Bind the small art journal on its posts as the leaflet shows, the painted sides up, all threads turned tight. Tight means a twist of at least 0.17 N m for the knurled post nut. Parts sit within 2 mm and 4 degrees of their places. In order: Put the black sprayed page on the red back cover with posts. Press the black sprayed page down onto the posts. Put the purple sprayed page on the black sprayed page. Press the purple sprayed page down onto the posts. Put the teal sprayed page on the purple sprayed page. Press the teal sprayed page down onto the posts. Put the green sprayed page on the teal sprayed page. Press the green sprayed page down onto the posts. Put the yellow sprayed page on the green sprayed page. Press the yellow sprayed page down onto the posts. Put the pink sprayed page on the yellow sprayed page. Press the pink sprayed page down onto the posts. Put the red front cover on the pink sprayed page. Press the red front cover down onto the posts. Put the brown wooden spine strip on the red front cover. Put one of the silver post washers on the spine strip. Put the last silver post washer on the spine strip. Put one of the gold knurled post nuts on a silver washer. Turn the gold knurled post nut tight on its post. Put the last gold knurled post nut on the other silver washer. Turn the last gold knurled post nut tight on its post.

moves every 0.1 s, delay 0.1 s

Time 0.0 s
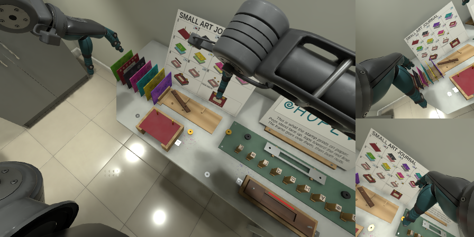C565 R533586319500600500556500583096t515488623i521606624m504606625r487607622e583541232 L444587339500600499443500418096t515512623i521394624m504394625r487393622e358540263 E535564

hold
B500500503
B501500510
B502500520
B504500531
B505500541
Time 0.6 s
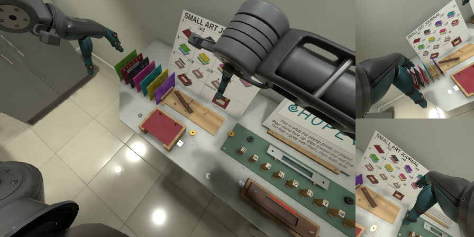C565 R532586320500600500555500583096t515488623i521606624m504606625r487607622e583541232 L442587339500600499444500417096t515512623i521394624m504394625r487393622e358540263 E535564

B506500551
B507499559
B508499567
B509499573
B509498579
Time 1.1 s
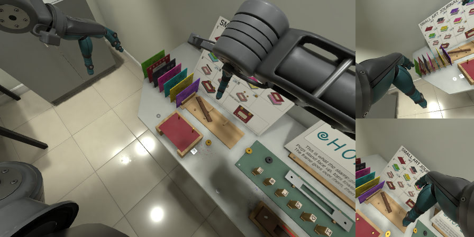C564 R532586322500600500555500583096t515488623i521606624m504606625r487607622e583541232 L442587341500600499444500417096t515512623i521394624m504394625r487393622e358540268 E535564

B510497583
B510497587
B510496588
B510495588
B510495587
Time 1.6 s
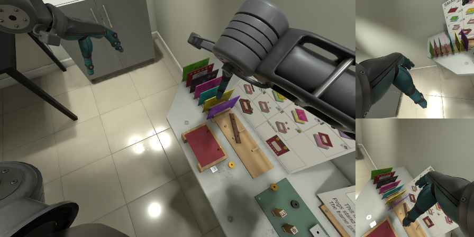C564 R533585319500600500554500584096t515488623i521606624m504606625r487607622e586540229 L443585336500600500445500416096t515512623i521394624m504394625r487393622e361539261 E535564

B509494585
B508494581
B507494576
B506495570
B505495563
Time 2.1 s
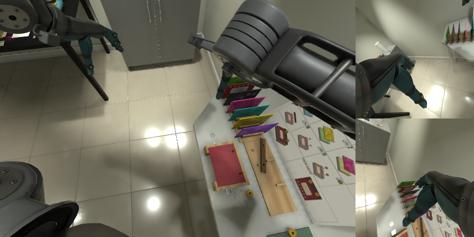C564 R533585326500600500555500583096t515488623i521606624m504606625r487607622e584540236 L443586345500600500444500417096t515512623i521394624m504394625r487393622e359539271 E535564

B504495554
B503496545
B503497535
B502498525
B501498515
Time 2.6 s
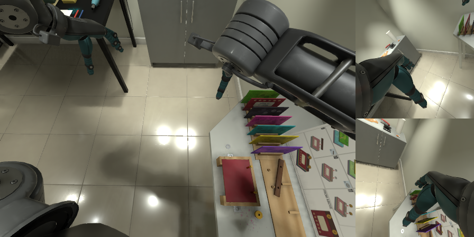C564 R529587319500600500556500583096t515488623i521606624m504606625r487607622e579542231 L439588339500600499443500418096t515512623i521394624m504394625r487393622e354541264 E535564

hold
hold
hold
hold
hold
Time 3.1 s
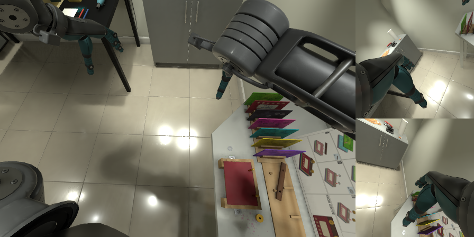C564 R539584323500600500557500582096t515488623i521606624m504606625r487607622e587539235 L449585344500600499442500419096t515512623i521394624m504394625r487393622e362538270 E535564

E494499
E475497
E444494
E409491
E378488
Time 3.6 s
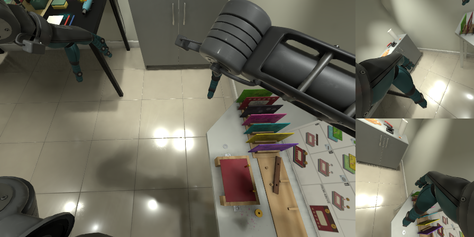C564 R529590323500600500551500586096t515488623i521606624m504606625r487607622e584545238 L439591337500600499448500415096t515512623i521394624m504394625r487393622e357544256 E529563

E356486
E345485
E348485
E364486
E392489
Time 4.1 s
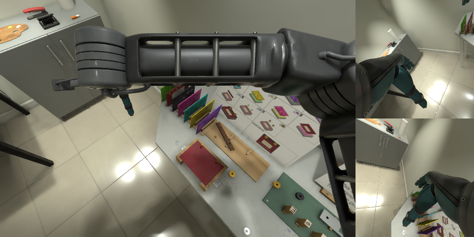C559 R465587324500600500486500599096t515488623i521606624m504606625r487607622e561542293 L385588278501600500513500401096t515512623i521394624m504394625r487393622e373541164 E487559

E429493
hold
hold
hold
hold
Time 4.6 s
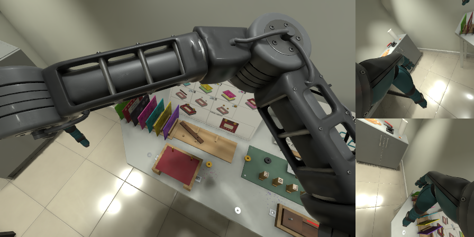C557 R433585297500600500448500585096t515488623i521606624m504606625r487607622e534540306 L378586224501600500551500414096t515512623i521394624m504394625r487393622e411539114 E469558

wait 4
R499501498498501501500
R498503496495501502500
R497506494492502503500e501502501
R496507491489503504500e502500501
R494507488486505505500e502501501
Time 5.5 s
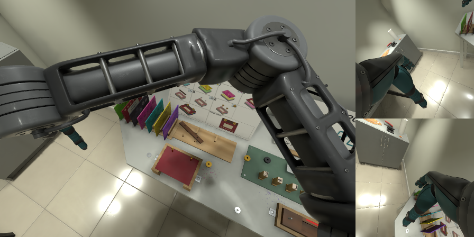C557 R432587295498600494449504586096t515488623i521606624m504606625r487607622e534541307 L378586223501600500551500414096t515512623i521394624m504394625r487393622e412539113 E469557

R493508486482506506500e502504503
R492509484478507507500e503506504
R491507482475509508500e504506504
R489505480472512508500e504507504
R487501478469514508500e504507504
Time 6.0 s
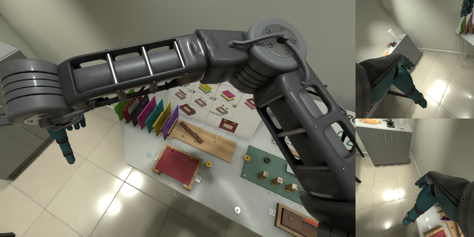C557 R428590286485592463457528586096t515488623i521606624m504606625r487607622e535543308 L378586223501600500551500414096t515512623i521394624m504394625r487393622e412539113 E469557

R485496479466516509500e503507504
R483492481463519509500e505509505
R482487485460521508500e506510505
R481482490457524507500e505510505
R479477497455526506500e506510505
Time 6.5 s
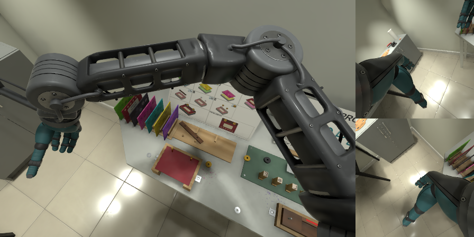C557 R420586275458553427474570566096t515488623i521606624m504606625r487607622e537547310 L378586223501600500551500414096t515512623i521394624m504394625r487393622e412539113 E469557

R479473504452528505500e507512506
R479471514450529504500e509513506
R480469523449529503500e508511505
R482470532449529502500e509512505
R486472539449528501500e508511505
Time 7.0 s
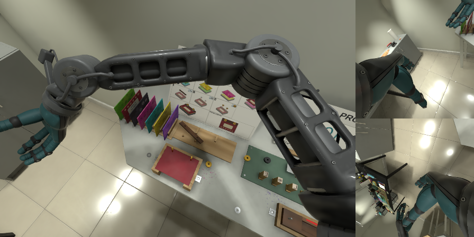C557 R408570279421489439485599501096t515488623i521606624m504606625r487607622e540552312 L378586223501600500551500414096t515512623i521394624m504394625r487393622e412539113 E469557

R490476542449526501500e510512505
R493478544450524501500e509510504
R497482545452522501500e508507503
R500485543455520501500e508506503
R503489540457517500500e508507503
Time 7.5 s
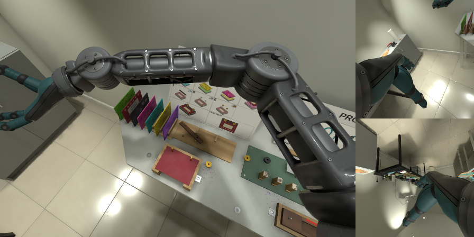C557 R402557302407463504470567433096t515488623i521606624m504606625r487607622e544557314 L378586223501600500551500414096t515512623i521394624m504394625r487393622e412539113 E469557

R505492537459515500500e508507503
R507496534460514500500e507507503
R508500530462513499500e508504502
R509504529462513497500
R510510528463512496500
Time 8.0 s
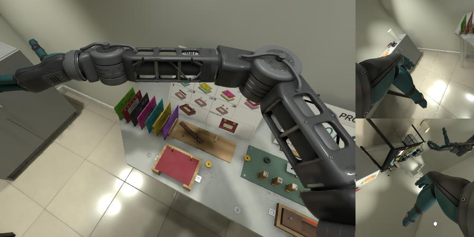C557 R405555322414484549449511415096t515488623i521606624m504606625r487607622e548559316 L378586223501600500551500414096t515512623i521394624m504394625r487393622e412539113 E469557

R513513528463512495500
R515521528463513494500e509506503
R518526528462515492500e511503502
R522533529461516489500e511503502
R528538529461518487500
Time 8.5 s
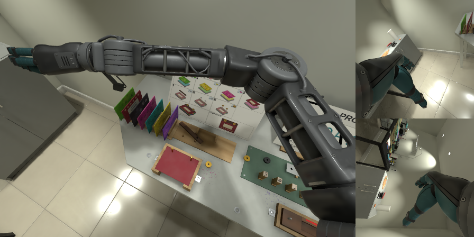C558 R413563339429531563430467437096t515488623i521606624m504606625r487607622e554559317 L379585225501600500551500414096t515512623i521394624m504394625r487393622e411538115 E469557

R533540528461519486500
R537543525462520485500e514497501
R539540520465520485500e512494501
R539534516470519486500e511495501
R536530512473518487500e509498501
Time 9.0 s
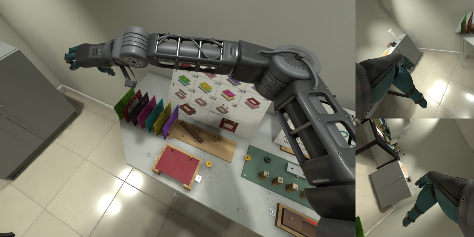C557 R429586349461581543408462488096t515488623i521606624m504606625r487607622e559560318 L378586223501600500551500414096t515512623i521394624m504394625r487393622e412539113 E469558

R534526509477516488500e510498500
R531521505480514490500e509497500
R528517504483513491500
R523513502486511492500
R518510501489509494500
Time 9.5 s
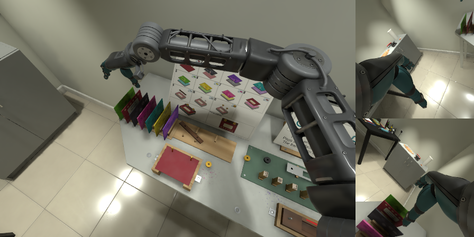C557 R447600352487598515405483525096t515488623i521606624m504606625r487607622e564559318 L378586223501600500551500414096t515512623i521394624m504394625r487393622e412539113 E469557

R514508500492506495500
R510505500494504497500
R505503500497502498500
hold
R499500500500500500500
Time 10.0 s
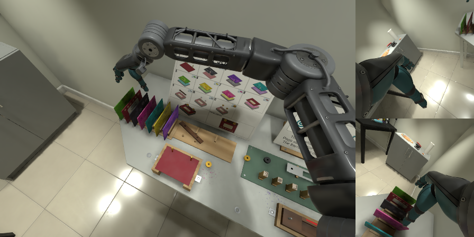C557 R454604352495600502407495537096t515488623i521606624m504606625r487607622e566560318 L378586223501600500551500414096t515512623i521394624m504394625r487393622e412539113 E469557

R499499500
hold
Rt500503501i500497501m500496500r500496500
R500500500t500512501i500488501m500488500r500488500
R500501500m500488500r500488500
R500502500t500513500i500488500m500488500r500488500
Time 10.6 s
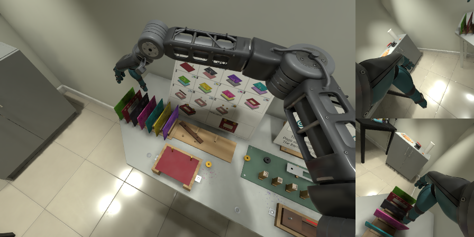C557 R453603352495600502407495537088t515495625i521597626m504599625r488599622e566560318 L378586223501600500551500414096t515512623i521394624m504394625r487393622e412539113 E469557

R500504500t500511500i500489500m500488500r500488500
R500504500t500513500i500488500m500488500r500488500
R500505500t500514500i500489500m500488500r500488500
R500505500t500511500i500489500m500488500r500488500
R500506500t500510500i500488500m500488500r500488500
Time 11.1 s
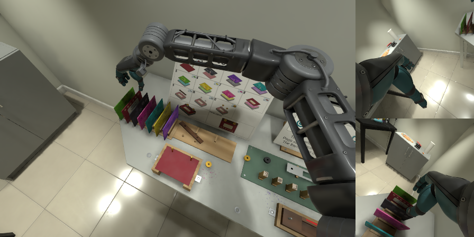C557 R453605352495600502407495537051t515514624i521580626m504581625r488581622e566560318 L378586223501600500551500414096t515512623i521394624m504394625r487393622e412539113 E469557

R500506500t500509500i500488500m500488500r500488500
R500506500t500509500i500488500m500488500r500488500
R500506500t500510500i500494500m500495500r500495500
R500507500t500503500i500495500m500495500r500496500
R500507500t500504500r500498500e500500500
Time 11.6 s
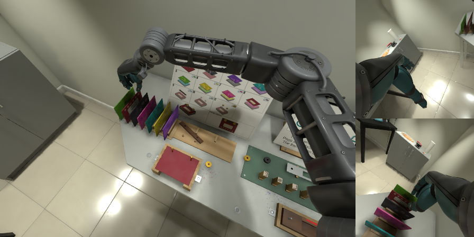C557 R453608352495600502407495537022t515528625i521564626m504565625r488565622e566562318 L378586223501600500551500414096t515512623i521394624m504394625r487393622e412539113 E469557

R500507499t500506498i500495498m500497499e500499500
R500506499t500502500i500499500m500499500
R500506500t501508498i500496499m500497499
R500506500t501515495i500492497m500495498
R500506500t500499500i500501500m500501500
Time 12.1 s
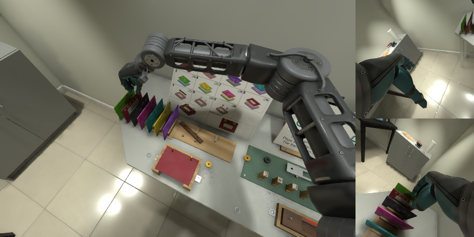C557 R453612352495600502407495537011t516534623i521560625m504561625r488563622e566562318 L378586223501600500551500414096t515512623i521394624m504394625r487393622e412539113 E469557

R500505500t499494502
R500505500
R500506500
R500509500
R500513500
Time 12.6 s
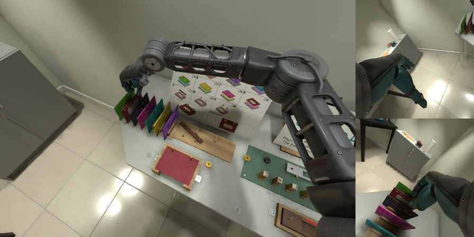C557 R453614352495600502407494537016t515532624i521562625m504563625r488563622e566563318 L378586223501600500551500414096t515512623i521394624m504394625r487393622e412539113 E469557

R500517500
R500519500
R500519500
R501516500
R500511500
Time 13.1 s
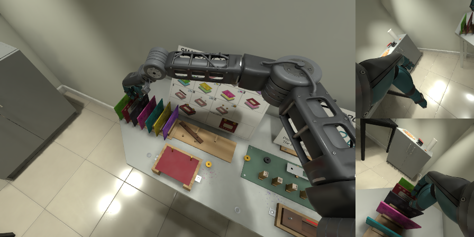C557 R453623352495600502407495537016t515532624i521562625m504563625r488563622e565567318 L378586223501600500551500414096t515512623i521394624m504394625r487393622e412539113 E469557

R500506500
hold
hold
hold
R500505500
R500510500e499501500
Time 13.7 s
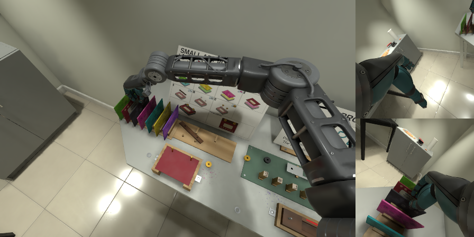C557 R453625352495600502407495537016t515532624i521562625m504563625r488563622e565568318 L378586223501600500551500414096t515512623i521394624m504394625r487393622e412539113 E469557

R500516500e498503500
R500516500
R501516500
R500512500
R500507501
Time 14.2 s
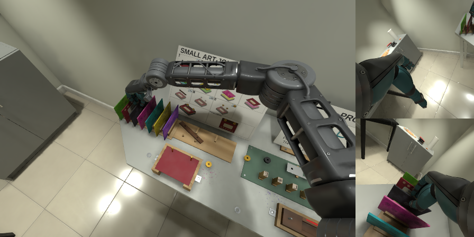C557 R453632352495600502407495537016t515532624i521562625m504563625r488563622e565570318 L378586223501600500551500414096t515512623i521394624m504394625r487393622e412539113 E469557

R500503500
hold
R500500500t500506500i500496500m500495500r500495500
hold
Ri500496500m500495500r500494500
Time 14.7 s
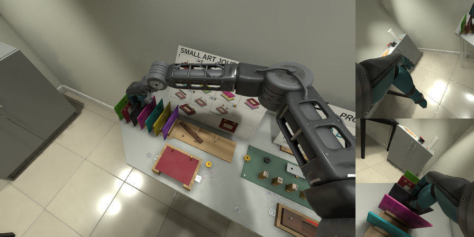C557 R453634352495600502407495537014t515532624i521561625m504562625r488562622e565571318 L378586223501600500551500414096t515512623i521394624m504394625r487393622e412539113 E469557

Rt500505500i500495500m500495500r500494500
Rt500504500m500495500r500494500
Rt500505500i500495500m500495500r500495500
R500499500t500501500i500499500m500499500r500495500
R500496500t502518493i499491496m500496498
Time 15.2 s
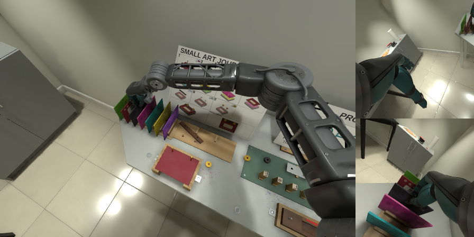C557 R453634352495600502407494537001t515539625i521555626m504554626r487553622e565571318 L378586223501600500551500414096t515512623i521394624m504394625r487393622e412539113 E469557

R500491500t505534482i499482491m501492495r501494497
R500480500t507543472i498476487m501488493r501493497
R500470500t507541474r501492496
R500458500i502475487m500487493r502491496e503482500
R500453499e501478500
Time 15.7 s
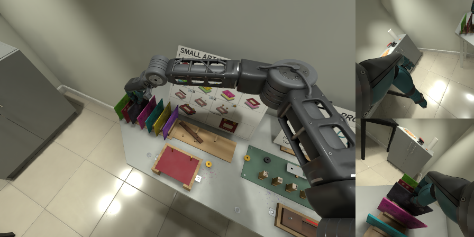C557 R453627352495600502407494536000t516542624i520554625m505553625r487551622e565569318 L378586223501600500551500414096t515512623i521394624m504394625r487393622e412539114 E469557

R501455495500497497500t504540475m501489494r501495497e500479499
R503463489501495495500i498473485m503491495r500497499e498480499
R505474481502492491500e499483498
R507484476503489489500t502539475e498485498
R508493472503487487500r501499499
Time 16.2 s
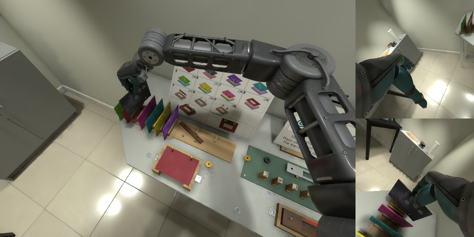C557 R455607348501600504405500531000t518543624i521555626m503551624r488547621e566559318 L378586223501600500551500414096t515512623i521394624m504394625r487393622e412539113 E469557

R508496470504486486500
R509499469504486485500
R509499469504486485500t501539475r500497498
R509500470504487485500
R508501470504487486500
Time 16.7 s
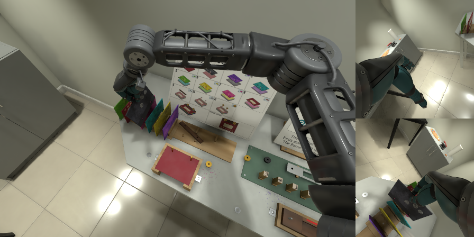C557 R460605334522596514403521509000t518543624i521555625m503551624r488548621e563553317 L378586223501600500551500414096t515512623i521394624m504394625r487393622e412539113 E469557

R509503469504486486500e488488497
R509504469504486485500t500539475i498472485
R510504469504486485500
R509506469504487485500
R510506469504487486500
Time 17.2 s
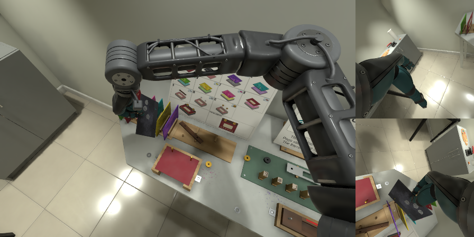C558 R467604321541587528411545490000t517543624i521555626m503551624r487547620e558547316 L379584225501600500551500414096t515512623i521394624m504394625r487393622e411538115 E469557

R510507469504487486500
R510509469504486486500t499539475i498472484r501498499e483493495
R510510469504486485500e479491493
R510511469504486485500
R510511468504487486500
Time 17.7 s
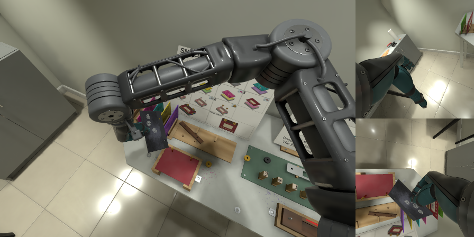C557 R472610305551573546429566474000t517543624i521555625m502551624r488548621e549545313 L378586223501600500551500414096t515512623i521394624m504394625r487393622e412539113 E469557

R511513468504487486500
R511514468504486485500
R511515469504486485500
R511516469504487486500t498539475
R511516469504487486500e471502487
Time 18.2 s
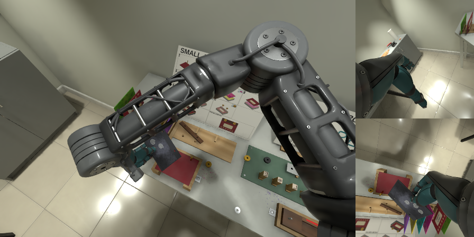C558 R478614291555555563455583466000t517543624i521555625m502551624r488548621e538543310 L379584225501600500551500414096t515512623i521394624m504394625r487393622e411538115 E469557

R511517469504487486500e469503485
R511518469504486485500e467506483
R512520470504487486500
R511519472503488487500t497539475e472519486
R510517475503489488500e476526489
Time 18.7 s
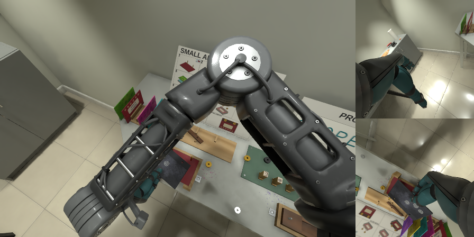C557 R483623275549537579485593466000t517543624i521555625m502551624r488548621e521548302 L378586223501600500551499414096t515512623i521394624m504394625r487393622e412539113 E469557

R508513481502491491500e483525492
R505509486502494494500e489519495
R503504493e496511499
R501501498
hold
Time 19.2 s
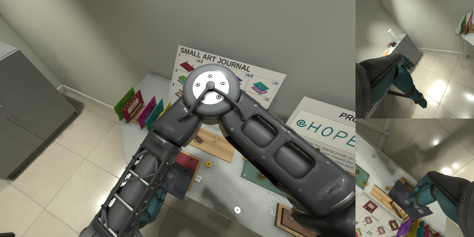C557 R486629267542528587502595469000t517543624i521555625m502551624r488549621e513557298 L378586223501600500551500414096t515512623i521394624m504394625r487393622e412539114 E469557

hold
Rt496539475i498471484m503489494
R501500503500500499500e502504502
R504501510499499497500m501490495e509512509
R509502519499498495500m497494497r500498499e514506512
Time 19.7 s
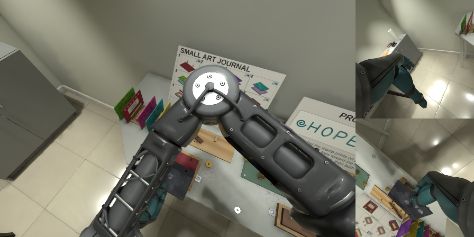C557 R486629267542527586503595469000t517542624i521555625m508552625r488549621e514558298 L378586223501600500551500414096t515512623i521394624m504394625r487393622e412539113 E469557

R513503527499498494500e515491510
R512504527499498494500m500491495r501497499e513487508
R509505521t497538476m500489494r501495498
R505508511
R503510505
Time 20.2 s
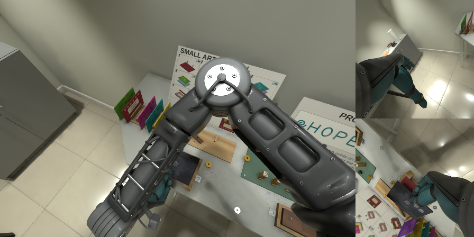C558 R492629279543525587511594467000t515543623i520555625m504553625r487551622e521556304 L379584225501600500551500414096t515512623i521394624m504394625r487393622e411537115 E469557

R501511501498500500500m502488494r501494497
R500512501496500502500
R500512501495500502500
R501510501496500502500
R500507501497500502500
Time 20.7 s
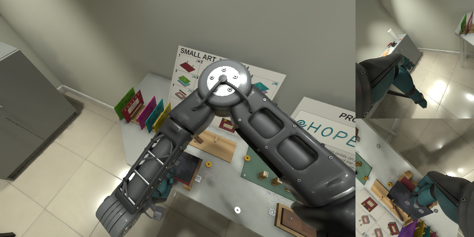C557 R492636279541530586510592463000t515543623i520555625m503552625r487550622e522560305 L378586223501600500551500414096t515512623i521394624m504394625r487393622e412539113 E469557

hold
R500501500
hold
hold
Rt499529485i499477489m501492496r501496498
Rt498511496i500492497m501497499r500499499
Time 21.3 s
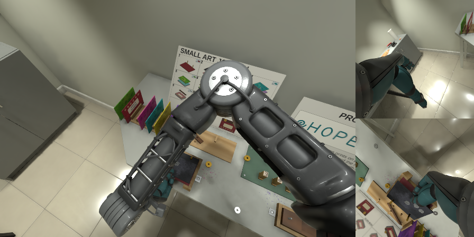C557 R492638280541533585508592461000t515543624i520555625m503552625r487550622e524561306 L378586223501600500551500414096t515512623i521394624m504394625r487393622e412539113 E469557

Rt500499500i500501500m500501500r500501500
Rt499497500i499504500m500503500r500503500
Rt499496499i499505500m499505500r500505500
Rt499492500i500508500m500508500r500509500
Rt500493500i501506500r500509500
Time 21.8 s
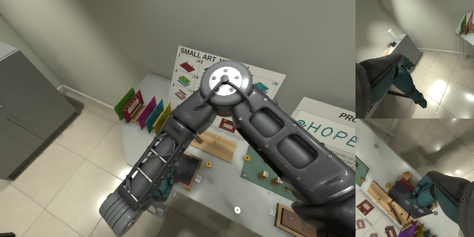C557 R492638280541533585508592461004t515538624i520559626m503555625r487554622e524561306 L378586223501600500551500414096t515512623i521394624m504394625r487393622e412539113 E469557

Rt500496501i501502500m500507501r501506500
Ri501498500m501507502
R499502498
R498504496m501506502
R497505494
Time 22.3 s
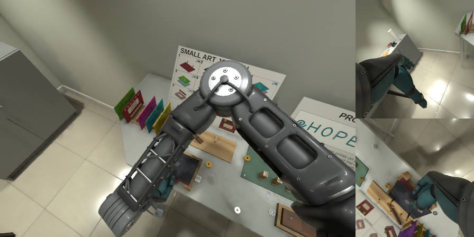C557 R492638279541533585508592461014t515533625i521562626m504561625r488561622e523561306 L378586223501600500551500414096t515512623i521394624m504394625r487393622e412539113 E469557

R497505493
R497506493m500503501
R497506493t500498500i500501500m500505501r500502500
R497504493
R497500493m499501500r500501500
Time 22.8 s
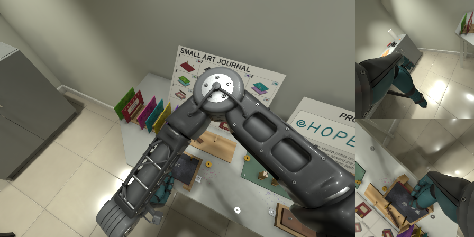C557 R490641276541533585508592461016t515532625i521562626m505565626r488562622e520564304 L378586223501600500551500414096t515512623i521394624m504394625r487393622e412539113 E469557

R497494495m499498500
R498488498m500497500
R498483502499502502500
R498480505498505505500
R499481510498509508500
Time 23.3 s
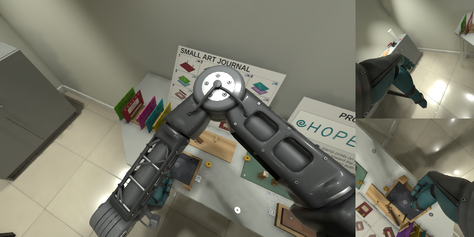C557 R489636274542534584506591460017t514531625i521562626m504563626r488563622e520562303 L378586223501600500551500414096t515512623i521394624m504394625r487393622e412539113 E469557

R499484514498511510500
R499489519497513512500
R499492521497514513500e532491515
R500494523497514514500
R500495523497515514500
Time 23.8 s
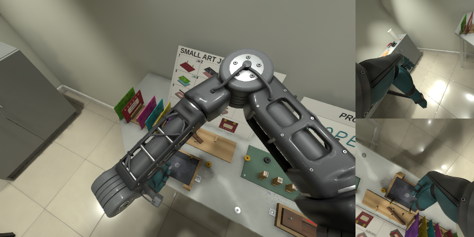C557 R489630282550547572480588457017t514531625i521562626m504563626r488563622e532558310 L378586223501600500551500414096t515512623i521394624m504394625r487393622e412539113 E469557

R500495523496515514500
R500494523496515514500
R501494523497514513500
R501495523497514513500
R501495522497514514500
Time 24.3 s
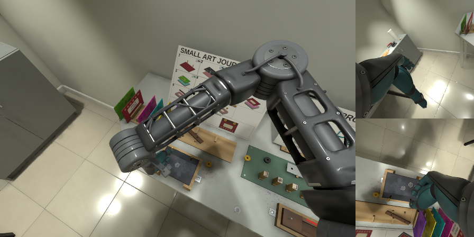C558 R490626294554564555449577461017t514531625i521562626m504563626r488563622e551555316 L379584225501600500551500414096t515512623i521394624m504394625r487393622e411538115 E469557

R501495523497514514500
R501495523497515514500
R501495523496515514500
R502495522496515514500
R502495522497514514500e531501498
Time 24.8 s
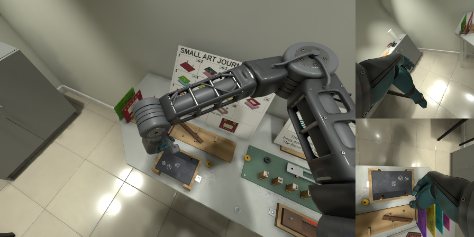C557 R489626304548579538424559472017t514531625i521562626m504563626r488563622e567559318 L378586223501600500551500414096t515512623i521394624m504394625r487393622e412539113 E469557

R502495523497514514500
R501494523497514514500
R502495523496515514500
R502496522497515514500
R502496523497515514500
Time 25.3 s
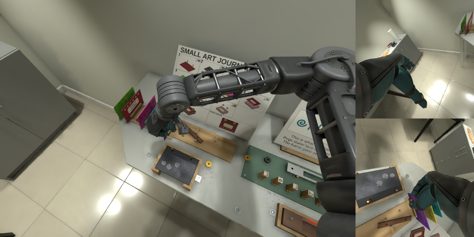C557 R489623314535591522408538491017t514531625i521562626m504563626r488563622e582560317 L378585223501600500551500414096t515512623i521394624m504394625r487393622e412539113 E469557

R502496522497514513500
R502495522497514513500
R503495522497514514500
R503496522496515514500
R503497522496515514500
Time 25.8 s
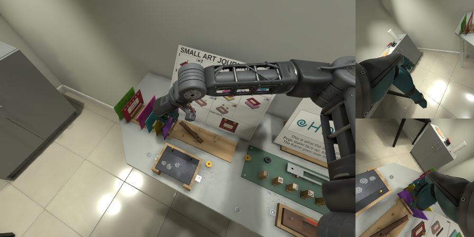C557 R489621325517598510402515513017t514531625i521562626m504563626r488563622e594564313 L378585223501600500551500414096t515512623i521394624m504394625r487393622e412539113 E469557

R502498521497514513500
R503501519498512512500
R502504515498510510500
R501508511499507507500
R500509506499504504500
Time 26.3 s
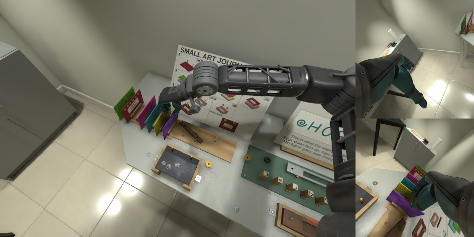C557 R490622334498600502406497534017t514531625i521562626m504563626r488563622e603567310 L378586223501600500551500414096t515512623i521394624m504394625r487393622e412539113 E469557

R500509502e503500499
R500505500500501501500
R500502500
hold
hold
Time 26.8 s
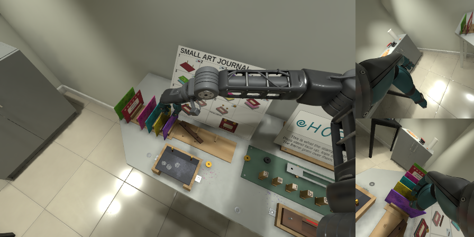C557 R489625335495600502407495536017t514531625i521562626m504563626r488563622e604569309 L378586223501600500551500414096t515512623i521394624m504394625r487393622e412539113 E469557

hold
R500504501
R500510501
R500515500
R500517500
R501516500
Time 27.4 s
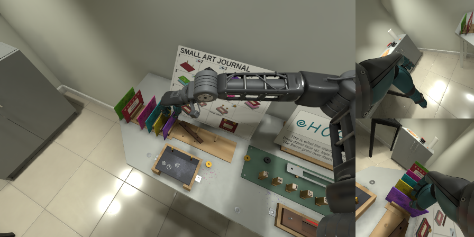C557 R489629335495600502407495536017t514531625i521562626m504563626r488563622e603570310 L378586223501600500551500414096t515512623i521394624m504394625r487393622e412539113 E469557

R500512500
R500506500
hold
hold
Rt501506500i500494500m500494500r500495500
hold
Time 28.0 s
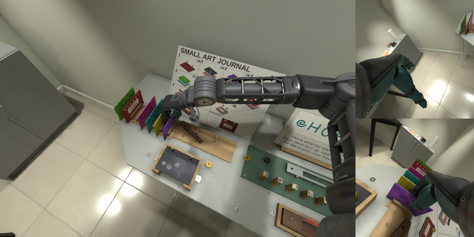C557 R490633335495600502407495536017t514531625i521562626m504563626r488563622e603572310 L378586223501600500551500414096t515512623i521394624m504394625r487393622e412539113 E469557

Rt500506500i500494500m500494500r500495500
Rt500505499i500493499m500493499r500495500
Rt500505500i500494500m500494500r500495500
Rt500505500m500495500r500495500
Rt501509497i499495498m500498499r500494500
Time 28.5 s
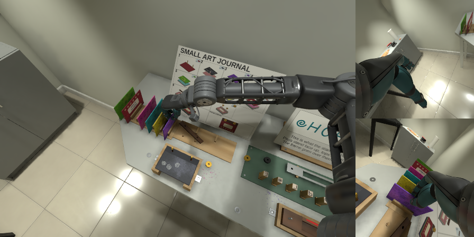C557 R490633335495600502407495536001t515538625i521554626m504553626r488555622e603572310 L378586223501600500551500414096t515512623i521394624m504394625r487393622e412539113 E469557

R500501499t503525488i499486493m500494496r500495500
Rt506539476i498478487m500489492
Rt506541474i498475486m501488493r501493496
R500499500t506541475i497474486m501487493r502491496
R500496500t506540475
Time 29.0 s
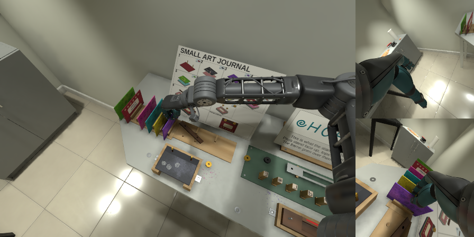C557 R490633335495600502407495536000t515541624i521553625m504552625r487551622e603572310 L378586223501600500551500414096t515512623i521394624m504394625r487393622e412539113 E469557

R500490500r502492496
R500480500
R500470501
R500459501
R500453500500500499500e501483499
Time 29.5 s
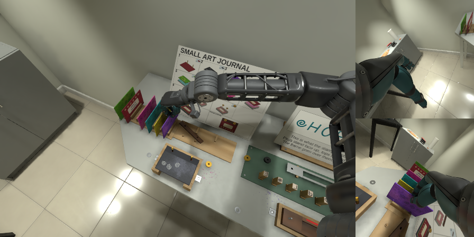C557 R490627335495600502407495536000t516541624i521553625m507552625r488550622e604570309 L378586223501600500551500414096t515512623i521394624m504394625r487393622e412539113 E469557

R499455496500498497500i498473485r500497498e498482501
R498463491501495495500e493485503
R498477485502492492500e490488504
R497487481503489489500
R497495478503487486500
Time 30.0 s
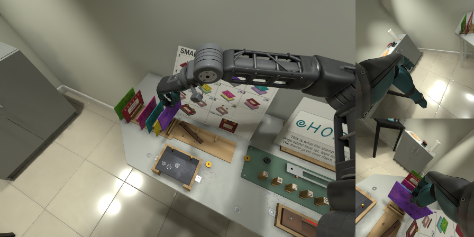C558 R491606333501600504405500532000t517541624i521553626m507551625r488548621e603561310 L379585225501600500551500414096t515512623i521394624m504394625r487393622e411538115 E469557

R496497477504487486500
R497501477504487486500
R497502476504486486500
R497503476504486485500
R497504476504486485500
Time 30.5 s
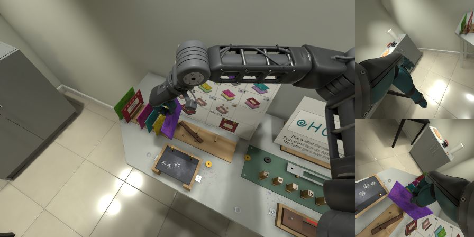C557 R489606321523596514403521509000t517541624i521553626m507551625r488548621e592557314 L378586223501600500551500414096t515512623i521394624m504394625r487393622e412539113 E469557

R497505476504486486500
R498505476504486486500
R498506476504486486500
R498506476504487486500
R497507475504487486500t503540475e468489502
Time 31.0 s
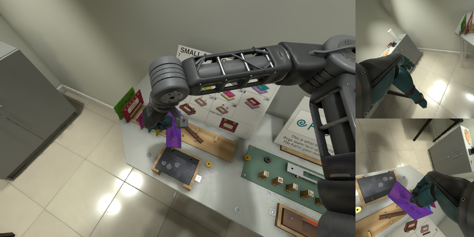C557 R489608310540587528411545489000t517541624i521553626m507551625r488548621e579554316 L378586223501600500551499414096t515512623i521394624m504394625r487393622e412539114 E469557

R498508475504486485500
R498509476504486485500
R498511476504486486500
R498510476504487486500
R498511475504486486500
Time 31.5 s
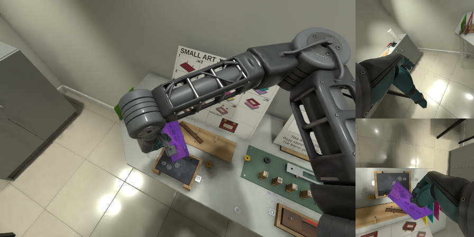C557 R488612298551573546430566474000t517541624i521553626m507551625r488548621e562551316 L378586223501600500551499414096t515512623i521394624m504394625r487393622e412539113 E469557

R499512475504487486500
R499513475504486486500
R499514476504486486500i497472484m498487492r501497499
R499514476504486486500
R499515476504487486500e461501486
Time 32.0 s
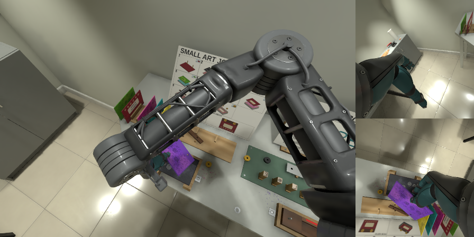C557 R488618286554556563455583466000t516541624i521553626m506551625r488548621e544551313 L378586223501600500551499414096t515512623i521394624m504394625r487393622e412539113 E469557

R500516475504487486500m501491495
R500516476504486486500
R500516476504486486500
R500517478504487487500
R500515480504489489500
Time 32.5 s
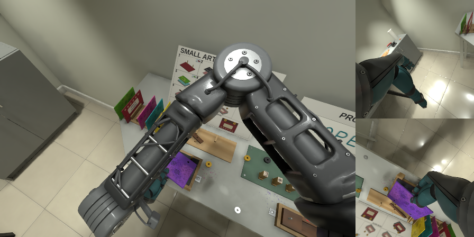C557 R488625275548537579485593465000t516541624i522553626m503551625r488549621e525553305 L378586223501600500551499414096t515512623i521394624m504394625r487393622e412539114 E469557

R500511485503492491500
R500508490501494494500e487513492
Re496510498
R501501499500499499500
R500499500
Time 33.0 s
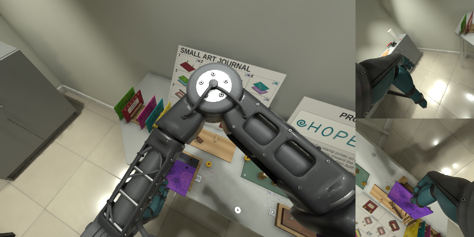C557 R488630269542528587502595468000t516541624i522553626m503551625r488549621e516558300 L378586223501600500551499414096t515512623i521394624m504394625r487393622e412539114 E469557

Rt503539476
hold
R502501504e503505503
R504501510501501499500
R507502517501501498500e509499507
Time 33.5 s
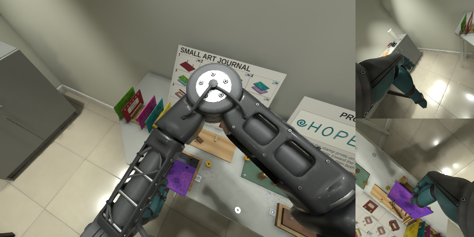C557 R488629269542528587503595468000t516541624i522553626m503551625r488549621e516558300 L378585223501600500551500414096t515512623i521394624m504394625r487393622e412539113 E469558

R509502523501501497500e512494508
R509503522501501497500
R507505517
R504506509
R502508503
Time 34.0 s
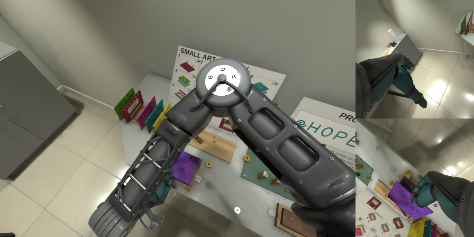C558 R492629279545524586506595470000t516541624i522553626m503551625r488549621e522557304 L379585225501600500551500414096t515512623i521394624m504394625r487393622e411538115 E469557

R501510501498500501500t502539476
R500511500496500502500
R500511501495500502500
R500509501495500502500
R500506501497500502500
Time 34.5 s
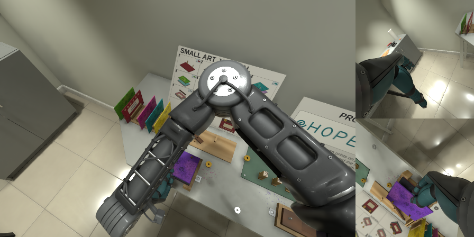C557 R492636279544529585504594466000t516541624i522553626m503551625r488549622e523561305 L378586223501600500551500414096t515512623i521394624m504394625r487393622e412539113 E469557

hold
R500501500
hold
hold
Rt500521490i498485493m501495497r500497499
Rt500499500i500499500m500499500r500499500
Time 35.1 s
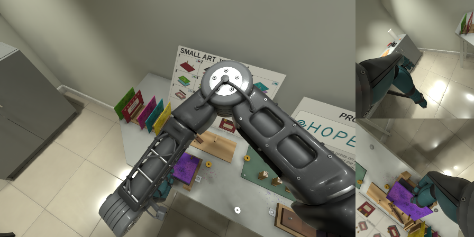C557 R492638279543532584503593464000t516541624i522553626m503551625r488549622e524562306 L378586223501600500551500414096t515512623i521394624m504394625r487393622e412539113 E469557

Rt500498500i500502500m500502500r500502500
Rt500496500i501504500m500504500r500505500
Rt500494500i500508500m500509500r501509500
Rt499493500i500507499r500509500
Rt499496500i500504499m500507500r500507500
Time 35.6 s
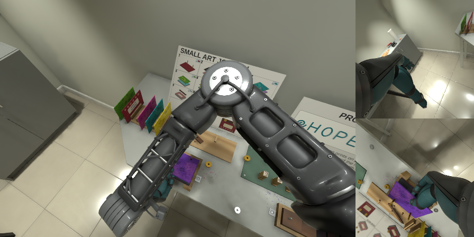C557 R492638279543532584503593464008t516535624i521560626m503556624r488556622e524562306 L378586223501600500551500414096t515512623i521394624m504394625r487393622e412539113 E469557

Ri500500499m501506501r499504500
R500501499i500499500m501506501
R499502497t500500501m501504502
R498504495
R497505493
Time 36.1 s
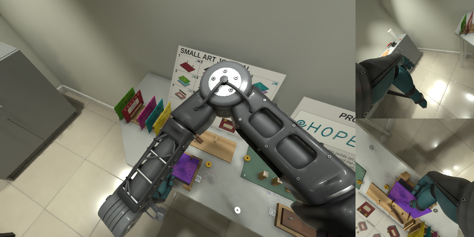C558 R492636280544532584502593464014t515532624i521561625m504561625r487561622e524560306 L379584225501600500551500414096t515512623i521394624m504394625r487393622e411538115 E469557

R497506493
R497506493
R497505493t500499500i500501500m500504501r500502500
R497502493
R497497494m500500499
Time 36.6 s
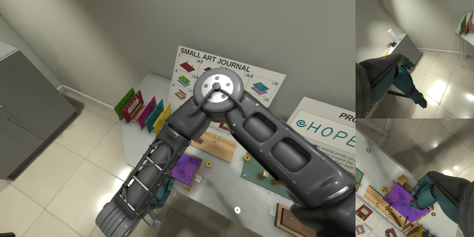C557 R490641275543532584503593464016t515532625i521562625m504565626r487562622e520564304 L378586223501600500551500414096t515512623i521394624m504394625r487393622e412539113 E469557

R497491496m500498499
R497485500499502501500m500497499
R497482504499504503500
R496481509498506506500
R495482514498508509500
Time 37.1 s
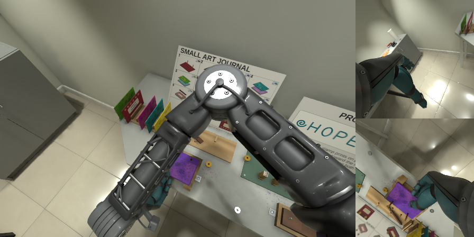C557 R489635275545534583499593463016t515532625i521562625m504562625r487563622e521562304 L378586223501600500551500414096t515512623i521394624m504394625r487393622e412539113 E469557

R494486519497511511500
R494491524497513513500e528491514
R494494526496514513500e529493513
R494494526497514514500
R494494526497514514500
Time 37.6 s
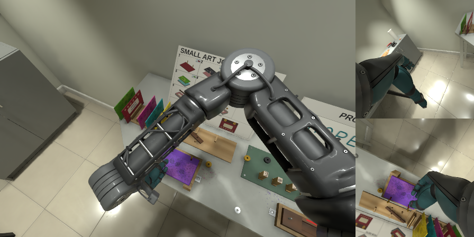C557 R486630285553548570473588460016t515532625i521562625m504562625r487563622e533558310 L378586223501600500551500414096t515512623i521394624m504394625r487393622e412539113 E469557

R494494526497514514500
R494495526496514514500
R494495525496513514500
R495495526496513514500
R495495526497514514500
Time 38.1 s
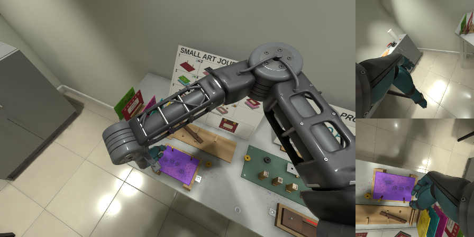C557 R483627297554565553444575465016t515532625i521562625m504562625r487563622e548558315 L378586223501600500551500414096t515512623i521394624m504394625r487393622e412539113 E469557

R495495526497514514500
R495495526496514513500
R495495526496514513500
R496495526497514514500e525503502
R496495526497513514500e524502501
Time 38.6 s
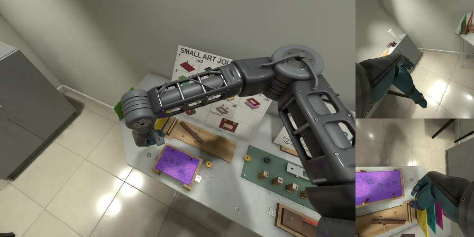C557 R480625309548580536421557477016t515532625i521562625m504562625r487563622e561560318 L378586223501600500551500414096t515512623i521394624m504394625r487393622e412539113 E469557

R496495526497513514500e522502500
R495496525496514514500
R496494525496514514500
R496495526496514514500
R496496526497514514500
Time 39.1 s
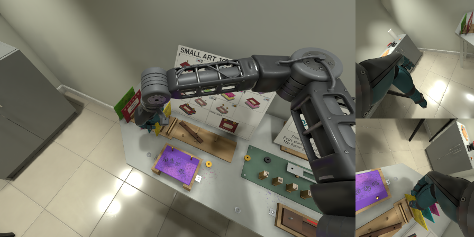C557 R477623321534592520407535495016t515532625i521562625m504562625r487563622e572562318 L378586223501600500551500414096t515512623i521394624m504394625r487393622e412539113 E469557

R496496526497514514500
R496496525497514514500
R496496525497514514500
R497496525497513514500
R497498524497513513500
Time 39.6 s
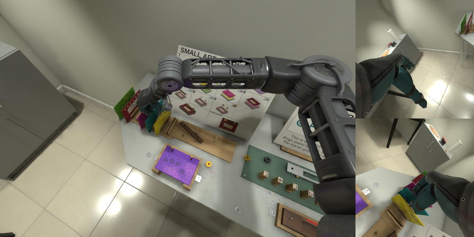C557 R474621333514599509402513517016t515532625i521562625m504562625r487563622e580566317 L378586223501600500551500414096t515512623i521394624m504394625r487393622e412539113 E469557

R497500523497512513500
R497503519497511511500e509504498
R498507514498508508500
R499508509499506505500
R500510505499503503500
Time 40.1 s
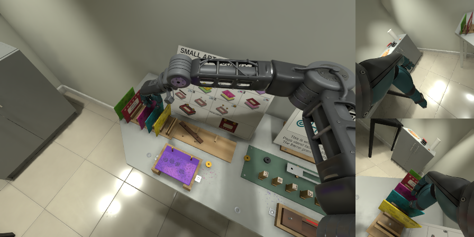C558 R473621344497600503406497535016t515532625i521562625m504562625r487563622e586567317 L379584225501600500551500414096t515512623i521394624m504394625r487393622e411538115 E469557

R500507502
hold
hold
hold
R500505500
R500511500
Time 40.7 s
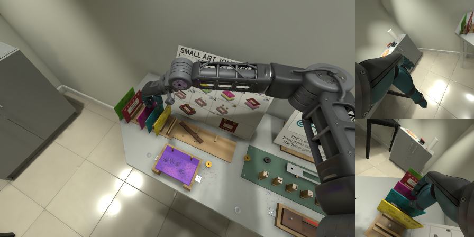C557 R472625343496600502407495536016t515532625i521562625m504562625r487563622e585571316 L378586223501600500551500414096t515512623i521394624m504394625r487393622e412539113 E469557

R500516500500501501500
R500517500
R500515500
R500512500
R500507500
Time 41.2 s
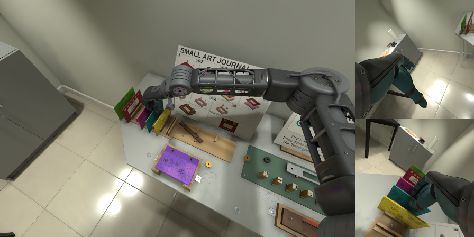C557 R471632344495600502407494537016t515532625i521562625m504562625r487563622e585574316 L378586223501600500551500414096t515512623i521394624m504394625r487393622e412539113 E469557

hold
hold
Rt500506500i500495500m500496500r500495500
hold
Rt500506500m500495500r500495500
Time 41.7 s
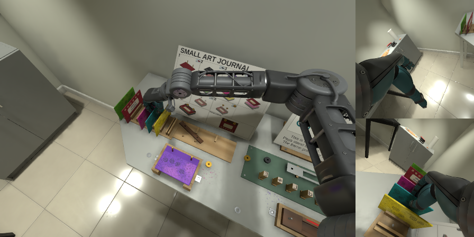C557 R471633344495600502407494537012t515534625i521560625m504560625r487561622e585574316 L378586223501600500551500414096t515512623i521394624m504394625r487393622e412539113 E469557

Rt500506500i500495500m499495500r500495500
Rt500506500i500495500m499495500r500495500
Ri500495500m500495500r500495500
Rt500502499i499499500m500497500r500494500
Rt502519492i499490496m501496498
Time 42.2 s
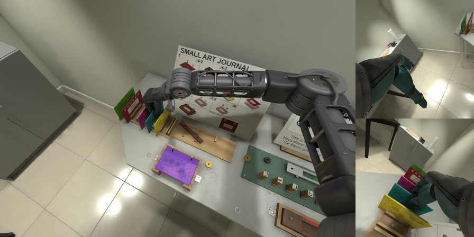C557 R471633344495600502407494537000t515539626i522555626m504554626r487553622e585574316 L378586223501600500551500414096t515512623i521394624m504394625r487393622e412539113 E469557

Rt505535482i498482491m501492495r501495498
Rt507545471i498475486m501489492r502492496
Rt507543472
R500496500t506543473m500488494r501493497
R500490500
R499479500m501489494r501493496
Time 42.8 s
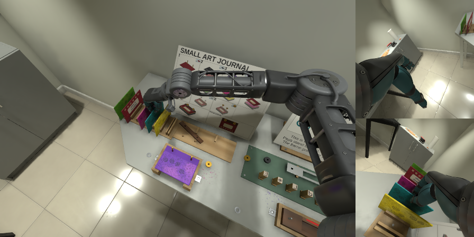C557 R472633343495600502407494537000t515542624i521554625m504553624r488552622e585574316 L378586223501600500551500414096t515512623i521394624m504394625r487393622e412539113 E469557

R499469501r501492496
R500458500e501482501
R500454499500500499500i498475486r501494497
R501456495501498497500
R500464490501495494500
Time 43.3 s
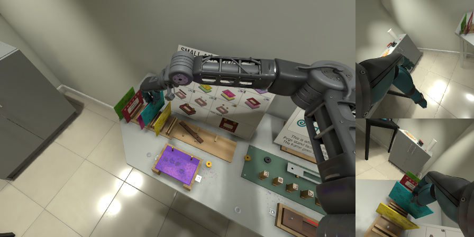C557 R472617343495600502407494537000t516542624i521555625m504552624r487549621e586568316 L378586223501600500551499414096t515512623i521394624m504394625r487393622e412539113 E469558

R501476484502491491500
R502487479503489489500
R503495475504487487500
R503498473504487486500
R503501473504487485500e485489502
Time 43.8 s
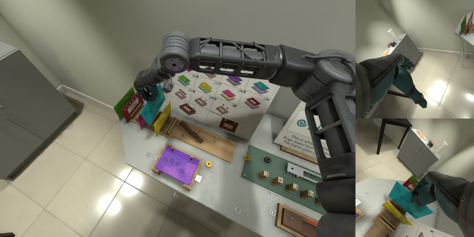C558 R474604337509599507403507523000t516542624i521555625m504552624r487550621e583560317 L379584225501600500551500414096t515512623i521394624m504394625r487393622e411538115 E469557

R503502473504486485500e483488502
R503503474504486486500e483487501
R503504473504486486500t505542474i498473486r501496498
R504504473504486486500
R504505473504486485500
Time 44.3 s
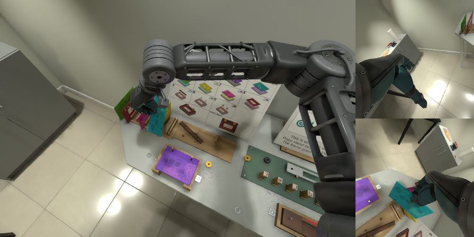C557 R476607323530593520405530501000t516543624i521555626m504552624r488550621e574557317 L378586223501600500551499414096t515512623i521394624m504394625r487393622e412539113 E469557

R504506473504487485500
R503507472504487485500t504541474i498472485
R504507472504487486500
R504508472504486486500
R504509473504486486500
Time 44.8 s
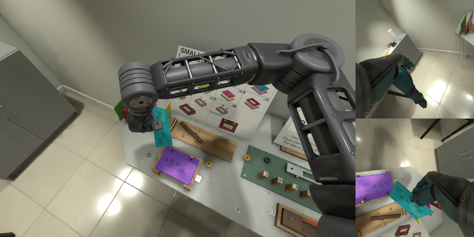C557 R479610309546582535417554483000t516543624i521555626m504553624r488550621e564554317 L378586223501600500551500414096t515512623i521394624m504394625r487393622e412539113 E469557

R504510473504486485500e473493496
R504510473504487485500
R505511472504487486500
R505512472504487486500
R505513472504486486500
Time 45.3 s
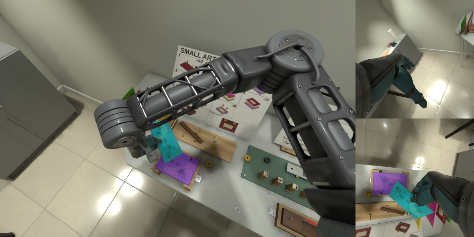C557 R481614297553566553439573470000t516543624i521555626m504553624r488550621e550551315 L378586223501600500551499414096t515512623i521394624m504394625r487393622e412539113 E469557

R505513473504486485500
R505514473504486485500
R506515473504487486500
R506516472503487486500e467503486
R506516473504487486500
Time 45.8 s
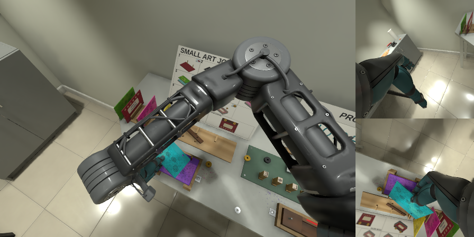C557 R484620284553548570467588465000t516543624i521555626m504553624r488550621e535552310 L378586223501600500551499414096t515512623i521394624m504394625r487393622e412539113 E469557

R506517473504486486500
R506516475504487487500
R506515477503489488500
R504511483502492491500t503541474i497471484m501490495r500497499
R502508489501495494500e488513493
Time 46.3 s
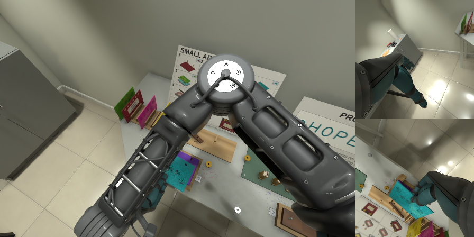C557 R487627272545531584496594467000t516543624i521555626m504553624r488550621e519556302 L378586223501600500551499414096t515512623i521394624m504394625r487393622e412539114 E469557

R501504495501497497500e496510499
Ri497472484r501495498
hold
hold
hold
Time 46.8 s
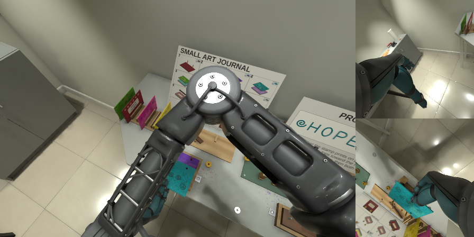C557 R488630269542527587503595469000t516543624i521555626m504553625r487550622e516560300 L378586223501600500551500414096t515512623i521394624m504394625r487393622e412539113 E469557

R502500506501500499500e504506504
R505501513502501498500e506498504
R509502520503501497500e507487504
R510502524503501497500e506478501
R508502520e507483502
R506505514501500499500t502541475
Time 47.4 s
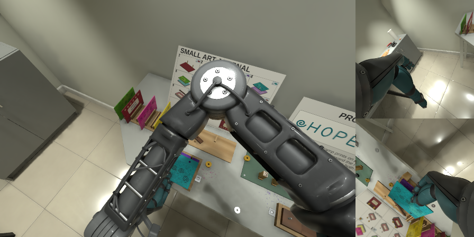C557 R490630275543523587506596472000t516543624i521555626m504553625r487550622e518556301 L378586223501600500551500414096t515512623i521394624m504394625r487393622e412539113 E469557

R504506506
R501508502500500500500
R500510500498500501500
R500510501496500502500
R501509501495500502500
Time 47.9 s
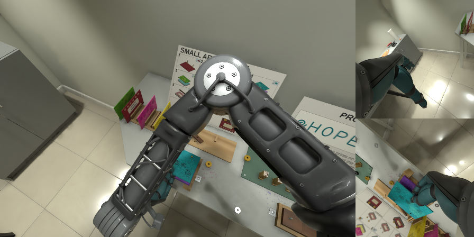C557 R492633279544523587506596472000t515542624i521555625m504553625r487550622e520555302 L378586223501600500551500414096t515512623i521394624m504394625r487393622e412539113 E469557

R501507501495500502500
R500504500
R500501500498500501500
hold
Rr501494497
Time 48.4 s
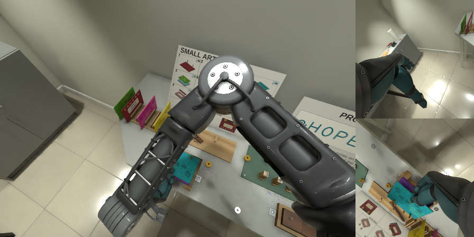C558 R493634281544529585503594466000t515542624i521555625m504553625r487550622e523555305 L379584225501600500551500414096t515512623i521394624m504394625r487393622e411538115 E469557

hold
Rt500522490i499485494m500495498r501497499
Rt500501500i500499500m500499500r501500500
Rt500498500i500502500m500502500r500502500
Rt500496500i500504500m500504500r500505500
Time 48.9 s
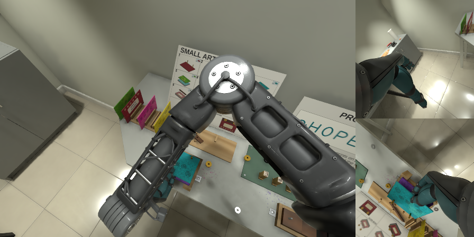C557 R492636279543530585503594465000t516541625i523555626m504553625r488551622e522557305 L378586223501600500551500414096t515512623i521394624m504394625r487393622e412539113 E469557

Rt499492499i500508499m500509500r500509499
Rt499491499i499508499r500509500
Rt499495500i499504500m500505501
R500501500i499499500
R500502499i500497500m500505501
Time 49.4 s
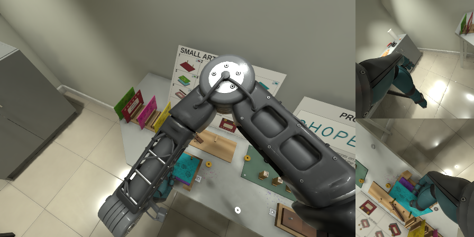C557 R492636279543530585503594465014t515532624i521564625m504558624r487561622e522557304 L378586223501600500551500414096t515512623i521394624m504394625r487393622e412539113 E469557

R499503497m500505501
R498504495m500506502
R497505494
R497506493m500502501
R497506493
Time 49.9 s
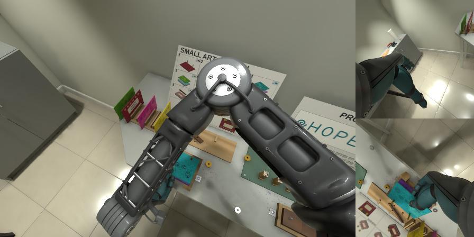C557 R491637278543530585503594465014t515532625i521561625m504562625r487561622e521558304 L378586223501600500551500414096t515512623i521394624m504394625r487393622e412539113 E469557

R497505493t500499500i500501500m499504501r500502500
R496502493m499503501
R496497494m499500500
R497491496m500498499
R497486500500502501500
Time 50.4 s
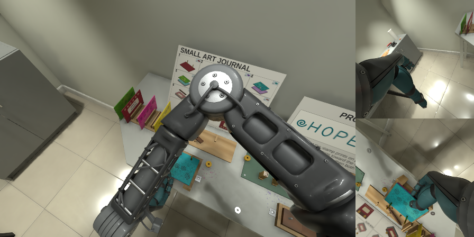C557 R490639274543530585504594465017t515532625i521562625m503564626r487563622e518560302 L378586223501600500551500414096t515512623i521394624m504394625r487393622e412539113 E469557

R495482505500504503500
R490481512499506506500
R487482519498508509500
R484486525497511511500
R482491529496513513500e522493512
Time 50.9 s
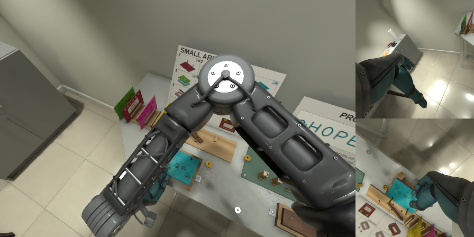C557 R486631278547535581494593464016t515532624i521562625m504562625r487563622e522556304 L378586223501600500551500414096t515512623i521394624m504394625r487393622e412539113 E469557

R481494531496514514500
R481495532496514514500
R482495532497513514500
R482495532497513514500
R482495532497513514500
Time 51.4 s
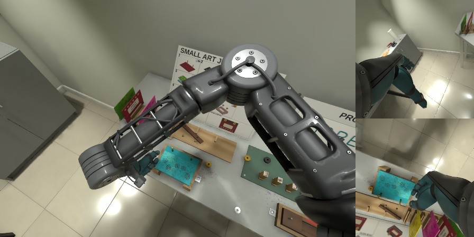C557 R477628292554552566464586463016t515532624i521562625m504562625r487563622e533555310 L378586223501600500551500414096t515512623i521394624m504394625r487393622e412539113 E469557

R482495532496514515500
R482495532496514515500e515502506
R482495532496513514500e514501505
R482495532497513514500
R483496532497514514500
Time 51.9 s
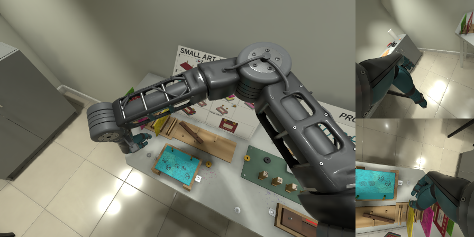C558 R469625309554569548437571470016t515532624i521562625m504562625r487563622e542554314 L379584225501600500551500414096t515512623i521394624m504394625r487393622e411538115 E469557

R483496531497514514500
R483496532496513514500
R483495532496513515500
R484495532496513515500e507506503
R483495531497514514500e505503501
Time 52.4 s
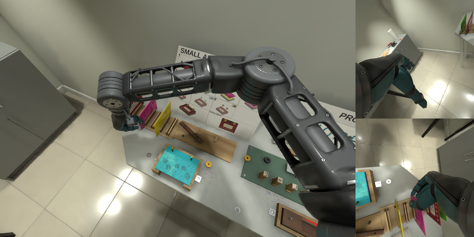C557 R459625322545584532416552483016t515532624i521562625m504562625r487563622e545560315 L378586223501600500551500414096t515512623i521394624m504394625r487393622e412539113 E469557

R483496531497514514500
R483496532497514514500
R484495532497513515500
R484496531497513514500
R484497531496514514500
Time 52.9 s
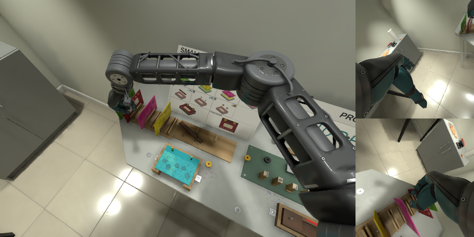C557 R449622338529594517404529502016t515532624i521562625m504562625r487563622e547563316 L378586223501600500551500414096t515512623i521394624m504394625r487393622e412539113 E469557

R484497531496514514500
R484496531497514515500e497507500
R484497530497513514500e497506498
R485499528497512513500
R488505524498510511500
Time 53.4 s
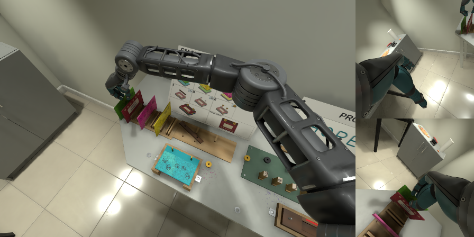C557 R440621353508599506403507524016t515532624i521562625m504562625r487563622e545568315 L378586223501600500551500414096t515512623i521394624m504394625r487393622e412539113 E469557

R491507518499508509500
R494509512499506506500
R496509506
R498506502
R500504500
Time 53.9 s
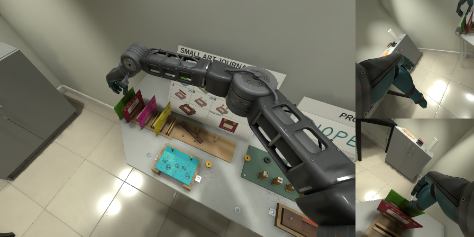C557 R435624361496600502407495536016t515532624i521562625m504562625r487563622e542572314 L378586223501600500551500414096t515512623i521394624m504394625r487393622e412539113 E469557

hold
hold
hold
R500505500500500501500
R500510500
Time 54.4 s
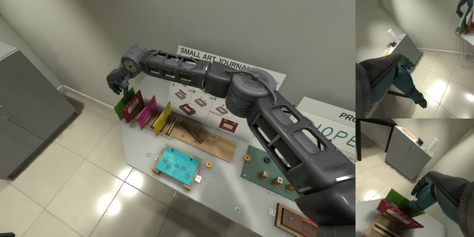C557 R435625361496600502407495536016t515532624i521562625m504562625r487563622e542573314 L378586223501600500551500414096t515512623i521394624m504394625r487393622e412539113 E469557

R500516500
R500517500
R500516500
R501512500
R500507500
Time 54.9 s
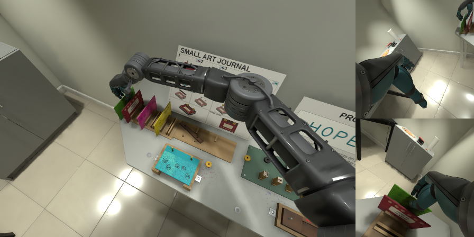C557 R435632361495600502407495536016t515532624i521562625m504562625r487563622e542576314 L378586223501600500551500414096t515512623i521394624m504394625r487393622e412539113 E469557

hold
hold
Rt500505500i500496500m500495500r500495500
hold
Rt500505500i500496500r500495500
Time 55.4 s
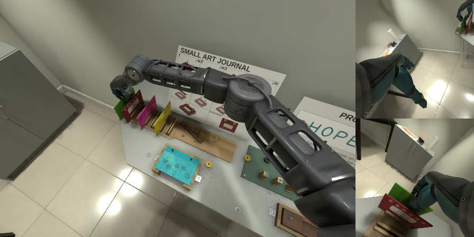C557 R435634361495600502407494536012t515534625i521561625m504560625r487561622e542577314 L378586223501600500551500414096t515512623i521394624m504394625r487393622e412539113 E469557

Rt500505500i500495500m500495500r500495500
Rt500505500m500495500r500495500
Rt500505500i500495500m500495500r500494500
R500499500i500495500m500495500
R500496500t501510497i499495498m501498499r500496500
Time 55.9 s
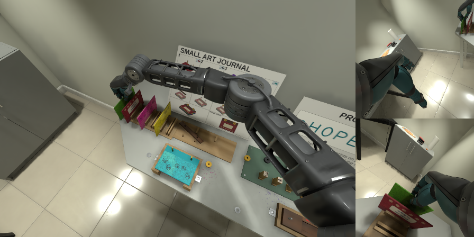C557 R435634361495600502407494536000t515539625i521555626m503554626r487553622e542577314 L378586223501600500551500414096t515512623i521394624m504394625r487393622e412539113 E469557

R500490500t503527487i499487493m501494496
R500480500t506541475i498479488m501490493e501488502
R500470500t507543473i498476487m501488493r502491496e503484502
R500459500t506541474m501487493r502490495e504479502
R501454498i498475487e502477503
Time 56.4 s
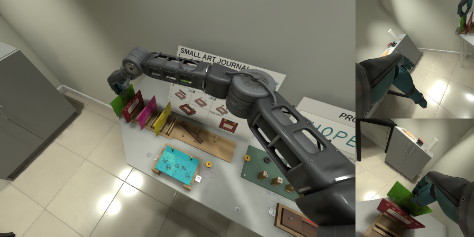C557 R435625361495600502407494536000t516543624i521555625m504553625r487550622e543574315 L378586223501600500551500414096t515512623i521394624m504394625r487393622e412539113 E469557

R502455494500498497500i498474486r501495497
R505462488501495495500m502490494r501497498
R509474480502492491500
R513484474503489489500
R515493470504487487500
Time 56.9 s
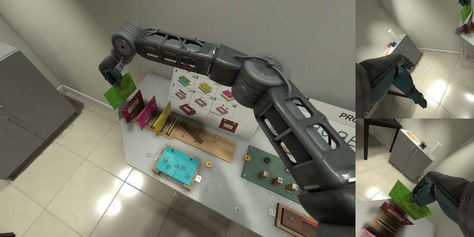C557 R439607355503600504404502529000t516543624i521555625m504552624r488549621e545563315 L378586223501600500551500414096t515512623i521394624m504394625r487393622e412539113 E469557

R515496468504486486500
R515498467504486485500e502486499
R515499468504487485500e500487499
R516501468504487485500e501487498
R516502467503487486500t504540475r500497499
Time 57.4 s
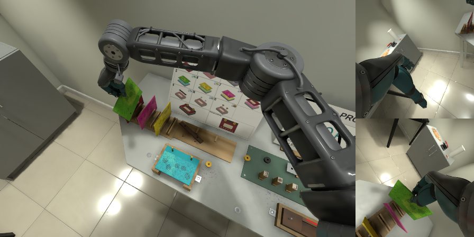C557 R447605340524596516403524507000t517543624i521555625m504552624r488549621e547557315 L378586223501600500551500414096t515512623i521394624m504394625r487393622e412539113 E469558

R516503466503486485500
R516503467504486485500
R516505467504486485500
R516506467504487486500e497492498
R516507466504486486500e494491497
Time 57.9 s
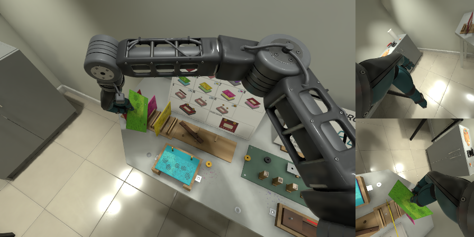C557 R456606324542586530413547487000t516543624i521555625m504552624r488549621e547553314 L378586223501600500551500414096t515512623i521394624m504394625r487393622e412539113 E469557

R516507466504486486500e492490496
R516510466503487485500
R517510467504487485500t503540475i498473485r501496498
R517511467504487485500
R517512467504486486500
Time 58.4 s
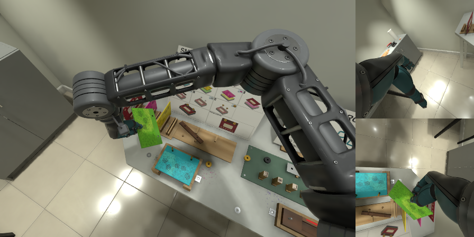C557 R465610308552571548432568473000t516543624i521555625m504552624r488549621e543550313 L378586223501600500551500414096t515512623i521394624m504394625r487393622e412539113 E469557

R517513466504486486500
R517514466504486485500e483497493
R518515466504487485500e480496491
R518515467504487485500
R518517467504487486500
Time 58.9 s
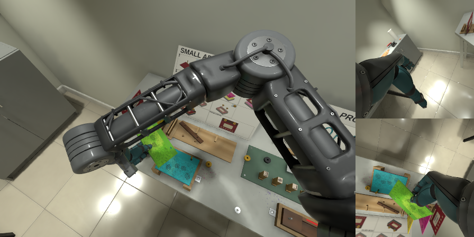C557 R474616292554554565458584466000t516543624i521555625m504552624r488549621e535548310 L378586223501600500551500414096t515512623i521394624m504394625r487393622e412539113 E469557

R518518466504487486500
R518519466504487486500
R518519467504487486500
R517519470503487486500
R516517473503489488500e477515487
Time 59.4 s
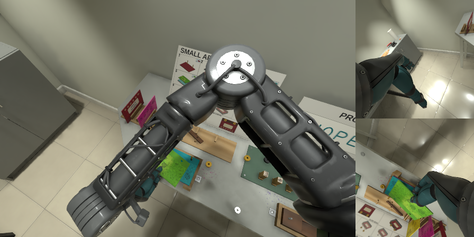C557 R483625276547536581488593466000t516543624i521555625m504552624r488549621e523552304 L378586223501600500551499414096t515512623i521394624m504394625r487393622e412539114 E469557

R512513479502492491500t502539475r500497499e483519491
R508509486502495494500e490519496
R504504493501497497500
hold
hold
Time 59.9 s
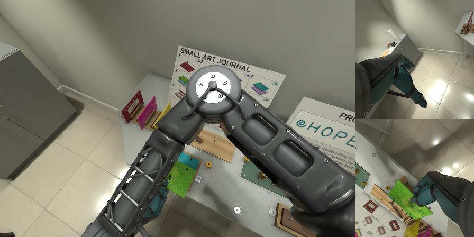C557 R488630268542527587503595469000t516543624i521555625m504552624r487549621e516559300 L378586223501600500551500414096t515512623i521394624m504394625r487393622e412539113 E469557

R500500501
hold
R501501504500500499500
R504501511500499496500e504494502
R508501519499499494500e506485502
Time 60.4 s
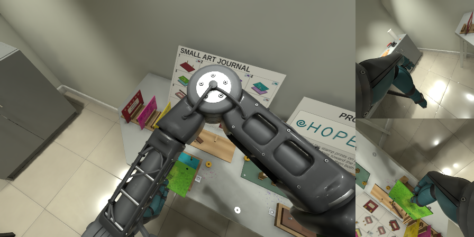C557 R488630270542527587503595469000t516543624i521555625m504552624r487549621e516559300 L378586223501600500551500414096t515512623i521394624m504394625r487393622e412539113 E469557

R510502525499499493500e509484504
R509504523500499494500
R507507516500499497500
R504508507499499500500
R502510503498500501500
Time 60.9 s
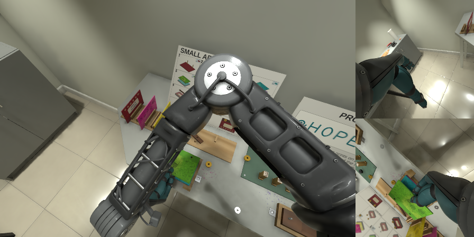C558 R493630280543524587512594468000t516543624i521555625m504552624r487549621e520553303 L379584225501600500551500414096t515512623i521394624m504394625r487393622e411538115 E469557

R500510501496500502500
R500509501495500502500t501539476i498472485r501496498
R500506501495500502500
hold
R500500500499500501500
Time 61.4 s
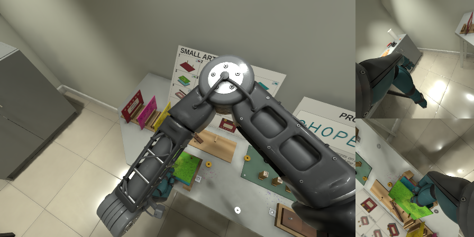C558 R493634281542531585509592462000t516543624i521555625m504552624r488549621e523555305 L379584225501600500551500414096t515512623i521394624m504394625r487393622e411538115 E469557

hold
hold
Rt500531484i498479490m500492496r501497499
Rt499511496i499493497m500497499r500499500
Rt500499500i500501500m500501500r500501500
Rt500497500i500503500m500503500r500503500
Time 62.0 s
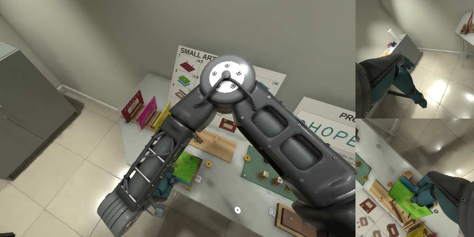C557 R492636280541531585509592462000t515542624i521555625m503552625r488549622e523557305 L378586223501600500551500414096t515512623i521394624m504394625r487393622e412539113 E469557

Rt500496499i500505500m500505499r500504499
Rt499492500i500507500m500508500r500509500
Rm500508501r500509500
Rt500495501i500501500m500509502r500508500
R500501499t500499500i500498500m500509502r500504500
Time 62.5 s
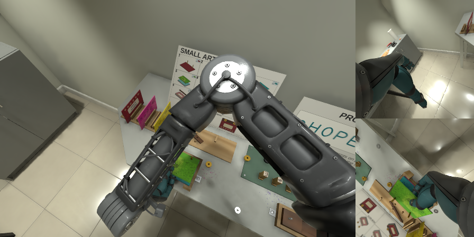C558 R493634281542531585509592462011t515534624i521563626m504556623r488558621e524555305 L379584225501600500551500414096t515512623i521394624m504394625r487393622e411538115 E469557

R499503497m500510503
R499504495m500510503
R498506494m500509503
R497506494
R497507494
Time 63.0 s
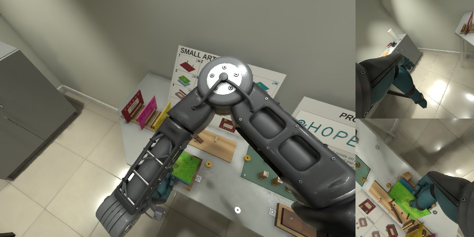C557 R492636278541532585509592462014t515533624i521561626m504562625r488561621e521558304 L378586223501600500551500414096t515512623i521394624m504394625r487393622e412539113 E469557

R497506493t500498501i500501500m500508503r500501500
R497505492t500498500
R497501493m499505502r500501500
R497494495m500496499
R498488498m500494498
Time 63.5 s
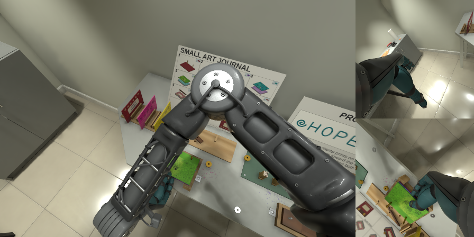C557 R490639275541531585509592462020t515531624i521562626m504569627r488562621e518560302 L378586223501600500551500414096t515512623i521394624m504394625r487393622e412539114 E469557

R498483502499502502500m500494498
R498481506499505505500
R497482511498508508500
R496485515498511510500
R496489520497513512500
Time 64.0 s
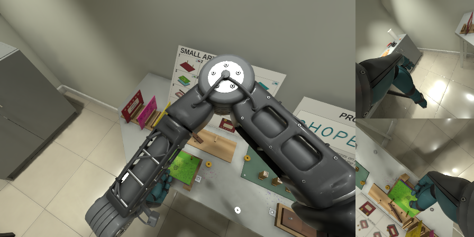C557 R489631276544536582501592460016t515531624i521562626m504563625r488563621e522556304 L378586223501600500551500414096t515512623i521394624m504394625r487393622e412539113 E469557

R496493523497514513500
R497495525496515514500e532494514
R497495524496515514500
R497495524497514514500
R497495524497514514500
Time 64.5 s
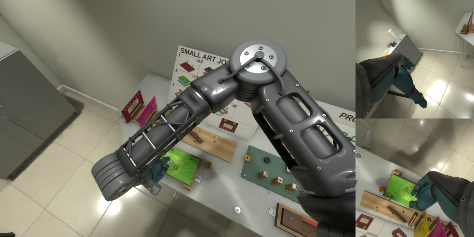C557 R487628286553551568471586458016t515531624i521562626m504563625r488563621e537553311 L378586223501600500551500414096t515512623i521394624m504394625r487393622e412539113 E469557

R497495524497514514500
R497495525497515514500
R498496525497515514500
R498496524496514514500
R498496524496514514500
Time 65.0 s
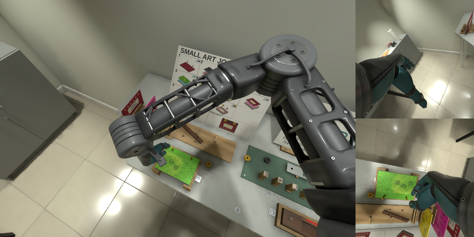C557 R486626298554567551442573464016t515531624i521562626m504563625r488563621e553554316 L378586223501600500551500414096t515512623i521394624m504394625r487393622e412539113 E469557

R498495524497514514500
R498496524497515514500
R499496524497515514500
R499496524497514514500e529504500
R499495524497514514500e528504499
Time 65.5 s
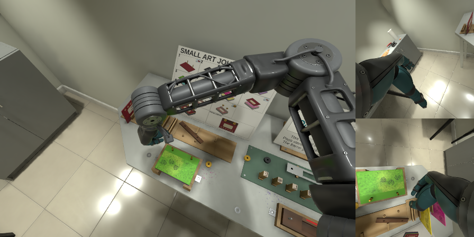C557 R484625309546582533419554478016t515531624i521562626m504563625r488563621e568557318 L378586223501600500551500414096t515512623i521394624m504394625r487393622e412539113 E469557

R498495524497514514500e525503498
R499496524496515514500
R499496524497515514500
R499496524497515514500
R499497523497514514500
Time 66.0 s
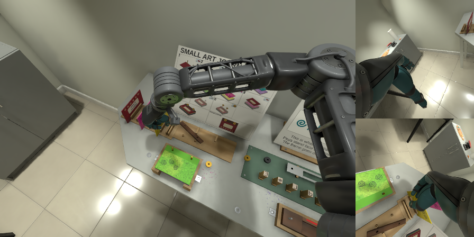C557 R483622321531593518405532498016t515531624i521562626m504563625r488563621e580559317 L378586223501600500551500414096t515512623i521394624m504394625r487393622e412539113 E469557

R499497524497514515500
R500497524497514514500
R500497523496514514500
R500498522497514513500
R500502520497513512500
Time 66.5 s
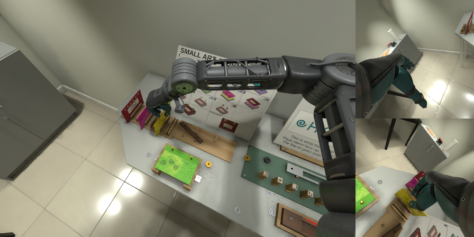C557 R481621332511599507403509520016t515531624i521562626m504563625r488563621e590564315 L378586223501600500551500414096t515512623i521394624m504394625r487393622e412539113 E469557

R500506516498510510500
R500508511498507508500
R499509506499504505500
R499509503500502502500
hold
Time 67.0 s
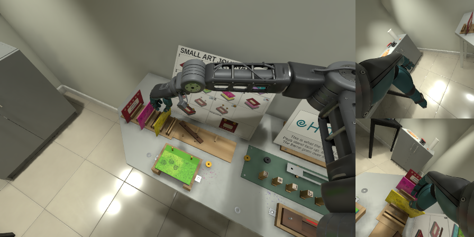C557 R481624339496600502407495536016t515531624i521562626m504563625r488563621e594567313 L378586223501600500551500414096t515512623i521394624m504394625r487393622e412539113 E469557

hold
hold
R501505500
R501510500
R501516500e500503500
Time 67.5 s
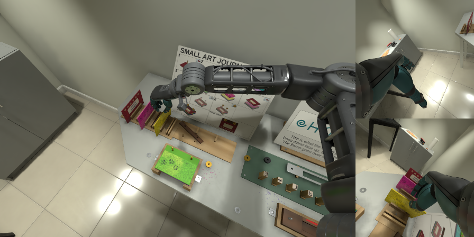C557 R481626339495600502407495536016t515531624i521562626m504563625r488563621e594568313 L378586223501600500551500414096t515512623i521394624m504394625r487393622e412539113 E469557

R500517500e497503501
R500516500e497502501
R500512500
R500506500
hold
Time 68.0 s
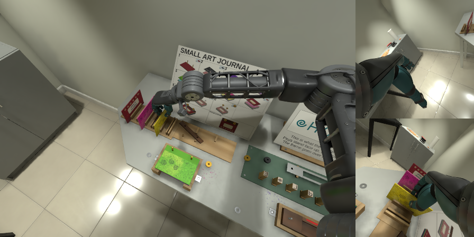C557 R481633339495600502407495536016t515531624i521562626m504563625r488563621e594570314 L378586223501600500551500414096t515512623i521394624m504394625r487393622e412539113 E469557

hold
Rt500504500i500494500m500495500r500495500
hold
Ri500494500m500495500r500495500
Rt500504500i500493499m500495500r500495500
Ri500494499m500495500r500495500
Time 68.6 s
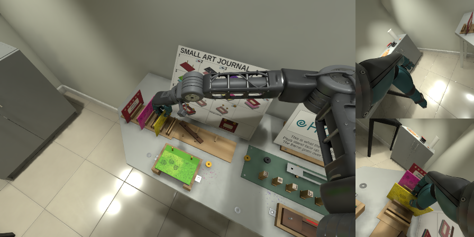C557 R481633339495600502407495536008t515535624i521557626m504558625r488558621e594570314 L378586223501600500551500414096t515512623i521394624m504394625r487393622e412539113 E469557

Rt500503500i500495500m500495500r500495500
Rt500501500i500499500m500500499r500494500
Rt502516494i499491496m500497498
Rt504532484i498481489m501493495
Rt506542474i498477486m501489494
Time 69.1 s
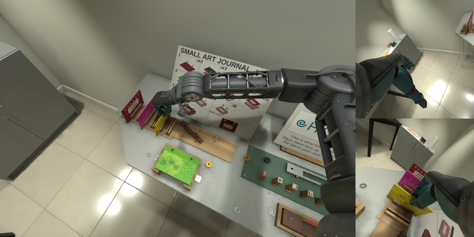C557 R481633339495600502407495536000t515537624i521551626m504553624r487550622e594570314 L378586223501600500551500414096t515512623i521394624m504394625r487393622e412539113 E469557

Rt506540476r501493496
R500496500i498474485m500489495r502492496
R500490500i498473485
R500479500
R500470501r501493497
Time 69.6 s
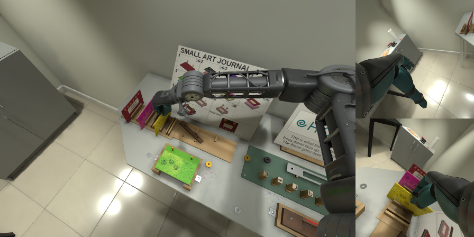C557 R480632339495600502407495536000t515540623i521552625m502551624r488550622e594569314 L378586223501600500551500414096t515512623i521394624m504394625r487393622e412539113 E469557

R500459500
R500454499
R500456495500498498500
R500464491501495495500e494483501
R500476485502492491500
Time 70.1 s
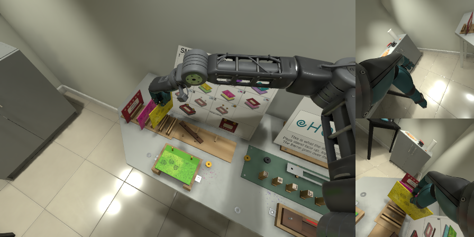C557 R481613339496600502407495535000t516540623i521552626m502549623r488547621e595564313 L378586223501600500551500414096t515512623i521394624m504394625r487393622e412539113 E469557

R500486481503489488500
R499495477504487487500t504538477i497472484r500497498
R499498475504487486500
R500501474504487486500
R500502474504486485500
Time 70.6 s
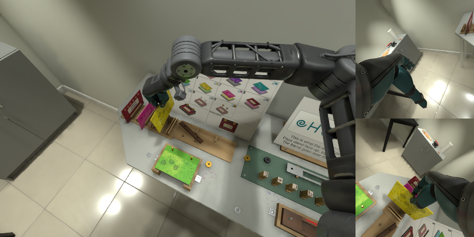C557 R481606329514599509402512518000t516540623i521552626m502549623r488547621e589558315 L378586223501600500551500414096t515512623i521394624m504394625r487393622e412539113 E469557

R501503475504486485500
R500503475504486486500e478487502
R501504475504487486500t503538477m503490494r501497499
R501505474504486486500
R500506474504486485500
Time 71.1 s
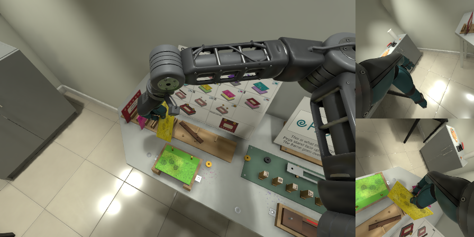C557 R483607317534591522406535497000t516540623i521552626m502549623r488547621e579552316 L378586223501600500551499414096t515512623i521394624m504394625r487393622e412539113 E469557

R500507474504486485500
R501507474504487486500
R501508474504487486500
R501509474504486486500
R501510474504486485500
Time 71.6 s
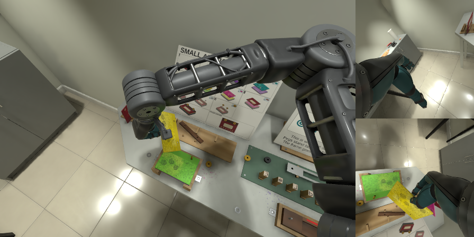C557 R484610305548579538421558480000t516540623i521552626m502550623r488548621e566549316 L378586223501600500551500414096t515512623i521394624m504394625r487393622e412539114 E469557

R502511474504486486500
R502511474504487486500t502538478m503489494e467494494
R502512474504487486500
R502512474504487486500
R502514474504486485500m500490494
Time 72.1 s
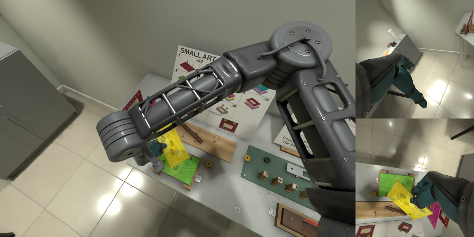C557 R485615293554563556444576469000t516540623i521552626m505550624r488548621e550547314 L378586223501600500551500414096t515512623i521394624m504394625r487393622e412539114 E469557

R502514474504486485500
R502515474504486486500
R503516474504487486500i497471484m503488493
R503517474504487486500
R503517474504487486500
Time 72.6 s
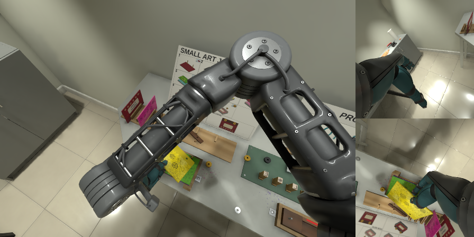C557 R486621280552545573473589465000t516540623i521553626m503550624r488548621e532549308 L378586223501600500551499414096t515512623i521394624m504394625r487393622e412539114 E469557

R503516476504487487500t501538478i497471483m500490495
R503515479503489489500m499491495
R502511485502491491500e481518490
R501508490501494494500e488518494
R501504495501497497500e494511497
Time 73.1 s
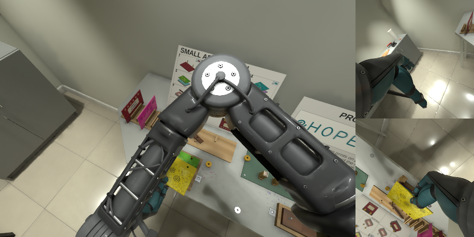C557 R488628270543530585499595468000t516540623i521552626m507550624r488548621e517555300 L378586223501600500551499414096t515512623i521394624m504394625r487393622e412539114 E469557

Re498504499
hold
hold
hold
R503501506500500499500e505504504
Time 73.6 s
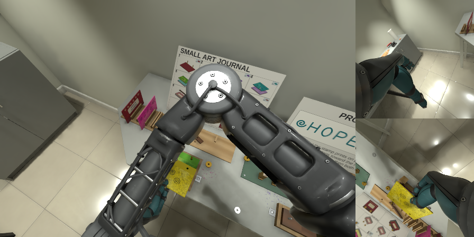C557 R488630269542528587502595469000t516540623i521552626m506550624r488548621e515558300 L378586223501600500551500414096t515512623i521394624m504394625r487393622e412539113 E469557

R506501514501499498500e509499507
R510502522501499497500e513495509
R510503524501499498500
R508507519
R505507511
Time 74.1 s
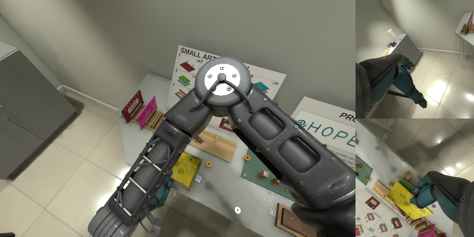C557 R491630277542525587506595470000t516540623i521552626m506550624r488548621e520557303 L378586223501600500551500414096t515512623i521394624m504394625r487393622e412539113 E469557

R502508504499499500500t501538478m498490494
R501509502498499501500
R501508501496500502500
R501506501494500503500t502537478m503489493r501496498
hold
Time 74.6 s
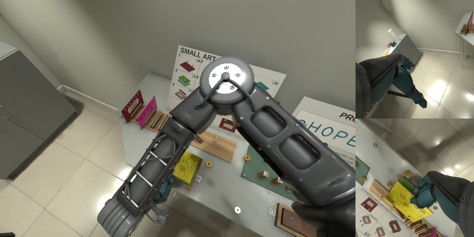C557 R492634279541529586504594466000t515540623i521552626m502550624r488548621e523558305 L378586223501600500551500414096t515512623i521394624m504394625r487393622e412539113 E469557

R500501500498500501500
Rm498490494
hold
hold
Rt500520491i498485493m499495497r500498499
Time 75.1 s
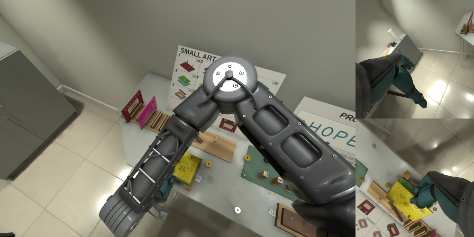C557 R492635279540532586503593463000t516540623i521552626m506550624r488548621e525559306 L378586223501600500551500414096t515512623i521394624m504394625r487393622e412539113 E469557

Rt501500500i500499500m501499500r500499500
Rt500498500i501502500m502502500r500502500
Rt500496500i502503500m502504500r500505500
Rt499494500i501511500m502508500r500514501
Rt499494501i501509499m500508501r500511500
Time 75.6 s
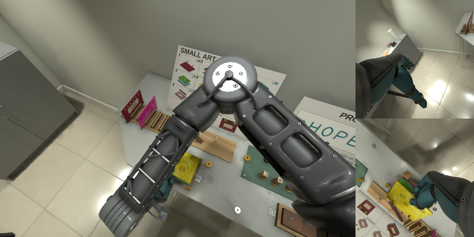C557 R492635279540532586503593463003t516537623i521555626m507554624r488551621e525559306 L378586223501600500551500414096t515512623i521394624m504394625r487393622e412539113 E469557

Rt499497501i501505500m498505501r500508500
hold
R499501499i499499500m498501500
R498502497m498501500
R497504495m498501500
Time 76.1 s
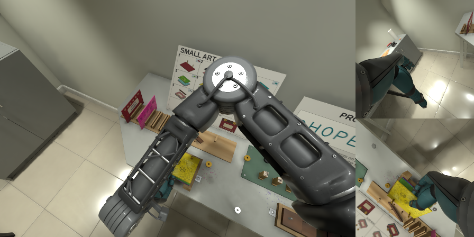C557 R492635279540532586503593463014t515532624i521562626m506560625r488561622e524559306 L378586223501600500551500414096t515512623i521394624m504394625r487393622e412539113 E469557

R497505494i500499500
R497506493
R497506493
R497504493t500499500i500501500m500502500r500502500
R496501493
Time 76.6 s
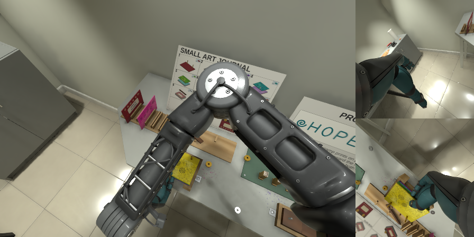C557 R491638276540532586503593463014t515533624i521561626m504561625r488561622e521561304 L378586223501600500551500414096t515512623i521394624m504394625r487393622e412539113 E469557

R497497494
R498492496
R498486500499501501500
R496481504499504503500
R494481510498507506500
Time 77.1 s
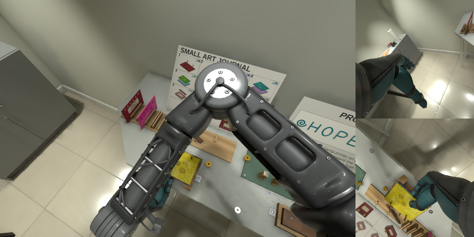C557 R489634274541533585502593463016t515532624i521562626m504563625r488563622e520561304 L378586223501600500551500414096t515512623i521394624m504394625r487393622e412539114 E469557

R493483515498509509500
R492487521497511511500
R491491525497513513500
R490494527496514513500e528494513
R490495527496514514500
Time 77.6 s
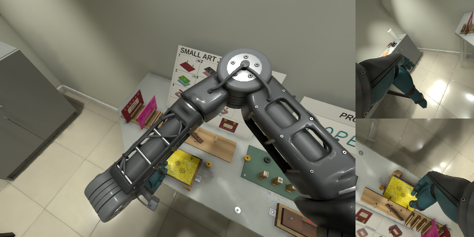C557 R485628283549545575479589460016t515532624i521562626m504563625r488563622e530557309 L378586223501600500551500414096t515512623i521394624m504394625r487393622e412539113 E469557

R490495527496514514500
R491496528496514514500
R491496528496514513500
R491496528497514513500
R492496527497514514500
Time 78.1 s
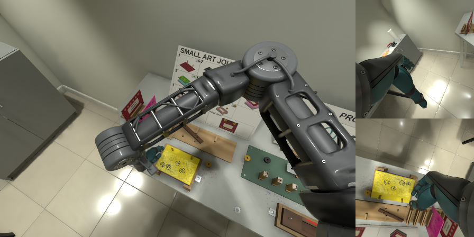C557 R481626296553562558450578463016t515532624i521562626m504563625r488563622e544556314 L378586223501600500551500414096t515512623i521394624m504394625r487393622e412539113 E469557

R492495527496514514500
R492495528496514514500
R491495528496514514500
R492496527496514514500e521503503
R493496527496514514500e519502502
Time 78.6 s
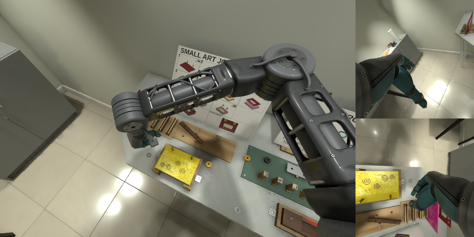C557 R476625309548578541425560474016t515532624i521562626m504563625r488563622e555559317 L378586223501600500551500414096t515512623i521394624m504394625r487393622e412539113 E469557

R493496528497514514500
R492496527497514514500
R492496527496514514500
R492496527496513514500
R493496528496514513500
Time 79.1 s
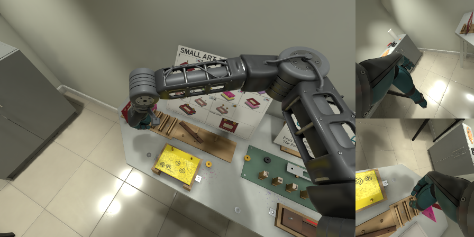C557 R471623321536590524408539491016t515532624i521562626m504563625r488563622e565561318 L378586223501600500551500414096t515512623i521394624m504394625r487393622e412539113 E469557

R493497527497514513500
R493496527497514514500
R493497526496514514500
R494496527496514514500e513504499
R493497527496514514500
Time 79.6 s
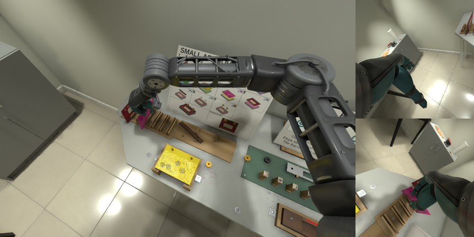C557 R467621334519598511402517512016t515532624i521562626m504563625r488563622e571566318 L378586223501600500551500414096t515512623i521394624m504394625r487393622e412539113 E469557

R494498526497514514500
R494501524497513513500
R495504520497511511500
R496507516498508508500
R497509510499505505500
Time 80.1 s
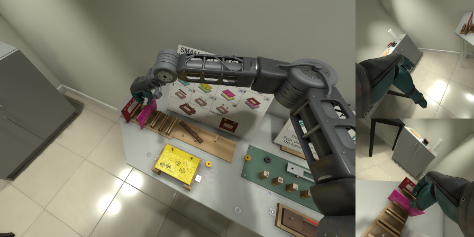C557 R463621346499600502406498533016t515532624i521562626m504563625r488563622e575569318 L378585223501600500551500414096t515512623i521394624m504394625r487393622e412539113 E469557

R498509505500503503500
R499507502
hold
hold
hold
R500505499
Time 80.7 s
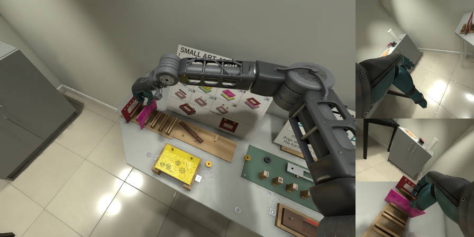C557 R462624348495600502407495536016t515532624i521562626m504563625r488563622e576571318 L378585223501600500551500414096t515512623i521394624m504394625r487393622e412539113 E469557

R501510500499500500500
R501516500
R500517500
R500516500
R500512500
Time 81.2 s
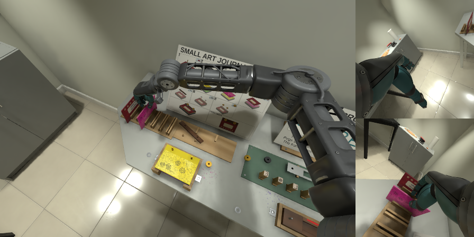C557 R462630348495600501407495536016t515532624i521562626m504563625r488563622e575573318 L378585223501600500551500414096t515512623i521394624m504394625r487393622e412539113 E469557

R500507500
hold
hold
Rt500505500i500494500m500496500r500495500
hold
Rt500505500i500494500m500495500r500495500
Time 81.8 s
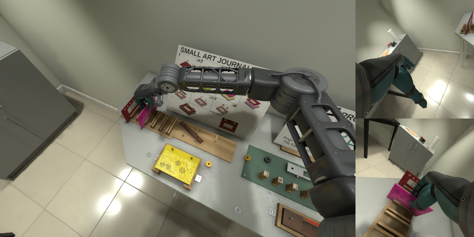C557 R462633348495600501407495536015t515532624i521561626m504562625r488562622e575575318 L378585223501600500551500414096t515512623i521394624m504394625r487393622e412539113 E469557

Rt500505500i500494500m500495500r500495500
Rt500505500i500494500m500495500r500495500
Rt500505500m500495500r500495500
Rt500500499i500498499m500495500r500495500
Rt501511496i499492497m500499499r500493500
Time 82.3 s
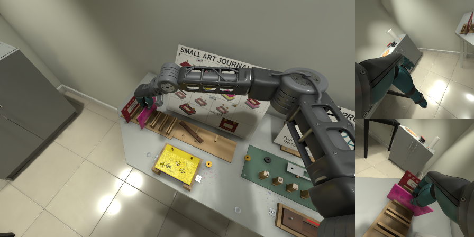C557 R462633348495600502407495536001t515538625i521554627m504554625r488554622e575575318 L378585223501600500551500414096t515512623i521394624m504394625r487393622e412539113 E469557

Rt503528487i498482492m501495496
Rt506542476i498475487m501492494r501493497
Rt506544473i496473485m501490494r501492496
R500496500i493474486m500491496r502491495
R500490500t505542474i496473485
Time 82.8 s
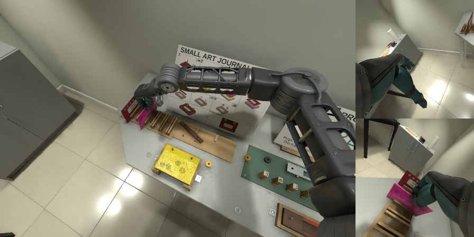C557 R462633348495600501407495536000t516540624i522552626m504552623r487550623e575575318 L378585223501600500551500414096t515512623i521394624m504394625r487393622e412539113 E469557

R500479501i497472485e503489500
R500470500e504484500
R500459500
R500454499
R501455495501498498500i497470484m502493496r500495497
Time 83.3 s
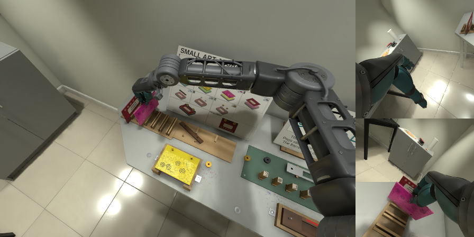C557 R463623348495600502407495536000t516541624i521553626m503551624r488548621e576571318 L378586223501600500551500414096t515512623i521394624m504394625r487393622e412539113 E469557

R502464490502495495500
R503476483502491491500
R504487478503489488500
R506495474503487487500e492486500
R507498472504487486500
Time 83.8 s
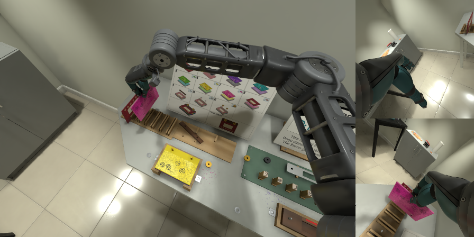C558 R466605343505600505404504527000t516541624i521553626m504551624r487547621e575562318 L379584225501600500551500414096t515512623i521394624m504394625r487393622e411538115 E469557

R506501471504486486500
R506502471504486485500
R506503472504486485500
R506503472504487485500
R506504472504487486500
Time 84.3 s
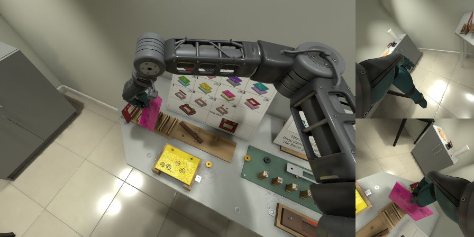C557 R469607328527595516404526504000t516541624i521554626m504551624r487547621e569558318 L378586223501600500551500414096t515512623i521394624m504394625r487393622e412539113 E469557

R507505471504486486500e484489498
R507506471504486486500t504541474i497469482r502494497
R507506471504486486500
R507507471504487485500
R507508471504487485500
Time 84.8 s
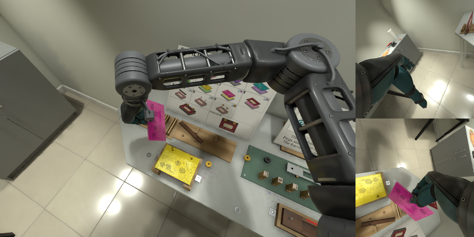C557 R473609315543585532414549486000t516541624i521553626m504551624r487547621e561553317 L378586223501600500551500414096t515512623i521394624m504394625r487393622e412539113 E469557

R507509471504487485500
R508510471504486486500
R508511471504486486500t503541474i497469483m500494497r501495498
R508511471504486486500e476494494
R508512471504487486500
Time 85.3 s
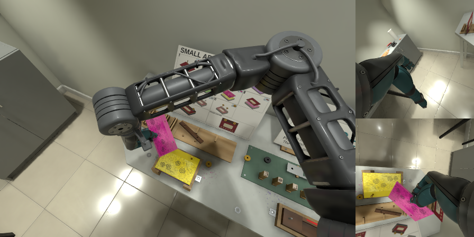C557 R477613301552569549434570472000t516541624i521553626m504551624r488547621e551552315 L378586223501600500551500414096t515512623i521394624m504394625r487393622e412539113 E469557

R508512471504487486500r502493497
R508514471504487485500
R508514471504486485500
R508515471504486486500
R509516471504487486500
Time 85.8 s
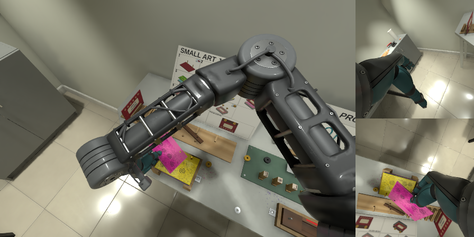C558 R482617289554552566461585466000t516541624i521554626m504551624r488547622e538550312 L379584225501600500551499414096t515512623i521394624m504394625r487393622e411538115 E469557

R509517471504487486500
R509517471504487486500
R509516473503487487500e470508483
R508515477503489488500e473507483
R506511483502492491500e480510487
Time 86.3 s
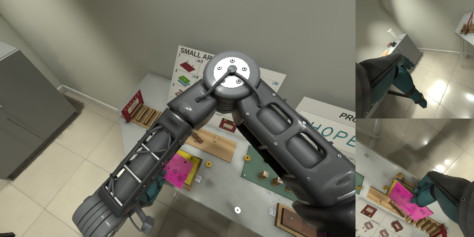C557 R486626274547534582490594466000t516541624i521554626m504551624r488547622e521555304 L378586223501600500551499414096t515512623i521394624m504394625r487393622e412539114 E469557

R504508488502494494500e488513493
Re495509497
hold
hold
Rt502540475i497468482m501495498
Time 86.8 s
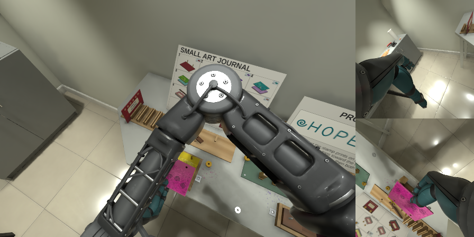C557 R488629269542528587502595469000t516541624i521554626m504551624r488547622e516559300 L378586223501600500551499414096t515512623i521394624m504394625r487393622e412539114 E469558

hold
R502501503500500499500
R504501510499501497500e504498503
R507502518499501495500e507489504
R509503524498502493500e509487505
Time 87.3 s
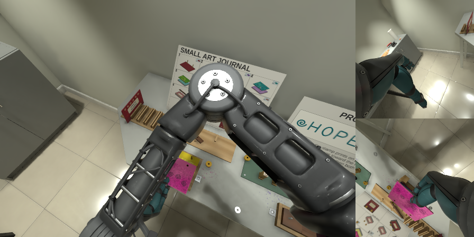C557 R489629271543527586505595468000t516541624i521554626m505551624r488547622e517559301 L378586223501600500551500414096t515512623i521394624m504394625r487393622e412539114 E469558

R509505523e510493506
R507506515499501497500e507500505
R504507507499500499500e504502503
R501508502498500500500
R500507501496500502500
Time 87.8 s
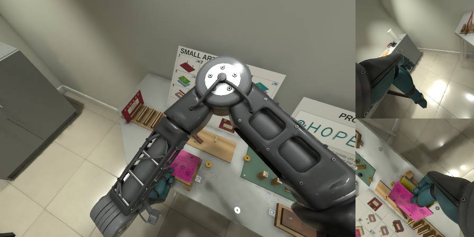C558 R493631280547526584510593466000t516541624i521554626m505551624r488547622e521555304 L379585225501600500551500414096t515512623i521394624m504394625r487393622e411538115 E469557

R501505501495500503500
R501503501495500503500
hold
hold
Rr501492495
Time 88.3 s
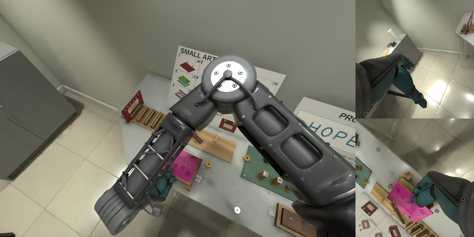C558 R493633280546533582506591460000t516542624i521554626m505551624r488548622e524556306 L379585225501600500551500414096t515512623i521394624m504394625r487393622e411538115 E469557

hold
Rt500531484i498475488m500496498r501494497
Rt500511496i499491497m500499500r501498500
Rt500499500i500501500m500501500r501502501
Rt500497500i500503500m500503500r500504500
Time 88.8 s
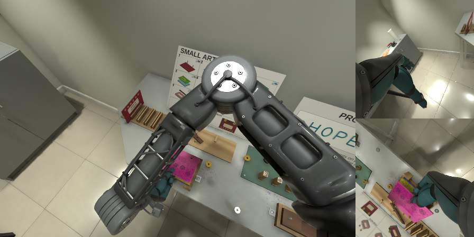C557 R492635279545533583507591460000t516541624i521555627m504552625r488548622e524558305 L378586223501600500551500414096t515512623i521394624m504394625r487393622e412539113 E469557

Rt500496500i500505500m500505500r500505500
Rt499493500i500509499m500509500r500513499
Ri500506498m500506500r500511500
Rt499497500i500502499m500504501
hold
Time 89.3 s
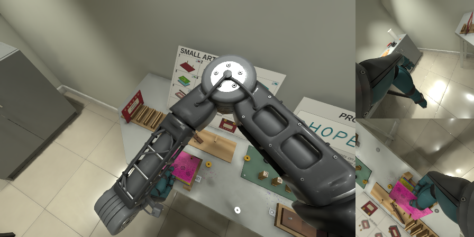C557 R492635279545533583507591460014t515533624i521563625m504560624r488560622e523558305 L378586223501600500551500414096t515512623i521394624m504394625r487393622e412539113 E469557

R499501498i500498500m499502501r499500500
R498503496
R497505494
R497505493m500502501
R497506493r500501500
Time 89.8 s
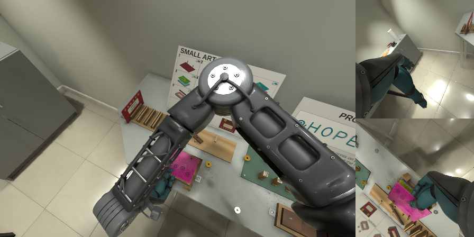C557 R491636277545533583507591460013t515533624i521561625m504560625r487561622e522558305 L378586223501600500551500414096t515512623i521394624m504394625r487393622e412539113 E469557

R497505493t500498500i500501500m500505501r500502500
R496503493m500503500
R496500493m500501500
R497494495
R498488498m500499500
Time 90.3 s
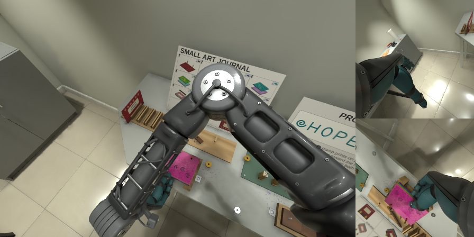C557 R490637274545533583507591460017t515531624i521562625m504564626r487563622e519560303 L378586223501600500551500414096t515512623i521394624m504394625r487393622e412539113 E469557

R496483503499502502500
R493482508499505505500
R490482515498508508500
R488485520498510510500
R486489526497512512500
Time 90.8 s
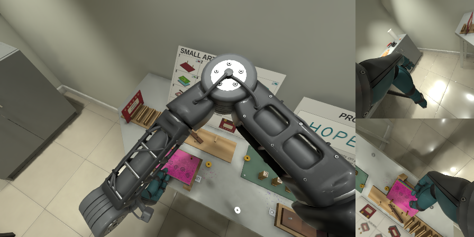C557 R486629277549538578497591458017t515531624i521562625m504563626r487563622e523557305 L378586223501600500551500414096t515512623i521394624m504394625r487393622e412539113 E469557

R485493529497514513500e521494510
R484495531497515514500
R484496530497514514500
R485496530497514514500
R485496530497514514500
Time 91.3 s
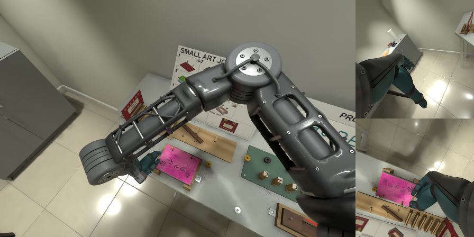C557 R479627291555554563466584457017t515531624i521562625m504563626r487563622e534554310 L378586223501600500551500414096t515512623i521394624m504394625r487393622e412539113 E469557

R485496531497514514500
R485496531497514514500
R486496531498514514500
R486496530498514514500e516502505
R486496530497514514500e514501504
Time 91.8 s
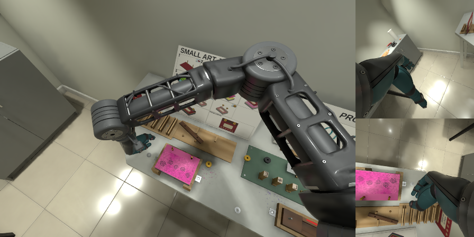C557 R471625305554570546438570466017t515531624i521562625m504563626r487563622e543556314 L378586223501600500551500414096t515512623i521394624m504394625r487393622e412539113 E469557

R486496530497514514500
R486496531497514514500
R486496530497514514500
R486496530497514514500
R487496530497514514500
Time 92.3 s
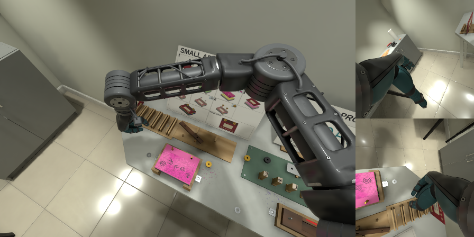C557 R463624320545584529417551480017t515531624i521562625m504563626r487563622e550559316 L378586223501600500551500414096t515512623i521394624m504394625r487393622e412539113 E469557

R487496530498514514500
R487496530498514514500e507506502
R487497530497514514500e508504501
R487497530497514514500
R487496530497514514500
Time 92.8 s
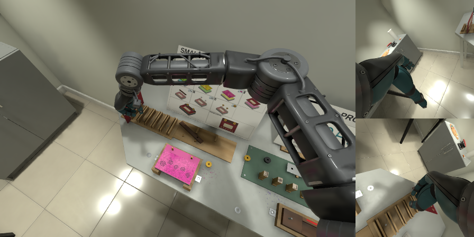C557 R456622334529595515404529500017t515531624i521562625m504563626r487563622e554562317 L378586223501600500551500414096t515512623i521394624m504394625r487393622e412539113 E469557

R487496530497514514500
R487497530497514514500
R487498529498514514500
R488499528498514514500
R489503525498512512500
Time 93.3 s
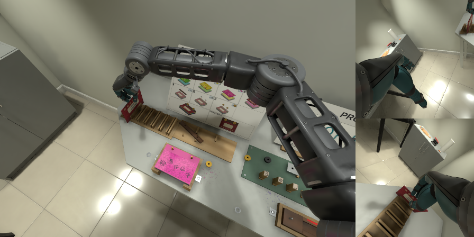C557 R448620348508600505403507523017t515531624i521562625m504563626r487563622e555566318 L378585223501600500551500414096t515512623i521394624m504394625r487393622e412539113 E469557

R491506520498510510500e498506500
R493508514499507507500
R496509508500504504500
R499509504500502502500
R500505501
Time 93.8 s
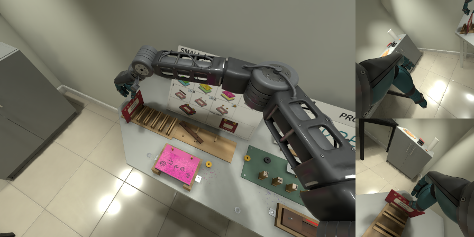C557 R444624356496600502407496536017t515531624i521562625m504563626r487563622e554570317 L378586223501600500551500414096t515512623i521394624m504394625r487393622e412539113 E469557

hold
hold
R500505500
R500511500
R500516500
R500517500500500501500
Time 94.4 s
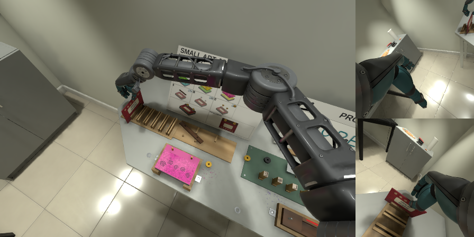C558 R446625358496600502407495537017t515531624i521562625m504563626r487563622e556570318 L379584225501600500551500414096t515512623i521394624m504394625r487393622e411538115 E469557

R500516500
R501513500
R500506500
R500503500
hold
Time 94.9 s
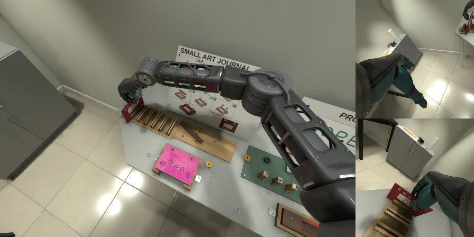C557 R444634356495600502407494536017t515531624i521562625m504563626r487563622e554575317 L378586223501600500551500414096t515512623i521394624m504394625r487393622e412539113 E469557

Rt500504500i500495500m500494500r500495500
hold
Rt500504500i500495500m500494500r500494500
Rt500504500i500495500m500494499r500494500
Rt500504500i500495500m500494500r500494500
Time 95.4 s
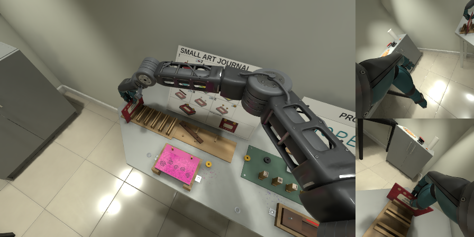C557 R444634356495600502407494536007t515535624i521557625m504557626r487557622e554575317 L378586223501600500551500414096t515512623i521394624m504394625r487393622e412539113 E469557

Rt500504500i500494500m500495500r500495500
Rt500504500i500495500
Rt501508497i500495498m501498498r500495500
Rt503525489i499486493m501493496
Rt506539477i498478487m501489493
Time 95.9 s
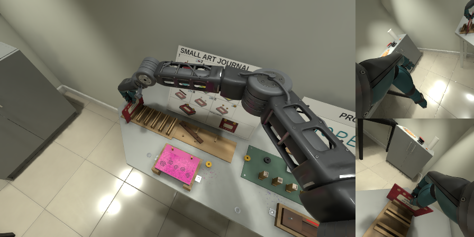C557 R444634356495600502407494536000t515538624i521552626m504552625r487550622e554575317 L378586223501600500551500414096t515512623i521394624m504394625r487393622e412539113 E469557

R500498500t506541474i498476486m501488493r502492496
R500493500t506540475i497475486m501487493r502490495
R500485500
R500475500
R500464500e500482502
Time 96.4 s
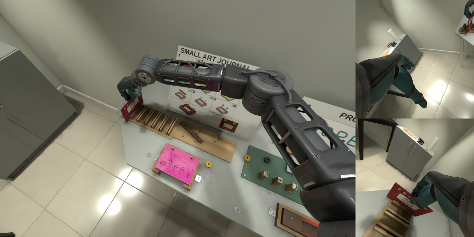C557 R444630356495600502407494536000t516540623i521552625m505551625r486549622e555574317 L378586223501600500551500414096t515512623i521394624m504394625r487393622e412539113 E469557

R500454500e501477502
R501453497500499498500e501477500
R503459492500496496500i497473485m500489494r502496498e499481500
R505470484501493493500e500481499
R508482478503490490500e501484499
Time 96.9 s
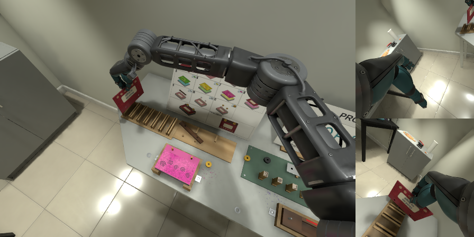C558 R447608356498600502406497534000t517541623i521553626m506550625r487546621e556563318 L379584225501600500551500414096t515512623i521394624m504394625r487393622e411538115 E469557

R511493473504489487500
R512497470504487486500
R512500469504486486500
R512501469504486485500t503539476m498488493
R513502469504487485500
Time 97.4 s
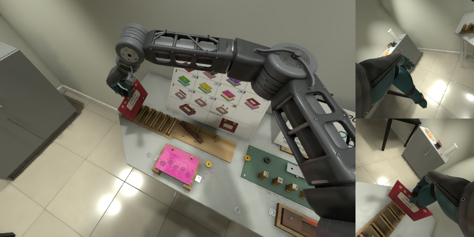C557 R452607341518598511402516513000t518541623i521553626m507550625r488546621e556559317 L378586223501600500551500414096t515512623i521394624m504394625r487393622e412539113 E469557

R512503468504487485500e495488497
R513504468503486486500t503539476m502491495
R513504469503486486500
R513505468504486486500
R513506468504487485500m500490494
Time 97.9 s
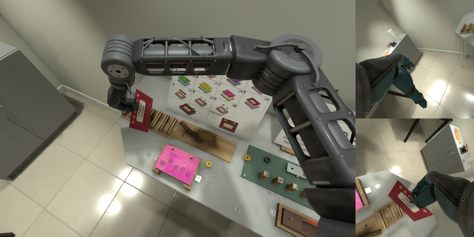C557 R459607326537590525408540493000t517541623i521553626m505550625r488546621e554554316 L378586223501600500551500414096t515512623i521394624m504394625r487393622e412539113 E469557

R513507468504487485500
R513507468504487485500e488491496
R513509468504486486500e487492496
R514510468504486486500e485492495
R514511468504486485500
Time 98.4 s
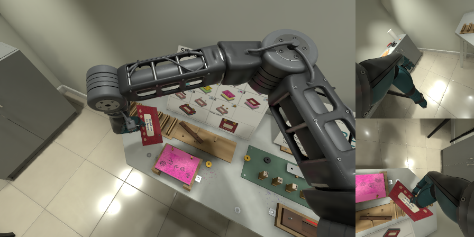C557 R467611311549576542425562477000t517541623i521553626m502549624r488546621e548551314 L378586223501600500551500414096t515512623i521394624m504394625r487393622e412539113 E469557

R514510468504487485500t502539476m503491495
R514511468503487486500
R514512468504486486500
R514513468504486485500
R514514468504487485500e475499490
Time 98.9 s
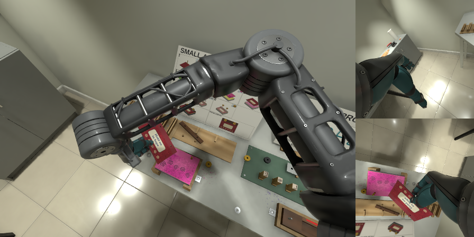C558 R475614297554559559449580467000t517541623i521553626m504550625r488546621e541548312 L379584225501600500551500414096t515512623i521394624m504394625r487393622e411538115 E469557

R515515468504487486500e475500489
R515515468504487486500e474501488
R515516468504486486500
R515517468504486486500t501539476i497472484m501490494
R515517469504487486500
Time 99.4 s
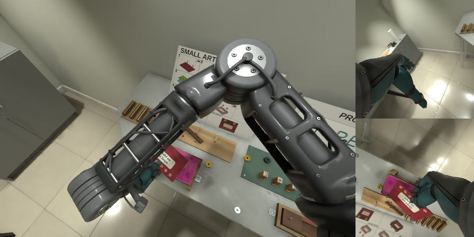C557 R482623280550541576479591465000t517541623i521553626m504550625r488546621e527550306 L378586223501600500551500414096t515512623i521394624m504394625r487393622e412539113 E469557

R514516472504489487500
R511513477503491489500e480519490
R508510484502493493500e488521495
R505506491501496496500e494516498
R502502496500498498500
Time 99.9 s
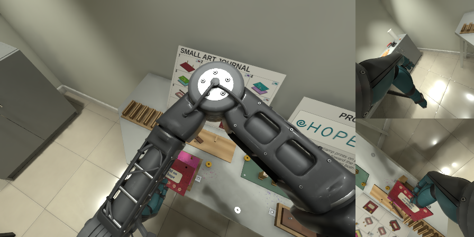C557 R487629269542528586501595469000t516541623i521553626m502549624r488546621e516558300 L378586223501600500551499414096t515512623i521394624m504394625r487393622e412539114 E469557

hold
Rt500539476
hold
R501500501
R503501507500500498500
R506502514499500495500
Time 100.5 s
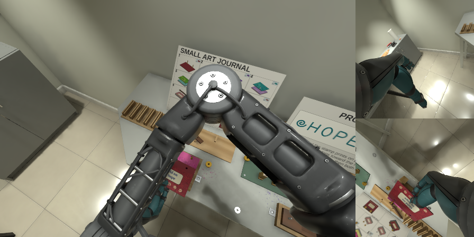C557 R488629269542528586503595468000t516541623i521553626m502549624r487546621e516559300 L378586223501600500551500414096t515512623i521394624m504394625r487393622e412539113 E469557

R509503522499500493500
R511504525498500492500
R509506520
R506507512
R502508504499500500500
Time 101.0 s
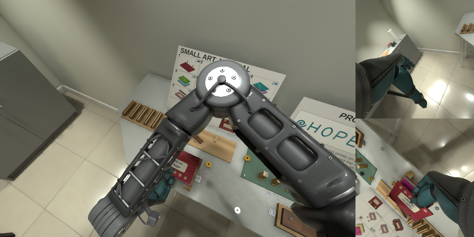C558 R493630280546525585512593466000t516541623i521553626m502549624r487546621e522558305 L379584225501600500551500414096t515512623i521394624m504394625r487393622e411538115 E469557

R501508501498500501500
R500505501496500502500t499538477m503489494
R500502501494500503500
R500500501
Rm499491495
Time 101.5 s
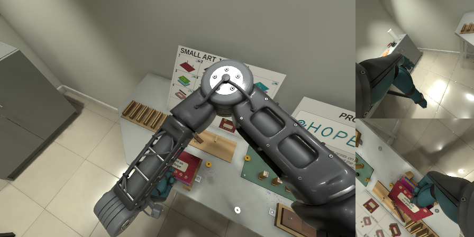C557 R492634279544532584510591461000t516541623i521553626m506550625r487546621e524561306 L378586223501600500551500414096t515512623i521394624m504394625r487393622e412539113 E469557

hold
hold
Rm501489494
Rt498521491i498485493m502495497r501498499
Rt501500500i500499500m501500500r500499500
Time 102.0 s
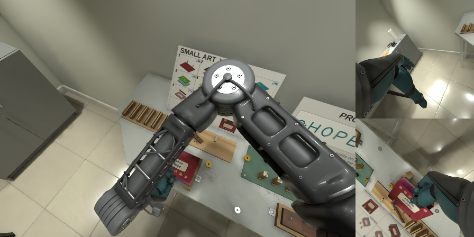C557 R492634280544532584509591460000t516541623i521553626m502549625r487546621e524561306 L378586223501600500551500414096t515512623i521394624m504394625r487393622e412539113 E469557

Rt500498500i501502500m501502500r500502500
Rt500496500i502504500m500504500r500505500
Rt499493499i501507499m500511500r500510500
Rt499493500i500507499r500514501
Rt499497501i500504500r500509500
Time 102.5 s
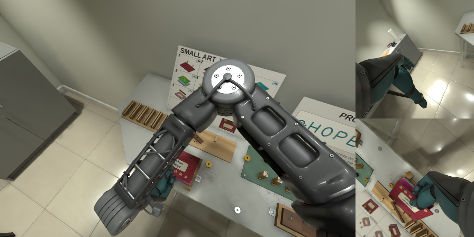C557 R492634280544532584509591460007t516535623i521559625m504554624r487553621e524561306 L378586223501600500551500414096t515512623i521394624m504394625r487393622e412539113 E469557

Ri500501500m501508502r500506500
R500501499i500499500m501507502
R500502497m501506502r500501500
R499504495
R498506494
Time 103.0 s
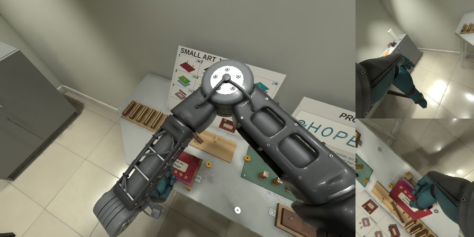C558 R493633280545532583509591460013t515533625i521561625m505561625r487561621e525559307 L379584225501600500551500414096t515512623i521394624m504394625r487393622e411538115 E469557

R497507493
R496507493
R496506492t500498500i500501500m499508503r500503500
R496503492m499507502
R497496494t500490500i500510500m499510500r500511500
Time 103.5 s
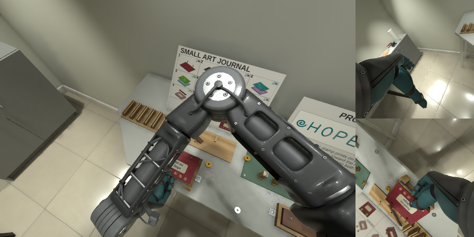C557 R490637275544532584509591460017t515532625i521562625m504566626r488562621e521564304 L378586223501600500551500414096t515512623i521394624m504394625r487393622e412539113 E469557

R497487495m500506499
R497477495m500503499r500507500e499485498
R497467493r500502500e498471495
R497466493e498465493
R497471494e499473494
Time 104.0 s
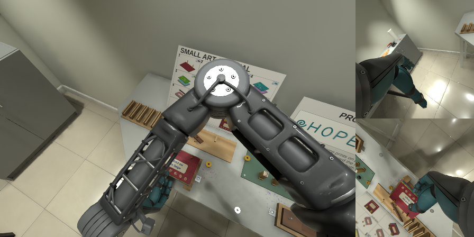C557 R489627272544532584509591460034t515523625i521571625m504572626r487572621e519558303 L378586223501600500551500414096t515512623i521394624m504394625r487393622e412539113 E469557

R498482496
R499491498
hold
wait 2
R500500500 L500499500
R500497500e500497500 L500497500e500496500
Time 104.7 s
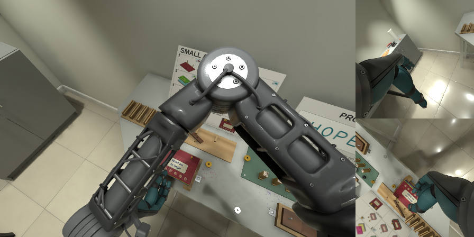C557 R488620271544532584509591460034t515523625i521571625m504572626r487572621e519551301 L378586223501600500551500414096t515512623i521394624m504394625r487393622e412539113 E469557

R500493500e500493501 L500493500e500492500
R500488500e500488501 L500488500e500487500
R500485500e500484500 L500484500e500484500
R500481500e500480500 L500481500e500480500
R500477500e501477500 L500478500e500477500
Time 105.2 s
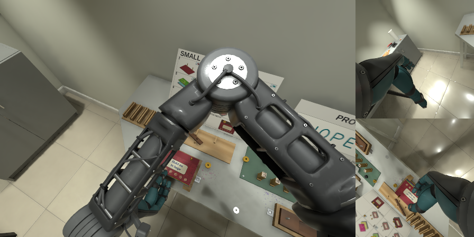C558 R491622272544532584509591460034t515523625i521571625m504572626r487572621e522552302 L381587224501600500551500414096t515512623i521394624m504394625r487393622e414540115 E469558

R500473500e501475501 L500474500e500476500
R500471500e502474501 L500470500e500476500
R500472500e501474500 L500471500e500477500
R500475500e501476500 L500475500e500478500
R500478500e500478500 L500478500e500478500
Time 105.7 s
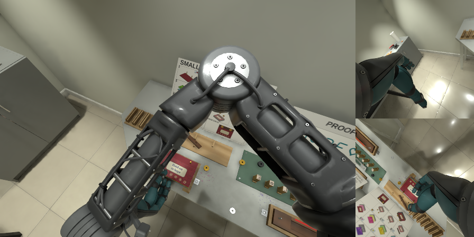C557 R490620272545532583509591460034t515523625i521571625m504572626r487572621e522552302 L380586226501600500550500413096t515512623i521394624m504394625r487393622e412541116 E469557

R500478500e500478500 L500478500e500478500
R499479500e500478500 L500479500e500478500
R500480500e500479500 L500480500e500478500
R500479500e500479500 L500479500e500478500
R500478500e501478501 L500478500e500478500
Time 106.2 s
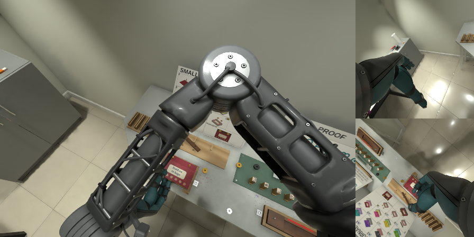C557 R491619274544532584509591460034t515523625i521571625m504572626r487572621e522551305 L381585227501600500551500414096t515512623i521394624m504394625r487393622e414540118 E469557

R500478500e500478500 L500478500e500478500
R500479500e500478500 L500479500e500478500
R500477500e501478500 L500478500e500478500
R500479500e500479500 L500479500e500479500
R500479500e500479500 L500479500e500479500
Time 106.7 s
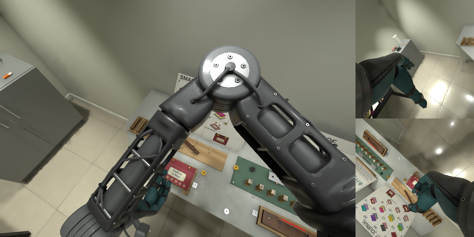C558 R491619272545532584509591460034t515523625i521571625m504572626r487572621e522550302 L380585225501600500551500414096t515512623i521394624m504394625r487393622e413539115 E469557

R500480500e500479500 L500480500e499479500
R500477500e500477500 L500477500e500477500
R500478500e500477500 L500477500e500477500
R500477500e501477500 L500476500e500477500
R500478500e500478500 L500478500e500478500
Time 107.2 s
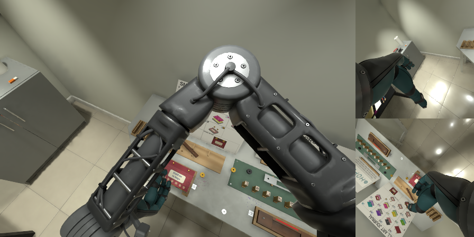C557 R491619273545532583509591460034t515523625i521571625m504572626r487572621e522551302 L380585226501600500550500414096t515512623i521394624m504394625r487393622e413540116 E469557

R500477500e501478500 L500477500e500478500
R500479500e500479500 L500479500e500479500
R500480500e500479500 L500480500e500479500
R500479500e500479500 L500480500e499479500
R500477500e500477500 L500478500e500477500
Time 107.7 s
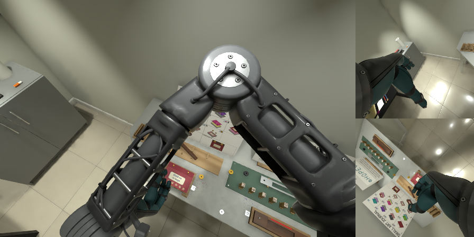C557 R491615271545532583509591460034t515523625i521571625m504572626r487572621e522546301 L380580224501600500550500414096t515512623i521394624m504394625r487393622e412535114 E469557

R500476500e501477500 L500476500e500477500
R500478500e500478500 L500478500e500478500
R500478500e500478500 L500478500e500478500
R500478500e500478500 L500478500e500477500
R500478500e500477500 L500477500e500477500
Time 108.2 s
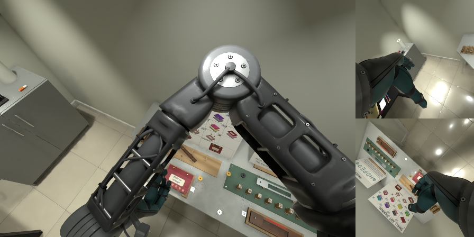C557 R489618273545532583509591460034t515523625i521571625m504572626r487572621e520550303 L379584226501600500550500414096t515512623i521394624m504394625r487393622e411539116 E469557

R500479500e500478500 L500478500e500477500
R500480500e500479500 L500481500e500477500
R500484500e499480500 L500484500e500477500
R500488500e499485500 L500488500e500483500
R500492500e500491500 L500492500e500490500
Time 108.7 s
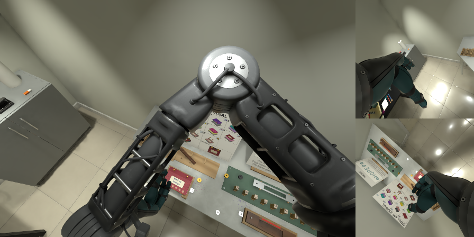C557 R492620272545532584509591460034t515523625i521571625m504572626r487572621e523550302 L382585225501600500551500414096t515512623i521394624m504394625r487393622e414539115 E469557

hold
R500498500
hold
hold
hold
B495507501
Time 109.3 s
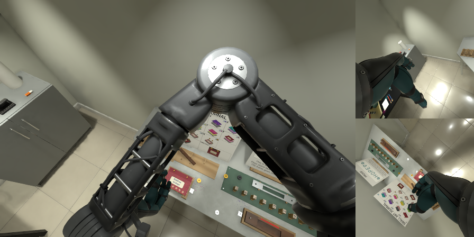C558 R491622274545532584509591460034t515523625i521571625m504572626r487572621e522553304 L381588227501600500551500414096t515512623i521394624m504394625r487393622e413541117 E469557

B487520502
B479533504
B475540505
B476536505
B484525504
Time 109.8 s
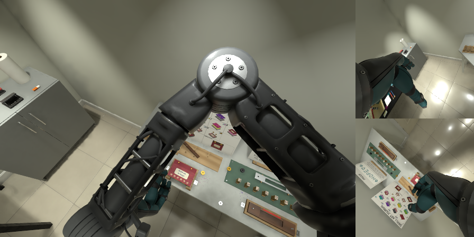C558 R490624271544532584509591460034t515523625i521571625m504572626r487572621e522554303 L380589223501600500551499414096t515512623i521394624m504394625r487393622e414542116 E469557

L501500501
R500499503500500500500
hold
hold
hold
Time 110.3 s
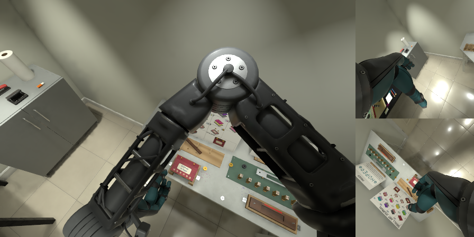C557 R489622275546532583509591460034t515523625i521571625m504572626r487572621e521553304 L379588230501600500549500413096t515512623i521394624m504394625r487393622e410541119 E469557

hold
Rt500499500i499501501
Rt500493501i499508502m500492495r500497499
Rt500482502i497520502m501481482r501483490
Rt500472500i495528499m502473463r502469469
Rt500472497i495525496m502481456r502472452
Ri497515496r502486461
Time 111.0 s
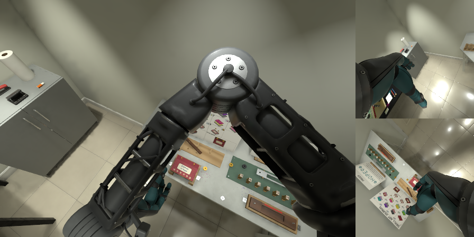C557 R489622275546532583509591460050t514506626i518591628m505552607r488553610e521553304 L379588230501600500549500413096t515512623i521394624m504394625r487393622e410541119 E469557

Rt501491498m501498488r501498479
Rm500500496r501499493
Rr500501495
Rr500501496
R500501501500501500500t500509501i500490500
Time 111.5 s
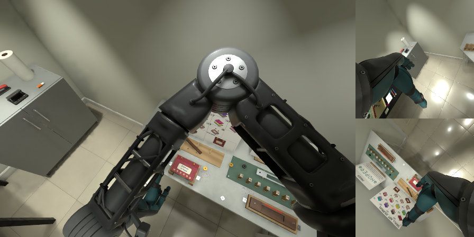C557 R489622275546532583509591460070t515488623i515603625m506543575r490539569e521553304 L379588230501600500549500413096t515512623i521394624m504394625r487393622e410541119 E469557

R501504503501503501500t500516501i500488501
R502508506503506503500t500515498i500488499
R504514509505511504500t500512494i500489489
R504518513507514506500t500512486i500488483
R505520515507516507500t500511485i500490484
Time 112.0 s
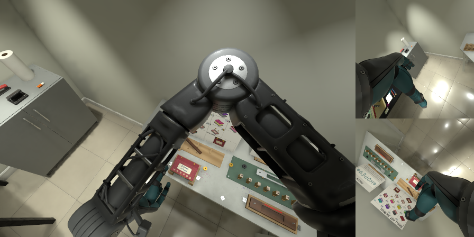C557 R490625277552531580503593463045t516505622i515587623m506544575r490540566e522554305 L379588230501600500549500413096t515512623i521394624m504394625r487393622e410541119 E469557

R505521516508517507500t501511488i501491491
R506521515508518507500t500505496i499500500
R506521515508517507500t500509497i501493498m500500498r500500498
R506521516508517507500t501504499i501496500m500500499r500500499
R505521516508517507500t501503499i501497499
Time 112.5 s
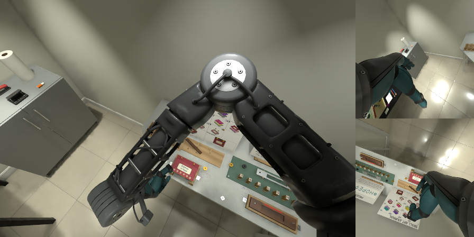C557 R494635284570528566483596478025t516519607i516576609m506544574r490540566e525558308 L379588230501600500549500413096t515512623i521394624m504394625r487393622e410541119 E469557

R506521516507517507500i500499500m500500501r500500501e507507505
R506521516507517507500t500502499i501495498m501500500r499500500
R506521516508517507500t500511496i502485494m500500497r500501498
R506521516508517507500t500501500i500498500m500500501r500500501
R507520516508517507500t500498501i499505502m500500501r500500501
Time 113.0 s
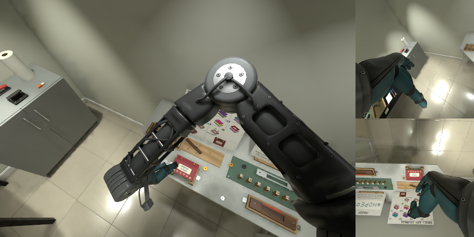C557 R497646291584529546468595499014t517526605i518566605m507544573r490540565e529562311 L379588230501600500549500413096t515512623i521394624m504394625r487393622e410541119 E469557

R507520517508517507500m500500502e516518509
R507520517508517507500e518520510
R507521516508517507500
R506521516508517508500
R507520516508517507500
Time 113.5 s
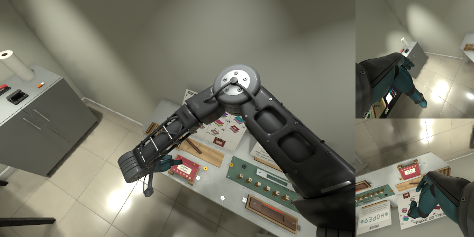C557 R501657298591534524461589522018t517524606i517571607m506544574r490540566e536570315 L379588229501600500549500413096t515512623i521394624m504394625r487393622e410541119 E469557

R508520516508517507500
R508520516508517507500
R508520516508517507500
R508520516508517507500
R507520516508516507500
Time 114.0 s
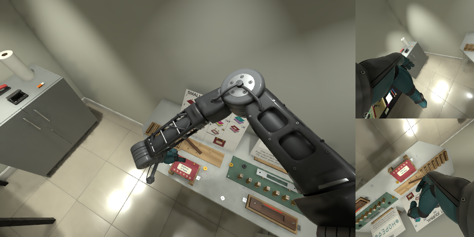C557 R505667305590543502461580546019t517524606i517571607m506544574r490540566e542575317 L379588230501600500549500413096t515512623i521394624m504394625r487393622e410541119 E469557

R508520516508516507500
R508520516508517507500e513506503
R509520516508517508500e513506503
R508520516508517507500e512507502
R508520515508517507500
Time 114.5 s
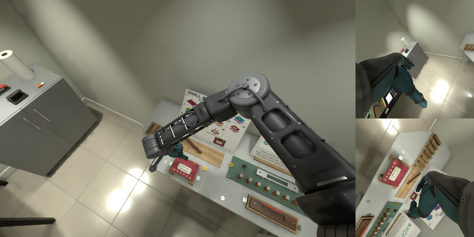C557 R508677313582554483469568567019t517524606i517571607m506544574r490540566e548579318 L379587230501600500549500413096t515512623i521394624m504394625r487393622e410541119 E469557

R508520516508517507500
R509520515508517507500
R509520516508517507500
R508520515508517507500
R509520515508517507500
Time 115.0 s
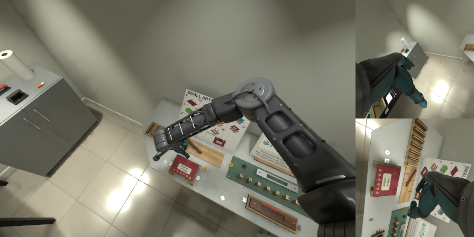C557 R512688320568566469485555582019t517524606i517571607m506544574r490540566e555584318 L379587230501600500549500413096t515512623i521394624m504394625r487393622e410541119 E469557

R509519515508517507500
R510520515508517508500e511506500
R510520515508517508500e511508499
R510520514508517507500e511510498
R509520514508517507500e509511498
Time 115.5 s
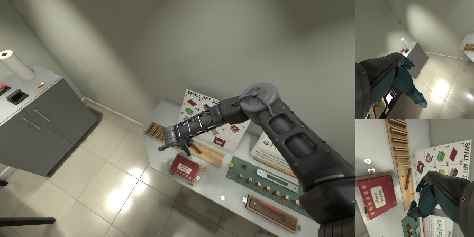C557 R516698327548578461505542591019t517524606i517571607m506544574r490540566e560588318 L379587230501600500549500413096t515512623i521394624m504394625r487393622e410541119 E469558

R509521514508517507500
R510520515508517507500
R509520513508517507500
R509520514508517507500
R509520513508518507500
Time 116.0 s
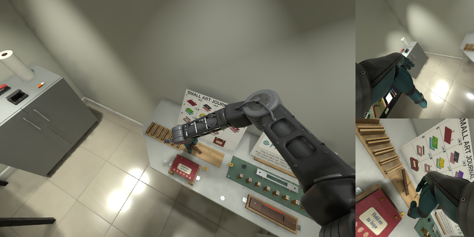C557 R519709334527588461528532591019t517524606i517571607m506544574r490540566e565594317 L379588230501600500549500413096t515512623i521394624m504394625r487393622e410541119 E469557

R510520514508518507500
R509520513509517507500
R509521513509517507500
R508521512508517507500e501512495
R509521513508517507500e501512494
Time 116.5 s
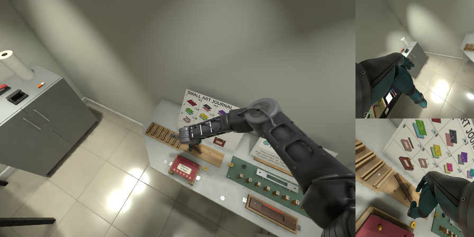C557 R523719341505595469551524582019t517524606i517571607m506544574r490540566e568601314 L379588230501600500549500413096t515512623i521394624m504394625r487393622e410541119 E469557

R509520513508517507500e500513494
R509520512508516507500
R507519510507514506500
R506516508505510504500
R503513505503506502500
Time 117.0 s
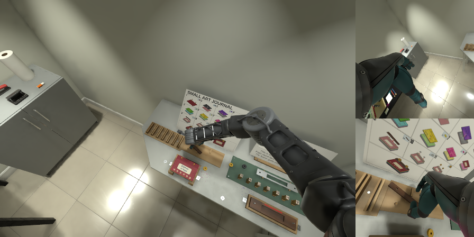C557 R527730347487598483570521568019t517524606i517571607m506544574r490540566e568608311 L379588230501600500549500413096t515512623i521394624m504394625r487393622e410541119 E469557

R501510503502503501500
R500507500
R500504500
hold
hold
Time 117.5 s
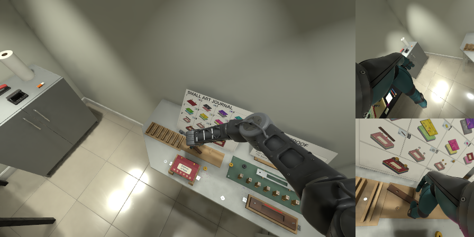C557 R528734349484598486574521564019t517524606i517571607m506544574r490540566e566612309 L379588230501600500549500413096t515512623i521394624m504394625r487393622e410541119 E469557

hold
R497505502
R494511504500501500500
R493515504
R495516504
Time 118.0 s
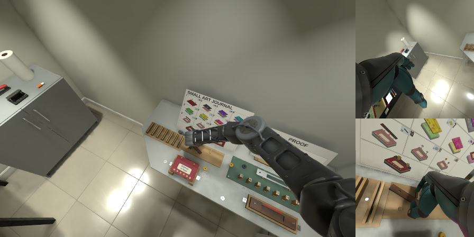C557 R526737350484598486574521564019t517524606i517571607m506544574r490540566e564614307 L378588229501600500549500413096t515512623i521394624m504394625r487393622e410541119 E469557

R498514502
R498512500
R499508501
R500506501
hold
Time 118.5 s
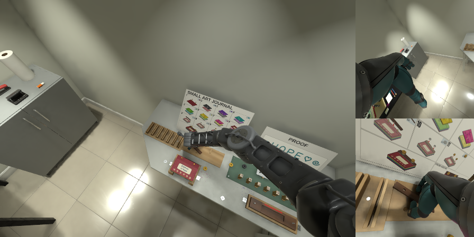C557 R525743350484598486574521564019t517524606i517571607m506544574r490540566e557620302 L379588229501600500549500413096t515512623i521394624m504394625r487393622e410541119 E469557

hold
Ri500501501
Rt500505500i500496501
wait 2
Ri500496500
Rt500501500i500496500
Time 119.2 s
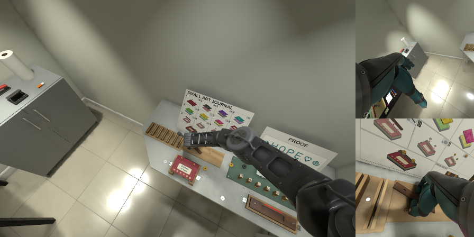C557 R525744351484598487574521564012t517528606i517566607m506544574r490540566e557621301 L379588230501600500549500413096t515512623i521394624m504394625r487393622e410541119 E469557

R500501499t500497500i500496500
Rt500496500i500496500
Ri500496500
Ri500496500
Ri500496500
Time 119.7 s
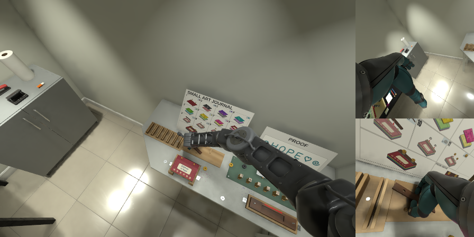C557 R525744350484598487574521564012t517526606i518561607m506544574r490540566e556621301 L379588230501600500549500413096t515512623i521394624m504394625r487393622e410541119 E469557

Ri500496500
Rt500501500i500499500
Rt500503499i500498499m500500499r500500499
Rt500505499i500497498m500500497r500500497
Ri501496498
Rm500500497r500500497
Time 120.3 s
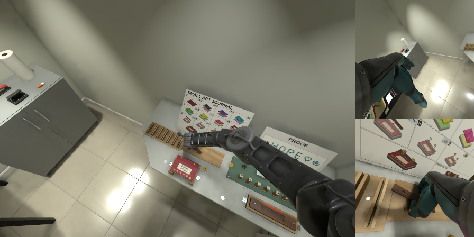C557 R525744350484598486574521564011t517526607i518559608m506544573r490540565e557621301 L379588230501600500549500413096t515512623i521394624m504394625r487393622e410541119 E469557

R501500500m500500497r500500497
R501499500m500500497
R501496500m500500497r500500497
R500492500
R499485500m500500497r500501498e508485513
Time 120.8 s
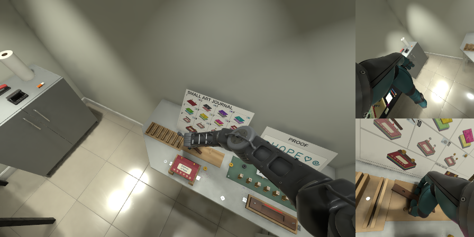C557 R525743350484598486574521564010t517527607i518560609m506544568r490540561e557620302 L379588229501600500549500413096t515512623i521394624m504394625r487393622e410541119 E469557

R498479496501498499500
R496472490503495498500
R493466482505491496500m500501499r500501498
R490465475506487494500e518478514
R488468471508485493500e514486508
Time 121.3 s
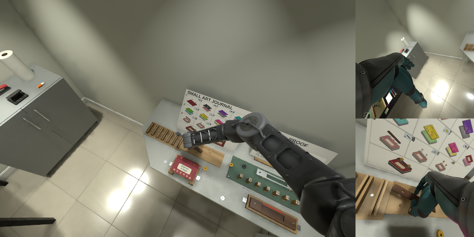C557 R524732347488599490571516569010t517527607i518560609m506544565r490542558e564610310 L379588230501600500549500413096t515512623i521394624m504394625r487393622e410541119 E469557

R488475468508484493500e510496502
R487482470509484493500e505503498
R489490475507486494500e502508496
R491497481505490496500e500509495
R495499489503494498500e499506497
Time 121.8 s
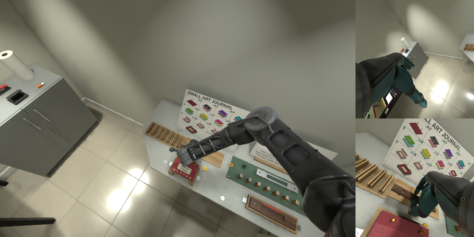C557 R518720333500600502551498586010t517527607i518560609m506545565r490542557e569608311 L379588229501600500549500413096t515512623i521394624m504394625r487393622e410541119 E469557

R498500495e499504498
R500501498501499499500
hold
hold
hold
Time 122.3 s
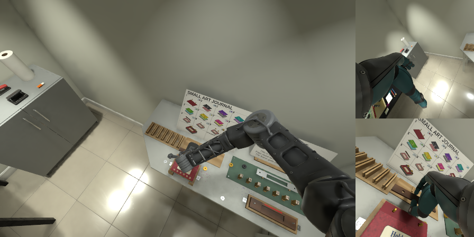C557 R517720330503600505546494589010t517527607i518560609m506545565r490542557e569609310 L379588229501600500549500413096t515512623i521394624m504394625r487393622e410541119 E469557

R498500494501501501500
R496500487504501501500
R493502479506502501500e495514492
R492503476508503501500e496520488
R493505479506502501500e496518488
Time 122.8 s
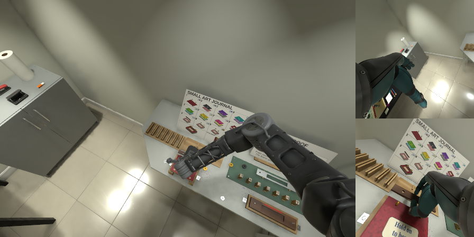C557 R515720325502599511548490587010t517527607i518560609m506545565r490542557e568612309 L379588230501600500549500413096t515512623i521394624m504394625r487393622e410541119 E469557

R495506486504501501500
R498507495
R499508498
R500509500
R500509501
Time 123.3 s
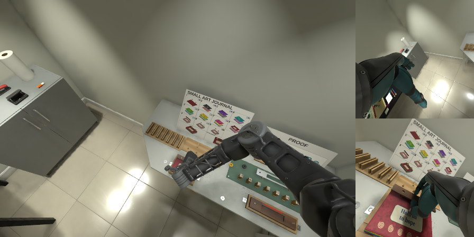C557 R514723320501599516550486586010t517527607i518560609m506545565r490542557e566618305 L379588230501600500549500413096t515512623i521394624m504394625r487393622e410541119 E469557

R500508500
R500506500
hold
hold
hold
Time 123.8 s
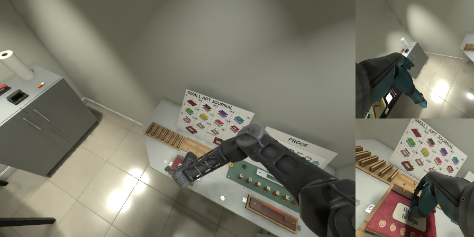C557 R513726320501599516550486586010t517527607i518560609m506545565r490542557e565620303 L379588230501600500549500413096t515512623i521394624m504394625r487393622e410541119 E469557

Rt500501499i500497499
Rt500499500i500499500
Rt500498500i500502500
Rt500495501i500505500
Rt499491501i499512499m500499502r500499502
Rt500497499m500499505r500499505
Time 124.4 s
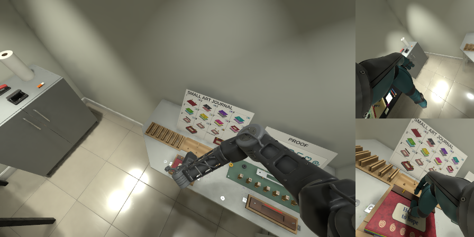C557 R514726320501599516550486586013t517525607i518562609m506545565r490542557e565620303 L379588230501600500549500413096t515512623i521394624m504394625r487393622e410541119 E469557

Ri499506499m500499507r500498506
Rt500502499m500500506r500499506
R500496500m500500504
R500489500m500500503r500500503
R500482500
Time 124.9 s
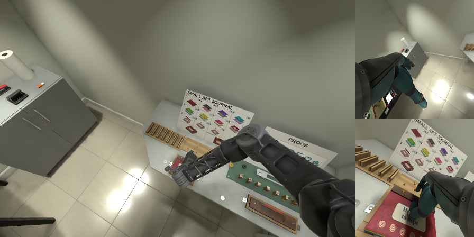C557 R514726320501599516550486586021t517522607i517572608m506543572r490540564e565620303 L379588229501600500549500413096t515512623i521394624m504394625r487393622e410541119 E469557

R500480500e505489509
R498482501500499500500t500502499i500498499
R494486502499496499500t500504499i500496499m500500498r500500498
R488487503498492499500t500501500i500499500m499500500r501500500
R482484504497488499500t500503500i500498500m500500498r500500499
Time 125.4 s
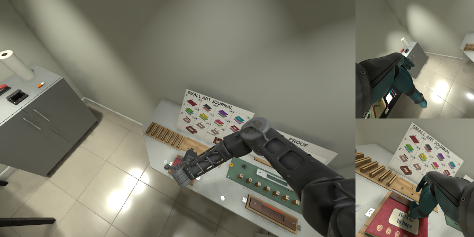C557 R513717321501599515548486587018t517524606i517570607m506543574r490540566e567615307 L379587229501600500549500413096t515512623i521394624m504394625r487393622e410541119 E469557

R477483506497485499500t500499500m500500501r500500501
R474487507496483499500t500502499i500497499m500500499r500500499
R473496507496482499500t500499500i500499500m500500501r500500501e489489506
R472504507496482499500t500500501i500501501
R472513507496482499500t500500501
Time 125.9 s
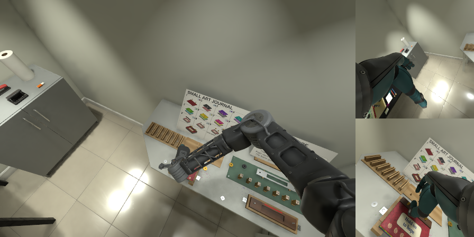C557 R502711323499600510524491597015t517526606i517567607m506543573r490540565e565609310 L379587230501600500549500413096t515512623i521394624m504394625r487393622e410541119 E469557

R473521507496482499500
R474529507496482499500
R475536506496482499500e476513488
R477539505497484499500e474516484
R481538505498487500500e476519481
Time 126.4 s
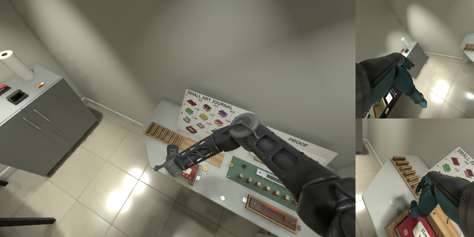C557 R488723327500600503493497600016t517526607i517569608m506543574r490540566e556612308 L379587230501600500549500413096t515512623i521394624m504394625r487393622e410541119 E469557

R487532503498491500500e482518482
R493521502
R497511501
R500505500
R500502500
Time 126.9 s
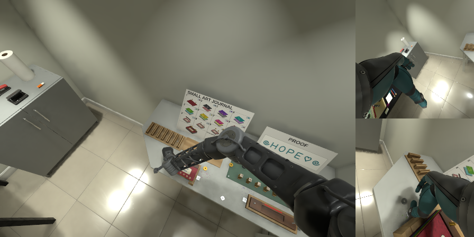C557 R482736328500600500479500598016t517526607i517569608m506543574r490540566e547619301 L379588230501600500549499413096t515512623i521394624m504394625r487393622e410541119 E469557

hold
R500500500500499500500
R500500500
hold
hold
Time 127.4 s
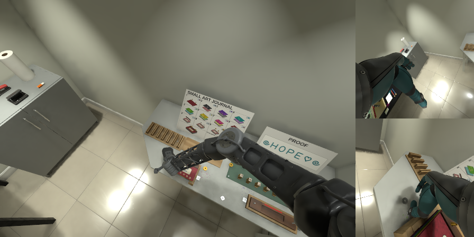C557 R482737328500600500479500598016t517526607i517569608m506543574r490540566e547620300 L379588230501600500549500413096t515512623i521394624m504394625r487393622e410541119 E469557

hold
R497506497
R493513494e495516485
R493520492e492520479
R496521494501501500500
R498516498
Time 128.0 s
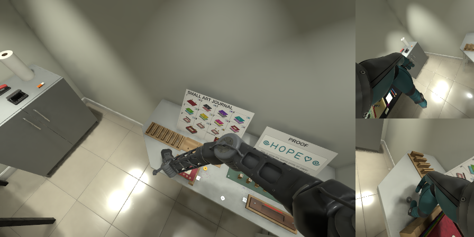C557 R480741326500600499479501598016t517526607i517569608m506543574r490540566e545624295 L379588229501600500549500413096t515512623i521394624m504394625r487393622e410541119 E469557

R498510499
R500505501
hold
hold
Rt501505500i500496500
hold
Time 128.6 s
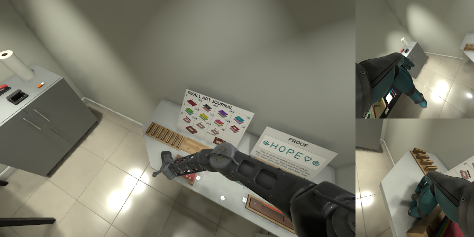C557 R480746326500600501480499598015t517526606i517568607m506543574r490540566e542628290 L379588230501600500549500413096t515512623i521394624m504394625r487393622e410541119 E469557

hold
Ri500496500
Ri500496500
Rt500502500i500496500
Rt500503500i500496500
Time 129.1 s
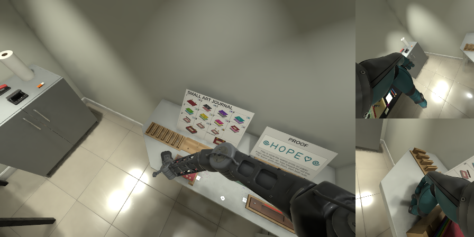C557 R480746326500600501480499598008t518531606i518563607m506543574r490540566e542628290 L379588230501600500549500413096t515512623i521394624m504394625r487393622e410541119 E469557

Ri500496501
Rt500500499i500499500
Rt500502498i500498498m500500498r500500498
Rt500503498i500498498m500500497r500500497
Rt501504499i501496499m500500497
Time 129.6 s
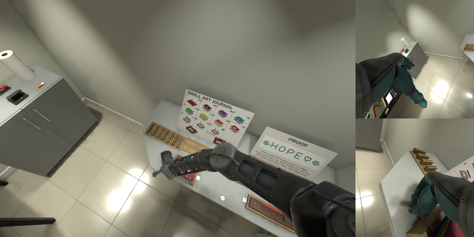C557 R480746326500600501480499598006t517531606i518561607m506543573r490540566e542628290 L379588230501600500549500413096t515512623i521394624m504394625r487393622e410541119 E469557

Rm500500497r500500497
R501499499m500500497r500500497
R500498499m500500497
R500494500t500503498m500500497r500500497
R500489501
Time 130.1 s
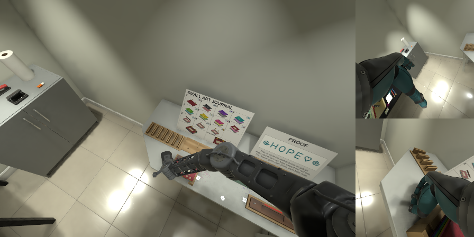C557 R480746326500600501480499598006t518532607i518561608m506543568r490540561e542628291 L379588229501600500549500413096t515512623i521394624m504394625r487393622e410541119 E469557

R502482500m500500497r500501498
R503477499500501500500
R509469499499504500500e520479526
R517462498499507500500m500501499r500501499e526475529
R527457498500510500500e533473529
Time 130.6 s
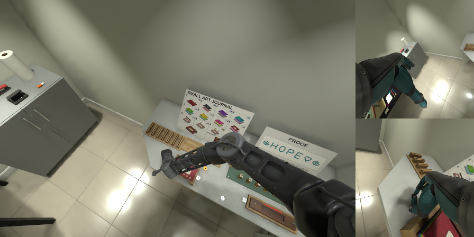C557 R481736325500600500482500598005t518532606i518561608m506543565r490541558e549622299 L378588229501600500549500413096t515512623i521394624m504394625r487393622e410541119 E469557

R534456496500513500500e538475525
R539458495500516500500e539477519
R544463495499518500500e540481514
R548473494499519500500e538486508
R550483494500520500500e536491503
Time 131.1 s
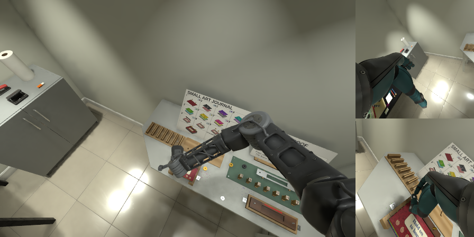C557 R498715323499600501504499600006t518532606i518561608m506544564r490542557e567610310 L378588230501600500549500413096t515512623i521394624m504394625r487393622e410541119 E469557

R551496493500521499500e531497498
R550508494500521499500e527503495
R545518495500518500500e521507493
R538523496500515500500
R526520497500510499500
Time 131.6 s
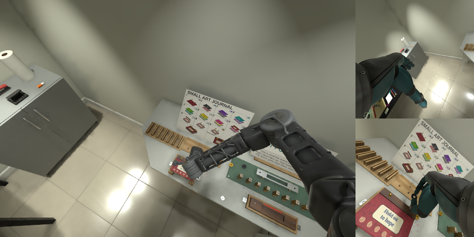C557 R522714320499600501538500593006t518532606i518561608m506544564r490542557e582609309 L379588230501600500549500413096t515512623i521394624m504394625r487393622e410541119 E469557

R515514498500506499500
R506507499500503500500
R502504500
hold
hold
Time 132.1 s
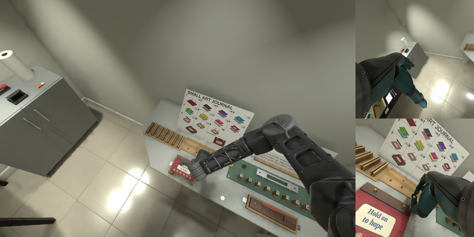C557 R530720319500600501547500588006t518532606i518561608m506544564r490542557e584611307 L379587230501600500549500413096t515512623i521394624m504394625r487393622e410541119 E469557

hold
R495500496
R490501493
R485502489499500500500
R485503489
R488504491
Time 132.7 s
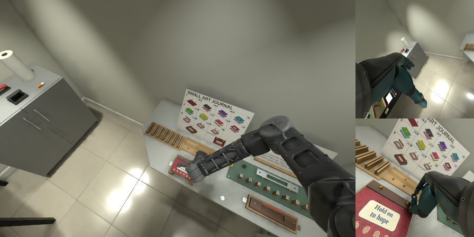C557 R526721317500600500547500588006t518532606i518561608m506544564r490542557e582613306 L379587230501600500549500413096t515512623i521394624m504394625r487393622e410541119 E469557

R493506494e490504499
R498507498
R499508500
R500507500
R500506500
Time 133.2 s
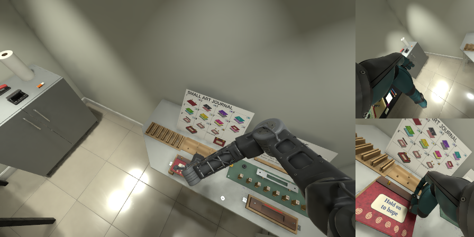C557 R523724315500600500547500588006t518532606i518561608m506544564r490542557e578616305 L379588230501600500549500413096t515512623i521394624m504394625r487393622e410541119 E469557

hold
hold
hold
Rt499502499i500496498
Rt500501500i500499499
Rt500499500i500501500
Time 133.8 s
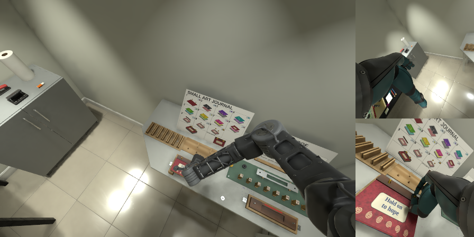C557 R523725315500600500547500588006t518532606i518561608m506544564r490542557e577616305 L379588230501600500549500413096t515512623i521394624m504394625r487393622e410541119 E469557

Rt500497500i500504500
Rt500494500i500506500
Rt500495500i499506500m500499505r500499504
Rm500499507r500499505
Rm500499507r500499506
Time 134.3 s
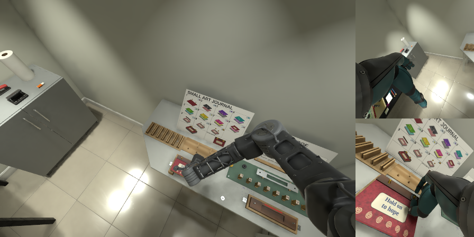C557 R523725315500600500547500588014t518527607i518566608m506544565r490542558e577616305 L379587230501600500549500413096t515512623i521394624m504394625r487393622e410541119 E469557

R500499500m500500505r500499505
R500493500t499500500m500500503
R500486500m500500502
R500482500r500500501
R501483499500499500500t500499500i500501500
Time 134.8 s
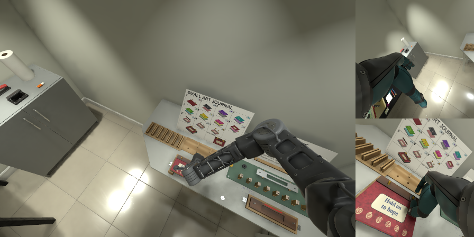C557 R523723315500600500547500588015t517526607i517568608m506543573r490540565e579615306 L379587230501600500549500413096t515512623i521394624m504394625r487393622e410541119 E469557

R506491494500497500500
R513500488500494500500e509495501
R524509477500489500500e515497498
R531512470500484500500
R540515463499481499500e534504487
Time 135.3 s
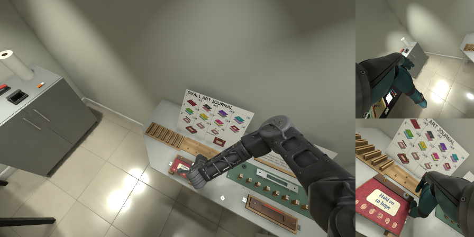C557 R527720310500600500540500592016t517525607i517569608m506543574r490540566e584612306 L378588230501600500549500413096t515512623i521394624m504394625r487393622e410541119 E469557

R541516461500480500500e539507482
R543516460500480500500e539506480
R542516460500480500500e536504479
R542515462500480500500e534502479
R541516462500480501500e532502477
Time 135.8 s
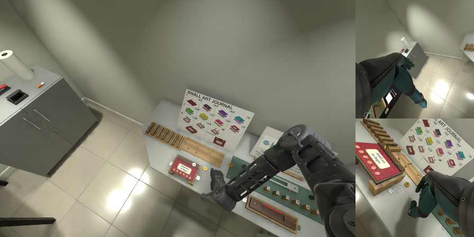C557 R547727291501600500507500600016t517525607i517569608m506543574r490540566e601615298 L379587230501600500549500413096t515512623i521394624m504394625r487393622e410541119 E469558

R537517466500482500500e524503481
R529517473500486500500e516504483
R517514484500491500500e510505488
R510510492e506503491
R503505498500498501500
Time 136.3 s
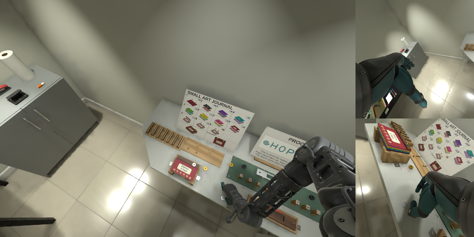C557 R563735276501600500480500598016t517525607i517569608m506543574r490540566e611617289 L379588229501600500549500413096t515512623i521394624m504394625r487393622e410541119 E469557

R500502499
R500501499500500500500
hold
hold
hold
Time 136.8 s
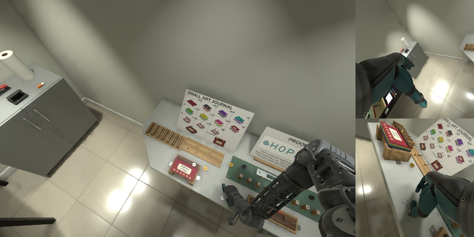C557 R564737275500600500479500598016t517525607i517569608m506543574r490540566e612618287 L379588230501600500549500413096t515512623i521394624m504394625r487393622e410541119 E469557

R497507498
R494514495
R494519494
R496519496
R498515499
R499511499
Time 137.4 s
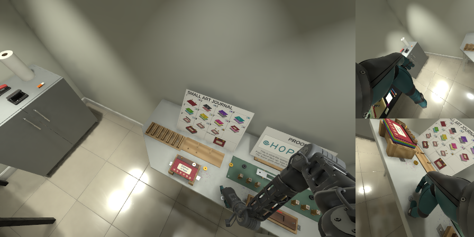C557 R562743273500600500479500598016t517525607i517569608m506543574r490540566e608623285 L379588230501600500549500413096t515512623i521394624m504394625r487393622e410541119 E469557

hold
hold
hold
Rt500505500i500495500
hold
hold
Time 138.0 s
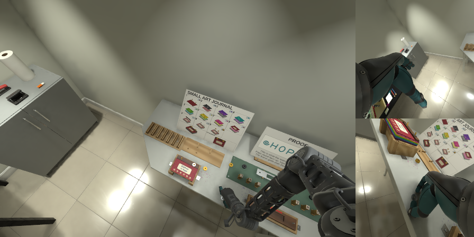C557 R562746273500600500479500598015t517526607i517568608m506543574r490540566e607625284 L379588230501600500549500413096t515512623i521394624m504394625r487393622e410541119 E469557

Ri500495500
Rt500501500
Rt500497500i500495500
Ri501495500
hold
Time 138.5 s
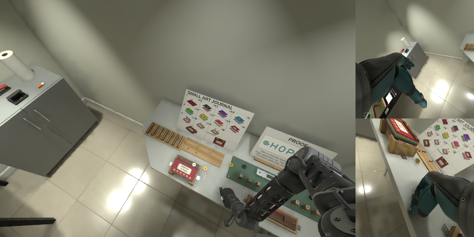C557 R562746273500600500479500598007t517530607i518560608m506543574r490540566e607625284 L379588230501600500549500413096t515512623i521394624m504394625r487393622e410541119 E469557

Ri500495500
Ri500496500
Ri500500501
Rt500504499i500499499r500500499
Rt501505498i501497498m500500497r500500497
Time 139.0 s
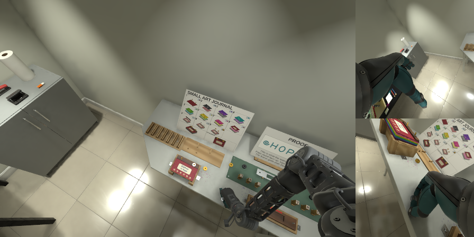C557 R562746273500600500479500598008t517526607i519556608m506543574r490540566e607625284 L379588230501600500549500413096t515512623i521394624m504394625r487393622e410541119 E469557

Rt500505498
Ri501495498m500500497r500500497
Rm500500497r500500497
Rm500500497
R500499501m500500497r500500497
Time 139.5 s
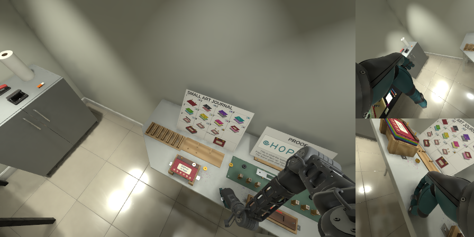C557 R562746273500600500479500598007t518529607i519558608m506543570r490540562e607624284 L379588230501600500549500413096t515512623i521394624m504394625r487393622e410541119 E469557

R500496501
R500492501i501494497m500500497r500501498
R499487501
R498482502500501500500e506489508
R493477507500503500500m500501499r500501499
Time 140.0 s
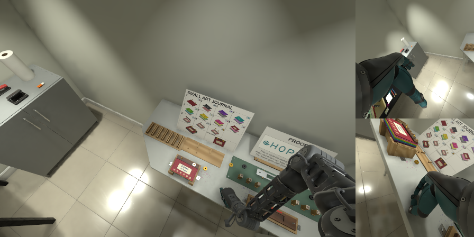C557 R562743273500600500479500598006t518529607i519558609m506543566r490541559e608623285 L379588230501600500549500413096t515512623i521394624m504394625r487393622e410541119 E469557

R487475515500506500500
R477474525500509500500
R469476533500512500500
R463478539500514500500e488495514
R462481541500514500500e483497515
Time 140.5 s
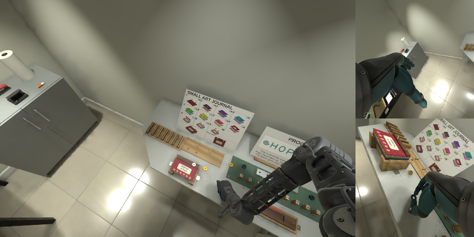C557 R554731282500600500491500600007t518529607i519558609m506544565r490542558e610617290 L379588230501600500549500413096t515512623i521394624m504394625r487393622e410541119 E469557

R461482542500515500500e480500514
R461484542500515500500e478503512
R461486543500515500500e474505512
R460489543500515500500e471506511
R460491543501516500500e467507509
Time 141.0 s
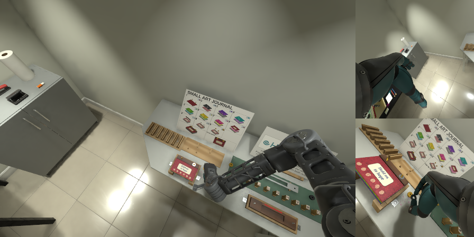C557 R535722303500600499516501599007t518529607i519558609m506544565r490542558e600617297 L379588229501600500549500413096t515512623i521394624m504394625r487393622e410541119 E469557

R460493543501516500500e463508508
R462496541500515500500e462508506
R466499538500513500500e463508504
R474501529500510500500
R483502518501506500500
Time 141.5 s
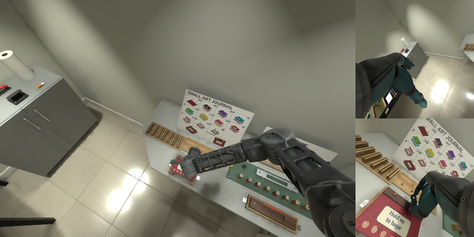C557 R517720324500600499541501591007t518529607i519558609m506544565r490542558e582621300 L379588230501600500549500413096t515512623i521394624m504394625r487393622e410541119 E469557

R492503509500503500500
hold
hold
R500500500501500500500t499502499i501493496
hold
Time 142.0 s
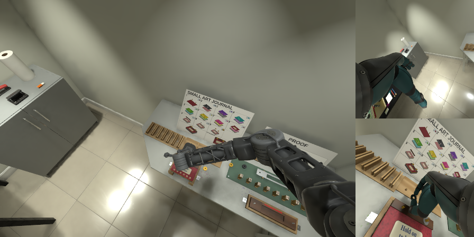C557 R512720329500600499546501589007t518529607i519558609m506544565r490542558e577622300 L379588230501600500549500413096t515512623i521394624m504394625r487393622e410541119 E469557

hold
hold
R496501497
R492502493
R487504489
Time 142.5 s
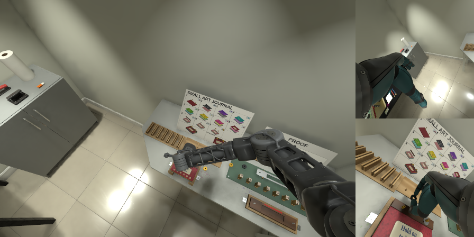C557 R512720329500600500547500589007t517529608i519558609m506544565r490542558e576623300 L379588230501600500549500413096t515512623i521394624m504394625r487393622e410541119 E469557

R487505489
R490506491
R495506495
R499507499
R500507500
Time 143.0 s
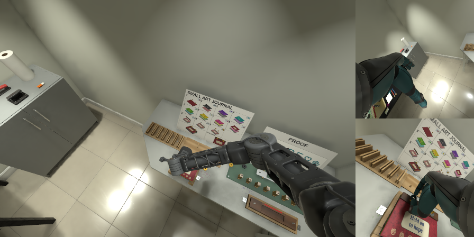C557 R506723325500600500547500588007t517529608i519558609m506544565r490542558e571626298 L379588230501600500549500413096t515512623i521394624m504394625r487393622e410541119 E469557

R501508500
R500506500t500501498i501495497
Ri501496498m500500502r500500501
R500501500r500500502
Rm500500503
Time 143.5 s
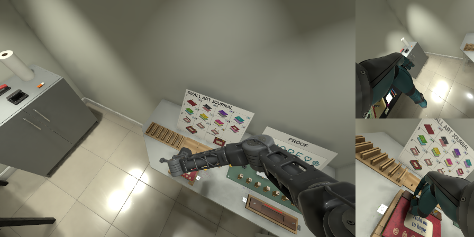C557 R506726325500600500547500589007t517529608i519557608m506544565r490542558e570627297 L379588230501600500549500413096t515512623i521394624m504394625r487393622e410541119 E469557

hold
hold
Rt500501500i500498499
Rt499500500i500499500m500500499
Rt500498500i500502500
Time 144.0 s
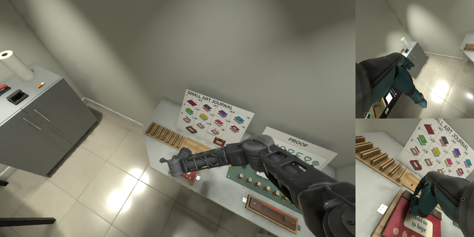C557 R506726325500600500547500589007t517529607i519557608m506544568r490542560e570627297 L379588230501600500549500413096t515512623i521394624m504394625r487393622e410541119 E469557

Rt500495500i500505500
Rt500494500i499511500m500500502r500499501
Rt500499499m500499504r500499504
Ri499505499m500500505r500499505
Rt500503499m500500505
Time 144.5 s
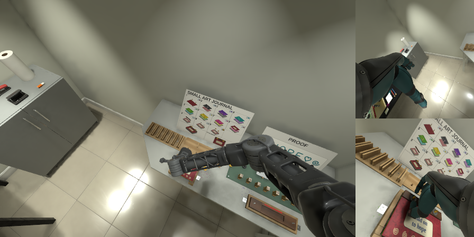C557 R506726325500600500547500589017t517523607i518566608m506544569r490541561e570627297 L379588230501600500549500413096t515512623i521394624m504394625r487393622e410541119 E469557

R500496500r500500503
R500489500e503494506
R500483501
R499481500m500500501
R500485500
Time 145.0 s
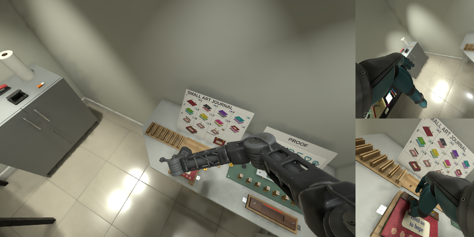C557 R506722325500600500547500589015t517526606i518567607m506544574r490541566e571625299 L379588230501600500549500413096t515512623i521394624m504394625r487393622e410541119 E469557

hold
R500498500
hold
hold
Ri499500501
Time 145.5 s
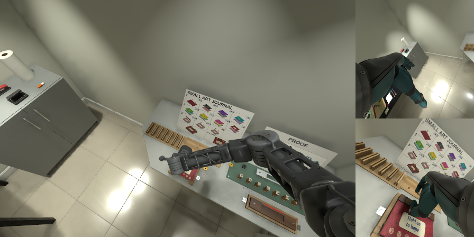C557 R506718325500600500547500589014t517527606i518567607m506544574r490541566e573624300 L379588230501600500549500413096t515512623i521394624m504394625r487393622e410541119 E469557

Rt501497504i499504506m500500504
Rt501488513i500516515m499503521
Rt500474517i502529516m498525542
Rt498467513i504531510m499549544
Rt499474505i506521502m500558529
Rt498487499i505509499m502537509
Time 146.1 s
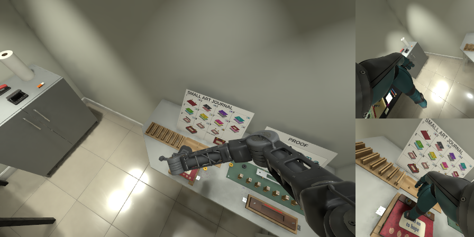C557 R506718325500600500547500589077t517497625i519601625m504576622r490541566e573624300 L379588230501600500549500413096t515512623i521394624m504394625r487393622e410541119 E469557

Rt499495498m502520500
hold
Rm500504500
hold
hold
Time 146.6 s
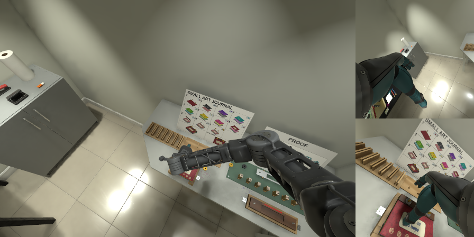C557 R506718325500600500547500589096t515488623i523605624m506606625r490541566e573624300 L379588230501600500549500413096t515512623i521394624m504394625r487393622e410541119 E469557

hold
R505499500500499500500t500517502i500489501m500489500
R512497500500497500500t500519502i500488501m500488500
R523496499500495500500i500488500m500488500
R530494498499492500500t500512500i500490500m500488500
R536494498499491500500t500512500i500489500m500488500e537483505
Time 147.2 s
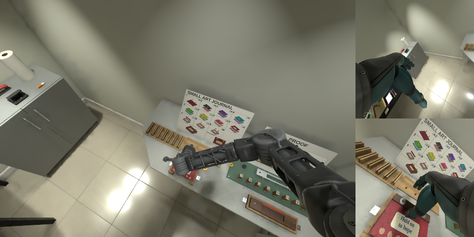C557 R512717324500600500542500591072t515506625i523592625m506594625r490541566e578622300 L378588230501600500549500413096t515512623i521394624m504394625r487393622e410541119 E469557

R539494498500490500500t500513500i500488500m500488500e538481504
R541496498500490500500t500511500i500489500m500488500
R543498498500489500500t500508500i500488500m500488500
R546500498500488500500t500500499i500499500m500499500
R549502497500487500500t500505499i500496499m500497499r500500498
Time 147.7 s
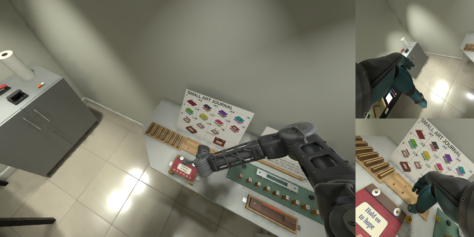C557 R532715323500600500525500597038t515522625i523574626m506574625r490541566e597613301 L379588230501600500549500413096t515512623i521394624m504394625r487393622e410541119 E469557

R552504497499487500500t500499500i500498500m500499500r500499500
R552506498499487500500t500504499i500494499m500495499r500500499e535475491
R550508498500488500500t500504500m500496500r500500497e529477491
R547510497500488500500t500501500i501500500m501500500r500500501
R545511497500489500500t500503500i500499500m500499500r500500501
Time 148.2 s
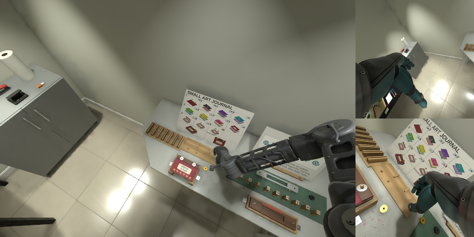C557 R557718322500600500503500600031t515525624i523570625m506571625r490541563e615602296 L379588230501600500549500413096t515512623i521394624m504394625r487393622e410541119 E469557

R543512497500489500500t500499500i500501500
R540513499500490500500t500498500m500499500r500500501
R538515499500490500500i500501501
R534515498500491500500
R528514498500493500500
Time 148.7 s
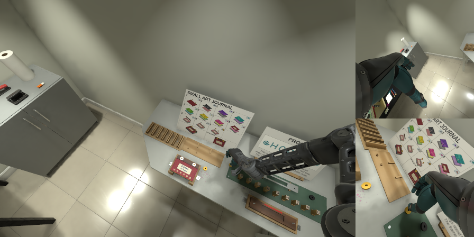C557 R577724321500600500485500599033t515524624i524571625m506571625r490540566e624597291 L379588230501600500549500413096t515512623i521394624m504394625r487393622e410541119 E469557

R517512499500496500500
R509511500500498500500
R502508501
R500505500
hold
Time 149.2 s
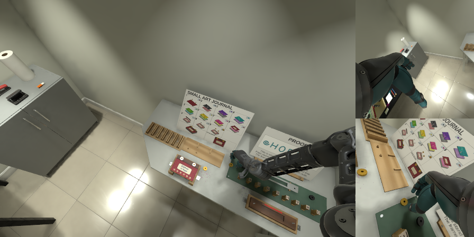C557 R584730320500600500479500598033t515523624i523571626m506571625r490540566e624598289 L379588230501600500549500413096t515512623i521394624m504394625r487393622e410541119 E469557

hold
hold
R497507498
R495515496
R493521495e487518503
R496521497e487517503
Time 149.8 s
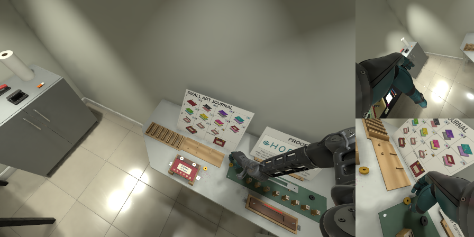C557 R582734319500600500479500598033t515523624i523571626m506571625r490540566e623601289 L378588229501600500549500413096t515512623i521394624m504394625r487393622e410541119 E469557

R498516499
R500511499
R500505500
hold
hold
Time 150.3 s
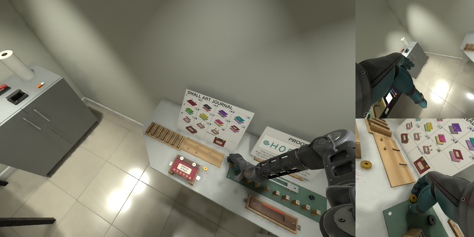C557 R581740318500600500479500598033t515523624i523571626m506571625r490540566e618607290 L378587230501600500549500413096t515512623i521394624m504394625r487393622e410541119 E469557

Rt500503501i500493500m500496501
hold
Rt500504500i500493499m500495500
Rt500505500i500493500m500494500
Rt500505500i500494500m500494500
Rt500504500i500495500m500495500
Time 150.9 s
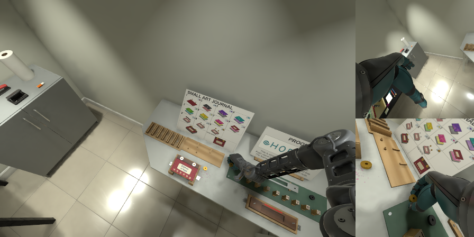C557 R582740318500600500479500598022t515527624i524563625m506566625r490540566e618607290 L379587230501600500549500413096t515512623i521394624m504394625r487393622e410541119 E469557

Rt500499500i500500499m500494500
Rm500494499
Rt500505499i499496499m500499499
Rt501511498i499494499m500499499r500500499
Rr500500497
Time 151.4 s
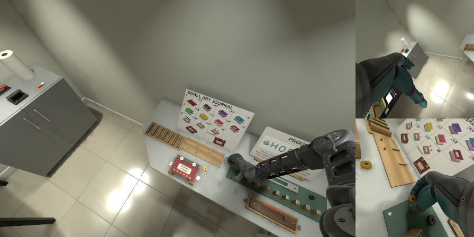C557 R582740318500600500479500598018t515527625i524561625m507559625r490540566e618607290 L379587230501600500549500413096t515512623i521394624m504394625r487393622e410541119 E469557

Rt501511498i499494499m500498499
Ri499493498r500500497
R500499500r500500497
R500497500
R500494500r500500497
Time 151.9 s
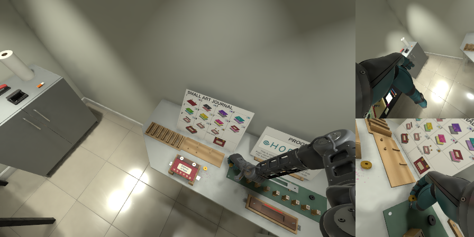C557 R582739318500600500479500598016t514529625i524560626m507560625r490540562e618607290 L379587230501600500549500413096t515512623i521394624m504394625r487393622e410541119 E469557

R500491501
R500487501t502510497r500501497
R498482500500501501500
R490479500500503501500
R481479500500507500500r500501499
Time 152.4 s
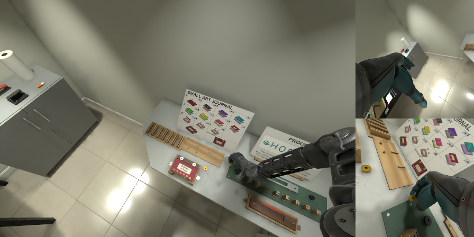C557 R581734318500600500480500598016t514529625i524561626m507560625r490541558e621603290 L379587230501600500549500413096t515512623i521394624m504394625r487393622e410541119 E469557

R468481501500512500500
R459483501500516500500
R452485501500518500500t503510498i499492498m499497499r500501499e480511512
R450486500500518500500t503511497i498491497
R450486501500518500500t503512497m499496498
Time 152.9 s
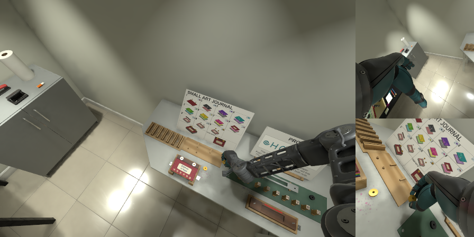C557 R566725319500600500501500600016t514529624i524561626m507560625r490542557e618602293 L379587229501600500549500413096t515512623i521394624m504394625r487393622e410541119 E469557

R450486500500519500500t503513497i498490497
R449485501500519500500m500497499
R450486501500518500500e464519510
R456489501500517499500
R462491501500514499500
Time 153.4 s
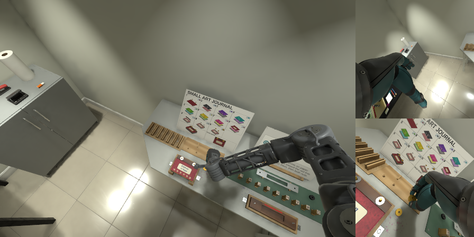C557 R541718319499600500532500595015t515530625i524561626m506559625r490543556e604612298 L379588229501600500549500413096t515512623i521394624m504394625r487393622e410541119 E469557

R474496500500510500500
R485499500500505500500
R495501500500502500500
R498500500500501500500
hold
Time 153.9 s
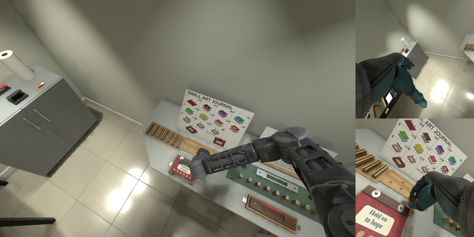C557 R529716320500600500546500589015t515530625i524561626m506559625r490543556e593617299 L379588230501600500549500413096t515512623i521394624m504394625r487393622e410541119 E469557

hold
hold
R496501497t501512496i498489496m500498499
R492501493
R486502489
R486503488501500500500
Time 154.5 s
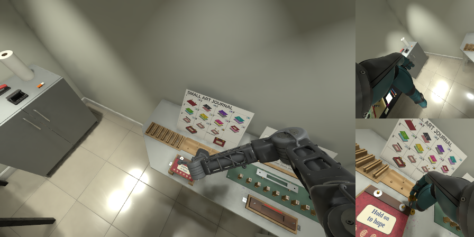C557 R527716319500600500547500588015t514529624i525560626m506559625r490543556e592618299 L379588230501600500549500413096t515512623i521394624m504394625r487393622e410541119 E469557

R489504491
R494505495t504513497
R498506499e494501501
R499506499
R499505500
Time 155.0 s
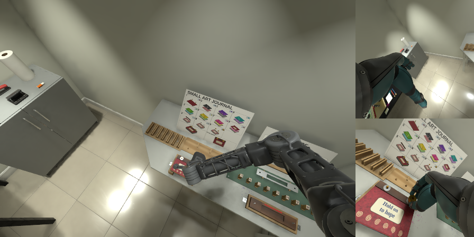C557 R523718315500600501547500588015t515529624i525560626m506559625r490543556e588621298 L379588230501600500549500413096t515512623i521394624m504394625r487393622e410541119 E469557

R500504500500501500500
R500502500500509500500
R500500500500520500500
R500500500500534500500
R500500499500544500500e479516490
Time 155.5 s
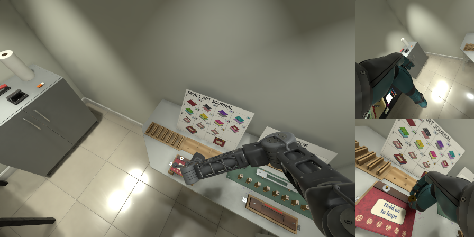C557 R523720315500600501558500582015t514529625i525560626m506559625r490543556e585624297 L379588230501600500549500413096t515512623i521394624m504394625r487393622e410541119 E469557

R499500499500541500500
R499500499500530500500t504513497m500499500
R500500499500516500500
hold
hold
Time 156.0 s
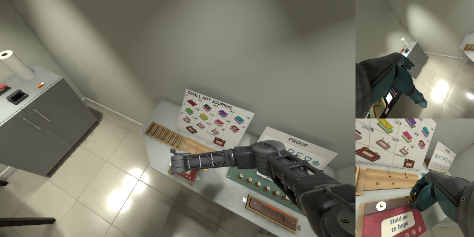C557 R523720315500600500593500538015t514529625i525560626m506559625r490543556e578629293 L378588230501600500549500413096t515512623i521394624m504394625r487393622e410541119 E469557

Rt503510498i498493498
Rt501503499i499497499m500499500
Rt500499500i500501500m500501500
Rt500497500i500503500m500504500
Rt500495500i500505500m500506500
Rt501494500i500509499m500508500r500498504
Rt501498500i499507500r500497506
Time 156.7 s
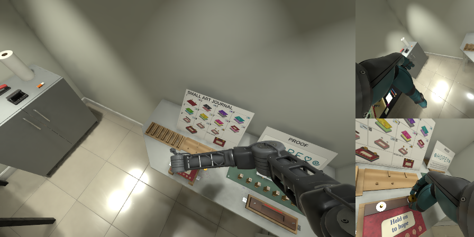C557 R523720314500600500593500537022t514526625i525563626m506563625r490543556e578629293 L379588230501600500549500413096t515512623i521394624m504394625r487393622e410541119 E469557

Rt501501500i499503500r500497507
R500500500500499500500r500499506
R500500500500491500500
R500500501500480500500
R500500501500464500500e515487510
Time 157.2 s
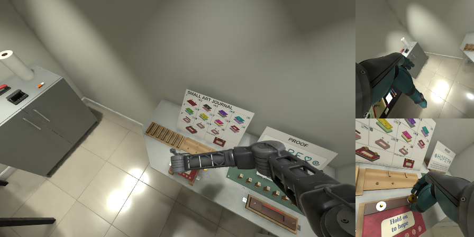C557 R523720314500600500591500541029t515525625i524569626m506569625r490540565e578629293 L378588230501600500549500413096t515512623i521394624m504394625r487393622e410541119 E469557

R500500501500452500500r500500501
R500500500500446500500
R500501499499445500500e527476513
R500500500499445500500
R500500501500445500500
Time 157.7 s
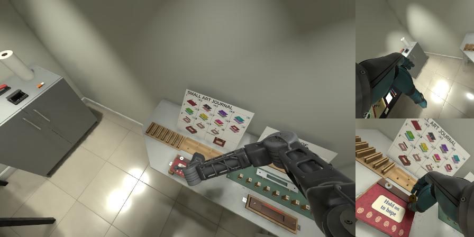C557 R522720315500600500536500593029t515525625i524568626m506569625r490540566e589621299 L379588229501600500549499413096t515512623i521394624m504394625r487393622e410541119 E469557

R501500500500445500500e526472509
R500501499500445500500
R500500501499445500500
R500500500499447500500t500506500i500494500m500495500e513475509
R500499501499456501500
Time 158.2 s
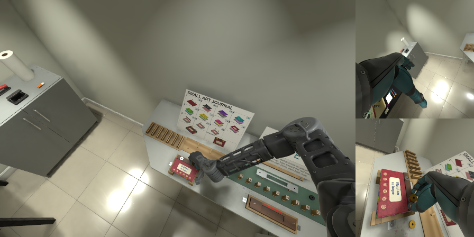C557 R523720315501600501445500583029t515525625i524568626m506569625r490540566e600608303 L379588229501600500549500413096t515512623i521394624m504394625r487393622e410541119 E469557

R500499502499470501500m500495500
R500500501499493500500t500510497i499494498m500495498r500500499
R499501500500514500500t501516495i499491497m500493497r500500497
R499501499500535501500t501512496i499493498m500495498e496514494
R499500500500548501500r500500497
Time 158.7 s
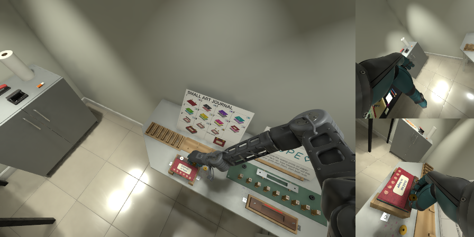C557 R523720315500600500419500559017t515531624i524562625m506563625r490540565e602603305 L379587230501600500549500413096t515512623i521394624m504394625r487393622e410541119 E469557

R499500500500554500500t503512496i499494498m500494498r500500497
R499500500500555500500e479527493
R499500500501556500500r500500497
R499500501501556500500t503513496i498493498r500500497
R499500500501556500500t503515495m499493497e470527489
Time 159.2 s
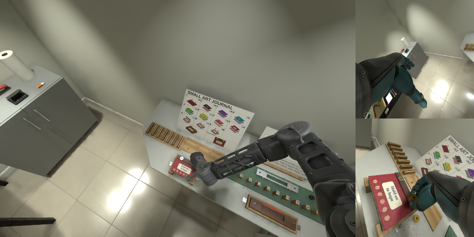C557 R522720315499600500494500600016t515532624i524562625m506563625r490540561e595615301 L379588230501600500549500413096t515512623i521394624m504394625r487393622e410541119 E469557

R500499500500556500500t503516495i498492498r500501498
R500499500500556499500r500501498
R500500500500554499500t502512497i499494498m500495498r500501499e472521488
R500500500500544499500t501504499i500498499m500498499r500499500
R500499500500530500500t500499500i500501500m500501500r500499501
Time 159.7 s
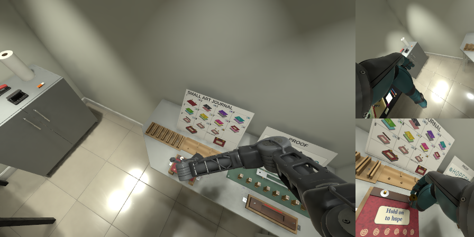C557 R522720315500600500578500563016t515532624i524562626m505563625r490541557e581627295 L378588230501600500549500413096t515512623i521394624m504394625r487393622e410541119 E469557

R500500500500508500500t500497500i500503500m500503500
R500500500500486500500t500496500i500504500m500504500r500500501
R500500501500465500500e515488510
R501500501500452500500i500503500r500500501
R501500501500446500500r500500504e526478514
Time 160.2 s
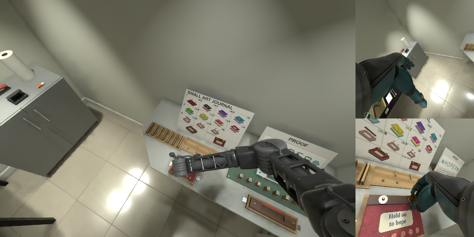C557 R522720315500600500580500560024t514528624i524566625m505567625r490540558e580627295 L379587229501600500549500413096t515512623i521394624m504394625r487393622e410541119 E469557

R501500499500445500500t500499500m501501500r500500505
R500499500500445500500r500500505e528473512
R501500500500445500500t501499500r500500504
R500500500500444500500
R500500500499444500500e523472509
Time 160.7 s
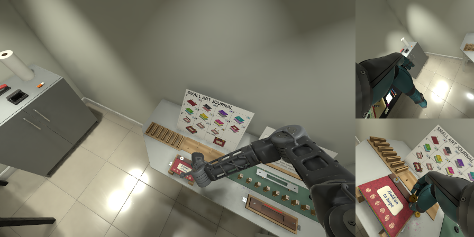C557 R522720315500600501499499600027t515526624i524568625m506568625r490540564e594616301 L379588230501600500549500413096t515512623i521394624m504394625r487393622e410541119 E469557

R500500500499445500500t500499500
R500499501499447500500t500504500i500495500m500496500e512474509
R501500500499456500500
R500499501499470501500i500495500m500496501
R500500500499493501500t500499500i500499500m500501500
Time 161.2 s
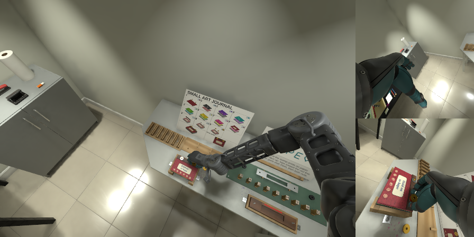C557 R522720315501600501421500561022t515528624i524565626m506565625r490540566e602603305 L379588230501600500549500413096t515512623i521394624m504394625r487393622e410541119 E469557

R500500500500514501500t501515495i499492497m499493497r500500499e500505498
R499500500500534500500t503530488i497484494m499486493r500500497
R499500501500547500500t504532486i497483493m499485493
R499500501501554500500t503526490i498486495m500489496r500500497e485525492
R499500501501556500500t504528488i498484494m500488495r500500497
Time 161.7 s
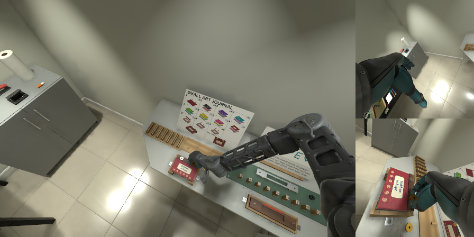C557 R522720315500600500441500581014t515533623i524562625m506562624r490540563e601607303 L379587229501600500549499413096t515512623i521394624m504394625r487393622e410541119 E469557

R500499501501556500500t504529487i497484494e475527492
R500500501501556500500r500500497
R500500501501556500500t503523491i497488496m500490496r500501497e470527490
R500499501501556500500t502519493i498490497m500492497
R500499501500555500500t502516495i498491498m500494498r500501498
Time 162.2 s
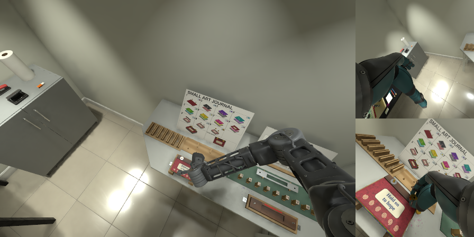C557 R522720315499600500533500595014t515533623i524562625m506561624r490540559e589620299 L379588229501600500549499413096t515512623i521394624m504394625r487393622e410541119 E469557

R500500500500553500500t501511496i498494498m500496498e472520488
R500500500500543499500t500504499i499498499m500498499r500500501
R500500499500529499500t500499500i500501500m500501500
R501500499500507500500t500497500i500503500m500502500
R500500500500486500500t500496500i500504500m500504500
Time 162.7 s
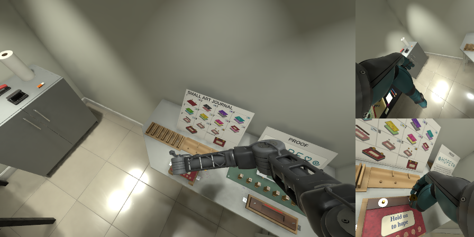C557 R522720315500600500590500543017t515531624i524563625m506563624r490541558e578629294 L378588230501600500549500413096t515512623i521394624m504394625r487393622e410541119 E469557

R500500500500466500500
R500500501500453500500m500502500e522482513
R501500500500446500500t500498500m500501500r500499503
R501500501500444500500t500498501i500501500r500499505
R500500500499444500500m500501501r500499506e529474512
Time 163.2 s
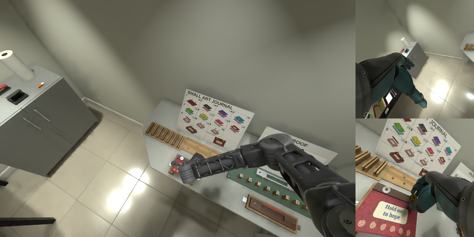C557 R522720315500600501553500585025t515527623i524567625m506567624r490541559e586623297 L379588230501600500549500413096t515512623i521394624m504394625r487393622e410541119 E469557

R501500500500445500500m500501501r500500504
R500499501500445500500e525471511
R500500499499445500500r500500501
R500499501499444500500r500500501
R500500500499446500500e513475508
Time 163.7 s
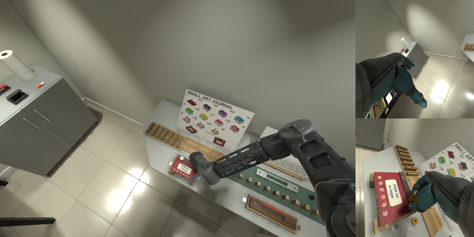C557 R522720315501600501462500592028t515525624i524568625m506568625r490540565e598610302 L379587230501600500549500413096t515512623i521394624m504394625r487393622e410541119 E469557

R501500500499456501500
R500499501499469501500
R501500501499483500500
hold
hold
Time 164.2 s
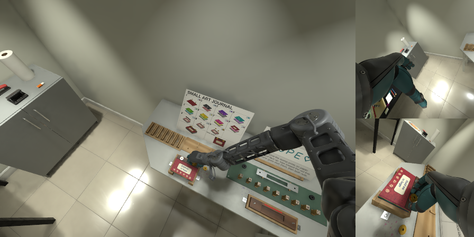C557 R523720315500600500413500549028t515525624i524568625m506568625r490540566e602602305 L379587230501600500549500413096t515512623i521394624m504394625r487393622e410541119 E469557

hold
hold
Rt500505500i499495500m500495500
hold
Rt500505500i500495500
Rt501511497i499495499m500495498r500500499
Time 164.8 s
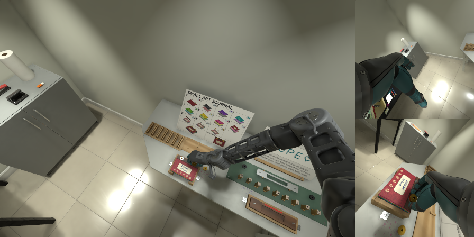C557 R523720315500600500413500549021t515529625i524564625m506564626r490540566e602602305 L379587230501600500549500413096t515512623i521394624m504394625r487393622e410541119 E469557

Rt502522493i499490497m500491496r500500497
Rt503527489i498488495m500488494
R499499500500505501500t503522492i498489496m500490496r500500497
R499499500501514501500t503520493r500500497e500504498
R500500499501528500500t503517494m499491497
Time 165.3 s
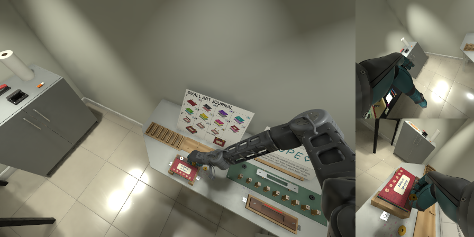C557 R523720315500600500415500552015t515533624i523563625m507562625r490540562e602602305 L379587230501600500549500413096t515512623i521394624m504394625r487393622e410541119 E469557

R499499500500542500500t502515495i499491498m499492497r500500497
R499499499500552500500t502513496i499493498m499494498r500501497e489523492
R500499500500555500500t502511497i500494498m500495498
R499499500501556500500t502509498i499495499m500496499r500501498e477527492
R500500500501556500500t502507498m500497499r500501498
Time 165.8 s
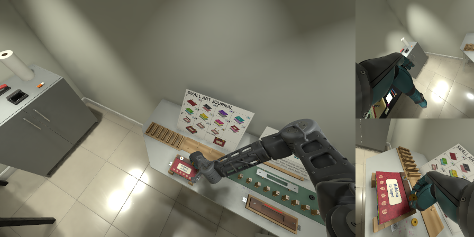C557 R522720315500600500475500597016t515532624i524563625m506562625r490541558e599611302 L379587230501600500549500413096t515512623i521394624m504394625r487393622e410541119 E469557

R499499500501556500500t501506498i499496499e471528490
R500499500500556500500t501505499i500497499m500498499r500501500
R500499500500556500500t501504499m500499499r500500501e470524489
R500500500500556499500t501506499m500498499r500500502
R500499500500549499500t501503500i499498500m500499500r500500501
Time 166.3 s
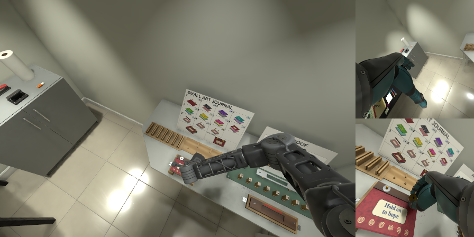C557 R522720314499600500565500576018t515530624i524563625m506562625r490542557e586624297 L379588229501600500549499413096t515512623i521394624m504394625r487393622e410541119 E469557

R500499500500538499500t500501500i499500500m500499500r500500499
Rt500498500i500502500m500502500
R500500500500497500500t501496500i500505500m500504500e500497503
R501500501500475500500m500504500e511490508
R501500501500458500500m500504500r500500501
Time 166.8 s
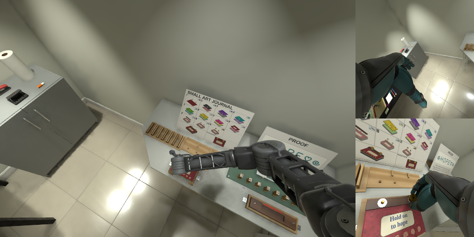C557 R522720314500600500588500548024t515527625i524566626m506565625r490542557e578629293 L379587230501600500549500413096t515512623i521394624m504394625r487393622e410541119 E469557

R500500500500448500500r500499505e525481513
R501500500500445500500r500498506
R501500501500445500500r500498506
R501500499499445499500r500500505e528473511
R500500499499445500500r500500503
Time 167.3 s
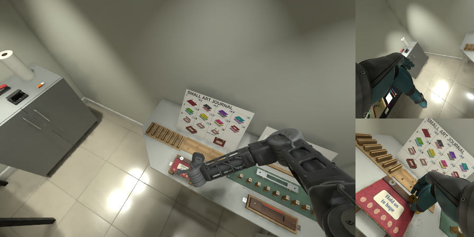C557 R523720315500600501518499598028t515526625i524568626m506568625r490540563e590620299 L379587229501600500549500413096t515512623i521394624m504394625r487393622e410541119 E469557

R500500501500445500500e524470510
R501500500500445500500r500500501
R500499500499444500500
R500500501499451501500t500506500i500494500m500495500e511477508
R501500501499462501500
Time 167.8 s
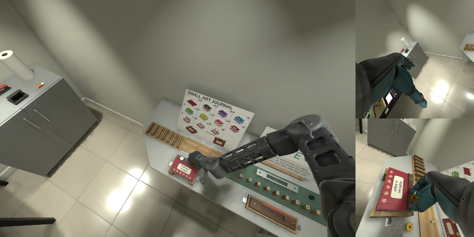C557 R522720314501600501430500572028t515526625i524568626m506568625r490540566e601607303 L379588230501600500549500413096t515512623i521394624m504394625r487393622e410541119 E469557

R500500501m500495500
R500500500499503500500t501509497i499495498m500497498r500500499
R500500500499525500500t500501499i500498499m500498499r499500500
R499500500500542500500m500498500r500500501
R499500500501552500500t500501499m501500500r500500501e489523492
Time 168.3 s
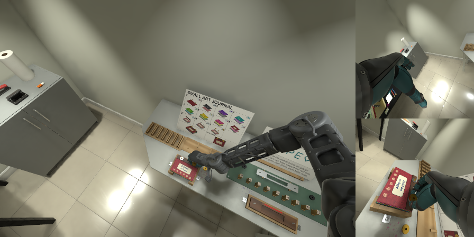C557 R523720315500600500428500569018t515531624i524564625m506564625r490540566e602604304 L379587230501600500549500413096t515512623i521394624m504394625r487393622e410541119 E469557

R500500500501555500500t501510498i499496499m500498499r500500499
R499500500501556501500t503518495i499492498m500495497r500500497e476527493
R499500500501556500500t504523492i498490496m499491496
R499499500501556500500t504520493i498490497r500500497
R499499500500556500500t504517494m500493497r500500497e470527489
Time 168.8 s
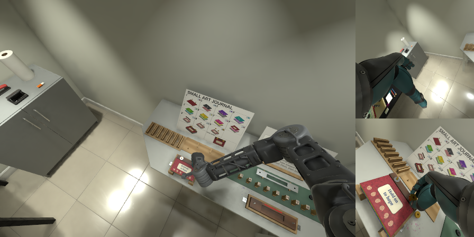C557 R523720315500600500513500599015t514533624i524563625m506562624r490540564e594616300 L379588229501600500549500413096t515512623i521394624m504394625r487393622e410541119 E469557

R499499501501556500500t504515495m500494498
R499499501501556499500i499491497r500500497
R499499501500549499500t502508498i499496499m500497499r500500499e474517488
R500499501500538500500t500501500i500501500m499500500r500500501
Rt500498500i500502500m500502500r500500502
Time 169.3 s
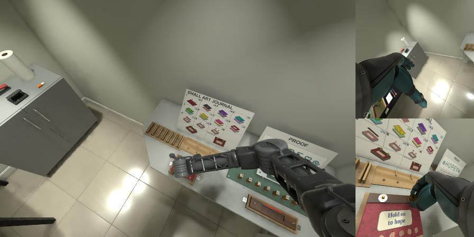C557 R522720314500600500586500551016t514532624i524564625m506562625r490540560e580628294 L379587230501600500549500413096t515512623i521394624m504394625r487393622e410541119 E469557

R500500500500497500500t500497500i500505500m500504500
R500500501500475499500t500497500m500504500
R501500501500458499500e519485512
R501500500500448500500t501497500m500501500r500500502
R501500500500445500500m500501500r500500503
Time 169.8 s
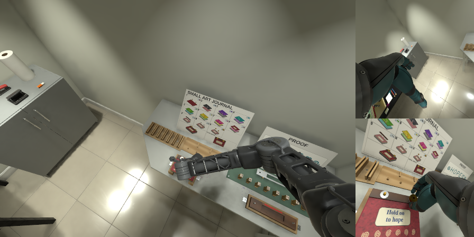C557 R522720315500600500568499573025t514528624i524568625m506567625r490540562e582627295 L378588229501600500549500413096t515512623i521394624m504394625r487393622e410541119 E469557

R500500500499445500500t501498500r500500503e529475512
R500500500499445500500r500500502
R501500501500445500500e527470511
R501501499500445500500t500499500r500500501
R500500500499444500500
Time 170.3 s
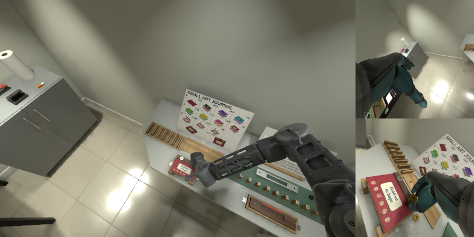C557 R523720315501600501480499598027t515526624i524569625m506568625r490540565e595615301 L379588229501600500549500413096t515512623i521394624m504394625r487393622e410541119 E469557

R500500500499444500500e517473509
R501499501499451501500t500504500i500495500m500496500
R500499501499462501500
Rt500504500i500494500
R499500500499503500500t501503500i500498500m500499500
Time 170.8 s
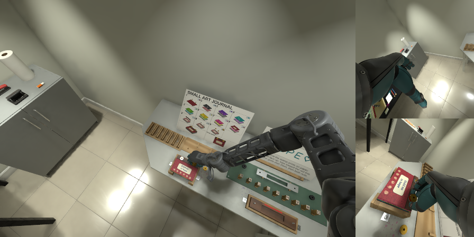C557 R523720315500600501415500553021t515529624i524565626m506565625r490540566e603603304 L379587230501600500549500413096t515512623i521394624m504394625r487393622e410541119 E469557

R499501500500526500500t502515495i499492497m500493497r500500498e497509497
R499501500500543501500t503528489i498486495m500487495r500500497
R499500500500552501500t503527489m500488495e488523492
R500500500500555500500t504527488i497486494m499487494r500500497
R499499500501555500500t504525489i497486495m499488495r500500497
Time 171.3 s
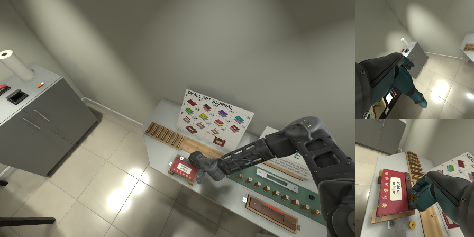C557 R522720315499600500458500591014t514533623i525562625m506563624r490540563e601608302 L379587230501600500549500413096t515512623i521394624m504394625r487393622e410541119 E469558

R500500501501556500500t504523490i497488495m499489495e473529491
R500499501501556500500t504520492i498489496m500491496r500500497
R500499501500556499500t503517494i498490497m501492497
R500499501500555499500t503516494i498492497m501493497r500501497e470524489
R500499501500555500500t503515495m500494498
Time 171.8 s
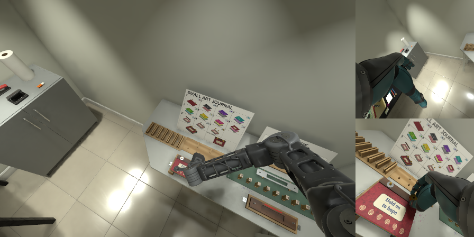C557 R522720314499600500550500587014t515533623i524562625m506562624r490540559e588622297 L379588229501600500549500413096t515512623i521394624m504394625r487393622e410541119 E469557

R500499500501549500500t501508498i499496499m500497499r500500499
R500500500500538499500t500501500i501500500m499500500r500499501
R500500500500523499500t500498500i500502500m500502500r500499502e487506496
R501500499500510500500t500497500i500504500m500504500
hold
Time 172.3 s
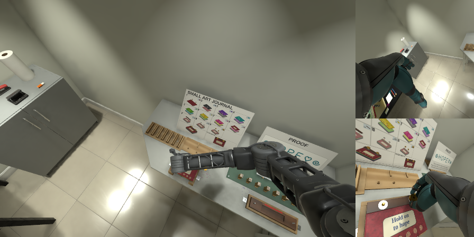C557 R522720315500600500593500538019t515531624i525564625m505564624r490540559e577630293 L378587230501600500549500413096t515512623i521394624m504394625r487393622e410541119 E469557

R500500500500500500500t500498500m500501500
hold
Rt500498500m500501500r500500503
Rt500497500i500501500r500500505
Rt500497501m501502501r500500505
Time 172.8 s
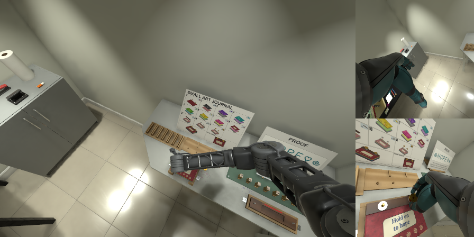C557 R522720314500600500593500537024t515528623i524567625m506566624r490540561e577630293 L379587230501600500549500413096t515512623i521394624m504394625r487393622e410541119 E469557

R500500500500495500500i499501500
R500500500500487500500r500500502
R501500500500474500500
R501500501500461500500e518486510
R501500500500452500500
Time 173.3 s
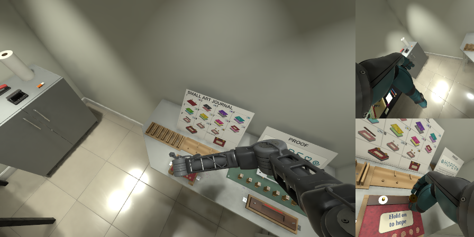C557 R522720315500600500581500559028t514525624i523568625m507568625r490540565e580628294 L379587230501600500549500413096t515512623i521394624m504394625r487393622e410541119 E469557

R500500500500449500500
R500500499499448500500e527477512
R501500500500448500500
R501500501500448500500e526473511
R501500500499449500500
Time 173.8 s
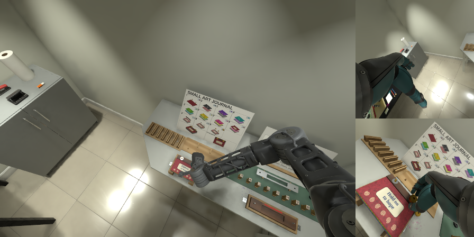C557 R522720315500600501506499600028t514525624i523568625m507568625r490540566e592618299 L379588230501600500549500413096t515512623i521394624m504394625r487393622e410541119 E469557

R499499501499449500500
R500500501499449500500e518474508
R501500500500454501500t501506500i500496500m500495500
R500500501500464501500
R501500500
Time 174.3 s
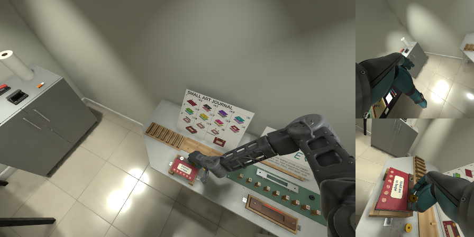C557 R523720315500600501430499571023t515528624i523566625m507566625r490540566e602606303 L379588230501600500549500413096t515512623i521394624m504394625r487393622e410541119 E469557

R499500501499503500500t500503499i500499500m500498499
R499500500499524500500t501514495i499495498m499494497r500500498e495508498
R498500500500540501500t501520493i499492497m499491496r500500497
R499500500501549501500t503521492i499491497m499490496e485522494
R500500500501552500500t503525490i499488497m500487495r500500497
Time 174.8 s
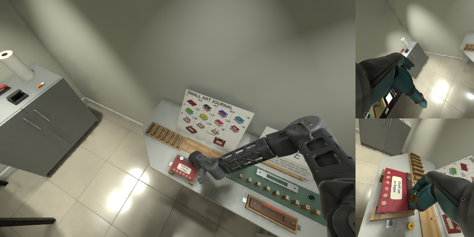C557 R522720315500600500451500587016t515532623i523563624m506563625r490540563e601607303 L379588229501600500549500413096t515512623i521394624m504394625r487393622e410541119 E469557

R499499501500552500500t504529487i498486495m500485493r500500497
R499499501500553500500t504532485i497484494m499484492e474526491
R499499501501553500500t504529487i497486494m499486493r500501497
R499499501501553499500t505525490i498487496m499489495
R500499501500553499500t505522491i499489496m500491496r500501497e472522489
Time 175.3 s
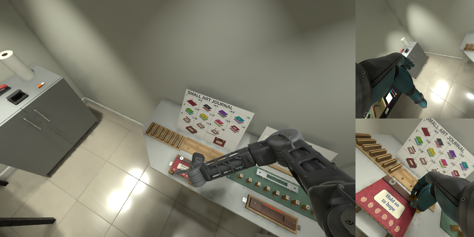C557 R522720315499600500537500593014t514534623i523563624m506561624r490541559e590620299 L379588230501600500549500413096t515512623i521394624m504394625r487393622e410541119 E469557

R500499501500553500500t504520493i499490497m499492497
R500499501501546500500t502510497i499495498m500496498r500500499
R501499501501536499500t499500500i499500500m500499500r500500501
R501499501t500498500i500502500m501502500
R500500501500497500500t500497500i500504500m500504500e500497503
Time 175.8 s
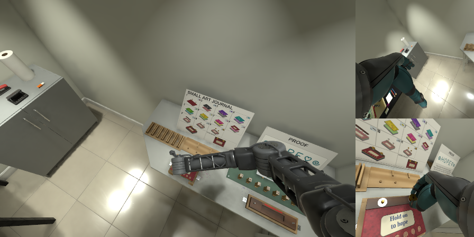C557 R522720315500600500591500542017t513531624i523564625m506562625r490541558e579630293 L379588229501600500549500413096t515512623i521394624m504394625r487393622e410541119 E469557

R500500500500476500500i500504500e510490509
R501500501500461500500i500502500
R501500500500452500500i500498500
R501500500499449499500t500497500i500499500m500501500r500499504e526479512
R500500500500448499500
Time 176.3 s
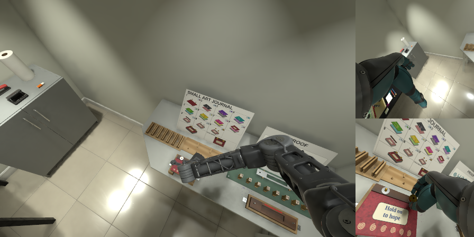C557 R522720315500600501557500582023t514529624i523566625m506566624r490541558e584625296 L379588229501600500549500413096t515512623i521394624m504394625r487393622e410541119 E469557

R500500500500448500500t500498500
R501500499499448500500t501499500m500501500r500500502e527473511
R500499500499448500500i500501501m500501501r500500503
R500499501499448501500t501499501m500501501r500500503
R501501499499449501500e519474507
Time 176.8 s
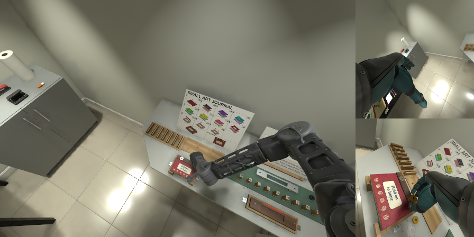C557 R522720315501600501471500596027t515526624i523567625m506567625r490540564e597613301 L379588230501600500549500413096t515512623i521394624m504394625r487393622e410541119 E469557

R501500500499455501500t500504501i500495500m500495500r500500502
R499499501500465500500t500506500
Rt500506499i500497499m500498499
R500500500499503500500t502517494i499492497m500493496r500500498
R500500500499523501500t502520493i499490497m500492496r500500497e496509497
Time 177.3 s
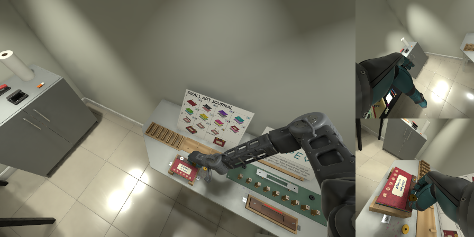C557 R523720315501600501424500564019t515530624i523564625m506564625r490540566e602604304 L379588230501600500549500413096t515512623i521394624m504394625r487393622e410541119 E469557

R499500500500539501500t502515495i499491498m500493498
R498500501501548501500t503522492i498487496m499489496r500500497
R499500500501552500500t504526489i498486495m499488495r500500497e480526493
R499500500500553500500
R499499501500553500500i497486495m500488495r500500497
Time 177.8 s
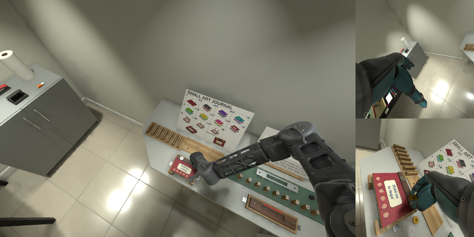C557 R522720315500600500484500599014t515533623i524562625m506562624r490540561e598613301 L379588229501600500549500413096t515512623i521394624m504394625r487393622e410541119 E469557

R500499501500553500500t504523492i497487496m500490496e472525491
R500500501501552499500t503519493i498490496m500492497r500501497
R500500501501552499500t503515495i498491497m500494498r500501497
R500500500500552500500t502512497i499494498m500496499e472521488
R500500500500547500500t501506498i499497499m500498499r500499500
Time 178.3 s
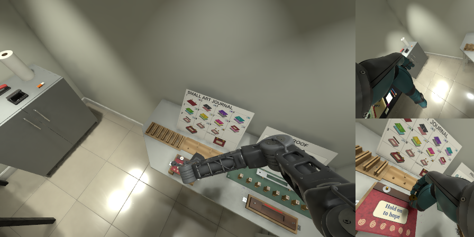C557 R522720315499600500567500574015t515532624i524562625m506561624r490541557e585625296 L378587229501600500549500413096t515512623i521394624m504394625r487393622e410541119 E469557

R500499500500536499500t499500500i500499500m500499500r500499502
R500500500500517499500t500498500i500502500m500502500
R500500500500496500500t500496500i500504500m500504500
R500500500500476500500t501496500i500504500m500505500
R501500501500461500500i500503500e518486511
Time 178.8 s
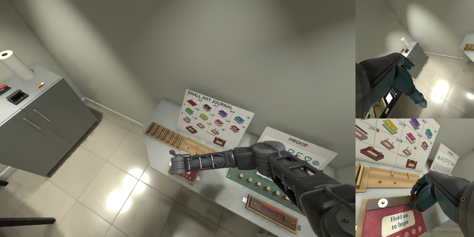C557 R522720315500600500588500548021t514529624i524566625m506565625r490540559e578629293 L379587230501600500549500413096t515512623i521394624m504394625r487393622e410541119 E469557

R500500501500452500500t500497500m500501500r500500502
R501500500500449500500t500498500m500501500r500500505
R501500499500448500500r500500505e527477512
R501500500500448500500r500500505
R500499501499448500500
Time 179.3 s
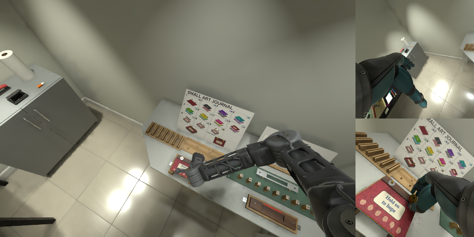C557 R522720315500600501524499597027t515525624i524568625m506568625r490540563e589621298 L379587229501600500549500413096t515512623i521394624m504394625r487393622e410541119 E469557

R500500499499448500500e524473509
R500500500499448500500i499501500
R500500501500449500500
R501500500499455501500e513478507
R501499500499465501500
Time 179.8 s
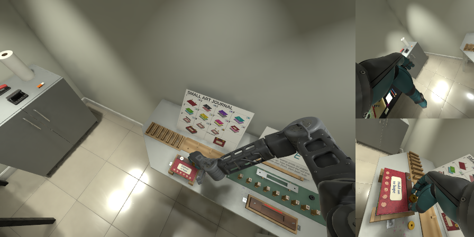C557 R522720315501600501440500580028t515525624i523568625m506568625r490540566e600608302 L379588230501600500549500413096t515512623i521394624m504394625r487393622e410541119 E469557

R500499501499478501500
R500500501500490500500
R499500500500497500500
hold
hold
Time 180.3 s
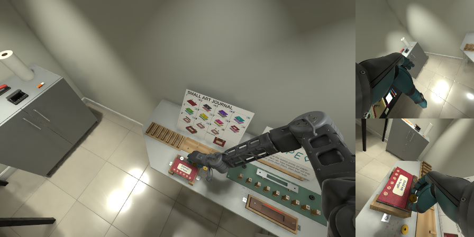C557 R523720315500600501420500560028t515525624i523569625m506568625r490540566e602604304 L379588230501600500549500413096t515512623i521394624m504394625r487393622e410541119 E469557

Rt500504500i500496500m501496500
hold
Ri500496500
Rt500503500i500496500m500497500
Rt501511497i500495498m499495498
Rt503527490i498487496m499487495r500500497
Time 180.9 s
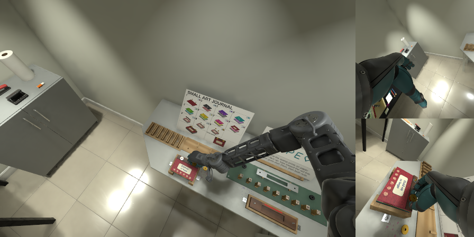C557 R523720315500600500421500561020t515529624i523564625m507564625r490540566e602604304 L379588230501600500549500413096t515512623i521394624m504394625r487393622e410541119 E469557

R500500500500501500500t506540480i497481492m499481491
R500500501500509500500t505537482r500500497
R499500500500519500500t505533484i498482493m499484492r500500497
R499500500500532501500t504526490i498485495m498488495e494514495
R499500500500543501500t503519493i499490497m498491497r500500497
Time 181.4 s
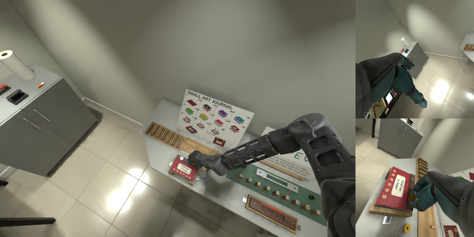C557 R523720315500600500432500573014t514533623i524562625m507561624r490540561e602605303 L379588230501600500549500413096t515512623i521394624m504394625r487393622e410541119 E469557

R499500500500549500500t503517494i498491497m499492497r500501497
R500500500500551499500t503514496i499492498m500494498e479526493
R500500500501551500500t502511497i499494498m500495498r500501497
R500500500501551500500t502510497m500496498r500501498e473525492
R500500500501551500500t502510498i499495499m500496499
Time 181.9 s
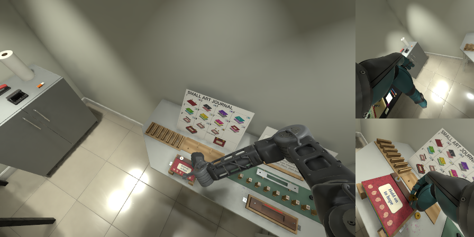C557 R522720315499600500509500600016t515532624i524563625m506562625r490541557e595616300 L379587229501600500549500413096t515512623i521394624m504394625r487393622e410541119 E469557

R500500500500551499500t501511497i499494498m500496498r500501499
R500500500500551499500t502516495i499492498m500494498r500501499e472521488
R500500500500549499500t501512496i499494498m500495498
R500500500501540500500t501504499i500498500m500498500r500500501
R500500500500527500500t500498500i500501500m500501500r500499501
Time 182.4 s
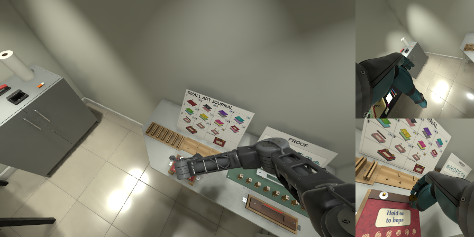C557 R522720315500600500581500558016t514532624i524563625m506562625r490543556e581627295 L379588230501600500549500413096t515512623i521394624m504394625r487393622e410541119 E469557

R501500500500507500500t501496500i500503500m500503500
R500500500500487499500t500496500i500505500m500505500e504495505
R501500500500469500500
R500500501500457500500t500498500i500502500r500499502
R501500500500452500500m500502500r500499505e524481512
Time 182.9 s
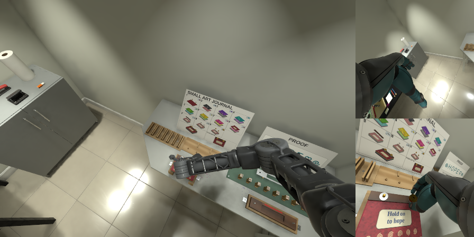C557 R522720315500600500574500567026t514527624i524568625m506567625r490542557e581628294 L378588230501600500549500413096t515512623i521394624m504394625r487393622e410541119 E469557

R500500500500450500500t501499500r500499505
R500500501500450500500r500499506
R502500500499451500500r500499505e526476510
R500500499499451500500i500501500
R500499501500451500500r500500502e522473510
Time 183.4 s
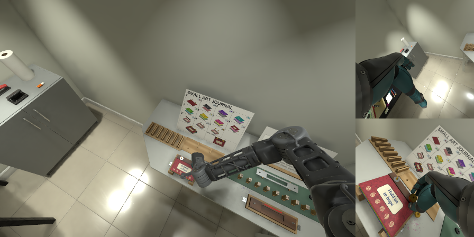C557 R523720315500600500498500600027t515526624i524568625m506568625r490540565e593617300 L379588229501600500549500413096t515512623i521394624m504394625r487393622e410541119 E469557

R501500500500450500500
R500500501499452500500t500504500i500496500m500495500
R500500500499461500500e510481506
R500500500499474501500i500495500
R500500500499494501500t500499500i499500500m500500499
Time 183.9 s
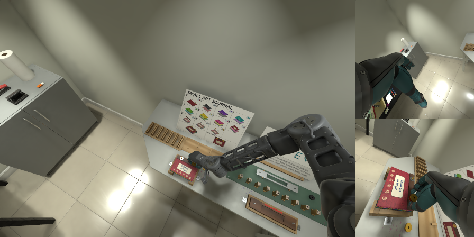C557 R523720315501600501429500571021t515529624i524565625m506564625r490540566e602606303 L379587230501600500549500413096t515512623i521394624m504394625r487393622e410541119 E469557

R501500500500513501500t501510498i499495499m500495498r500500499
R499500500500532500500t502525491i498487496m499488495r500500497e493514495
R499500500500544500500t504537483i497480493m499482492
R499500500500550500500t504532485i497482493m499485493r500500497e481524494
R500500500501551500500t505533485i497481493m500484493r500500497
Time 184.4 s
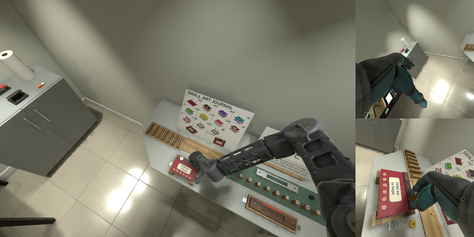C557 R522720315500600500463500593014t514533623i523563625m506561624r490540563e600609302 L379588230501600500549500413096t515512623i521394624m504394625r487393622e410541119 E469557

R500500500501551500500t505530487i498482494m500485494
R499500500501551500500t505525489i498486495m500488495r500500497e473525491
R499500500500551500500t504520493i498490497m499491497r500501497
R499500500500551500500t504513496i499493498m499494498
R500500500500551500500t503509497i499495498m500496498r500501497e473521488
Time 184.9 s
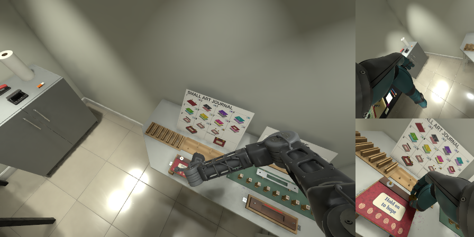C557 R522720315500600500547500588014t514533624i523563625m506561625r490541559e589622298 L379588229501600500549500413096t515512623i521394624m504394625r487393622e410541119 E469557

R500500500500549500500t502506498i500496499m500498499r500500499
R500500501500540500500t500502500i499498500m500499500
R500500500500527500500t499500500i500501500m500501500r500500502
R500500500500506499500t499498500i499503500m500503500
R500501500500487499500t500497500i500506500m500505500r500500501e503495505
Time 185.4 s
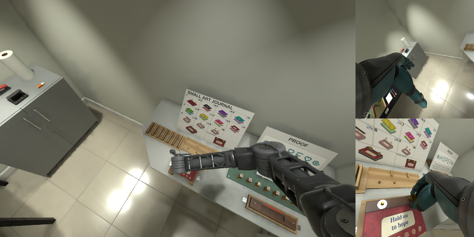C557 R522720315500600500591500540018t514530624i524564626m506562625r490541558e578630293 L379588230501600500549500413096t515512623i521394624m504394625r487393622e410541119 E469557

R500500501500468500500t501495500i500506500m500506500r500499503
R501500501500457500500i500502500r500499505
R501500500500451500500r500499506e525481512
R500500499500449500500i500499500r500500504
R500499501500449500500
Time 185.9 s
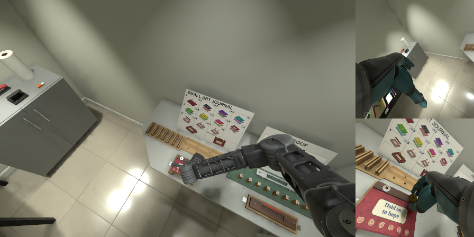C557 R522720315500600500550500587028t515525624i523569626m506568625r490540564e585625296 L379588229501600500549500413096t515512623i521394624m504394625r487393622e410541119 E469557

R501500500500450500500r500500501e526475511
R501500500499450500500r500500501
R500500500499450500500m500500501
R501500500499449500500e521474507
R500500500500451501500t500504501i500495500m500496501
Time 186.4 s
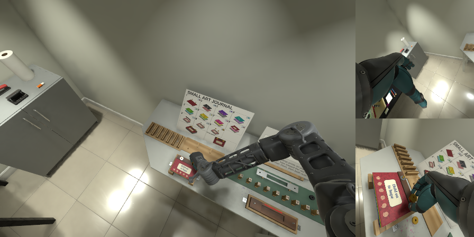C557 R523720315501600500466500594029t515525624i523569626m506569625r490540566e598613301 L379588230501600500549500413096t515512623i521394624m504394625r487393622e410541119 E469557

R500499502500460501500m500495500
R501500500499473500500t500504501i500495500m500494500
R500500501499494500500t501504499i500497499m500497499e500495503
R500500500499513501500t501514496i499493498m500494497r500501498
R499500499500532501500t500502499i500498499m500499499r500501500
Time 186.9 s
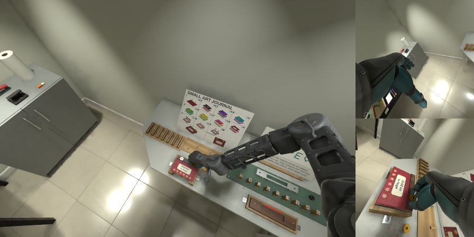C557 R523721315500600500428500570019t515530625i524564625m506563625r490540566e602605303 L379588230501600500549500413096t515512623i521394624m504394625r487393622e410541119 E469557

R499500500500544500500t500501500m500499500e488520494
R499500500500549500500t502508498i499495499m500496499r500500499
R499500500501551500500t503516495i498492498m500491497r500500497
R500500500501551500500t504521493i498491497m499491496e475526492
R499500500501551500500t503517494i499492497m499494497r500500497
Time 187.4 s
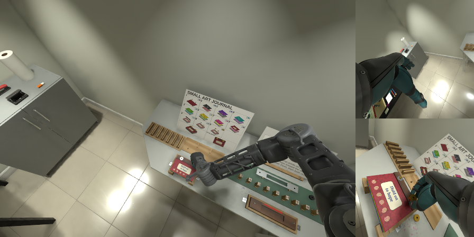C557 R523721315500600500496500600015t514532624i524563625m507561625r490541563e597615300 L379588229501600500549500413096t515512623i521394624m504394625r487393622e410541119 E469557

R499500501501551500500t503514496i499492498m499495498r500500497
R499500500500552499500t503513496i499493498e471523489
R500499500500552500500t503512497r500501497
R500499500500549500500t502509498i499495499m500497499r500500498
R500500500500540500500t501503499i500498499m500499499r500500501
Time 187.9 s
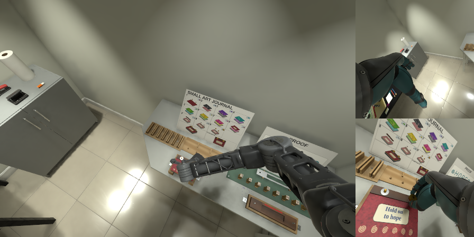C557 R522720314499600500574500567015t514532624i524563625m505561625r490541559e583626295 L379588230501600500549500413096t515512623i521394624m504394625r487393622e410541119 E469557

R499500501500529499500t500499500i500501500m500501500e484508494
R500500501500516499500t500497500i500503500m500503500
Rt500496500i500505500m500505500
hold
Ri500502500m500502500
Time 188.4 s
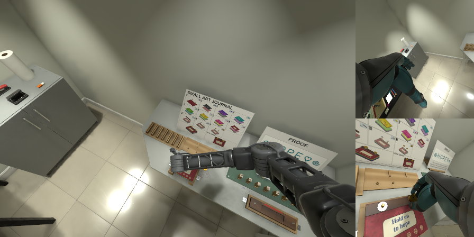C557 R523720315500600500593500537023t514528624i524567625m506565625r490541561e577630292 L379588230501600500549500413096t515512623i521394624m504394625r487393622e410541119 E469557

Rt501499500m500502500r500499502
R500500500500495500500t501499500r500499504
R500500500500487500500
R500500500500475500500m501501501r500500503
R500500500500462500500t500499500e518487510
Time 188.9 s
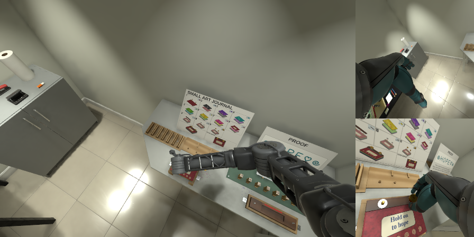C557 R522721315500600500588500547027t515526624i524568625m506568625r490540564e578630293 L379588230501600500549500413096t515512623i521394624m504394625r487393622e410541119 E469557

R500500500500454500500
R501500500500451500500r500500501
R501500500500451500500e526478512
R501500500499451500500
R500499501499451500500
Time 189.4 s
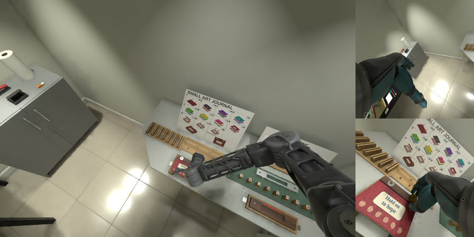C557 R522720315500600501528499596028t515526624i524568625m507568626r490540566e589622298 L379588229501600500549500413096t515512623i521394624m504394625r487393622e410541119 E469557

R501500500499450500500e525474509
R501500500500450501500
R500500501500451501500e518474508
R500500500499457500500t500504500i500495500m500494500
R500500501499466500500
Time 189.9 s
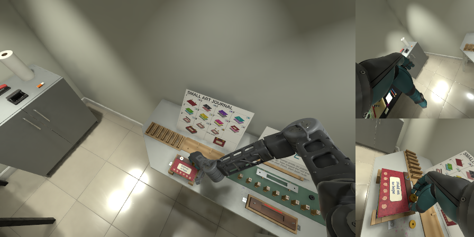C557 R523721315500600501446500584027t515526624i524568625m507568626r490540566e600609302 L379588229501600500549500413096t515512623i521394624m504394625r487393622e410541119 E469557

Rt500504500i500495500
R500500500500503501500t501503500i500499500m500498499
R499500499500523501500t502514496i499493498m499493497r500500498e495510497
R499500499500538501500t503524491i498488496m499488494r500500497
R499500500500547500500t502518494i498490497m499491496
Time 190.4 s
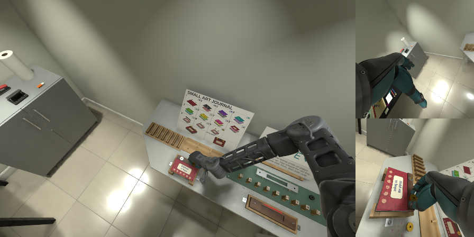C557 R523721315500600500443500582016t515532624i524563625m506562625r490540565e602607303 L379588230501600500549500413096t515512623i521394624m504394625r487393622e410541119 E469557

R499500500500550500500t502519493i498489496m500489496r500500497e479525493
R499499500500550500500t502520493i498488496r500500497
R499499501501550500500t502519493
R499500500501551500500t502517494i498490497m500491496r500500497e472525490
R499500500501551500500t502514496i498493498m500493497
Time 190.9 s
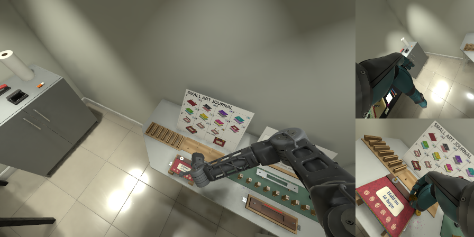C557 R522721315499600500523500597014t514532624i524562625m506561625r490540561e593619299 L379588229501600500549500413096t515512623i521394624m504394625r487393622e410541119 E469557

R499499500500551500500t502511497i498495499m500494498r500501497
R499500500500551500500t502508498i499496499m500496499e473519489
R499500500500545499500t501504499i499497499m500498499r500500499
R499500500500534499500t500501500i500499500m500499500r500499501
Rt500499500i500502500m500502500r500499502
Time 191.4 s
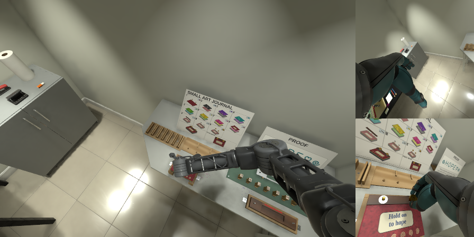C557 R522721315500600500587500549017t514531624i524563625m507562625r490541558e580628294 L379588230501600500549500413096t515512623i521394624m504394625r487393622e410541119 E469557

R500500500500497500500t500496500i500504500m500504500
R500500500500478500500i500504499m500504499
R500500500500463500500e518487510
R500500500500454500500t501498500m500503500r500500502
R501500501500450500500r500500504
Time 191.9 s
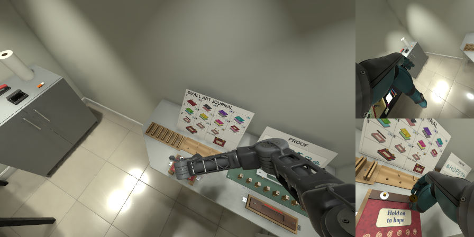C557 R522721315500600500572500570025t514527624i524567625m507566625r490540559e581628294 L379588229501600500549500413096t515512623i521394624m504394625r487393622e410541119 E469557

R501500500500450500500r500500505e526477512
R501500500500451500500r500500504
R501499500500451500500i499501501
R501500500499451500500r500500502e525475509
R501500500499450500500r500500501
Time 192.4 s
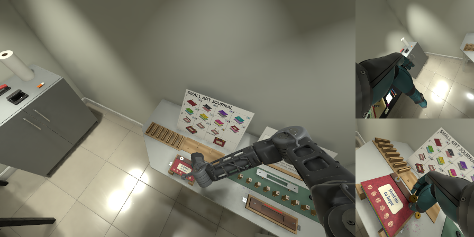C557 R522721315500600501494499600027t515526624i524568625m507568625r490540565e594617300 L379588230501600500549500413096t515512623i521394624m504394625r487393622e410541119 E469557

R500500501500450500500e518474509
R502500500500456500500t500504500i500494500m500495500
R501499501499466500500
R500499501499484501500m500495500
R500500500499503501500i500497499m500498499
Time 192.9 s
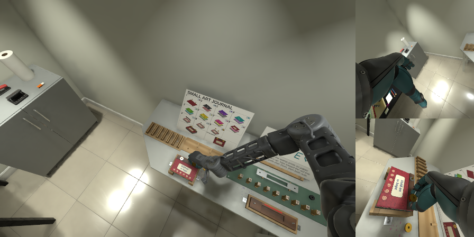C557 R523720315501600501429500571020t515529624i524564626m507564625r490540566e602606303 L379588230501600500549500413096t515512623i521394624m504394625r487393622e410541119 E469557

R499501500500523501500t502513496i499492497m499494497r500500498
R499501500500538500500t503522492i498488496m499490495r500500497e489517496
R499500500500547500500t503523492m499490496
R499499501501549500500t503523491i498487495m500490496r500500497
R499500500501550500500t504526489i498485494m500489495r500500497e476525492
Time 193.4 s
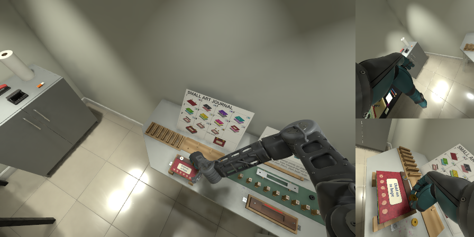C557 R522720315500600500474500596015t514532623i524562625m506562624r490540563e599611302 L379587230501600500549500413096t515512623i521394624m504394625r487393622e410541119 E469557

R499500500501550500500t504526489
R499499501500550500500t504524490i497487495r500500497
R500499500500550500500t505521492i497489496m499491496e473522490
R499499501500550500500t505518494i498490497m499492497r500501497
R499499501501550499500t504515495i498492498m500494498
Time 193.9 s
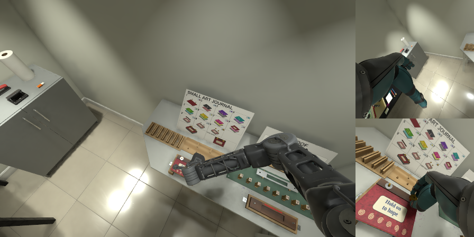C557 R522721315499600500555500583014t514533623i524562625m506562624r490540559e587623297 L379588230501600500549500413096t515512623i521394624m504394625r487393622e410541119 E469557

R499500500500544499500t502508498i499496499m501497499r500500499
R499500500500534500500t499500500i499500500m501500500r500499501e482510493
Rt499498500i500501500m500502500r500499502
R500500500500497500500t500496500i500503500m500504500
R501500500500477500500i500503500
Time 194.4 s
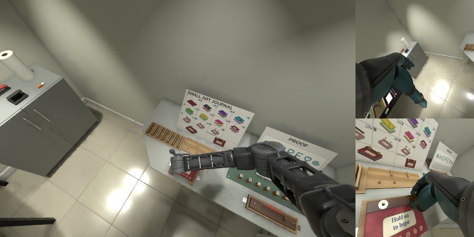C557 R522721315500600500591500541019t513530624i524564625m506564625r490540559e577630293 L379588230501600500549500413096t515512623i521394624m504394625r487393622e410541119 E469557

R501500501500462500500
R501500501500454500500t500498500e522483512
R500500500500451499500t501498500m500501500r500500503
R501500500500450500500i500501500r500500505
R501500499500450500500t501498501m500501501r500500505e527477511
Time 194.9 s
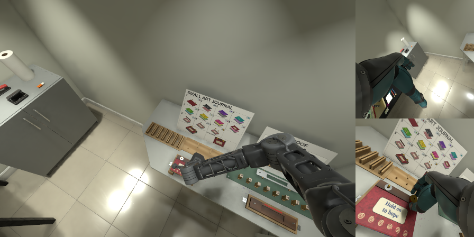C557 R522721315500600500544499590025t514527623i524567625m506567625r490540561e586624297 L379588230501600500549500413096t515512623i521394624m504394625r487393622e410541119 E469557

R501500500500451500500i500501500m500501501r500500504
R500499500499451500500i500501500
R501500500499451500500e522473509
R501500500499450500500
R500500501499456501500
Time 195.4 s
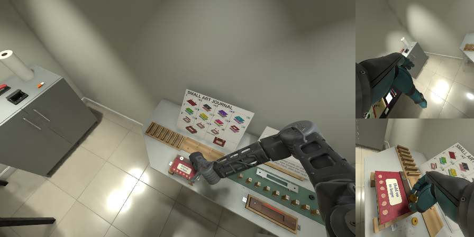C557 R522721315501600501461500592028t514525624i524568625m506568625r490540566e598612301 L379587230501600500549500413096t515512623i521394624m504394625r487393622e410541119 E469557

R501500500499466501500
R501500501500479501500
hold
R500500500500498500500
hold
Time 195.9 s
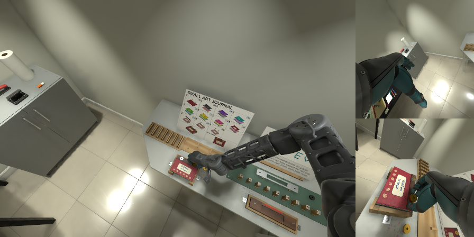C557 R523721315500600501426499567028t514525624i524568625m506568625r490540566e603605303 L379588229501600500549500413096t515512623i521394624m504394625r487393622e410541119 E469557

hold
Rt501506500i500495500m500495500
hold
Ri500495500m500495500
Rt501510497i499495498m500495498r500501499
Rt502520493i498490497m500491496r500500497
Rt502523491i498489496m499489495
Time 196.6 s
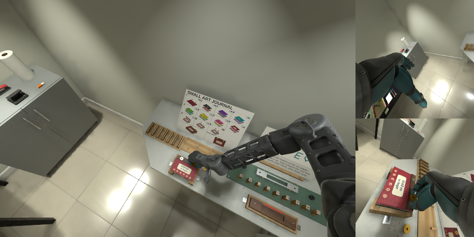C557 R523720315500600501426500567018t515530624i524563625m506563626r490540566e603605303 L379588230501600500549500413096t515512623i521394624m504394625r487393622e410541119 E469557

R500500500500501500500t502521492r500500497
R500500500500508500500t502521492r500500497e497501501
R500499500500518500500t502520493
R499499500500532500500r500500497
R499500501500543500500t502518494i499490497m500491496r500501497e487520494
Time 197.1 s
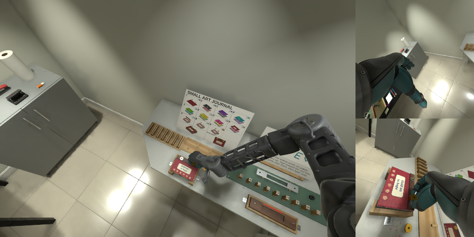C557 R523721315500600501434500575016t515532624i523563625m505563625r490540561e602606303 L379588230501600500549500413096t515512623i521394624m504394625r487393622e410541119 E469557

R499500501500549500500t501516495i499491498m500492497
R499500501501550500500t501514496i499493498m500493497r500501498
R500500500501550500500t501514496i499494498r500501498e475525492
R500500500501549500500t502511497i499496499m500495498
R500500500500549500500t502509497i499497499m500496498r500501499
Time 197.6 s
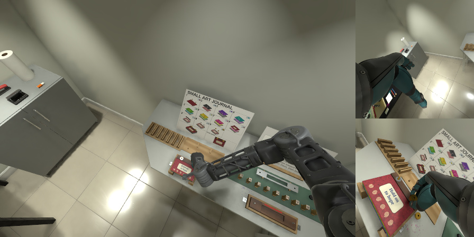C557 R522721315499600500508500600016t514531624i524562625m506563625r490541557e593618299 L379588229501600500549500413096t515512623i521394624m504394625r487393622e410541119 E469557

R500500500500550500500r500501499e473522489
R500500500500550499500t502508498
R499500500500548499500t501507498m500496499
R499500500500539500500t500503500i500499500m500499500
R500499500500526500500t500499500i500501500m500501500r500499501
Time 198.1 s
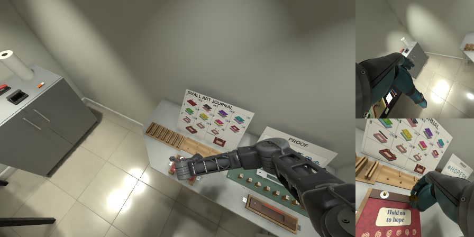C557 R522721315500600500580500560017t514531624i524562625m506563625r490543556e580628294 L379588230501600500549500413096t515512623i521394624m504394625r487393622e410541119 E469557

R500500500500505500500t500497500i500503500m500503500e497500501
R500500500500485500500t501496500i500505500m500504500e505494506
R500500501500465500500m500503500
R501500501500452500500r500500502
R501500500500445499500r500499505e527478514
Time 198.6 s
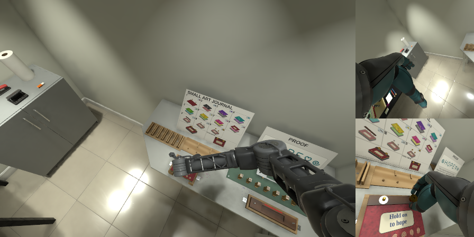C557 R522721315500600500580500560025t514527624i524567625m506567625r490542557e580628294 L378587230501600500549500413096t515512623i521394624m504394625r487393622e410541119 E469557

R501500499500444499500t500499500r500498506
R500499500500445500500r500499506
R501500500499445500500r500500505e529472511
R501500500499445500500r500500503
R500500501499445501500e523471510
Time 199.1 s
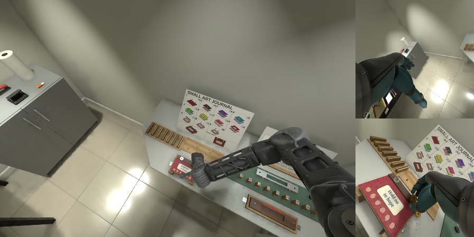C557 R522721315501600500499500600027t514526624i524568625m506568625r490540564e594617300 L379588229501600500549499413096t515512623i521394624m504394625r487393622e410541119 E469557

R501500500499445501500
R501499501499447501500
R501499501500456500500e506481508
R500500500500468500500
R499500501499483500500
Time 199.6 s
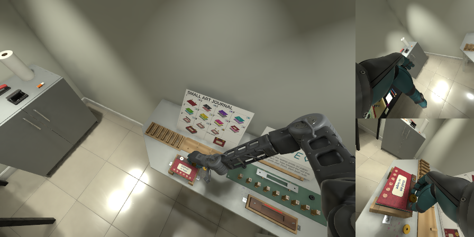C557 R523721315500600501421500561027t514526624i524568625m506568625r490540566e602604304 L379588230501600500549500413096t515512623i521394624m504394625r487393622e410541119 E469557

hold
hold
hold
R500500499
Rt501505499i500498499m500498499
Rt501504500i500495500m500495500
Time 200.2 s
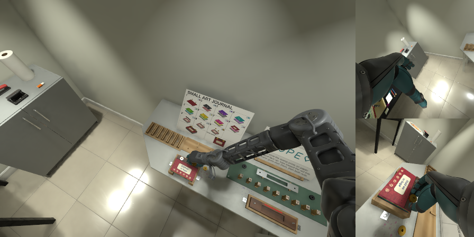C557 R522721315500600500413500549027t514526624i524568625m506568625r490540566e602602305 L379587230501600500549500413096t515512623i521394624m504394625r487393622e410541119 E469557

Ri500496500
R500501500t500502501i500497501m500496501
Rt500503500i500496500
Rt500499500i500495500m501500500
Rt500501499i500498499m500498499
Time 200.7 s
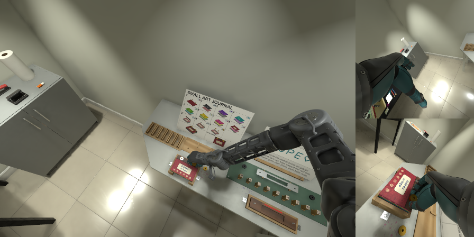C557 R522721315500600500413500549019t515530625i524563626m506563626r490540566e602603305 L379588230501600500549500413096t515512623i521394624m504394625r487393622e410541119 E469557

Rt500508498i499497499m500495498r500500499
Rt501514496i499495498m500493497r500500497
Rt501513497
R500500500500501500500i499494498r500500497
R500500500500509501500r500500497
R500500500500519501500m499493497
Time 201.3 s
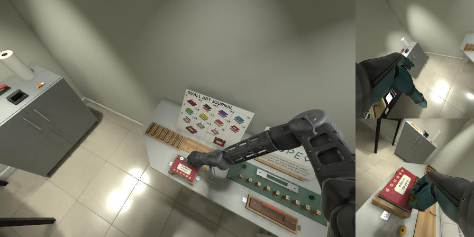C557 R522721315500600500413500549016t515531624i524562625m506562625r490540563e602603305 L379587230501600500549500413096t515512623i521394624m504394625r487393622e410541119 E469557

R500500499500530500500t501512496r500500497e499511494
R500500500501537500500t502513496i499494498r500501497
R500500500501540500500e490518494
R500501500501541500500t503515496i498493498m500492497r500501498
R499500501500541500500i498492498m500491497r500501498
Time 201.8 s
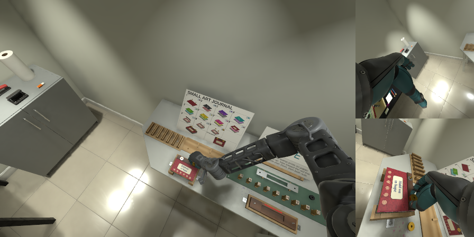C557 R522721315500600500448500585015t514532624i524562625m506562625r490541558e601609302 L379588229501600500549500413096t515512623i521394624m504394625r487393622e410541119 E469557

R499501500500541500500t504516495m500492497e481521494
R500501500500541500500r500501499
R500501500501541499500r500501499
R499501500500541499500e477520492
R499501500500541500500
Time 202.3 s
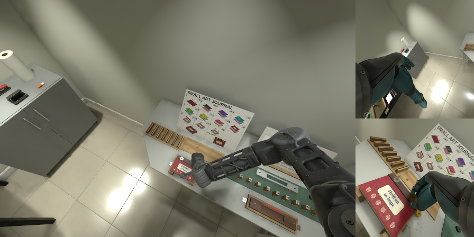C557 R522721315499600500516500599015t514532624i524561625m506562625r490542556e592619298 L379588230501600500549500413096t515512623i521394624m504394625r487393622e410541119 E469557

R500501500500541500500
R500501500501541500500e477517491
R500501500500541500500
R500500500500538500500
R500501499500525499500t507515495i498492497
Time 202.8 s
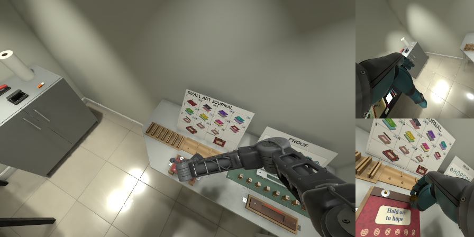C557 R522721315499600501576500565014t512532624i524561625m506562625r490543555e581628294 L379588230501600500549500413096t515512623i521394624m504394625r487393622e410541119 E469557

hold
hold
Rt508515495
hold
R500500499500498500500t504508498i499496498m500495498
R500500500500494501500t499500500i500499500m500499500
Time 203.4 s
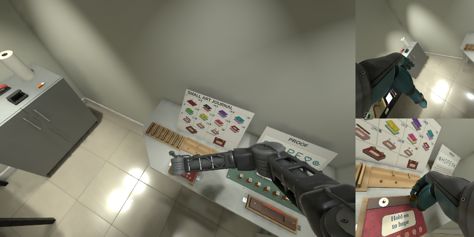C557 R522721315501600501588499547015t513532624i524561625m506562625r490543555e578630292 L379588230501600500549500413096t515512623i521394624m504394625r487393622e410541119 E469557

R500500500500488500500t500498500i500502500m500502500
R500499500500483500500t500496500i500504500m500504500
R500499500500474500500t501495500i500507500m500506500r500499503e512489508
R501499500499462500500t502495500i499506500m500505500r500499505
R501499501499452500500i499503500r500499505
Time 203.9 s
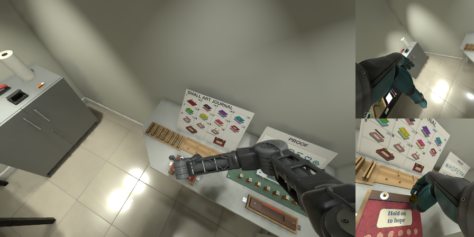C557 R522721315500600501575500566023t512528624i525566625m506566625r490543556e581628294 L378587229501600500549500413096t515512623i521394624m504394625r487393622e410541119 E469557

R501500500500448500500m501500500r500499506e527477513
R501500500500454500500t502503500i500499500m500498499r500499506
R500500500500465500500t502510499i500496500m500495499r500499503
R500500499500478500500t501502500i500499500m500498500r500499502
Rt501507498i499496499m500496499r500500499
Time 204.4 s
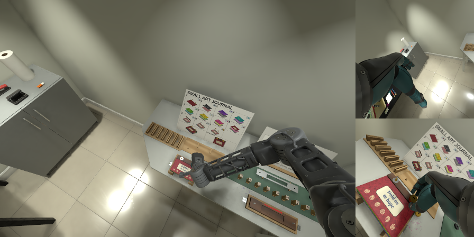C557 R522721315501600501508499600024t515528624i524568625m506567625r490541565e593618299 L379588230501600500549500413096t515512623i521394624m504394625r487393622e410541119 E469557

Rt500496501i500501500m500501501r500500501
R499500500499500501500r500500501
Ri500497501m500496501
R500500501500500500500
Ri500495500m500494500
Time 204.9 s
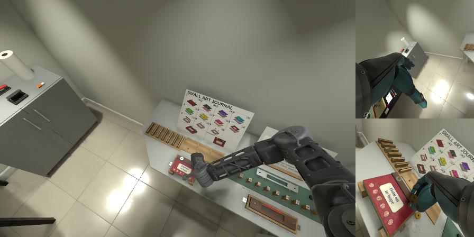C557 R522721314500600500499500600024t515527624i524566625m506566626r490540566e595617299 L379588230501600500549500413096t515512623i521394624m504394625r487393622e410541119 E469557

Ri500494500m500500499
R500500499i500494500
Rt500502500i500499500m500498499
Rt500509498i499497498m500494498r500500499
Rt501515496i499493497m500491497r500500497
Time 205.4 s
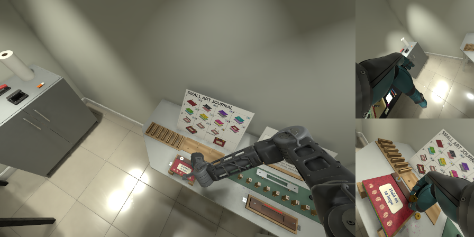C557 R522721315500600501499499600020t515527625i524561626m506563625r490540566e594617299 L379588230501600500549500413096t515512623i521394624m504394625r487393622e410541119 E469557

Rt501515496i499492497m500491497
Rt501511497i499494498m500492497r500500497
R500500499500503500500r500500497
R500500499500509500500t501511497i498494498
R499500499500517500500t501512497r500500497
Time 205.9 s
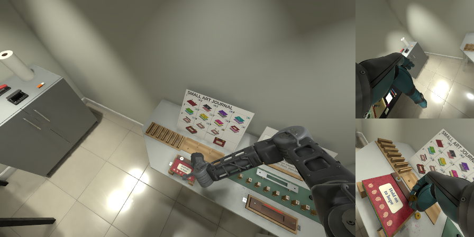C557 R522721315500600501500499600016t516530624i524560625m507561625r490540562e594617299 L379588230501600500549500413096t515512623i521394624m504394625r487393622e410541119 E469557

R500501500500523500500t501514496i499492498m499491497r500501497e487510497
R500501500500526500500t503515495i499492497m499490496
R500501500500527500500t504516495i498492497m499489496r500501498
R500501499500528500500t506516495i498493497r500501498
R501501499500528500500t508516495
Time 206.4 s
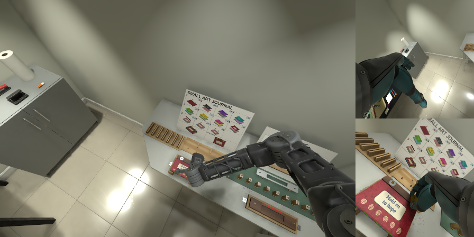C557 R522721315500600500536500593015t511531623i524559625m506561625r490541558e589622297 L379588230501600500549500413096t515512623i521394624m504394625r487393622e410541119 E469557

R501501499500527500500e485510495
R499501500500527500500t510516495i498492497r500501499
R498500501500527500500
R498500501500528500500
R498500501500522500500t512515496i497489497m500492496
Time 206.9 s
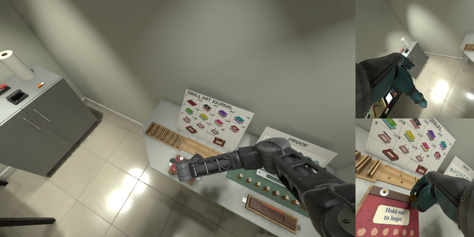C557 R522721314500600500574500567013t510532623i524561625m506559625r490543556e582628294 L379588229501600500549499413096t515512623i521394624m504394625r487393622e410541119 E469557

R498500501501512500500
hold
Rt514515495i498489496
hold
Rt511512497i498492497m500495497
R498500502500496501500t503504499i499497499m500498499
R498499502500491501500t499499500i499501500m500501500
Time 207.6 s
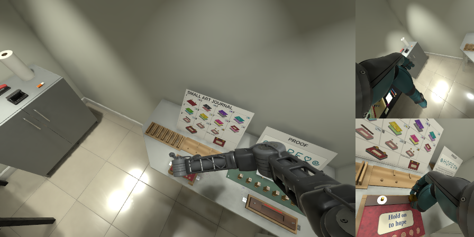C557 R523721314501600500586499551013t511532623i525561626m506558625r490543556e579630292 L379588229501600500549500413096t515512623i521394624m504394625r487393622e410541119 E469557

R498499502500485500500t499497500i499503500m500503500e506493507
R498498502500480500500t500495500i499505500m500505500
R499499501500469500500t503493501i499507500m500509500r500498504
R500499501500458500500t504496501m500508500r500497506
R501500499500452500500t504499501i500502500r500497507e525479512
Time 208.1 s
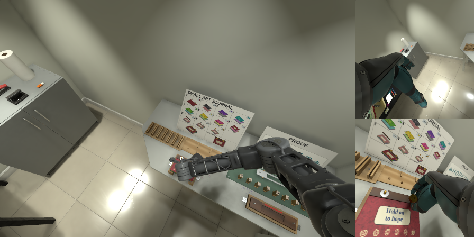C557 R522721315500600501567500574024t510527623i524567626m506565625r490542556e583626295 L378587230501600500549500413096t515512623i521394624m504394625r487393622e410541119 E469557

R501500500499453500500t503502500i500498499m501500500r500499507
R500500499499461500500t502508499i500494499m500495499r500500504
R501500499500472500500t501501500i500498500m500497500r500501503
R500500500500485500500t501507499i500497500m500498500r500501500
Rt500497501i500501500m500501501r500500501
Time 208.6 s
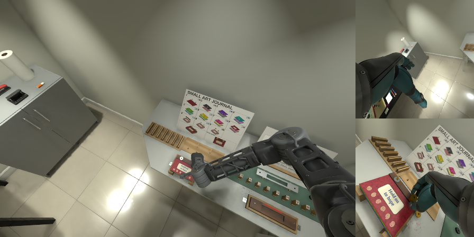C557 R522721314500600500503500600022t515530624i524566625m506566624r490540565e594618299 L379587230501600500549500413096t515512623i521394624m504394625r487393622e410541119 E469557

hold
Ri500496500m500496500
Ri500496500m500495500
Ri500496500m500495500
R500500499i500501500m500498500
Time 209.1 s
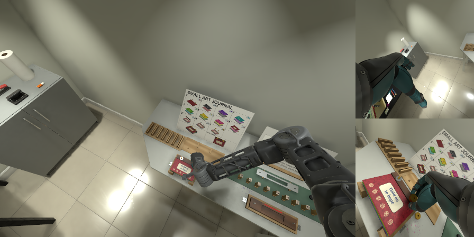C557 R522721315500600500499500600022t515527624i524564625m506564625r490540566e594617299 L379587230501600500549500413096t515512623i521394624m504394625r487393622e410541119 E469557

Rt501509498i499497499m500497498r500500499
Rt502517496i499493498m500494497r500500497
Rt502522493i499490497m499491496
Ri499490497r500500497
R500500500500501500500t501513496i499493498m500492497r500500497
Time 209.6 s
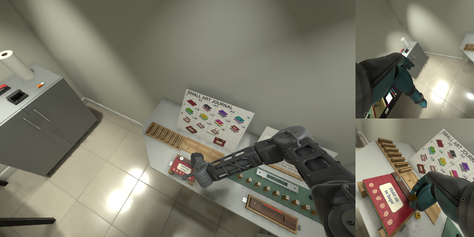C557 R522721314500600500499500600016t516532624i524562625m506562625r490540564e594617299 L379587230501600500549500413096t515512623i521394624m504394625r487393622e410541119 E469557

R500500501500506500500r500500497
R500500501500513501500r500500497e492504499
R500500500500520501500t500513496m499493497r500500497
R500501500500524500500
R500501500500527500500t503513496m499492497r500501498
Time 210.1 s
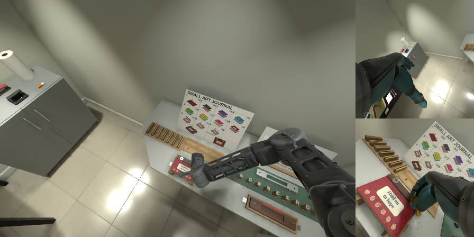C557 R522721315499600500518500598016t513531624i524561625m506563625r490540559e592619299 L379588230501600500549500413096t515512623i521394624m504394625r487393622e410541119 E469557

R500501500500527500500
R500501500500527500500e483512495
R500501500500527499500t507515496i498494498m500491497r500501499
R500501500500528499500t508517495i498493498m500490496
R501501500500528500500t509519494i498493498m500489495r500501499
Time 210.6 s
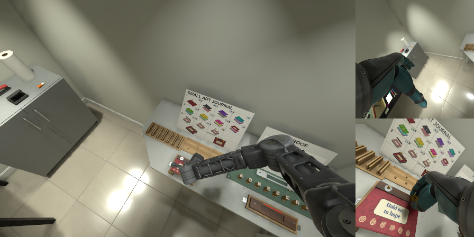C557 R522721315500600500561500580014t510532623i524559624m506563625r490541557e585625296 L379588230501600500549500413096t515512623i521394624m504394625r487393622e410541119 E469557

R501501500500527500500t510519494m499488495r500501499
R501501499500525500500t511519494
R501501499500517500500t512519494e490505498
R501501499500508500500
Rt514520494
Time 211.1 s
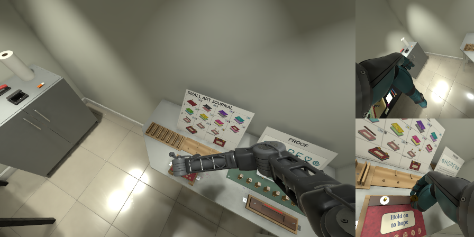C557 R522721315500600500586500551014t509532623i524559625m506563625r490543556e579630293 L378588230501600500549500413096t515512623i521394624m504394625r487393622e410541119 E469557

hold
hold
R501501499500496500500t507510498i499496499m500494498
R500500501500491500500t499500500i500498500m500501501
R499499501500485500500t498498499i500500499m500503500
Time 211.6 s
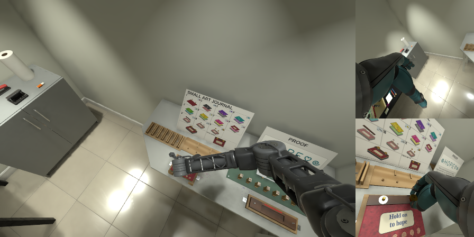C557 R522721315500600500584500554015t511531624i524561625m506562625r490543556e579629293 L379588230501600500549500413096t515512623i521394624m504394625r487393622e410541119 E469557

R499499501500480500500t498496499i500503499m500506500
R499499500500468500500t501495500i500506500m500507500r500499502
R500499500500458500500t503495501i499507500m500504500r500499505e521482512
R501500499500452500500t504498501i499505500r500497506
R501500500500453500500t504501501i499500500r500498508
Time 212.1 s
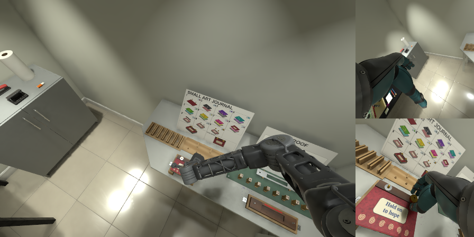C557 R522721315500600500548499588028t512525624i524568625m506569625r490541559e585625296 L379588229501600500549500413096t515512623i521394624m504394625r487393622e410541119 E469557

R500500499499461500500t503507499i500496500m500497499r500499505
R500499499499472500500t502501500i500498500m500498500r500500504e514485507
R499499500500485501500
hold
hold
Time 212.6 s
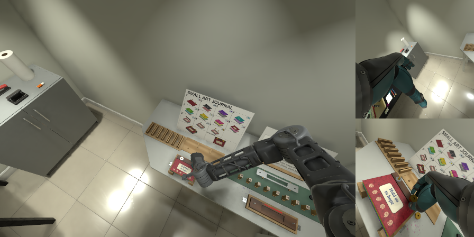C557 R522721315500600500499500600024t515527624i524566625m506567625r490540566e594617300 L379587230501600500549500413096t515512623i521394624m504394625r487393622e410541119 E469557

Rt500504500i500497500m501495500
hold
Ri500497500m500495500
Rt500499500i500496500m499500500
hold
Rt500501499i500501500m500498499
Rt501511498i499497499m500494498r500501498
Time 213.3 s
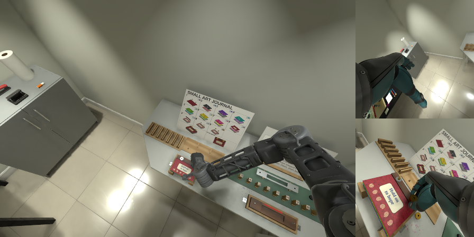C557 R522721315500600500499500600020t515529624i524563625m506563625r490540566e594617300 L379587230501600500549500413096t515512623i521394624m504394625r487393622e410541119 E469557

Rt501516496i499495498m500492497r500500497
R500500500500501500500t501511497m500494498
R500500500500506500500t501512496i499494498m500493497r500500497
R500500501500513500500t502515496i499493498m500492497r500500497
R500501500500520500500t502517495i499493498m500491497r500500497
R500501501500524500500i499492498r500500497
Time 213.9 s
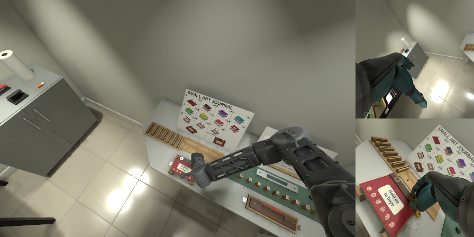C557 R522721315500600500510500599016t514531624i524562625m506562625r490540562e593618299 L379587229501600500549500413096t515512623i521394624m504394625r487393622e410541119 E469557

R500501500500527500500t504519494m499489496r500500497e484512495
R500502500500527500500t506522492i498492497m499488494
R501502500500527499500t507524491i498492497m499486493r500501498
R502502500500527499500m499485493r500501498
R502502499500528500500i499494498
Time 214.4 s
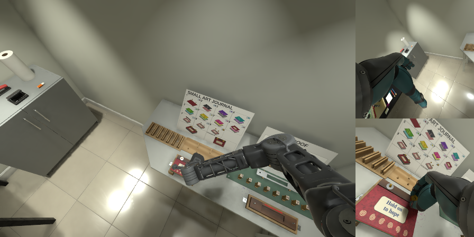C557 R522721315500600500553500585014t513532624i523558624m507563625r490541558e586624296 L378588230501600500549500413096t515512623i521394624m504394625r487393622e410541119 E469557

R502502499500528500500i499495498r500501499e485510494
R502502499500528500500
R502501499500526499500t510524491m498483492r500502499
R502501499500517500500
Rt513523492
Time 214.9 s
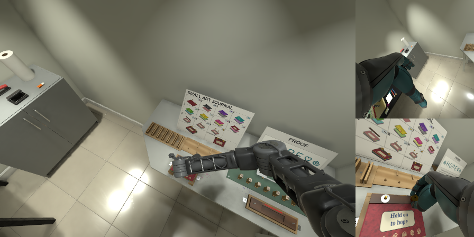C557 R521721315500600501585500553013t509533623i524558624m506564625r490543556e579629293 L378588230501600500549500413096t515512623i521394624m504394625r487393622e410541119 E469557

hold
Rt514523492m500483493
hold
R502501499500498499500t508512497i499497499m500491497
R502501499500494499500t499500500i500499500m500500499
R502500499499489500500t500498500i500502500m500502500
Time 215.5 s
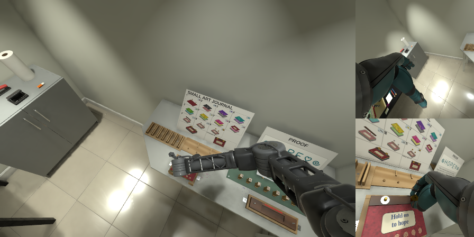C557 R521721315500600501585500553014t509532623i524558624m505564626r490543556e579630293 L378588230501600500549500413096t515512623i521394624m504394625r487393622e410541119 E469557

R502499499499484500500t500496500i500505500m500504500
R502499499500475500500t501496500i500505500m500505500e513489509
R501499499500463500500m500502500
R500499500500454500500i500502500
R501499499500450500500t502498500r500499503e526478511
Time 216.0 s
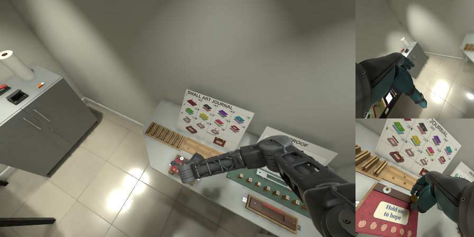C557 R522721315500600500555500583024t509528623i524563624m505569625r490543556e584626296 L379587230501600500549500413096t515512623i521394624m504394625r487393622e410541119 E469557

R501500499500456500500t504500501i499501501m501498500r500499505
R501500500500466500500t504500501i499502501m501499500r500499505
R499500499499479500500t504500501r500499506
R499500499500490500500r500499505
Rr500498504
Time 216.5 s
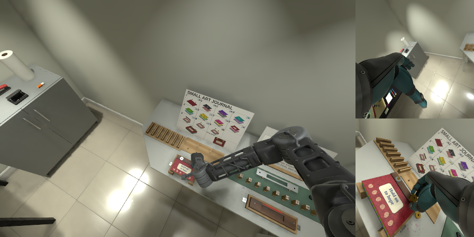C557 R522721314500600500499500600025t514527624i523566625m506567625r490541563e594617299 L379588230501600500549500413096t515512623i521394624m504394625r487393622e410541119 E469557

R500500500
Rt501506500i500497501m500495500r500499501
hold
Ri500496500m500495500
Rt500500499i500494500
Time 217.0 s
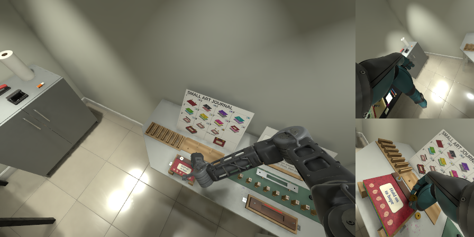C557 R522721315500600501499499600019t515530625i524564626m506563626r490540566e594617299 L379588229501600500549500413096t515512623i521394624m504394625r487393622e410541119 E469557

Rt500505499i500496499m500497499
Rt501516496i499493498m500493497r500501498
Rt503525492i498490496m500490495r500500497
Rt502520493i499492497m500492496
R500500500500503500500t503520493i498490497m500491496r500500497
R500500501500509500500r500500497
R500500501500517500500t503519494i498490497e490507499
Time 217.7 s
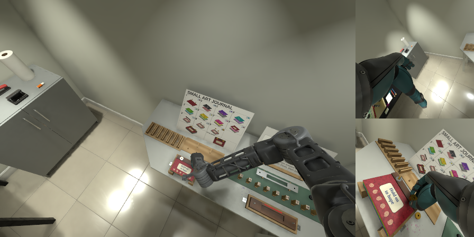C557 R522721314500600501500499600015t515532624i524562626m506562625r490540562e594617299 L379588230501600500549500413096t515512623i521394624m504394625r487393622e410541119 E469557

R500501501500523500500t503520493m499490496r500500497
R500501501500526500500t505523492i498488496m499488495
R500502500500527500500t507526491i498488496m499487495r500501497
R500502500500528500500t509527490m499486494
R501502500500528500500t511527490e484511494
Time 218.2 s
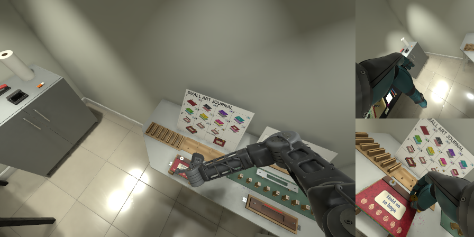C557 R522721315500600500536500593015t510532624i524560625m506562625r490540558e589622297 L378587230501600500549500413096t515512623i521394624m504394625r487393622e410541119 E469557

R501502500500527500500r500501499
R502502499500527500500
R502502499500528500500i498493497m500484493r500501499
R502501499500528499500
R502501499500522499500
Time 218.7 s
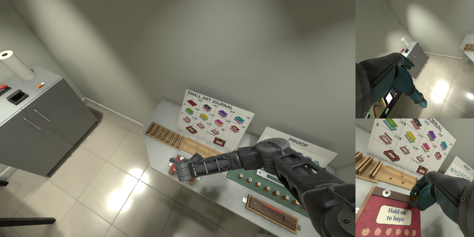C557 R521721315499600501574500567013t512533624i524557625m505564626r490542556e581628294 L379588230501600500549500413096t515512623i521394624m504394625r487393622e410541119 E469557

Rt512526489m499483492r499501500
R502501499499504500500
Rt513526490
hold
hold
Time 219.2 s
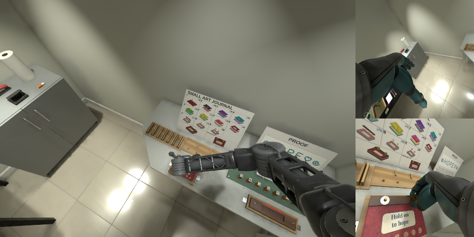C557 R522721315500600500586500551013t512533624i524558625m506564626r489543556e578630292 L379588230501600500549500413096t515512623i521394624m504394625r487393622e410541119 E469557

R502501499500496500500t509520493i498494498m500487495
R502500499500491500500t503507498i499498499m500495498e505495505
R502499499500485500500t500499500i500501500m500501500
R501498499500483500500t499497500i500503500m500503500
R501497499500487500500t500495500i500505500m500505500
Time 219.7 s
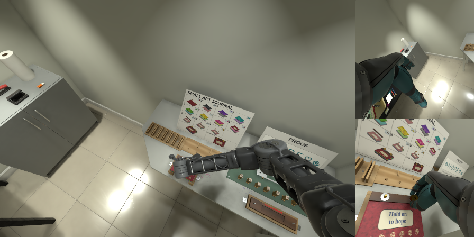C557 R522721315500600500578500562017t513531624i525560625m506565626r489543556e580629294 L379588230501600500549500413096t515512623i521394624m504394625r487393622e410541119 E469557

R500495500t501491500i500511500m500509500r500498504
R500487500t502492500i500511500m500505500r500499505
R500481501t502496500i499507500r501499505
R505485500500498500500i499501500r501499505
R512494500500495500500r501499505
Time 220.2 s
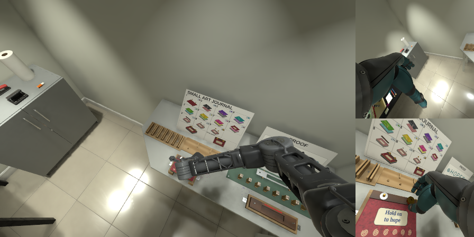C557 R522715315500600500573500569035t514522624i524572625m506572626r490542561e584626295 L379588230501600500549500413096t515512623i521394624m504394625r487393622e410541119 E469557

R524503498500490500500r500499504
R532509499500486500500t501500500m501499499e528486502
R537519498500484500500e528487500
R536526498500485500500
R531530497499487500500
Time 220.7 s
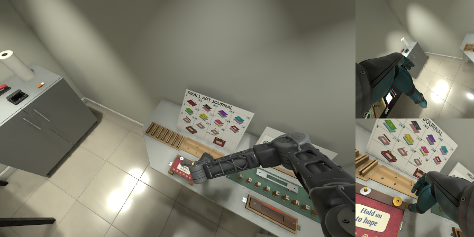C557 R535720314500600501557500582033t515523624i524571625m507571625r490540566e595621296 L379588230501600500549500413096t515512623i521394624m504394625r487393622e410541119 E469557

R523529499500490500500
R513522500500494500500
R506515499500497500500
R502507500
hold
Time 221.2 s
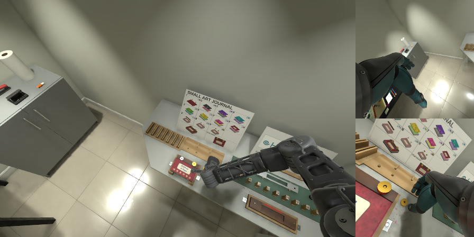C557 R544731313500600500547500588033t515523624i524571625m507571625r490540566e599621293 L379588230501600500549500413096t515512623i521394624m504394625r487393622e410541119 E469557

hold
hold
R495507500
R491514500
R490520499
R494520500e484511497
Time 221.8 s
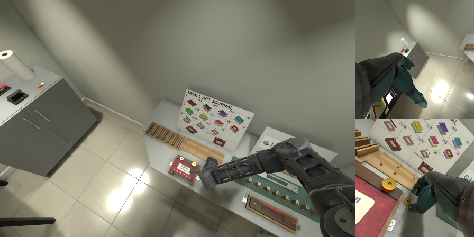C557 R542735313500600500547500588033t515523624i524571625m507571625r490540566e597624292 L378588229501600500549500413096t515512623i521394624m504394625r487393622e410541119 E469557

R498517500e487508498
R498511501
R501505500
hold
R500500500
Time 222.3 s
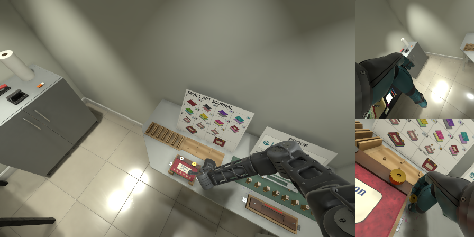C557 R541741313500600500547500588033t515523624i524571625m507571625r490540566e592627291 L379588230501600500549500413096t515512623i521394624m504394625r487393622e410541119 E469557

Rt500504500i500496500m500496500
hold
Rt500504500m500496500
Rt500504500i500496500m500496500
Rt500504500m500496500
Rt500504500i500496500m500496500
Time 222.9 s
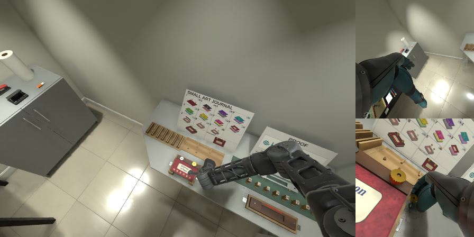C557 R541741313500600500547500588024t515527624i524566625m507566625r490540566e592627291 L379588230501600500549500413096t515512623i521394624m504394625r487393622e410541119 E469557

Rt500504500i500496500m500495500
Rt500499500i500496500m499500500
Rt500501500i500501500m499500500
Rt500506499i499500500m500498499
Rt501511497i499498499m500496498r500500497
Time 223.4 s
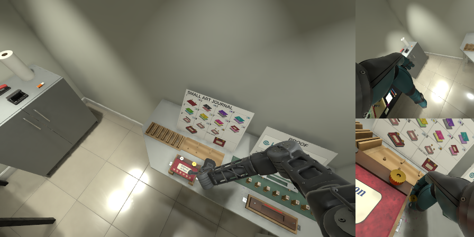C557 R541741313500600500547500588020t515528625i524563625m506563625r490540566e592627291 L379588230501600500549500413096t515512623i521394624m504394625r487393622e410541119 E469557

Rt500507498m500497499
Rt500506498i500496499m500496499r500500497
Rt500506499r500500497
Rt500507498m500495498
R500499500r500500497
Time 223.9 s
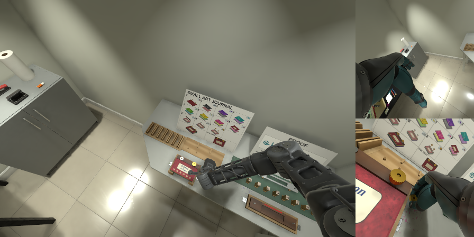C557 R541741313500600500547500588017t515530624i524562625m506562625r490540562e592627291 L379588230501600500549500413096t515512623i521394624m504394625r487393622e410541119 E469557

R500497500t501508498r500501497
R500494500i499496499
R500491500r500501497
R500486500t500509498r500501498
R499481501r500501498
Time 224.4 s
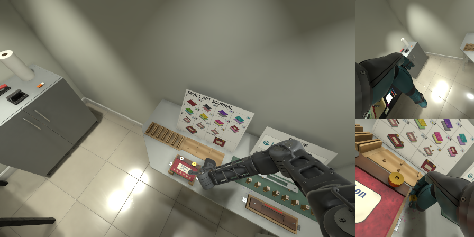C557 R541738313500600500547500588017t515530624i524562625m506562625r490542557e593626291 L379588229501600500549500413096t515512623i521394624m504394625r487393622e410541119 E469557

R496474503r500501499
R491468504
R484462508t501510497e503486512
R477460511e498486514
R470461515t501511497i499495498m500495498
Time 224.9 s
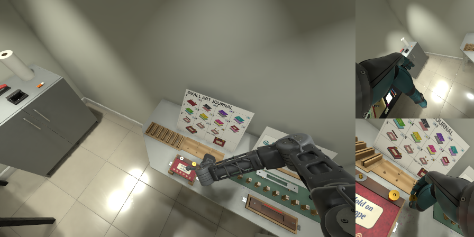C557 R536723316500600500547500588017t515530624i524562625m506562625r490543556e597621295 L379588229501600500549500413096t515512623i521394624m504394625r487393622e410541119 E469557

R467466517t501510497
R462475519
R459486521
R461501519e465507505
R467510517500501500500e465509502
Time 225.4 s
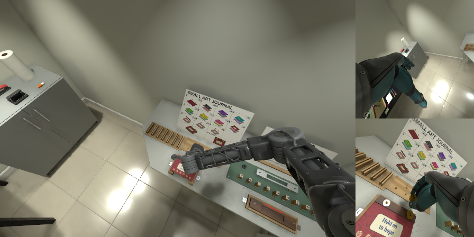C557 R519711325500600500547500588017t515531624i523562625m507562625r490543556e589619300 L379588230501600500549500413096t515512623i521394624m504394625r487393622e410541119 E469557

R478513511e474508500
R489510506
R496506503
hold
hold
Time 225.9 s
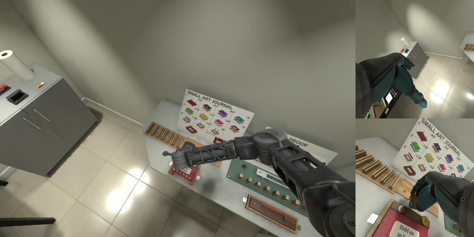C557 R511715329500600500547500588017t516531624i523562625m507562625r490543556e578622301 L379587230501600500549500413096t515512623i521394624m504394625r487393622e410541119 E469557

hold
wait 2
R496501496
R492503492
R487504488
R486505487
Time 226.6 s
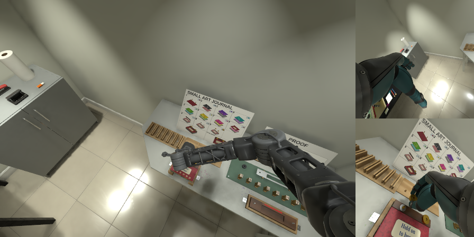C557 R509716328500600500547500588017t516531624i523562625m507562625r490543556e577623300 L379587230501600500549500413096t515512623i521394624m504394625r487393622e410541119 E469557

R489505490
R493506494
R498506499
R499506499
R500505500
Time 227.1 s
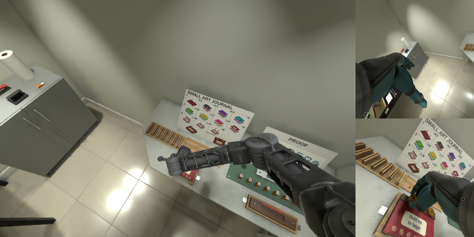C557 R505718324500600500548500588017t516531624i523562625m507562625r490543556e572626298 L379587230501600500549500413096t515512623i521394624m504394625r487393622e410541119 E469557

R500504500500501500500
R500502500500508500500
R500501500500517500500e487504496
R500501500500530500500
R500500500500541500500
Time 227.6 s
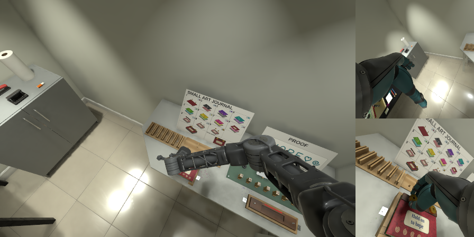C557 R505720324500600500557500582017t515530624i523562625m507562625r490543556e570627297 L379587230501600500549500413096t515512623i521394624m504394625r487393622e410541119 E469557

R500500500500547500500i500497499m499495498
R500500500501546500500e468507488
R500500499501537500500
R500500500500526500500
R500501500500514500500
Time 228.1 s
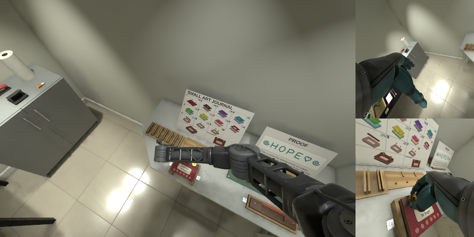C557 R505720324500600501597500525017t515530624i524562625m506562625r490543556e556631291 L378588230501600500549500413096t515512623i521394624m504394625r487393622e410541119 E469557

R500500500
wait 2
Rt501508499m500496499
Rt500503500i500499500m500499500
Rt500499500i500501500m500501500
Rt500497500i500503500m500503500
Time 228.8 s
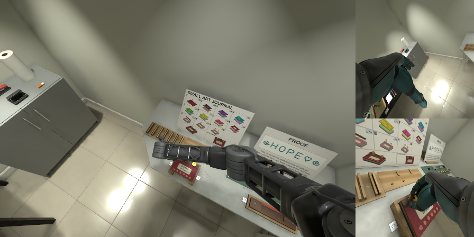C557 R505720324500600500599500513018t515530624i524563625m506562625r490543556e553631290 L379588230501600500549500413096t515512623i521394624m504394625r487393622e410541119 E469557

Rt500497500i500504500m500503500
Rt500498500i500503500
Rm500503500r500499502
Rt500499500i500501500r500499505
R500500500500499500500t500499500m500502500r500499505
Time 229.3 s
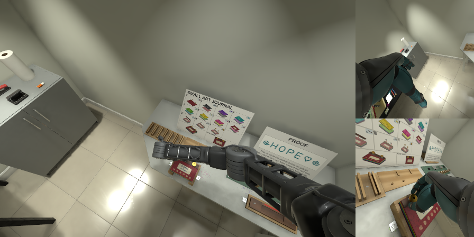C557 R505720324500600500599500513025t515527624i524566625m506566625r490542557e553631290 L379588230501600500549500413096t515512623i521394624m504394625r487393622e410541119 E469557

R500500500500491500500i500501500r500499506
R500500500500480500500t500499500r500499505
R501500500500464499500r500499504
R501500500499453499500e531492514
R501500500499447499500r500500501
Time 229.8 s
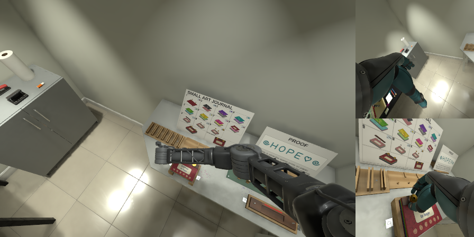C557 R505720324500600501589499546027t515526624i524567625m506568625r490540565e558631291 L378588230501600500549500413096t515512623i521394624m504394625r487393622e410541119 E469557

R501500501499445500500
R501501499499445500500e537480518
R501500500500445500500
R500500501500446501500
R500500500499446501500e532474515
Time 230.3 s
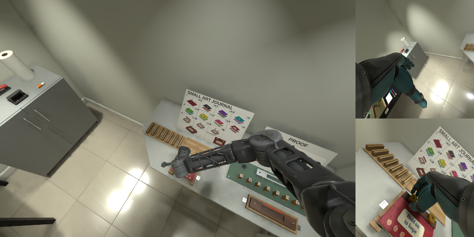C557 R505720324501600501514499599027t515526624i524568625m506568625r490541566e576623300 L379588230501600500549500413096t515512623i521394624m504394625r487393622e410541119 E469557

R500500500499445500500
R500499501499447500500t500505500i500497500m501496500
R501500501499457500500e515477511
R500499502499471501500t500505500i500497501m500495500
R499499501500493501500t500503499i499500500m500498499
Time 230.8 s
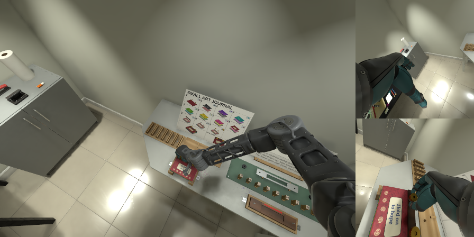C557 R505720324501600501435500576021t515530624i524566625m507565625r490541566e588611306 L379588230501600500549500413096t515512623i521394624m504394625r487393622e410541119 E469557

R499500500500514501500t502516495i499494498m499493497r500500498
R499501499500534501500t503528488i498488495m499488494r500500497e491517492
R499500500500547501500t504531486i498485495m499485493
R499499501500554500500t505532484i497484494m500485492r500500497e475526488
R499499502501556500500i497483494m500485493r500500497
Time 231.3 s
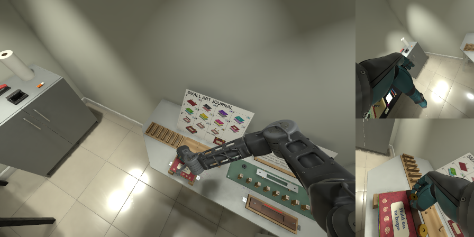C557 R505720324500600500472500596014t514535623i524564624m505562624r490541563e586615304 L379587229501600500549500413096t515512623i521394624m504394625r487393622e410541119 E469557

R499499502501556500500t505531485i497482494m500484493e465525485
R500499501501556500500t505528487i497484494m499485494r500500497
R500499502501556499500t504525490i497486496m499487495
R500499501500556499500t504520492i498490497m499490496r500501497e461518483
R501499501500556500500t503516495i498492498m500493497
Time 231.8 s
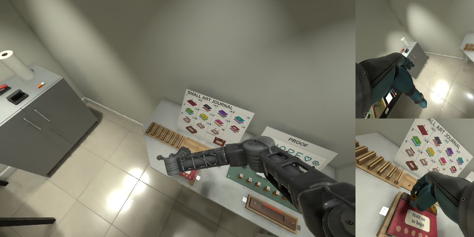C557 R504721324500600500563500578014t514534623i524564625m505561624r490541559e570627296 L379588229501600500549499413096t515512623i521394624m504394625r487393622e410541119 E469557

R501499501501553500500t502511497i499495498m500496498
R501500500501543499500t501504499i499498499m500498499r500499501
R500499500500529499500t500500499i500501500m500501500
R501500500500507500500t500498499i500503500m500503500e495498501
R501500500500486500500t500497499i500505500m500505500
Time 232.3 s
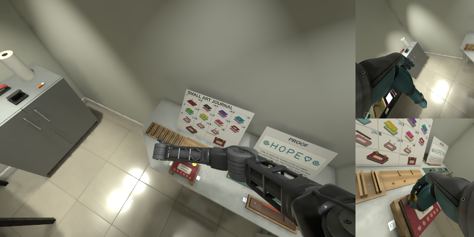C557 R505720324500600500599500517018t514531624i524565625m505562624r490541558e555632290 L379588230501600500549500413096t515512623i521394624m504394625r487393622e410541119 E469557

R501500501500466500500
R500500500500453500500i500501500m500502500
R501500500500446500500t500499500i500498500e536489517
R501500500499444499500
R500500501499445499500t500498501i500499500r500500503
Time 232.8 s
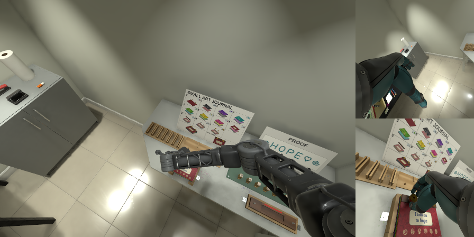C557 R505720324500600501566500575024t514528623i524567625m505567624r490540558e565629294 L379588229501600500549500413096t515512623i521394624m504394625r487393622e410541119 E469557

R500500500499445500500t501498501i500501500m500501500r500500505e536478517
R500500499499445501500
R501499501500445501500t501499501m501501501r500500504e532473516
R500500500499446501500i500501501r500500503
R500500501499447500500t500504501i500497501m501496501r500500503
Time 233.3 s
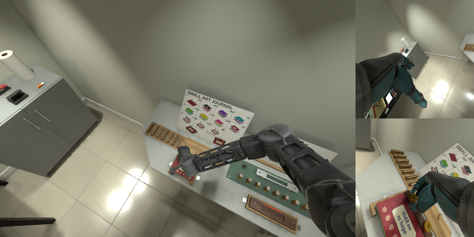C557 R505720324501600501477500597027t515526624i524568625m506568625r490540564e583618302 L379588229501600500549500413096t515512623i521394624m504394625r487393622e410541119 E469557

R500500501499457500500t500505500m500495500e514478511
R500499501500471501500t500505500i500494500m500495500
R499499501500493501500t501511497i499494498m500495498r500500499
R499500500499514501500t502521493i498490497m499491496r500500497
R499501500499534501500t500501500i500498500m500499500r500499500e490516492
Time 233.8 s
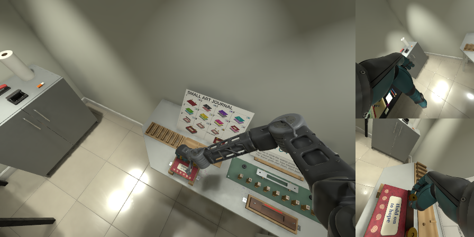C557 R505720324501600501434500575017t515532624i524564625m506563625r490540566e589610306 L379587230501600500549500413096t515512623i521394624m504394625r487393622e410541119 E469557

R499500500500547501500i500499500r500500501
R499500500501554500500t502506498i499496499m500497499r500500501e475526487
R499500500501556500500t503514496i499494498m500494498r500500497
R498500500501556500500t503510497i499496499m500495498r500500497e465526485
R499500500501556500500t502508498m500497499r500500497
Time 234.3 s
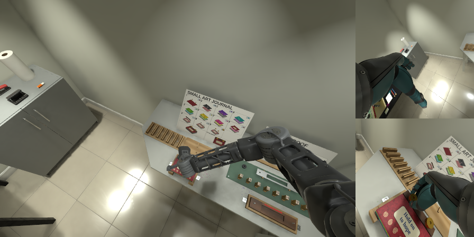C557 R505720324499600500510500599016t514532624i524563625m506562625r490540564e581620301 L379588230501600500549500413096t515512623i521394624m504394625r487393622e410541119 E469557

R499499500500556499500t502507498i499497499r500500497
R500499500500556499500t502506499m500498499e461518483
R500499500500556500500t502505499i500498499r500500497
R500500500501554500500t501504499m500499499
R500500500501544499500t501502500i500499500m500499500r500500501
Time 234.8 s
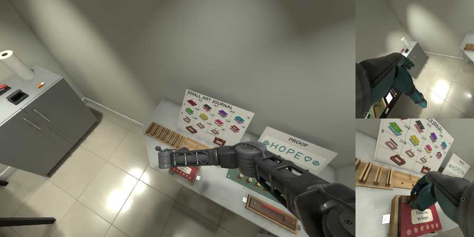C557 R505720324499600500587501549017t514531624i524563625m507562625r490540560e563630293 L379588229501600500549500413096t515512623i521394624m504394625r487393622e410541119 E469557

R500500500500530499500t500500499i500501500m500501500
R501500500500507500500t500497500i500504500m500503500e494498501
R501500500500486500500t500496500i500505500m500505500
R501499501500465500500
R500500501500452500500
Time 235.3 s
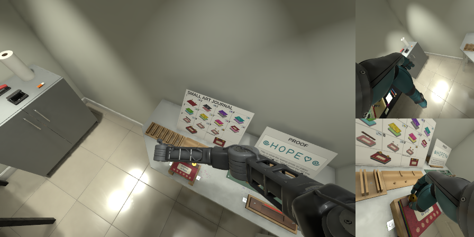C557 R505721324500600500595500530025t514527624i524568625m507566625r490540561e556632291 L379588230501600500549500413096t515512623i521394624m504394625r487393622e410541119 E469557

R501500500500446499500t501499500m500502500r500500502e536489517
R500500500500445499500t501499500r500500503
R500500500499445500500r500500504
R501500500499445500500e536478517
R501500500499445500500
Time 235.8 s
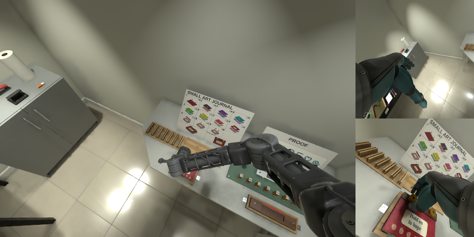C557 R505720324501600500533500594028t515526624i524569625m507569625r490540565e573626298 L379587229501600500549500413096t515512623i521394624m504394625r487393622e410541119 E469557

R500500501499445500500r500500501e531473516
R500501500499446500500
R500500501499447501500e522473513
R500499501499457501500
R501499502499469501500
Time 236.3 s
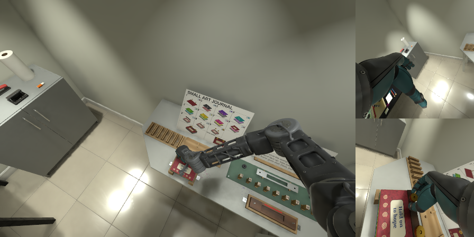C557 R505720324501600500444500583028t515526624i524569625m507569625r490540566e587614305 L379588229501600500549500413096t515512623i521394624m504394625r487393622e410541119 E469557

R499500501500484501500
R500500500500494501500
hold
hold
hold
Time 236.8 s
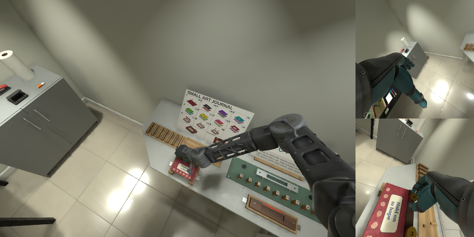C557 R505720324500600500428500570028t515526624i524569625m507569625r490540566e590610306 L379588230501600500549500413096t515512623i521394624m504394625r487393622e410541119 E469557

hold
Rt500505500i500495500m500495500
hold
Rt500505500i500495500m500495500
Rt501504499i499498499m500498499
R500500500t502515495i499493498m499493497r500501498
Rt502521492i498490496m499490495r500500497
R500500500500501500500t502523491i498488496m499488495
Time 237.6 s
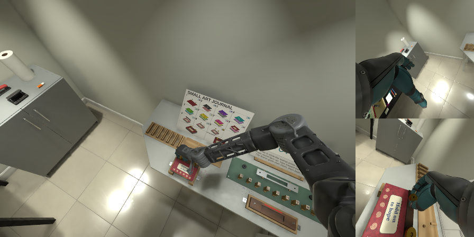C557 R505720324500600500429500570018t515532624i524564625m506564625r490540565e590610306 L379588230501600500549500413096t515512623i521394624m504394625r487393622e410541119 E469557

R499499500500509500500t502525489i498486495m500487494r500500497
R499499501500520500500t503527488i498485495m500486494r500500497e495507497
R499499501500536500500m500487494
R499499501500547500500t503524489i497487495m499488494r500500497e482522491
R499499501501554500500t503522491i498489496m499490495
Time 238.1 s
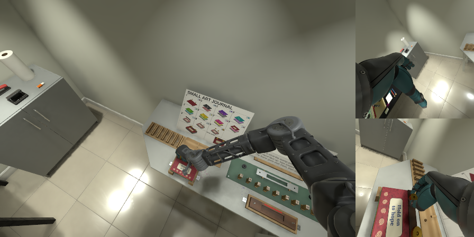C557 R505721324500600500449500586014t515534623i524563625m506563624r490540561e588613305 L379588230501600500549500413096t515512623i521394624m504394625r487393622e410541119 E469557

R499499501501555500500t503518493i498491497m500492496r500501497e470526487
R500499501501555500500t503517494m500493498
R500498502501555499500r500501498
R500498502500555499500t503517494i498492497r500501499e462520483
R500499501500555500500t503516494m500494497r500501499
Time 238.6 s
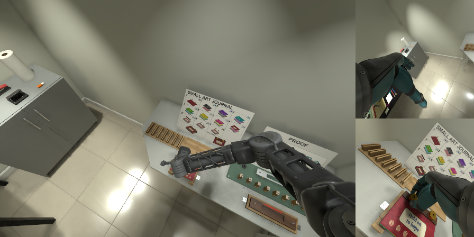C557 R505720324499600500539500592015t514533623i524563625m506563624r490541557e574626298 L379587229501600500549500413096t515512623i521394624m504394625r487393622e410541119 E469557

R500499502501555500500t503515495i498493498r500501499
R500499501501553499500t502511496i499495498m500496498e462509486
R500498501500543499500t501504499i500498500m500499500
R500498501500529500500t500499500i500501500m500501500r500499501
R500499500500507500500t501497500i500503500m500503500
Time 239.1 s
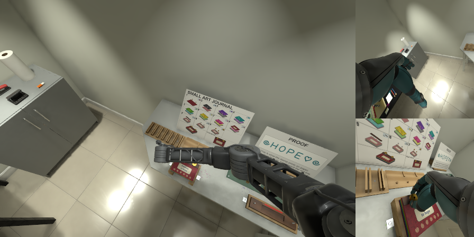C557 R504720324500600500596500527016t513533623i524563625m506563624r490543556e556631291 L379588230501600500549500413096t515512623i521394624m504394625r487393622e410541119 E469557

R500500500500486500500t501497500i500504500m500503500
R500500501500465500500
R501500501500452500500i500501500e532492514
R501500500500445500500t500497500m500501500r500499504
R501501500500444500500r500499505
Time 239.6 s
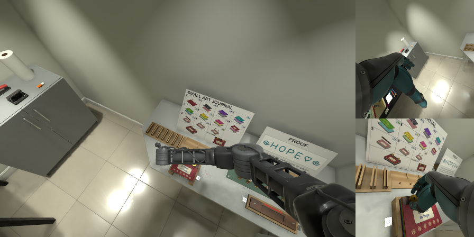C557 R504720324500600500584500554023t514529623i524567625m506567625r490542557e562630293 L379588229501600500549500413096t515512623i521394624m504394625r487393622e410541119 E469557

R501501499500444500500t500498500e537481518
R500500500500444500500t501499501i500501501r500500504
R500499501499445500500t501499501m501501501r500500504
R500500500499445500500e532474515
R500500500499445500500r500500502
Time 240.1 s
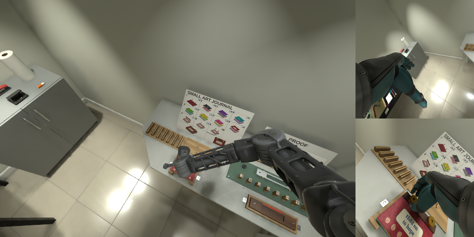C557 R505720324501600500504500600027t515526624i524568626m506568625r490540564e580621301 L379588230501600500549500413096t515512623i521394624m504394625r487393622e410541119 E469557

R500500501499446500500t500505500i500494500m500495500r500500501e521473514
R501500500499456501500m500494500r500500501
R500499501500470501500
R500500501500493501500t500504499i499497499m500498499
R499500501500514501500t501513496i498493497m499495497r500500498e496505498
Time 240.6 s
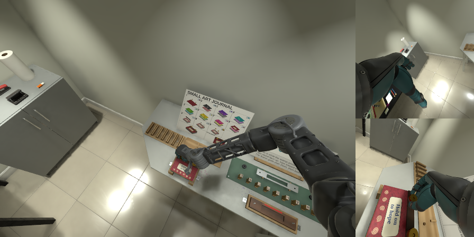C557 R505720324501600501431500573019t515529624i524564626m506563626r490540566e589610306 L379588230501600500549500413096t515512623i521394624m504394625r487393622e410541119 E469557

R499500500499535501500t502522492i498489496m499491495r500500497
R498499501500548500500t503520493
R498499501500554500500t504522492i498488496m500492496r500500497e476527487
R499499501501556500500i498488496r500500497
R499499501501556500500t504523492i498487496m500491497e466525485
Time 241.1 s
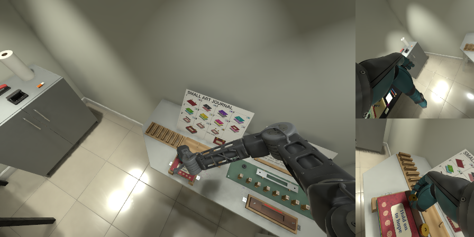C557 R505720324500600499481501598015t514532623i524562625m506561624r490540563e584618302 L379588229501600500549499413096t515512623i521394624m504394625r487393622e410541119 E469557

R499499501501557500500t504522492r500500497
R499499501501557500500t504520493i498489496m500492497e461521484
R499499501501557500500t504516495i499491497m500494498r500501497
R499499501500556499500t504512497i499494498m500496499
R499499501500554499500t503508498i499496499m500498499
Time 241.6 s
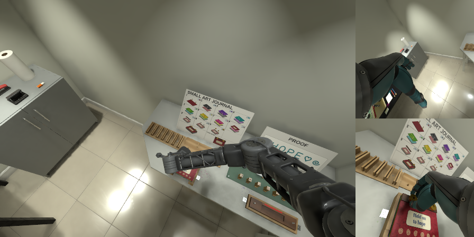C557 R505720324499600500569500572015t513532624i524562625m506561624r490541559e567629295 L379588229501600500549499413096t515512623i521394624m504394625r487393622e410541119 E469557

R499499500500545500500t501503499i499499499m500499499r500499501e467504489
R499499500501531500500t500499500i500501500m500501500
R500499501501508500500t500497500i500502500m500502500
R500499500500486500500t500496500i500504500m500504500
R501500501500465500500
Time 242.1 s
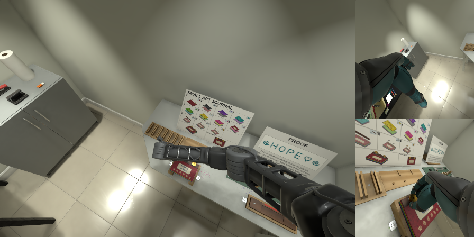C557 R504720324500600500598500518019t513529624i524564625m506563625r490540558e554632290 L378588230501600500549500413096t515512623i521394624m504394625r487393622e410541119 E469557

R500500500500453499500r500500501e531493514
R501501500500446499500t501499500i500502500m500502500r500500504
R500500500499445500500t501499500r500500505
R501500500499444500500r500500505e538481517
R500500500499444500500m500501500r500500504
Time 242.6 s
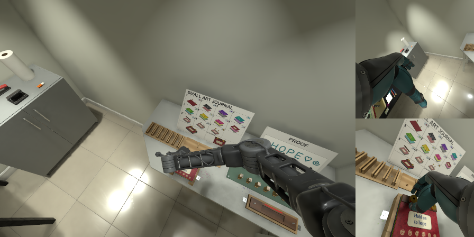C557 R504720324500600500558500582026t514526624i524568625m506567625r490540562e569628296 L379587230501600500549500413096t515512623i521394624m504394625r487393622e410541119 E469557

R501500501500445500500e534474517
R501500500499445500500
R501500500499445500500
R500500501499446501500t501504500i500496500m500496500e522473514
R500500501499456501500
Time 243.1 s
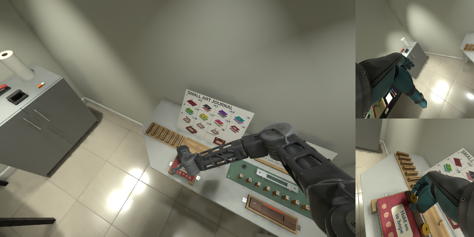C557 R505720324501600500467500594027t514526624i524568625m506568625r490540566e585616303 L379588230501600500549500413096t515512623i521394624m504394625r487393622e410541119 E469557

R500499502500470501500i500496500
R500500501500493501500t500503500i500497500m500497500
R500500500500514501500t501510498i499495499m500496499r500500499
R499500500499535500500t503525491i498488496m499489495r500500497e491516492
R499500500500548500500t504528488i498486495m499488494
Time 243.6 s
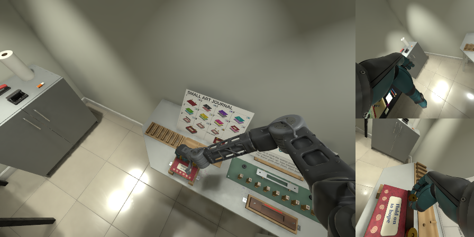C557 R505720324500600501436500577018t515530624i524563625m506563625r490540566e589611306 L379588230501600500549500413096t515512623i521394624m504394625r487393622e410541119 E469557

R498500501501555500500t503526490i498485495m499487495r500500497e475526488
R499499501501556500500t504526489r500500497
R499499502501556500500t504527489i497484495m500487495e466525486
R500499501501556500500t505526489i497487495m500489495r500500497
R499499501501557500500t504519493i498490497m500492497r500501497
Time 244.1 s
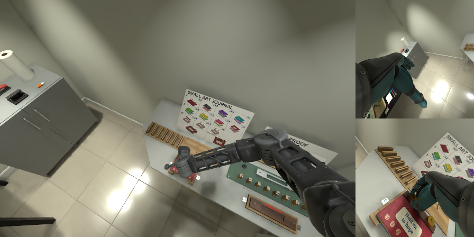C557 R504720324500600500519500598014t514533623i524562625m505561624r490540561e578623300 L379587229501600500549499413096t515512623i521394624m504394625r487393622e410541119 E469557

R500499501501557500500t504513496i498493498m501495498e459517482
R500499501500556499500t503509497i499495498m501497499r500501498
R500499501500554499500t502506499i499497499m500498500
R499500500500544500500t500503500i500499500m499499500r500499500
R500500500501531500500t499500500i500501500m499501500r500499501
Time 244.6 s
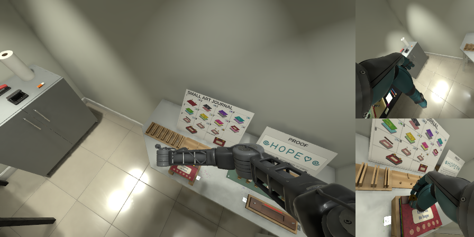C557 R504720324500600500591500541016t514531624i524562625m506562625r490541557e559632291 L379588230501600500549499413096t515512623i521394624m504394625r487393622e410541119 E469557

R500500500500516500500t500498500i500503500m500503500
R500500500500507500500t500496499i500505499m500505499
R500500500500501500500t501495500i500505500m500505500r500500504
Rt501496500m501503500r500500505
Ri500501501m501502501r500500506
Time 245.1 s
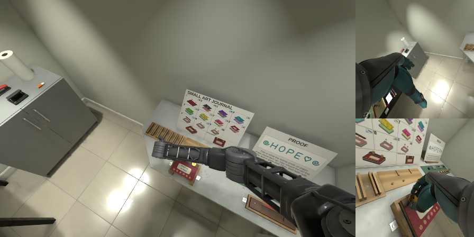C557 R504720324500600500599500512025t514528624i524567625m505566624r490540559e553632289 L379588230501600500549500413096t515512623i521394624m504394625r487393622e410541119 E469557

R500500500500495500500r500500504
R500500500500485500500i500499500e510498506
R500500500500471500500
R500500501500456500500r500500501
R500500501500446500500e537490516
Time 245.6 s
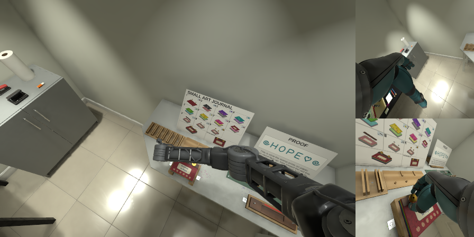C557 R504720324500600500595500532028t514525624i524568626m506568625r490540565e557632291 L378588230501600500549500413096t515512623i521394624m504394625r487393622e410541119 E469557

R501500500500443499500
R501500501500443500500
R501500500499443500500e539478519
R501500500499442500500
R500499501499442500500
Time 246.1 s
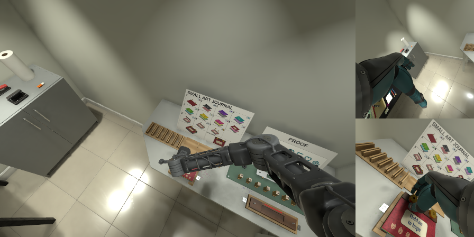C557 R505720324500600500528500596028t514525624i524568626m506568625r490540566e575625298 L379588229501600500549500413096t515512623i521394624m504394625r487393622e410541119 E469557

R500500500499443500500e530472515
R500500501499443501500
R500499502499449501500t501504501i500494500m500495500e515473514
R501499501499460501500
R499499502500481501500t501504500m500495500
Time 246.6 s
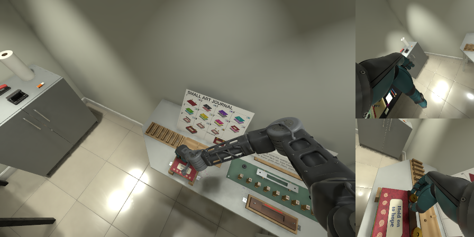C557 R505720324501600500437500577027t514526624i524567626m506567626r490540566e589611306 L379587229501600500549500413096t515512623i521394624m504394625r487393622e410541119 E469557

R499500501500504501500t500504499i499497499m500499499
R499501500500526500500t501511497i498494498m500496498r500500498
R499500500500544500500t501510497r500500497e490521489
R499500500500554501500
R499500501501558501500t503513496i499492498m500495498r500500497e473527487
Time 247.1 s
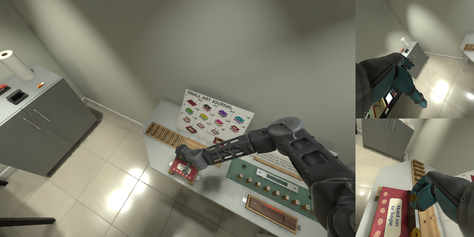C557 R505720324501600500447500585017t514531624i523563625m506562624r490540564e588613304 L379587230501600500549500413096t515512623i521394624m504394625r487393622e410541119 E469557

R499500501501559500500t503515495i499491497m500494497r500500497
R498499501501559500500t503517494i499490496m499493497
R498499500501559500500t504519493r500500497e460524482
R498499501501559500500t504520493i498489496m499492497
R499498501501559499500t505522492i498487496m500491496r500501497
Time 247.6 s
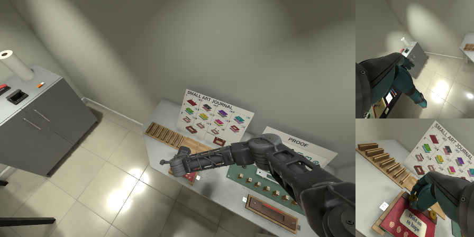C557 R505720324499600500543500591015t514532623i524562625m506561624r490540560e573627297 L379588229501600500549499413096t515512623i521394624m504394625r487393622e410541119 E469557

R499499501500559500500t505524491i498486496m500489496e458512484
R499499501500552500500t503512496i499493498m500495498r500500499
R499499501500540500500t499500500i499500500m499500500r500499501
R499499500t500498500i499503500m500503500r500499502
R499499500500497499500t500497500i500504500m500504500
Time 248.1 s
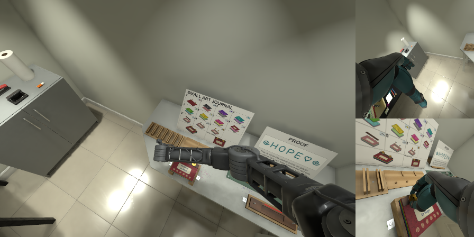C557 R504720324500600500597500523016t513531624i524562625m506561624r490541558e555632290 L379587229501600500549500413096t515512623i521394624m504394625r487393622e410541119 E469557

R500499500500474499500
R501500501500456500500e530494512
R501501501500446500500
R501500500500443500500t501499500i500501500m500501500r500500502
R500500499500442500500t501498501r500500503e541482519
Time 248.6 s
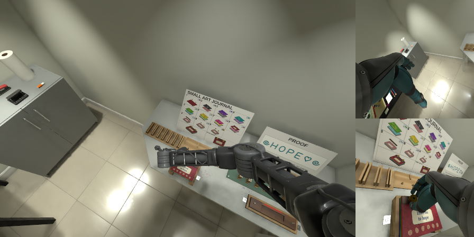C557 R504720325500600500577500563023t513528623i524566625m506565624r490540559e564630293 L379588230501600500549500413096t515512623i521394624m504394625r487393622e410541119 E469557

R502500500499442500500
R501500501499442500500m500502501r500500503
R500500500499443500500t501499500i499501500r500500503e534473517
R500500500499443500500m501502501r500500503
R500499501499442501500t501499500r500500502e524470516
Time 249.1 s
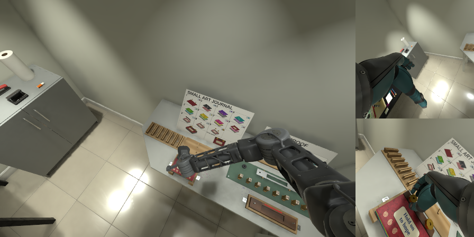C557 R504720324501600500489500599026t514526624i524567625m506567625r490540564e582620301 L379588229501600500549500413096t515512623i521394624m504394625r487393622e410541119 E469557

R501499501499448501500t500505500i500495500m501495500
R501499502499460501500t500505500m500495500r500500501
R500500502500481501500t500505500m500495500
R499500501500504501500t501509498i499496499m499496498r500500499
R499500500500526500500t502521493i499491497m499491496r500500497e496511494
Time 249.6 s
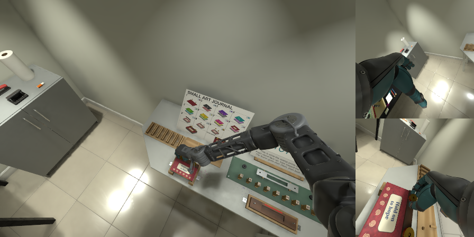C557 R505720324500600501424500565020t515529624i524564626m506564626r490540566e590609307 L379587230501600500549500413096t515512623i521394624m504394625r487393622e410541119 E469557

R498500500500544500500t503527489i498487495m499488494
R498500501500554501500t503523491i498489496m500490495r500500497e481526487
R499499501501558501500t504523491i498489496m500490496r500500497
R499499502501558500500t505521492e467527485
R499499501501559500500t505521493i498490497m500491497r500500497
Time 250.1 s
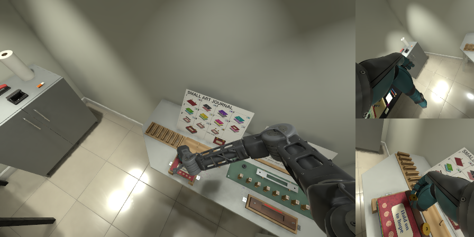C557 R505720324500600500484500599015t513532624i524562625m506562624r490540562e584619302 L379588230501600500549500413096t515512623i521394624m504394625r487393622e410541119 E469557

R499499502501559500500t504518494i498491497m500492497r500501497e460523484
R499499501501559500500t504516495i498493498m500493498
R499499502500558499500t504513496i499494498m500495498r500501498
R499499501500558499500t504511497i499495499m500496499r500501498e457512483
R499499501501552499500t502506498i499497499m500498499r500500499
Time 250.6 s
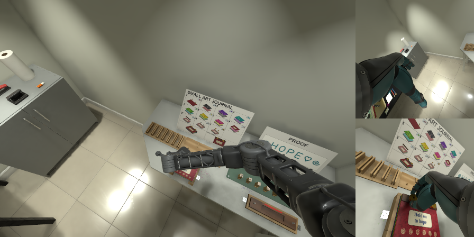C557 R504720324499600500575500567015t514532624i524562625m506562625r490541558e565630293 L379587229501600500549499413096t515512623i521394624m504394625r487393622e410541119 E469557

R500499500501540500500t499500500i500499500m500499500r500500501
Rt499498500i500502500m500502500
R500500500500497500500t500496500i500504500m500504500
R500500501500474500500t500496500i500504500
R500500501500456500500t500497500m500503500e529494512
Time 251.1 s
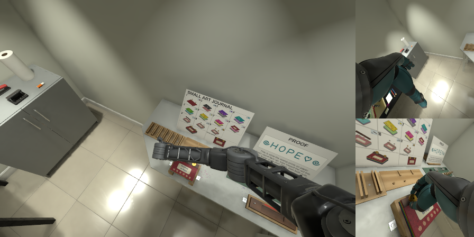C557 R504720324500600500598500521020t513529624i524565625m506565625r490541558e555632289 L379587230501600500549500413096t515512623i521394624m504394625r487393622e410541119 E469557

R502500500500446499500t500498500i500500499
R501500500500442499500t501499500i499500500r500499504
R501501500499442500500i500501500m500501500r500499505e540482519
R500500501499442500500r500499506
R500500501499443500500t501499500r500500504e537474519
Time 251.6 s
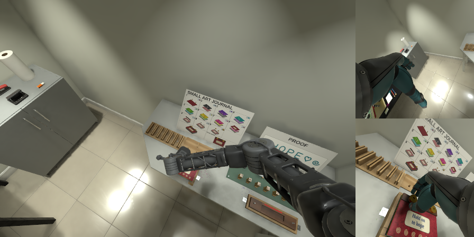C557 R504721324501600500546499589026t514526624i524567625m506568625r490541561e572627296 L379588229501600500549500413096t515512623i521394624m504394625r487393622e410541119 E469557

R500500500499443500500r500500503
R501499501499443500500e531471516
R500499501499442501500
R500499501499448501500e516473514
R500499501499460501500
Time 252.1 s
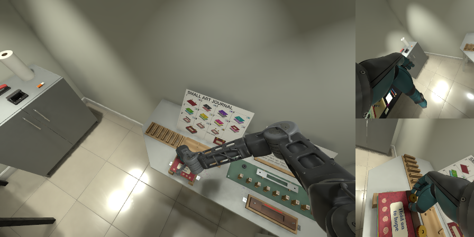C557 R505720324501600500451500587028t515525624i524568625m506568625r490540566e588614304 L379588230501600500549500413096t515512623i521394624m504394625r487393622e410541119 E469557

R500499502500476501500
R500500501500489501500
R500500501
hold
hold
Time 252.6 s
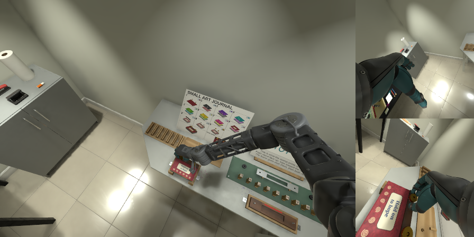C557 R505720324500600501421500561028t515525624i524568625m506568625r490540566e590609307 L379587230501600500549500413096t515512623i521394624m504394625r487393622e410541119 E469557

hold
hold
Rt500504500i500496500m500495500
hold
Ri500496500m500495500
Rt500503500i500497500
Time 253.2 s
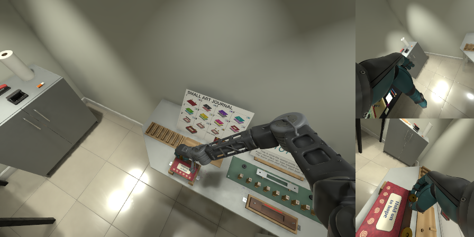C557 R505720325500600501421500562021t515529624i524565625m506564625r490540566e590609307 L379587230501600500549500413096t515512623i521394624m504394625r487393622e410541119 E469557

Rt501509498i499496499m500496498r500500499
Rt503521493i498490497m500490496r500500497
Rt502518494i498491497m500492496
Ri498491497r500500497
R499500500500505500500t502518494i498490497m500493497r500500497
R499500500500515500500
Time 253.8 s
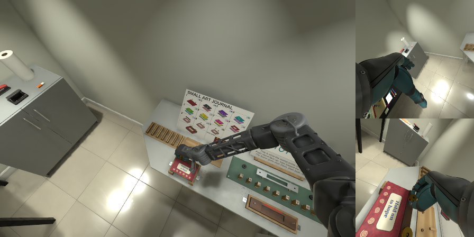C557 R505720324500600501421500562015t515532623i524563625m506560624r490540563e590609307 L379587230501600500549500413096t515512623i521394624m504394625r487393622e410541119 E469557

R499500500500529500500t502517494i499491497m500494497r500500497e496513493
R499500500500544500500t502515495i499492497m500495498r500501497
R498500500500554500500t503516494m499494497e481526487
R499500500501558500500t504518494r500501497
R499499500501558500500t504520493i498491497m499492497r500501498e467527485
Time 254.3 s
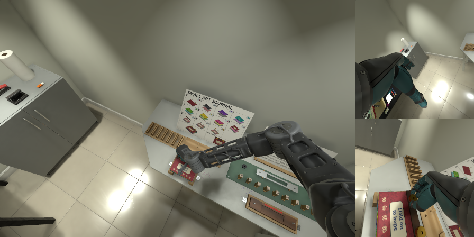C557 R505720324500600499466501594015t513532623i524563625m506561624r490541558e586617303 L379588229501600500549500413096t515512623i521394624m504394625r487393622e410541119 E469557

R499499500501558500500t505523492i498490497m500492497
R498499501501558500500t505523491i498488496m500491496r500501499
R499500501501558500500t505525491i498486496m500489496e458521482
R499499501501558500500t505523492i498487496m500490496
R499499501501558500500t505521493i498488497m500491497
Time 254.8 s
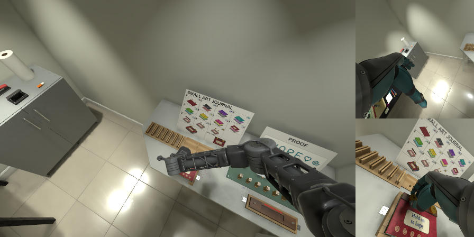C557 R505721324499600500560500580014t513532623i524563625m506560624r490543556e569629294 L379588229501600500549499413096t515512623i521394624m504394625r487393622e410541119 E469557

R499500500500552500500t503511497i499494498m500496498
R499500500500540500500t500500499i500500499m500500499e469502492
Rt500498500i500502500m500502500
R499499501500497499500t500496500i500504500m500504500
R500500500500474500500
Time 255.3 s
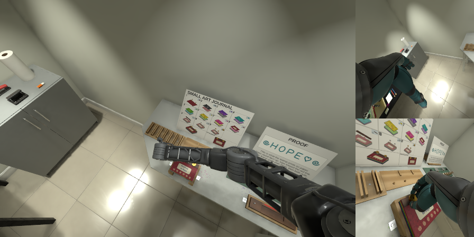C557 R504721324500600500598500518018t513530623i524564625m506562624r490543556e554632289 L379588230501600500549500413096t515512623i521394624m504394625r487393622e410541119 E469557

R500500501500456500500
R501501500500446500500i500500499e539491516
R500500500500443499500t500499500i500499500m500501500r500500501
R501500500499442499500t501499500i500500501m500502500r500499504
R501500500499442500500t501498500i500501500r500499505e540478519
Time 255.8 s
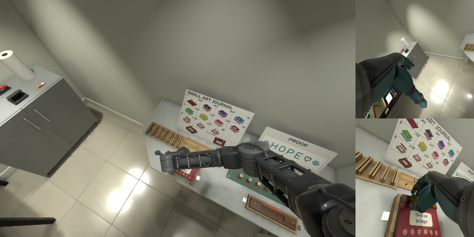C557 R504720324500600501563499577023t513528624i524567625m506565624r490543556e568629294 L379588230501600500549500413096t515512623i521394624m504394625r487393622e410541119 E469557

R501500500499443500500i500501500m500502501r500499505
R500500501499443500500t501499501i500501500r500499505
R500500500499442500500r500499505e530472516
R500500501499442501500m501501500
R501499501499449501500t500505500i500495500m501495500e516473514
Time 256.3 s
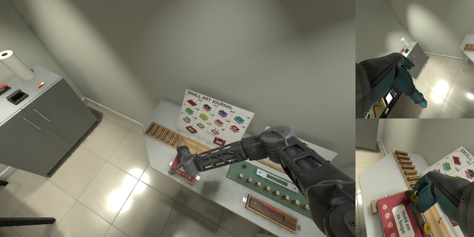C557 R504721324501600500469500595027t515526624i524568625m506568625r490541564e585618302 L379588229501600500549500413096t515512623i521394624m504394625r487393622e410541119 E469557

R501499501499461501500t500506500
Rt500502500i500497500m500498500
R499500501499504501500t501510497i499496498m499496498r500500499
R499500500500526501500t502519493i499492497m499492496r500500497
R499500500500544500500t502516495m500493497e490521489
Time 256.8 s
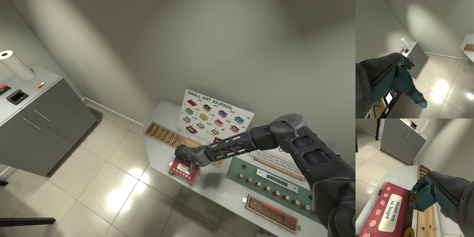C557 R505720324500600500426500568019t515530624i524564625m506564625r490541565e590610306 L379588230501600500549500413096t515512623i521394624m504394625r487393622e410541119 E469557

R498499501501554500500t503520493i498490497m500491496r500500497
R498499501501558500500t504525490i498486496m500488495r500500497e472528486
R498499501501559500500t504529487i498486495m499488494
R498499502501559500500t504528488r500500497e462526484
R499499501501559500500i497486495m499488495r500501497
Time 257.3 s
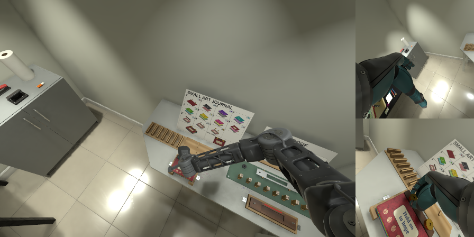C557 R505721324500600500504500600015t514533623i524563625m506562624r490541561e581622299 L379588230501600500549500413096t515512623i521394624m504394625r487393622e410541119 E469557

R499499502501559500500t505524491i497487496m500489496
R499499501501559500500t505521492i498489497m500491497r500501498e457516482
R500499501501559499500t505518494i499491497m500493497r500501498
R500499501501552499500t502509498i499495499m500496499r500500499
R500499500500540500500t499500500i499500500m500499500r500500501
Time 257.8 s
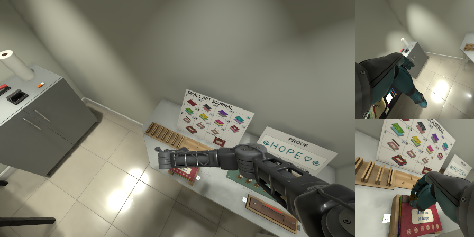C557 R504721324500600500586500551015t514533624i524563625m506562625r490542557e561632291 L379588230501600500549500413096t515512623i521394624m504394625r487393622e410541119 E469557

R500499500500520500500t499498500i500502500m500502500
R500500500500497500500t499497499i500504499m500504499
R500500500500474499500t500497499m500504499e517497508
R501500501500456500500i500503500
R501500501500446500500t501497501i500501501r500499503
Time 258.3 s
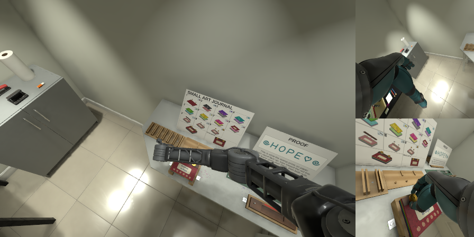C557 R504721324500600500595500532022t513529623i524567625m506566624r490542558e556633289 L379588229501600500549500413096t515512623i521394624m504394625r487393622e410541119 E469557

R501500499499443500500m500501501r500499505e541486517
R500500499500443499500t501498501r500499505
R500500501500443500500m500501501r500499505e538477520
R501501500499442500500
R501500500499442500500t501500500i500501500
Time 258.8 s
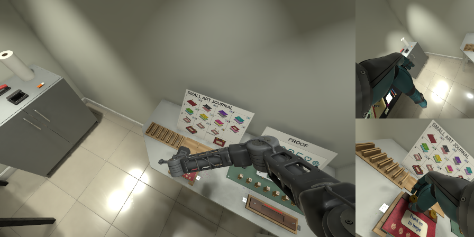C557 R504721324501600501528499596027t514526624i524568626m506568625r490541563e576626297 L379588229501600500549500413096t515512623i521394624m504394625r487393622e410541119 E469557

R500499500499443500500r500500501e531472515
R500500500499443501500
R500499502499449501500t500505500i500494500m500495500e515473515
R501500502499460501500i500494500
R499499502t500505500m500495500
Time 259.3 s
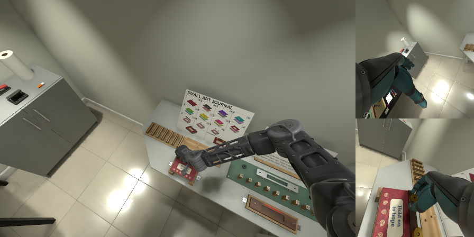C557 R505721324501600500437500577026t515526624i524568626m506567625r490540566e589613305 L379588230501600500549500413096t515512623i521394624m504394625r487393622e410541119 E469557

R499499501500504501500t501510497i499495498m500495498r500500499
R499500500500527500500t502521493i499490497m500491496r500500497
R499500500500544500500t502523492i498489496m500489495e490521488
R499500501500554500500t502521493r500500497
R499499501501558500500t503522492i498489496m499488495r500500497e473527486
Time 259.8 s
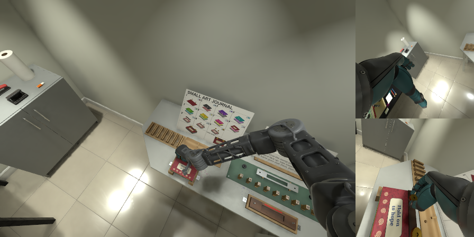C557 R504720324500600500448500585015t515532624i524562625m507563625r490540563e589614304 L379587230501600500549500413096t515512623i521394624m504394625r487393622e410541119 E469558

R499499501501559500500t503520493i499491497m499489496
R500499501501558500500t502518494i499492498m499491496r500500497e463526484
R500500501501558500500t502516495i499494498m500492497r500501497
R499499501501559500500t502513496i499495498m500494497
R500499500501559499500t502511497i499496499m500495498r500501498e457516482
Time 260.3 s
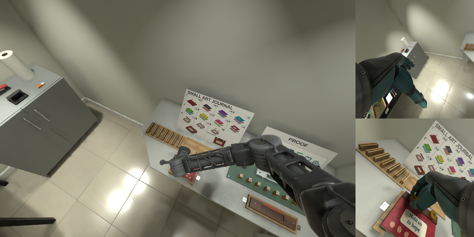C557 R504721324499600500542500591015t514532624i524561625m506563625r490540559e574628296 L379588230501600500549500413096t515512623i521394624m504394625r487393622e410541119 E469557

R500499500500558499500t502508497i499497499m499496498r500501498
R499499500500551500500t501504499i500498500m500497499r500500499
R499500500500540500500t499500500i500499500m500499500r500500501
R500499500501525499500t500498500i500502500m500502500
Rt500496500i500504500m500504500
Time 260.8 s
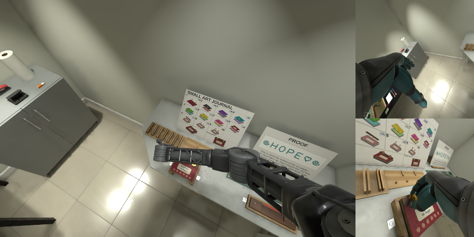C557 R504721324500600500597500523018t514531624i524562625m507564625r490541557e555633288 L379588230501600500549500413096t515512623i521394624m504394625r487393622e410541119 E469557

R500500500500503500500i500504500m500504500
Rm500502500
Rt500498500i500502500m500501500r500499503
Rt501498500r500499505
Rr500499506
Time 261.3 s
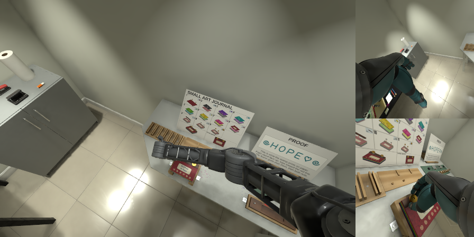C557 R504721324500600500599500512026t514527624i524566625m506568625r490541559e552633288 L379588230501600500549500413096t515512623i521394624m504394625r487393622e410541119 E469557

R500500500500494500500i500501500r500500505
R500500500500485500500r500500503
R501500500500471500500e521498509
R500500500500456500500
R501500500500446500500
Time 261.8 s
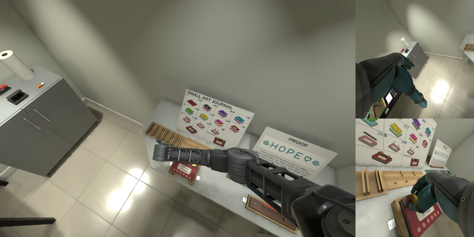C557 R504721324500600500595500532028t515525624i524568625m506568625r490540565e556633289 L378588229501600500549500413096t515512623i521394624m504394625r487393622e410541119 E469557

R501501499499443500500e541486518
R501501500500443499500
R500500501500443500500
R501500500499442500500e538475518
R501500500499442500500
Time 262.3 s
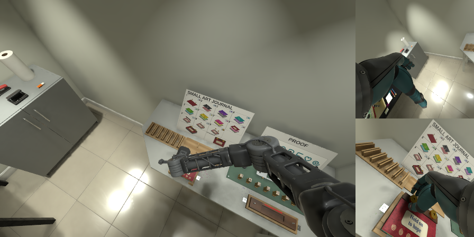C557 R504721324501600501528499596028t515525624i524568625m506568625r490540566e576626297 L379588229501600500549500413096t515512623i521394624m504394625r487393622e410541119 E469557

R500499501499442500500
R500500500499443501500e524472515
R500499501499449501500t500504500i500495500m500495500
R500499502499461501500
Ri500495500m500495500
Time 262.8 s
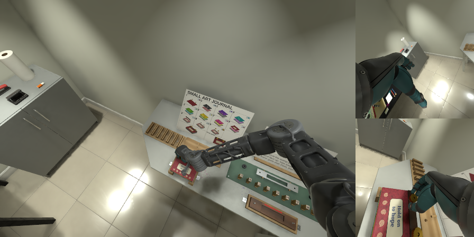C557 R505721324501600501437500577027t515526624i524567625m506567625r490540566e589613305 L379588230501600500549500413096t515512623i521394624m504394625r487393622e410541119 E469557

R499500501500504501500t500503500
R499500500500526500500t501508498i499495499m500496498e496513493
R499500500500544500500t502521493i498490496m499490495r500500497
R499500501500554501500t503528488i497485494m499486493e481526487
R499500500501558501500t504527489r500500497
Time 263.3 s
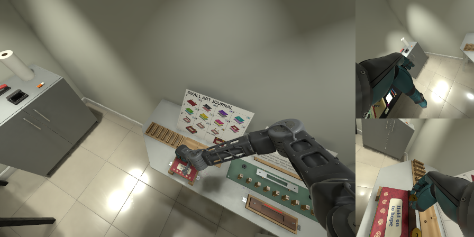C557 R504721324501600500448500585016t515531624i524562625m506562625r490540565e589615303 L379588230501600500549500413096t515512623i521394624m504394625r487393622e410541119 E469557

R499499500501559500500i497485495m500487495r500500497e467527485
R499499500501559500500t504525490
R499499500501558500500t503523491i498486495m500488495r500500497
R499499500501558499500t503519493i498489496m499491496r500501497e457520482
R499499500500559499500t502513496i499492498m499493498
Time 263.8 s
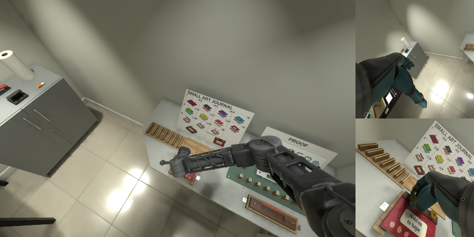C557 R504721324499600500542500591014t515532623i524562625m506561625r490540560e574628295 L379588229501600500549500413096t515512623i521394624m504394625r487393622e410541119 E469557

R498499500500559500500t502509498i498494499m500496499r500501497
R499500499500552500500t501505499i499497499m501498499r500500499
R499499499500540500500t500501500i500499500m501500500r500499501
Rt500499499i500502499m500502499r500499502
R500500499500497500500t500497499i500503499m500503499e501498503
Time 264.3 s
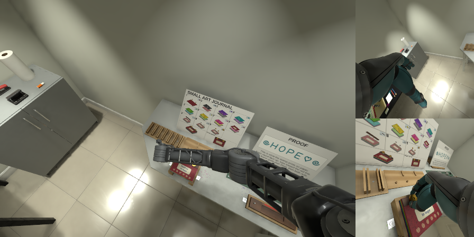C557 R504721324500600500597500523017t515531624i524563626m506562625r490541557e555634288 L379588230501600500549500413096t515512623i521394624m504394625r487393622e410541119 E469557

R500500500500474500500t500496499i500504499m500504499e517497509
R500500501500456499500t500497500m500503500
R501500501500446499500
R501500500500443500500t500499501m500501501r500500503e542487518
R501500500499442500500t501499501m500501501r500500505
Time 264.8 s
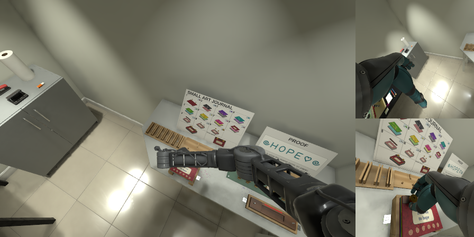C557 R504721324501600500577499564025t514527623i524567625m506567624r490541559e564632291 L378588229501600500549500413096t515512623i521394624m504394625r487393622e410541119 E469557

R501500501499442500500i499501501r500500505
R501500500499442500500m500501500r500500504e538475518
R501500501500443501500
R500500501499443501500r500500502e530470517
R500500501499443500500
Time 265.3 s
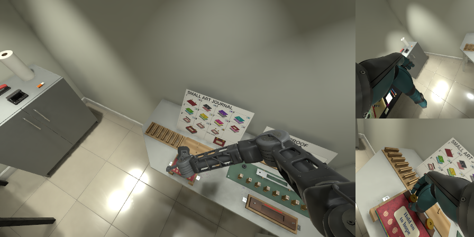C557 R504721324501600500489500599028t515526624i524568626m506568625r490540565e583621300 L379588230501600500549500413096t515512623i521394624m504394625r487393622e410541119 E469557

R500499502499449500500t500504500i500494500m500495500
R500499502499460501500e508479512
Rt500504500m500495500
R499499501500504501500i500497499m500499499
R500500500500527500500t501514496i499492497m500494497r500500498
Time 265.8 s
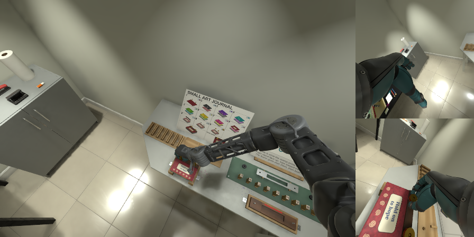C557 R504720324500600500424500565020t515529624i524563626m506564625r490540566e590610306 L379587230501600500549500413096t515512623i521394624m504394625r487393622e410541119 E469557

R499501499500544500500t502525491i498487495m499490495r500500497e490522488
R499500500500554501500t504528489i498486495m499488495
R498500500501558501500i498485494m499488495r500500497e473528485
R498500500501558500500i498485495m500489496r500500497
R498499500501558500500t505524491i497486495m500490496
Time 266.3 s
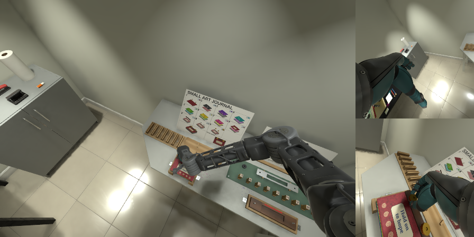C557 R505721324500600500485500599014t514532623i524562625m506561624r490541563e584620300 L379587229501600500549499413096t515512623i521394624m504394625r487393622e410541119 E469557

R498499500501558500500t505521492i497488496m500492497r500500497e459524482
R498499500501559500500t505516495i497491497m500494498
R498499501500559500500t504512497i498493498m500496499r500501497
R498499500500559500500t504509498i499494499m500497499r500501497e455511483
R498499500500552499500t502505499i500497499m500498499r500500499
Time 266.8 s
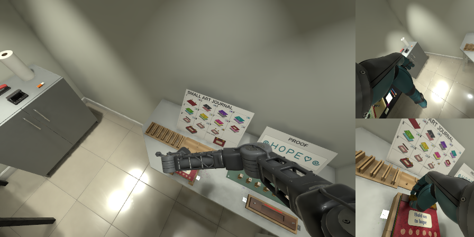C557 R504721324499600500575500567016t514531624i523562625m506561624r490541559e566632291 L379588229501600500549499413096t515512623i521394624m504394625r487393622e410541119 E469557

R498500500501540499500t499501500i500499500m500499500r500499502
R499500500t499498500i500501500m500502500
R500500500500497500500t499496500i500503500m500504500
R500500500500474500500t500496499i500504499m500504499
R500500501500456500500e532496513
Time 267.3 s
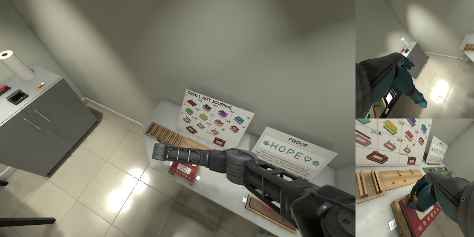C557 R504721324500600500598500521021t514529624i524564626m506564625r490540559e554634288 L379588230501600500549500413096t515512623i521394624m504394625r487393622e410541119 E469557

R501500501500446500500t501498500m500502500r500500502
R502500501499443499500m500501501r500500503
R501500500499442499500m500501501r500500505e541482518
R500500500499442500500i500501501r500500504
R501500500499443501500m500501500r500500503e538474519
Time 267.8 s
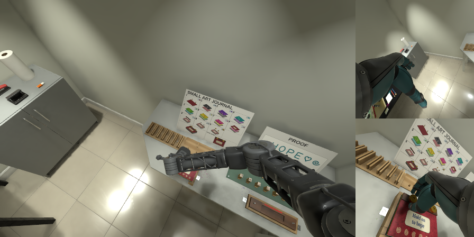C557 R504721324501600500546499589027t514525624i524567625m506567625r490540562e572629295 L378587229501600500549500413096t515512623i521394624m504394625r487393622e410541119 E469557

R501500500499443501500
R500500501500443500500t501500500r500500501e530471517
R500500501500442500500
R500500502499449501500
R500499502499461501500
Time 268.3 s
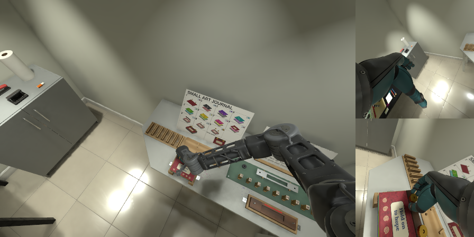C557 R504721324501600501451500587028t515525624i524568626m506568625r490540566e588616303 L379588229501600500549500413096t515512623i521394624m504394625r487393622e410541119 E469557

R500499502499476501500e501485509
R499499502499489501500
hold
R500500500500500500500
hold
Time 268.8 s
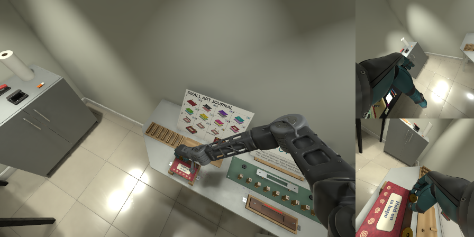C557 R505721324500600500421500561028t515525624i524568626m506568625r490540566e590610306 L379588230501600500549500413096t515512623i521394624m504394625r487393622e410541119 E469557

hold
Rt500499500i500498499
R499501500t500504500i499496499m500498500
Ri500494499m500496500
Ri500496500m500496500
Rt500503500i500497500m500496500
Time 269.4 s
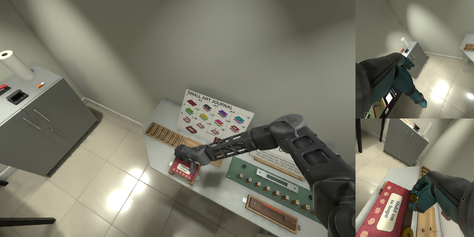C557 R504721324500600500421500562023t515528624i524565625m506567625r490540566e590610306 L379588230501600500549500413096t515512623i521394624m504394625r487393622e410541119 E469557

Rt500503500i500497500m500496500
Rt500499500i500496500m500496500
Rt499500500i500501500m500501500
Rt500507498i499498499m500498499r500500499
Rt501515496i499496498m500495498r500500497
Rt502518495i499492498m500492497
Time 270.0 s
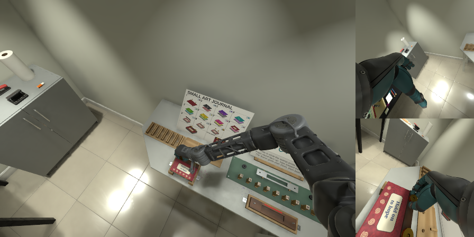C557 R504721324500600500421500562018t515530624i524562625m506563625r490540565e590610306 L379588230501600500549500413096t515512623i521394624m504394625r487393622e410541119 E469557

R500500500500501500500t502515496r500500497
R500500500500509500500t501515496m499492497r500500497
R500500500500520500500
R499500500500531500500r500500497
R499500500500538500500r500501497e491519490
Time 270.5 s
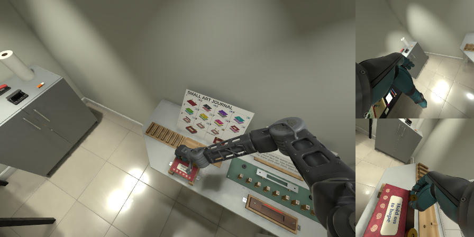C557 R504721324500600500433500575016t515531624i524561625m506562625r490540561e590612305 L379588230501600500549500413096t515512623i521394624m504394625r487393622e410541119 E469557

R499501500500541500500
R500501500501542500500
R500501499501542500500t503516495r500501498e478521488
R500501499501542500500
R499501500500542500500
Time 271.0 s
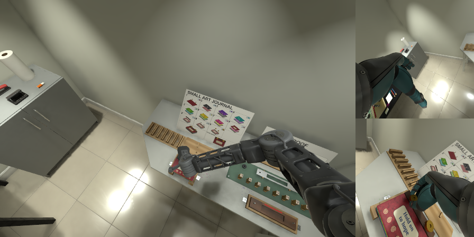C557 R504721324500600500498500600015t514531624i524560625m506562625r490542557e583622299 L379587230501600500549500413096t515512623i521394624m504394625r487393622e410541119 E469557

R500501499500542500500r500501499e471518487
R499501499500542499500
R499501499500541499500
R499500500500542500500t506514495i498493497m500491496
R500500500501542500500e468509489
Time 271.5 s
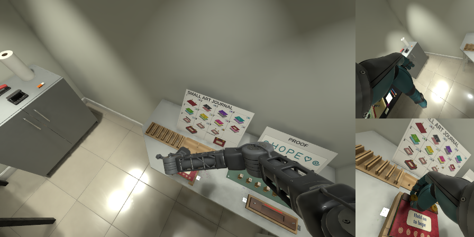C557 R504721324500600500564500577014t512532624i524560625m506563625r490543556e569631293 L379588230501600500549500413096t515512623i521394624m504394625r487393622e410541119 E469557

R500500500501542500500
R499500499500539500500t508514496
R500500498500526500500
hold
hold
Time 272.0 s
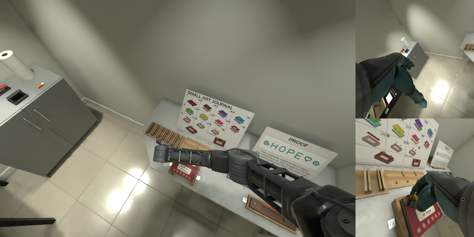C557 R504721324500600501596500528014t513532623i524560624m506563625r490543556e556634288 L378587230501600500549500413096t515512623i521394624m504394625r487393622e410541119 E469557

hold
hold
R499500499499495500500t504507498i499496499m500495498
R499500499499490500500t500499500i500499500m500499500
R500500499500485500500t500498500i500502500m500502500
R500499499500480500500t500496500i500504500m500504500
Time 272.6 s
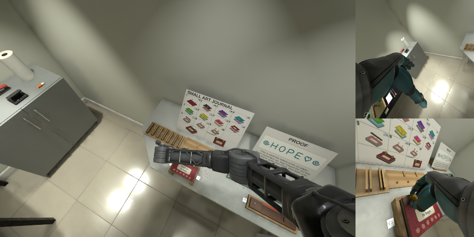C557 R504721324500600500594500535016t513531624i525561625m506564625r490543556e556634288 L379587230501600500549500413096t515512623i521394624m504394625r487393622e410541119 E469557

R500499500500468500500t500497500i500504500e523494511
R500500501500457500500
R501500501500451500500
R500500500499452500500t501500500i499500500m500499500r500498504e535485516
R500499500499462500500t501500501i499501500r500499505
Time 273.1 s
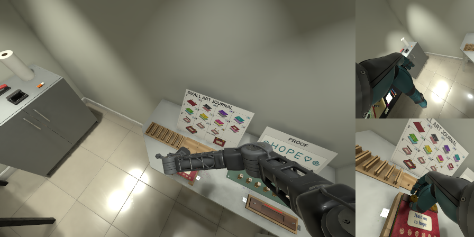C557 R504721324500600501554499584024t513528624i525565625m506567625r490543556e569631293 L379588229501600500549500413096t515512623i521394624m504394625r487393622e410541119 E469557

R500500500500473500500t502499501r500499505
R500500499500486500500r500499506
R500500500r500499505
Ri500501500r500499504
Rt500505500i500496500m501495500
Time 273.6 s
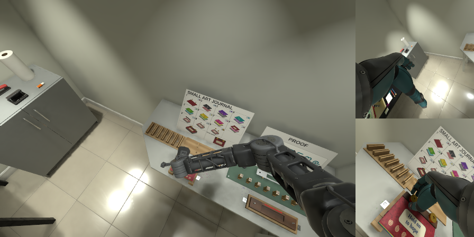C557 R504721324501600500524499597024t515527624i524566625m506566625r490541565e577626296 L379588230501600500549500413096t515512623i521394624m504394625r487393622e410541119 E469557

hold
Rt500505500m500495500
Rt500500499i500496501m500500499
Ri500496500m500500499
Ri500495500
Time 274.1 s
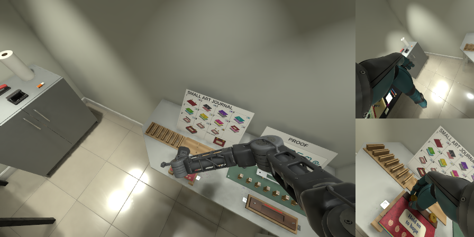C557 R504721324500600500524500597019t515529624i524561626m506564626r490540566e577627296 L379588230501600500549500413096t515512623i521394624m504394625r487393622e410541119 E469557

Rt500501500i499498500
Rt501507499i499497499m500496499r500500499
Rt501510498i499496498r500500497
Rm499496499
Rt501510497i499495498m499495498r500500497
R500500500500506500500t501511497i499494498m499494498r500500497
R500500500500513500500t501512497i499493498
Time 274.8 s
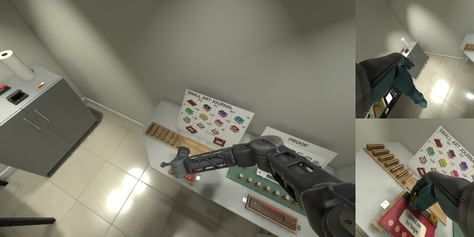C557 R504721324500600500524500597016t515531624i524560625m506563625r490540563e577627296 L379588230501600500549500413096t515512623i521394624m504394625r487393622e410541119 E469557

R500501500500520500500r500500497
R500501500500524500500m500493497r500501497e483507494
R500501500500527500500
R500501500500527500500t504512497i498494498r500501498
R500501499500527500500t506514496i498494498m500492497r500501498
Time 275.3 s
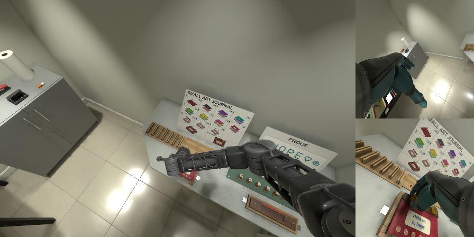C557 R504721324500600500555500584015t512531624i525558625m506563625r490541558e570630294 L379588230501600500549500413096t515512623i521394624m504394625r487393622e410541119 E469557

R501501499500527500500t508516495i498493497m500490496
R501501499500528500500t510516495r500501499
R502501498500528499500t506516495i498493498m499487495
R502501498500527499500i498495499e479501494
R502502497500525500500
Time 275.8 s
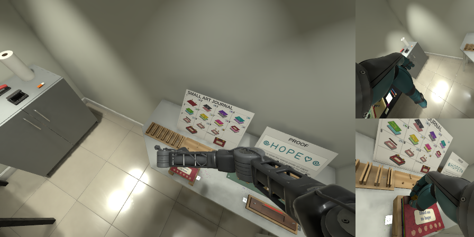C557 R504721325500600500587500550012t515533623i524555624m507565625r490542556e560633289 L378587230501600500549500413096t515512623i521394624m504394625r487393622e410541119 E469557

R502502496500517500500
R501502494t499513496m500486494
Rt497511496m500485494
Rm499485494
R501502494499500500500t496511496
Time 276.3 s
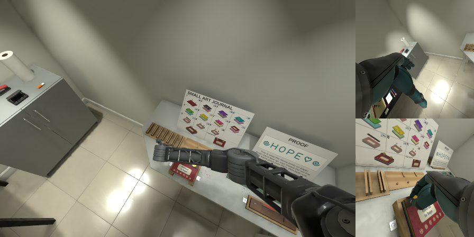C557 R504721325500600501596499528006t519537623i523553624m507564625r490543556e555633288 L379588230501600500549500413096t515512623i521394624m504394625r487393622e410541119 E469557

R501502494499498500500t498506498i500499499m499493497
R501502494499494500500t501500500i500501500m501500500
R501501494499488500500t500498500i500503500m501502500
R501501494499483500500t500496500i500504500m500504500
R501501495499474500500t498491501i501511501m500506500r500499502
R502501496499462499500t496489501i500513501m499506500r500499505e529494512
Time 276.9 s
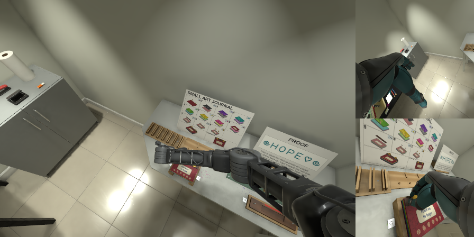C557 R504721325500600501591500540012t520535623i523556624m507567626r490543556e558633289 L378588230501600500549500413096t515512623i521394624m504394625r487393622e410541119 E469557

R503501498500454499500t496493501i500513501m499503500r500499505e535489516
R501499500500451500500i499507500m499498499r500499506
R500499500499456500500t498501500i500499500m500495499r500499505
R500500499499466500500m500496500r500499504
R500500500500479500500
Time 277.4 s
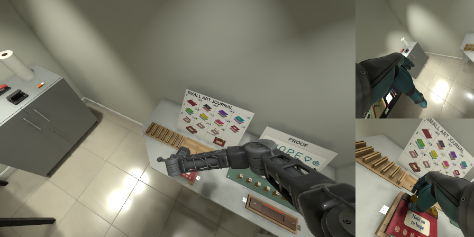C557 R504721324501600500542500591029t516526624i523570625m506569625r490541564e573629295 L379588230501600500549500413096t515512623i521394624m504394625r487393622e410541119 E469557

R499500500500490501500r500500501
Rm500499500
hold
Rt500504500i500496500m500495500
Rm500495500
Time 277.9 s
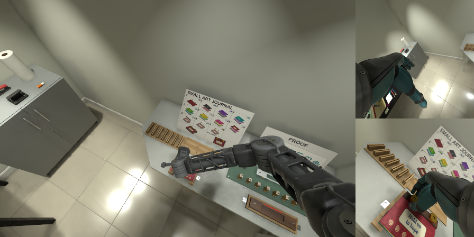C557 R504721324500600500524500597025t515527624i524567625m506567625r490540566e577627296 L379588230501600500549500413096t515512623i521394624m504394625r487393622e410541119 E469557

Rt500504500i500496500m500495500
Rt500501500i500496500m500499499
Rt500499500i500496500m500500499
Ri500496500
Ri500495500
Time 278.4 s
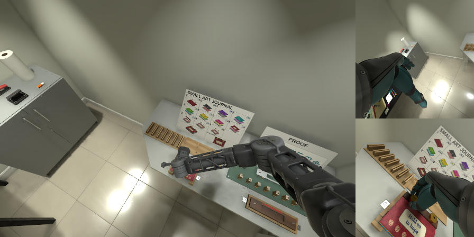C557 R504721324500600500524500597019t515529624i524561625m506564625r490540566e577627296 L379588230501600500549500413096t515512623i521394624m504394625r487393622e410541119 E469557

Rt501507498i499498499m500497499
Rt501513497i499496498m500494498r500500497
Rt501510497i499497498m500495498
R500500500500504500500t501510497i499495498m500495498r500500497
R500500500500510500500t501512497i499494498m499494498r500500497e492502499
R500500500500516500500t501513497m499493498
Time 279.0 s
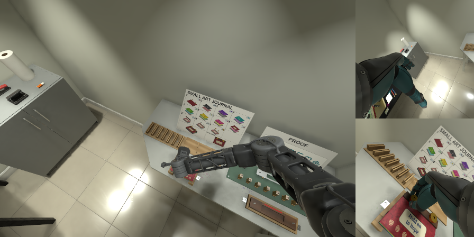C557 R504721324500600500525500597016t515531624i524560625m507563625r490540563e577627296 L379588230501600500549500413096t515512623i521394624m504394625r487393622e410541119 E469557

R500500500500522500500i499494498r500500497
R501501500500526500500t503515496i499494498m500491497r500500497
R501502499500527500500t504517495i499493498m500490496
R501502499500527499500t506519494i498492498m500488495r500501498
R501501499500527499500m499488495r500501498e477506492
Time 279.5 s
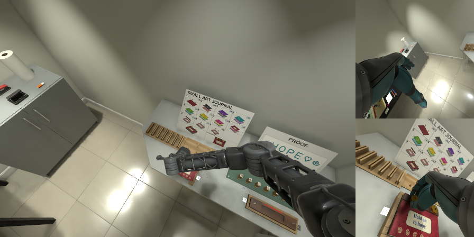C557 R504721324499600500558500581014t512532624i524559625m506564625r490540558e570631293 L379588230501600500549500413096t515512623i521394624m504394625r487393622e410541119 E469557

R501502499500528500500i498493497
R501502499500528500500t510518494r500501499
R501501498500528500500t512519493m499487494
R501501498500527500500
R502501497500522499500t514518494r499501499
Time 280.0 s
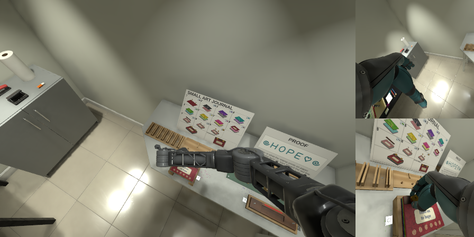C557 R504721325500600500589500546013t508533623i524557624m506565626r490542556e559634289 L378588230501600500549500413096t515512623i521394624m504394625r487393622e410541119 E469557

Rt505517495m500484494
R502502495499504500500t501516494i499496499m500484493
Rt495510497m500485494
Rt494511496m499484493
R500502494t495508497i499499500m499488495
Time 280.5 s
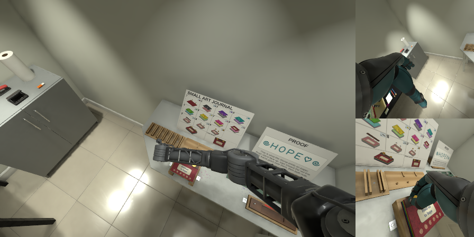C557 R504721325500600501596500527004t522539622i523553623m507563625r489543555e555634287 L379588230501600500549500413096t515512623i521394624m504394625r487393622e410541119 E469557

R500502494499495500500t499503499i499500500m499496499
R500502494499490500500t501499500i500501500m500501500
R500501494499485500500t501497500i501504500m500503500e512499506
R501500495500480500500t500495500i501505500m500505500e516497508
R501500496500468499500t495490501i501511501m500506500r500498504e524495510
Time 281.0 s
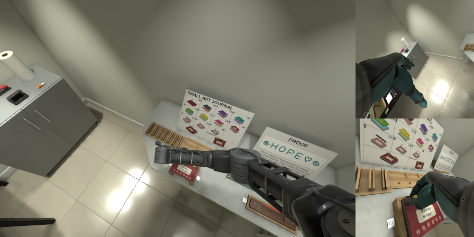C557 R504721325500600500591500541009t523537622i524556623m507566625r489543555e557634288 L378588230501600500549500413096t515512623i521394624m504394625r487393622e410541119 E469557

R502501497499457499500t492488502i501513502r500499505e532492512
R502501499499451499500t492490502i500513502m500500499r500500507
R501499500499452500500t496497501i499505501m500496500r501499506
R500499500500461501500t499501500i499499500r501499505
R501500499500472501500i499496500e521488510
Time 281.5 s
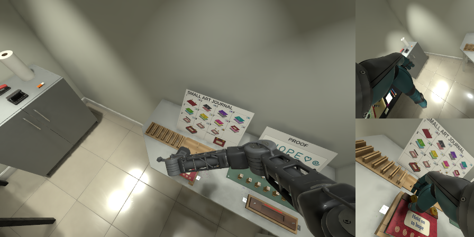C557 R504721324501600500541500591029t515525624i524571626m506568625r490541564e572629294 L379588230501600500549500413096t515512623i521394624m504394625r487393622e410541119 E469557

R500501500500485500500i500497500
R500500500
hold
Rt500504500i500494500m500495500r500499501
hold
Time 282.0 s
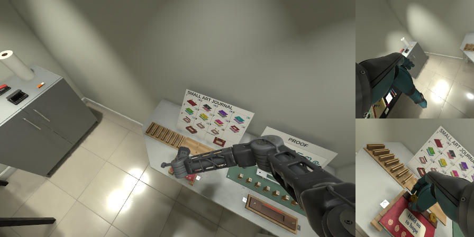C557 R504721324501600500524499597025t515527624i524567626m506567625r490541565e577626296 L379588230501600500549500413096t515512623i521394624m504394625r487393622e410541119 E469557

Rt500504500i500494500m500495500
Rt500499500i500494500m500499500
Rt500503499i500497499m500498499
Rt501512497i499495498m499494498r500501498
Rt502520494i498492497m499491496r500500497
Rt501515496i498493498m500493497
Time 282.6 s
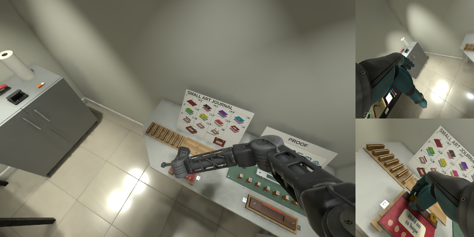C557 R504721324501600500524499597016t516530624i524561625m506562625r490540565e577626296 L379588229501600500549500413096t515512623i521394624m504394625r487393622e410541119 E469557

R500500500500501500500t501514496i499492498m500492497r500500497
R500500500500506500500i499492497r500500497
R500500500500513500500t500514496r500500497
R500501500500520500500r500500497
R500501500500524501500
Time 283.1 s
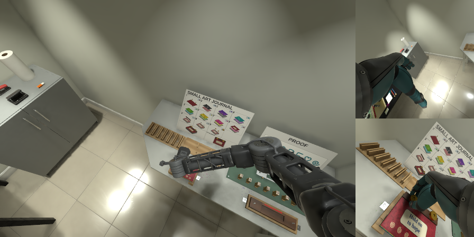C557 R504721324500600500535500594015t514531624i524560625m506562625r490540561e576628296 L379588230501600500549500413096t515512623i521394624m504394625r487393622e410541119 E469557

R500501499500527500500t503515495i499494498r500501497
R500501499500527500500t505515495m499490496e479508493
R500502499500527500500t507517494i498494498m499489495r500501498
R500501500500527500500t508518494i497492497m500487494r500501499
R500501499500528500500t508519494i497492497
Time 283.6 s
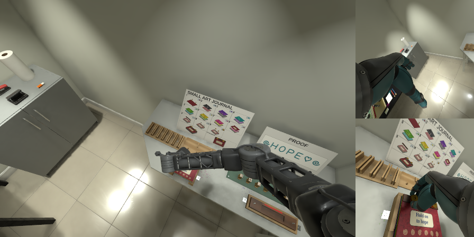C557 R504721324500600500572500569014t511532623i524559625m506563626r490541557e567632292 L379588230501600500549500413096t515512623i521394624m504394625r487393622e410541119 E469557

R501501499500528500500t509519494r499501499
R501501498500527500500t511519494m499486494r499501499
R501501497500526500500
R500501497500517500500t513520494m498485494
hold
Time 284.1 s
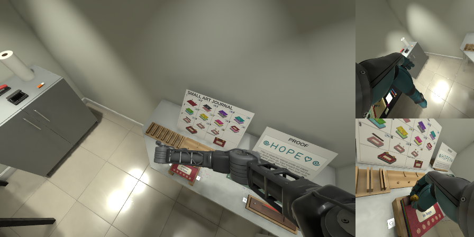C557 R504721324500600501595500530014t509532623i524558624m507564626r489543556e557634288 L378587230501600500549500413096t515512623i521394624m504394625r487393622e410541119 E469557

hold
Rt502517494i499493498m499483493
hold
R501501495499498500500t501509497i499497499m500491497
R501501496499494500500t500501500i499501500m501500500e504498504
R501500496499488500500t500498500i499503500m500502500
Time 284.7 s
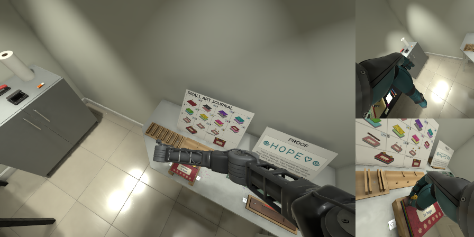C557 R504721325500600501596500530012t519534624i524557625m506564626r489543556e556634287 L378587230501600500549500413096t515512623i521394624m504394625r487393622e410541119 E469557

R501500496500483499500t500496500i500504500m500504500
R501500496500475499500t499493500i500508500m500505499r500499502
R501500498499463500500t497493500i500509500r500499505
R501500500499454500500i499508500m500501499e536490515
R502500501500450500500r501499506
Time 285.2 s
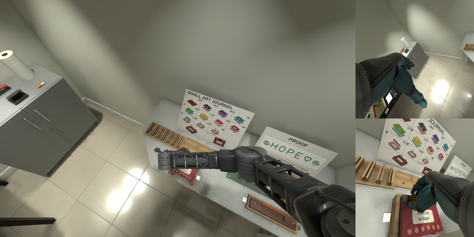C557 R504721324500600500574500567027t517527624i524567625m506570625r489542559e563633290 L379588229501600500549500413096t515512623i521394624m504394625r487393622e410541119 E469557

R500500500500456500500t499504500i500499500m500498499r501499506
R501500499499466500500t500511498i500494499m500496498r500499503e524486512
R500499500499479500500t499502500i500500501m500499500r500499503
R500499501t500508498i499497499m500495499r500500499
Rt501513496i499495499m500493499r500500497
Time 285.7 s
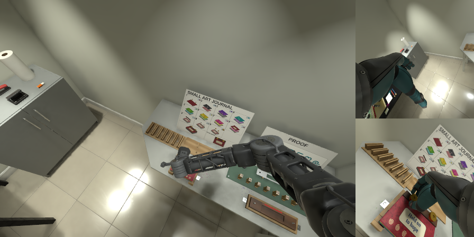C557 R505721324501600500524500597022t516530624i524568625m506567624r490540565e577627296 L379588230501600500549500413096t515512623i521394624m504394625r487393622e410541119 E469557

R500500500500500501500t501515495i499493498m500493498r500500497
Rt501512496i500496499r500500497
R500500501t501515495i500495498m500494497r500500497
R500500501500504500500t501516495i499493498m500492497
R500500501500509500500r500501497
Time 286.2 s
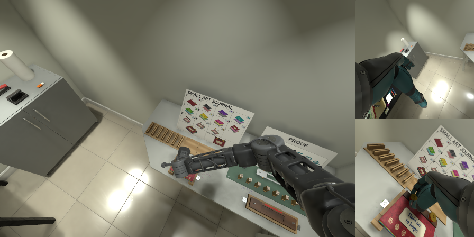C557 R504721324500600500524500597017t515533623i523564624m506564624r490540561e578626297 L379588229501600500549500413096t515512623i521394624m504394625r487393622e410541119 E469557

R500500501500516500500t502517495r500501497
R500500501501522500500
R500501500501526500500r500501498
R500501500500528500500t503515496i500497500m499493498
R501502500500528499500t503512496i500498500r500501499e478507492
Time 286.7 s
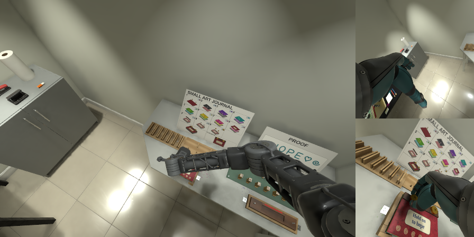C557 R504721324499600501554500584015t514533623i523563624m507565624r490542557e572630293 L378588230501600500549500413096t515512623i521394624m504394625r487393622e410541119 E469557

R501502499500527499500t504513495m499491497r500501499
R500501499500527500500t505516494i499496498m500490496
R500501499500527500500i499495498m500490496
R501501500500527500500t506515495i499494498
R501501499500527500500t508515495
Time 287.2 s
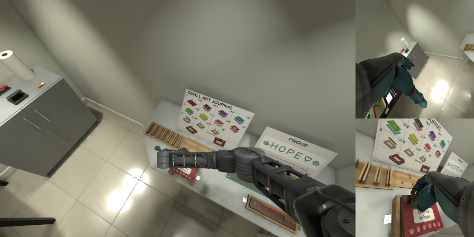C557 R504721324500600500586500550015t512534623i524564624m506564624r490543556e562633289 L379588230501600500549500413096t515512623i521394624m504394625r487393622e410541119 E469557

R500500500500522500500
R499500501500512500500
Rt509515495i498492498m500494498
hold
hold
R499500502501495500500t505508498i499495499m500497499
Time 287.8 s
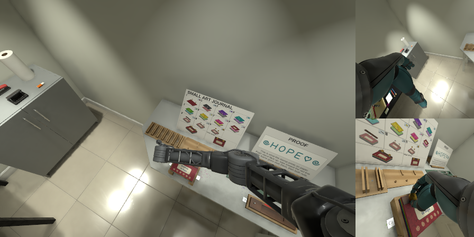C557 R504721323500600500596500527013t513535622i524565625m506561624r490543556e555634287 L379588229501600500549500413096t515512623i521394624m504394625r487393622e410541119 E469557

R499499502501490500500t499500500i500499500m500499500e506497505
R500498502500485500500t500498500i500502500m500502500
R499498502500480500500t500497500i500503500m500503500
R499499502500468500500
R500499501500458500500i500501500
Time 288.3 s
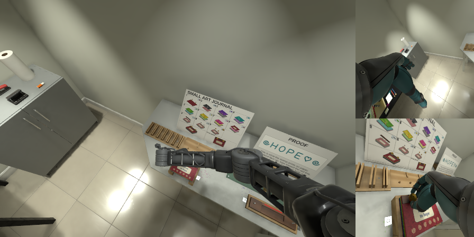C557 R504721324501600500587499549019t512532623i524567625m506564624r490543556e559633289 L379588230501600500549500413096t515512623i521394624m504394625r487393622e410541119 E469557

R501500501499452500500i500498500e536487517
R501500500499452500500t500502500i500496500m500498500
R500500501500461500500m500498499
R501500499500473500500m500497499
R499500500500486501500t500503499
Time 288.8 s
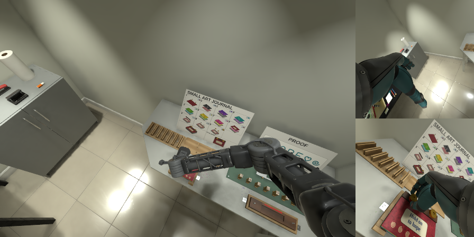C557 R504721324501600500532499595018t512531623i525565625m506564624r490543556e575628295 L379588229501600500549500413096t515512623i521394624m504394625r487393622e410541119 E469557

Rt500503499m500498499
Ri500499499
R499499500500500500500t503500501i499499500m501501501r500497510
Rt503504500i499497500m500499501r500497508
Rt503509498i498495499m500497500r500499504
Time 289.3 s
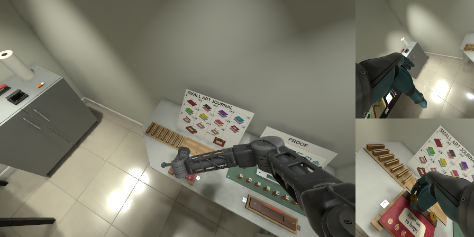C557 R504721324500600500524500597018t513531623i524565625m506564624r490541560e578627296 L379588230501600500549500413096t515512623i521394624m504394625r487393622e410541119 E469557

Rt502512496i499494498m500495498r500500497
R500500500500501500500i499494498m500495498r500500497
R500500500500506500500t502513496i499492498m500494497r500500497
R499500501500513500500r500501497e490503498
R499501500500520500500m500493498
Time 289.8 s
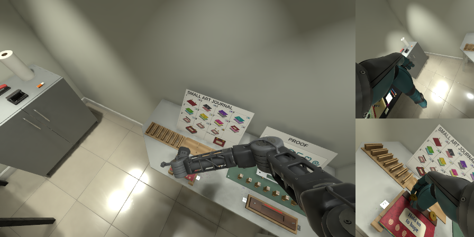C557 R504721324500600500529500596015t513533623i524564625m506563624r490541559e577627296 L379588230501600500549500413096t515512623i521394624m504394625r487393622e410541119 E469557

R500501500500525500500t503514496r500501498
R500501500500527500500t505516495i499493498m500492497r500501498
R500502499500527500500t507518494i499492498m499490496
R500502499500527500500i499493498r500501499
R500501499500527500500i498493498e478505493
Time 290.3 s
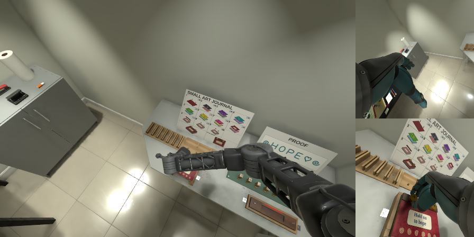C557 R504721324500600500566500575014t509534623i525562625m506563624r490542556e569631292 L379588230501600500549500413096t515512623i521394624m504394625r487393622e410541119 E469557

R500501500500528500500t510517495
R500501500500528500500
R500501499500528500500
R501501499500525500500
R501501498500517500500
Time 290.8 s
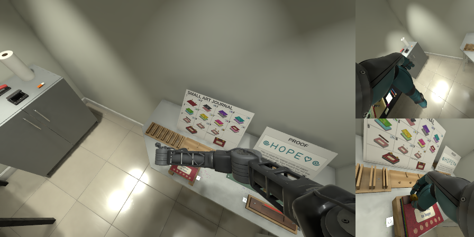C557 R504721324500600500593500537014t509534623i525562625m506563624r490543556e558634288 L379588230501600500549500413096t515512623i521394624m504394625r487393622e410541119 E469557

Rt510517494i498491497m500490496
hold
hold
hold
R499500501500496500500t505508498i499495499m500496499
R499500501500491500500t499500500i500499500m500501500
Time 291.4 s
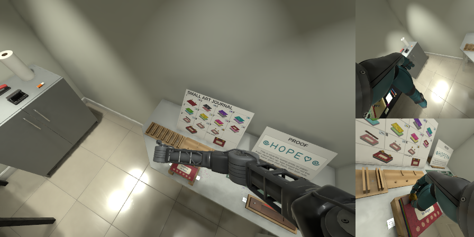C557 R504722323500600500596500528013t511535623i525564625m506561624r490543556e556634287 L379588229501600500549500413096t515512623i521394624m504394625r487393622e410541119 E469557

R499499502500485500500t499497500i500502500m500503500
R499498502500480500500t500496500i500504500m500504500e514497508
R500499501500469500500t500496500m500504500
R500499501500458500500
R502500499499452499500e535488515
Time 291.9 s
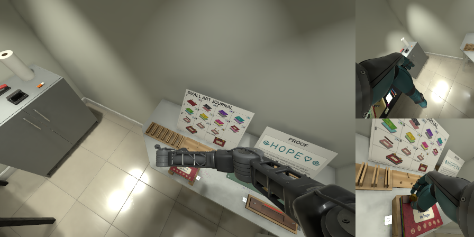C557 R504721324500600500584500555021t511531623i525567626m506566625r490543556e562633290 L378588230501600500549500413096t515512623i521394624m504394625r487393622e410541119 E469557

R501500500499453500500t502499500i499499499m500498500r500499504
R500500501500462500500t503498501i499499500m500499501r500498506
R501501499500473500500t504498501i499499500r500497507
R499500499500485500500r500499505
Rr500500504
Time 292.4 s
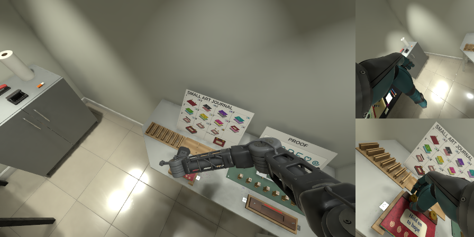C557 R504721324501600500529499596024t513528624i524567625m506566625r490541561e576628295 L379588230501600500549500413096t515512623i521394624m504394625r487393622e410541119 E469557

hold
Rt501504500i500495500m501495500r500500502
hold
Ri500495500m500495500
Rt500499500i500499500m500498499
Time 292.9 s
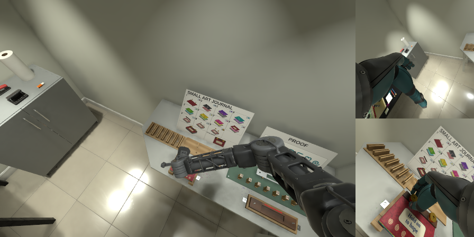C557 R504721324501600500524499597019t515530624i524564626m507564626r490540566e577627296 L379588230501600500549500413096t515512623i521394624m504394625r487393622e410541119 E469557

Rt501509497i499495498m499495497r500500499
Rt502519494i498491497m499490496r500500497
R500500500500501500500t503525491i498488496m499488495
R500500500500506500500r500500497e495500501
R500500500500513500500i498487496m500488495r500500497
R500501500500520500500
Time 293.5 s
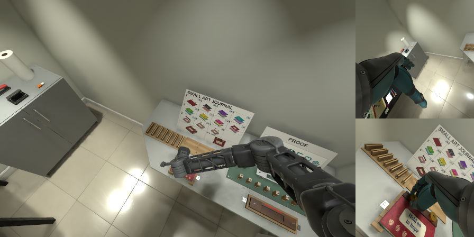C557 R504721324500600500529500596015t514532623i524562625m506562625r490540562e577627296 L379588230501600500549500413096t515512623i521394624m504394625r487393622e410541119 E469557

R500501500500525500500i498488496r500500497
R500502500500527500500r500501497
R500502499500527500500
R501502498500527500500t506523491i498492497m499486494r500501498e479506492
R501502498500527500500
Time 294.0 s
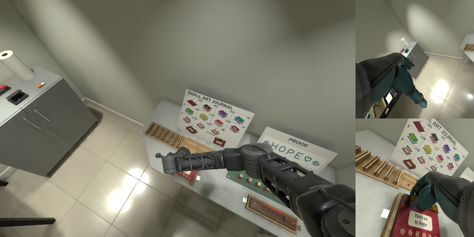C557 R504721324500600500566500575014t513532623i524558624m507564626r490541558e568631292 L379588230501600500549500413096t515512623i521394624m504394625r487393622e410541119 E469557

R501502498500528500500m499484493r500501498
R501502497500528500500
R501502497500528500500t509522492i498494498r500501499
R501501498500526500500
R501501497499517500500
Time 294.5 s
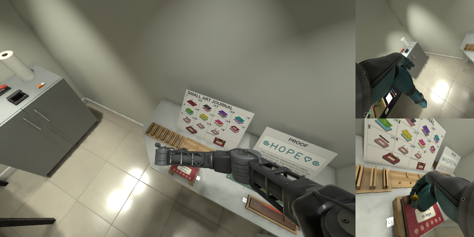C557 R504722324500600501593500538013t510534623i524558624m507565626r490542556e558634288 L379588230501600500549500413096t515512623i521394624m504394625r487393622e410541119 E469557

Rt512521492i497492497m499483492
hold
R501502497500501500500
Rt513522492
hold
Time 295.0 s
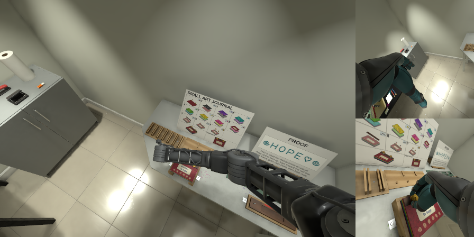C557 R504722324500600501596500528013t510534623i524558625m507564626r490543556e555634287 L379588230501600500549500413096t515512623i521394624m504394625r487393622e410541119 E469557

R501501497499498500500t507511497i499496499m499491497
R501501497499494500500t500500499i500499500m500499500
R501500497500488500500t500498500i500502500m500502500
R501499498500484500500t500496500i500504500m500504500e513498507
R501499498500475500500t502494501i500508500m500505499r500499502
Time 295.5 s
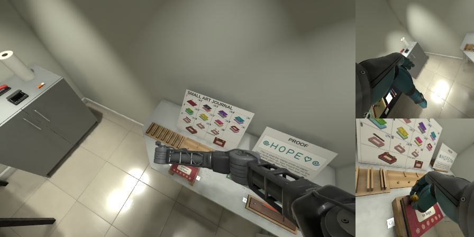C557 R504721324500600501593500538017t509531623i525560625m507566626r490543556e557634287 L378588230501600500549500413096t515512623i521394624m504394625r487393622e410541119 E469557

R500499500499463500500t504494501i499508500m500503499r500499505
R501500500499454499500t504496501m500500499r500497506
R501500501500451499500t503498501i499502500r500498506e536485517
R501500500500456500500t502503500i499499500r500499506
R501500500499466500500t502511498i499494499m499496499r500501502
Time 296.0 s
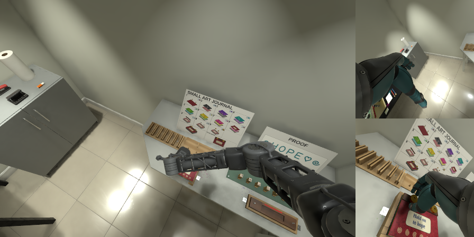C557 R504721324501600501548499588029t514525624i524569625m507569625r490540563e570630293 L379588229501600500549500413096t515512623i521394624m504394625r487393622e410541119 E469557

R500500500499479501500t501505499i500499500m500498499r500501502
R499500500500491501500t502512497i499496499m500494498r500501499
Rt500495501i500501501m500501501r500500501
R499499501500500500500i500501501
Rt500500501i500501500m500500501
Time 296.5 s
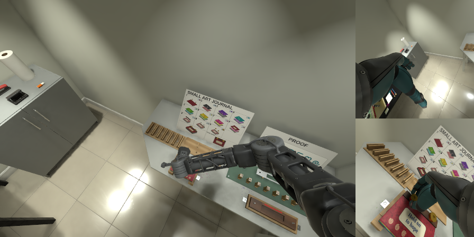C557 R504721324500600500524500597021t515530623i523566625m506566625r490541565e577627296 L379588230501600500549500413096t515512623i521394624m504394625r487393622e410541119 E469557

R500500500t501513497i500494498m500494498r500500498
Rt503524493i499489497m500489496r500500497
Rt500498501i500498501m500499501r500500501
Rt500504499i500501500m500498499r500500501
Rt501514496i499496499m499493498r500500499
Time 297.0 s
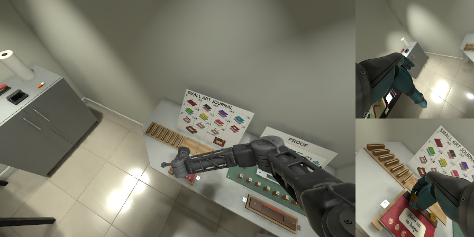C557 R504721324500600500524500597018t515531624i524564625m506565625r490540565e577627296 L379588230501600500549500413096t515512623i521394624m504394625r487393622e410541119 E469557

Rt503525490i499491496m499489495r500500497
Rt503523491r500500497
R500500501500503500500t503523491i498490497m500488495r500500497
R500500501500509500500r500500497
R500500501500517500500
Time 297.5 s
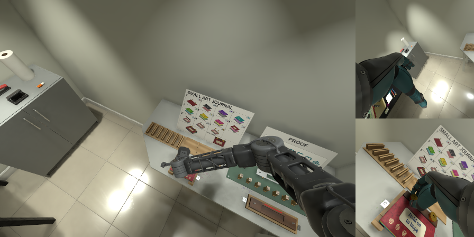C557 R504721324500600500526500597015t514534623i524563624m506564624r490541561e577627296 L379588229501600500549500413096t515512623i521394624m504394625r487393622e410541119 E469557

R500501501501523500500r500501497e483508494
R500501501501526500500
R501501500500527500500
R501502500500528500500t510523491r500501498
R501502500500528500500
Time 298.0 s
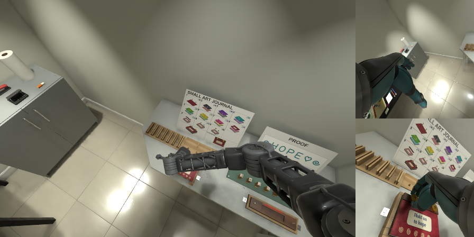C557 R504721324500600500562500578015t510533623i523562624m506565625r490542558e570631293 L378587230501600500549500413096t515512623i521394624m504394625r487393622e410541119 E469557

R501502499500528500500e478505492
R502502498500527500500i499495498r500501499
R502502497500527499500
R502502497499527499500m499485494
R502502496499522500500
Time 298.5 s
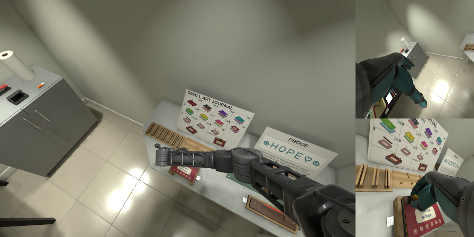C557 R504721325500600501591500542014t512534623i523560624m507566625r490543556e559633289 L378588230501600500549500413096t515512623i521394624m504394625r487393622e410541119 E469557

R502501497500513500500
Rt508522492m499483494
Rt502520492i499496499m499483493
hold
R501502496499499500500t500515495i499497499m499487495
R501502496499495500500t500505499i500499500m499496499
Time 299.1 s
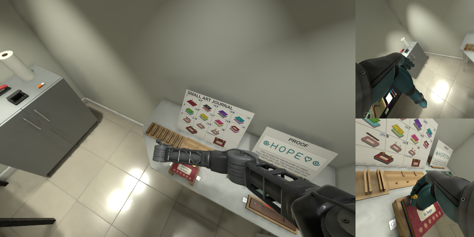C557 R504721325500600501596500527011t519536623i523558623m507565625r490543556e555634287 L378588230501600500549500413096t515512623i521394624m504394625r487393622e410541119 E469557

R501501496499490500500t500499500i500501500m500501500
R501500496499485500500t500497500i500504500m500503500
R502499497500483500500t500495500i500505500m500505500
R501498497500488500500t497490501i500510501m500507500r500498504e512497506
R501495499500494500500t496488501i500511502m500503500r500499505
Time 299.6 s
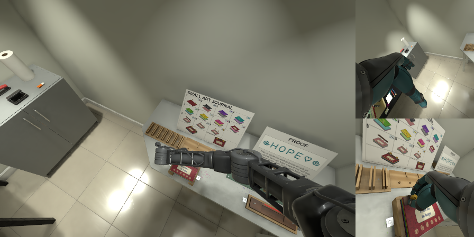C557 R504721324500600500590500543018t519532624i524562624m507568625r490543556e559634288 L379588230501600500549500413096t515512623i521394624m504394625r487393622e410541119 E469557

R499487500t495490500i500510501r500499505
R499480500t497493500m500502500r500499506
R499478499t499487500i500512500m500512500r500499505
R498479497r500499504
R497475495
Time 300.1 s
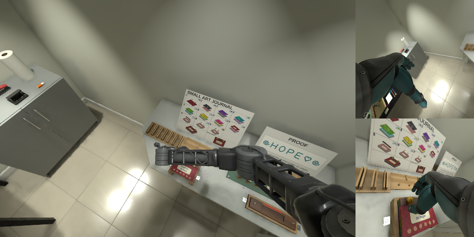C557 R504714324500600500588500548043t515518624i524576625m507575626r490541564e563632291 L378587230501600500549500413096t515512623i521394624m504394625r487393622e410541119 E469557

R496467493
R495461493r500500501e507492509
R496462493
R496470494
R498480495
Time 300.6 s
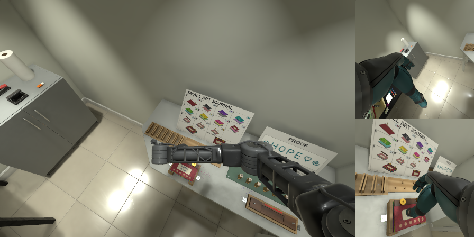C557 R502698321500600501588500548060t515509624i524584625m507584626r490540566e567629294 L379588230501600500549500413096t515512623i521394624m504394625r487393622e410541119 E469557

R499489497e500496505
hold
hold
hold
R500501500
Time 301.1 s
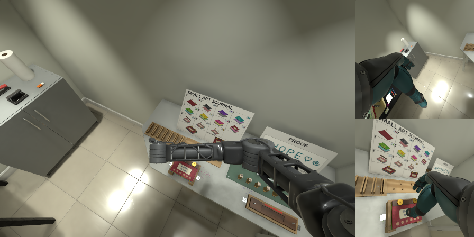C557 R502692319500600500588500548060t515509624i524584625m507584626r490541566e567628296 L379587229501600500549500413096t515512623i521394624m504394625r487393622e410541119 E469557

hold
hold
hold
hold
hold
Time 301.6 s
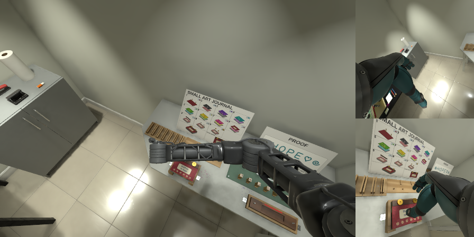C557 R502692319500600500588500548060t515509624i524584625m507584626r490541566e567628296 L379587230501600500549500413096t515512623i521394624m504394625r487393622e410541119 E469557

hold
hold
hold
hold
hold
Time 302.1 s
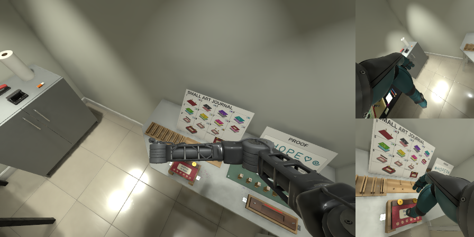C557 R502692319500600500588500548060t515509624i524584625m507584626r490541566e567628296 L379587230501600500549500413096t515512623i521394624m504394625r487393622e410541119 E469557

done
